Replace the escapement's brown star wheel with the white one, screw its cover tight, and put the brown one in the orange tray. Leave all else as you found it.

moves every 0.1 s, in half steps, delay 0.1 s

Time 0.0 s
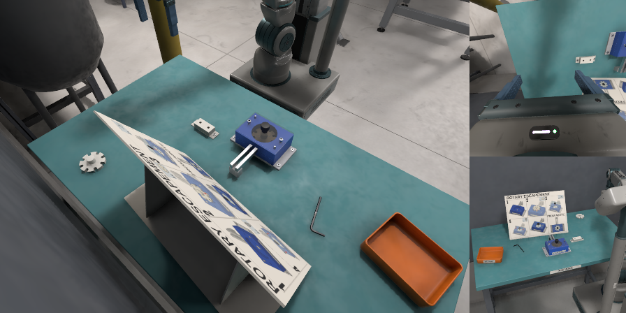C553 R447586424500600500577500437110e521526472

hold
R500496500
R500486500e500486500
R500470500e500468500
R500458500e500458500
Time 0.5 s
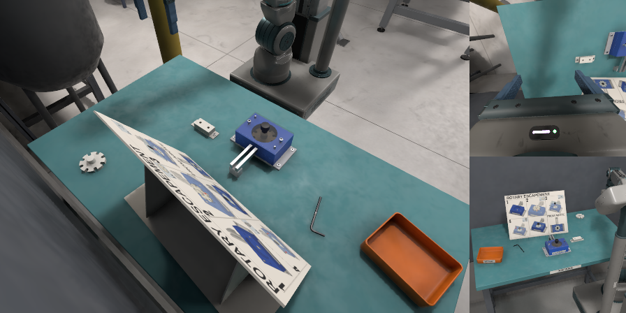C553 R447582424500600500577500437110e521523472

R500450500e500458500
R500450500e500458500
R500452500e500458500
R500456500e500458500
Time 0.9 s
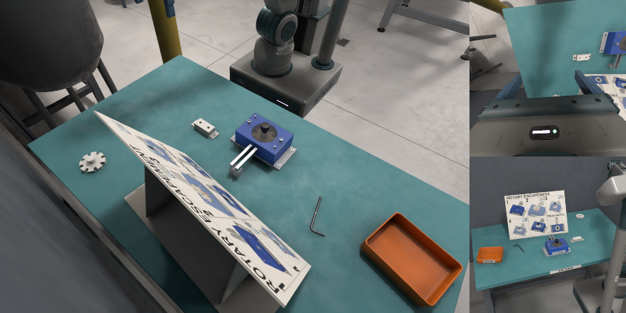C553 R447572424500600500578500437110e521514472

R500458500e500458500
R500460500e500458500
R500460500e500458500
R500460500e500458500
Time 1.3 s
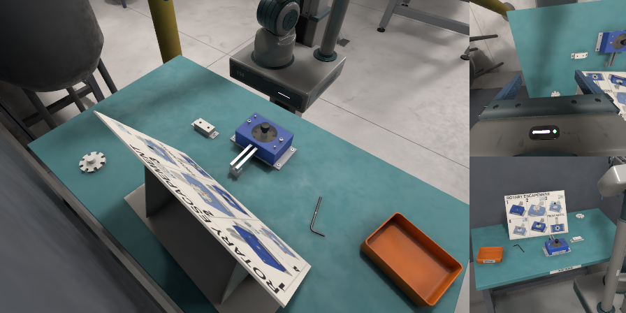C553 R447563424500600500577500437110e521505472

R500460500e500458500
R500460500e500458500
R500464500e500458500
R500478502e500464500
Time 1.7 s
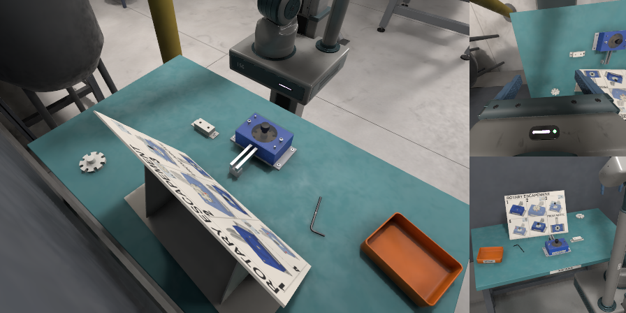C553 R447554424500600500577500437110e521496472

R500492502
R500498500
hold
hold
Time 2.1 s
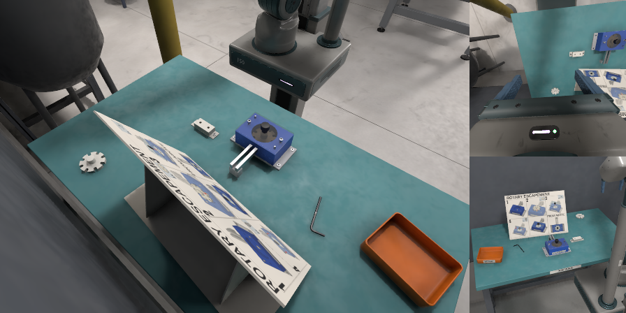C553 R447553424500600500577500437110e521494472

hold
R511506488
R525516475500498500492
R542530456500496500500
R558540442500496500487
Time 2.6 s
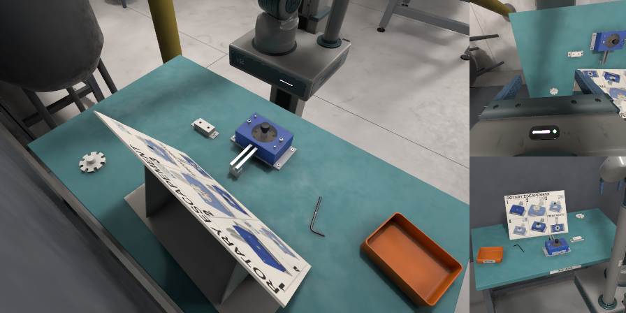C553 R452557419500600500578500438102e522494472

R571548427500496500500
R581554421500494500493
R583558417500494500500
R583558417498496500492
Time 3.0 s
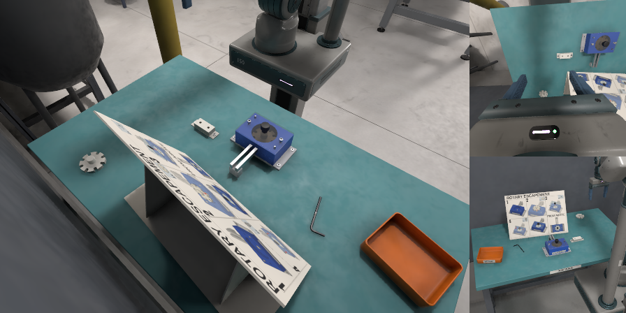C553 R466567405500600501580500441089e523494469

R583556417498494500500
R583556417498494500493
R583558415500494498500
R583556415500494498493
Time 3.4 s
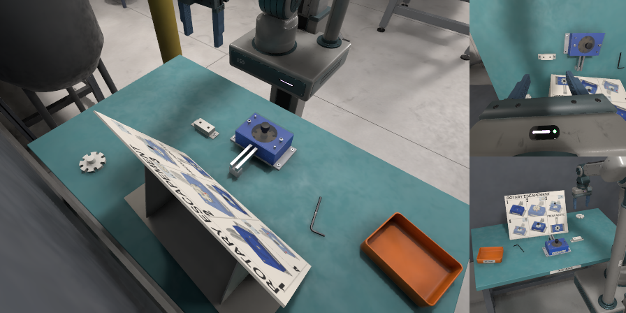C553 R484579387500600501583500444074e521495461

R583556417498494500500
R585556416498494500493
R583556417
R583556415498496500493
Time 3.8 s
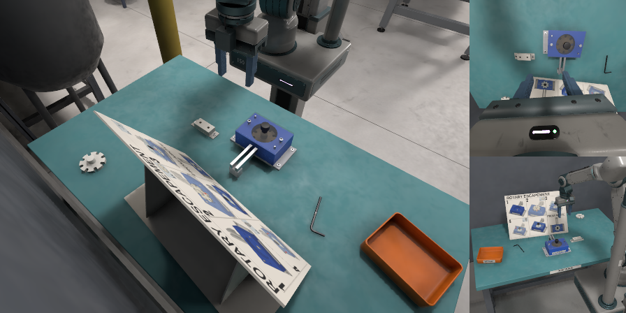C553 R502591369500600501585500447060e519500446

R583556417498494500500
R585556416500494498493
R583558417500494498500
R581558417498494500493
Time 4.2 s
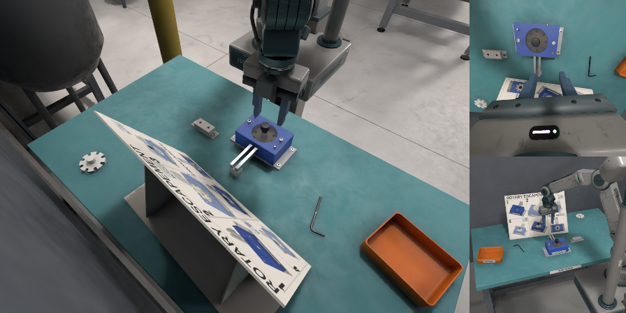C553 R520604351500600501587500450046e521509428

R583556417498494500500
R583556417498494500494
R575554421498494500500
R567550429498496500500
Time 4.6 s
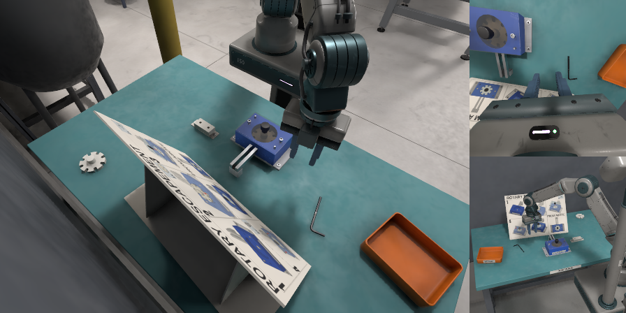C553 R538616333500600501589500454033e527523411

R552554446498496500500
R536562462
R517554479
R504540492500500500497
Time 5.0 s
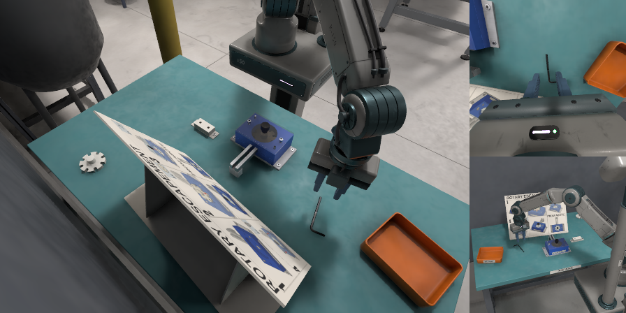C553 R549630322500600500590500456033e532535401

R498520498
hold
hold
hold
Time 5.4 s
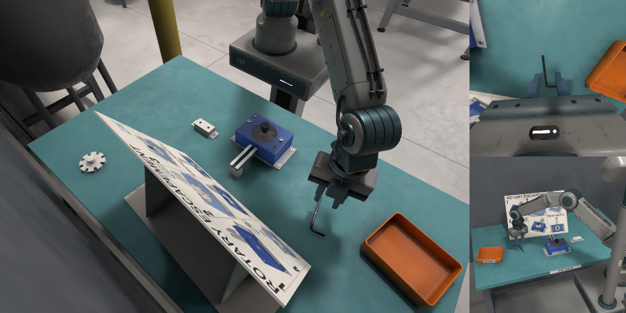C553 R548633322500600500590500457030e532537400

hold
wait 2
R496518504
R494538506498498500496
R492546508
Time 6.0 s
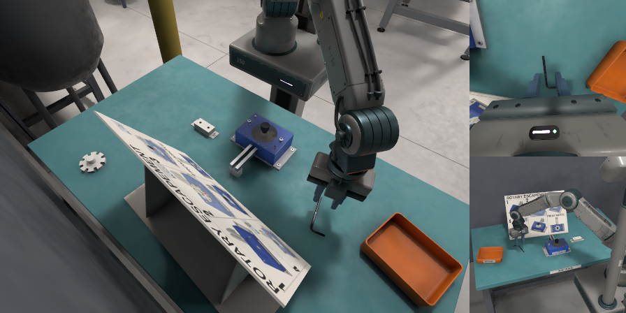C553 R548637323500600500590500457030e532537400

R492538506
R494522504
R498508502
hold
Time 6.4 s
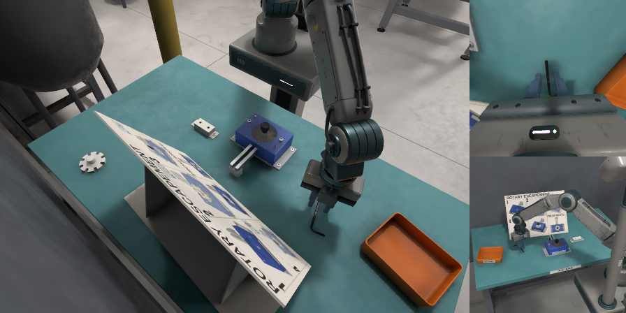C553 R547642323500600500590500457026e531539399

hold
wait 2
R500502500
R500506500
R500508500
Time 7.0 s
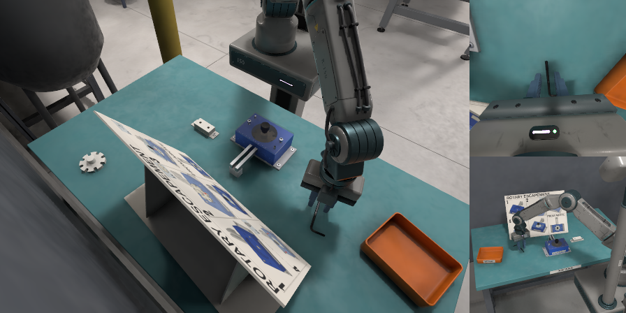C553 R547642324500600500590500457026e531539398

R500510500
R500510500
R500510500
R500510500
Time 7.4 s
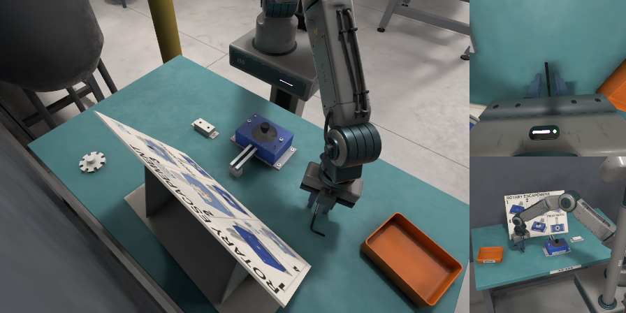C553 R547644324500600500590500457026e532540398

R500500500
hold
hold
hold
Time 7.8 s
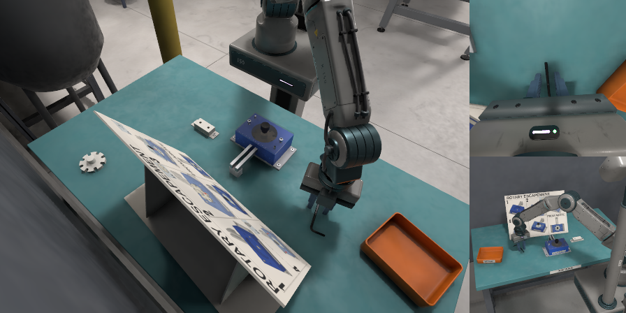C553 R547644323500600500590500457026e532540398

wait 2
R500500500500500500474
R500502500
R500502500
hold
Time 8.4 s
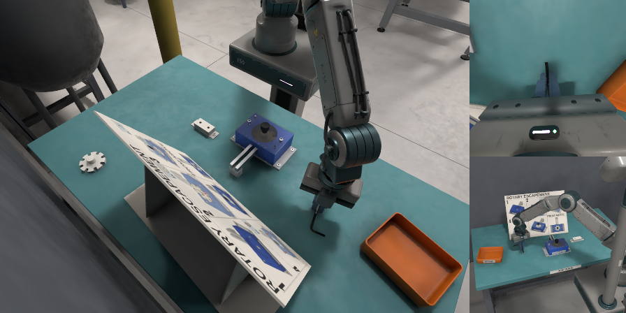C553 R547644323500600500590500457005e532540398

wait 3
R500490500500508498500
R500482500500520498500
R500482498500542500500
R502492496500566500500
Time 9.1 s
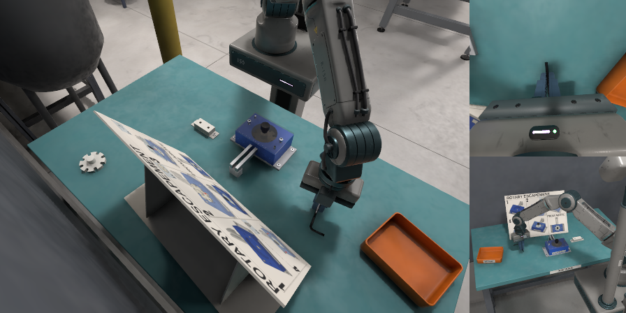C553 R547642323500600499582499443005e533539399

R504500492500586500500
R504500492500600500500
R504500494500604498500
R504500494500600498500
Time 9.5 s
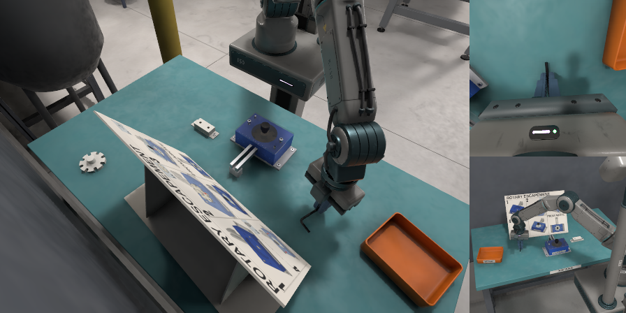C553 R548642322500600500526500403005e539540399

R502502494500586498500
R502504494500566500500
R500510496500542500500
R500514498500520500517
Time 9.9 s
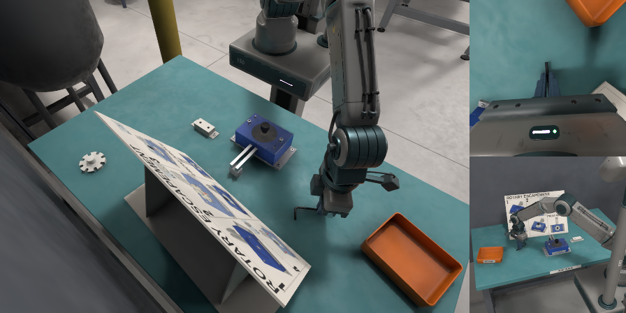C553 R548643320500600500476500403005e544541398

R500512500500508500500
hold
hold
R500500500500498498500
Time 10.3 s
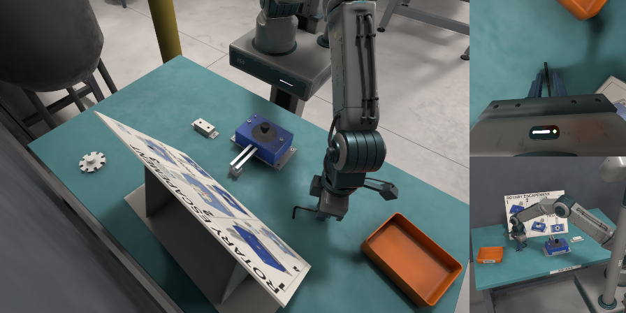C553 R548644320500600500472500404021e544542398

R500498500498498490500
R498496500493500480500
R498494502491500464500
R498492502486500451500
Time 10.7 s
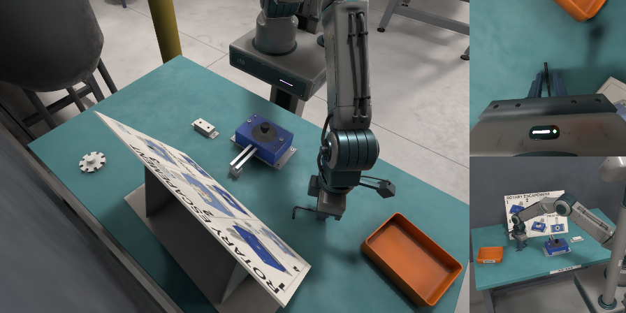C553 R548644320511599497473500404022e536540398

R496490500483500437500
R496488500481498431503
R494488500481500435500
R494490500484500443500e369550515
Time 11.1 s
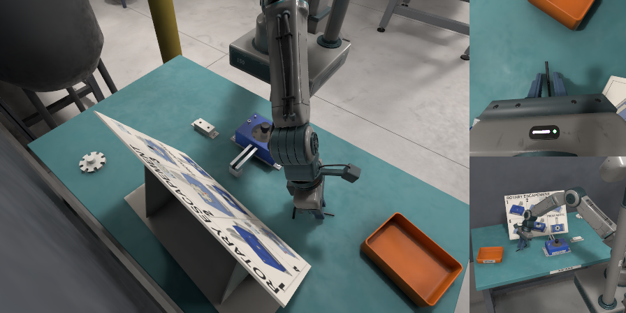C553 R548642321553584485473500404025e508542401

R496492500486500457500
R496494500491500470500
hold
R502500500500500494500
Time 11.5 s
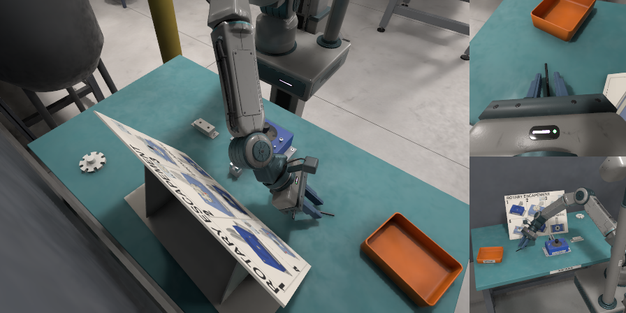C553 R547641321573565479473500404025e494549403

hold
hold
hold
hold
hold
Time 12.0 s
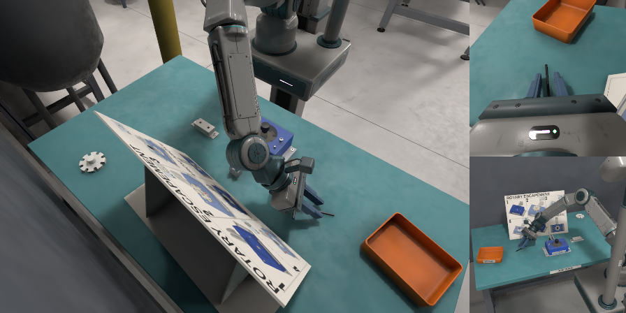C553 R547641321574564479473500404025e493550403

R500500502500496500500
R500502504500492500500
R500506502500492500500
R500508500
R500510500
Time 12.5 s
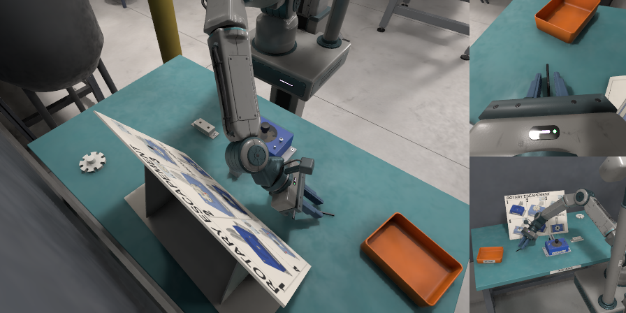C553 R547641321575564482477500403025e494551402

R500510500
R500510500
R500500500
hold
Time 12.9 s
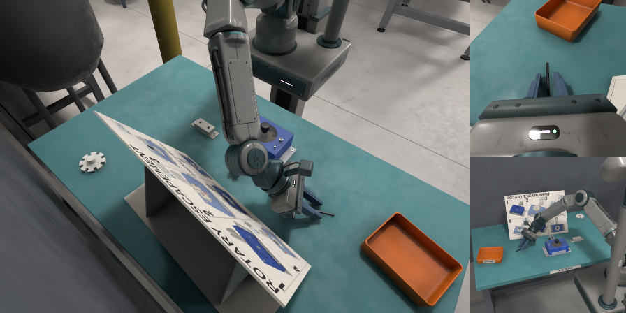C553 R547642321575564482477500403024e493552401

hold
hold
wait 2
R498502500500500500475
hold
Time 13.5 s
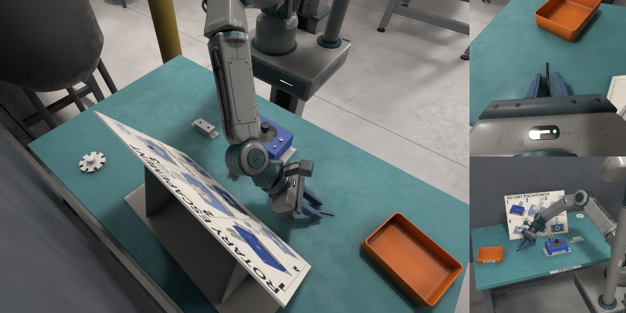C553 R547642321575564483477500403023e494552401

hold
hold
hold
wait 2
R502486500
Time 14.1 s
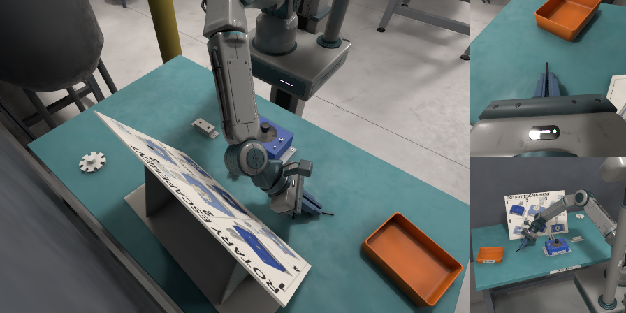C553 R547642321575564483477500403005e493552401

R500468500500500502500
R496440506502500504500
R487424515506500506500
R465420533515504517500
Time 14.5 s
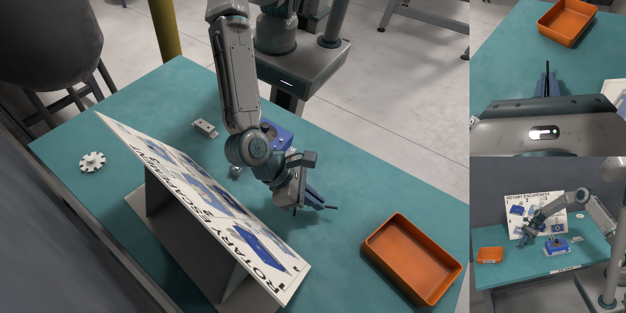C553 R545629323572567484476502403000e496543405

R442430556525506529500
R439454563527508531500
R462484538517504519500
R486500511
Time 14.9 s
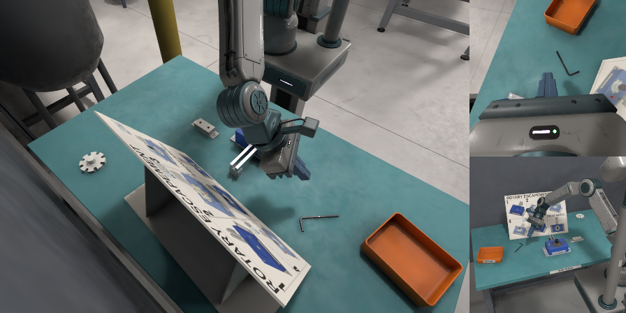C553 R535621332559580491471511405000e503528413

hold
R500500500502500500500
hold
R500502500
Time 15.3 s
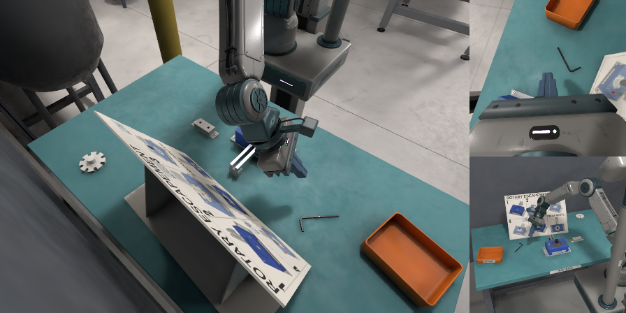C553 R535621332559580493471512405000e503528412

R502500498500498500510
R511506488496492498508
R527514473492482494520
R544524456490470490500
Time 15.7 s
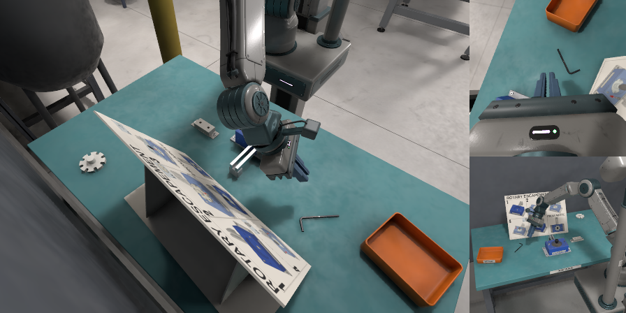C553 R538623330561579494478510403007e503532409

R554530446486464489522
R552532448486466489500
R542530460488472491500
R525530477492484494500
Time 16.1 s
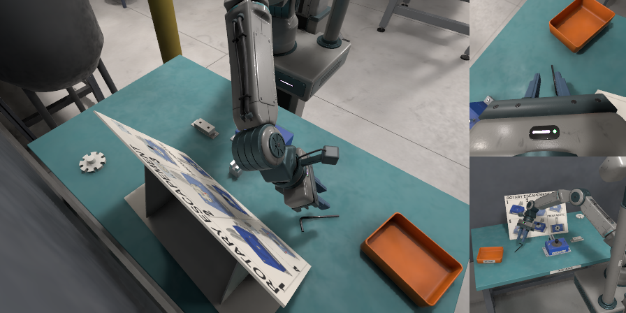C553 R548629319567574503503502400029e505549398

R512530490496494496500
R502518496
hold
hold
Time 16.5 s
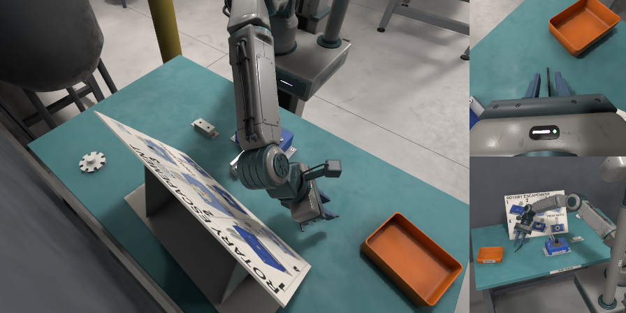C553 R550634318568573504506500400029e506554396

hold
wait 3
R500514502
R500528502500500500497
R500536500
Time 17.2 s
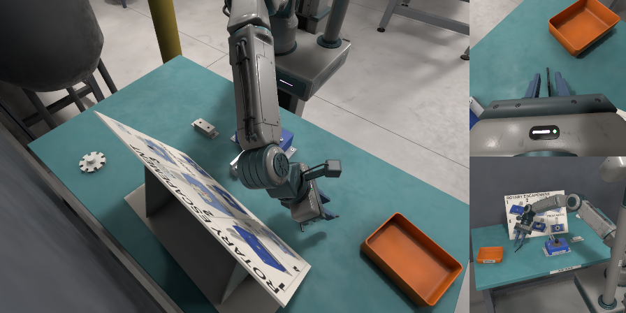C553 R550636318568573504505500400027e506555395

R500530500
R500518500
hold
hold
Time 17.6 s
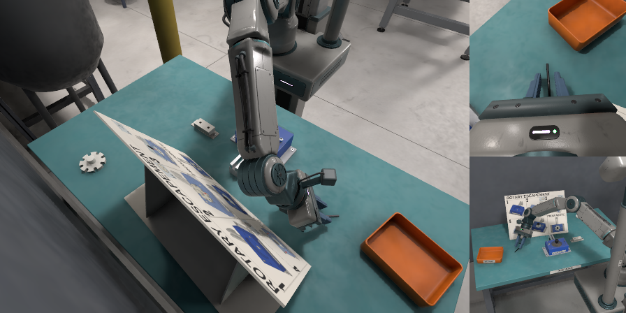C553 R550641318568573504505500400026e505558394

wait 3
R500502500
R500506500
R500508500
R498510500
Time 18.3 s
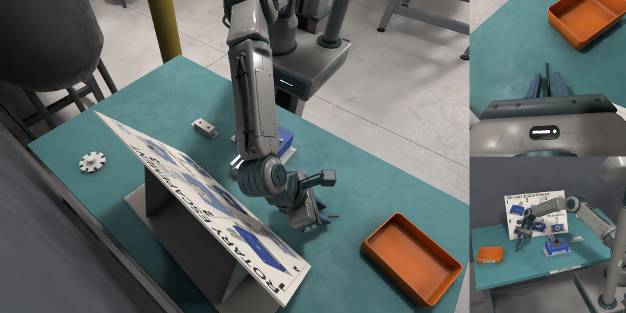C553 R550642318568573504505500400026e505558394

R498510500
R500510500
R500500500
hold
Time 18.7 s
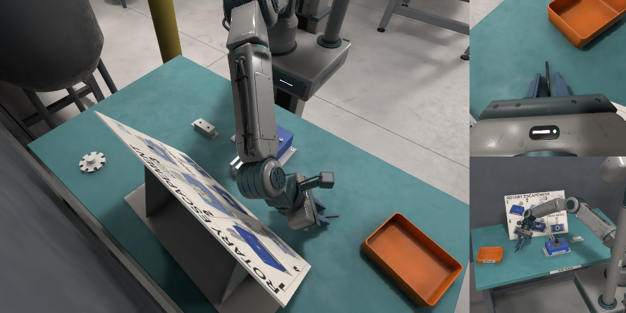C553 R550643318568573504505500400026e505559394

hold
hold
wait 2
R500502500500500502474
hold
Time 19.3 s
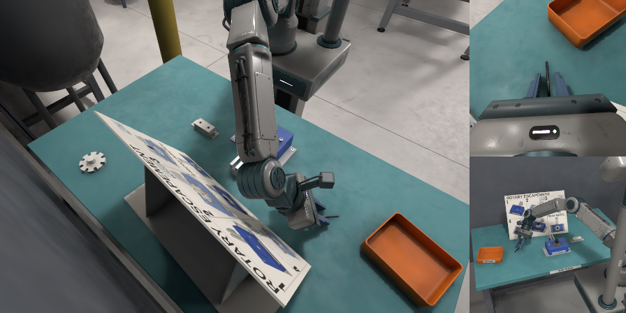C553 R550643318568573504505500400024e506559394

hold
hold
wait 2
R500486502
R498466502
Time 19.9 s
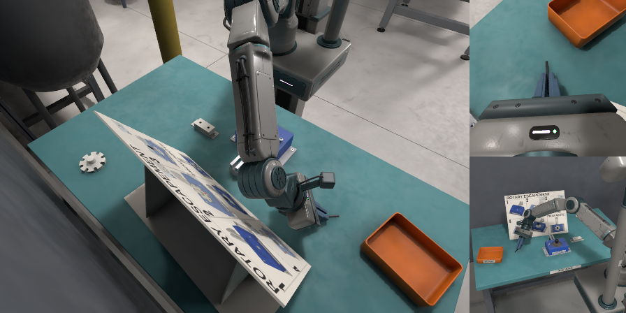C553 R549643318568573504505500400005e506558394

R490438510504502504500
R479424523512504508500
R454428544527512519500
R429446567539518530500
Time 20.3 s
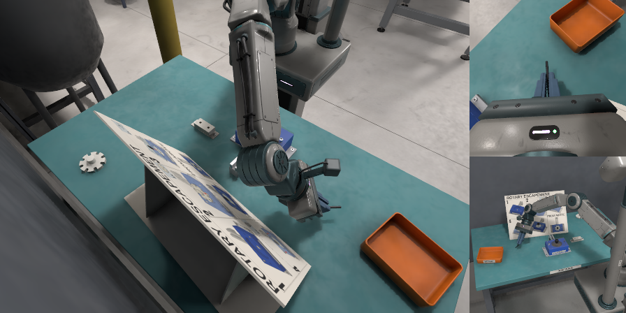C553 R546630321565576506502506400005e507546399

R411464584546524540500
R404480592548528546500
R402486592548530548500
R400486592546532550500
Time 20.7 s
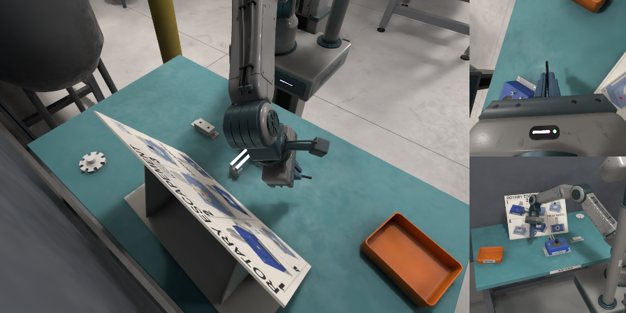C553 R527623339543587523477535409005e511533406

R398484594542532554500
R398482594538530556500
R398482594536530559500
R398482594535532561500
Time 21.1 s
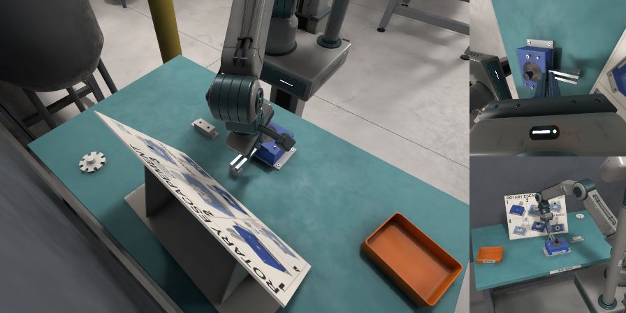C553 R506619359516589542442543431005e517526410

R398480592531530563500e521482513
R400482592527528563500
R404492588523526563500
R411508580520522559500
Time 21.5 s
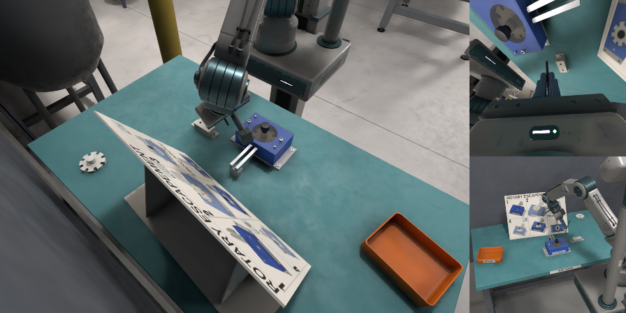C553 R484615378489579560414522455005e521522412

R434538557514516543500
R459562534507508528500
R481560515505502514500
R496542504
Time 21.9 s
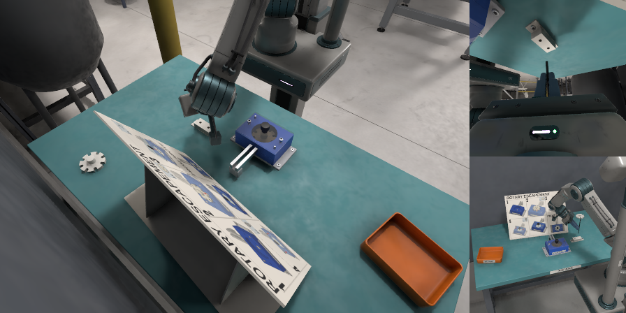C553 R472624389475569568406500465005e523528407

R500520500
hold
hold
R500500500
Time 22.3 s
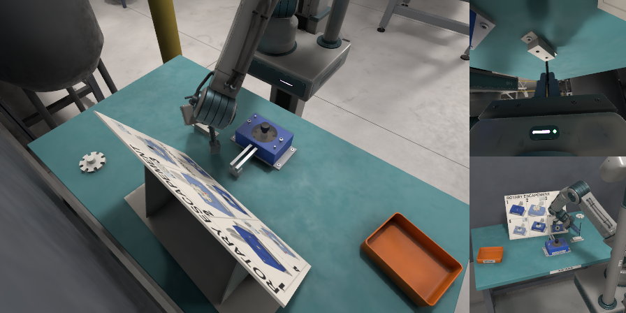C553 R472628389474568568407500465005e523530406

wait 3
R500502500
R500504500
R498506500
R498506500
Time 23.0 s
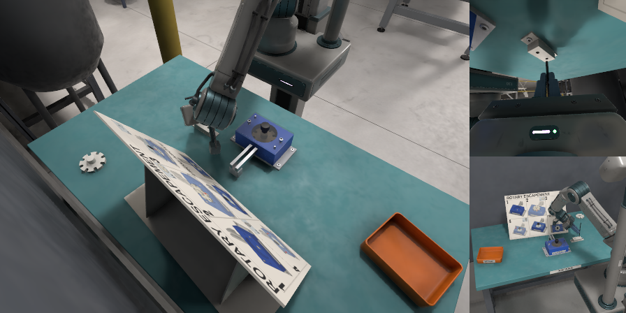C553 R472628389474568568407500464005e523530405

R498506502
R500508502
R500510500
R500512500
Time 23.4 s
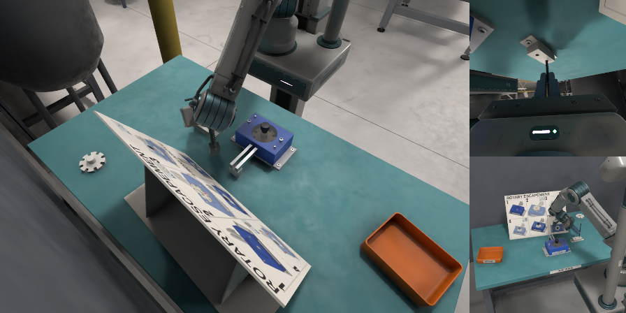C553 R472630389474568568407500464005e522531405

R500510500
R500510500
R500510500
R500512500
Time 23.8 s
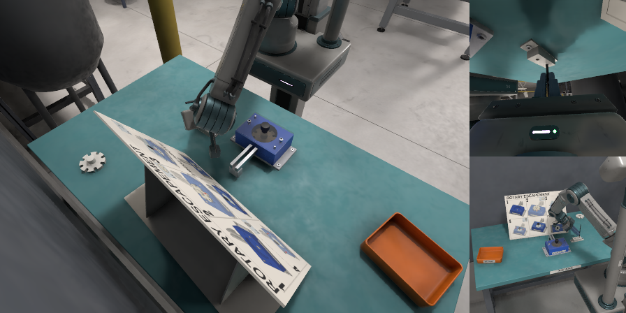C553 R472633389474568568407500465005e522532404

R500510500
R500510500
R500508500
R500500500
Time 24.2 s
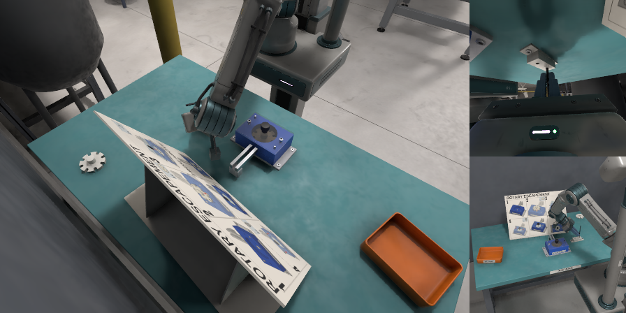C553 R472634389474568569406500465005e522534403

hold
hold
hold
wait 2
R500500500500500500521
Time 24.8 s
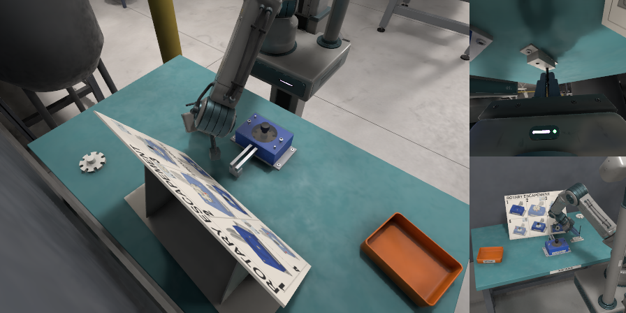C553 R472634389474568568407500464005e522533403

hold
hold
hold
hold
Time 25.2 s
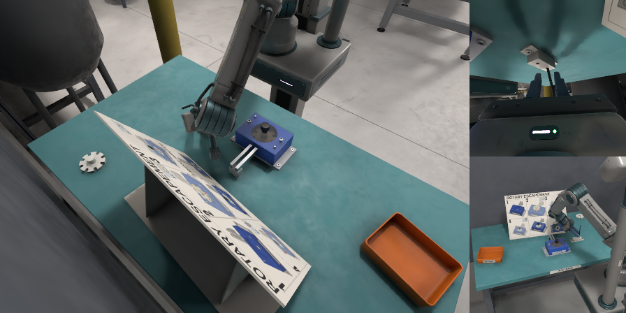C553 R472634389474568568407500464026e522533403

hold
R498498502498494490507
R498496502495484478519
R496492502491470464500
R494488502486458455510
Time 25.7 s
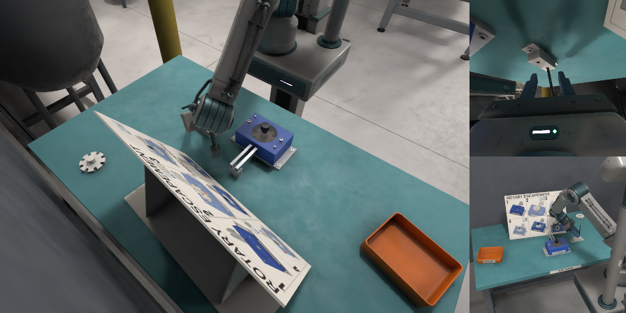C553 R472633389477574563412512453045e519529407

R494484500480446445500
R494484500476436441500
R494482500472428443500
R494480500470424447495
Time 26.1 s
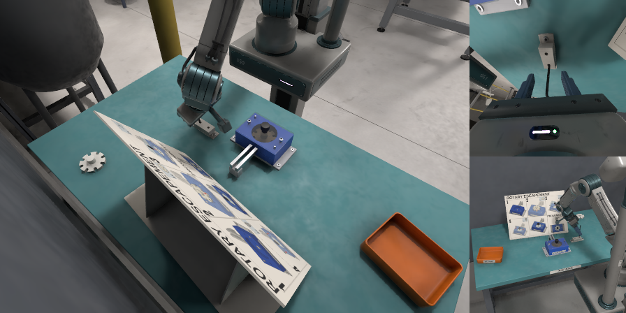C553 R471631389486589544445530422055e509516422

R494478500468422453500
R494480500466422459491
R494482500467430469500
R496484500471440477495
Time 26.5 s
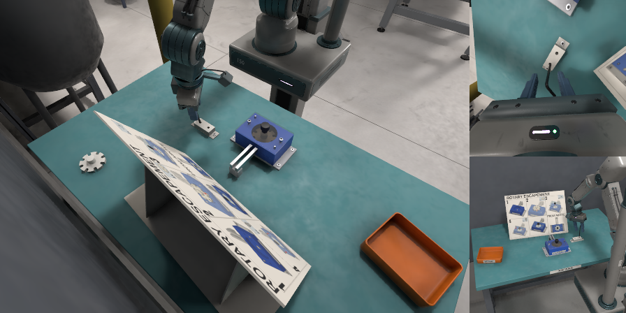C553 R469626389500599517506517402041e501509439

R498488500477456485500
R498492500486472491500
R500496500494486496500
R500500500
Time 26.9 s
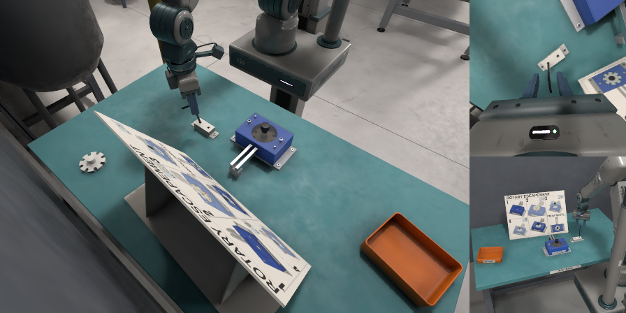C553 R469624389507600503535500406036e498507445

hold
hold
hold
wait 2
R500510500500500498495
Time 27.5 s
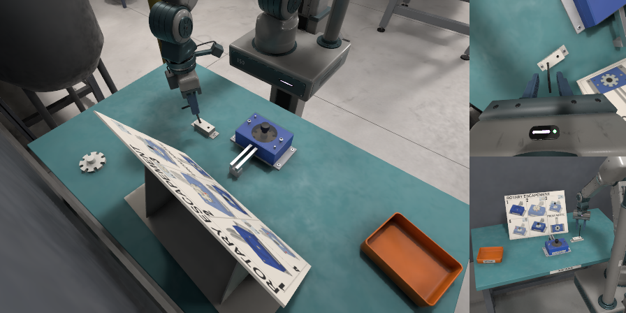C553 R469624389507600503535500406036e498507445

R500522500502500496487
R500532498504498494500
R502536498504498492495
R502532500504500494500e471520487
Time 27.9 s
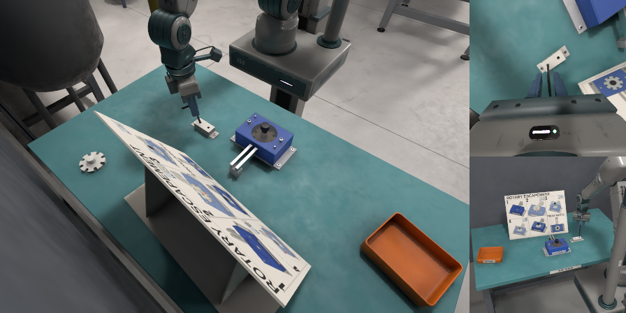C553 R469629389511599505536501407017e494510441

R500522500502500496500e478516491
R500512500
hold
hold
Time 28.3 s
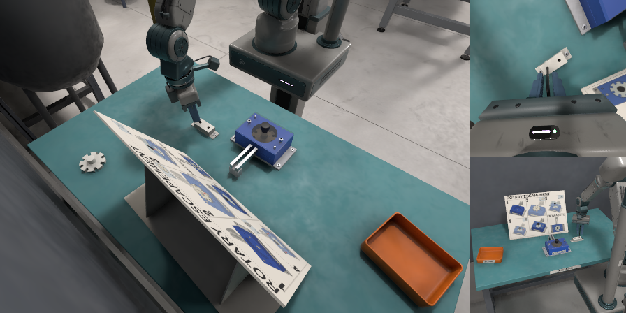C553 R469633389513599506536501407018e491512440

R500498500500500500482
hold
R500500500
hold
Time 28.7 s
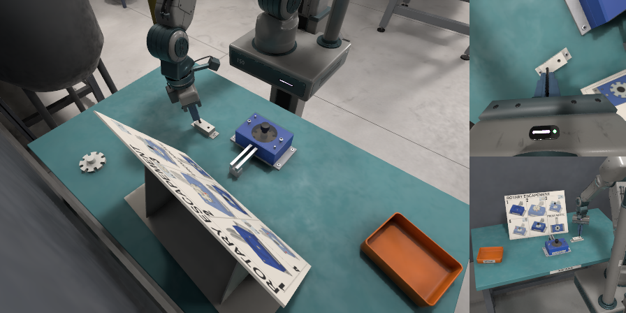C553 R469633389513599506536501407005e491512440

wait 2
R500482500
R502462500500502500500
R514442495502510502500
R531432487502524504500
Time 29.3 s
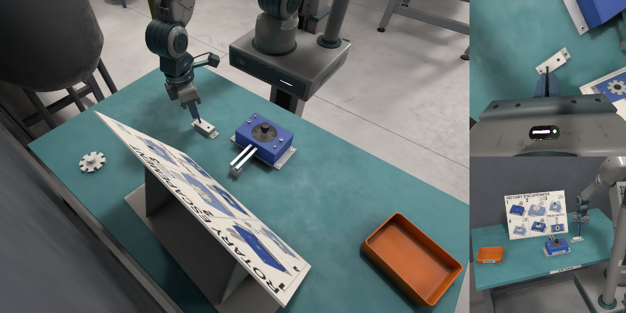C553 R470626389513599506533502406005e495509443

R559442476504546506500
R583460469504564508500
R602468460504578510500
R612468455504588510500
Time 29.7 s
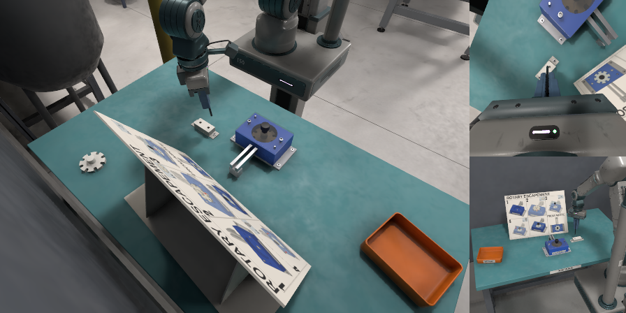C553 R484617383510599505497505400005e509503444

R616466453502592510500
R616466453500592508500
R612468455498590508500
R604474460498584506500
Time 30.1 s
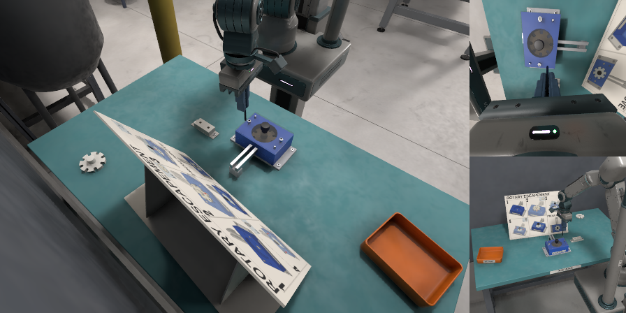C553 R511609372503600501430503429005e523501443

R589490464498572506500
R569510471498556504500
R539526482500534502500
R514532493500514500500
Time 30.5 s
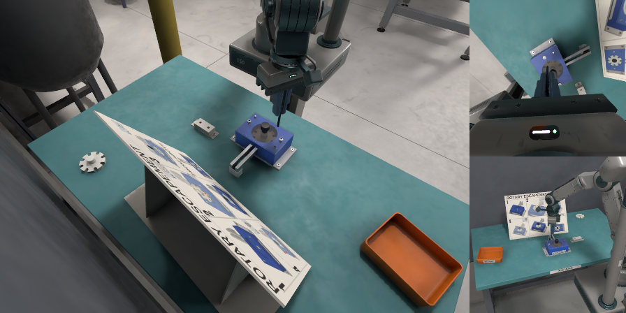C553 R526609366500600500408500462005e530502439

R500522500
hold
hold
hold
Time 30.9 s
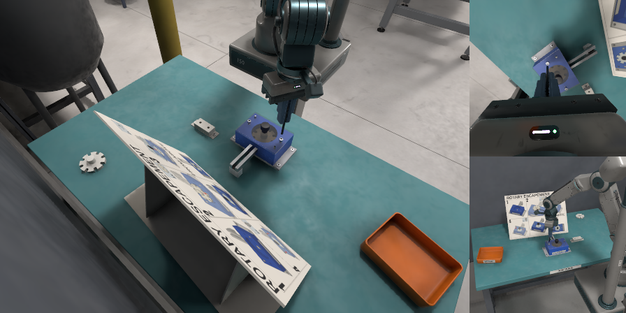C553 R526613366500600500406500465005e530503438

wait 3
R500502500
R500506498
R500510498
R500510496
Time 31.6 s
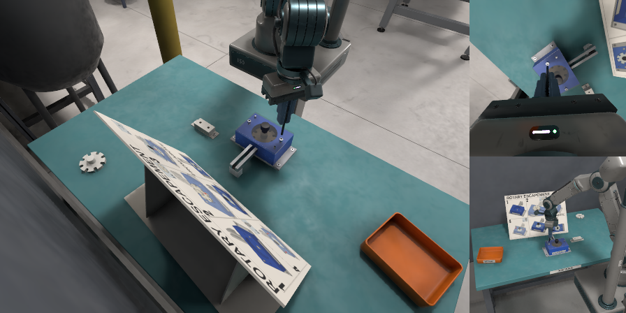C553 R526614366500600500406500465005e530503437

R500510498
R500510498
R500510498
R500510500
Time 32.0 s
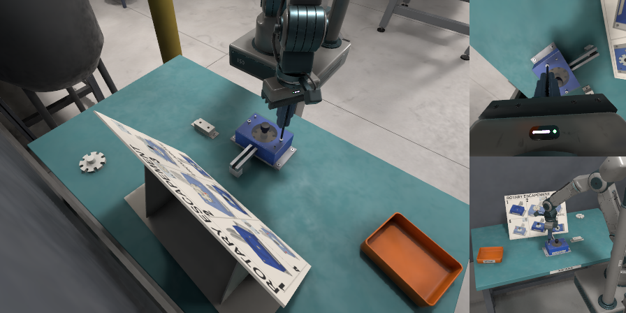C553 R526616365500600500406500465005e530504436

R500510502
R498508504
R498508504
R498508504
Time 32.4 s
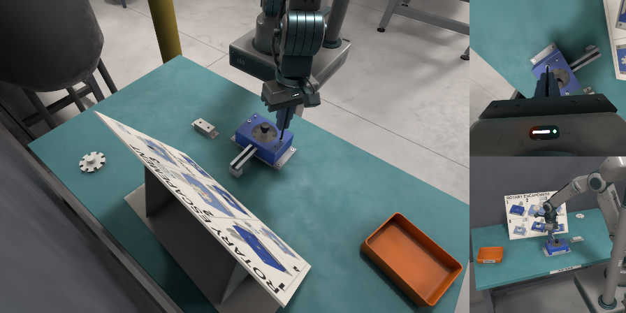C553 R526618365500600499406500465005e530504435

R498508504
R500500500500500500500
R500500500502500500500
hold
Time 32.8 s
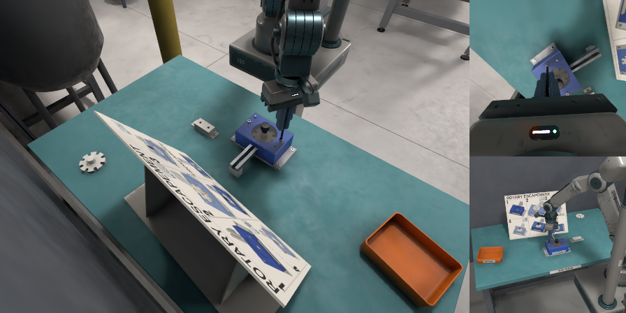C553 R526618365500600499406500465005e530504435

hold
hold
hold
R498502500500472502500
R496504500500440502500
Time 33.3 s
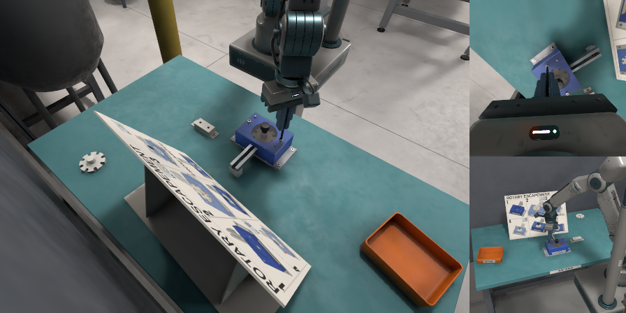C553 R526618365500600499409500458005e529504435

R496504498502412502500
R496504496502394502500
R496504496502386502500
R498504496500384500500
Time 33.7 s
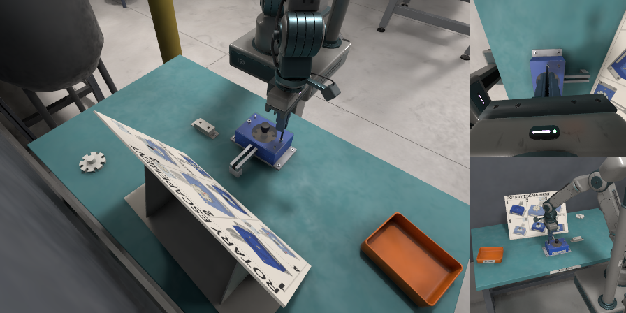C553 R526618364500600500470499404005e525505434

R498504496502382500500
R500504496502382502500
R502504496502382502500e466508495
R502504498500384500500
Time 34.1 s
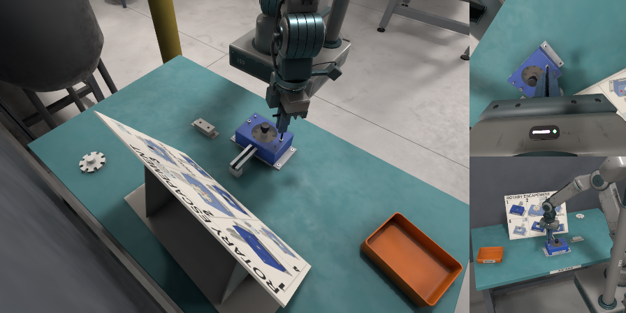C553 R526618363499600499554500416005e519506434

R502504498502384500500
R504504500502382502500
R504504500502382502500
R504504502502384500500
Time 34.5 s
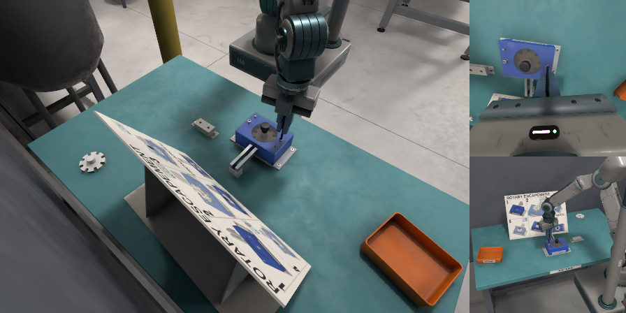C553 R527618362500600499597500475005e513508433

R504504504502384500500e458514496
R504504504502382502500
R502504506502382502500
R502504506502384502500
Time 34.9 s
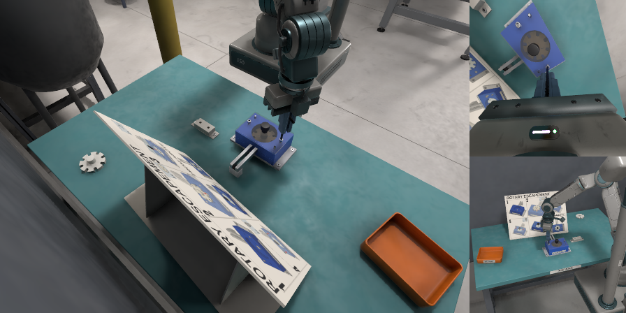C553 R528618363500600499582501557005e505510433

R500504508502384502500
R500504508502382502500e452524496
R498504508502382502500
R496504508502384502500
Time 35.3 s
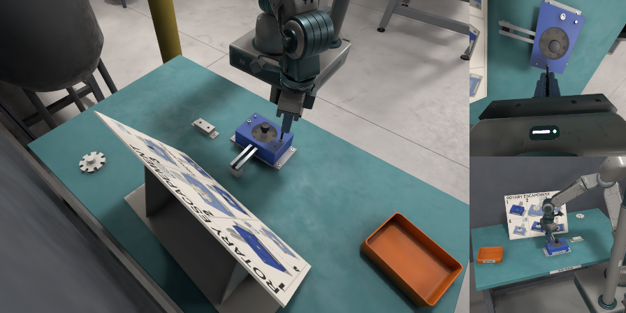C553 R529618364500600499499501600005e495514433

R496504508502384502500
R494504508502382502500
R494504506502382502500e446540494
R492504506502386502500
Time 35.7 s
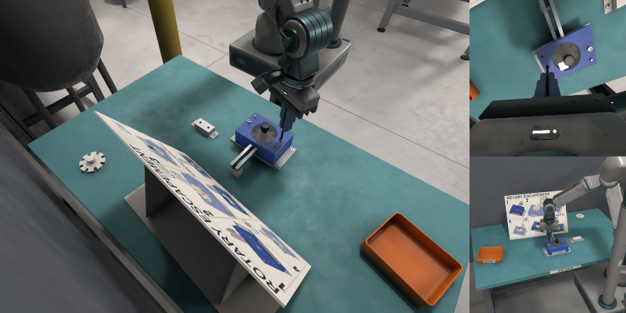C553 R528618365500600499431501572005e486521432

R492504504502402500500
R494504504502424500500
R494504502502458502500
R496504502502486502500
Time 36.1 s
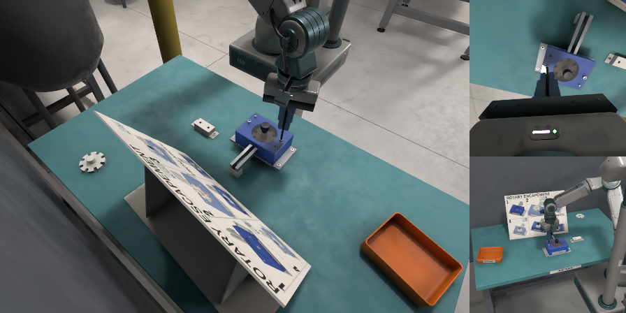C553 R528618365500600499403501525005e479526432

hold
hold
R496500502
R498494502502504502500
R498492502502528502500
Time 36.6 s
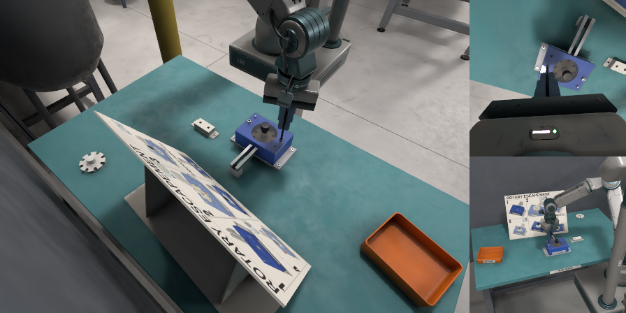C553 R528618365501600500403501525005e479526432

R500492502500558502500
R502496500500588500500
R504500498500608500500e540468502
R504500496500616500500
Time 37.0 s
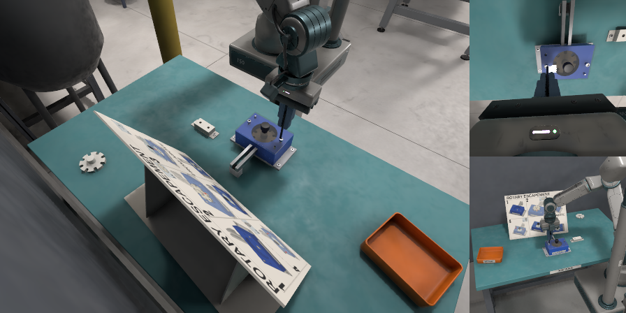C553 R528617365500600500434500575005e486520433

R504498494500616500500
R502498494498616500500
R500498494498618500500
R500500496498618498500
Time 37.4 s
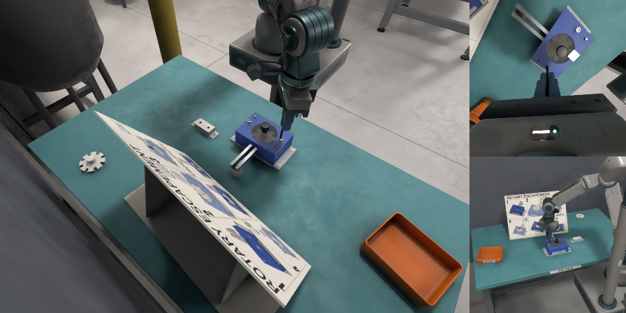C553 R528617364499600500515500599005e497513433

R498500494500618498500
R496498496500616500500e536486501
R496498496500616500500
R496500498500618500500
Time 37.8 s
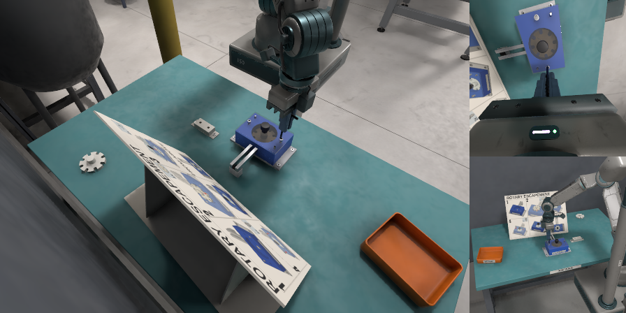C553 R527617363500600500591500542005e505510434

R496500498500618498500
R494500498498616500500
R494498500498616500500
R496498504500618498500
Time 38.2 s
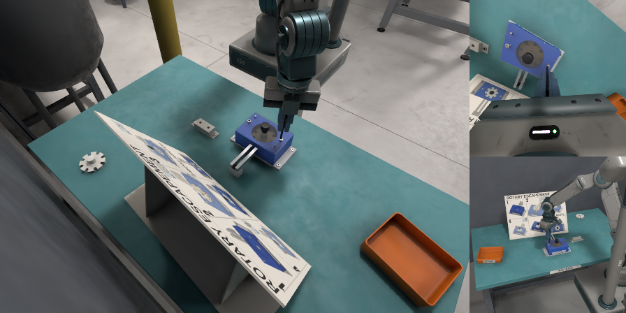C553 R526617363500600500595500468005e513507434

R496500504500618498500
R494500504500616500500
R496500504500616500500e522494503
R498498506500618500500
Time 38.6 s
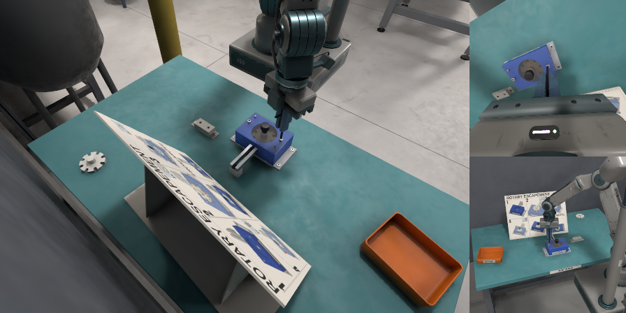C553 R526617364500600500537500407005e519506435

R498500506500618500500
R502500506498618500500
R502500506498614500500
R502498506500598498500
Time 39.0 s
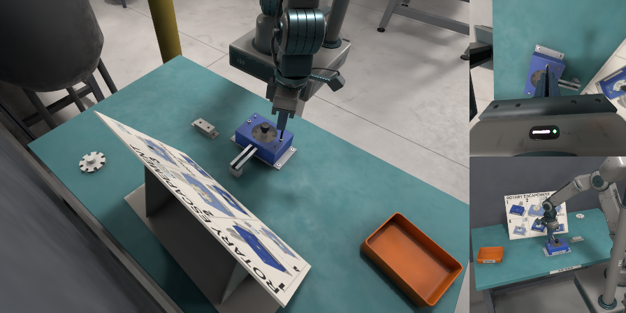C553 R526617365499600500453500412005e525504435

R502500504500576498500
R500506500500542500500
R500510500500510500500
R500508498500472500500
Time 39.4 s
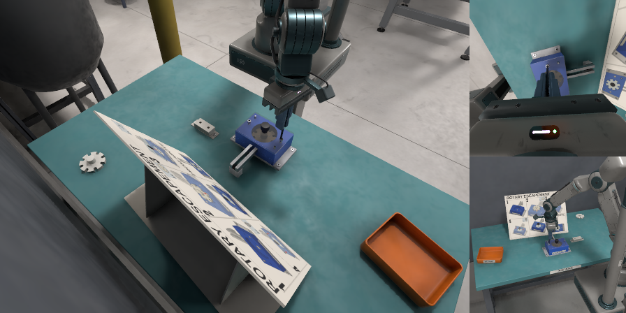C553 R526617365500600500427500432005e527504435

R498510498500440502500
R498510496500412502500
R498510496500392500500
R498510494502382500500e464508491
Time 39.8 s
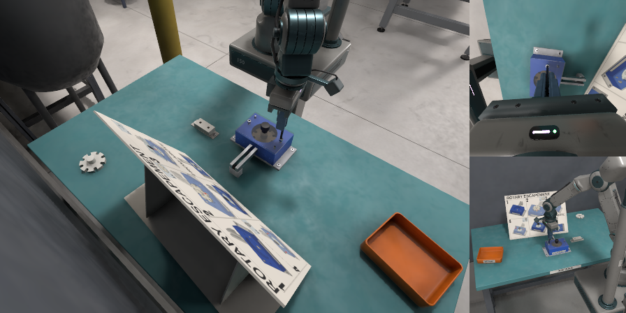C553 R525617364500600499485499401005e524505435

R500510494502380502500e462510492
R502510496502380502500
R502510496502378500500
R504510498502378500500
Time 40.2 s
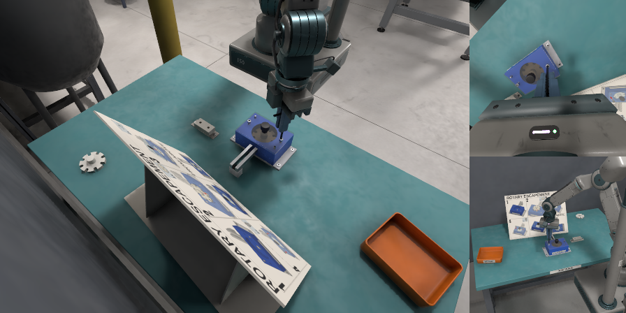C553 R526617363499600499566500425005e517506434

R504510500502380500500
R504510500502380500500
R504510502504380500500
R504508502502380502500e458516494
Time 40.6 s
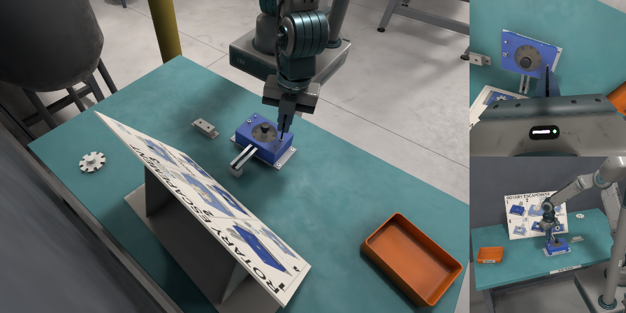C553 R527618362500600500600500492005e511508433

R504504504500380502500
R504504504500380500500
R502504506502380500500
R502504506502380502500
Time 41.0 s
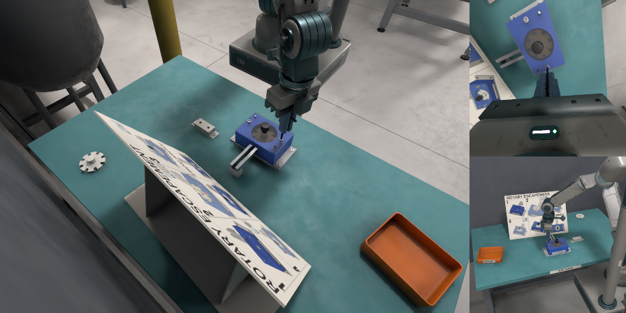C553 R528618363500600499570500571005e502511433

R500504508502380502500
R498504508502380502500e448528496
R498504508502380500500
R496504508502380500500
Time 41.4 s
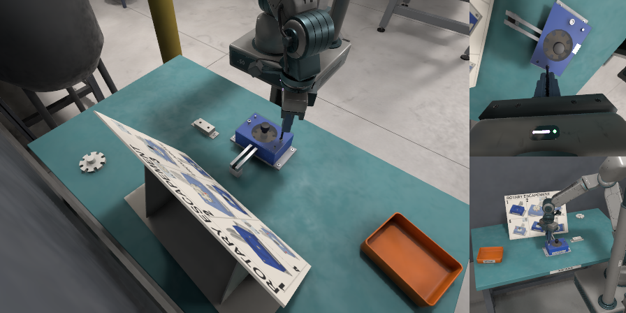C553 R529618364500600499491501600005e493516433

R494504508502380502500
R494504508502380502500
R492504506502384502500e448542494
R492504506502400500500
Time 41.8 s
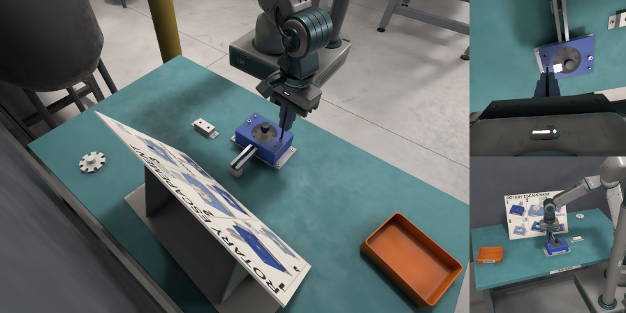C553 R528618365500600499413500550005e483523432

R494504504502422500500
R494504504502454502500
hold
hold
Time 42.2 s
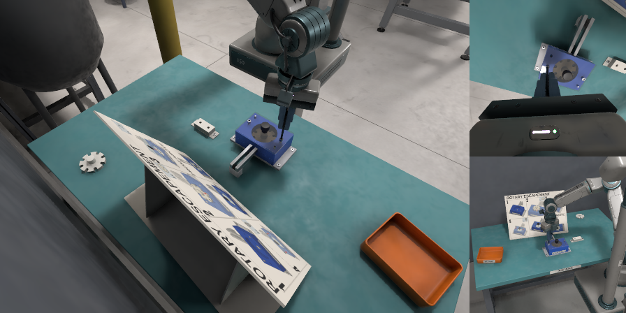C553 R528618365500600499403500524005e478527432

hold
R496498502
R498494502502504502500
R498492502502528500500
R500492502502558500500
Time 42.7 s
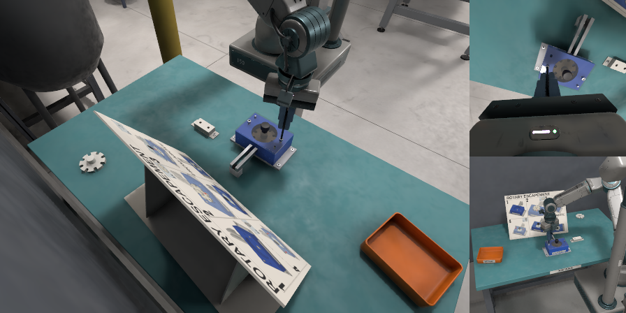C553 R528617365500600499405501532005e479526432

R502496500502586500500
R504498498500606502500
R504498496498616500500e546466504
R502498496498618500500
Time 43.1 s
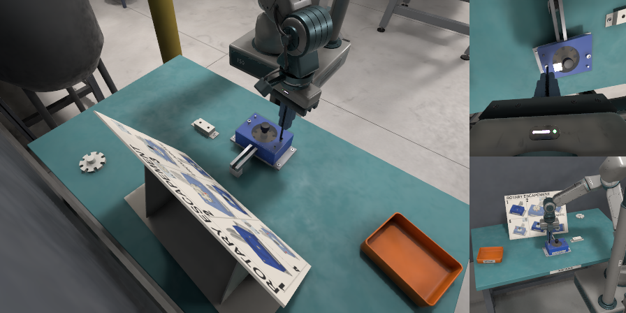C553 R528616365500600500462500592005e488518433

R500500494500618500500
R502500494500616500500
R500498494498616500500
R498498494498618498500
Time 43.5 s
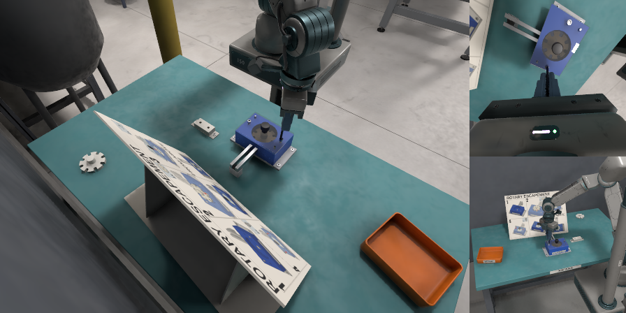C553 R528617364499600500536500593005e499513433

R496498496498618498500e534484501
R496500496500616500500
R494500498500616500500
R496500498500618498500
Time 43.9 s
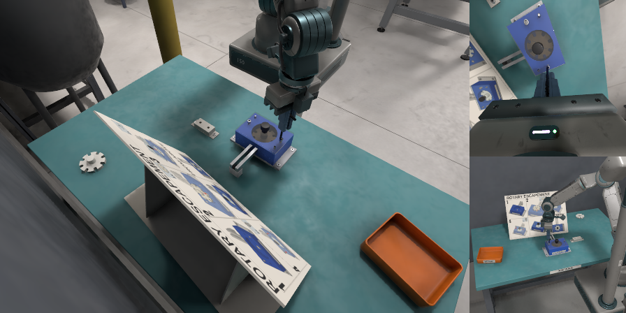C553 R527617363500600500598500522005e507509434

R496498500500618498500
R494498500500616500500
R494500502500616500500
R496500504498618500500
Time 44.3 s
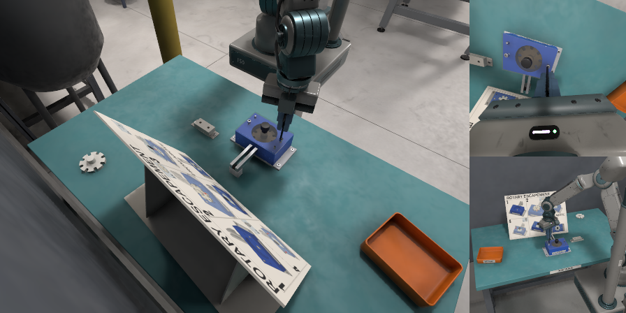C553 R526616363500600500586500449005e514507434

R496500504498618500500
R496500506500618498500e522494503
R498500506500616498500
R498500506500616500500
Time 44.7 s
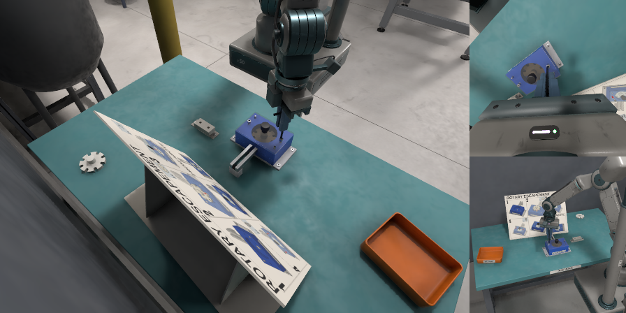C553 R525617364500600500516500401005e520505435

R502498506500618500500
R502500504500614500500
R500500504498598500500
R502500504498576500500
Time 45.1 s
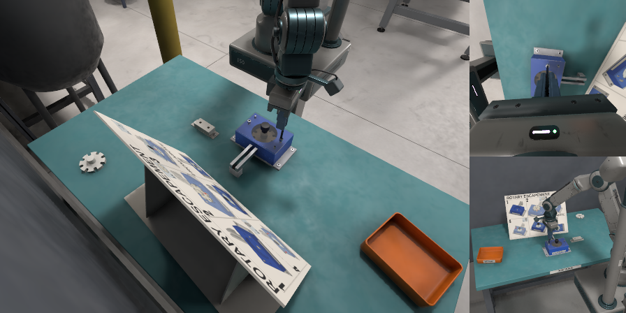C553 R526617365500600500433499425005e526504435

R502504504500544500500
R500510500500510500500
R498510498500472500500
R498510496500440500500
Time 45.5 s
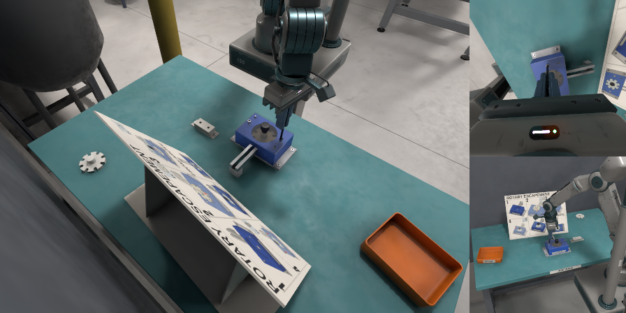C553 R526617365500600499430499428005e527504435

R498510494502412500500e472508493
R498510494502392500500e466510493
R500510494500382500500e468508493
R502510494500380500500e470508493
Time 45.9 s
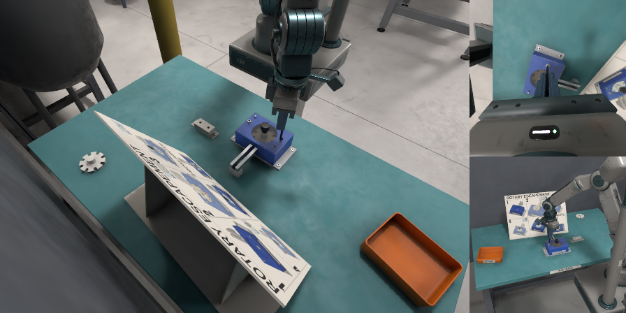C553 R525617364499600500507500400005e521505435

R502510496500378500500e468510491
R504510496502378500500e466510491
R504510498502380500500e466512491
R506510498502380500500e466514491
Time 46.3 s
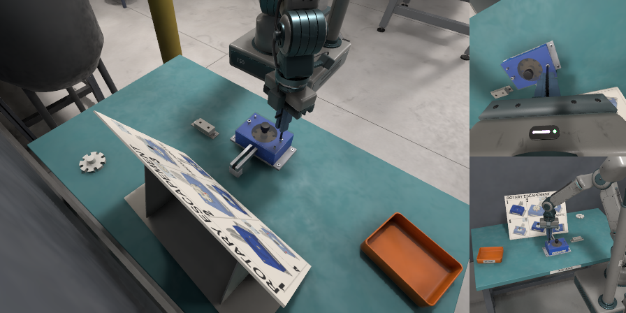C553 R526617363499600499574500433005e515507434

R506510500502380500500e464514491
R506510502502380500500e462514492
R506510504502380500500e460516494
R504510506504378502500
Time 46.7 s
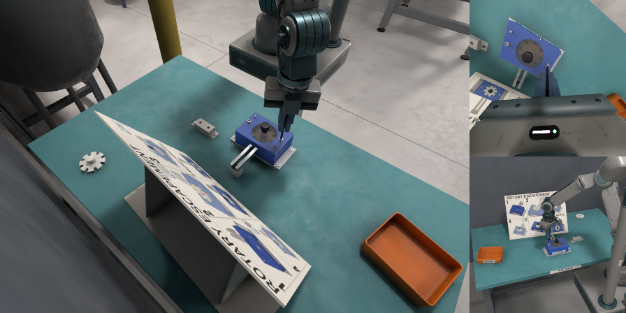C553 R527617362500600499599500513005e508509434

R504512506504378502500
R502510504502380500500
R500508506502380500500
R500504508502380502500e452524496
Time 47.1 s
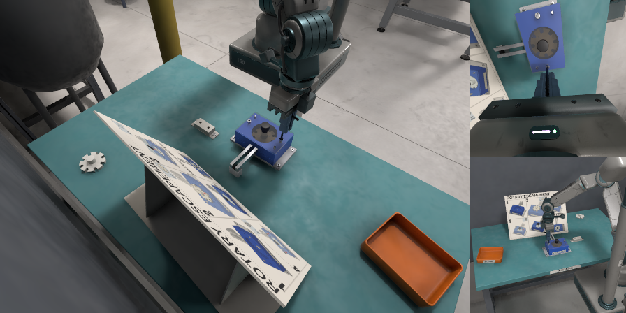C553 R528617363500600499543501590005e500512433

R500504508502382502500e448528496
R498504508502382500500
R496504508502380500500
R496504508502380502500
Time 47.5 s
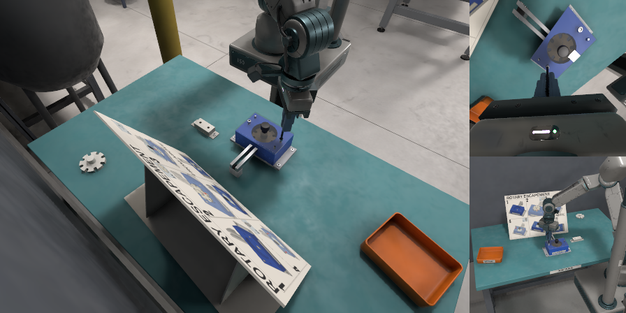C553 R528617364500600499459501591005e490518433

R494504508502382502500
R492504506502384500500e448544494
R492504506504400500500e452544492
R494504504504422502500
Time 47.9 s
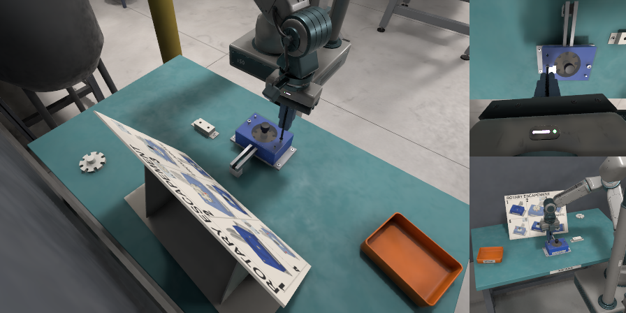C553 R528617365500600499410501543005e480525432

R496504504502456502500
R496504504502484500500
R496504504502496500500
hold
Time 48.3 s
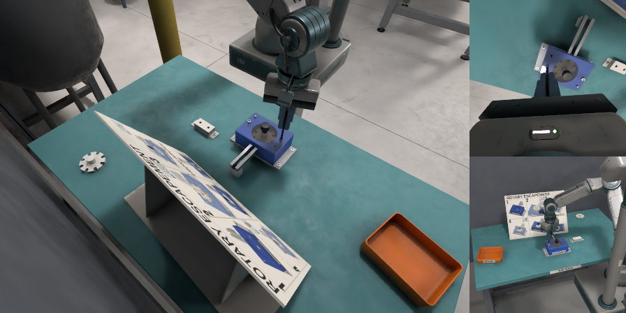C553 R528617365500600499403501524005e478527432

hold
R496498502
R498494502502506502500
R498492502502530502500
R500492502500558502500
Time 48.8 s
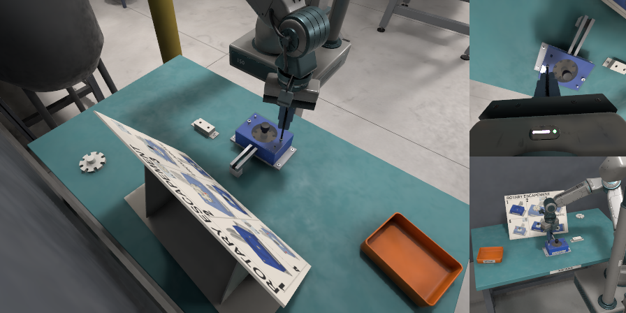C553 R528617365500600499405500532005e479526432

R502496500500586500500
R502498498500606500500e540466504
R504498496500616500500
R502498494500618500500
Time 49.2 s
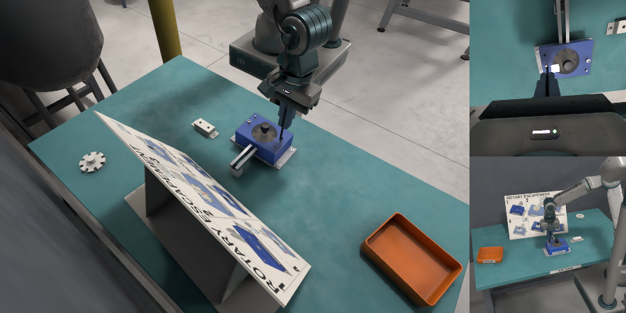C553 R528616365500600500442500582005e487519433

R502498494498618498500
R502500494498616498500
R500500496500616500500e542478500
R498498496500618500500
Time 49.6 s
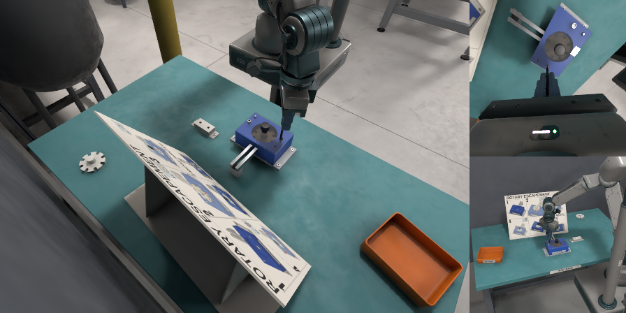C553 R528616364500600500525500597005e498513433

R496498496500618500500
R496498496500616498500
R496500496498616498500
R494500498500618500500
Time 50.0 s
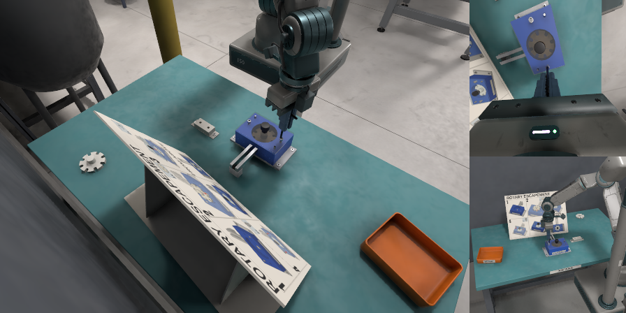C553 R527616363500600500595500533005e506509434

R494500500500618500500e530490501
R494500500500618500500
R494500502500616500500
R496498504498616500500
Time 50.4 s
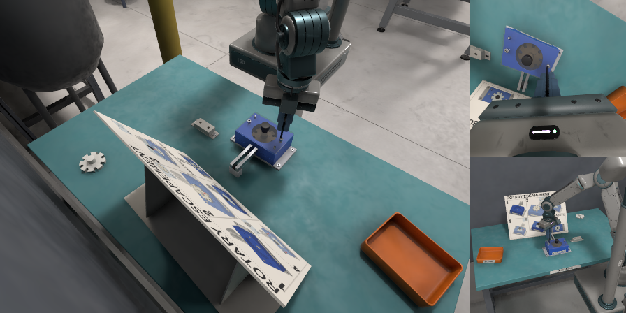C553 R526616363500600500591500458005e513507434

R496498504498618500500
R496500506500618498500
R498500506500616498500
R500500506500616500500
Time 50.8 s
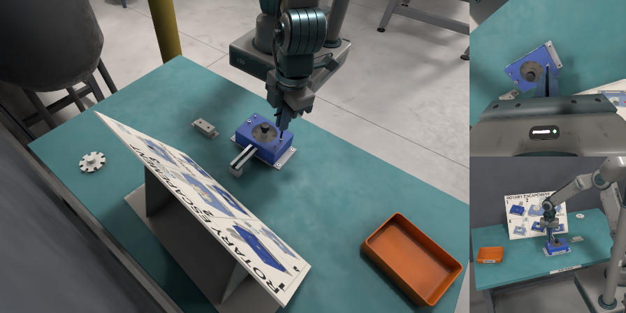C553 R525616364500600500526500403005e520505435

R502500506500618500500
R502500504498614500500e520496503
R500500504498598500500
R500500504500576500500
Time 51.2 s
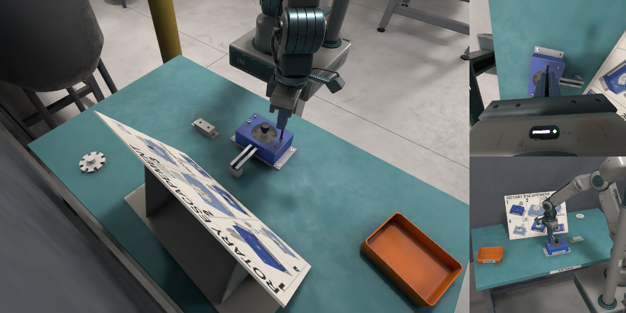C553 R526616365500600500445500416005e525504436

R502504502500542500500
R502510500500510500500
R498508500500474500500
R496506500502442500500
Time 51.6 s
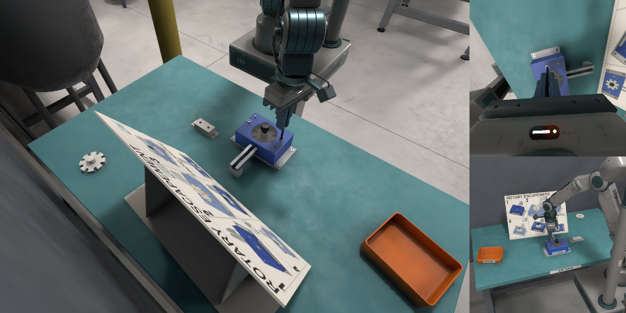C553 R526617365500600499427499432005e526504435

R496504498502412502500
R496504498502390502500
R496504496502382502500
R498504496502380500500
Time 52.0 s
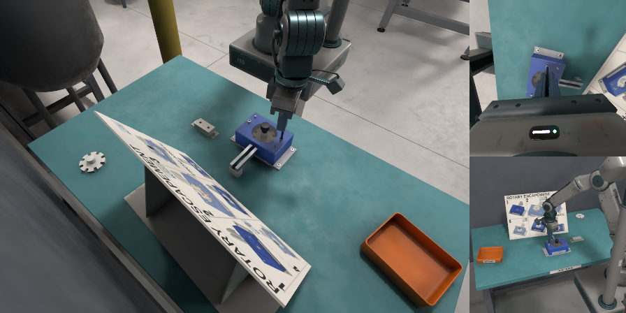C553 R526617364500600500486499401005e521505434

R500504496500380502500
R500504496500380502500e464510495
R502504498502380502500
R502504498502380500500
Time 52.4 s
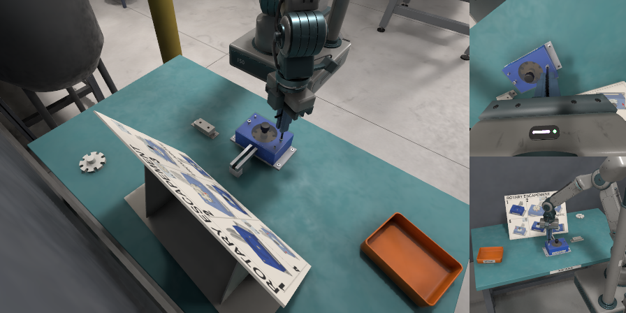C553 R526617363500600499566500425005e514507434

R502504500502380502500
R504504500500380502500
R504504502502380502500e460516496
R504504502502380500500
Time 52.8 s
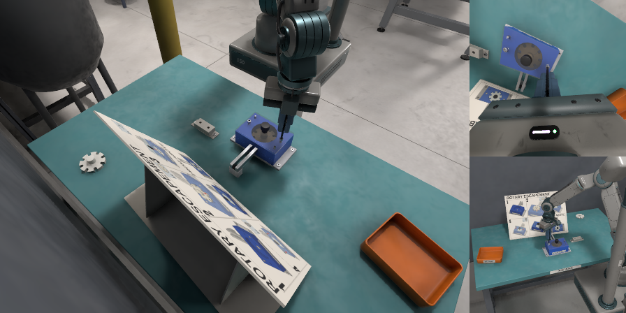C553 R527617363499600499599501513005e507509433

R502504504502380500500
R502504506502380500500
R502504506502380502500
R500504508502380502500e452524496
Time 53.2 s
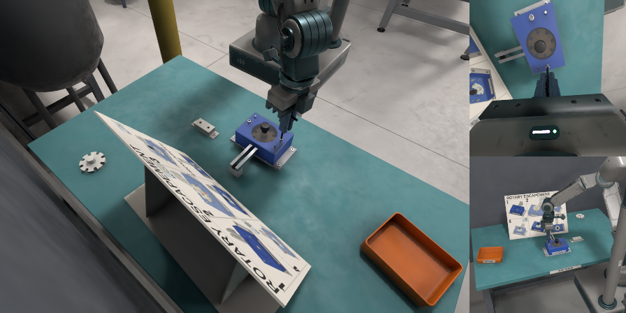C553 R528617363500600500562500578005e499513433

R498504508502380500500e446528496
R498504508502380500500e448530496
R496504508502380502500e450534496
R496504508502380502500
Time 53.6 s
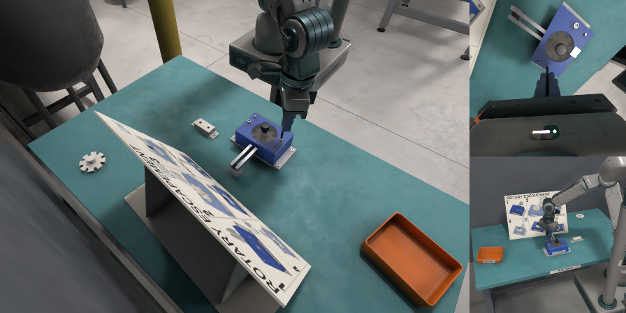C553 R529617364500600499480501598005e489518432

R494504508502380500500
R492504506502382500500
R492504506502400500500
R494504504502422502500
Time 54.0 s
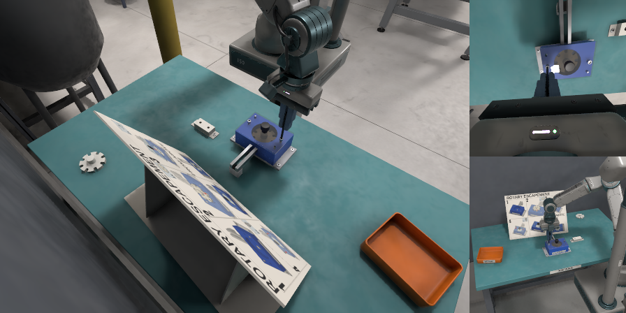C553 R528617365500600499413501549005e480525432

R494504504502454502500
hold
hold
hold
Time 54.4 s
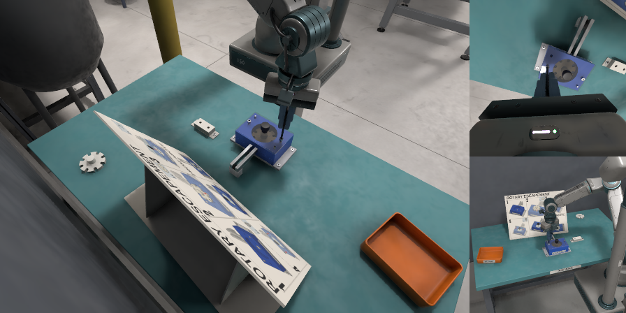C553 R528617365500600499403501524005e478527432

R496500502
R498494502502504502500e498502498
R498492502502528502500
R500492502502558500500
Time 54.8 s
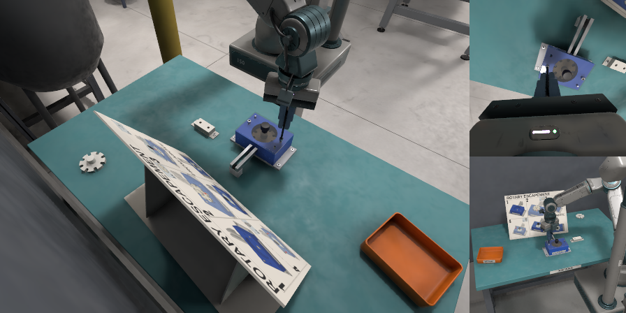C553 R528616365500600499405500532005e478527432

R502496500502586500500
R504500498500606500500
R504500496498616500500
R502498496498618500500e544468504
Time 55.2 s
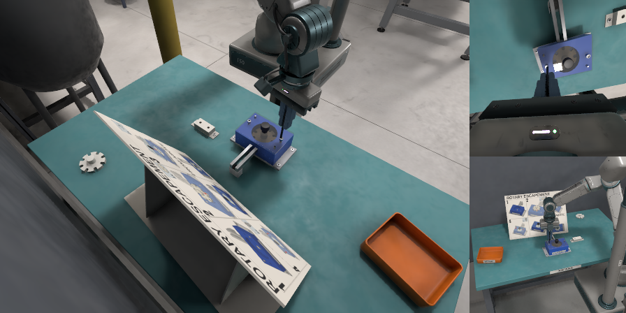C553 R528616365500600500452500588005e487519433

R502498494500618500500
R500500494500616498500
R500500494498616498500
R498498496500618500500
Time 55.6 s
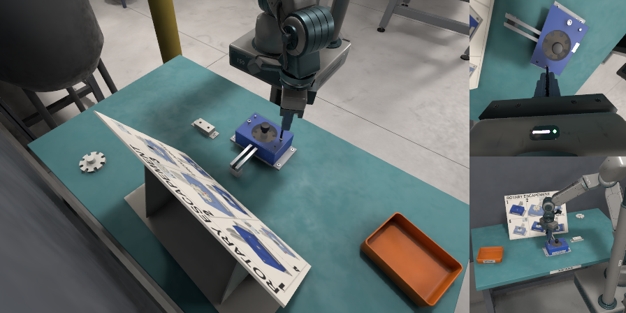C553 R528616364500600500536500593005e497513434

R496498496500618500500
R496498494500616500500
R494500496500616500500e532488503
R496500498498618498500
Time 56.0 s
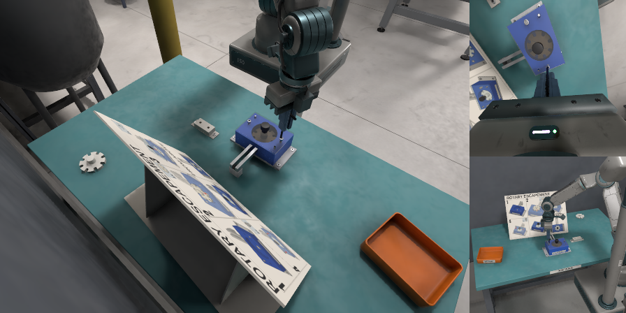C553 R527616363500600500598500522005e506510434

R496500500498618498500
R496498502500616500500
R494500502500616500500
R494500504500618500500
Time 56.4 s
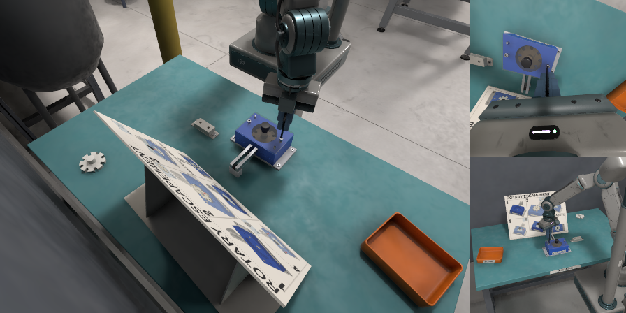C553 R526616363500600500586500448005e513507434

R496498506500618498500
R496500504500616498500
R498500504500616500500e522492503
R500500506500618500500
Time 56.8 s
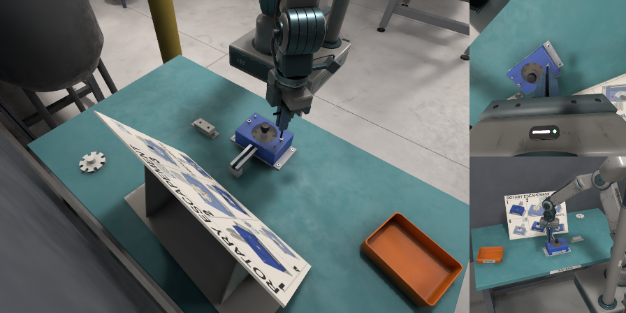C553 R526616364500600500516500401005e519505435

R500500506498618500500
R502500506498614500500
R502498504500598500500
R502500504500576500500
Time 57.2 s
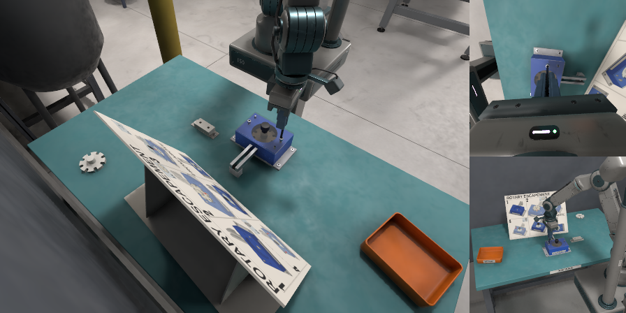C553 R526616365500600500439500421005e525504436

R500506502500542500500
R500510502500510500500
R498510500500474500500
R498510498500440500500
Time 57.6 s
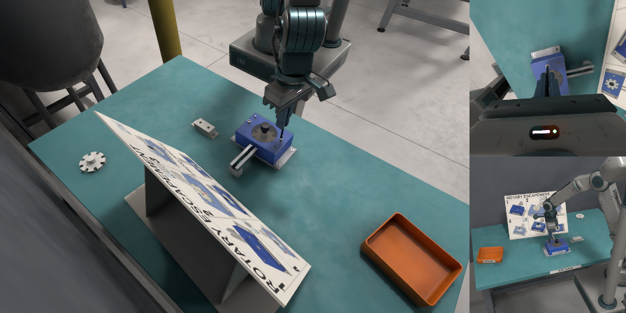C553 R526616365500600499430499428005e526504436

R498510496502410500500
R498510494502390502500
R498510494502382502500e464510491
R500510496500380500500
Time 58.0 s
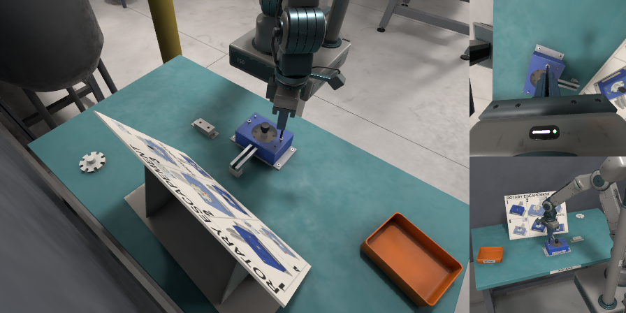C553 R525616364499600500496500400005e521505435

R500510496502380500500
R502512496502380500500
R504512498502380502500
R504512500502380500500
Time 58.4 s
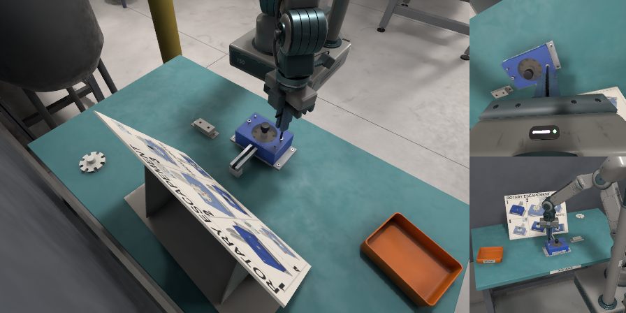C553 R526616363499600499574500433005e515506434

R504512500502380500500e460516492
R506512502504378502500e456518490
R504512504504378502500
R504512504504380500500
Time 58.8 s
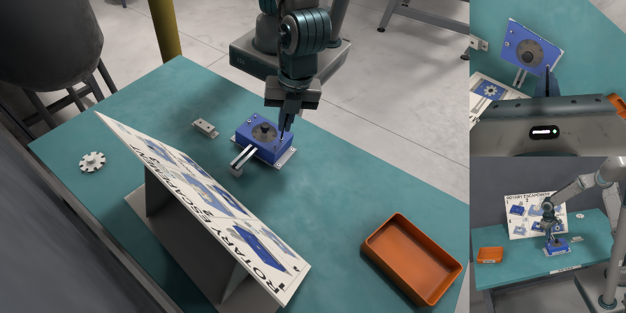C553 R527616362499600499599501514005e507509434

R504512506504380500500
R502512508502380500500
R502512508502380502500e452526494
R500512508504380502500
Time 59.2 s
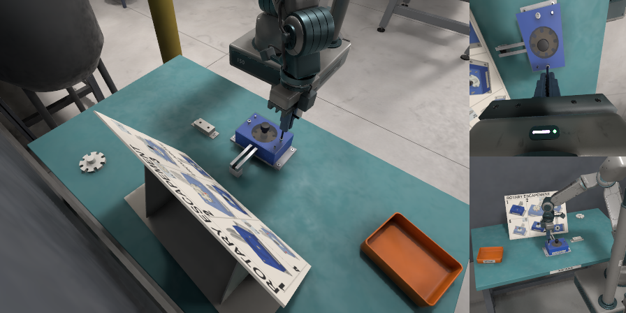C553 R528616363499600499553501585005e499513433

R498510506504380500500
R498510508502380500500
R496510508502380500500
R496510508502380500500e444540492
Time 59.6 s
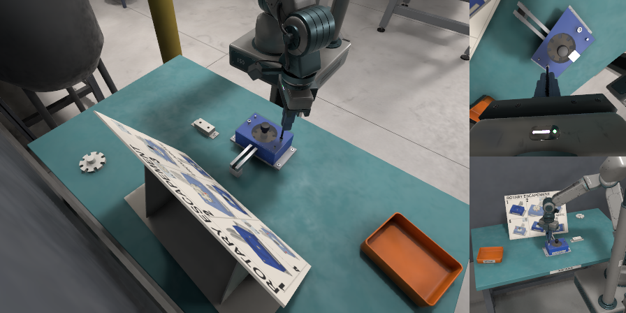C553 R528616364499600499459501591005e489518433

R494510506504380500500e444546492
R494510506502382500500e448546492
R494510506502400502500e458542492
R494510504502424502500e468534491
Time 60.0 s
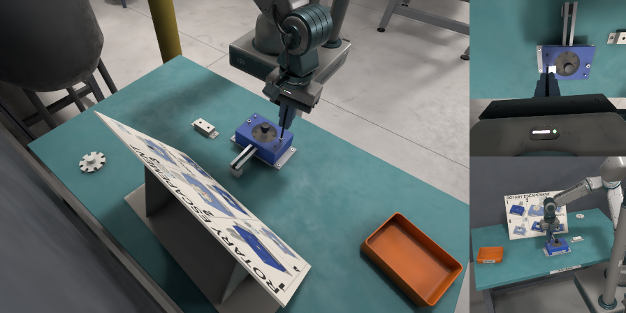C553 R528616365500600498410500543005e479526432

R494508502504464500500e484518495
R496508502504498500500e498504496
R498508502502508500500
hold
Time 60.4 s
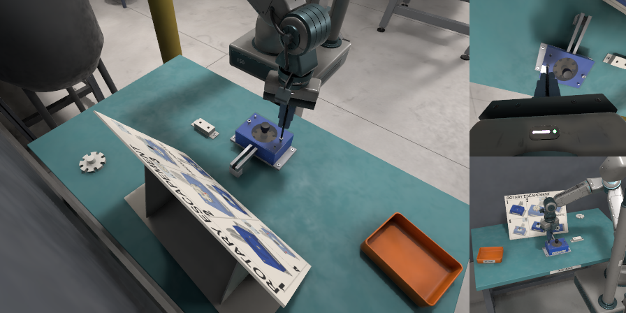C553 R528616365500600499405500532005e477527432

hold
R498490504502502500500
R496474504502508500500
R494458504500534500500
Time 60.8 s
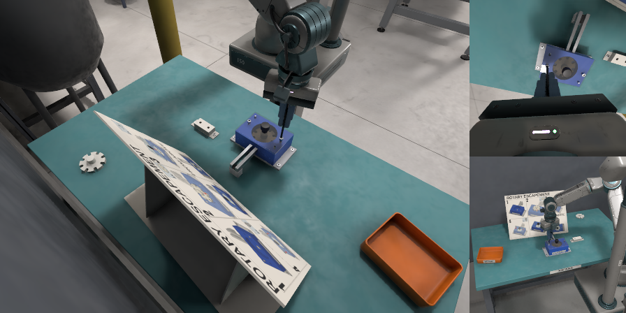C553 R527614366500600500406500535005e478526433

R490458506500566500500
R488472510500590500500
R487488513500604500500
R486496511500610500500e539462524
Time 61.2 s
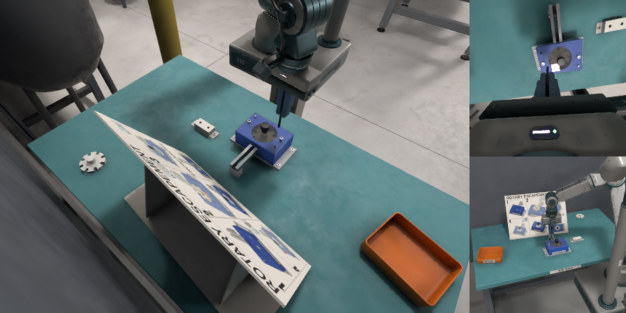C553 R525608368500600500444500583005e485516439

R486498511500612500500e539466522
R485498513500612500500
R485496513500610500500
R485496513500610500500
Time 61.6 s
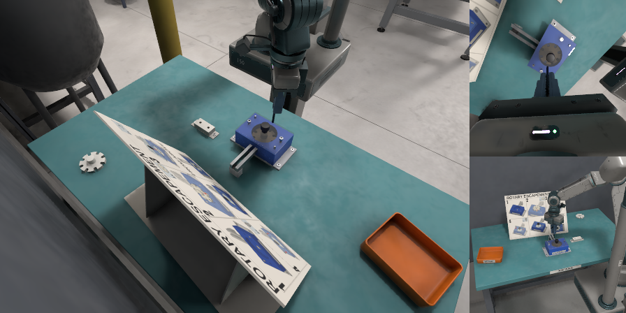C553 R522607370500600500523500597005e495509444

R486498511500612500500
R484498511498612500500
R487496513498610500500
R485496513500610498500e531482515
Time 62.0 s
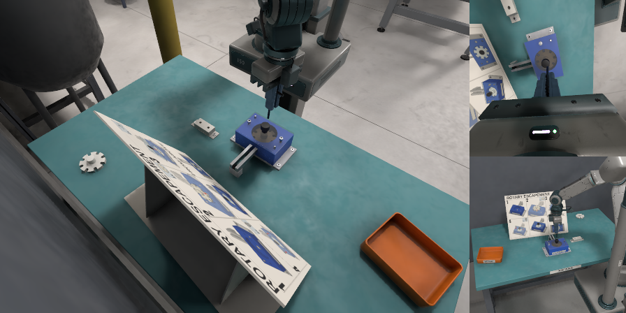C553 R519607373499600500587501549005e504503447

R485498513500612498500e526486511
R485498513500612500500e526488511
R487496513500612500500
R486496511500612500500
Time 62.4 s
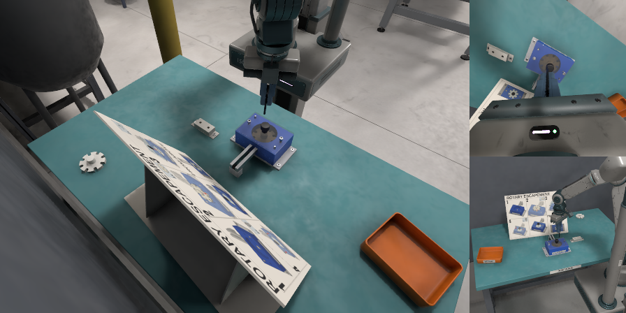C553 R515606375500600500591500459005e510501450

R484498511500612500500
R485498513498610500500
R487498513498610500500
R487498513500612498500
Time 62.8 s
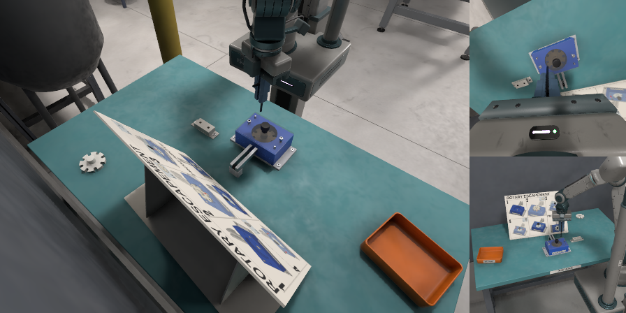C553 R512606378500600500541500409005e516499452

R484498511500612498500
R484496511500612500500
R485496513500612500500
R485498513500610500500
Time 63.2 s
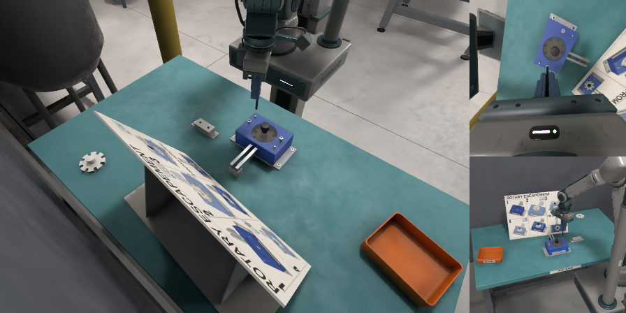C553 R509605380500600500460500408005e519498453

R487500513500608500500
R488512510500598500500
R490528508498580500500
R492536504500548500500
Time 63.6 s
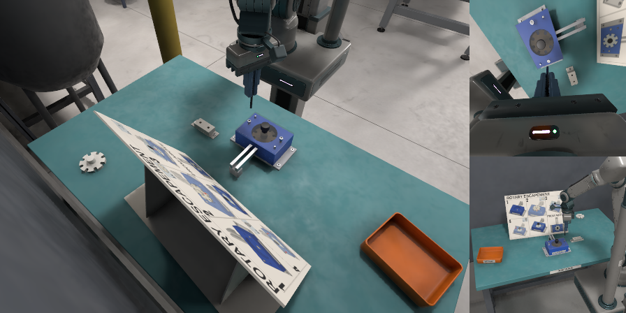C553 R506608382500600500410500457005e520498453

R496534502500518500500
R500520500
R500506500e492502498
R500500500500500500500
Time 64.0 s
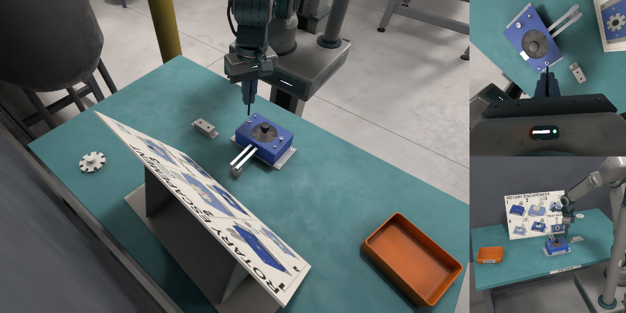C553 R506613383500600500407500464005e519499451

hold
hold
hold
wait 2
R500502500
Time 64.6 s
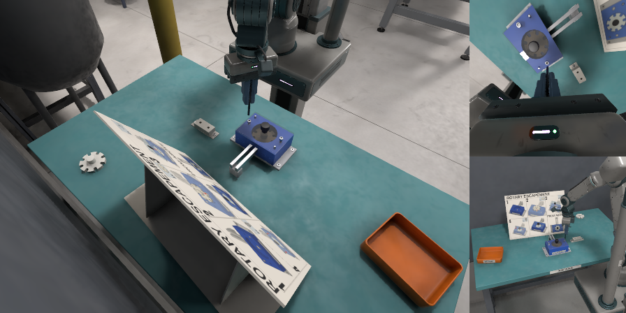C553 R506613383500600500406500465005e518499450

R502506498
R502510496500498500500
R502510496
R502508498500498500500
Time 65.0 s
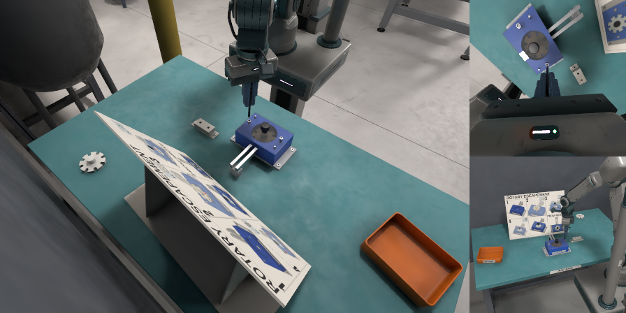C553 R506615382500600500407500464005e518499449

R502508498500496500500
R502508498
R500508498500498500500
R500508500
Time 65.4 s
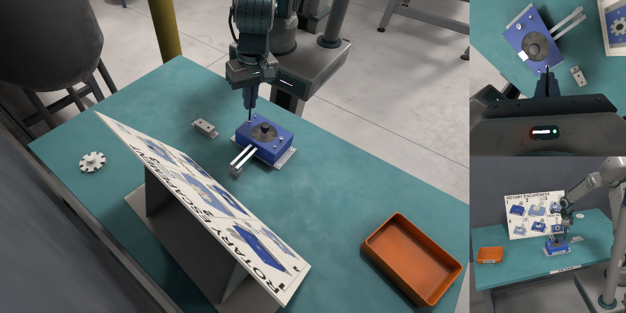C553 R507616381500600500408500462005e517500448

R500510502
R500510504
R498510504
R498510504
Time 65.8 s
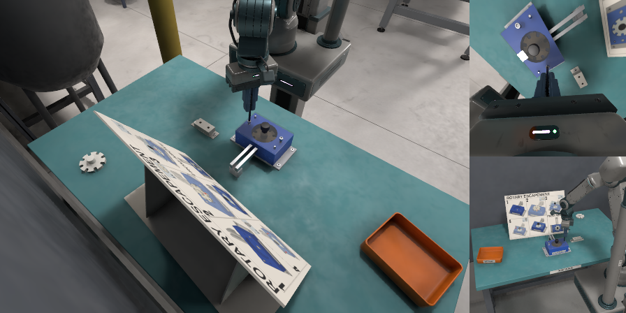C553 R507618382500600499408500462005e517500447

R498510506
R500500500
R500500500502500500500
hold
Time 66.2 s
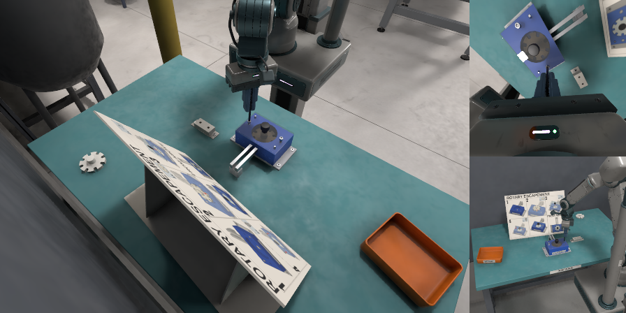C553 R507618382500600500408500462005e517500447

hold
hold
hold
R500502500500470500500
R498504498500438502500
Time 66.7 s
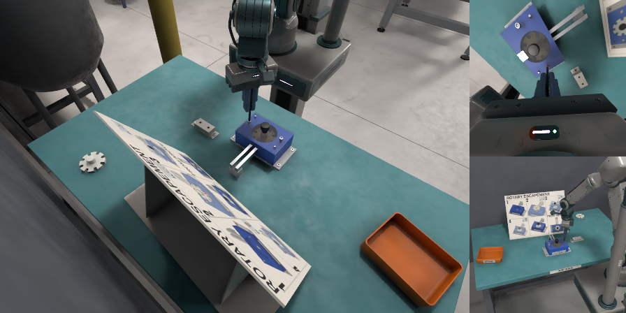C553 R506618382500600499411500454005e517500447

R498504498502408502500
R498504496502390500500
R498504496502380500500
R500504496500378500500e468506501
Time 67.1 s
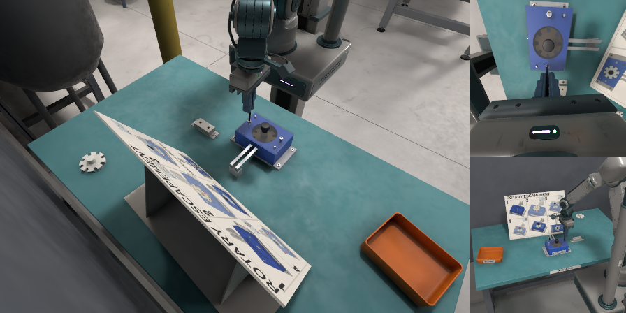C553 R506618381499600500478500403005e513501447

R500504496500378500500
R502504496502380500500
R502504496502380500500
R504504498502378500500e464512501
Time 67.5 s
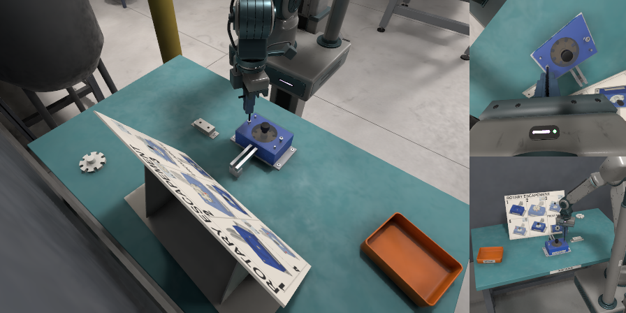C553 R506618380500600500552500415005e507502447

R504504500502378500500
R504504500502378500500
R504504502502378500500e456516504
R504504502502378500500
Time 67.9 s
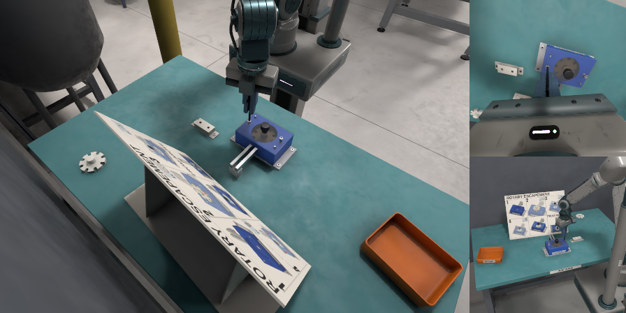C553 R507618379500600500599500488005e499505449

R504504504502380500500
R504504504502380500500e450522504
R502504506502378500500
R502504506502378500500e442530504
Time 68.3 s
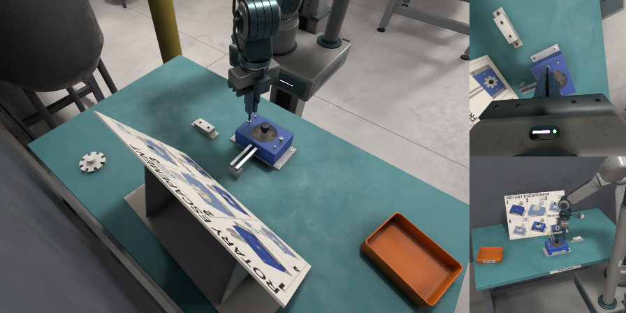C553 R508618379500600500572500569005e489509450

R500504508502378500500
R500504508502378500500
R498504508502380500500e438542505
R496504506502380500500e438548503
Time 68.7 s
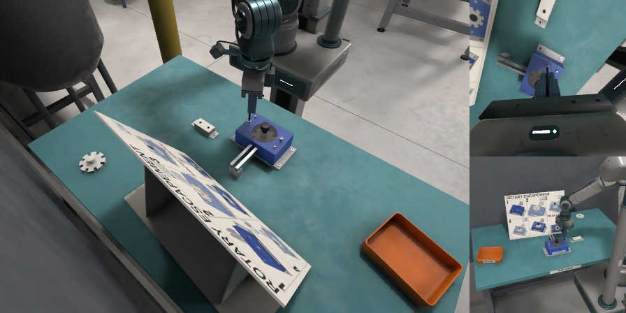C553 R509618380500600500491500600005e478516451

R496506506502380500500
R496504506500382500500e444552502
R494504504500398502500
R494504504502422500500
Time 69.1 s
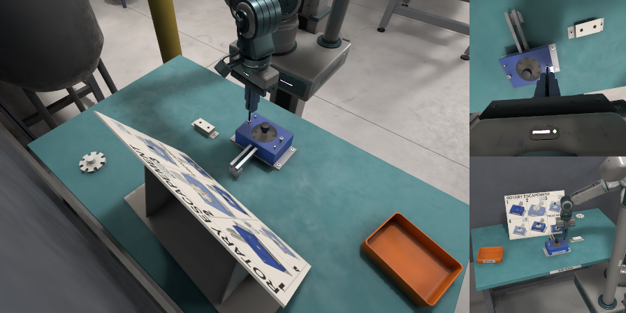C553 R508618381500600499421500561005e467526452

R496504502502456500500
hold
R498506502500496502500
hold
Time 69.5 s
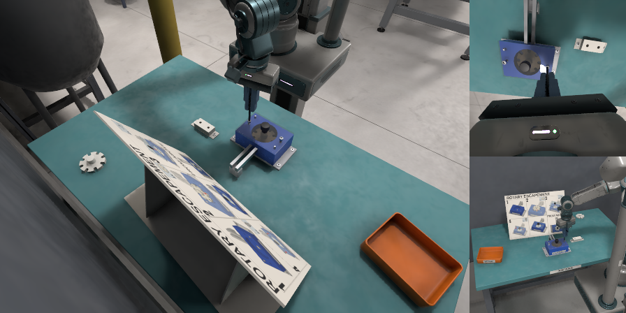C553 R508618381500600499410500544005e464528452

R498504502502500500500
hold
hold
R498498502
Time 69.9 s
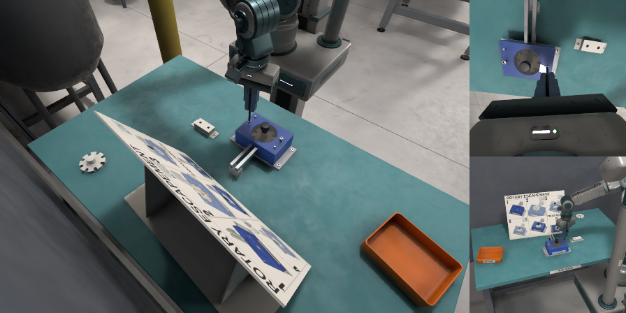C553 R508618381500600499410501544005e464528452

R498494502502504500500
R500492502500528500500
R500494500500558502500e524474501
R502496498500588502500
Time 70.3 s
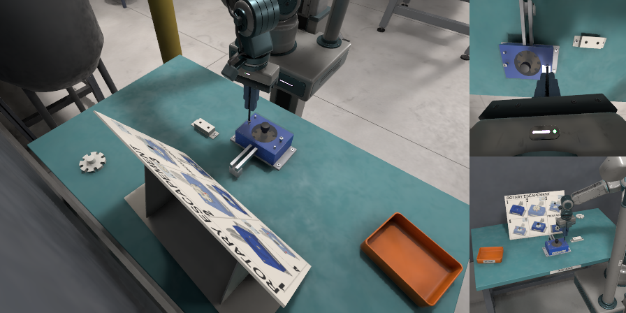C553 R508617382500600500421500562005e467525453

R504498496500608500500
R504498496500616500500
R502500496498616500500e552458496
R500500494498616500500
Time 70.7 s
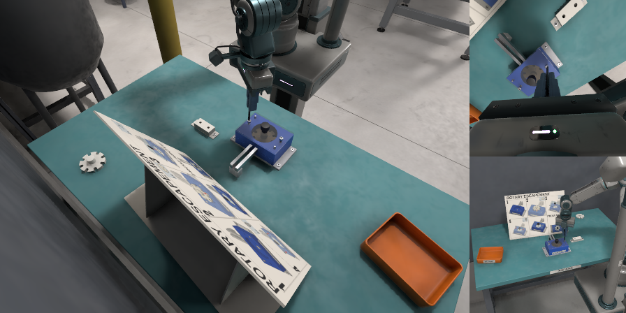C553 R508617381499600500503500600005e478516452

R498500496498618498500
R500498496500618498500
R498498496500618500500
R496498496500616500500e548478494
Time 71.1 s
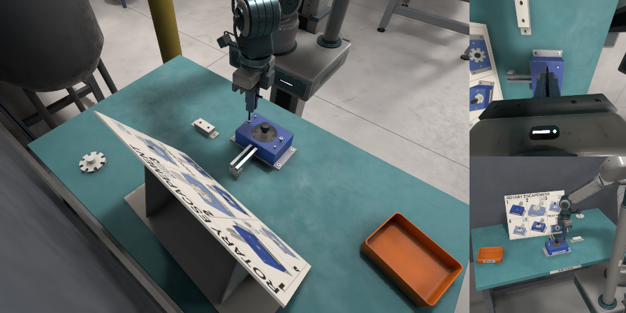C553 R508616380500600500579500561005e490508451

R496500498498616500500
R496500500498616500500
R496498500500616500500
R496498500500618498500e532488495
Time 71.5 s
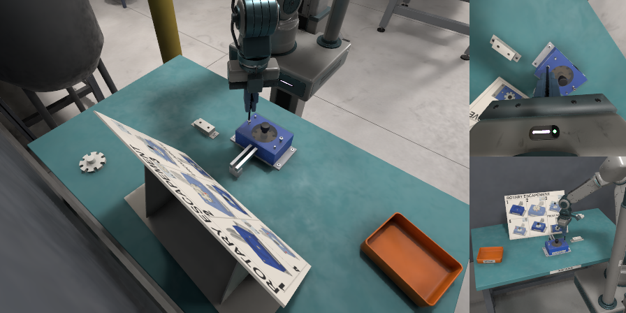C553 R507616380499600500600501491005e500504449

R496500500498618498500
R496500502500616500500
R498500504500616500500
R498500504498618500500
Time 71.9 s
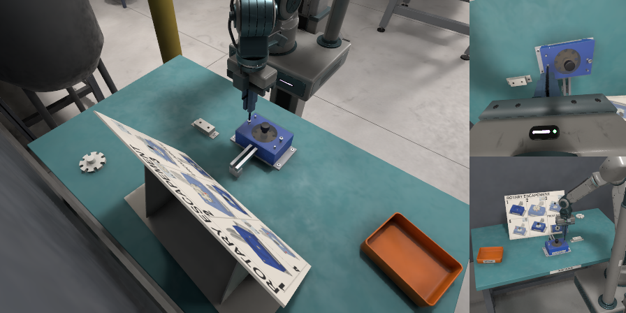C553 R506616380500600500547500412005e507502448

R496500506498618500500
R498498504500616498500
R500500504500616498500e518496499
R502500504500618500500
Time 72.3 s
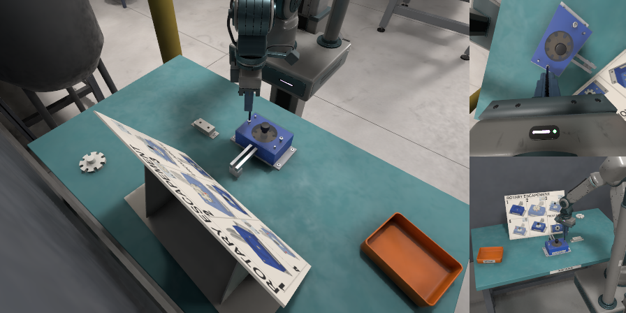C553 R506616381500600500474500404005e512501448

R502500504500614500500
R504498502498598500500
R502500502498576500500
R500506502500544500500
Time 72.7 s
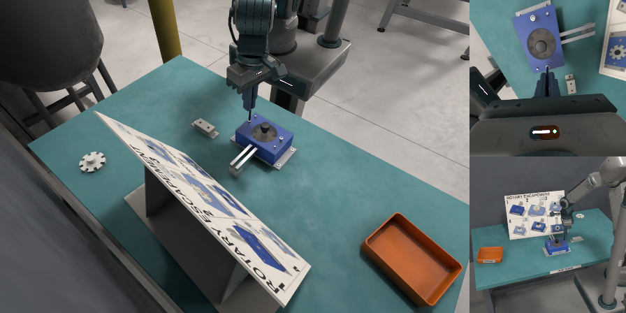C553 R507616381500600499416499445005e517500448

R500510502500510500500
R498508500500472500500
R498504500500442500500
R498502498502412500500e476506499
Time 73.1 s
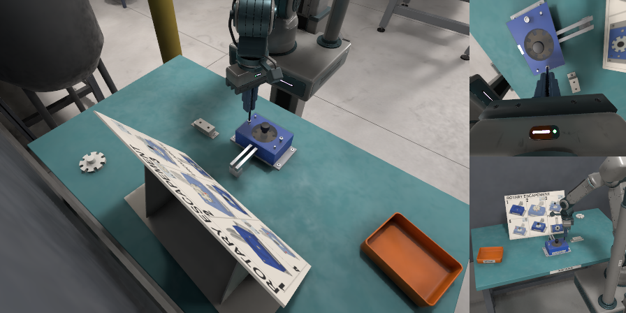C553 R506618381500600499425499434005e516500447

R498502496502392500500
R498502496502384500500
R500502496500382500500
R500502496500382500500e468508503
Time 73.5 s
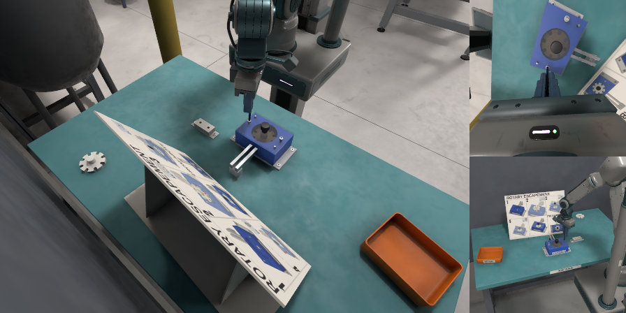C553 R506618380500600500498500400005e511501447

R502502496500382500500
R502502498502382500500
R504502498502382502500
R504504500500380502500e460512502
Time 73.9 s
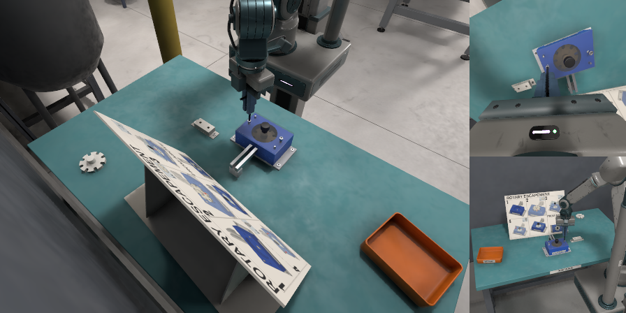C553 R507618379499600500582501442005e504503448

R504504500500380500500
R504504500502382498500
R504504502504382500500
R504504504502382502500e454522504
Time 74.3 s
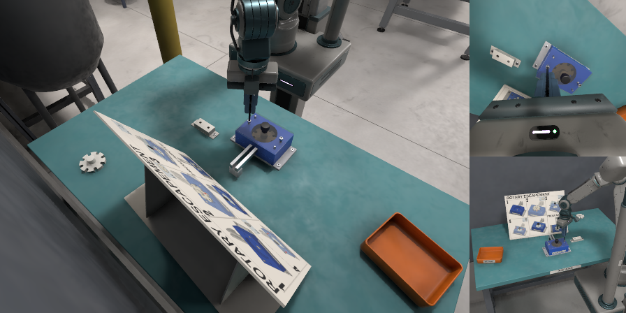C553 R507618379500600500599500515005e496506449

R504504504500382500500
R502504506502382500500
R502504506502380500500
R500504506502380500500e438536505
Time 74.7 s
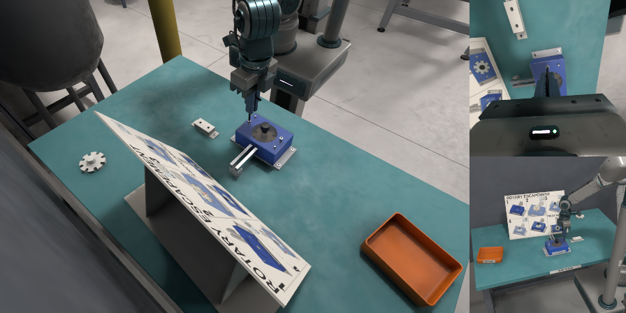C553 R508617380500600499552501586005e486511451

R500504506502382500500
R498504506502382500500
R498504506502382500500e440548502
R496504506502382500500
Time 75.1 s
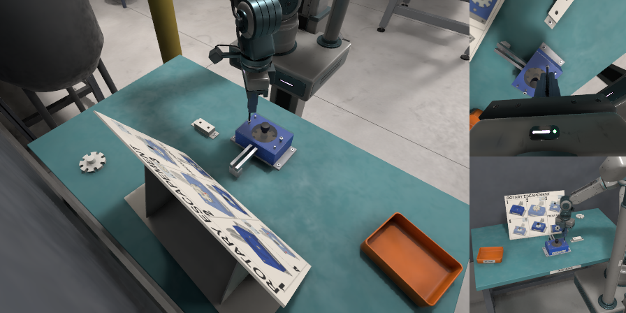C553 R508617381500600500468500595005e474519452

R496504506502384500500
R496504504500402500500e454548502
R496504504500424500500
R496504502502456500500
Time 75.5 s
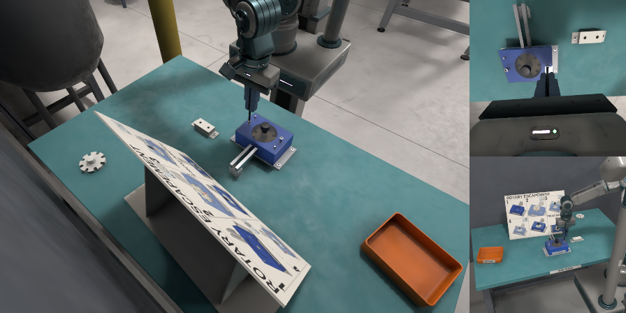C553 R508617381500600499413500550005e464528452

hold
R498504502
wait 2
R498498502
R498494502502504500500
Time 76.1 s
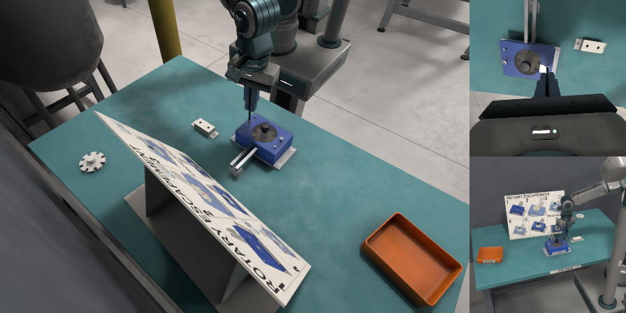C553 R508617381500600499410500544005e464529452

R500492502500528500500
R500494502500558502500
R502496500500588502500e538460498
R504498496500608500500
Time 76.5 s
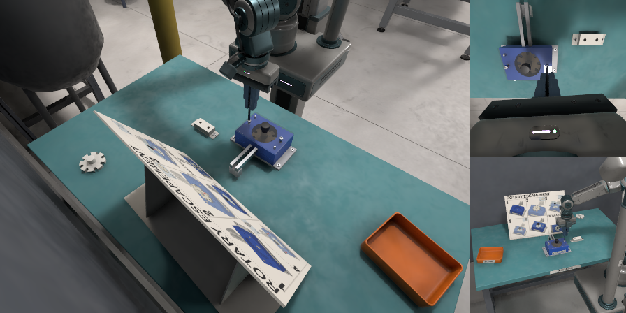C553 R508616382500600500427500568005e468524453

R502500496500616498500
R502500496498616500500
R500498494498618500500e554460496
R500498494500618500500
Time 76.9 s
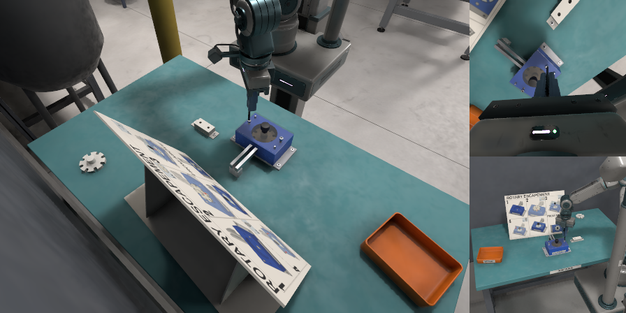C553 R508616381500600500503500600005e480514452

R498500496500618498500
R498500496498616500500
R498498498500616500500
R496498498500616500500e544480494
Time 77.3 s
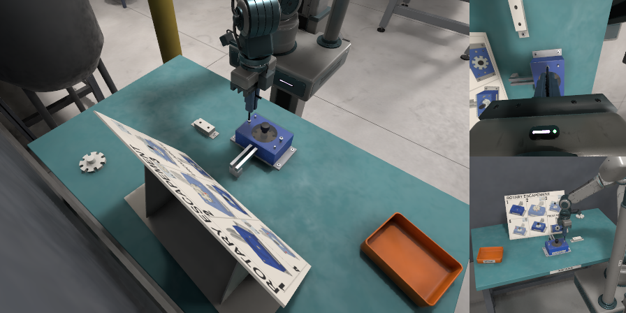C553 R508616380500600500579500562005e492507450

R494500498500618500500
R494500500498618500500
R496498500498616500500
R498498502498616498500
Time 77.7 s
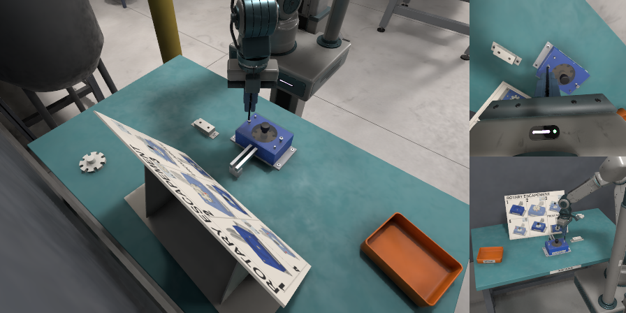C553 R507616379499600500598501479005e501504449

R496500502500618498500e528492497
R496500504500618500500
R496500504500616500500
R500498504498616500500
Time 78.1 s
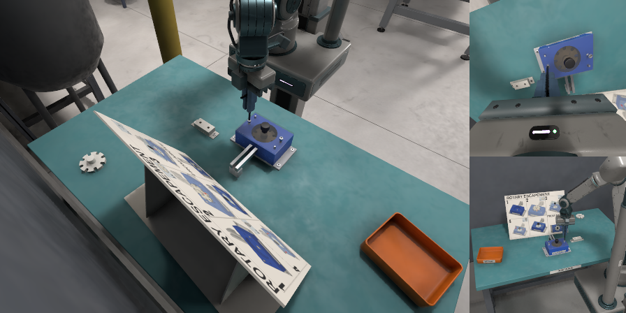C553 R506616380500600500547500412005e508502449

R500500504498618500500
R500500506500618498500
R502500504500616498500
R502500504498614500500e516496499
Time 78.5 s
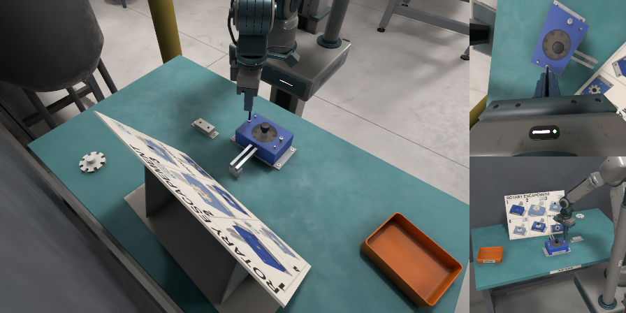C553 R506616381500600500463500407005e514500448

R502500502498598500500
R502500502500576500500
R500504502500542500500
R500508502500510500500
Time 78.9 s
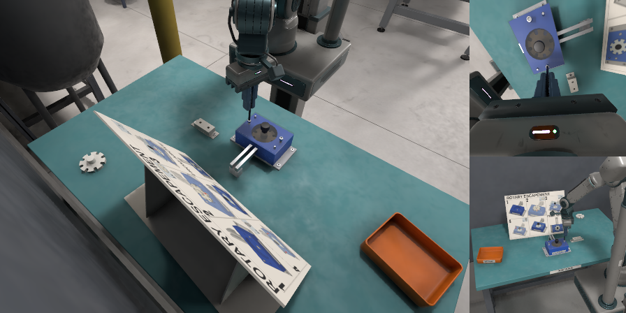C553 R507616381500600500414500449005e516500448

R500508500500474500500
R498506500502442500500
R498502498502412500500
R498502498500392500500
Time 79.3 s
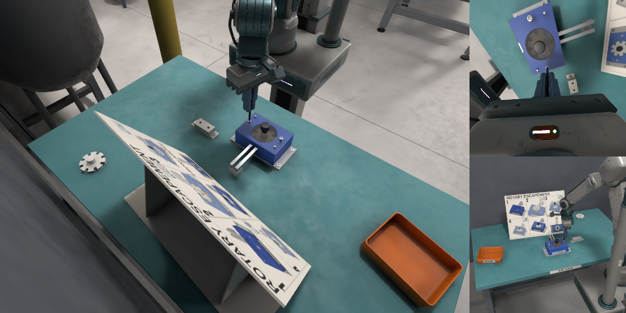C553 R506617381500600500431500428005e514501447

R498502496500384500500
R498502496502382502500e468508501
R500504496502380502500
R500504496502380500500
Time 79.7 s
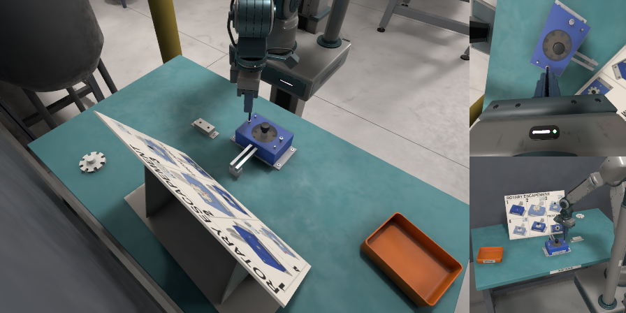C553 R506617380499600500520500402005e508502448

R502504498502382500500
R502504498502382500500e464512503
R504504498500380500500
R504504500500380500500
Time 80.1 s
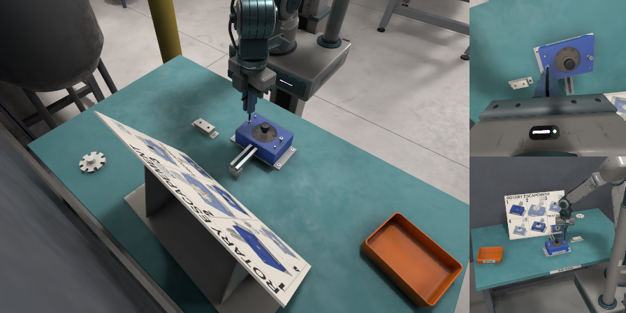C553 R507617379500600500582500443005e502504449

R504504500502382500500e456516504
R504504502502382500500
R504504504502382500500e448522504
R504504504500382500500
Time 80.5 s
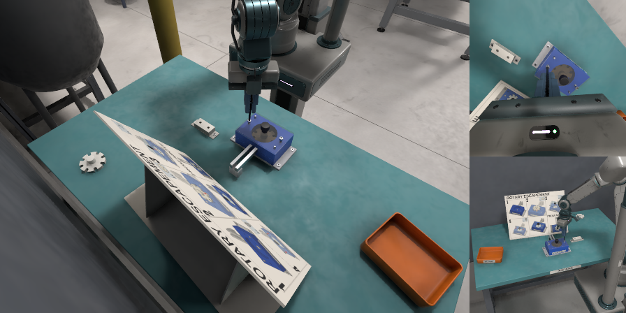C553 R508617379500600500597500526005e493507450

R502504504502380500500
R502504506502380500500e442532504
R500504506502382500500
R500504506502382500500
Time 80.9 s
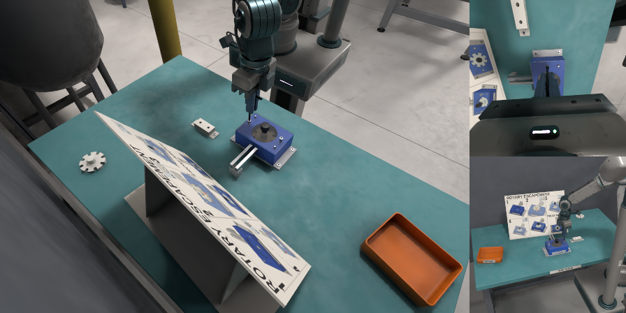C553 R508617380500600499532501595005e482513451

R498504506502382500500e440546502
R498504506502382500500
R496504506502382500500
R496504506502384500500e444554500
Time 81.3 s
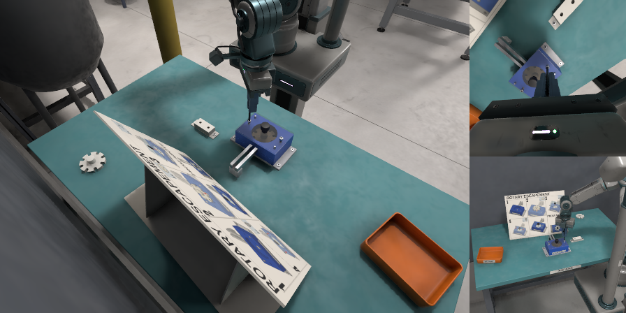C553 R508617381500600500458500591005e470522452

R494504504502400500500
R496504504502422500500
R496504504502456500500
hold
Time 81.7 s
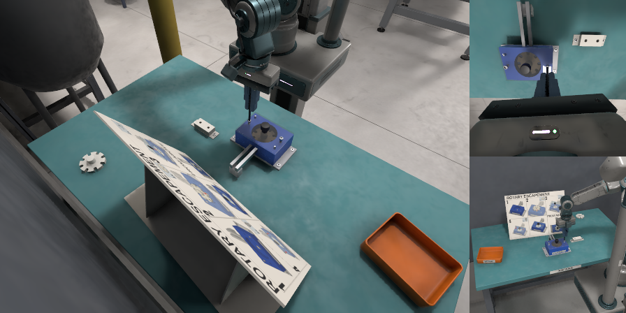C553 R508617381500600499410500544005e463530452

R498504502
hold
hold
R498498502
R498494502500504500500
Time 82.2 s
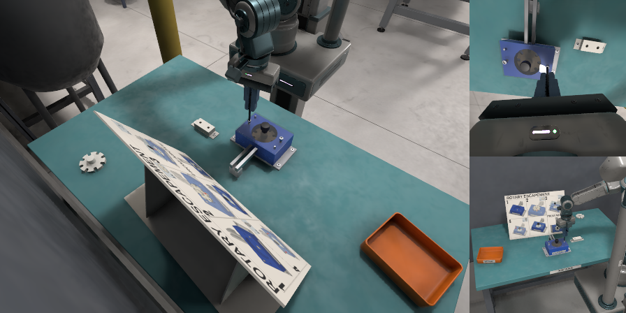C553 R508617381500600500410500544005e463530452

R500492502500528500500
R500494502500558502500
R502498498500588502500e536462499
R504500496500608500500
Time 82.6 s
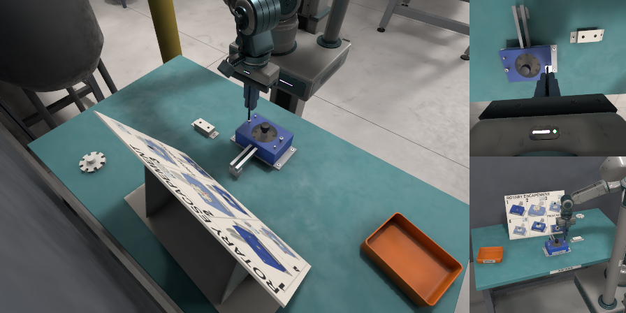C553 R508616381499600500434500575005e468524452

R502498496500616498500
R502498496498616498500
R500498496498616500500
R500500496500616500500e554464494
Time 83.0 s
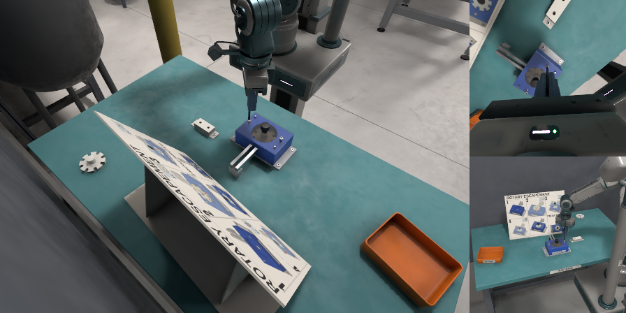C553 R508616380500600500524500597005e480514452

R498500494500618500500
R496500496500618500500
R498498498498618500500e550474496
R498498498498616500500
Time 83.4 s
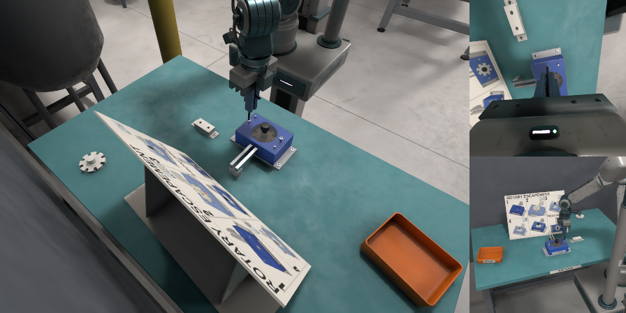C553 R508616380499600500585500553005e491508451

R496500498500616498500
R496500498500616498500
R496500500498618500500
R494498502498618500500
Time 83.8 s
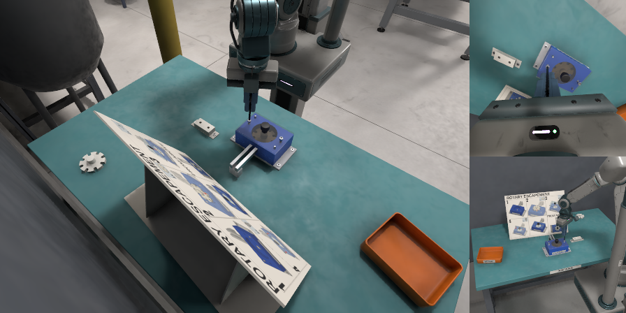C553 R507616379500600500595500469005e501504450

R496498504500616500500e530490497
R496500504500616498500
R498500504500618498500
R500498504498618500500
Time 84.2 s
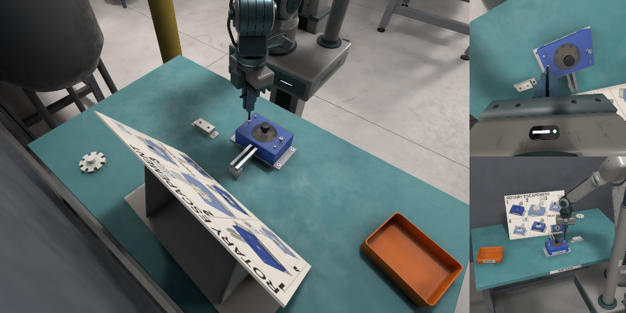C553 R506616380500600500537500407005e507502449

R500500504500616500500
R500500504500616500500
R500500504500618500500
R502500504498614500500e518496501
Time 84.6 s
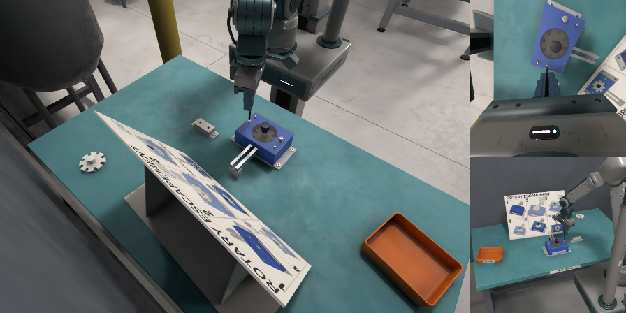C553 R506616381500600500453500412005e514501448

R502498504498598500500
R502500502500576498500
R502506502500544500500
R500510500500510500500
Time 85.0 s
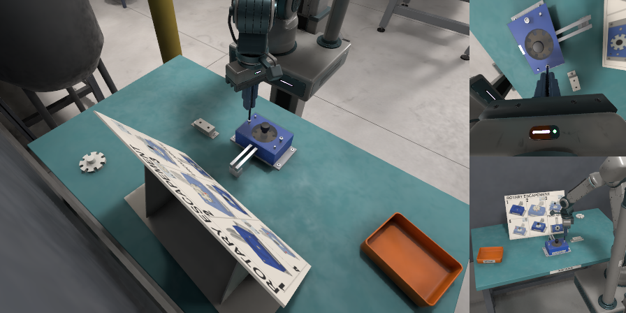C553 R507617381500600500413500451005e516500448

R498508500500472500500
R498504500500442500500
R498504498500412502500
R498504498502392502500
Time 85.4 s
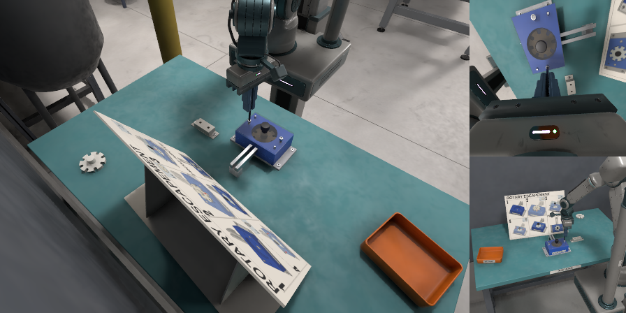C553 R506617381500600499438499422005e514501448

R498504496502384500500e468506499
R498504496502380500500
R500504496502380500500
R500504496502380502500
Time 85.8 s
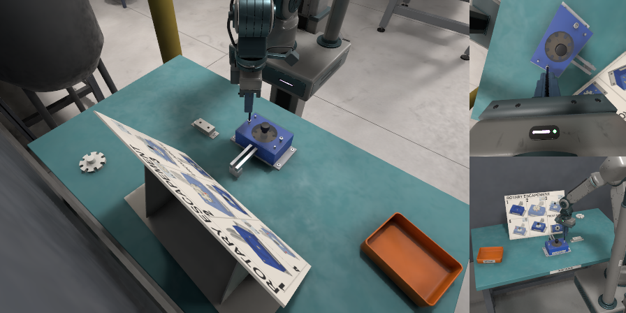C553 R506617380500600500519500402005e508502448

R502504498500380502500e464512503
R502504498500382500500
R502504498502382500500
R504504500502380500500
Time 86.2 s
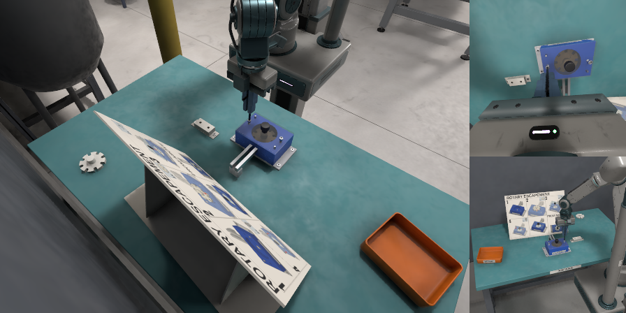C553 R507617379500600500587500451005e501504449

R504504500502380500500e454518504
R504504502502380500500
R504504502502380500500
R502504504500380500500e446524504
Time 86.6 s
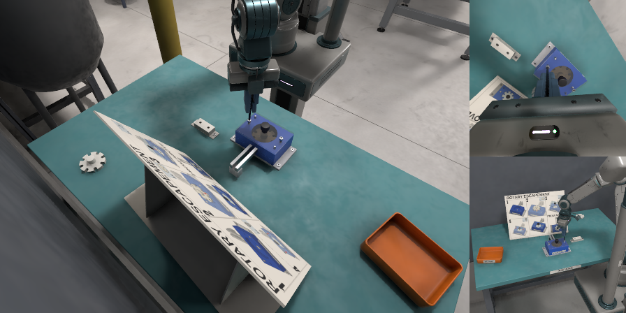C553 R508617379500600500589500546005e492508450

R502504506500380500500
R502504506502382500500
R500504506502382502500e440540504
R500504506502380500500
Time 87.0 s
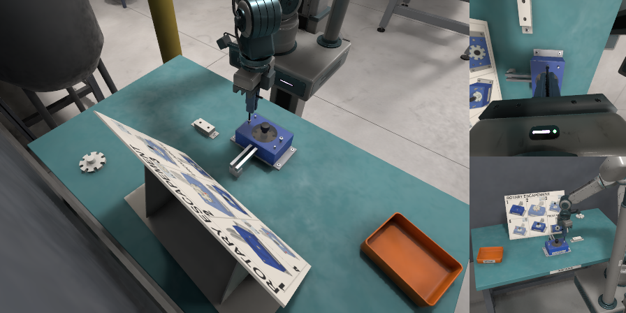C553 R508617380499600500533501595005e481514451

R498504506502380498500
R498504506502382500500
R496504506502382502500
R496504506502384500500e446554500
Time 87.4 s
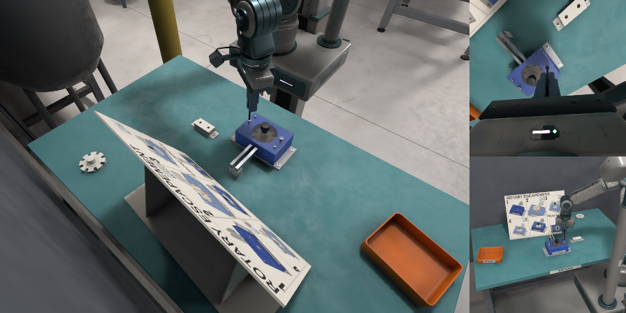C553 R508617381499600499449500586005e470523452

R494504504502400500500
R496504504502422500500
R496504504502456500500
R498504502502484500500
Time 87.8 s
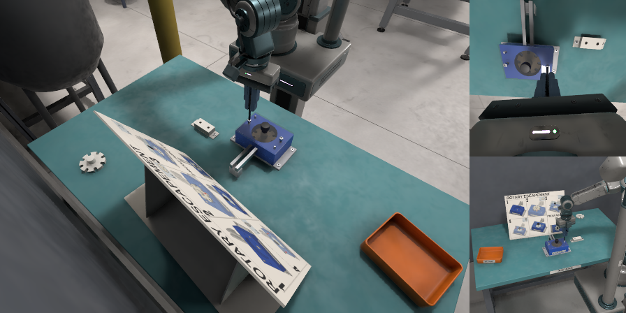C553 R508617381500600499411500545005e463530452

hold
hold
R498500502
R498494502500504500500
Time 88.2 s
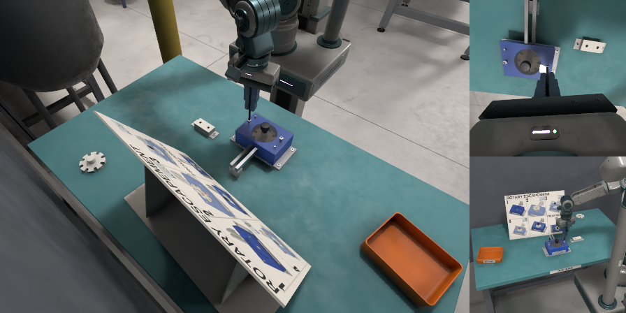C553 R508617381500600500410500544005e463530452

R500492502500528500500
R500494502500558502500e520474501
R502498498500586502500
R504500496500606500500
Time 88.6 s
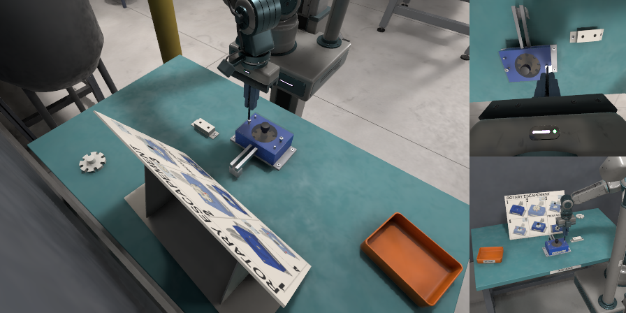C553 R508616381499600500434500575005e467525452

R502498496500616498500
R502498496498618498500
R500498494498616500500e554460498
R500500496500616500500
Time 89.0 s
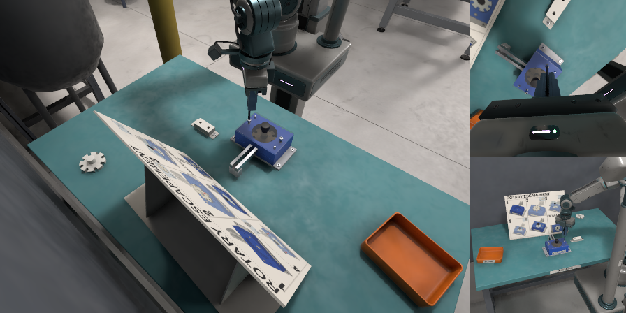C553 R508616380500600500514500599005e479515452

R498500496500618500500
R498498496498618500500
R498498496498616500500e548474494
R496500498500616498500
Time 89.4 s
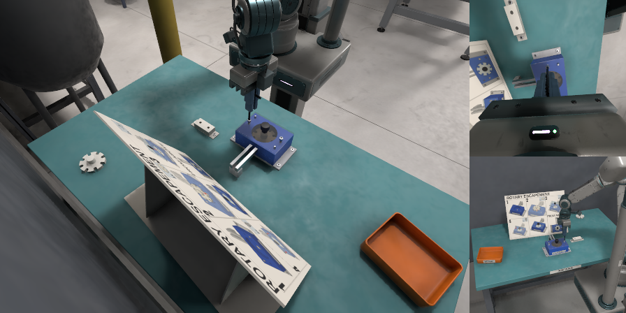C553 R508616379500600500590500544005e490508451

R494500498500616498500
R496500500500618500500
R498498500498618500500
R496498502498616500500e536488499
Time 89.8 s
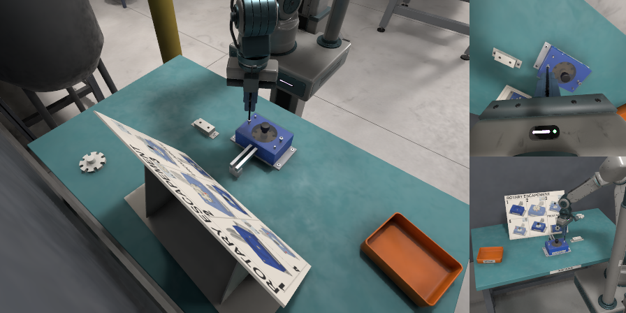C553 R507616379500600500591500459005e500504450

R496500504500616500500
R496500504500618498500
R498500502500618498500
R498500504500616500500
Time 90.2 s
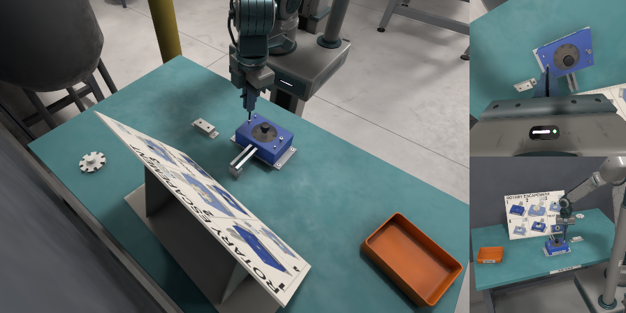C553 R506616380500600500537500407005e507502449

R498500504498616500500
R500498506498618500500
R502498506500618500500e520494499
R502500504500614500500
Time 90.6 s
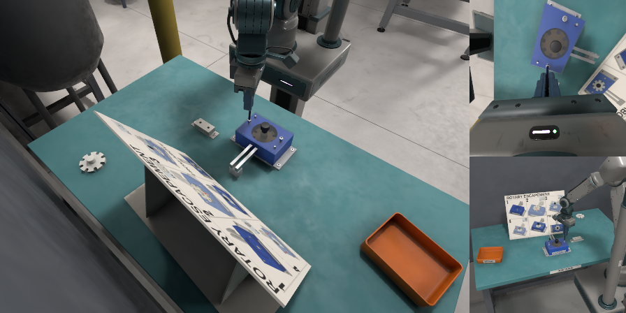C553 R506616381500600500453500412005e513500449

R502500502500598500500
R502500502498576500500
R502504500498542500500
R500510500500510500500
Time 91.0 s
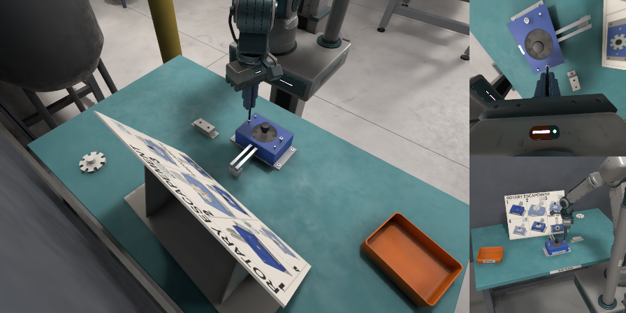C553 R507616381499600499413499450005e516500448

R498510500502474500500
R498506500502442500500
R496504500500412500500
R496504498500392500500e472506503
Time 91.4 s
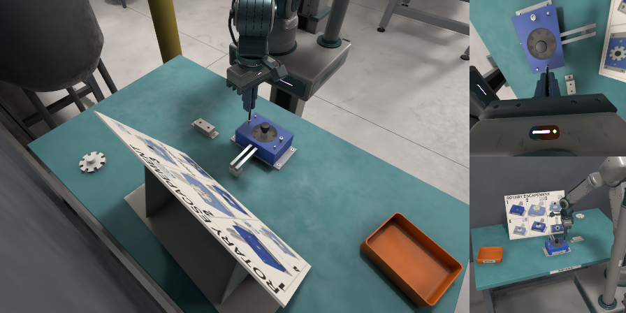C553 R506617381500600499446499416005e514500448

R498504498502382502500
R498504496502380502500
R500504496502380502500
R500504496502380500500e464510501
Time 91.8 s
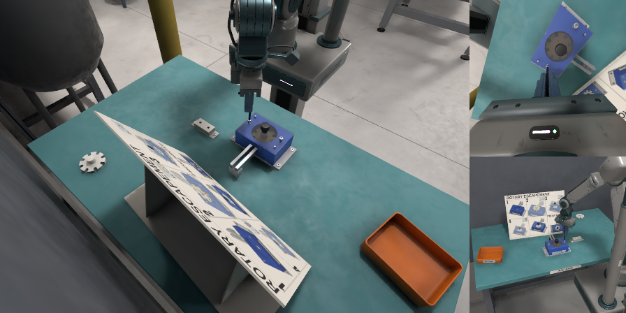C553 R506617380500600500519500402005e508502448

R502504498502380500500
R502504498500380500500
R502504498500380502500e458514502
R504504500502380502500
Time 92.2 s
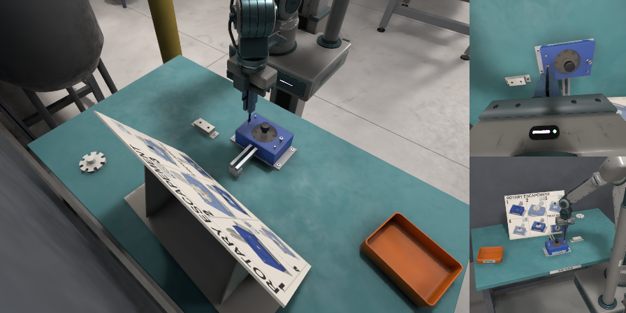C553 R507617379499600499588500452005e501504449

R504504500502380500500
R504504502502380500500
R504504502502382500500e448524504
R502504504502382500500
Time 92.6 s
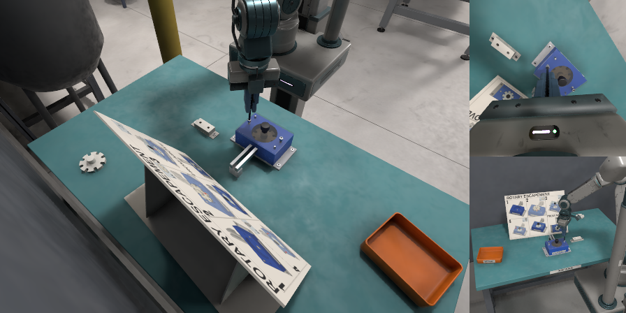C553 R508617379499600500593501536005e492508450

R502504504502380500500
R502504506500380500500e440536504
R500504506502380500500
R500506506502380500500
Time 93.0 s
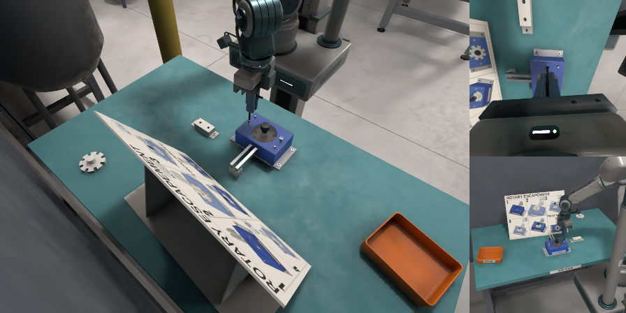C553 R508617380499600500532501595005e480514451

R498506506502380500500
R498506506502380500500e440552502
R496506506502382500500
R496506506502384500500
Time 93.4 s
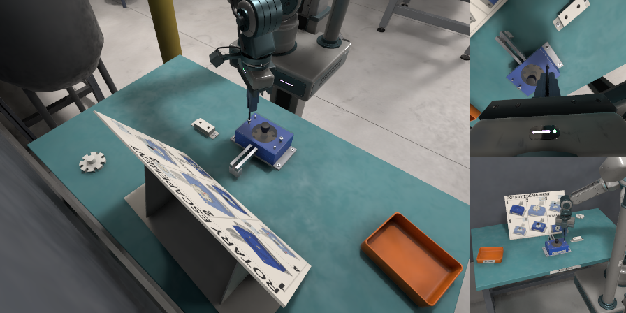C553 R508617381499600499448500586005e469524452

R496504504502400500500
R496504504502424500500e464540497
R498504502502464500500
R498504502502500500500
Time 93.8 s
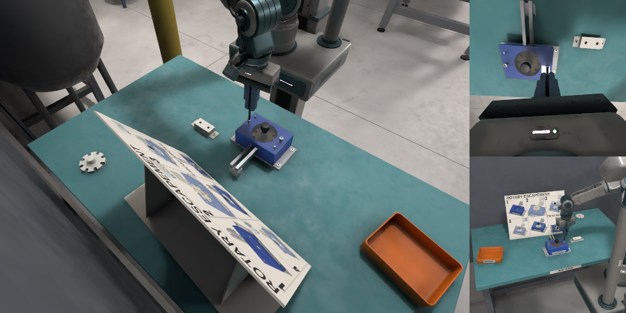C553 R508617381500600499412500547005e462531452

R498502502502510500500
hold
hold
R498488502500502500500
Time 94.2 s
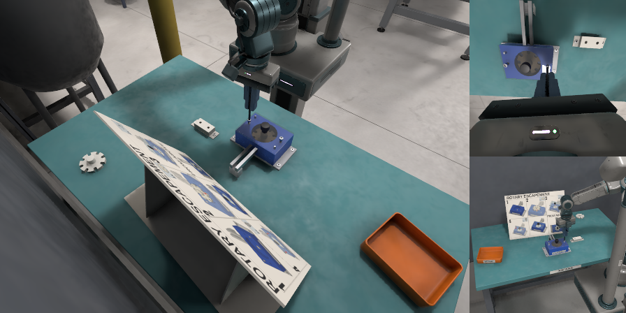C553 R508617381500600500414500551005e462530452

R492476504500508500500
R474476507500532500500
R456488510500560500500
R440502512500582500500
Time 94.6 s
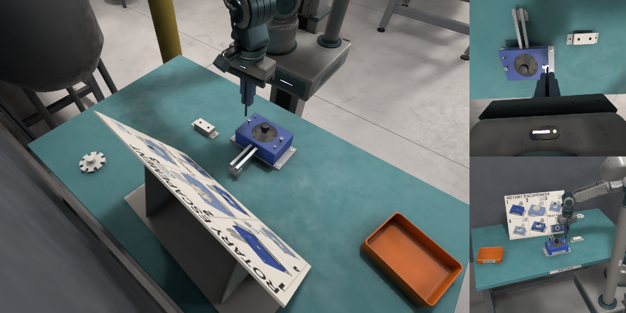C553 R503613383500600500429500570005e464526457

R431512515500594500500e513474535
R429516515500598500500e513478531
R427518517500600500500e517478525
R429518517500598502500e519476521
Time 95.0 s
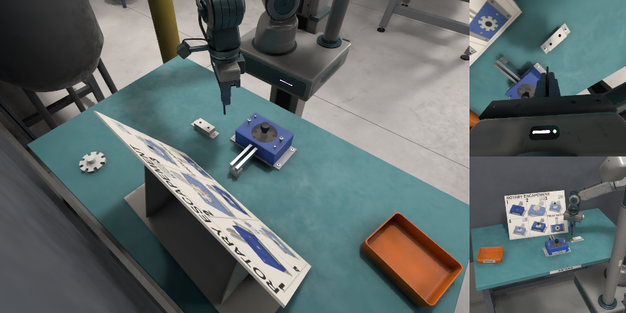C553 R488616386500600500493500600005e467521464

R431518517500596502500
R438522513500582500500
R452528510498564500500
R472530507500538500500
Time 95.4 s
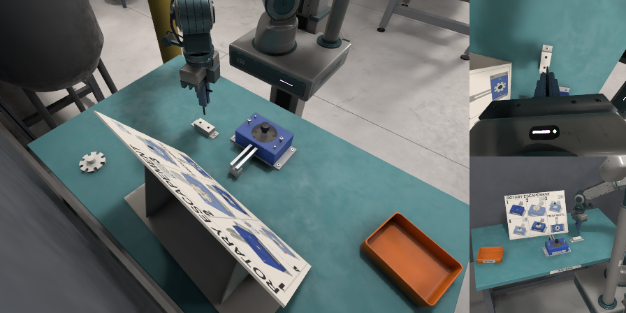C553 R475621389500600500551500586005e470518465

R490528502500516500500
R498518500
hold
hold
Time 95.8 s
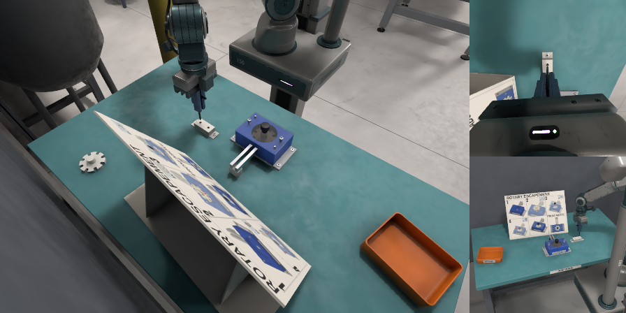C553 R473625389500600500557500582005e469519464

hold
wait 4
R498504500
R498508500
R498508500500502500500
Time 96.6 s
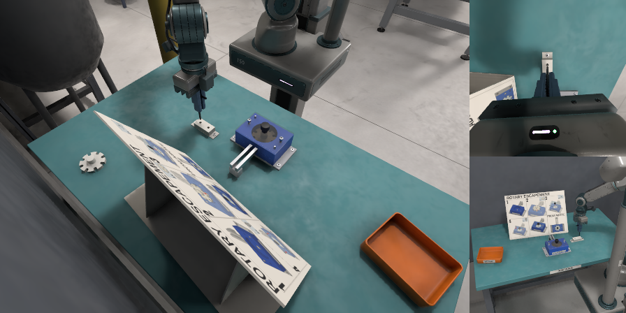C553 R473626389500600500557500582005e469520463

R500508500
R500508500
R498510500
R498510500
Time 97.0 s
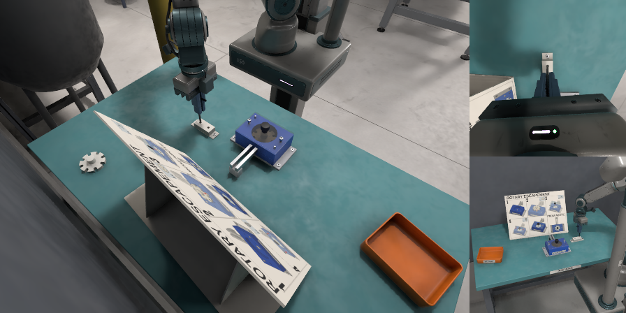C553 R473627389500600500558500582005e468520463

R500510500
R500510500
R500510500
R500510500
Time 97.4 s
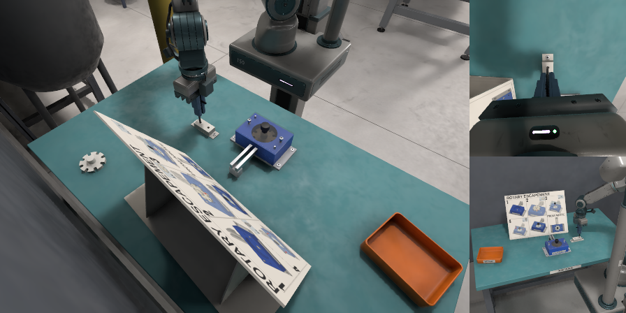C553 R473630389500600500558500582005e468521462

R500510500
R500510500
R500510500e492508498
R500510500
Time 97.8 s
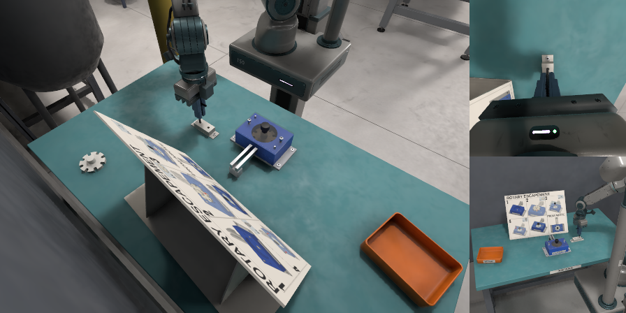C553 R473632389500600500558500582005e466522461

R500508500
R500500500
hold
hold
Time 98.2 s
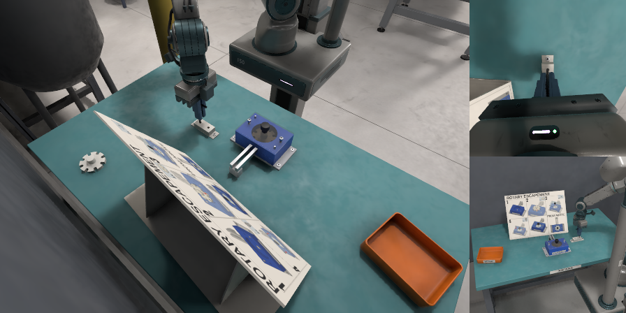C553 R473633389500600500558500582005e466523461

hold
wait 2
R500500500500500500521
hold
hold
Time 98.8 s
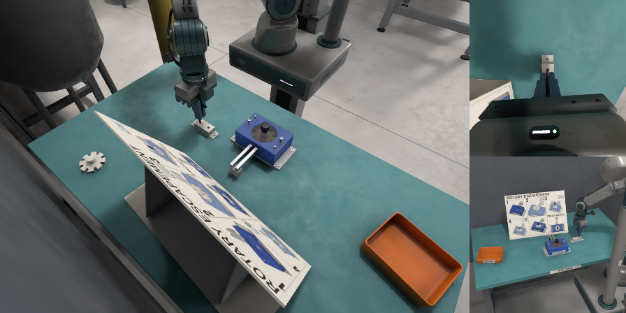C553 R473633389500600500558500582026e466523461

hold
hold
hold
R500482500
R500462500
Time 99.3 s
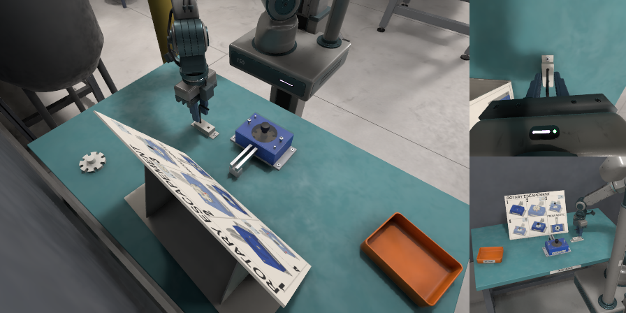C553 R473631389500600500558500582026e467522461

R502436500
R504422500500502500503
R520426495500520500500
R539444486500542500505
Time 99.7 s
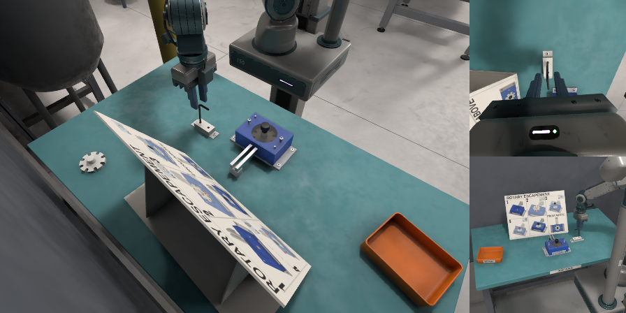C553 R476615388500600500566501575031e474515466

R567470473500570500500e553466470
R587492464500592500504e560470451
R598502460500604498500e570474441
R604502460498610498503e574476443
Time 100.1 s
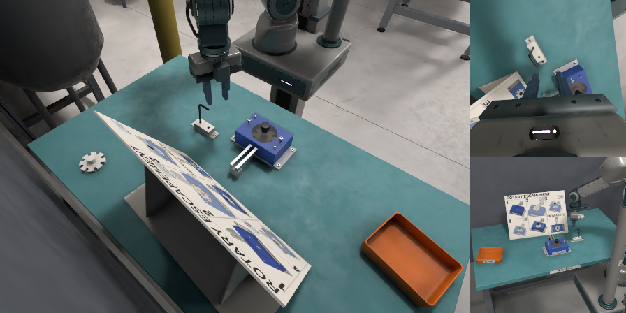C553 R491613382500600500596500527035e487508457

R602500460498610500500e570482447
R599502462500606500500e562490449
R585512466500590498500
R565524475498572498500
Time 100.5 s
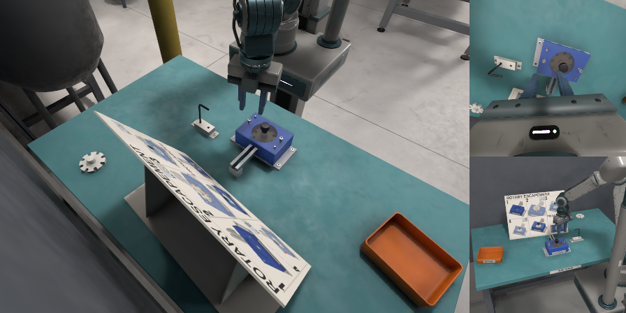C553 R512614374499600500588501453038e500506446

R537532486498544498500
R516532495500518500503
R502520500
hold
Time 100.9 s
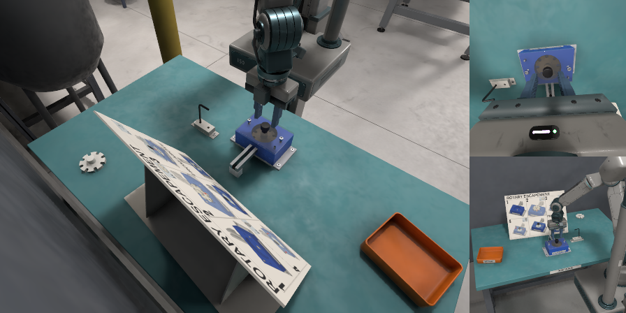C553 R517620372499600500577501436041e502507440

R500500500
hold
hold
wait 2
R500514500
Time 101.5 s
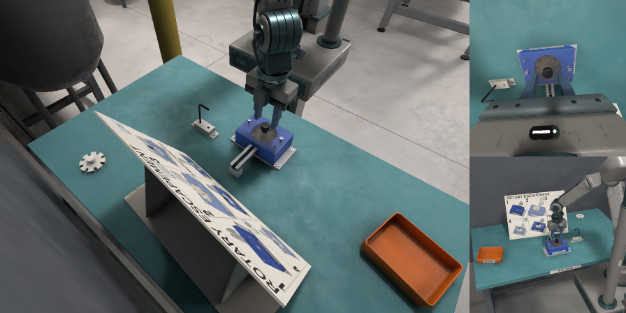C553 R517620372500600500577500437041e502507440

R500528500500498498500
R500532500
R498526500
R500516502
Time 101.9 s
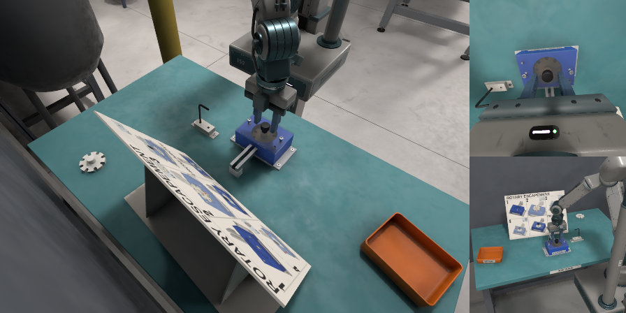C553 R517626372500600500578500437041e501510437

hold
R500500500
R500500500500500500460
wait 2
R500498500
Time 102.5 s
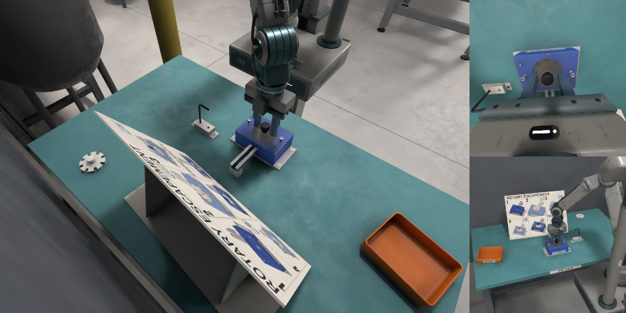C553 R517627372500600500578500437041e500510436

hold
hold
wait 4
R500498500
R500494500
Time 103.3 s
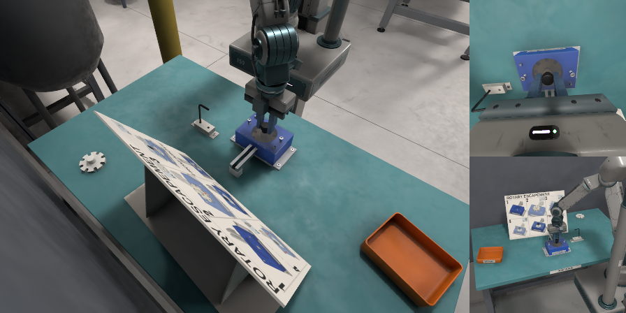C553 R517627372500600500578500437023e501510436

R500492500
R500490500
R500490500
R500490500
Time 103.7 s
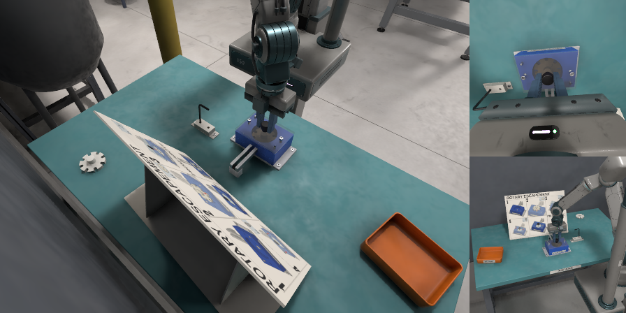C553 R517625372500600500578500437023e501509437

R500492500
hold
hold
hold
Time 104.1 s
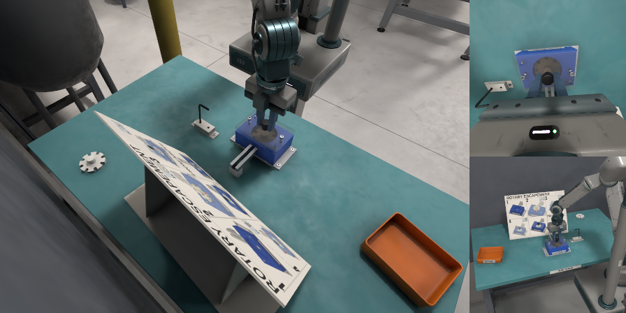C553 R517624372500600500578500437023e501509438

R500484500
R500468494
R503460472
R506466446e495512478
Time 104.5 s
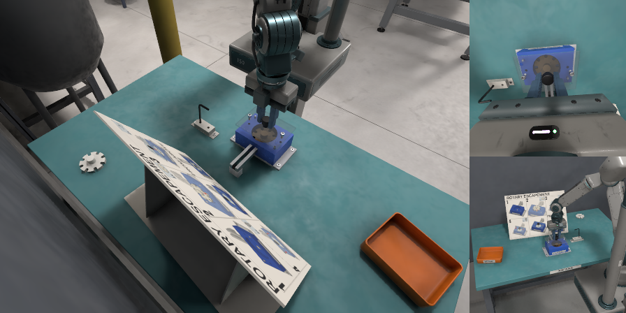C553 R517619370500600500578500437023e502508439

R509484420e488532450
R510502404e489548430
R510512398e495556422
R512516397e501560422
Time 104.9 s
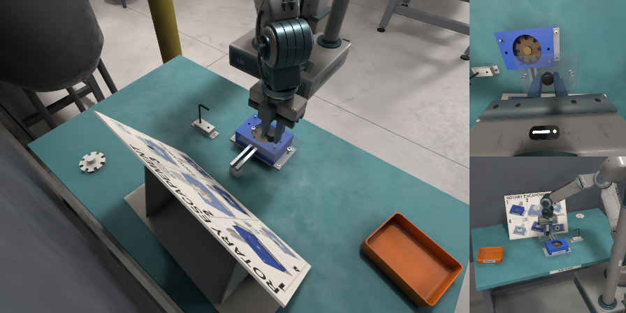C553 R520618347501600501578500437023e500517425

R510524404e507564426
R508536412e509568430
R507558436e508562442
R504574460e504554454
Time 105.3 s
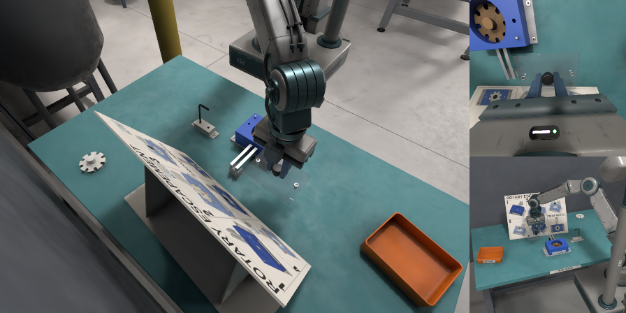C553 R522626332500600501578500437023e502532410

R501574482e499542470
R500562494
R500540500498500500500
R500522502
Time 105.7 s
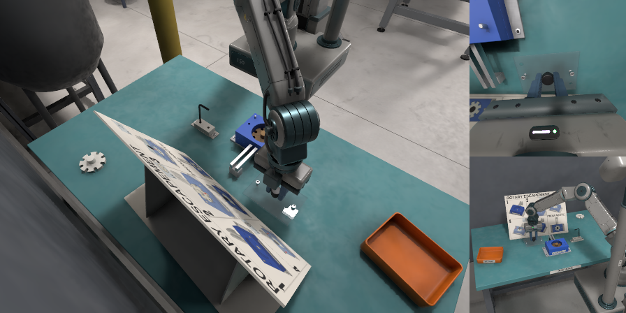C553 R522639330500600500578500437023e502539405

R498510502
hold
hold
hold
R500498500500500500517
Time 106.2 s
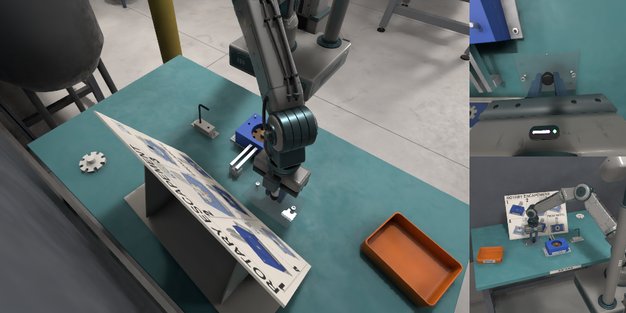C553 R522641330500600500578500437023e501539405

hold
hold
hold
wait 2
R500484502
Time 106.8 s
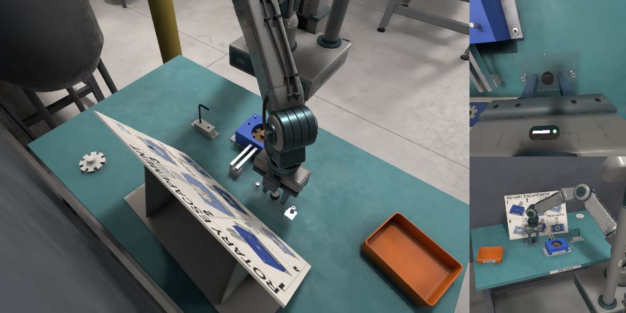C553 R522641330500600500578500437040e501539405

R500466502
R498444512498500502500
R497434526496500504500
R494442552492500506500
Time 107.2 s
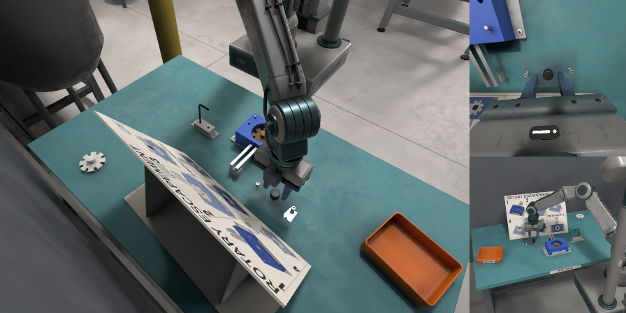C553 R521632331499600499578500437040e502532410

R491460576486500511497e505418574
R490476598483500513500
R489482611483500515500
R488484609485500515500
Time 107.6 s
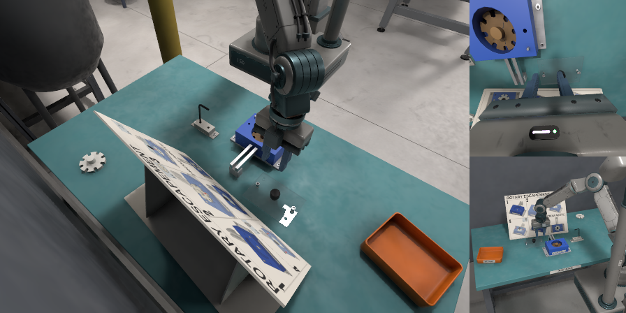C553 R520624349491599488578499437037e506513428

R490488600485500515500
R489500585487502513500
R493514564490500508497
R495526536496500504500
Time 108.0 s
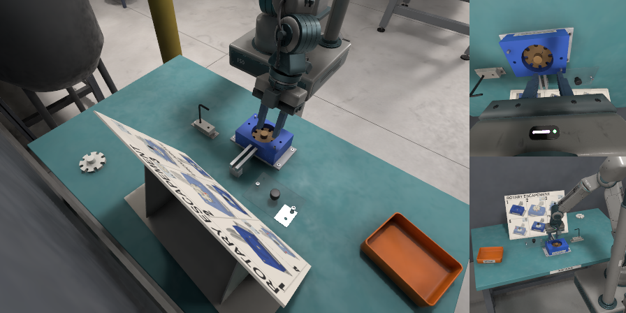C553 R517623369482596477578500437037e516502442

R498528512
R500520502
hold
hold
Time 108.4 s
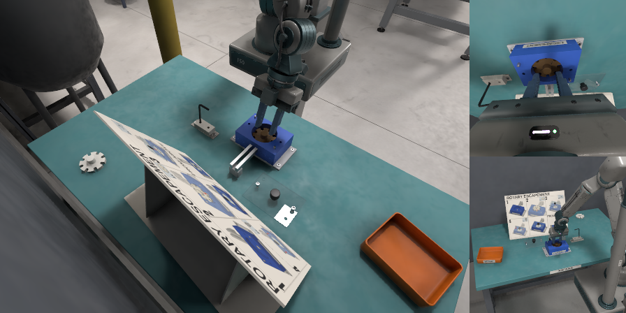C553 R517628372481595476578500437034e517503440

hold
hold
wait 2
R498510500
R498522500
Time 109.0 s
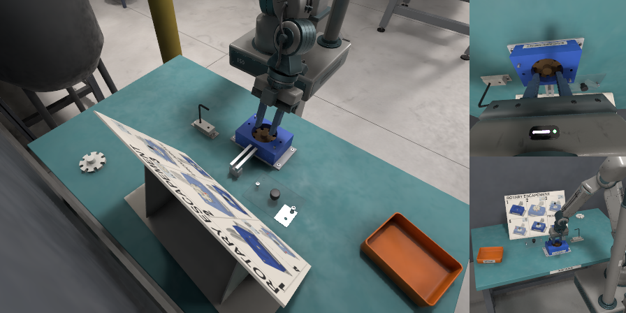C553 R517628372481595476578500437034e517503440

R500528500
R502524500
R500512502
hold
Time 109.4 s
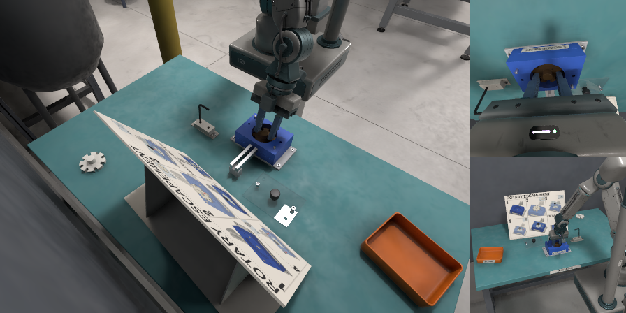C553 R517633372481595476578500437034e517505436

hold
R498500500500500500466
hold
R500500500
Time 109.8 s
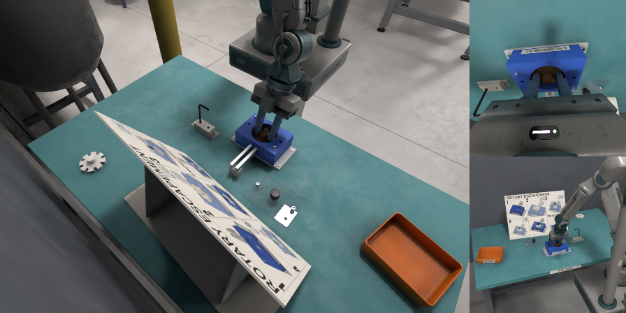C553 R517633372481595476578500437019e517505436

hold
hold
hold
R500482500
R500462498
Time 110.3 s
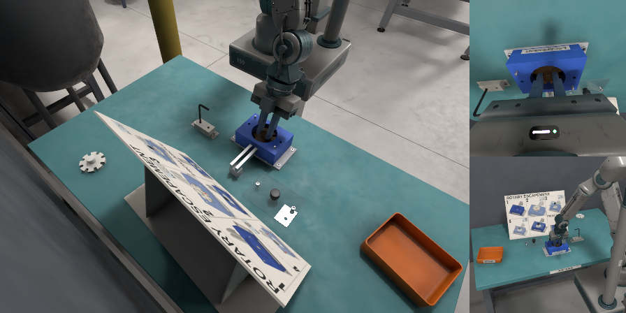C553 R517632372481595476578500437018e517505437

R506442494500496500500
R517434483500492500500e496484538
R538450460502486500500
R557476438502478500500
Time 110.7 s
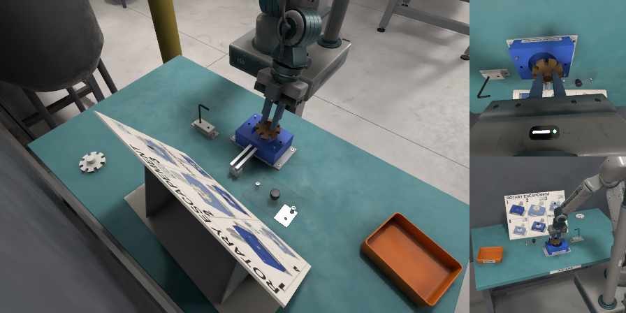C553 R521620368482595475581500442018e516502443

R577494419504470498500
R586498408504466498500
R588500404502466498500
R590502404500464498500e499554420
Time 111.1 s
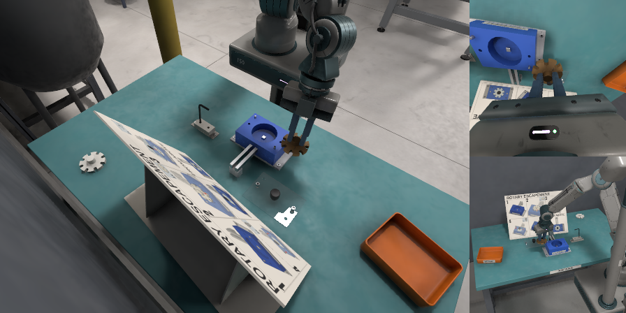C553 R538619349489596475593501462018e515510428

R590502406500464500500e503560422
R588500404498464500500
R590500404498464498500
R590500404498464498500
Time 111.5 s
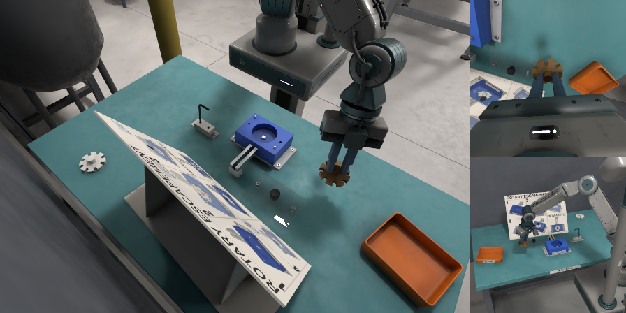C553 R558619328497596473599500488018e518524412

R590500404496464498500
R588500404496466500500
R582500411494468500500e554586440
R577504419494470500500e558588448
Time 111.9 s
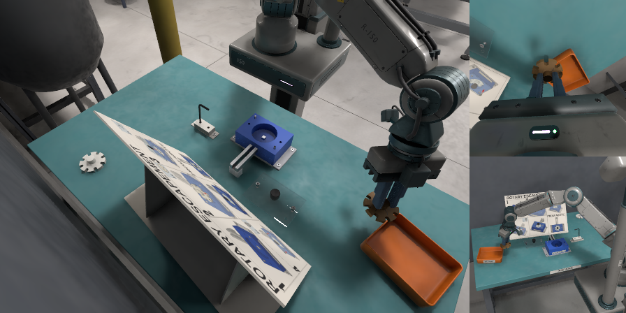C553 R577620308504596472599500514018e528542397

R563516433494474500500
R548530448496480500500
R527536469
R509532488498496498500
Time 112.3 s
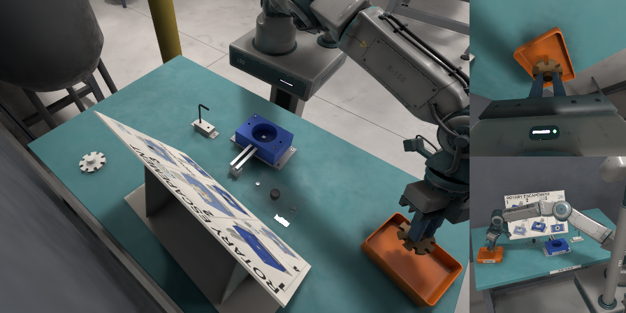C553 R587626297508595471596500528018e539557390

R500518498
hold
hold
hold
hold
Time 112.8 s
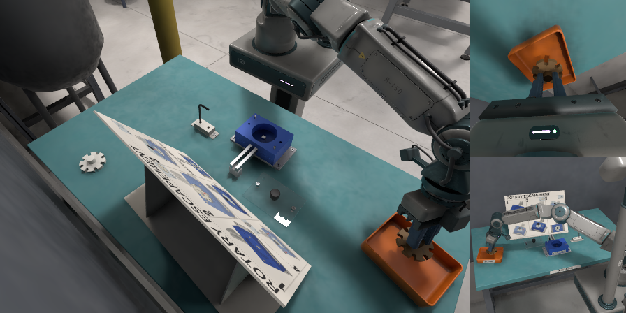C553 R587628297509595470596500529018e539558390

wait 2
R498516500
R498534500
R498548500500502502500
R498548500
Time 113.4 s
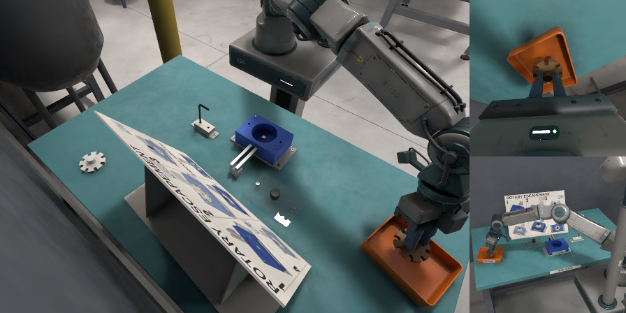C553 R587633297509595471596500529018e539561389

R500538500
R500522500
R500508500
hold
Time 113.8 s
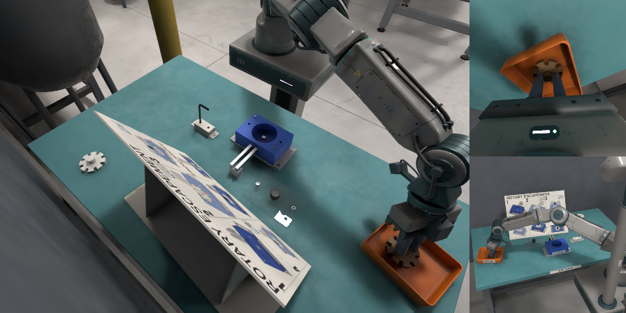C553 R587640297508595470596501528018e539563388

hold
R500500500500500500516
hold
hold
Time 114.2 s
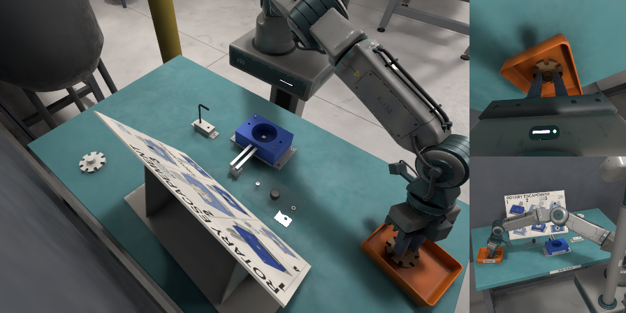C553 R587640297508595470596500528034e539563388

R500500502
hold
hold
hold
R500482500
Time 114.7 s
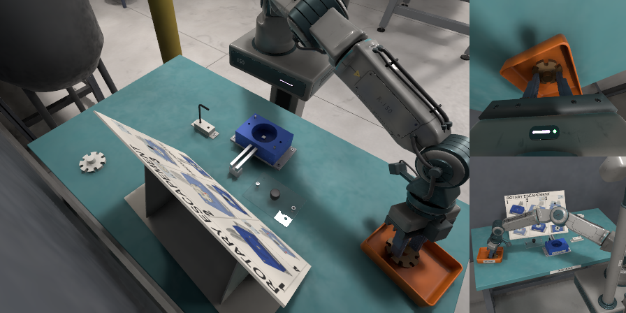C553 R587640297508595470596500528034e539563388

R498464502
R486446511500502500500
R471440523502506498500
R448450540504510498500e439434525
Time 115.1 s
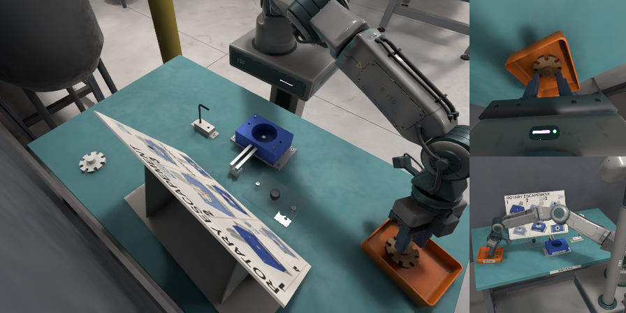C553 R585632298508595470596500527034e535555391

R428470557504514498500e425430531
R413480568504518498500e420424543
R405482576506522498500e424424551
R401480578508522498500e428426557
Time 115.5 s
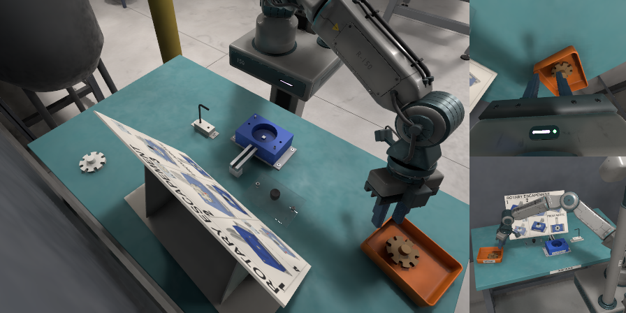C553 R567624313506596472599498513034e519539400

R399482580508522498500e435432563
R399482580506522498500e441436566
R399482580506522498503e447442570
R399480578506522500500e453446572
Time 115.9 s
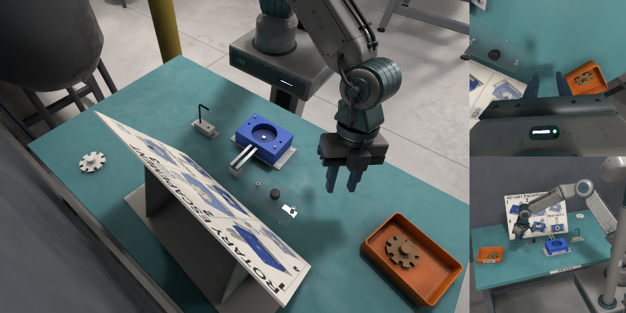C553 R545620330503597475600496497037e506525414

R399482578506522500500
R401482578506522498500
R399482578506522498500
R399480576506522500500
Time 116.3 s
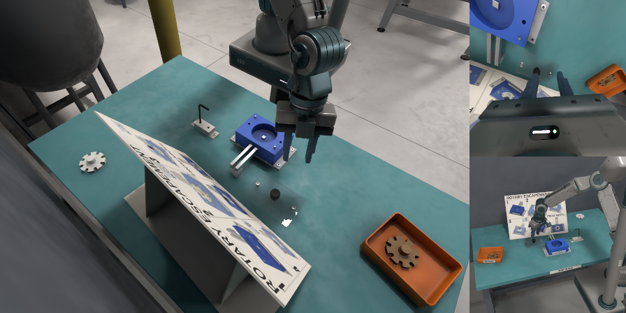C553 R527617344501598478598495483037e499514431

R397480574506522500500e477466575
R393482568504522500500e475474571
R388482563504520500500
R386482553504520500500
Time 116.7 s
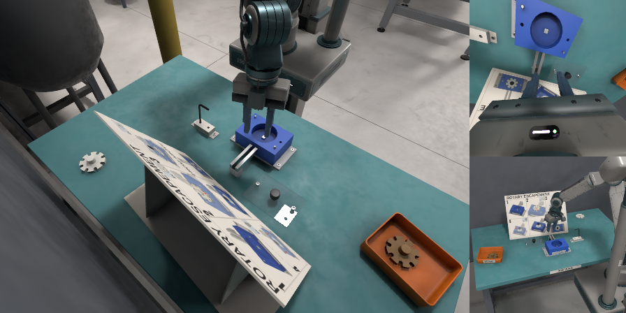C553 R504613360498598481594496467037e494508447

R384482541504520500500
R377482531504520500500
R375484521504520500500e463512522
R374484511504520502500e456522512
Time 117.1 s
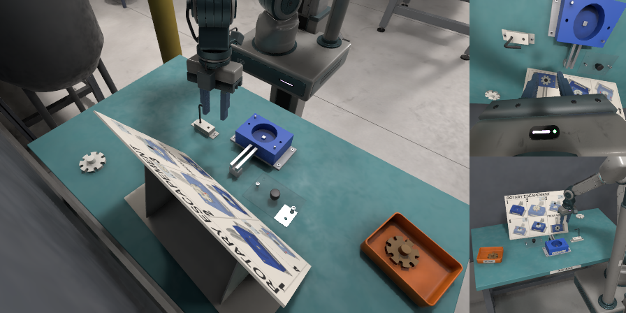C553 R479609368496599484588496453037e488508454

R374484501504518502500
R374486491502516502500
R375488481502514502503
R377488475502514500500
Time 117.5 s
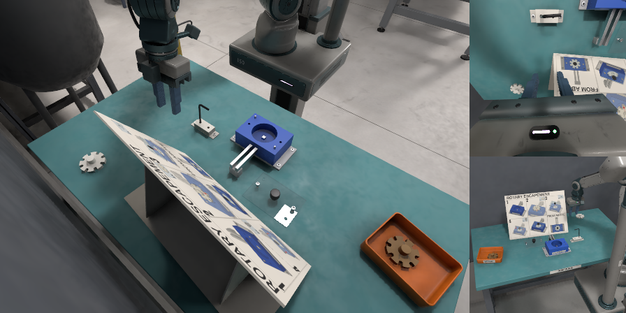C553 R452606368493599487581498442037e478515453

R377488473500514500500
R377494473500514502500
R379504473500514504500
R383526473502514502500
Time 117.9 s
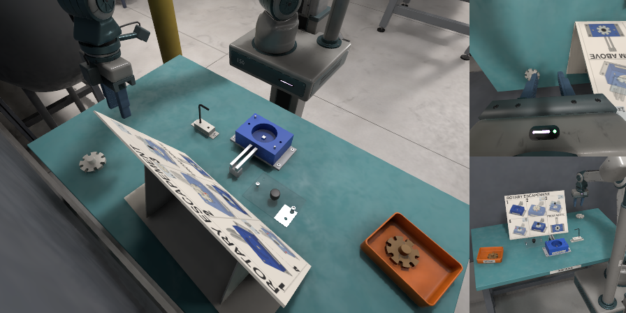C553 R422604361492599489574499433040e468529444

R391550474500512502500
R413580480500510502500e460596456
R439598486500506502500e467588467
R466600491500504502500e477566479
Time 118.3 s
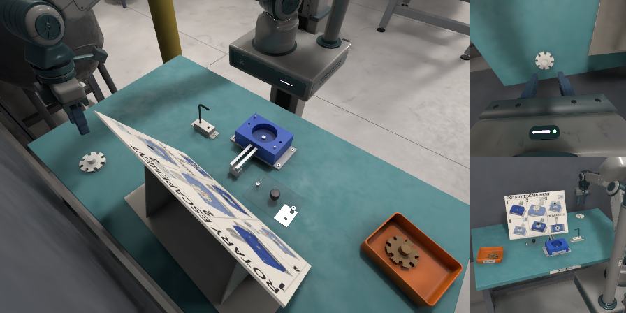C553 R404617357491599490569499428040e459549434

R486590495e486544489
R498566496
R500544498
R500520500
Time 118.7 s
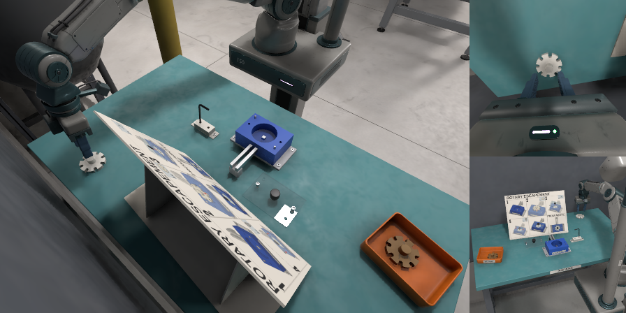C553 R401635357490599491568500427040e457556432

R502508500
hold
hold
hold
hold
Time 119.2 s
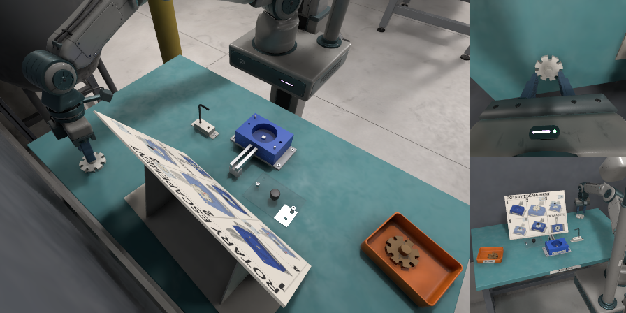C553 R401636356490599490569500427040e457557432

hold
R502510498
R502522494
R502526496500498500500
R500522498
R500514502
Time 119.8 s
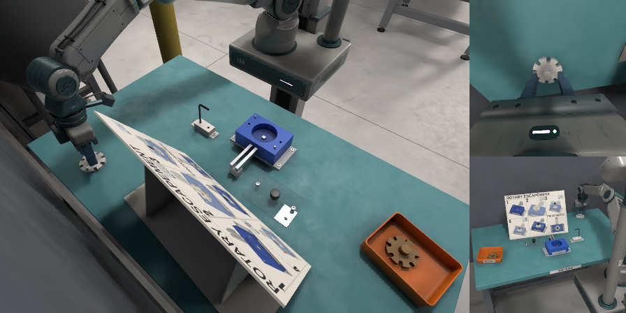C553 R402640356490599490569500428040e457559431

R500506500
hold
R500498500500500500460
hold
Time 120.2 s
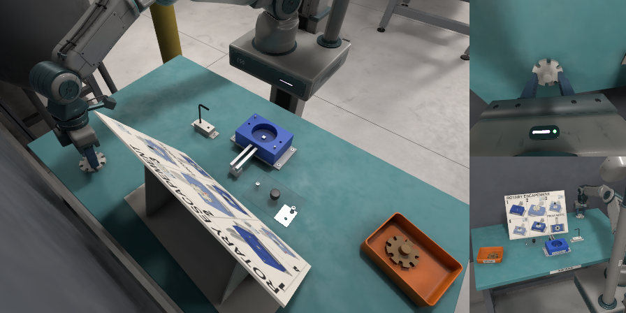C553 R402641356490599490569500428040e456559431

hold
hold
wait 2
R500484500
R504466502
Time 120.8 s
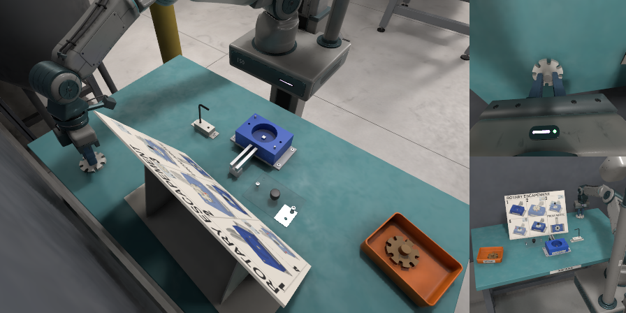C553 R402641356490599490569500428018e457559431

R522450509
R543446516500498500500
R567454525500496500500
R587468532500494500500e524414549
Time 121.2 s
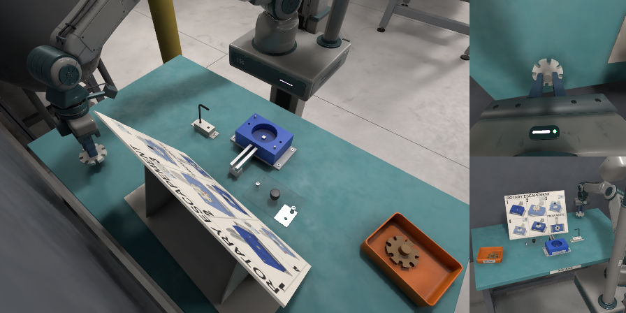C553 R410630359490599490570500429018e460545437

R604474540500494500500e532412551
R612474541500494498500e542414546
R618472535502492498500e548420538
R619470529502492498500
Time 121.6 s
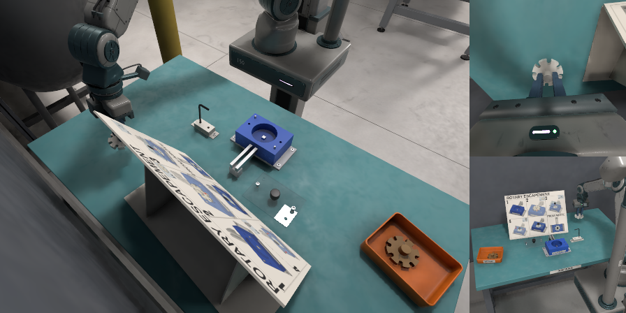C553 R430625366490599489573500432018e468526447

R619468523500492498500
R619466519500492500500
R621466513502490500500
R620464509502490498500
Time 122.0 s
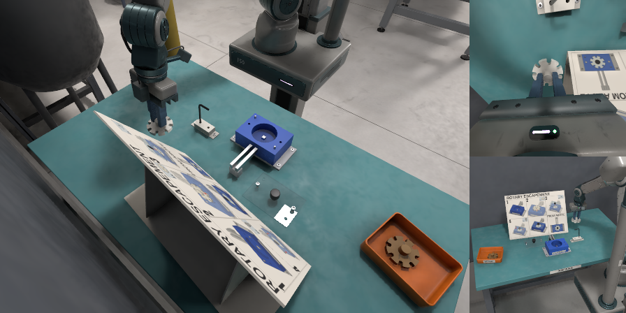C553 R459617371490599489578501437018e482513451

R620462505500490498500
R620462503500490498500e559464514
R622462499500490500500e557470512
R620464499500490500500
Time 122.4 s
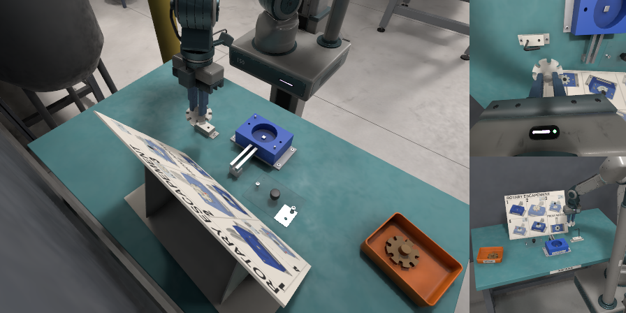C553 R481610372491599488582500442018e495504454

R622470499500490498500
R620486499500490498500
R608522500500490500500
R590558498500492500500
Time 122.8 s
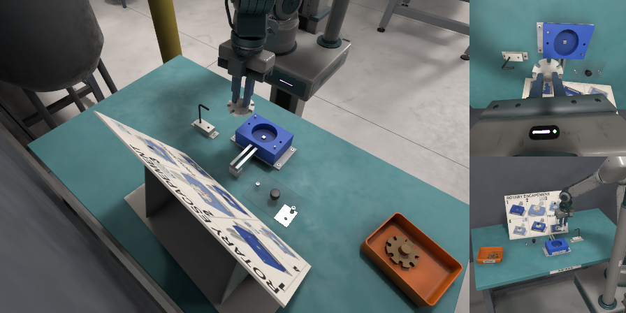C553 R507606372492599487585500448018e506501453

R556580498
R524582499500498498500
R506562500e480524459
R500540500
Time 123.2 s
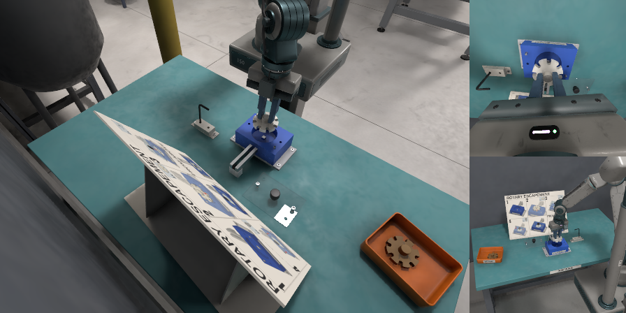C553 R517622372493599488587500451018e504506443

R498520500
hold
hold
hold
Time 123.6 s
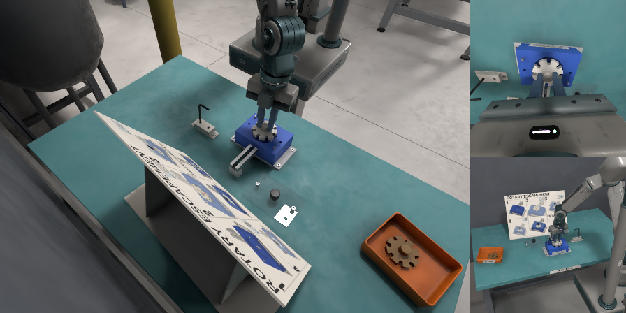C553 R517626372493599488587500451018e503507441

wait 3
R502510500
R502522500
R502526500
R498522500
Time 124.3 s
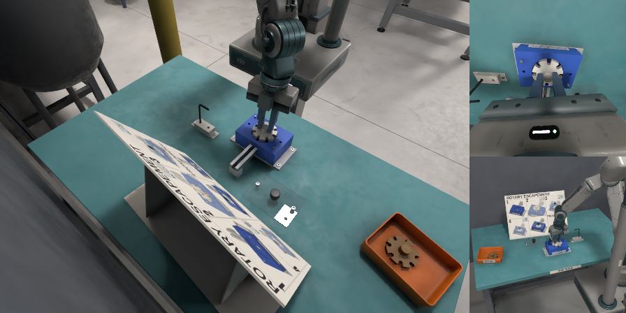C553 R517629372493599488587500451018e503508438

R500516500
R500512500
R500508500
hold
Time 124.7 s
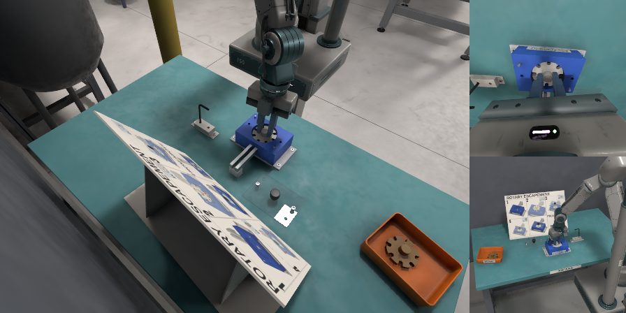C553 R517631372493599487587500451018e503509437

hold
R500504500502506500500
R500500500502514500500
R500500500500534498500
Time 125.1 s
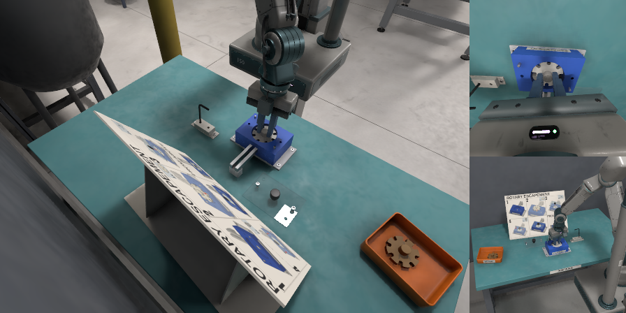C553 R517631372492599488585500447018e503509437

R498500500500554498500
R498500500500570500500
R500500500500578500500e527500485
R502500502500568500500
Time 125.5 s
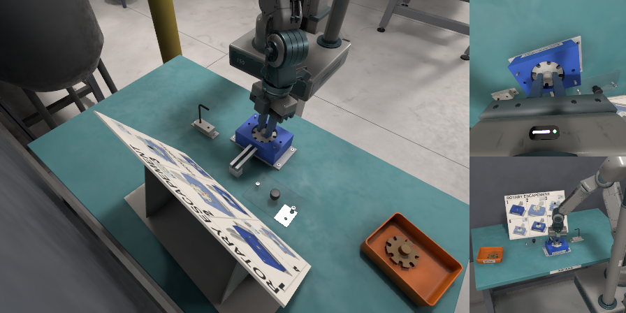C553 R517631372488599493550500414018e509508434

R500500502500550500500
R500504500500528500500
R500508500500512500500
hold
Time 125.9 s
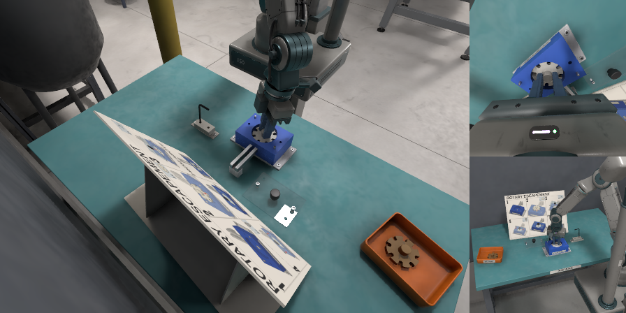C553 R517632372486599496527500404018e511509432

hold
hold
R500504500
R500510500
hold
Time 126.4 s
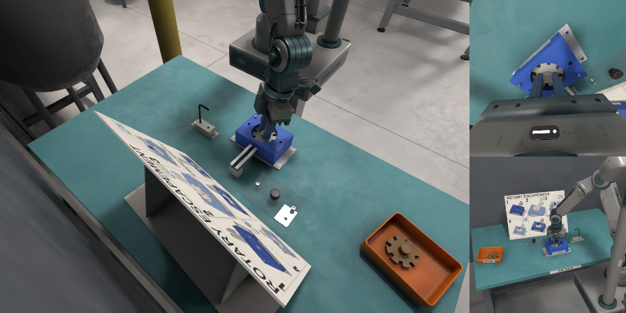C553 R517633372486599496527500404018e511509432

hold
hold
R500502500500500500516
hold
hold
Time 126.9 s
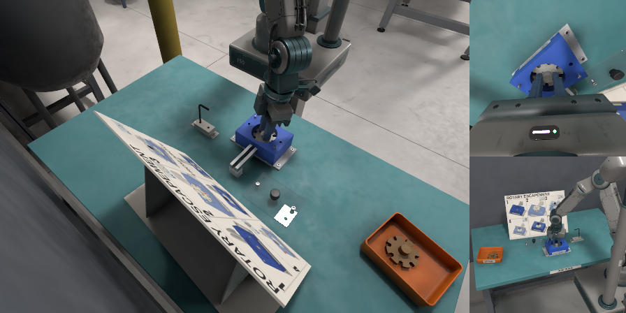C553 R517633372486599496527500404034e511509431

hold
hold
R500498500
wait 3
R500484500
R500466500
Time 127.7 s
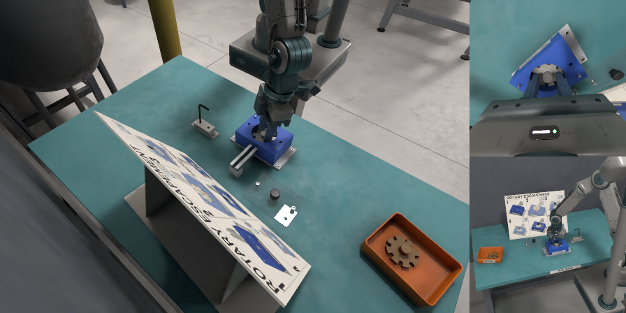C553 R517633372486599496527500404034e511509432

R502452490500496498500
R503450476502490498503
R504470450504480496500
R509496426506468494500
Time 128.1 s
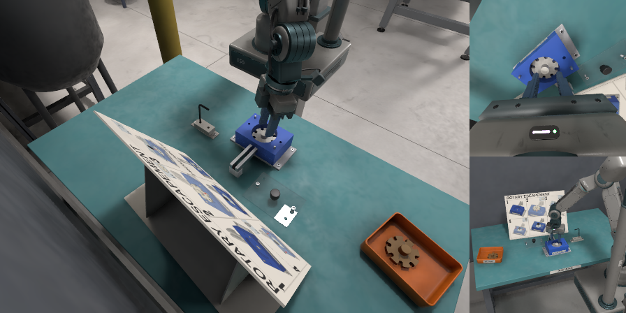C553 R518623368488599496532500405037e510508434

R510512402508458492500e457562428
R511516387506454492503e457576418
R511516387506454492500e465582421
R512516397504456492500
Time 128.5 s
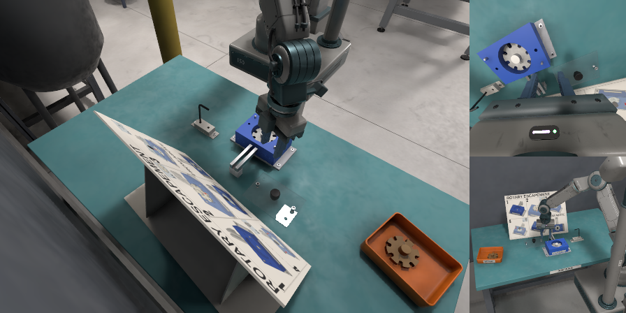C553 R520625347494600499560502420040e502523418

R509524416502464492500
R507530438500474494500
R505534466500486498500
R501530486
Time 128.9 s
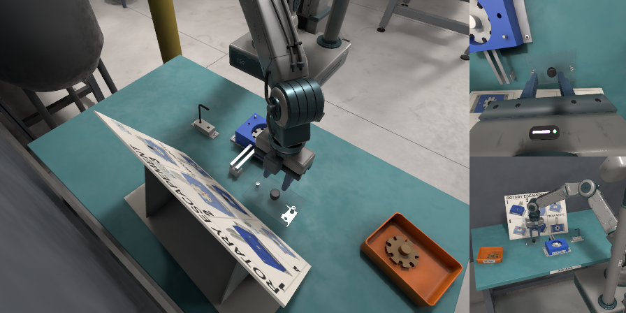C553 R522631331500600500577500436040e500536407

R500518498
hold
hold
hold
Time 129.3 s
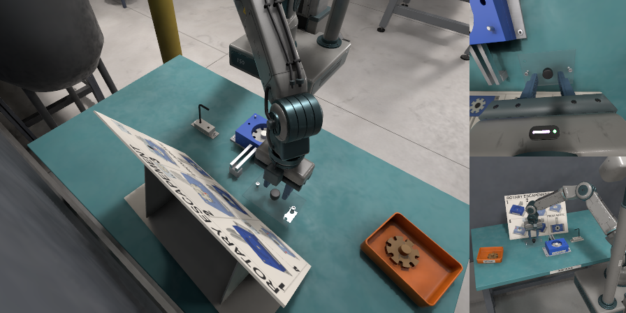C553 R522634330500600500577500437040e501537407

hold
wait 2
R498514500
R498526498
R498532498
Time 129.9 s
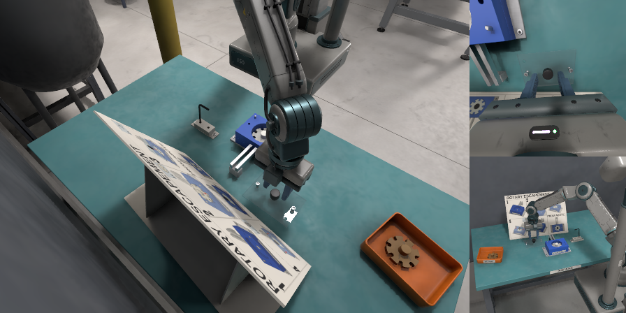C553 R522638330500600500577500437040e500538406

R500526500
R500516502
hold
hold
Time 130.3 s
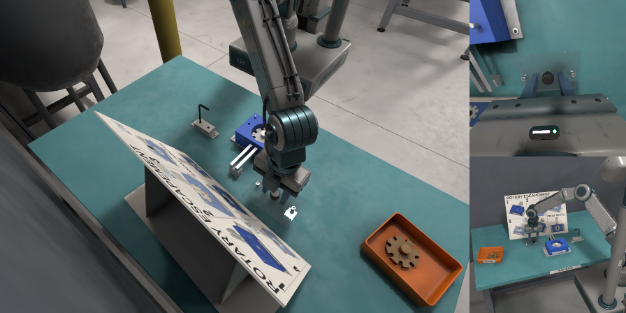C553 R522641330500600500577500437040e500540405

R500500500500498498460
hold
R500500500500500500500
hold
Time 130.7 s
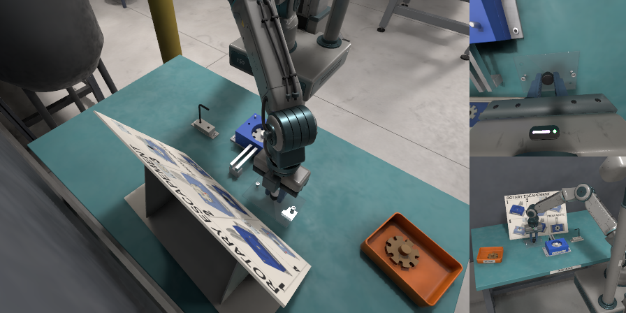C553 R522641330500600500578500437023e500540405

hold
hold
R500484500
R498466502
R498440508e495470522
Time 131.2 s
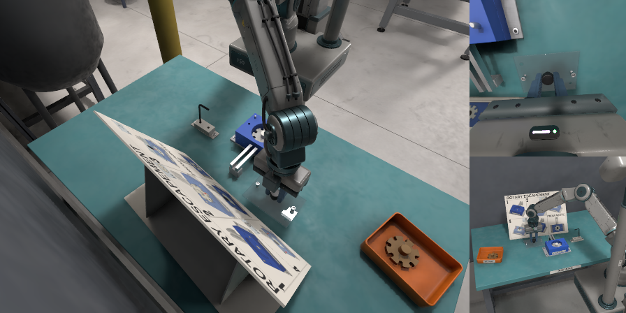C553 R522639330500600500578500437023e500538406

R497424520e493458534
R496418548e492436554
R493428580
R490450604
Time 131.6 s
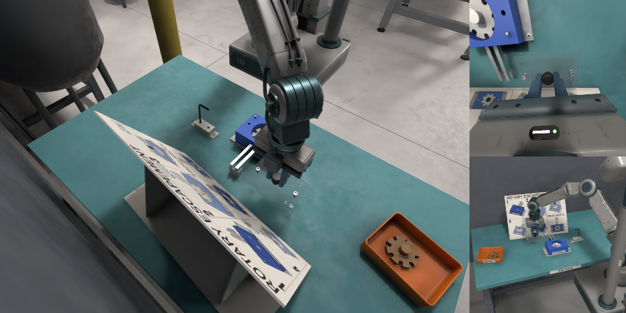C553 R521623337500600499578500437023e499525417

R489472615
R489486613
R490492604
R490504587
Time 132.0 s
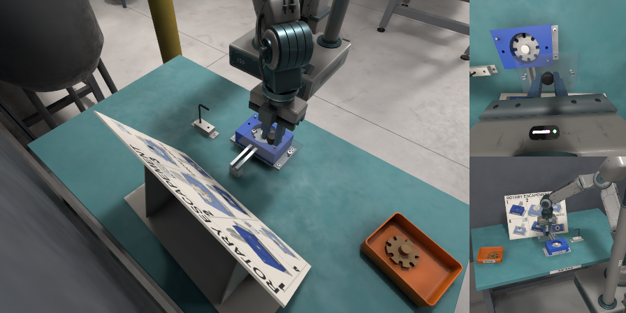C553 R518617360500600499578500437023e499511435

R493516566e500480538
R495526536
R499528514
R500518502
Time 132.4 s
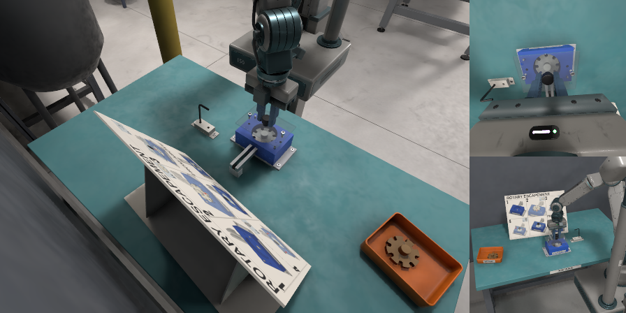C553 R517622372500600500578500437023e499509439

R500506500
hold
hold
hold
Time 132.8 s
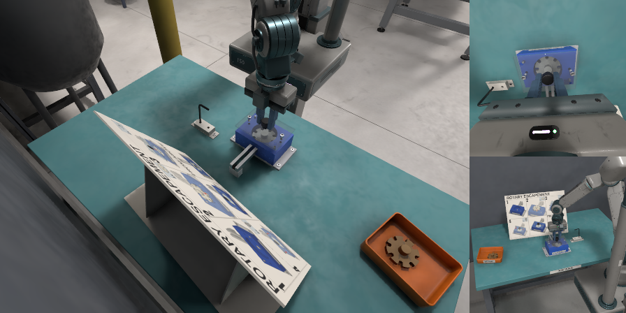C553 R517623372500600500578500437023e499509439

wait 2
R500502500
R500506500
R500510500
R500510500
R500508500
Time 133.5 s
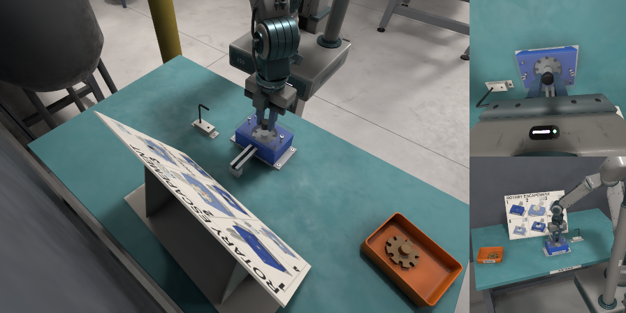C553 R517624372500600500578500437023e498510438

R500508500
R500510502
R500510502
R500506500
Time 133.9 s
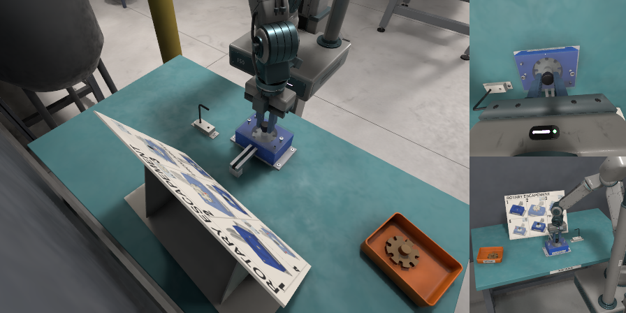C553 R517627372500600500578500437023e498511437

R500504500
hold
hold
R500500500
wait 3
R500500500500500500517
hold
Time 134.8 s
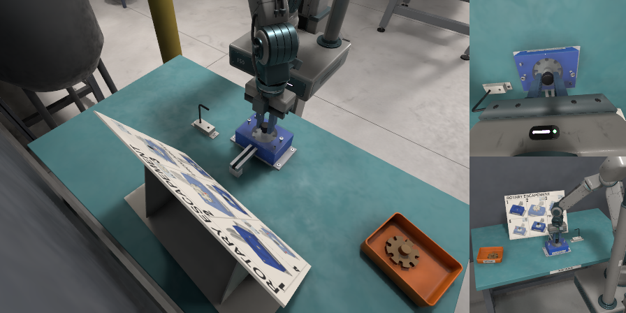C553 R517627372500600500578500437030e498511437

hold
hold
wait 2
R500486500
R498470502500498500500
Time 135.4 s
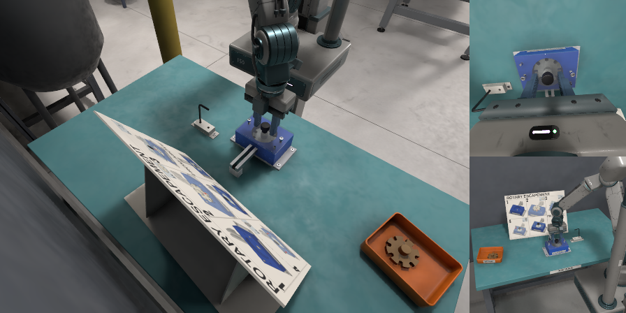C553 R517626372500600500578500437040e498510437

R488454506500486502500
R472448511500470502500
R449460518502446502500
R427480525504424502500e456502540
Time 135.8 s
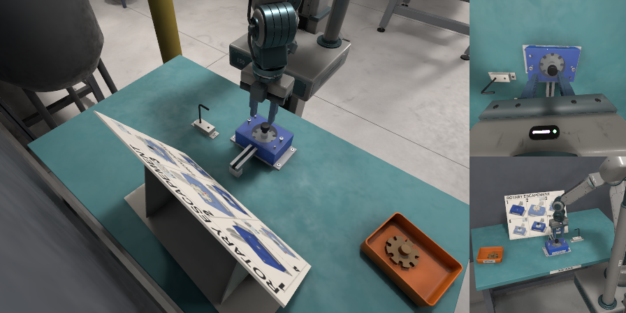C553 R512616374499600500590501456040e498507445

R413492532506408504500e442512540
R407492536506398504497e438516545
R405492536508394502500
R405492536508396502500
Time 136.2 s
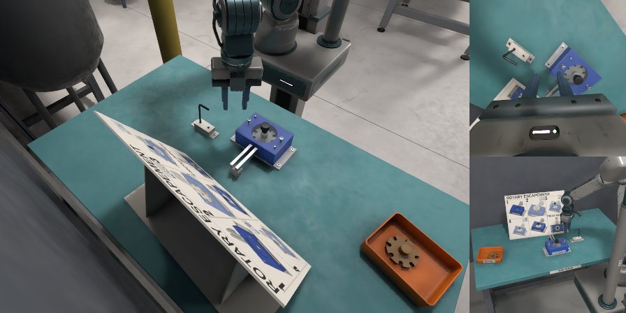C553 R492614381497600503596503527037e484510455

R411496534508402502500
R423502529508414502500e446530540
R445526520506438502500
R466548511504464500500
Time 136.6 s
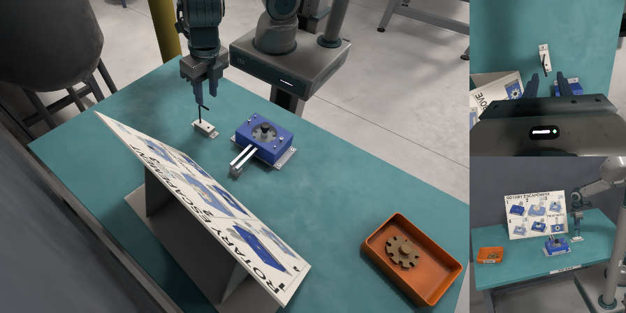C553 R475617388494600504560500580037e473516463

R486550505502484500500
R498538500
R502520500
hold
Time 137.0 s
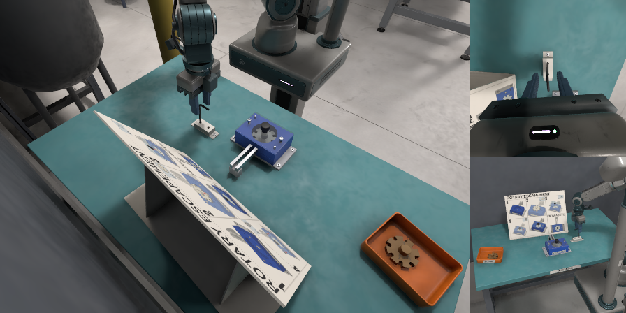C553 R474624388494600505557499582037e469520460

hold
hold
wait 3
R498518500500500500490
R496536502500500502481
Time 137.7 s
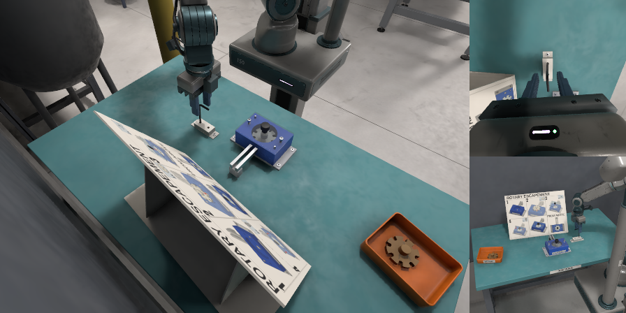C553 R474627388494600505557500582017e469520460

R496542502
R498536502502502500500
R498522500
R500508500500500500500
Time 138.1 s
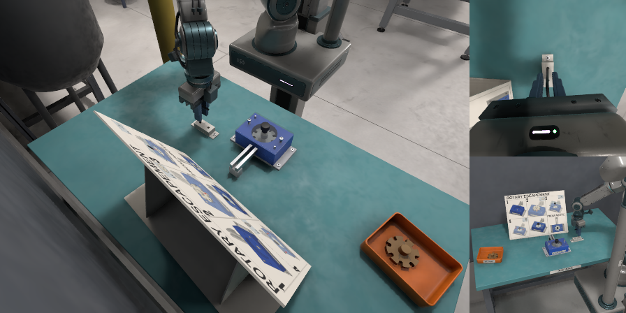C553 R474633388493600506558499582018e467523456

hold
R500498502500500500482
hold
hold
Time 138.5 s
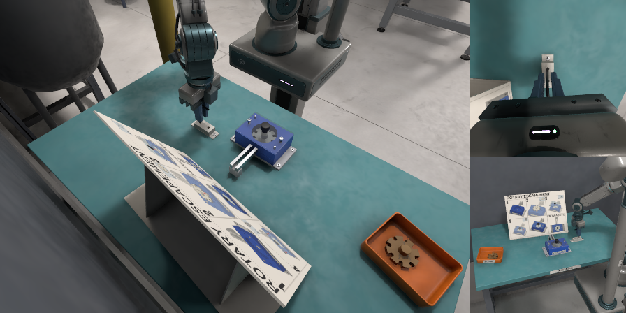C553 R474633388493600506557499582005e467523457

hold
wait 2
R500484500e500496508
R502464498500498500500e507488516
R514444495500490500500e515478519
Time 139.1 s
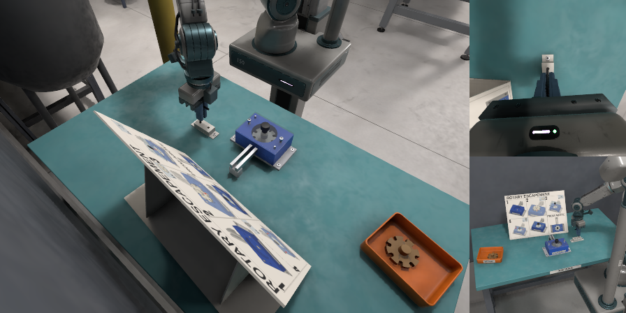C553 R474630388493600506557499582005e468522458

R530434489500478498500
R553442478502460496500
R577458469502442494500
R596466458502424494500e499512466
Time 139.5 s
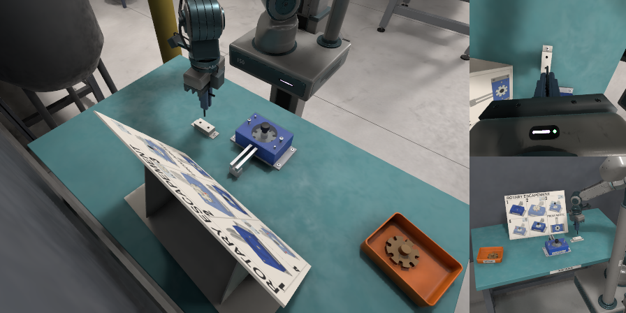C553 R482618385494600505538498593005e471519458

R610466455502414494500e496520454
R614466453500412494500e498524444
R614466453500412494500
R608466456500416494500
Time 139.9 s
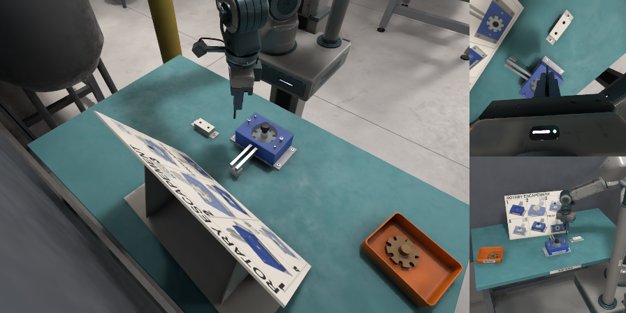C553 R505611375496600502476497597005e471523447

R602472458500422494500
R587490464498434496500
R567510473498448496500
R537526484498470498500e501530464
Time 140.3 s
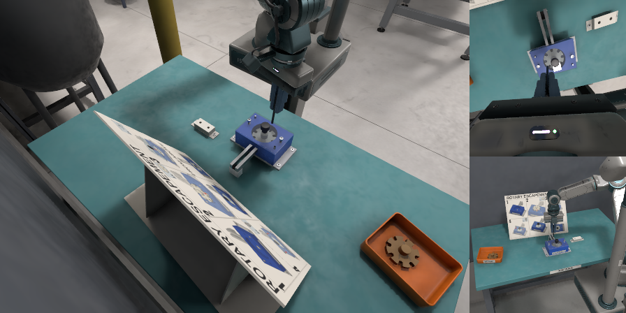C553 R526607367499600500429499570005e474529434

R512530494
R500520500500498500500
R500506502
hold
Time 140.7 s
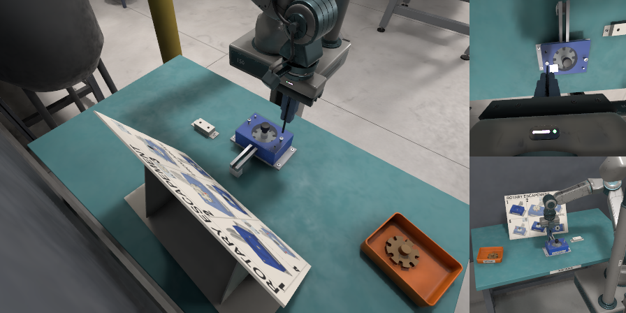C553 R529612366499600500423500564005e474532431

R500500500
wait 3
R500502500500498500500
R498504500500494500500
R498508498500490500500
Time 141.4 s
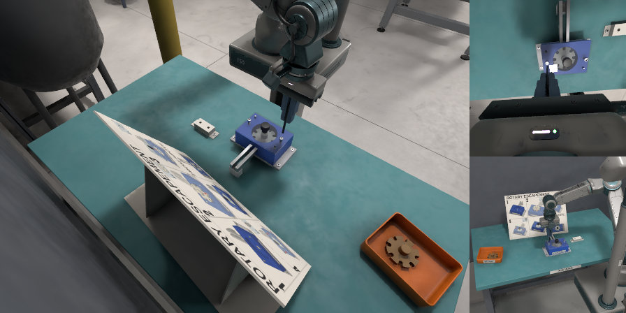C553 R529612366499600500422500562005e474532431

R498508498500488498500
R498508498500488498500
R498508498500488500500
R500508498500488500500
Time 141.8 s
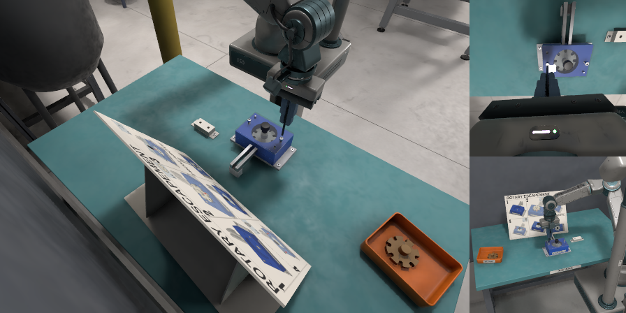C553 R528614365500600500416500555005e472534430

R500508498500490500500
R498508500500492500500
R500510502
R502510502
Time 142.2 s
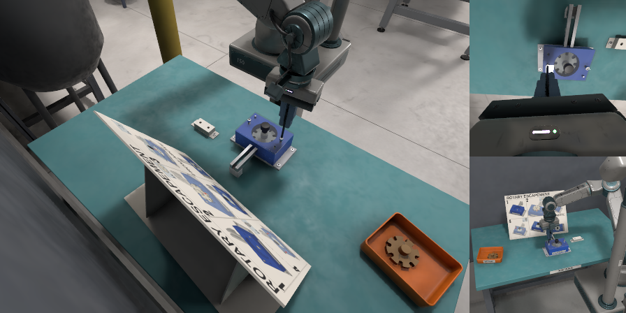C553 R528616365500600500413500550005e472536429

R502508502
R504508502
R504510504
R500500500500500500500
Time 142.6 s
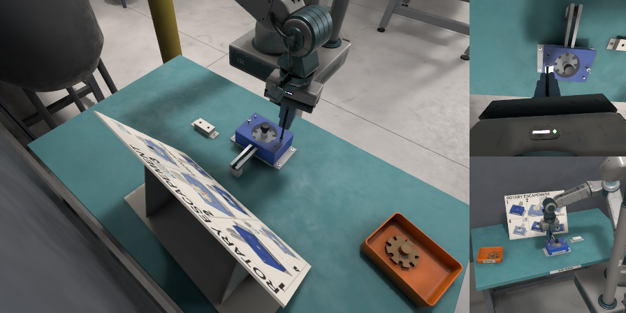C553 R528617365499600499413500550005e472535429

hold
R500500500502500498500
hold
hold
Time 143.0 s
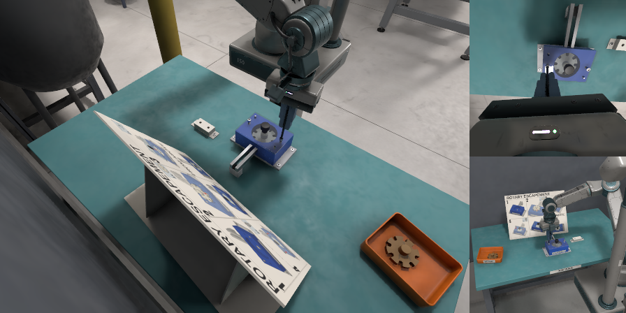C553 R528617365500600500413500550005e472535429

hold
R502500498500528500500
R502502498500560498500
R504502496500586498500e524472503
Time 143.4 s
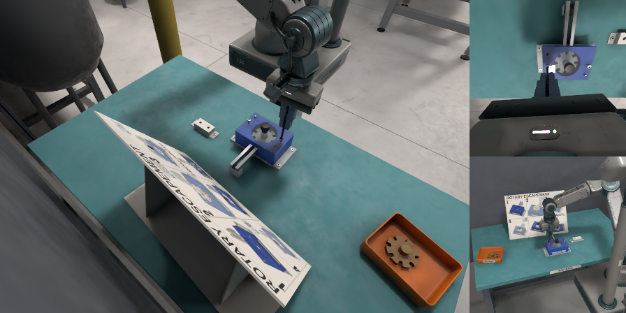C553 R528617365500600500426500567005e474533430

R504502496500604500500
R504502494500612500500
R502502494500614500500e538462504
R500502494500614500500
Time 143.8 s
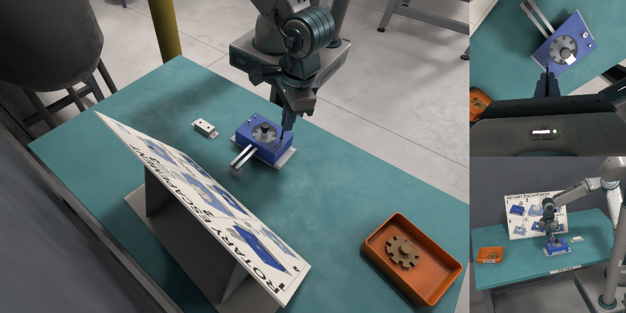C553 R529617364500600500497500600005e482525430

R500502494500616500500
R498502496500616500500e542468506
R498502496500614500500
R496502498500614500500
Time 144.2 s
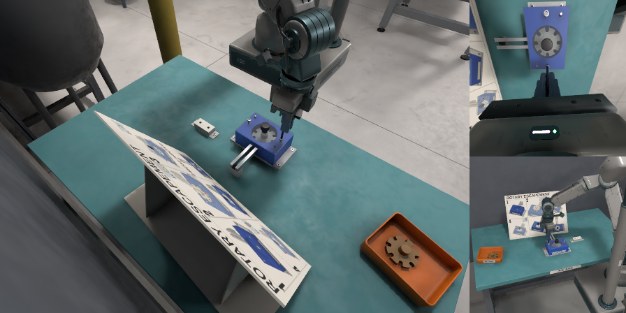C553 R528617363500600500573500568005e491518432

R496502498500614500500e538474504
R496502500500614500500
R496500500500614498500
R496500502500614498500
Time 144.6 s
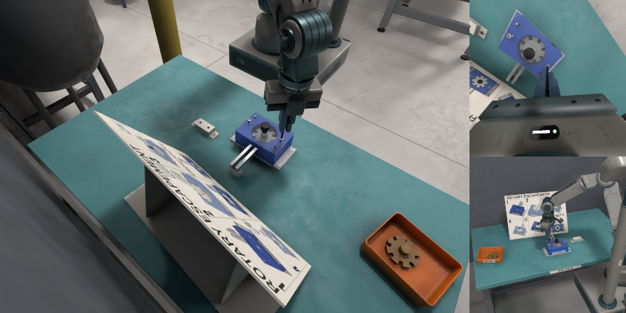C553 R527617362500600500599500490005e500512433

R496500504500614500500e536484505
R498500504500614500500
R498500506500614498500
R500500506500614498500
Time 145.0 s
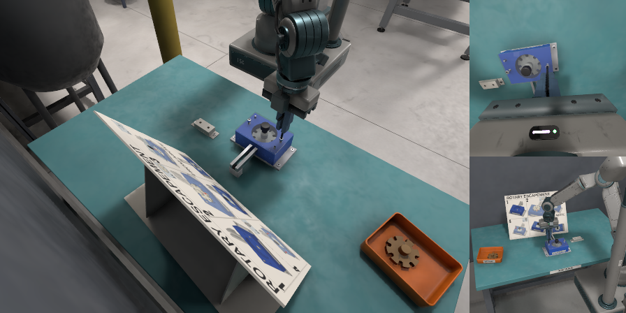C553 R526617363500600499558500419005e508508434

R502500506500614498500
R502500506500614498500e528492503
R504500506500614498500
R506500506500614498500
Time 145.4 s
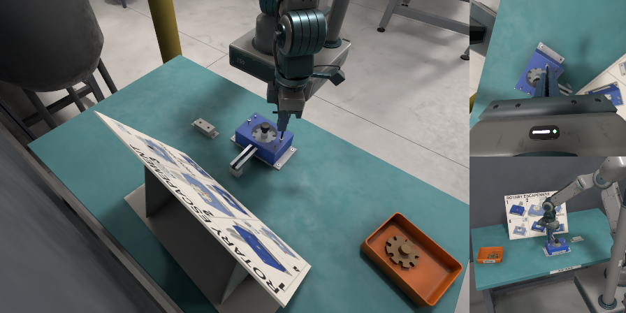C553 R526617364499600500477500403005e515506435

R506500504500614498500
R508500504500614498500
R508500504500610498500
R508500502498594498500
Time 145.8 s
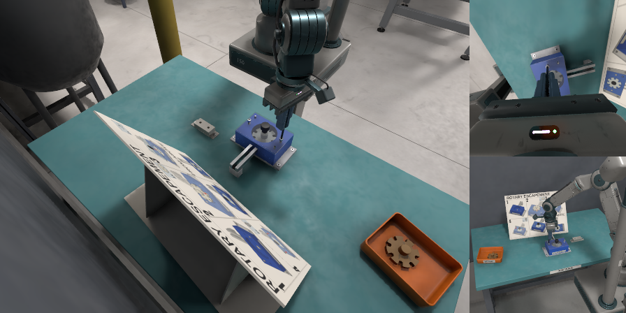C553 R526617365499600500412500453005e522505435

R508500500498574498500e532496501
R506494500500542498500e530496501
R504490500500510498500
R502490498500472498500e506498504
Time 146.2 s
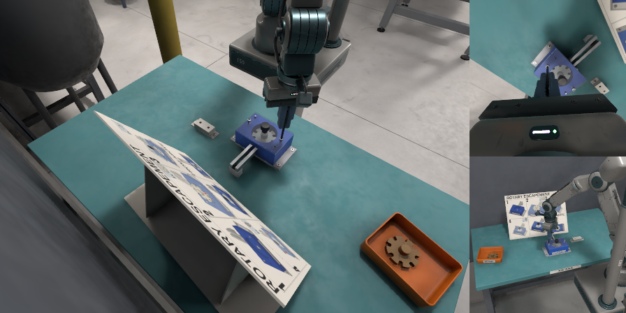C553 R527616365500600500401500485005e528504436

R498494498500440500500
R496498498500410502500
R496500498500392500500
R496500498500384500500
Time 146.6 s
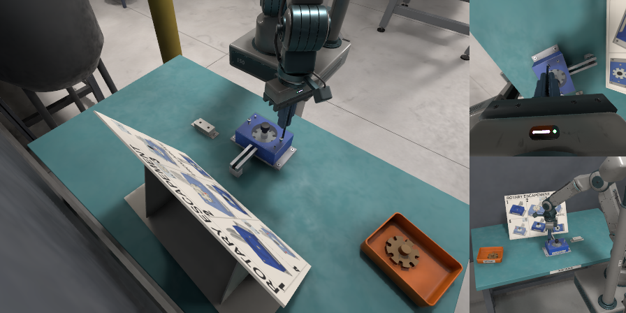C553 R527615365500600500427500432005e525504436

R496500496500384500500
R498500494500382500500
R498500494500382500500e468508495
R500500494500384502500
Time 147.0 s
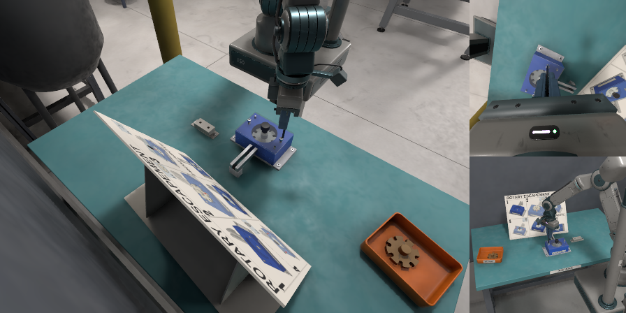C553 R526615364500600500516500401005e520505435

R502500494500384502500
R504500496500382500500
R504500496500382500500e464510497
R504500498500382500500
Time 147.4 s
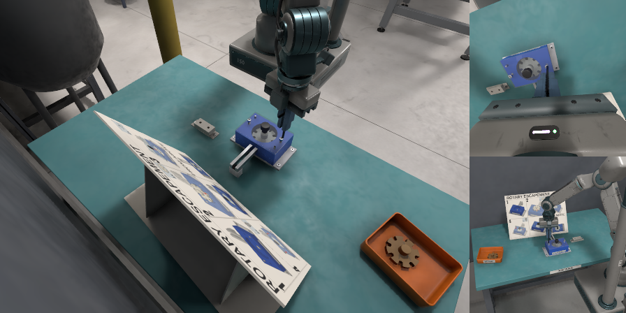C553 R527615363500600500580500440005e513507435

R504500498500384500500
R504500500500384502500
R506500502500382502500
R506500502500382500500e458516496
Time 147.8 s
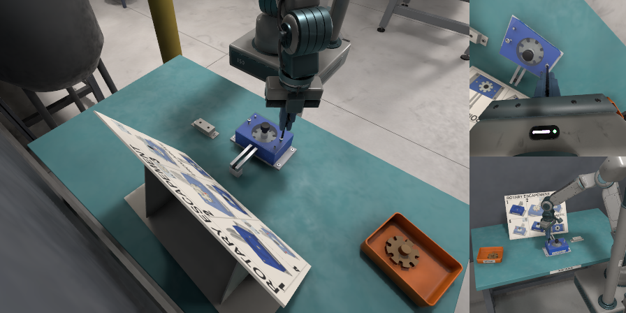C553 R528615362500600500594500533005e506509434

R504500504500382500500
R502500504500384500500
R504500506500384502500
R502500504500382502500e454526496
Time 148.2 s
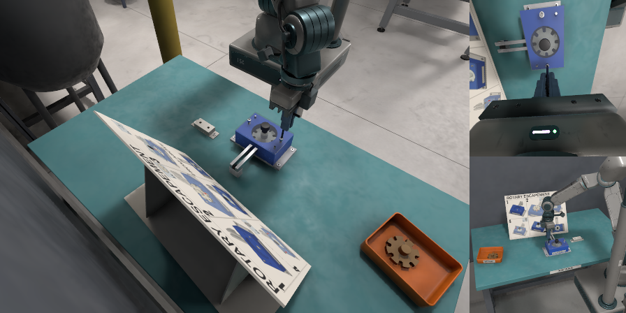C553 R529615363500600500546500589005e497513433

R500500504500382500500
R498500506500384500500
R498500506500386500500
R498500506500402502500
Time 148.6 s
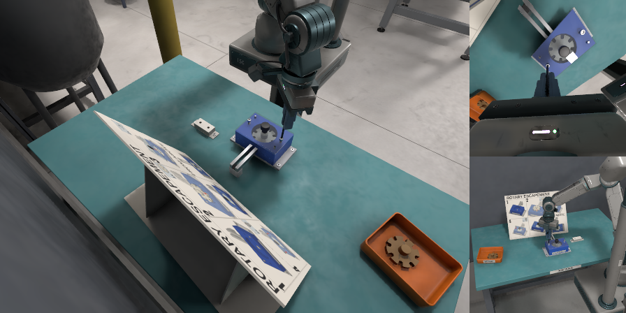C553 R529615364500600500462500592005e487519433

R498502504500424500500e466526495
R500500502500458500500
R498500500500486500500
hold
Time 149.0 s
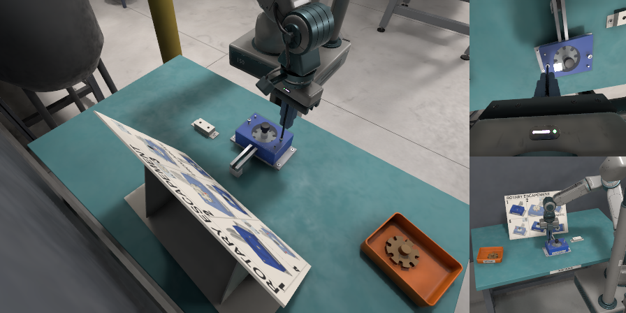C553 R528615365500600500432500573005e483523432

hold
R500506500500500500500
R502510500500504500500
R502508500500528500500
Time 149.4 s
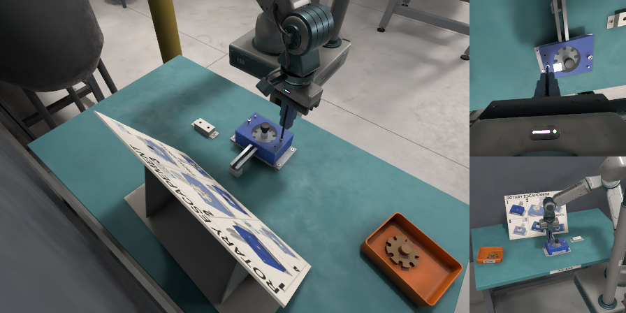C553 R528616365500600500432500574005e483523432

R502506498500558500500
R504502496500588500500
R502502494500608498500
R502502494500616498500e540474502
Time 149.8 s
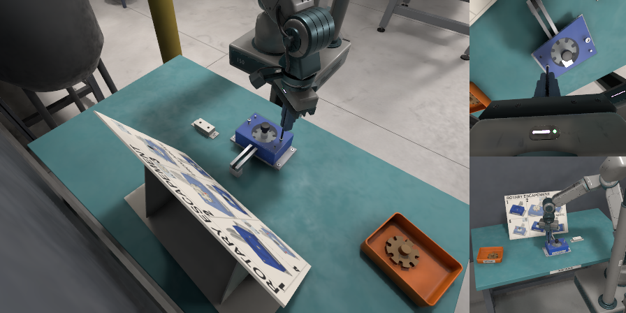C553 R529617364500600500486500599005e490518432

R500502494500616500500
R500502494500616500500
R498502496500618500500
R498502496500618500500
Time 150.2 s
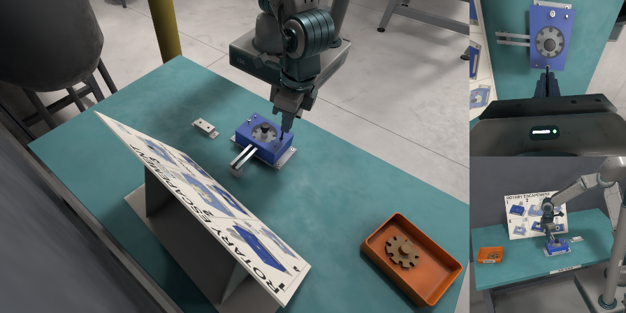C553 R528617363500600500566500575005e500512432

R496502498500618498500e534486503
R496502498500618498500
R496502500500616498500
R496500502500616500500
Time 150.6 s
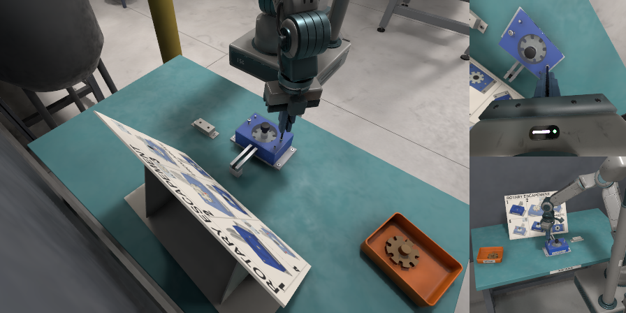C553 R527617362500600500600500497005e508509433

R498500502500618500500
R498500504500618498500
R498500504500616498500
R500500506500616498500e524494503
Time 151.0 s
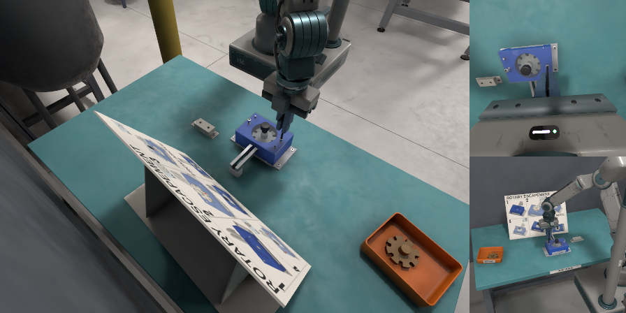C553 R526617363500600500553500416005e516507434

R500500506500618498500
R502500506500618498500
R504500506500618498500
R506500506500616498500
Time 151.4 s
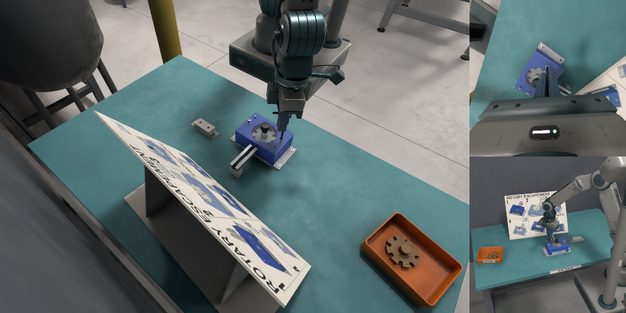C553 R526617364499600500480500402005e522505435

R506500506500616498500
R508500504500618498500
R508500504500614498500
R508500502500598498500
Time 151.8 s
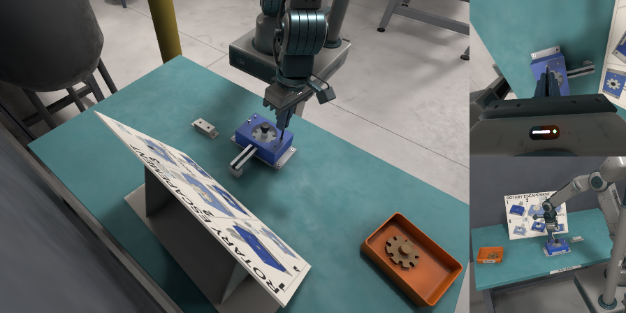C553 R526617365499600500412499452005e528504435

R506500502500576498500
R506496500500542498500
R504490500500508498500
R502488500500472498500
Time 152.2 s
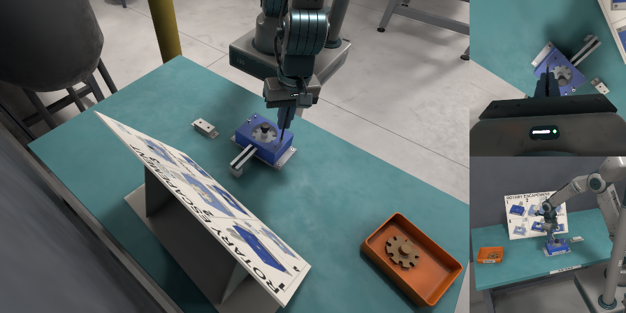C553 R527617365499600501401499485005e531504435

R500494500498440498500
R494500498500412500500
R494500496500392500500
R496500496500384500500
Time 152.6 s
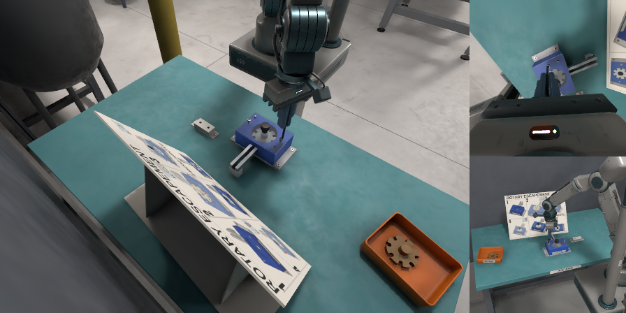C553 R527616365500600500427500432005e527504436

R496500496500384500500
R498500496500382502500
R500500494500382502500
R500498494500384500500
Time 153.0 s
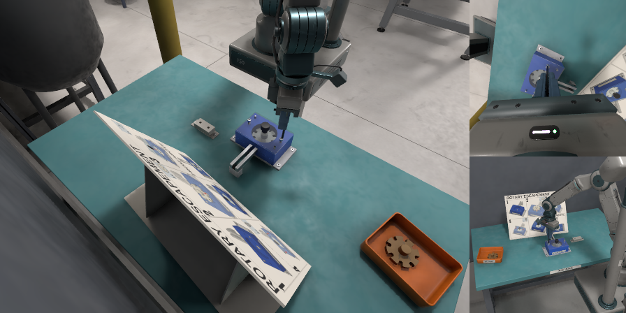C553 R526616364500600500505500400005e522505435

R502498494500384500500
R502500496500382500500
R504500496500382500500
R504500498500382500500
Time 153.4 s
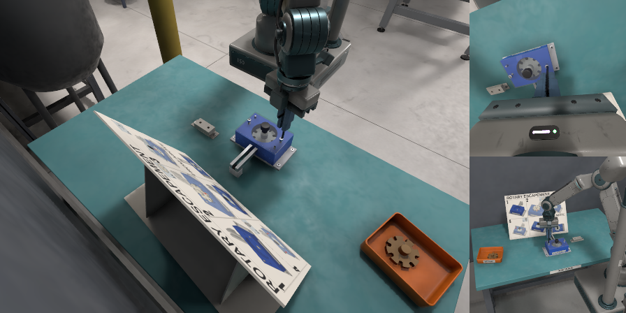C553 R527616363500600500580500440005e516506434

R504500498500382500500
R506500500500384502500e466510497
R506500502500384502500
R504500502500382500500
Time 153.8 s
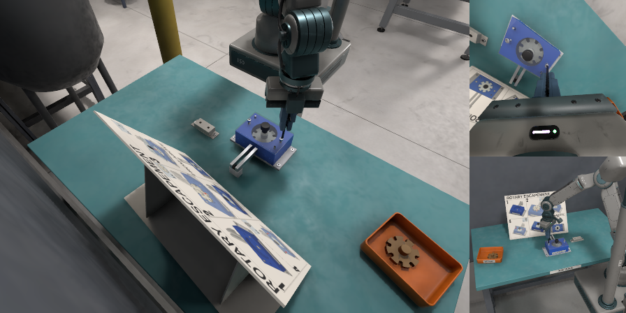C553 R528616362500600500598500522005e509508434

R504500502500382500500
R504500504500384500500
R504502506500384500500
R502500506500382500500e454520498
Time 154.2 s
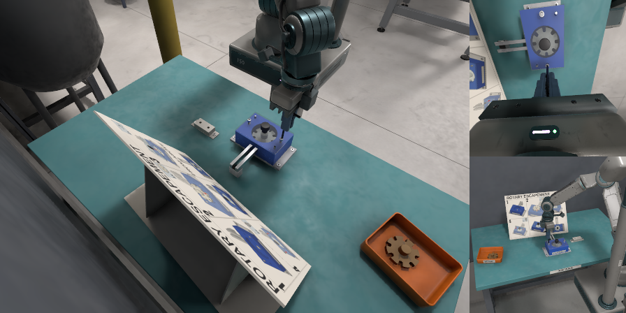C553 R529616363500600500536500593005e502511434

R500500506500382502500
R498500506500384502500
R498500506500386500500
R498500504500402500500
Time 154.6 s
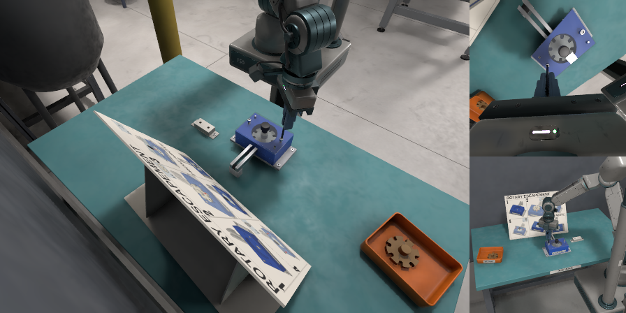C553 R529616364500600500462500592005e492516433

R498500504500424500500e464524497
R500500502500458500500
R498500500500486500500
R500500500500498500500
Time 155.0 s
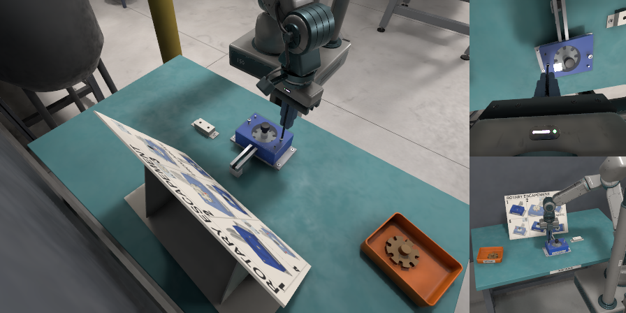C553 R529616365500600500432500573005e487519433

hold
hold
R500506500
R500510500500504500500
R500508500500528500500
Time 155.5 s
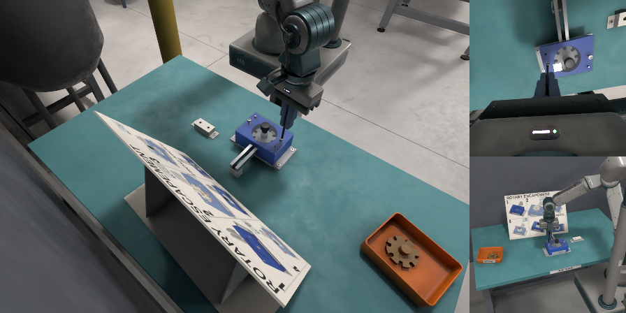C553 R529616365500600500432500573005e487519433

R502508498500558500500
R502508496500588500500
R502508496500608500500
R500508496500618498500
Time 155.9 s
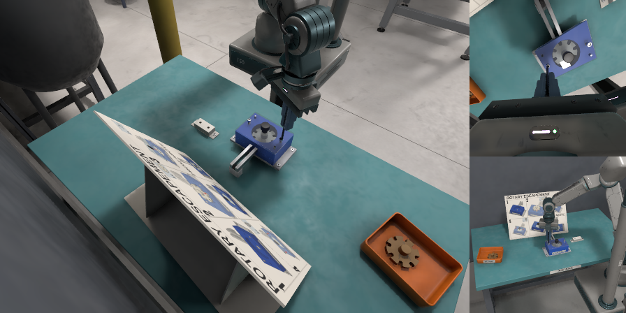C553 R529616364500600499474501597005e495514433

R500508496502620498500
R498508496502620498500
R498508496502620500500e536488495
R498508498502620500500
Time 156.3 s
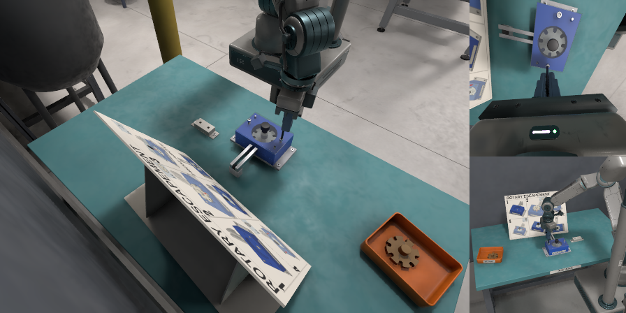C553 R529616363500600499557501582005e504510433

R496508498500618498500
R496508500500618498500
R496502498500618498500
R496502500500618498500
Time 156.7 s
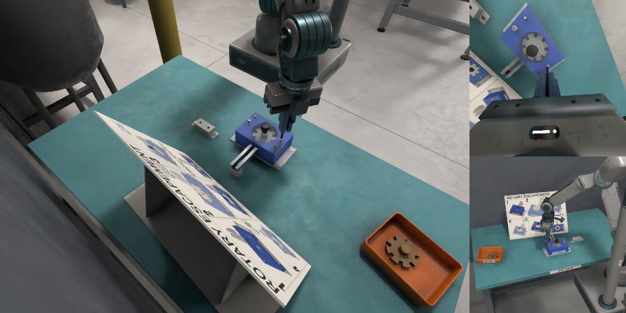C553 R527617362500600500600500508005e512508433

R496502502500618498500
R498502504500618500500
R498500504500618500500
R500502504500618498500
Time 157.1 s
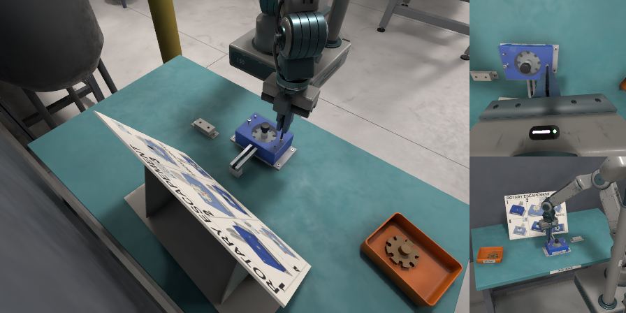C553 R526617363500600500570500429005e519506434

R500502506500616498500e520496503
R502502506500616498500
R504502506500618498500
R506500506500618498500
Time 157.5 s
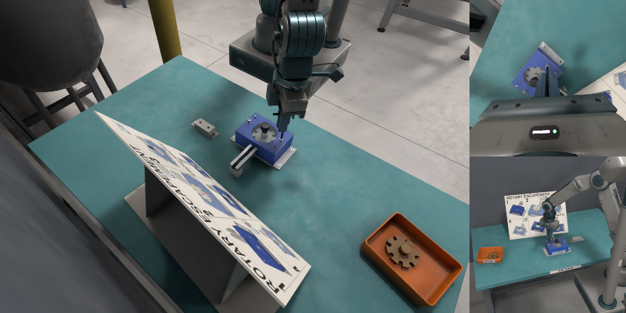C553 R526617364500600500480500402005e524505434

R506500506500616498500
R508500504500616498500
R508500504500614498500
R508500502500598498500
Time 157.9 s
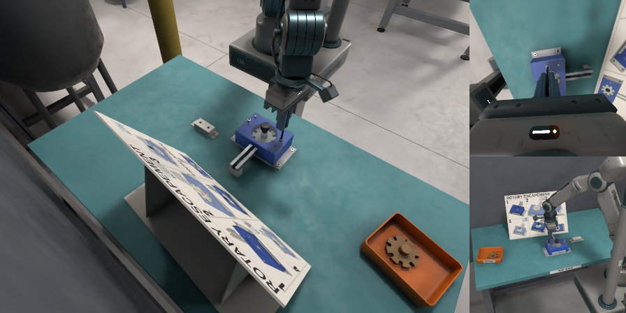C553 R526617365499600500418500443005e530504435

R506500502500576498500
R506496500500542498500
R504490500500510498500
R502488500500472498500
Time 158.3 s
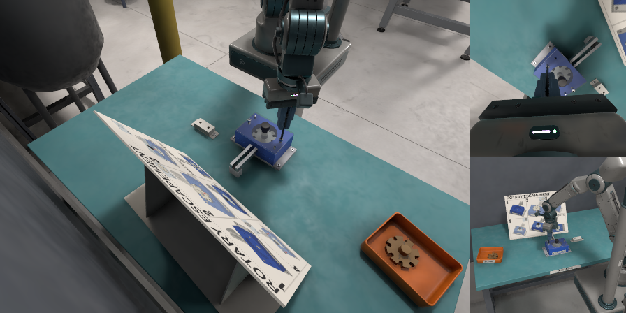C553 R527617365499600500401499485005e533504435

R500492500500440498500
R496498498500412500500
R494500496500394500500
R496500496500384500500
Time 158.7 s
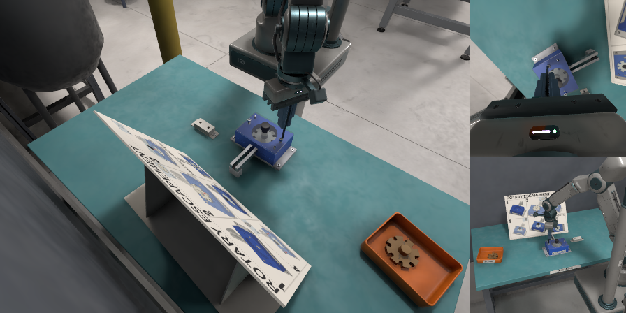C553 R527616365500600500420500440005e529504435

R496500496498382500500e468502499
R498500494498382500500
R498500494500384502500
R500500494500384502500
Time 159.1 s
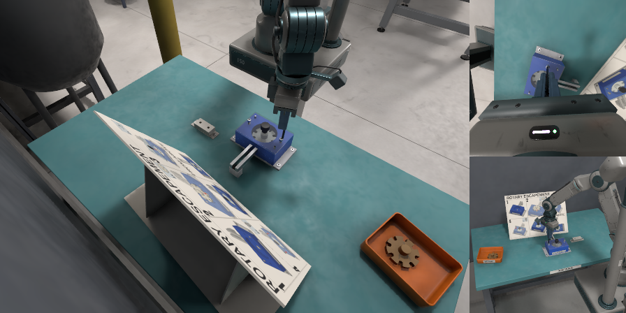C553 R526616364501600500494500400005e523505435

R502500496500382500500
R502500496500382500500
R504500496500382500500e466508497
R504500498500384502500
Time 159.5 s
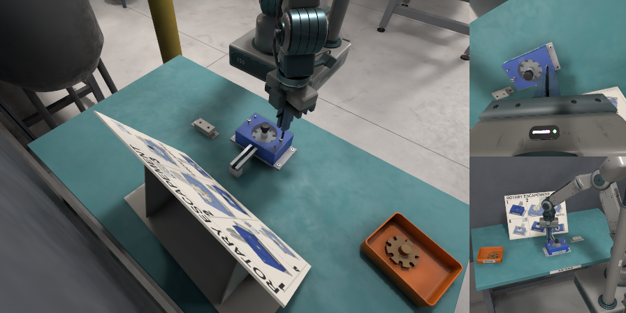C553 R527616363500600500573500432005e517506434

R504500498500384502500
R506500500500382500500
R506500500500382500500
R504500504500384500500
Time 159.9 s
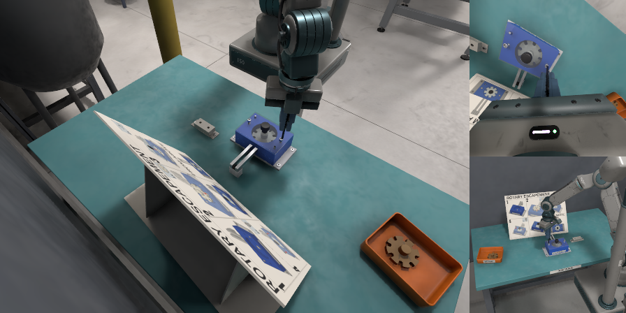C553 R528616362500600500599500512005e511508434

R504500504500384502500e460514498
R504500504500382502500
R502500504500382500500
R502500506500384500500
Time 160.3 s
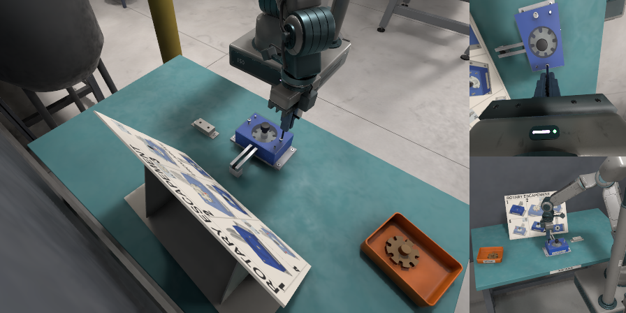C553 R529616363500600500555500584005e502511434

R502500506500384500500
R500500506500382500500
R498500506500386500500
R498500504500402502500e456526496
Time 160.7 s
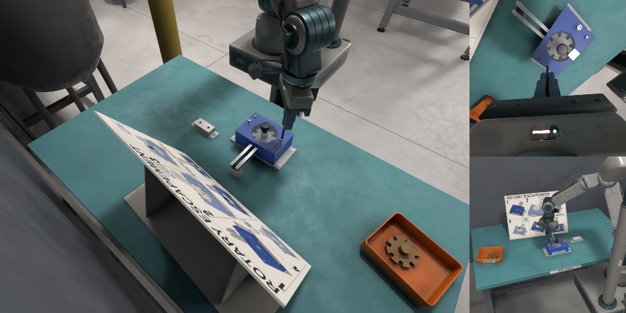C553 R529616364501600500462500592005e493515434

R498500502500424502500
R498500502500458500500
R500500502500486500500
R500500502500498500500
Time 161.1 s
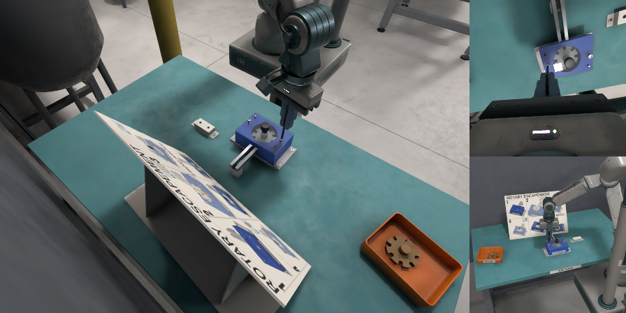C553 R529616365500600500432500573005e488518433

hold
R500502500
R500506500500500500500
R500510500500504500500
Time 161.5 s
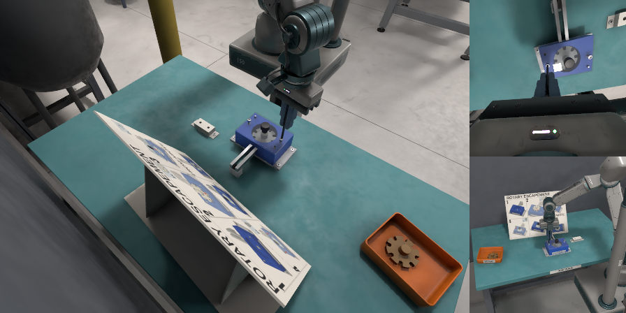C553 R529616365500600500432500573005e488518433

R500508498500528500500
R502508498500558500500
R502510496500588500500
R502508496500608498500
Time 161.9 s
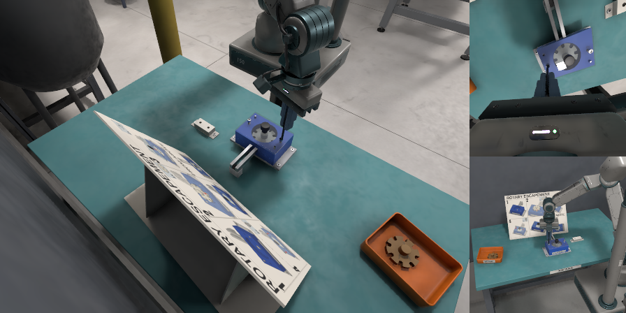C553 R529616364500600500455500589005e493515433

R500508494500618498500
R500508494502620498500
R498508496502620500500
R498508496502618500500
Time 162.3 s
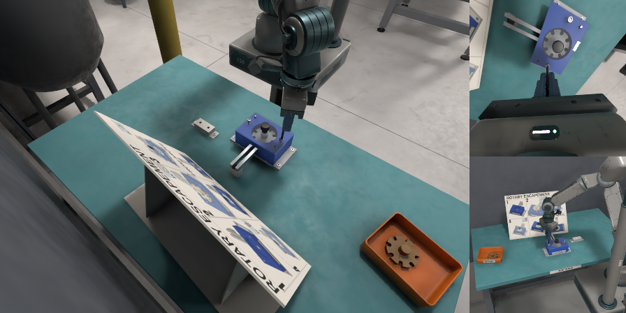C553 R529617363500600500538500592005e503511433

R498508498500618498500
R496508498500620498500e530492499
R496508500500620498500
R496508500502620498500
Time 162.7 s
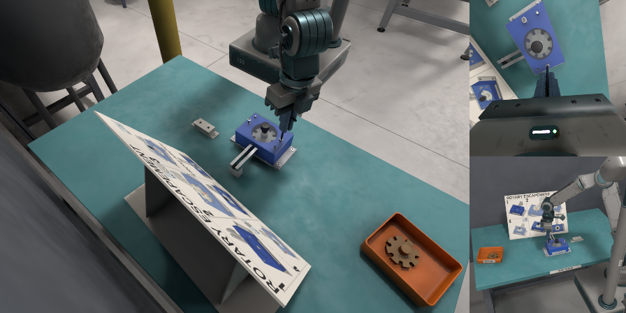C553 R527617362500600499598500520005e510508434

R498508502502620498500
R498508502502618498500
R498502502500618498500
R498502504498620498500
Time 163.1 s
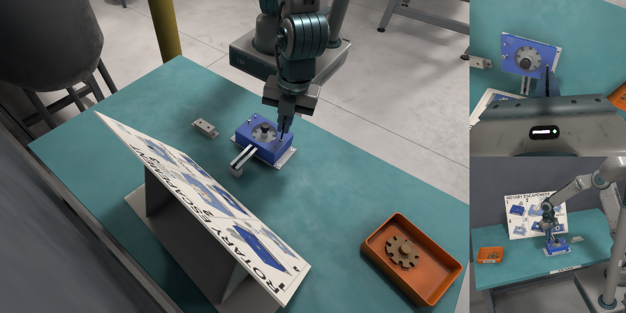C553 R526618363500600500584500446005e517507433

R500502506500618500500
R500502506500618498500
R502502506500618498500
R504502506500618498500
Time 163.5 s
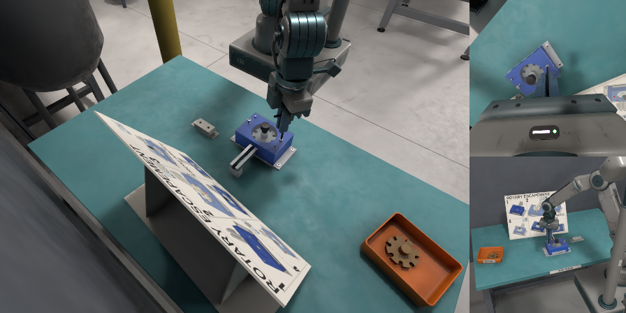C553 R526618364500600500513500401005e524505434

R504502506500618498500e520496501
R506502506500618498500
R506502504500618498500
R508502504500616498500
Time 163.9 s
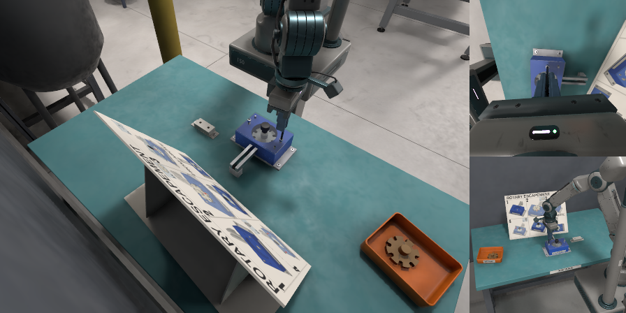C553 R526618365500600500432500426005e529504434

R508502502500598498500
R508500502500576498500
R506496500500544498500
R504490500500510498500
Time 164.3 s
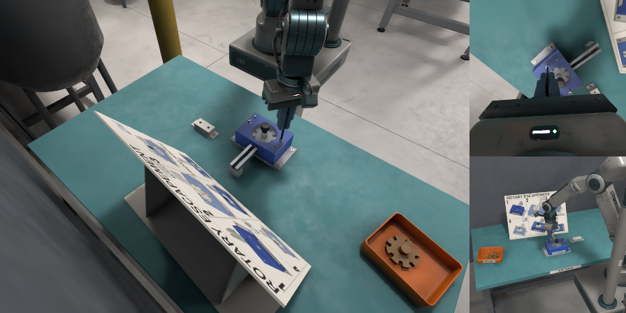C553 R527618365499600500401499483005e533504435

R502488500500472498500
R500492500500442498500
R496498498500414500500
R496500496500392500500
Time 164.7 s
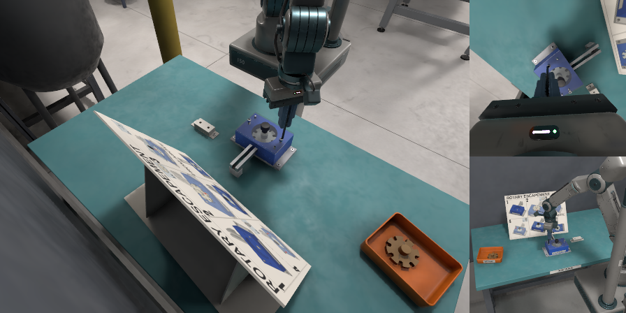C553 R527616365500600500410500457005e531504435

R496500496500384500500
R496500496500384500500
R498500494500382500500
R498500494500382500500e468506497
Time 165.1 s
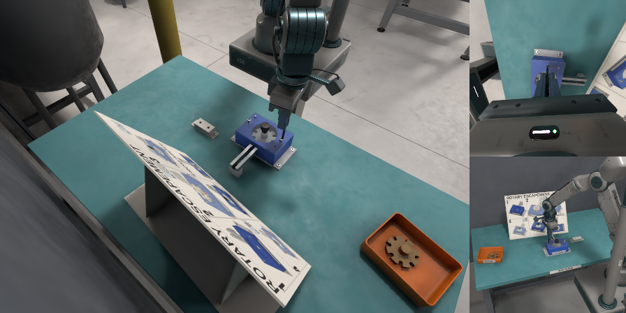C553 R526616364500600500473500404005e526504435

R500500494500384502500
R500498494498384500500
R504498496500382500500
R504500496500382500500
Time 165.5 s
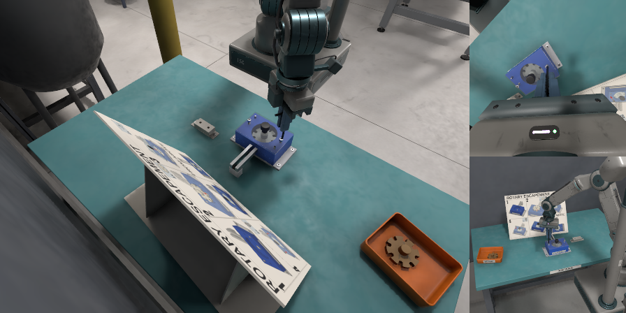C553 R526616363500600500565500424005e519506434

R504502498500382502500
R504500498500382502500e466508497
R506500500500384500500
R504500500500384500500
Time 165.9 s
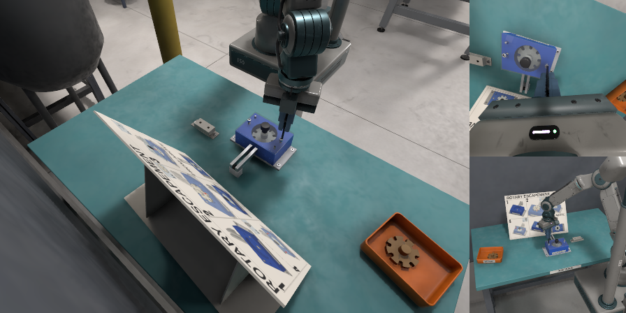C553 R527616362500600500600500490005e513507434

R506500504500382500500
R506500504500382500500
R504500504500382500500
R502500504500384502500
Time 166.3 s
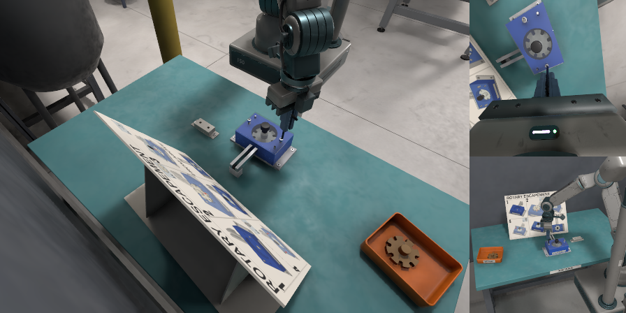C553 R529616363501600500572500570005e506509434

R502500506500384502500e456518500
R500500506500382500500
R498500506500382500500
R498500506500386500500
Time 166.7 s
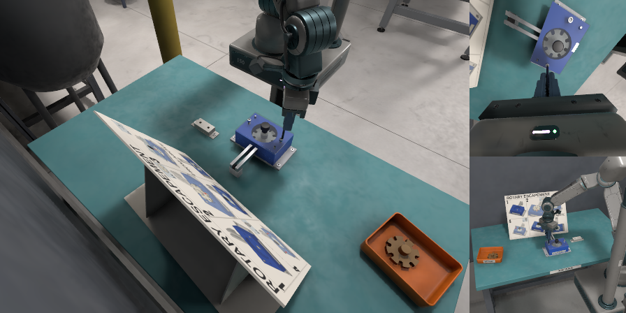C553 R529616364500600500493500600005e496514434

R500500504500402500500
R498502502500424500500
R498502502500458500500
R500500502500486500500
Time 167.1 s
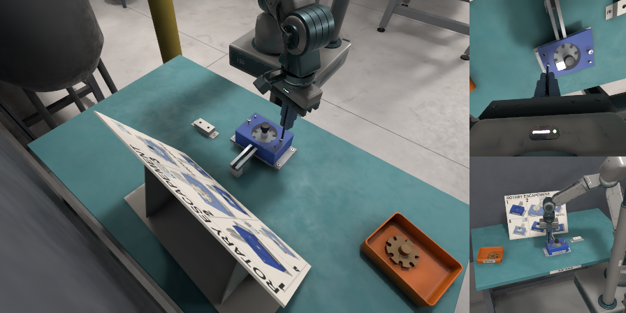C553 R529616365500600500432500574005e490517433

hold
hold
R500504500
R500510500500504500500
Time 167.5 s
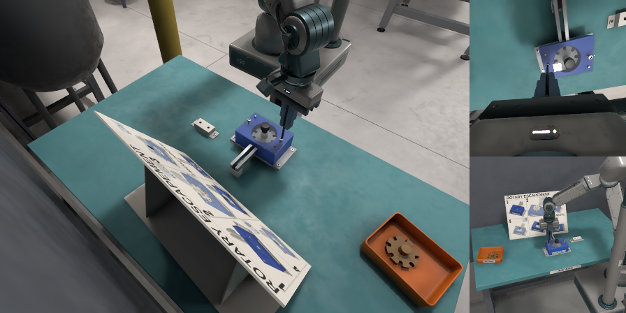C553 R529616365500600500432500573005e490517433

R500510500500526500500
R502510498500556500500
R502510496500586500500
R502510496500608500500
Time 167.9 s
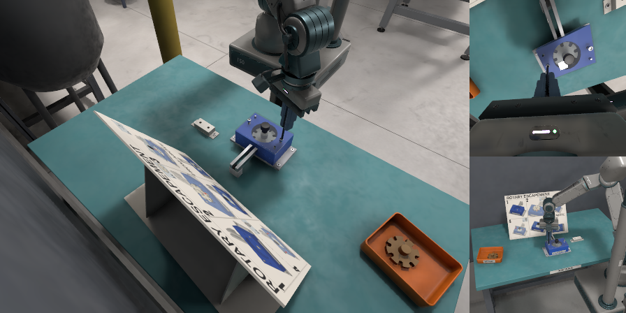C553 R529617364500600499473501596005e495514433

R500510494500620498500e538484496
R500510494502622498500
R498510496502622498500
R498510496500622498500
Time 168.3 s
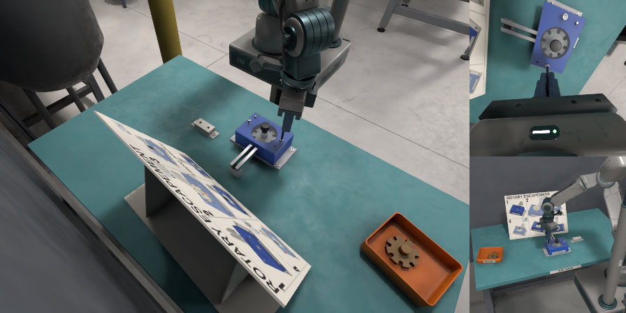C553 R529617363500600500548500588005e504510433

R498510498500622498500
R496510498502622498500
R496510500502622498500
R496510500502622498500
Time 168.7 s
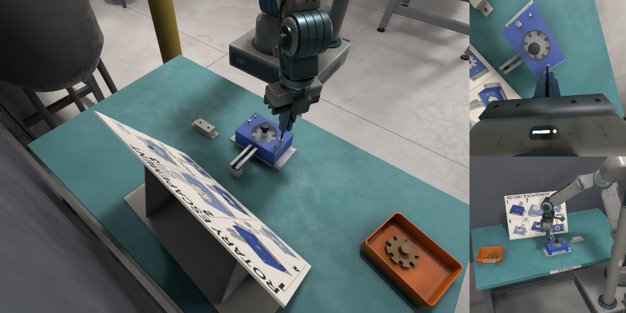C553 R527617362500600499598500518005e512508433

R498510502500622498500
R498510504500622498500
R498510504500622498500
R498506502500616498500e520498499
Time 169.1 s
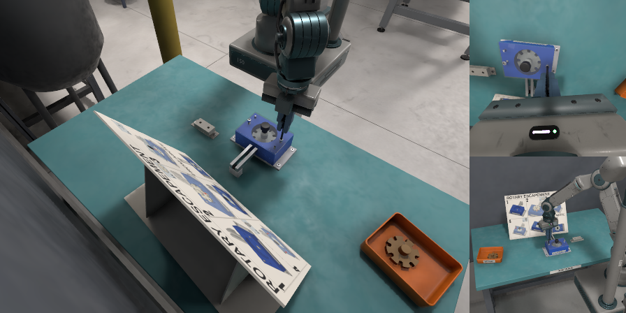C553 R526618363500600500575500434005e519506433

R500502504500592498500
R500502502500568498500
R502502502500556498500
R502502502500552498500
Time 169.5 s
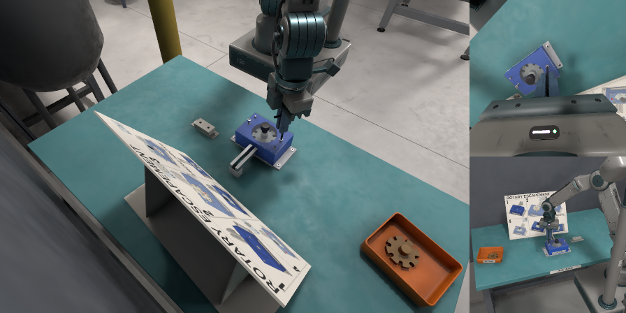C553 R526618363500600500524500403005e522506434

R502502502500552498500
R502502502500552498500
R504502502500552500500
R504502502500552500500
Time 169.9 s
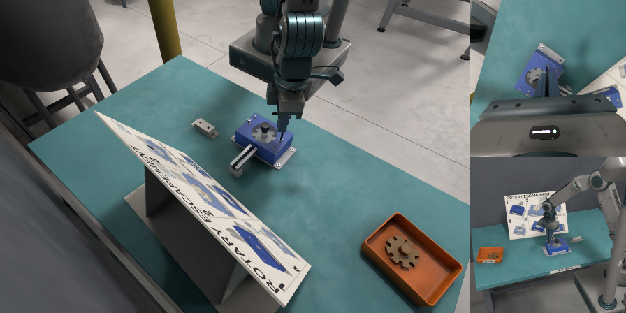C553 R526618364500600500491500400005e525505434

R504502502500552498500
R504502502500554498500
R504502502500554498500
R504502502500550498500
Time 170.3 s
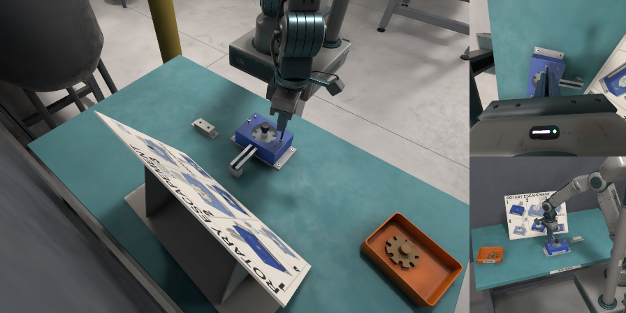C553 R526618364500600500454500411005e527505434

R504502502498538498500
R504502502500528500500
R500500500500490500500
hold
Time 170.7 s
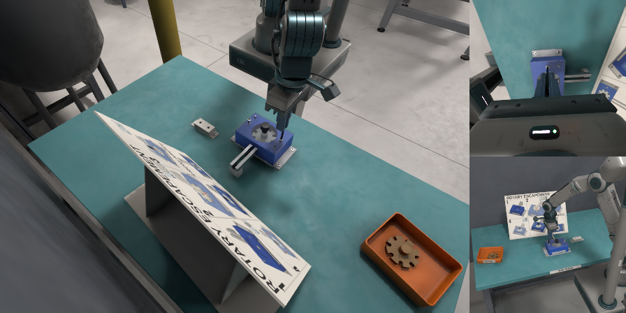C553 R526618365500600500443500418005e528505434

R500500500500492500500
hold
hold
R500500500500526498500
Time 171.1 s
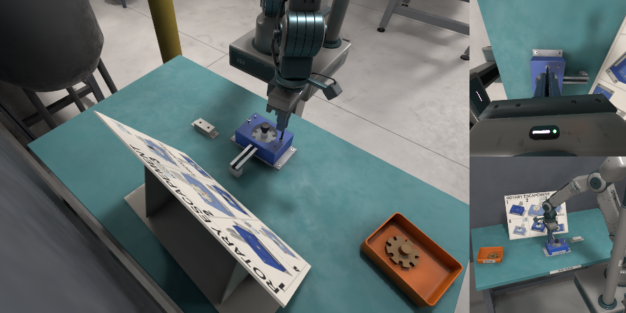C553 R526618365500600500446500416005e528505434

R502502502500550498500
R502502502500560500500
R504502502500560500500
R502502502500550500500
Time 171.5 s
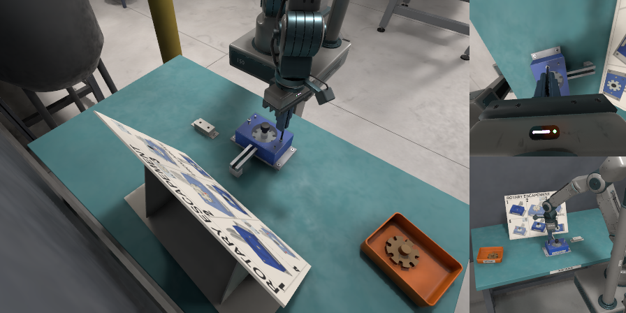C553 R526618365500600500418501442005e531505434

R502502502500538500500
R502502500500524502500
hold
R500502500
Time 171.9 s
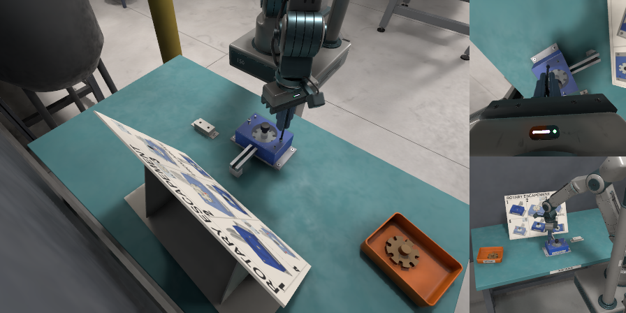C553 R527618365500600501410501457006e532505434

hold
hold
R498500498498480500500
R498500498498458500500
R498500498500454500500
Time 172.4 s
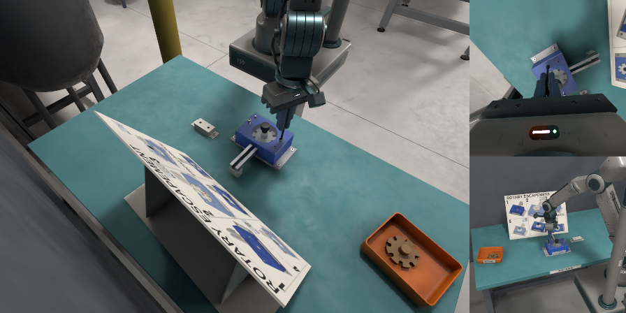C553 R526618365500600500415500447005e531505434

R498500500500460500500
R500500500500476500500
hold
hold
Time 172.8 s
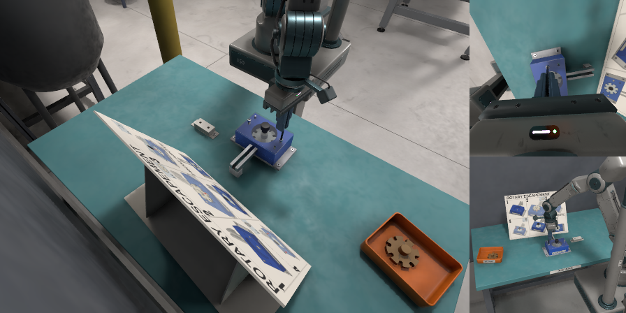C553 R526618365500600500430500429005e530505434

R500482500
R500464502500494500500
R496448504500472500500
R492444508500446500500
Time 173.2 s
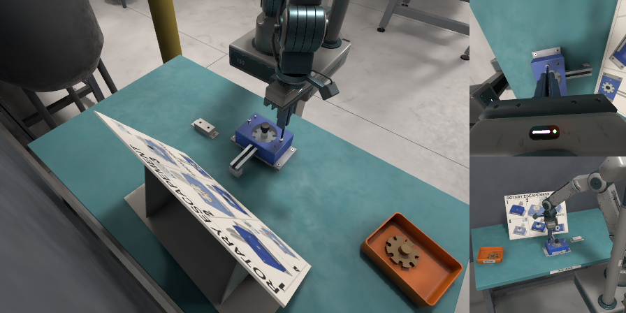C553 R526613365500600500433500426005e530503438

R486460509500422500500
R487482513500402500500
R487496515502394500500
R485500515500392500500
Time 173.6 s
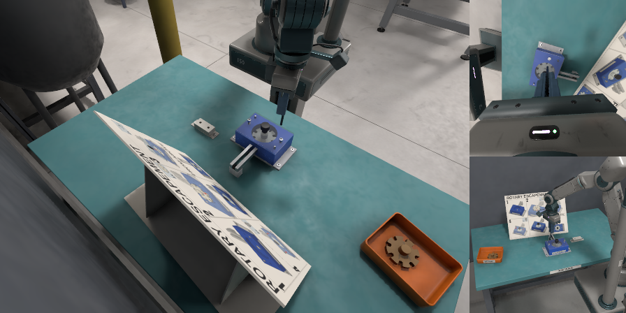C553 R523606368500600501498501400005e526501443

R485502513500392500500
R487502513500392500500
R487502515500392500500
R485500515500392500500
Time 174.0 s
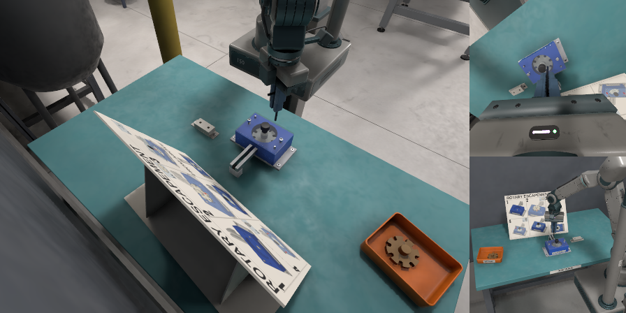C553 R521606370500600500563500422005e523500445

R485502515500392500500
R487502515500392502500
R487502515500392502500
R487502513500390500500e476500511
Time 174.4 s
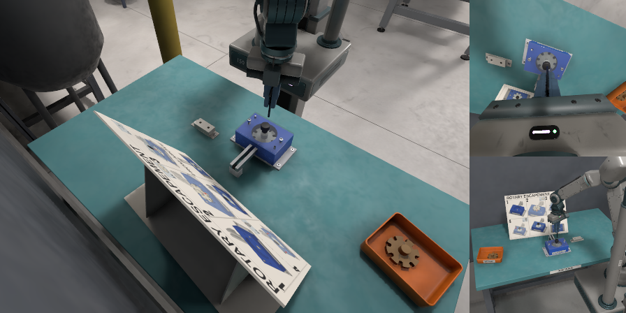C553 R518606373500600500600500491005e519500447

R485502513500390500500e474500511
R485502515500392500500
R487502515500392500500
R487502513500392500500
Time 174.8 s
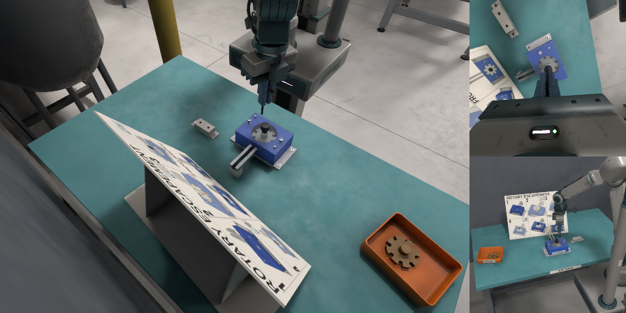C553 R515607376500600500575500566005e515500450

R485502513500392500500
R485502515500392500500
R485502515500392502500
R487502515500394502500
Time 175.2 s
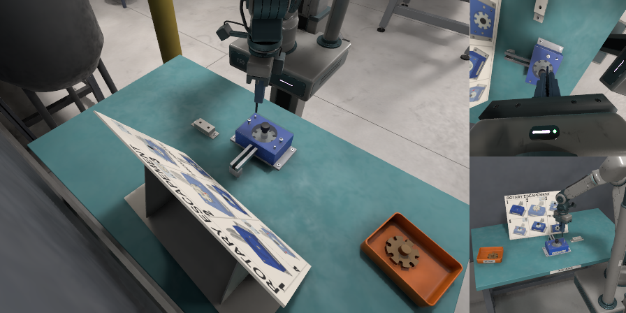C553 R511607379500600500504500600005e511500453

R489502512500406500500
R490506510500422500500
R492516506500448500500
R496524502500474500500
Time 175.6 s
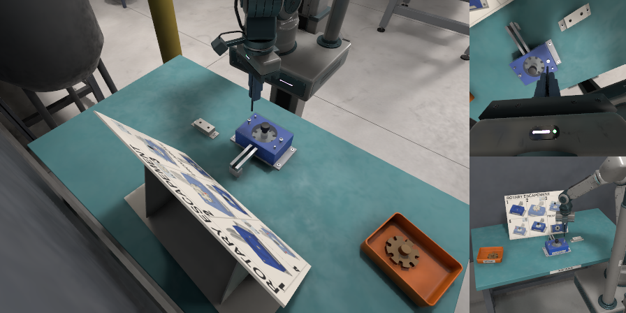C553 R509608381500600500444500583005e507500454

R498518500500490500500
R500506500
hold
hold
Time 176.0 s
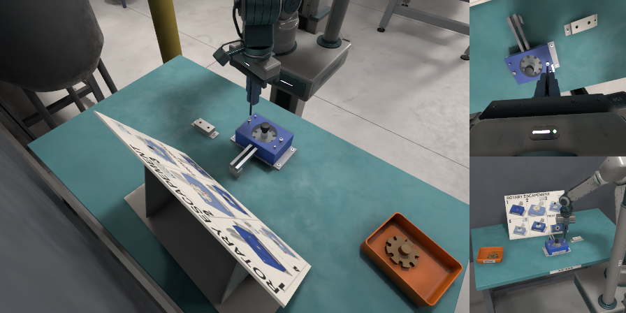C553 R509611381500600500438500578005e506501453

hold
hold
hold
R500502500500494500500
R498506500500484500500
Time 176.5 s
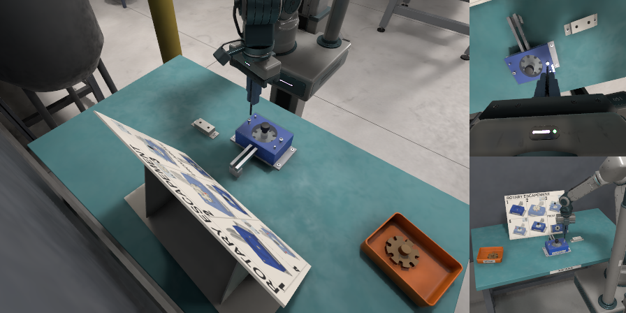C553 R509612381500600500436500577005e506501453

R496508500500476500500
R496508500500474500500
R498508500500474500500
R498508500500476500500
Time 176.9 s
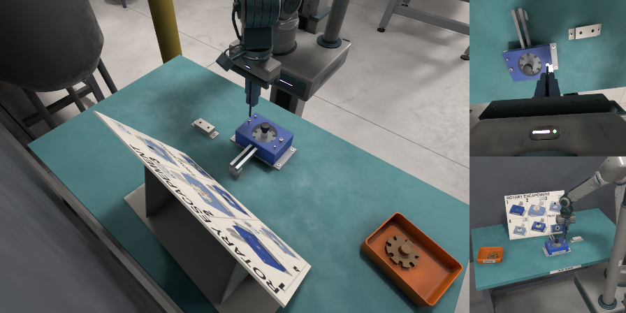C553 R508613381500600500423500564005e503502452

R496508500500476500500
R498508500500474500500
R498508500500480500500
R500508500
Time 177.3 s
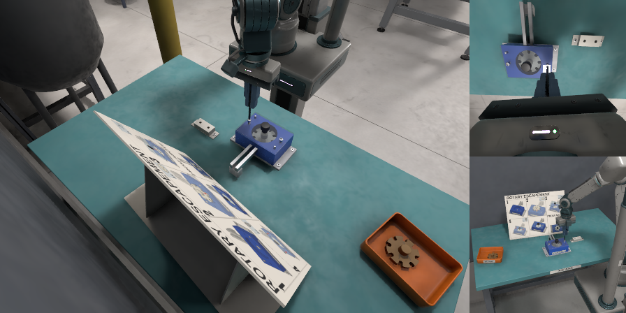C553 R508615381500600500413500550005e500503452

R502510502500498500500
R504510502
R502510504
R504510504
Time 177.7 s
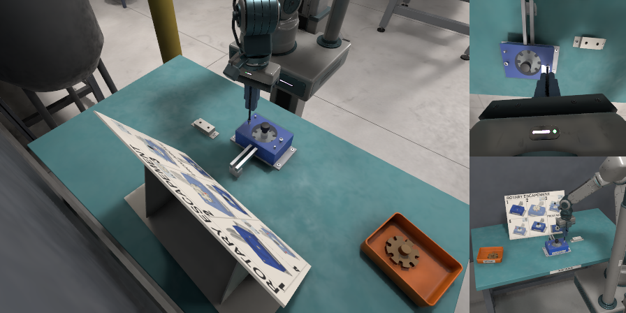C553 R508617381500600499413500549005e500503451

R500500500500500500500
R500500500502500498500
hold
hold
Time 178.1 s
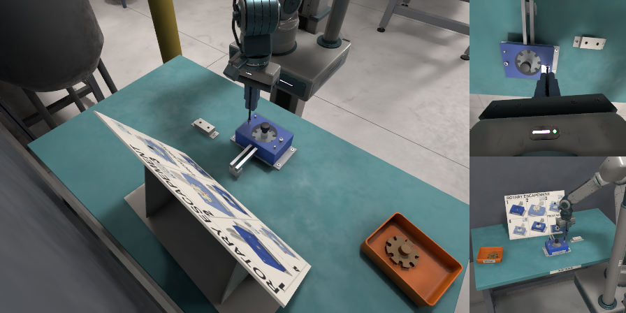C553 R508617381500600500413500549005e500504451

hold
hold
R502500500502530500500
R502502498502562500500
R502502498500590500500
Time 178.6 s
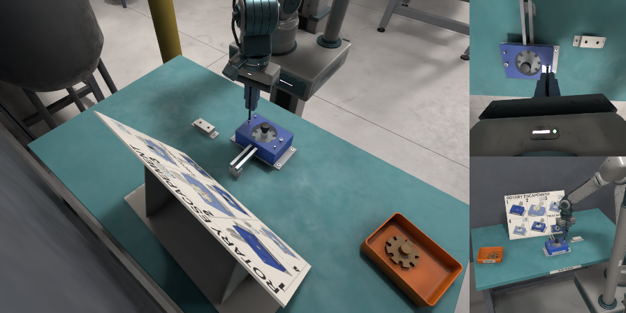C553 R508617381500600500421500562005e502503450

R502502498498608500500
R502502496500618500500
R502502496500618500500
R500502496500618498500
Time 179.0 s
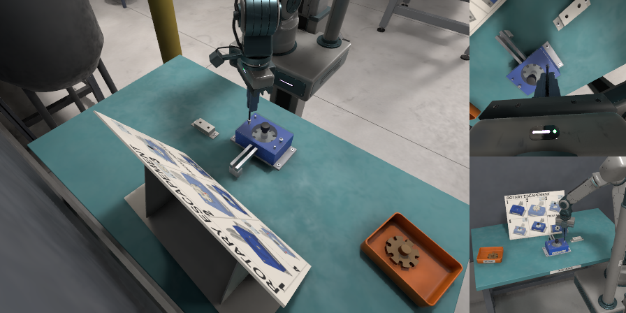C553 R508617380500600500489500599005e509502448

R498502496500620498500
R498502496502620500500
R498502496502618500500
R496502498500618500500
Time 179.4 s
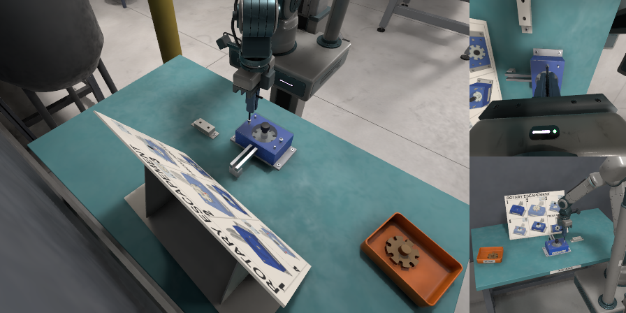C553 R508617379500600500570500572005e513501446

R496502500500620500500
R496502500500620500500
R496502500500618498500
R496502502500618498500
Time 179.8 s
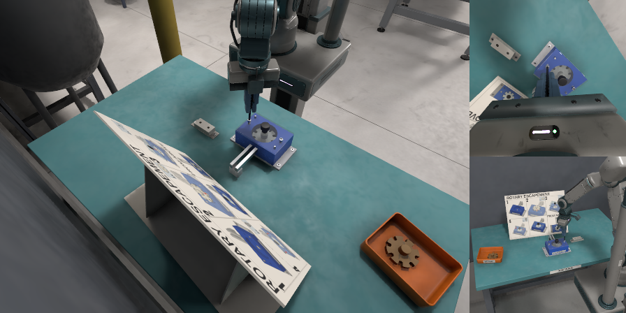C553 R507617379500600500600500491005e518501445

R496502504500620498500
R498502504500620500500
R498502506502618500500
R500502506502618498500
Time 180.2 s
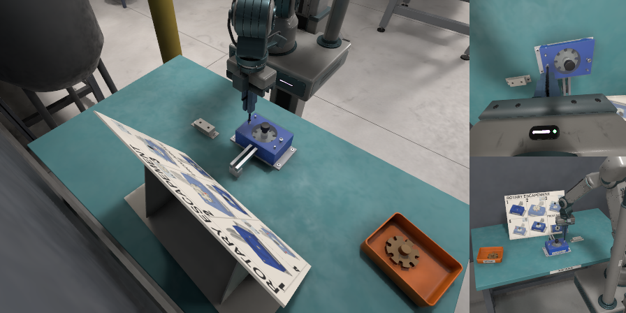C553 R506617380500600500557500418005e522500445

R500502506500618498500
R502502506500618500500
R502502506502620498500
R504502506500620498500
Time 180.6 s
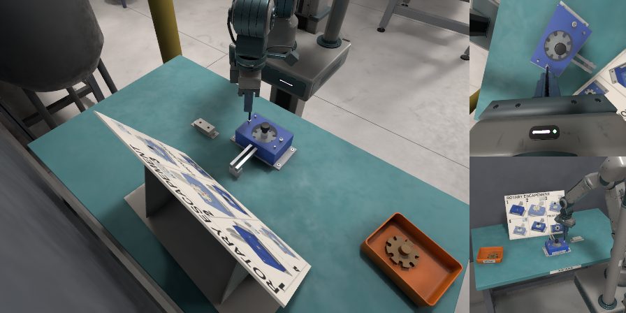C553 R506617381499600500473500404005e525500445

R506502504500618498500
R506502504500618500500
R506502502502616498500
R506502502500598498500
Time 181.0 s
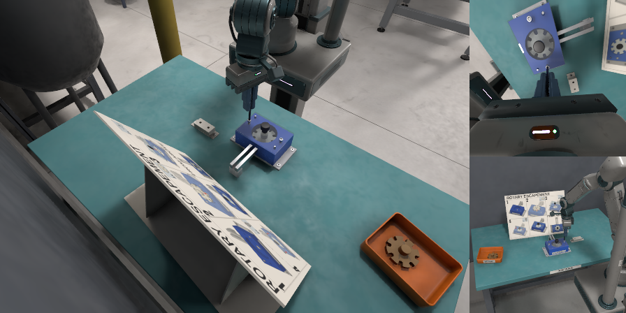C553 R507617382499600500408499460005e529500444

R506500500500576498500
R504496500500544500500
R502490500500510500500
R500490500500472498500
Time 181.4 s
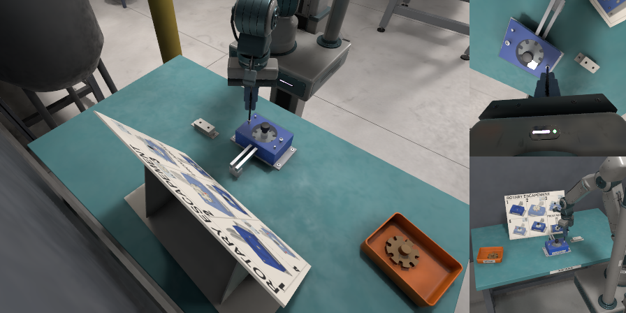C553 R507616382499600500400499505005e531500444

R498494500500442498500
R496498498500412500500
R496498498500392500500
R496498498500384500500
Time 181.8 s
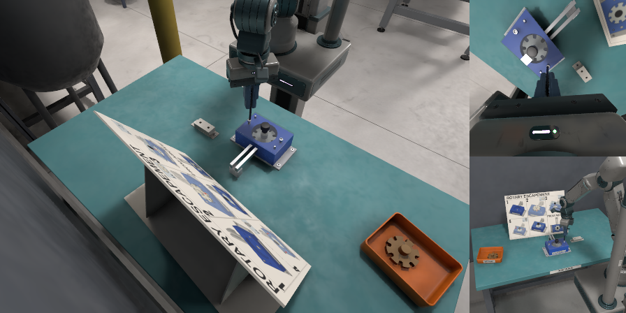C553 R507615382500600500410500457005e528500445

R496500496500384500500
R496500496500384500500
R498500496500382500500
R498500494500382500500
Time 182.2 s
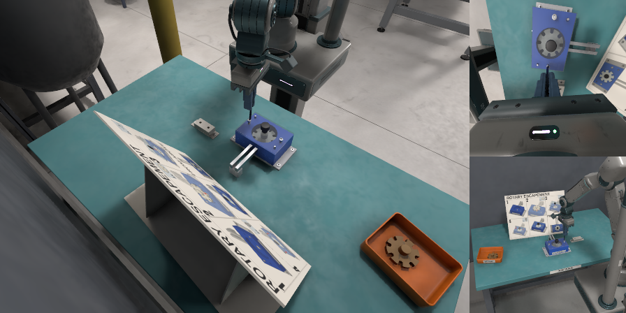C553 R506615381500600501474501403005e525500445

R500500494500382500500
R502500496500382500500
R502500498500384500500
R502500498500384500500
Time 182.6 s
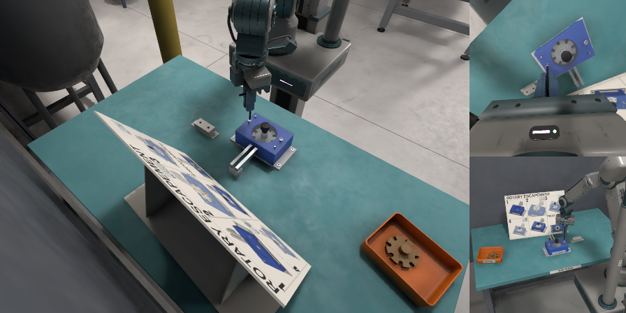C553 R506615380500600500558500418005e521500446

R504500498500382500500
R506500498500382500500
R506500500500382500500
R504500500500382500500
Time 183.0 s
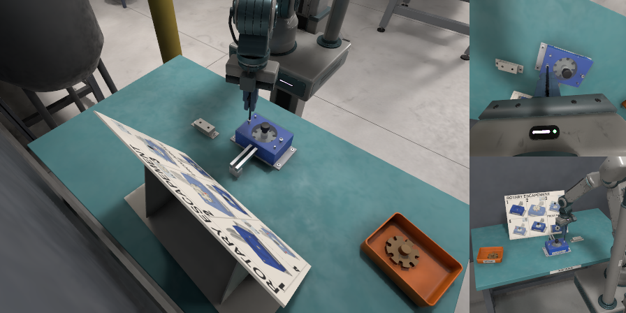C553 R507615379500600500600500492005e518500446

R504500502500382500500
R504500502500384500500
R504500504500384500500
R502500504500382500500
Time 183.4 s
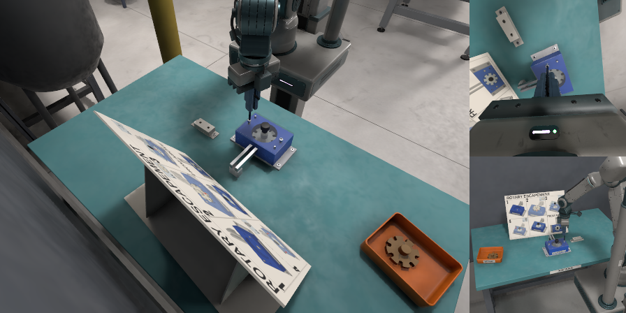C553 R508615380500600501563499578005e514501447

R502500506500382500500
R500500506500382500500
R500500506500386500500
R498500504500402500500e472504509
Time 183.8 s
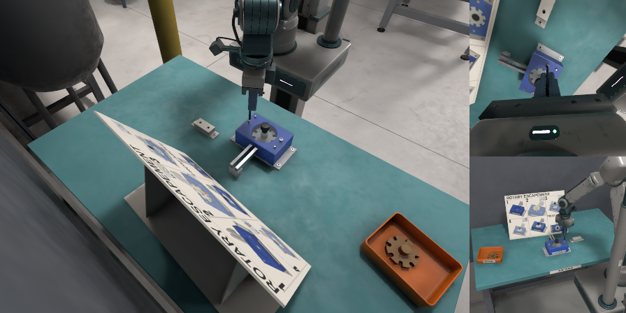C553 R509615381500600501491499600005e510501449

R498500502500424500500
R498500500500458500500
hold
R500498500500498500500
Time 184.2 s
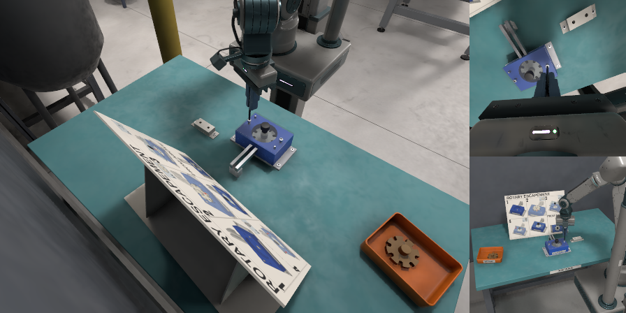C553 R508616381500600501448499585005e507502450

hold
hold
R500506500
R500510500500504500500
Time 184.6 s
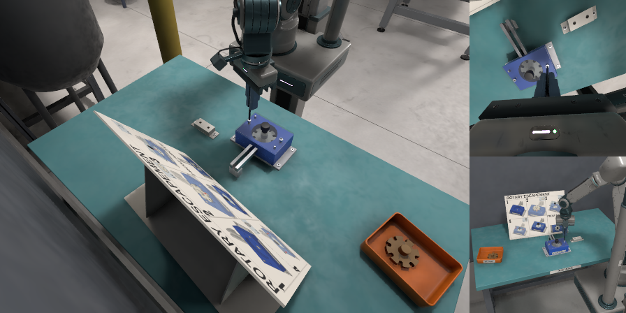C553 R508616381500600501448499585005e506502450

R502510500500528500500
R502506498500558500500
R502502498500588500500
R500502496500608500500
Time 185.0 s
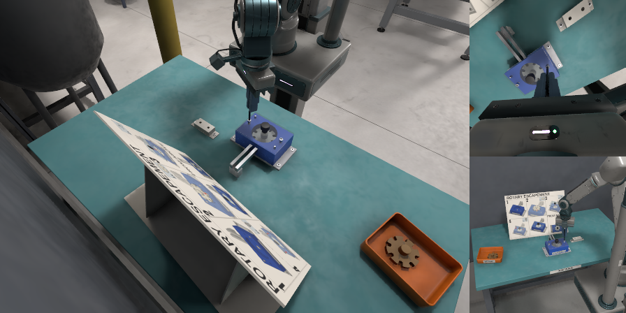C553 R508617380500600500484500599005e509502448

R500502496500616500500
R498502496500618500500
R498502496500618500500
R496502498500618500500
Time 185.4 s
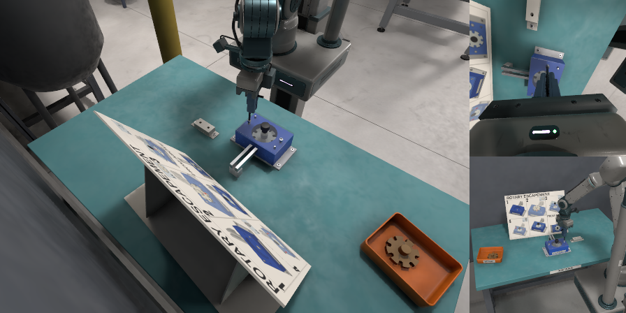C553 R508617380500600500556500583005e514501446

R496502498500616500500
R496502500500618498500
R496502500500618498500
R496502502500618500500
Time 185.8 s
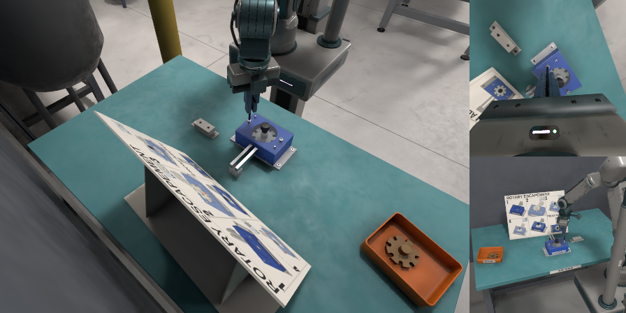C553 R507617379500600500600500510005e518501445

R496502502502618500500
R496502504502618500500
R498502504500616500500
R498502506500616500500
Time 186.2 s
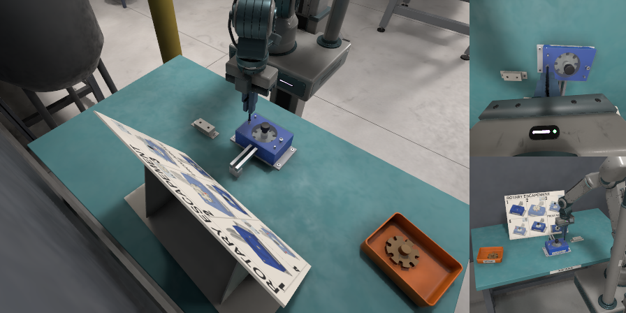C553 R506617379500600501571501430005e522500444

R500502506500618498500
R500502506500618498500
R502502506500618500500
R504502506500618500500
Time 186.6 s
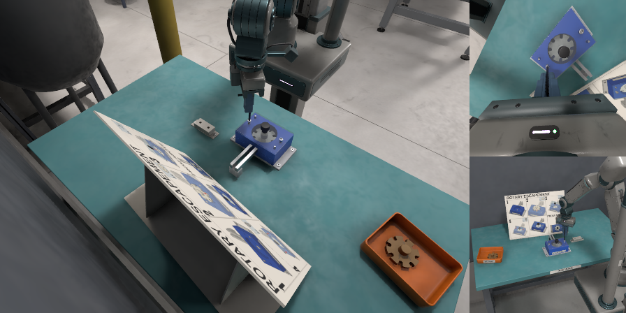C553 R506617381499600500482500402005e525500444

R504502506500618498500
R504502504500616498500
R506502504502616498500
R506502502502614498500
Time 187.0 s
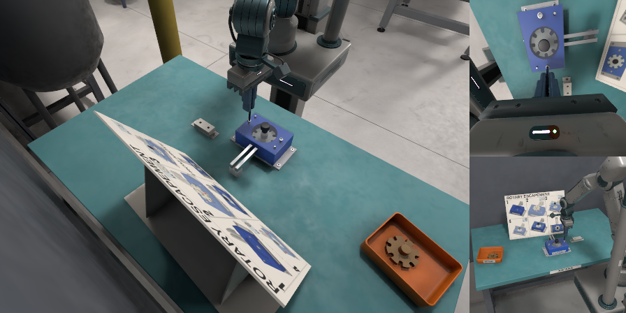C553 R506617381500600500419500441005e529500444

R506502502500598498500
R506500502500576500500
R504496500500544500500
R502490500500510498500
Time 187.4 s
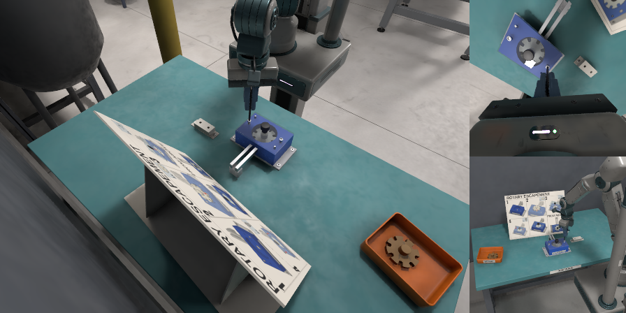C553 R507617382499600501400499505005e532500443

R500490500500472498500
R500494500500440498500
R496498498500412500500
R494498498500394500500
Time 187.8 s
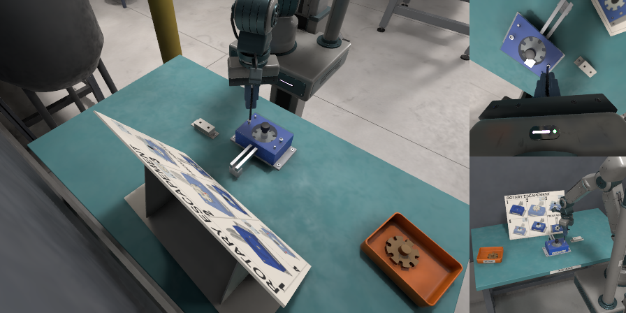C553 R507616382500600501403501476005e530500444

R494498498498386500500
R496500496498382500500
R498500496500382500500
R498500494500382500500
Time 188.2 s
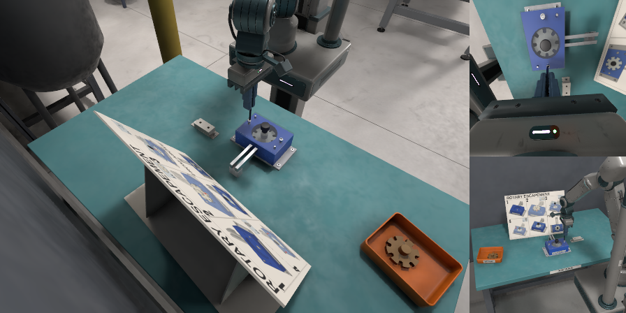C553 R506616381500600500464500407005e526500445

R500500494500382500500
R500500496500384500500
R502500496500384500500
R502500496500382500500
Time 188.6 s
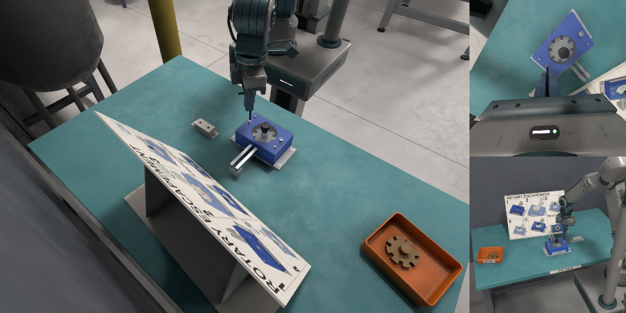C553 R506616380500600500538500408005e523500445

R502500498500382500500
R502500498500382500500
R504500500500382500500
R506500500500382500500
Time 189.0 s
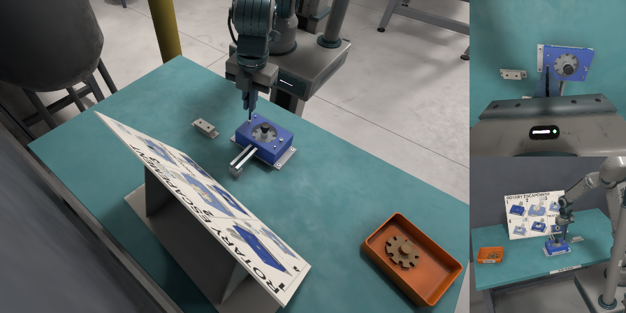C553 R507616379501600501598500481005e519500446

R506500500500384500500
R504500502500384500500
R504500502500382500500
R504498504498382500500
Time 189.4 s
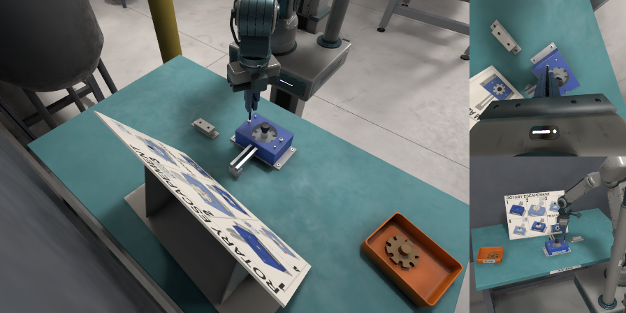C553 R508616379500600501584499554005e516501447

R502500504498382500500
R500500506500382500500
R500500506500384500500
R500500506500386500500
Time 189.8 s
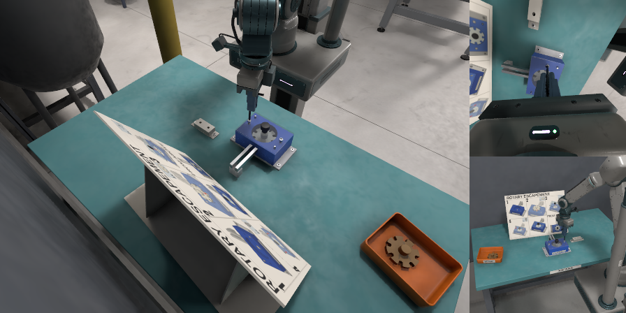C553 R508616380500600500513499599005e512501448

R500500504500402500500
R500500502500424500500
R498500500500458500500
R500500502500486500500
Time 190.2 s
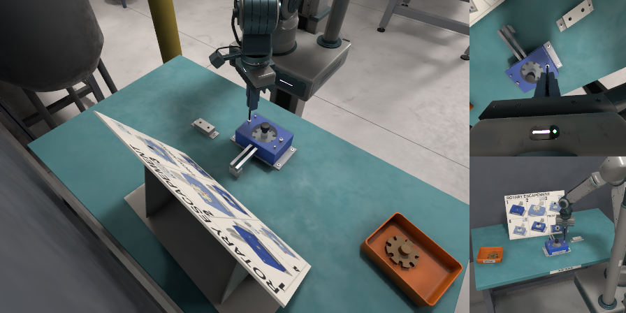C553 R508616381500600501450500586005e508501449

R500498500
hold
R500500500
R500506500
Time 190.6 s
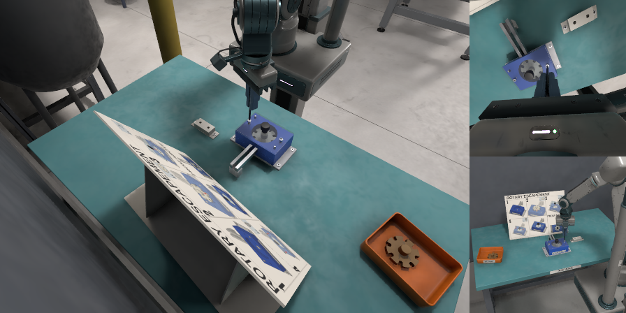C553 R508615381500600501448500585005e509501449

R500510500500504500500
R500508498500528500500
R502506498500558500500
R502502498500586500500
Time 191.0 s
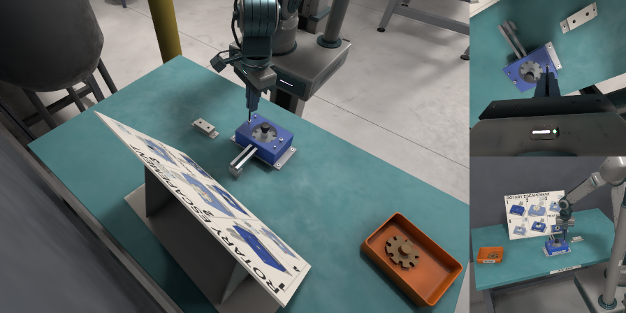C553 R508617381500600501461500592005e509502448

R502502496500606500500
R500502496500616500500
R498502496500618500500
R498502496500618498500
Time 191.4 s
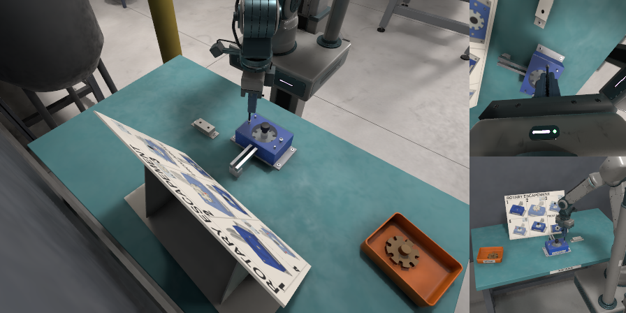C553 R508617380500600500537500593005e514501447

R496502498500618498500
R496502498500618500500
R496502498500618500500
R496502500502616500500
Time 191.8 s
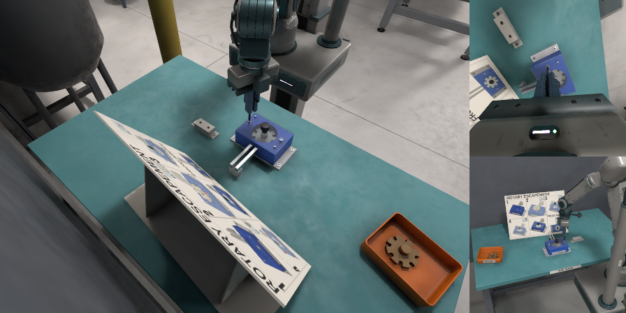C553 R507617379500600500595500531005e518501445

R496502502500616498500
R496502502500618500500
R496502504500618500500
R498502504502618498500
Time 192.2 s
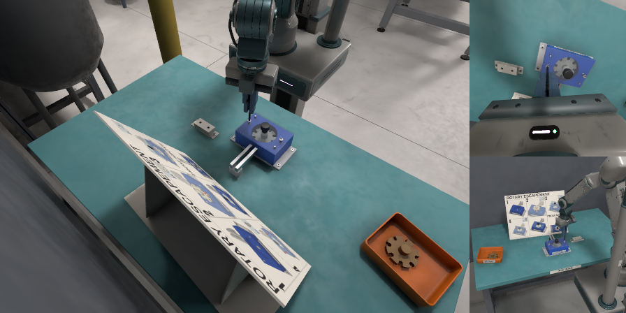C553 R506617379500600500585500447005e522501444

R498502506500618498500
R500502506500618500500
R500502506500618500500
R502502506502616498500
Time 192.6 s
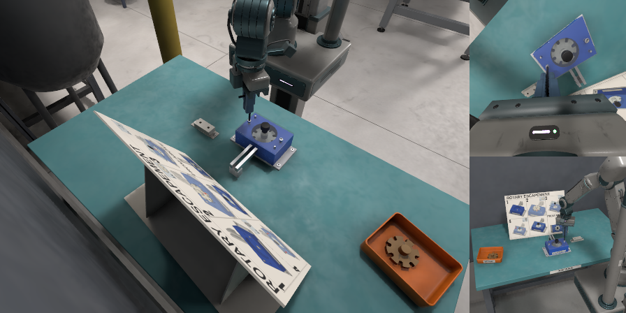C553 R506617380499600500514500401005e526500444

R502502506500616498500
R504502506500618498500
R506502504500618498500
R506502504502618498500
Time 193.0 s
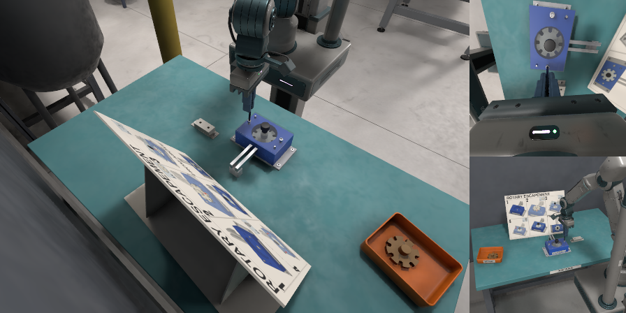C553 R506617381500600500433500426005e529500444

R506502502502614498500
R506502502500598498500
R506500502500576500500
R504496500500542500500
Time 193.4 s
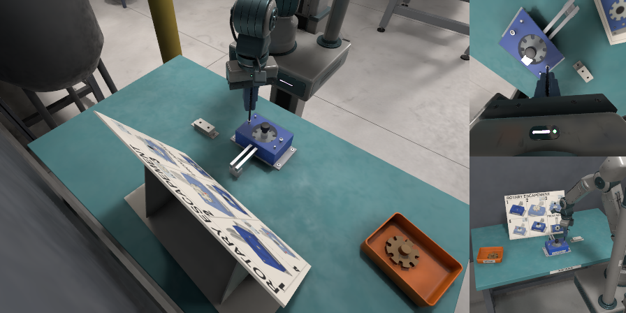C553 R507617382500600500400500494005e533500443

R502492500500510498500
R500490500500472498500
R500492500500440500500
R496498498500412500500
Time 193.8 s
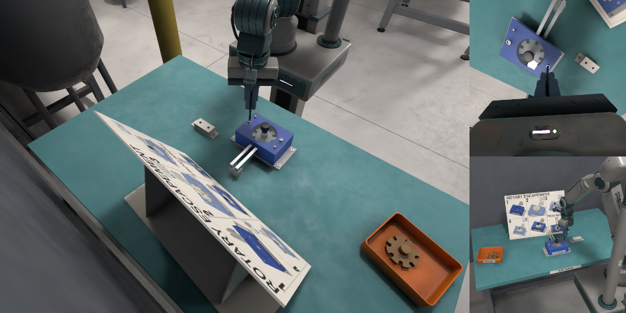C553 R507616382500600500400500491005e532500444

R494500498500394500500
R494500498500386500500
R496498496500384500500
R498498496500382500500
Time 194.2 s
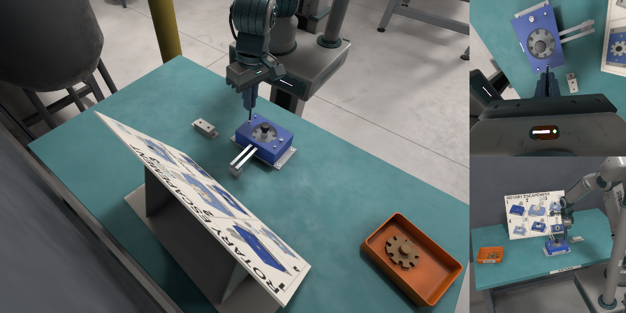C553 R506616381500600500436500423005e528500444

R498500496500382500500
R498500496500382500500
R500500494500382500500
R502500494500382500500
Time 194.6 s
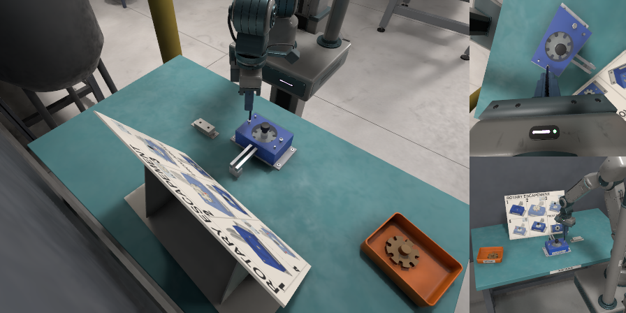C553 R506616380500600501518500402005e525500445

R502500496500384500500
R504500498500384500500
R504500498500382500500
R504500498500382500500
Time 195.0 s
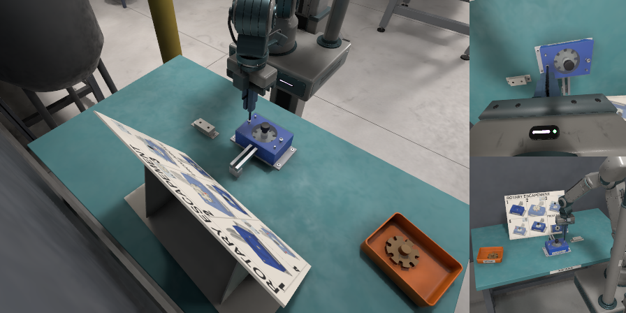C553 R507616379500600500587500450005e521500445

R504500500500382500500
R504500502500382500500
R504500502500382500500
R504500502500384500500
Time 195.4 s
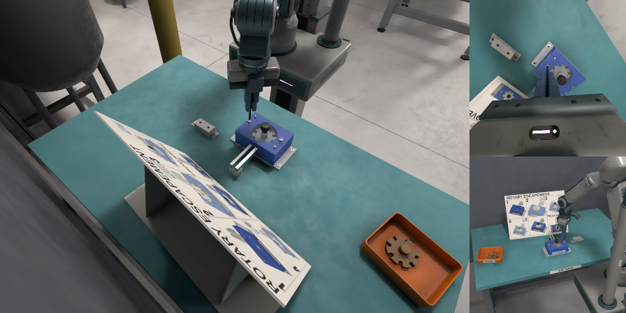C553 R508616379500600500594500535005e518500446

R504500504500384500500
R504500506500382500500
R502500506500382500500
R500500504500382500500
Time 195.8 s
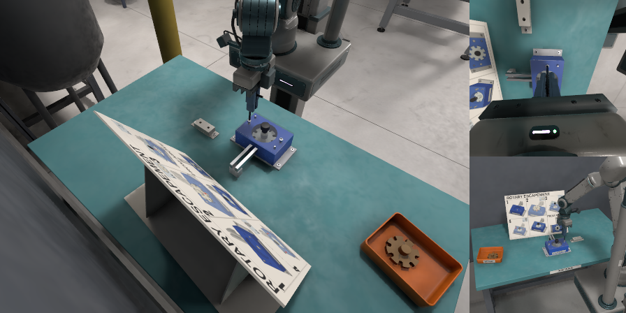C553 R508616380500600501523499597005e514501448

R500500504500386500500
R498500504500402500500
R498500504500424500500
R500500502500458500500
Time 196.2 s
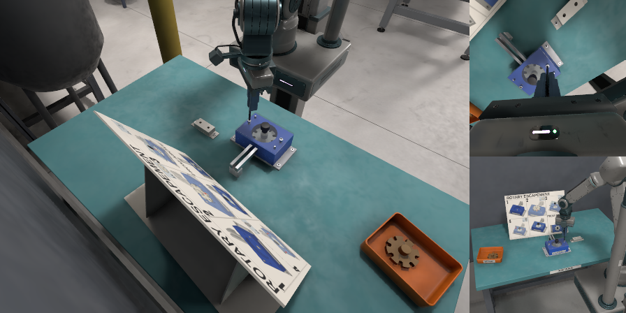C553 R508616381500600501458499591005e510501449

R500498500500486500500
hold
hold
R500506500
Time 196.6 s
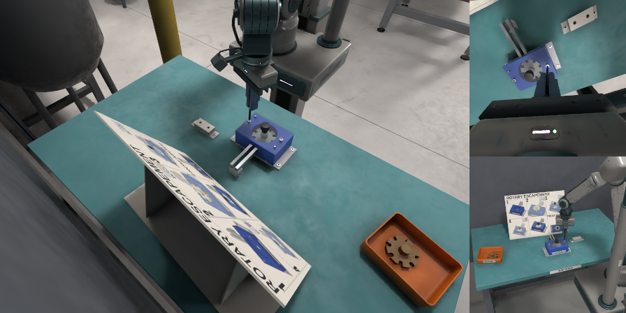C553 R508616381500600501448499585005e510501449

R500510500500504500500
R500510500500528500500
R502506498500558500500
R502502498500588500500
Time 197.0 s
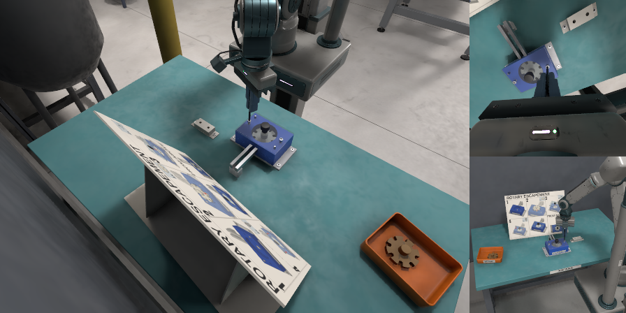C553 R508617381500600500460500592005e510501448

R502502496500608500500
R500502496500616500500
R498502496500616498500
R498502496500616498500
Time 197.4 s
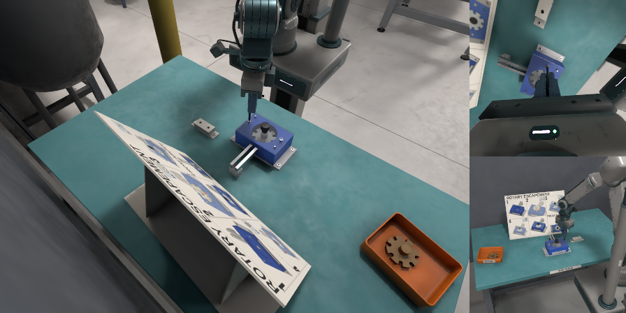C553 R508617380500600500537500593005e515501446

R498502496500618500500
R496502498500618500500
R496502500500618500500
R496502500500618498500
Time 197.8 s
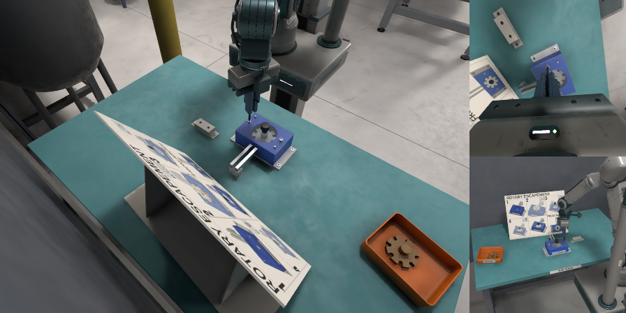C553 R507617379500600500595500531005e519501445

R496502502502618498500
R496502502502618500500
R498502504500618500500
R498502504500616500500
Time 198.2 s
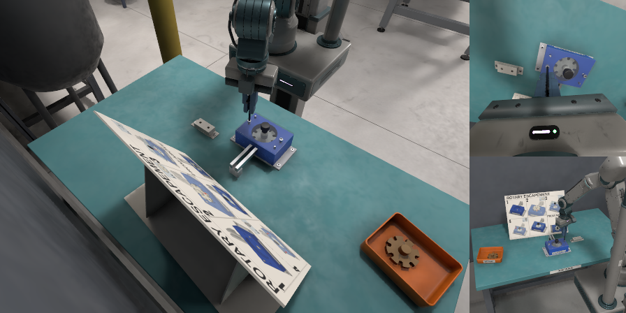C553 R506617379500600500585500447005e522501444

R498502506500616498500
R500502506500618498500
R500502506500618498500
R502502506502618498500
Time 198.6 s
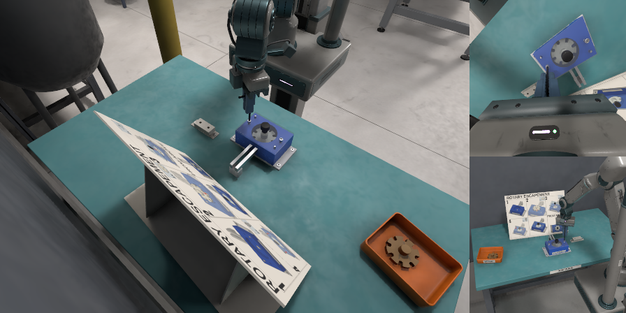C553 R506617380500600500514500401005e526500444

R504502506502618498500
R504502506502616500500
R506502504500616500500
R506502504500618498500
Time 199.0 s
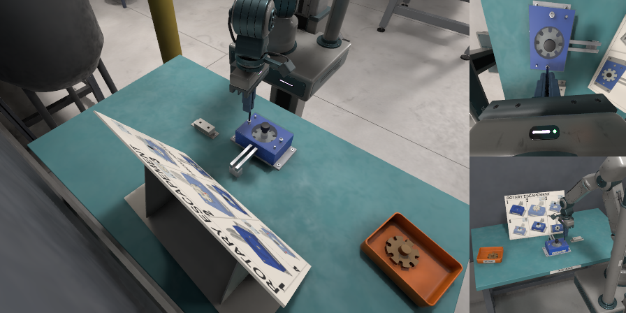C553 R506617381500600500433500425005e530500443

R506502502500614498500
R506502502500598498500
R506500500500576498500
R504496500500542498500
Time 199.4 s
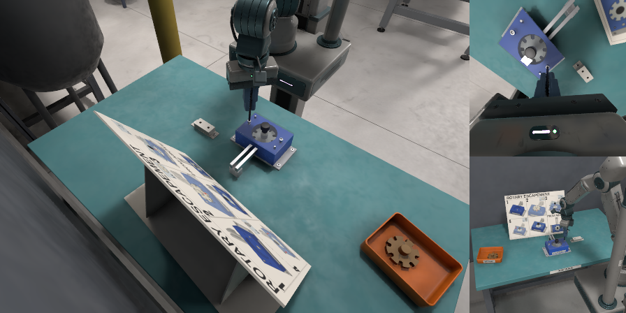C553 R507617382500600500400500493005e534501443

R502492500500510500500
R502490500500472500500
R500492500500440498500
R494498498500412500500
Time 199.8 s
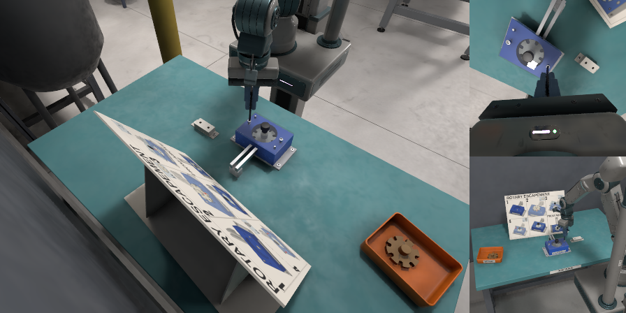C553 R507616382500600500400500491005e533500444

R494500498500394500500
R496500498500386500500
R496498496500382500500
R496498496500382500500
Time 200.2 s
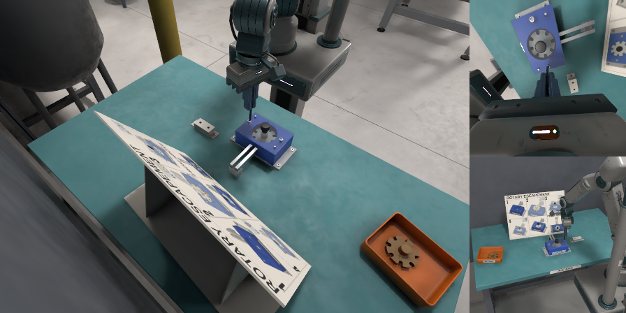C553 R506616381500600501436501423005e529500444

R498500496500382500500
R500500496500382500500
R500500494500384500500
R500500496500384500500
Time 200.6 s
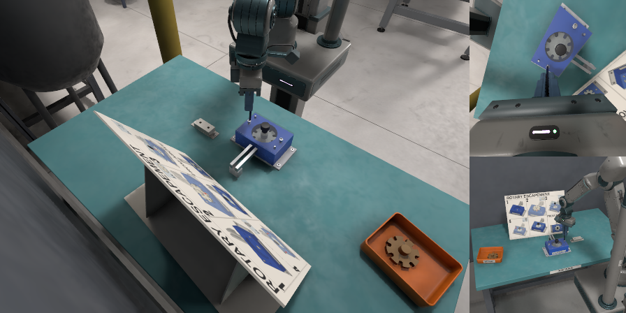C553 R506616380500600501518501402005e525500444

R502500496500382500500
R504500498500382500500
R504500498500382500500
R504500498500382500500
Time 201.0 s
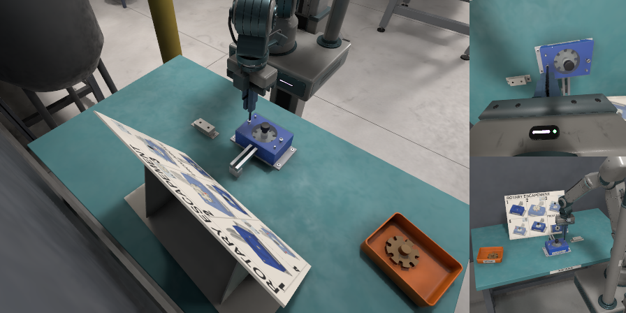C553 R507616379500600501587500450005e522500445

R504500498500384500500
R504500500500384500500
R504500502500382500500
R504500504500382500500
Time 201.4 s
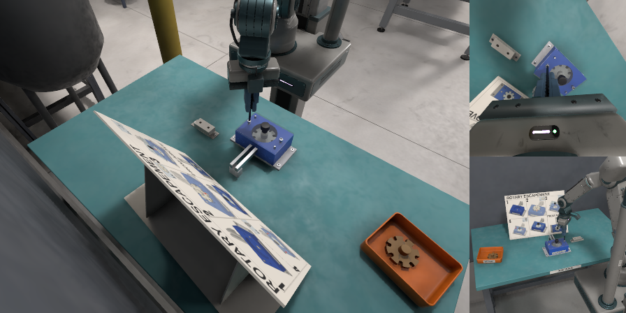C553 R508616379500600501594500534005e518500446

R504500504500382500500
R504500504500382500500
R502500506500382500500
R500500506500384500500
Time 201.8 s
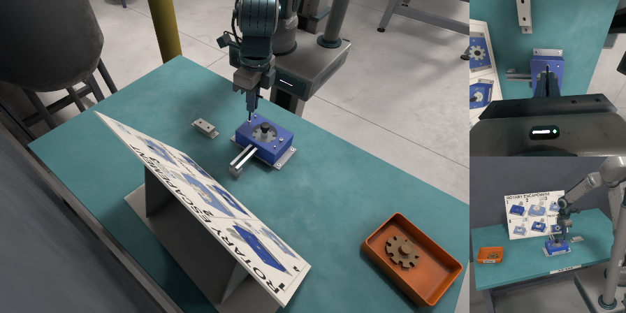C553 R508616380500600501534499594005e514501447

R500498506500386500500
R498498504500402500500
R498500502500424500500
R500502502500458500500
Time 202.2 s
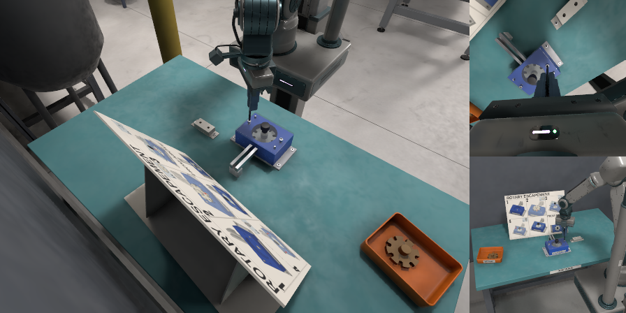C553 R508616381500600501459500591005e511501449

R500500502500486500500
hold
R500500500500500500500
hold
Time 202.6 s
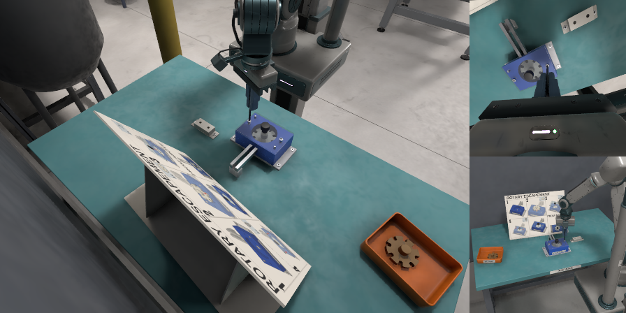C553 R508616381500600500448500585005e510501449

R500504500
R500508500500504500500
R500510498500526500500
R502506498500554500500
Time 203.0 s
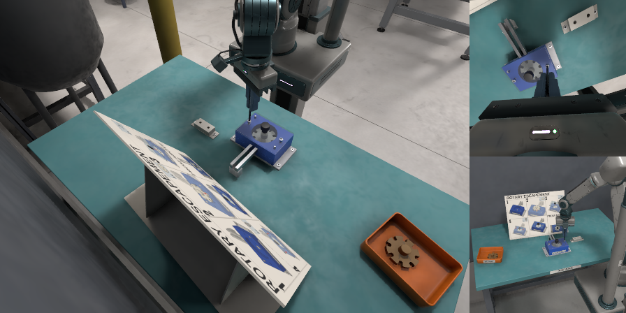C553 R508617381500600500454500589005e510501448

R502502498500586500500
R500502496500608500500
R500502496500618498500
R498502496500620498500
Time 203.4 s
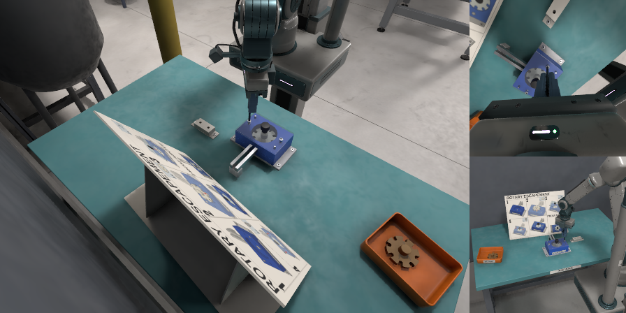C553 R508618380500600500515500599005e514501446

R498502496500620500500
R498502496500620500500
R496502498500620500500
R496502498500620498500
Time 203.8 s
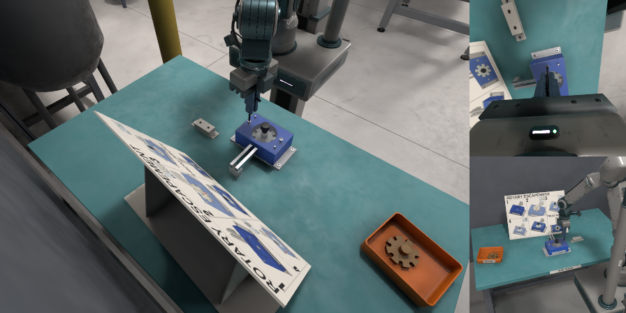C553 R508618379500600500586500550005e518501445

R496502500500620498500
R496502502500620498500
R496502502500620500500e524500493
R496502504502620500500
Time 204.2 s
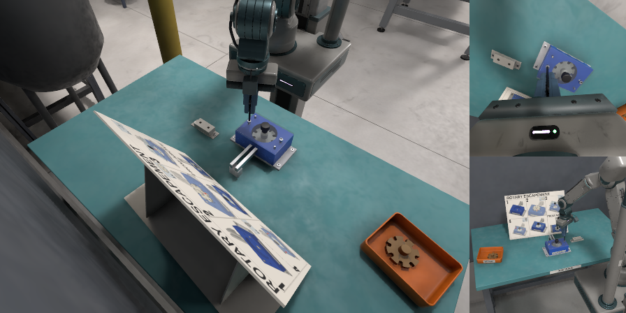C553 R507618379500600500594500465005e522501444

R498502504502620498500
R498502506500616498500
R500502506500592500500
R502502504500566500500
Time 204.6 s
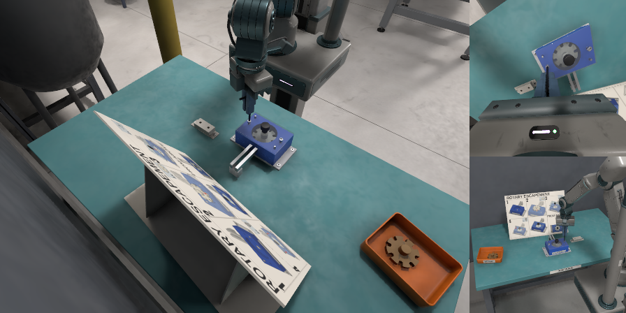C553 R506618380500600500535500406005e526501443

R502502504500554498500
R502502502500552498500
R502502502502552498500
R502502502502550498500
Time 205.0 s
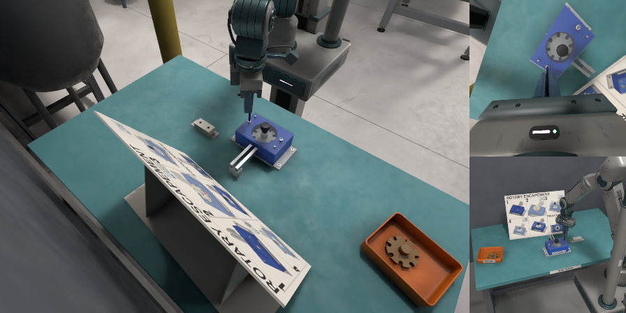C553 R506618380500600500494500400005e528501443

R502502502500550498500
R504502504500552500500
R504502502500552500500
R504502502500550498500
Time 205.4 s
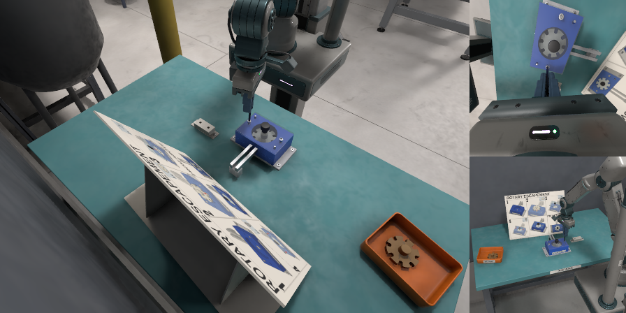C553 R506618381500600500457500410005e530500443

R502502502500538498500
R500500500500492500500
hold
hold
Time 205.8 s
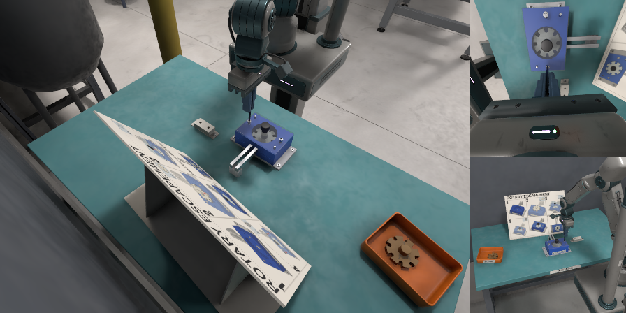C553 R506618381500600500448500415005e530500443

hold
hold
R502500500500524500500
R502502502500550500500
R502502502500560500500
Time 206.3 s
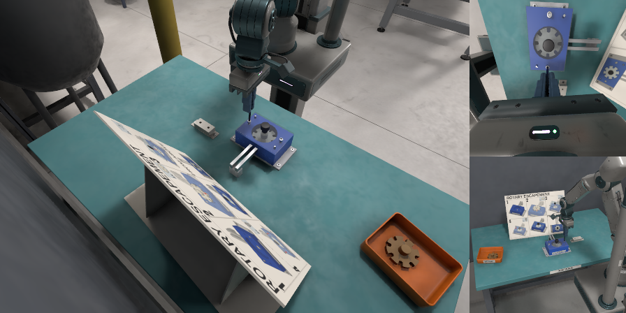C553 R506618381500600500439500421005e531500443

R502502502500560500500
R502502502500550500500
R502502500500538500500
R502502500498522500500
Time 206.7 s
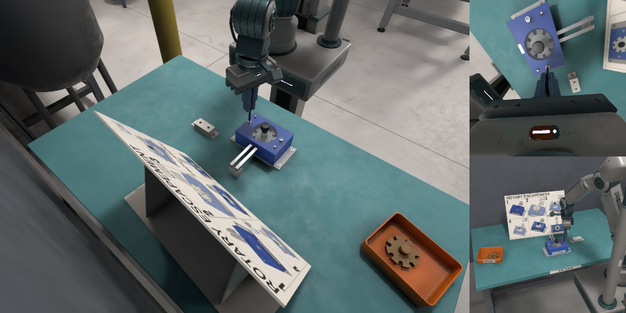C553 R506618382500600501413500451005e532501442

R500502500
hold
hold
R500502500500484502500
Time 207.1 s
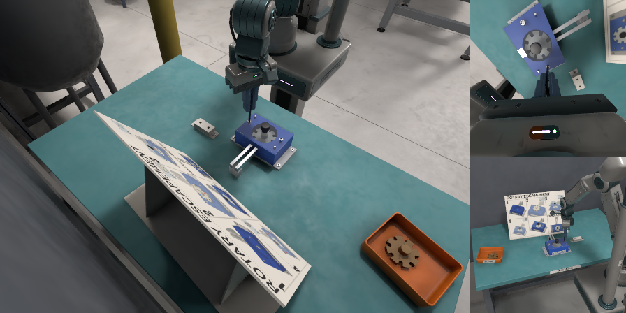C553 R506618382500600500412500453005e532501442

R498500498500466502500
R498500498500460500500
R498500500500466500500
R500500500500480500500
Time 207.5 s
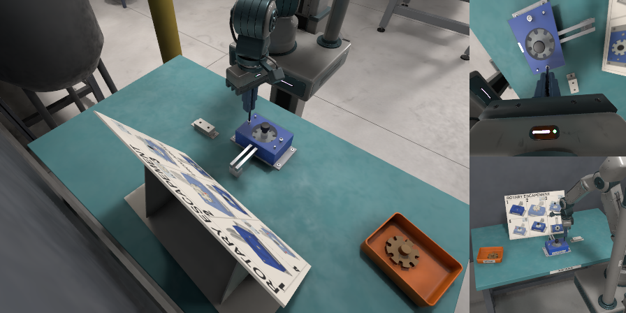C553 R506618381500600501424500435005e531501443

hold
hold
R498486500500498500500
R494472502500492500500
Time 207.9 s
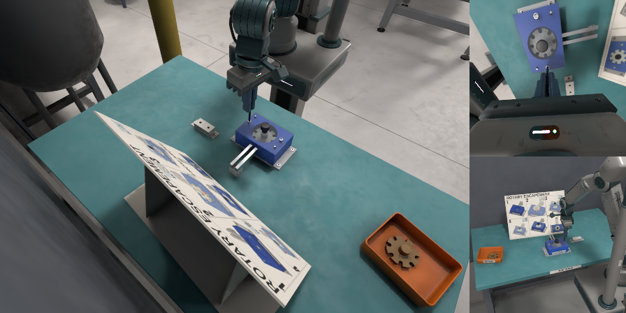C553 R506617381500600501428500430005e531500443

R476470505500472500500
R456482510500448500500
R436494513500424500500
R425504515500410500500
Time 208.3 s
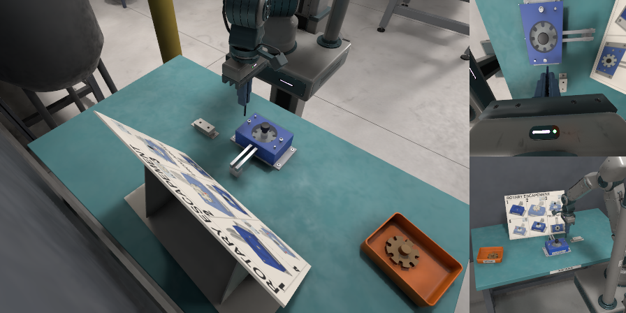C553 R498612383500600500457500409005e527499446

R419508515500404500500
R417510515500402500500
R419512517500402502500
R423516517500406502500
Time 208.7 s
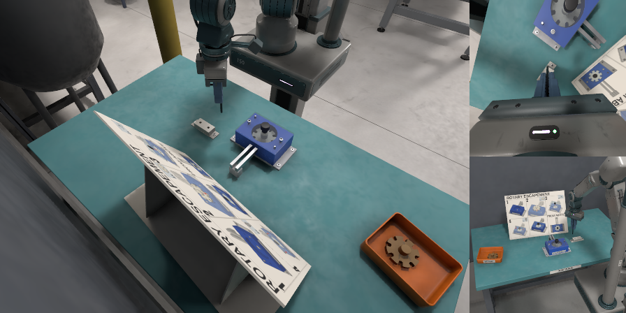C553 R480615387500600500527500404005e518501445

R438530513500424502500
R456546510500446500500
R478544505500470500500
R492532502
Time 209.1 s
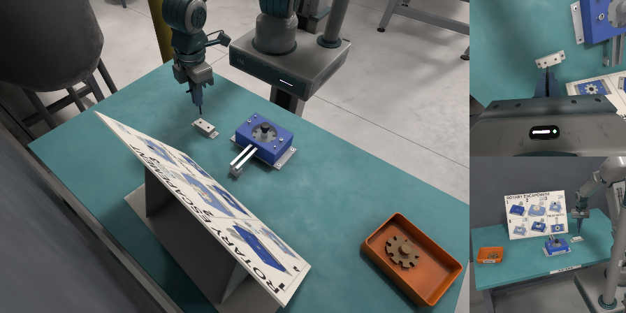C553 R471622389500600500563500423005e510504441

R500516500
hold
hold
R500500500
hold
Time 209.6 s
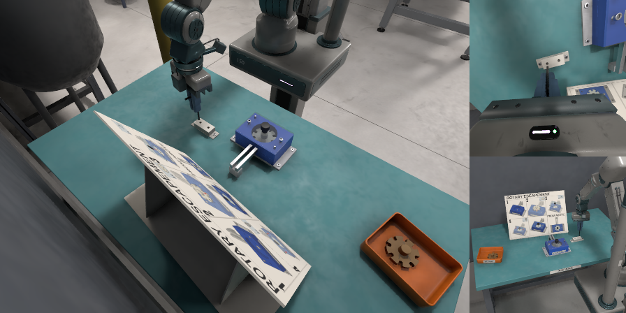C553 R470625389500600500565500424005e509505440

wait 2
R500502500
R500506502500498500500
R502508502
R502510502
R502510502
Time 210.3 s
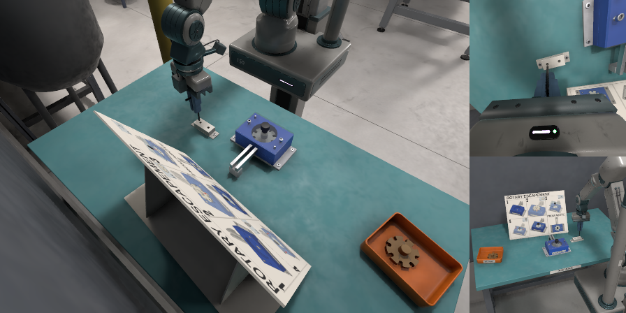C553 R470626389500600500565500424005e509506439

R502510502
R500508502
R500510502
R500510500
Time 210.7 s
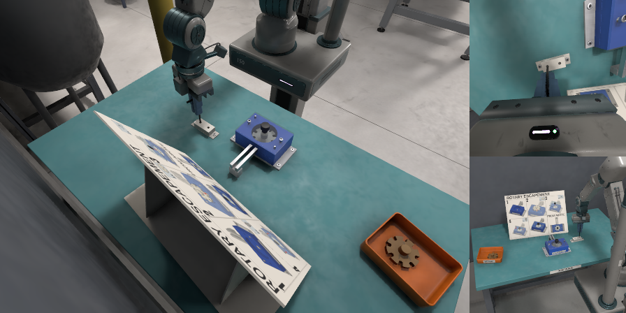C553 R471628389500600500565500424005e508506438

R500510500
R500510500
R500512500
R500512500
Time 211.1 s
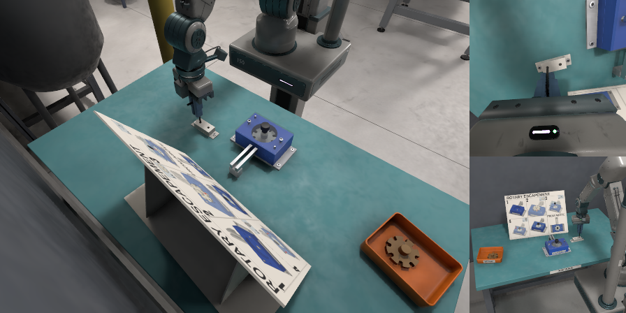C553 R471631389500600500565500424005e507507437

R500510500
R498510500
R498510502
R500500500
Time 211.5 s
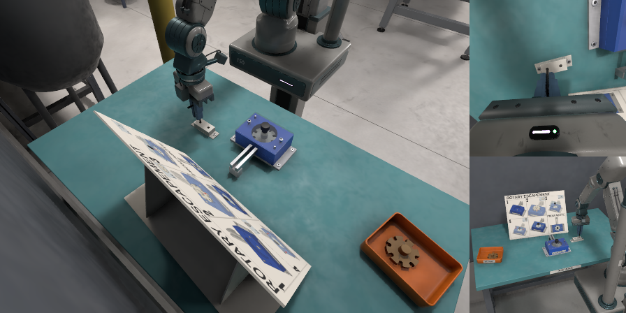C553 R471633389500600500566500424005e507508436

hold
hold
hold
hold
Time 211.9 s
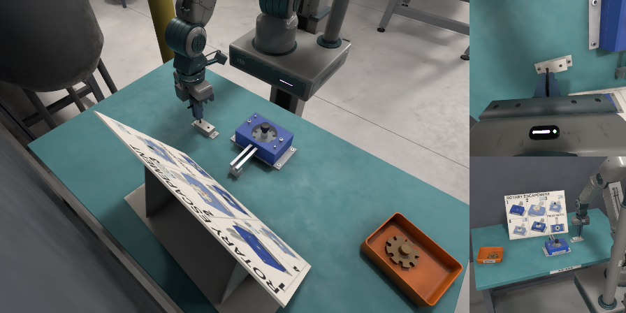C553 R471632389500600500565500424005e507508436

hold
R500500502500500500521
hold
hold
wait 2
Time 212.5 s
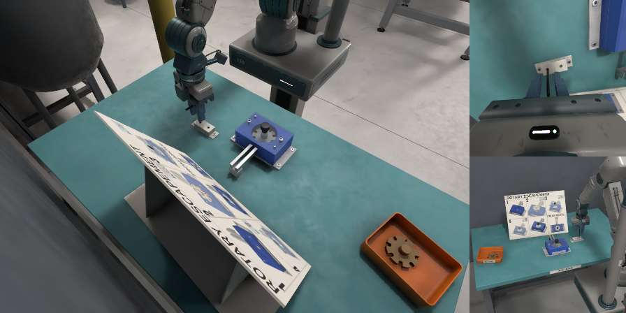C553 R471633389500600500565500424026e507508436

hold
R500500500504512504506
R500500500508524508519
R504502498513540513500
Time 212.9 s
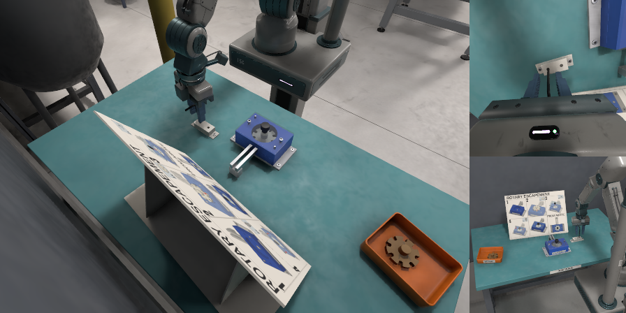C553 R471633389497600503559504419045e509508434

R504502498515554519510
R504502498515568527500
R504502498515578535500
R506502498514582541500
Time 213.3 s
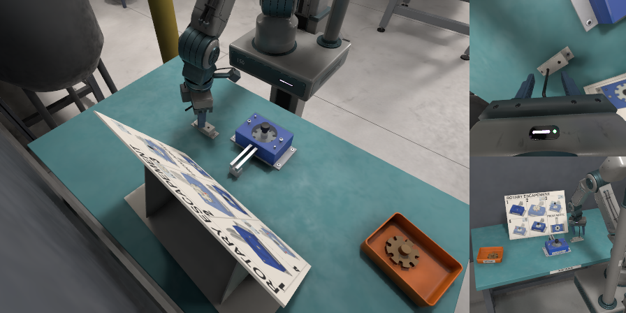C553 R471633389483597519512521403055e521512424

R506500496510582546494
R506498498506580550500
R506498500502574552490
R506500498500562550500
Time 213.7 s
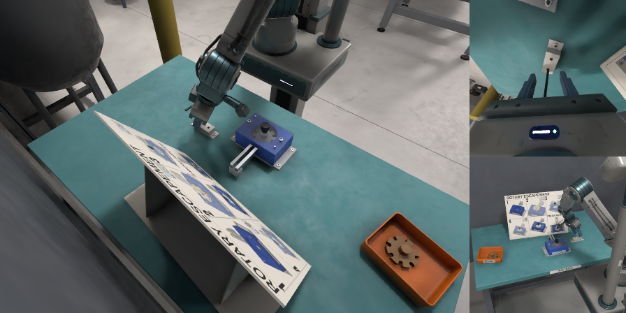C553 R473633389467586538450518416039e539523411

R504498498498550544495
R502498500497536532500
R502500500499524522500
hold
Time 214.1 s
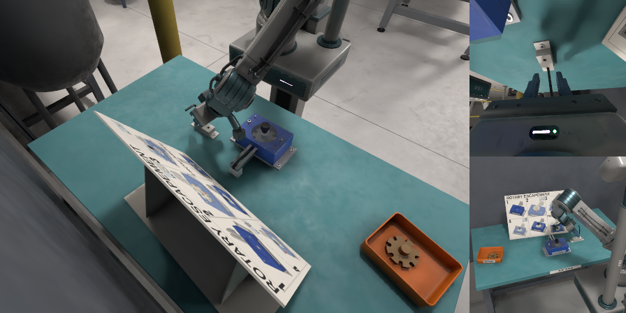C553 R473632388458577548425501434034e550532405

hold
R500498500500500500500
hold
R500500500
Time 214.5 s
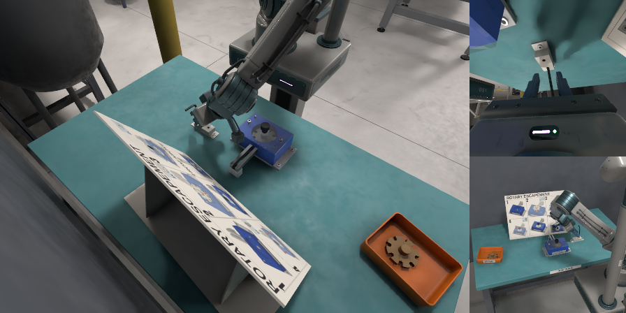C553 R474632388458576549424500435034e551533405

hold
hold
hold
R494508506500500500492
R488514510
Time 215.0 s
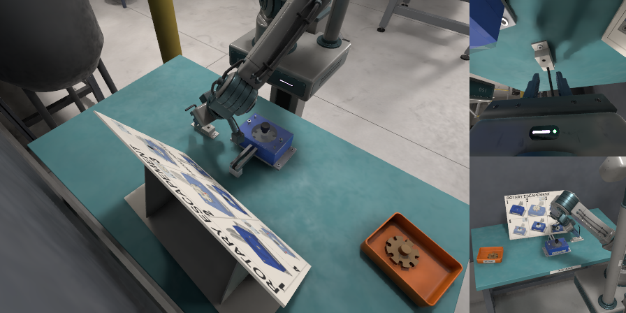C553 R473633389458576549424500435025e550533405

R490510508
hold
hold
R500500500500500500474
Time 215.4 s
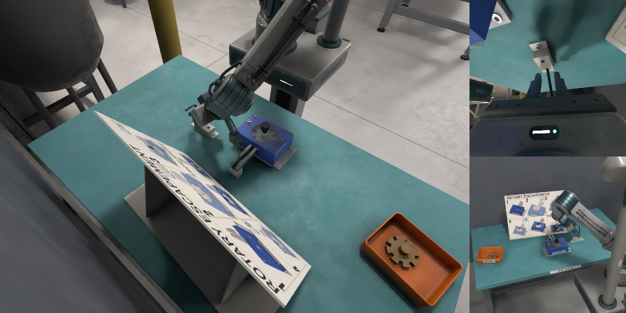C553 R472634390458576549424500435026e550533404

hold
hold
hold
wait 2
R500484500
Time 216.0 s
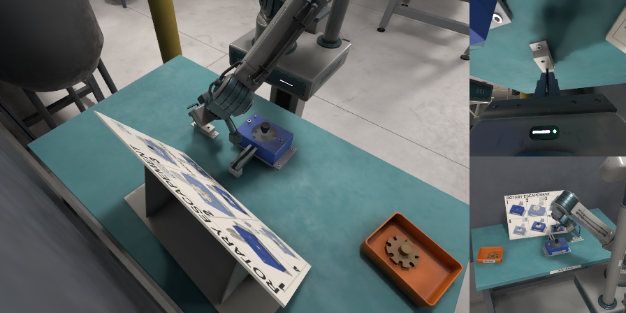C553 R472634390458576549424500435005e550533404

R500464500
R504438498498500498500
R514422489498498492500
R541424464491494476500
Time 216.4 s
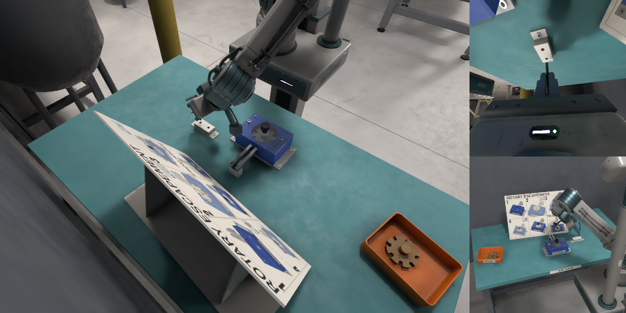C553 R473622388460578548425501434005e550526410

R568442439484492461500
R587476422480490449500
R596506412478486443500
R602524408474484443500
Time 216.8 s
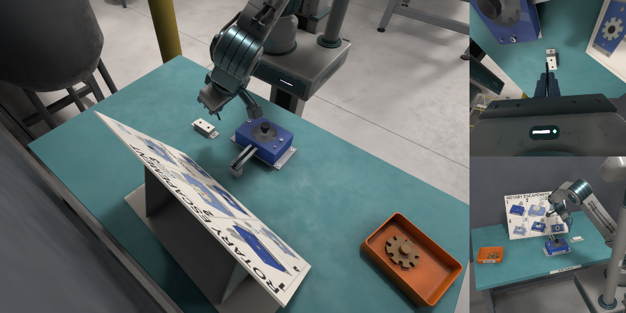C553 R490616373486593534433516427005e542518417

R602528406470486443500
R602528406468486443500
R602528406466484443500
R602526408464484445500
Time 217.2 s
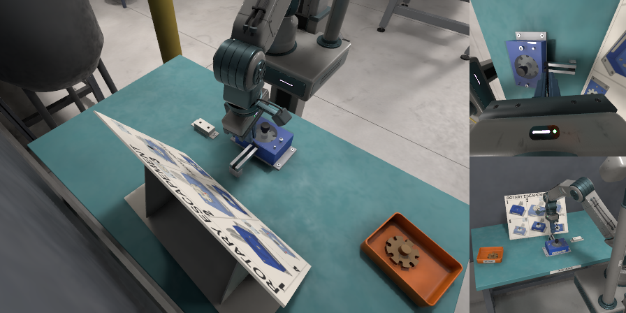C553 R512622353522597513451523416005e532520414

R602524408464486447500e461532472
R600522408462488450500e463538468
R598524408460488450500e458546464
R591524416460490454500
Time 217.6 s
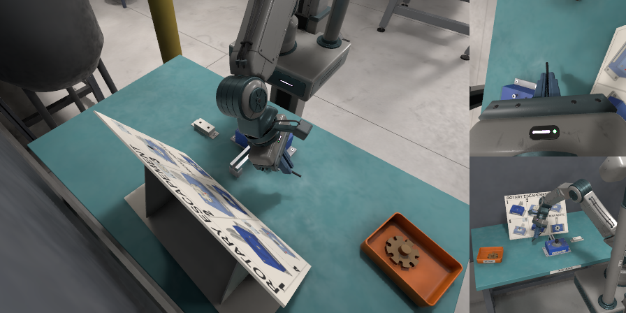C553 R534626334555583493467514407005e525528407

R579532427464492459500
R558548446473496471500
R537562464483498481500
R517558483492500490500
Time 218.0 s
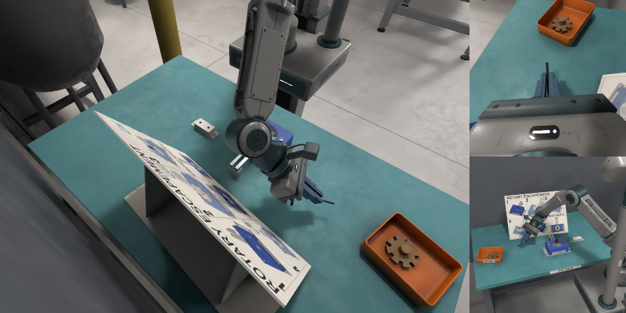C553 R547635322573566481473501404005e518540399

R506544494496500496500
R500524500
hold
hold
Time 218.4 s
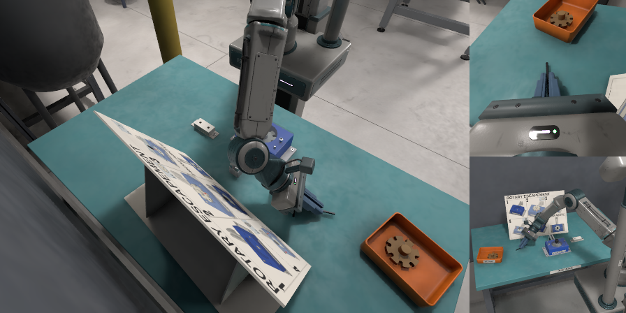C553 R547641321574564480473500404005e516544397

hold
R500502502
R500506502
R500510500
R500510500
R500500500
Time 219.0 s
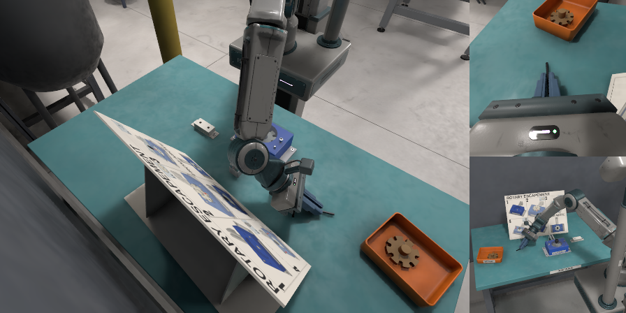C553 R547643321574564480473500404005e516545397

hold
hold
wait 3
R500500500500500500517
hold
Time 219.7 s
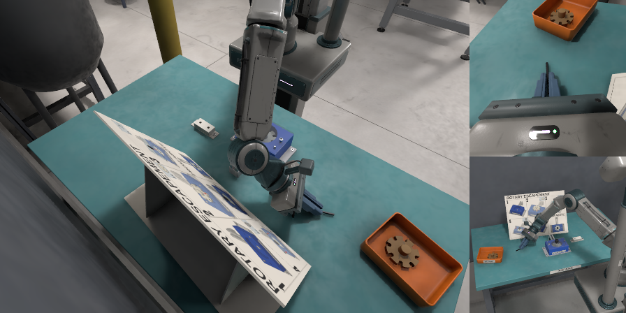C553 R547643321574564480473500404005e516545397

hold
hold
hold
R500500500502500506500
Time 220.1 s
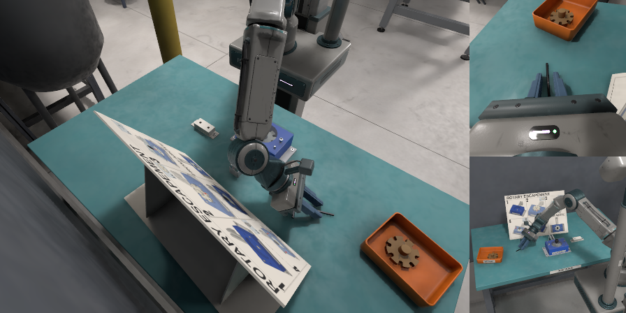C553 R547643321574564480473500404022e516545397

R502500500505500516500
R504500500507500530500
R506498500512500544500
R504498500516500557500
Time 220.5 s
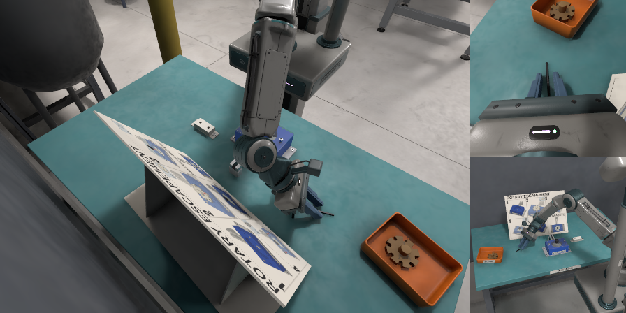C553 R547643321563576483473500404022e526541398

R504500500519500569503
R504500500519502569503
R502498498517502561503
R500498498512500548500
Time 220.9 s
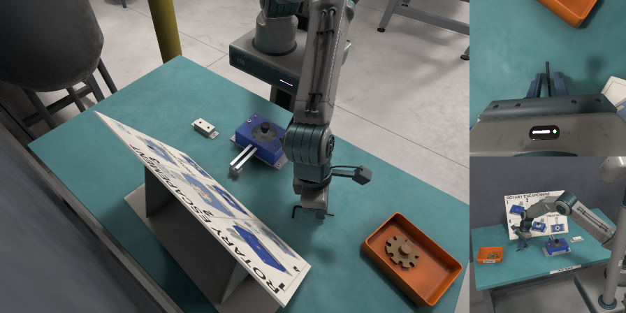C553 R548642321521598494473500404025e551541399

R500500500509500534500
R500500502505500520500
hold
R498500500500500502500
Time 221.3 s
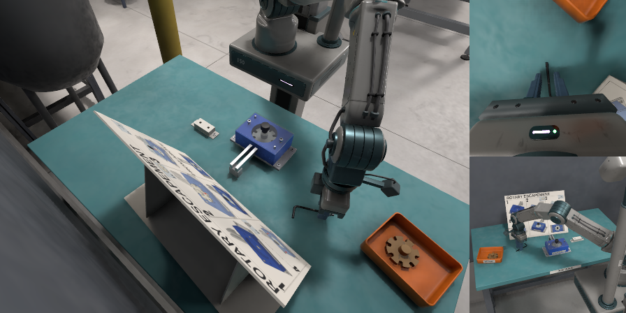C553 R548642321500600500473500404025e559544400

hold
hold
hold
hold
hold
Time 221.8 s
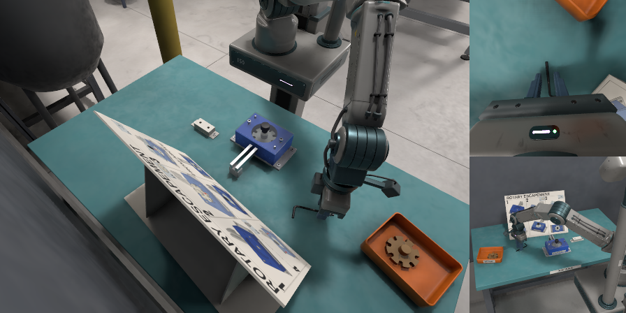C553 R548642321500600500473500404025e559545399

R498502500
R498504500
R498508500
R500510500
R500510500
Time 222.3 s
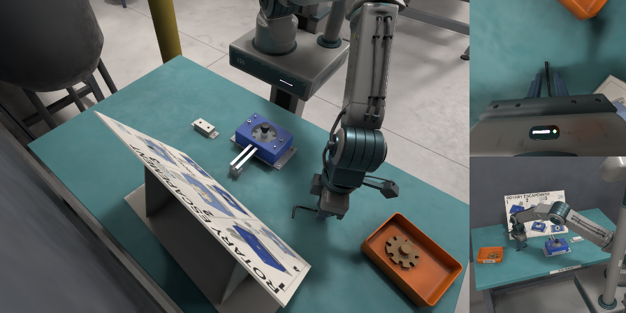C553 R548644321500600500473500404025e558545399

R500510500
R500512502
R500500500
hold
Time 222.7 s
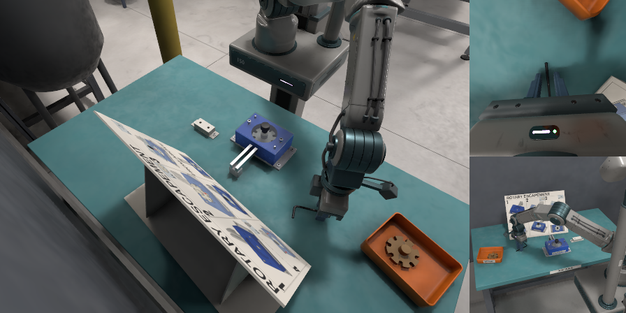C553 R548644321500600500473500404025e558546399

hold
hold
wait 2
R498500502500498500475
R498502502
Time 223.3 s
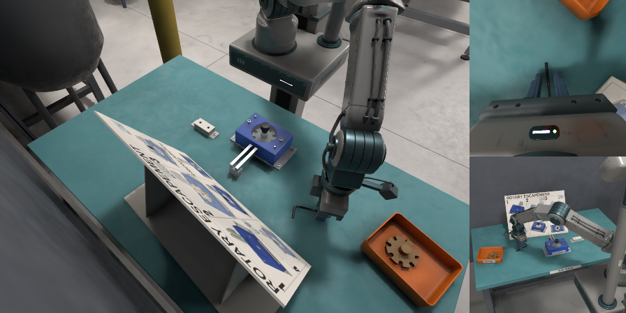C553 R548644321500600500473500404025e558546399

R500502500500500500500
hold
hold
hold
hold
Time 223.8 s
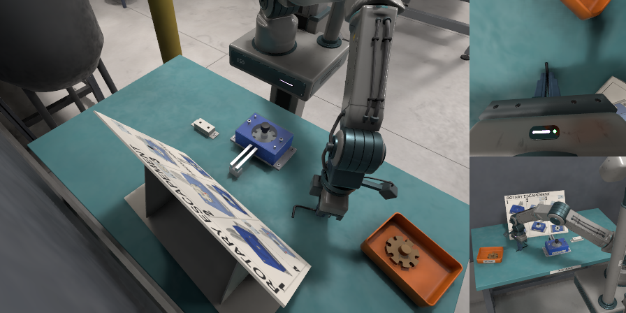C553 R548644321500600500474500404005e558546399

R500490500500492500500
R498480500500482500500
R498482504500458500500
R498492506500434500500
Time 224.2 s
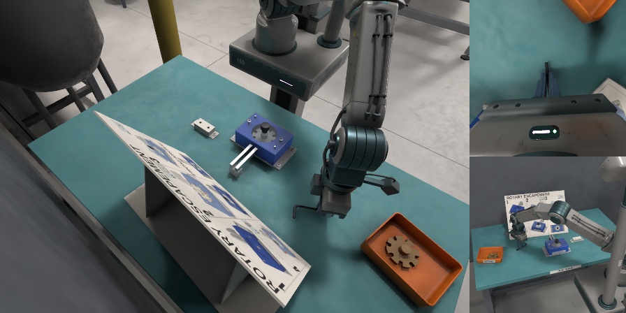C553 R548642321500600500496500400005e557544400

R498500506500414500500
R496500508500400500500
R496500508500396500500
R496498508500400500500
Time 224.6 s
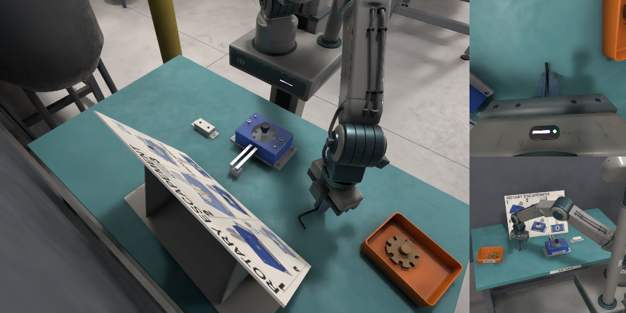C553 R547642323500600500563500423005e551540400

R496502506500416500500
R498502506500434500500
R500510504500458500500
R500516502500480500500
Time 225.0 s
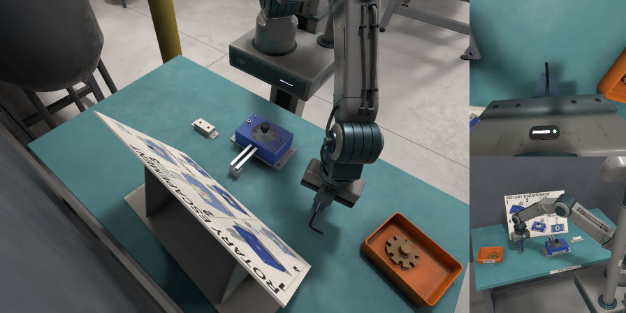C553 R547643324500600500590500456005e547539400

R500512500500494500500
hold
hold
R500500500
R500500500500500500517
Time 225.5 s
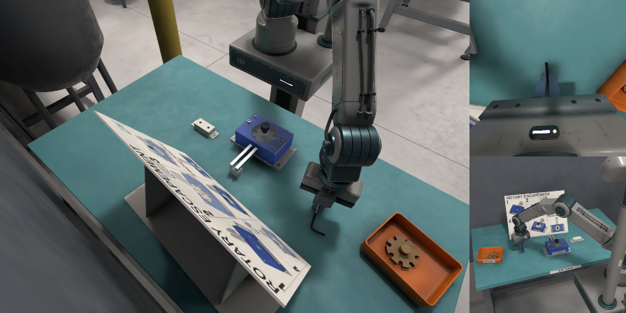C553 R547644324500600500590500457005e547540399

hold
hold
hold
R500498500
R500486502
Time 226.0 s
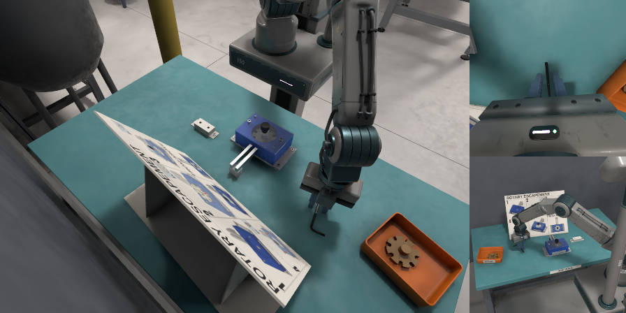C553 R547644324500600500590500457022e547540399

R500468502500500500505
R498452510
R497442520500500500510
R495434534
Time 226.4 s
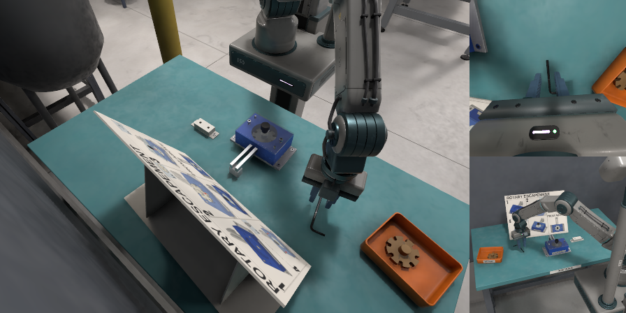C553 R547635326500600500590500457037e546534403

R496432546500500500509
R496434550
R496438548500500500504
R495452536
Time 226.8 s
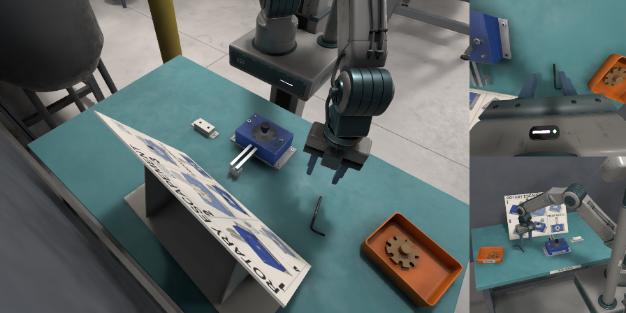C553 R546621336500600500590500457050e545521414

R497468524
R498486510
hold
R500500500
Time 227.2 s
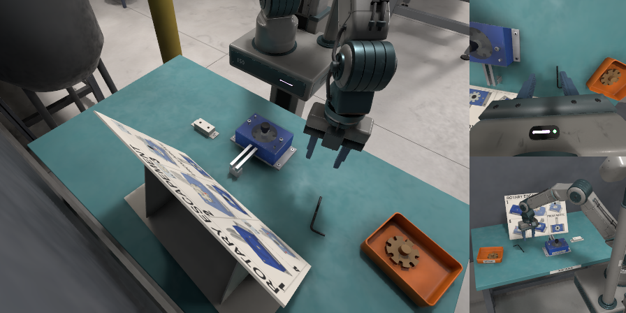C553 R546617339500600500590500457050e545517418

hold
hold
hold
hold
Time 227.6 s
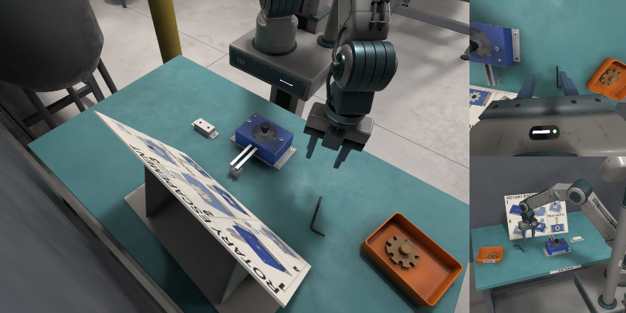C553 R546617339500600500590500457050e545517417

hold
hold
hold
hold
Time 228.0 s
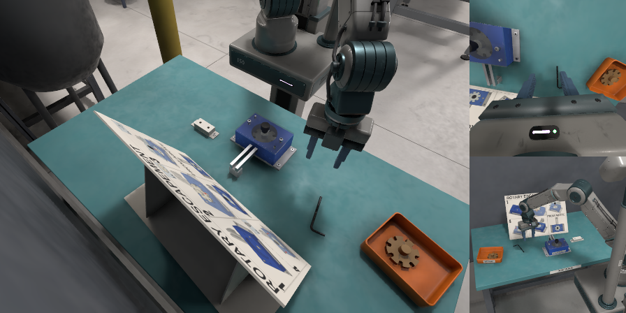C553 R546617339500600500590500457050e545517417

done
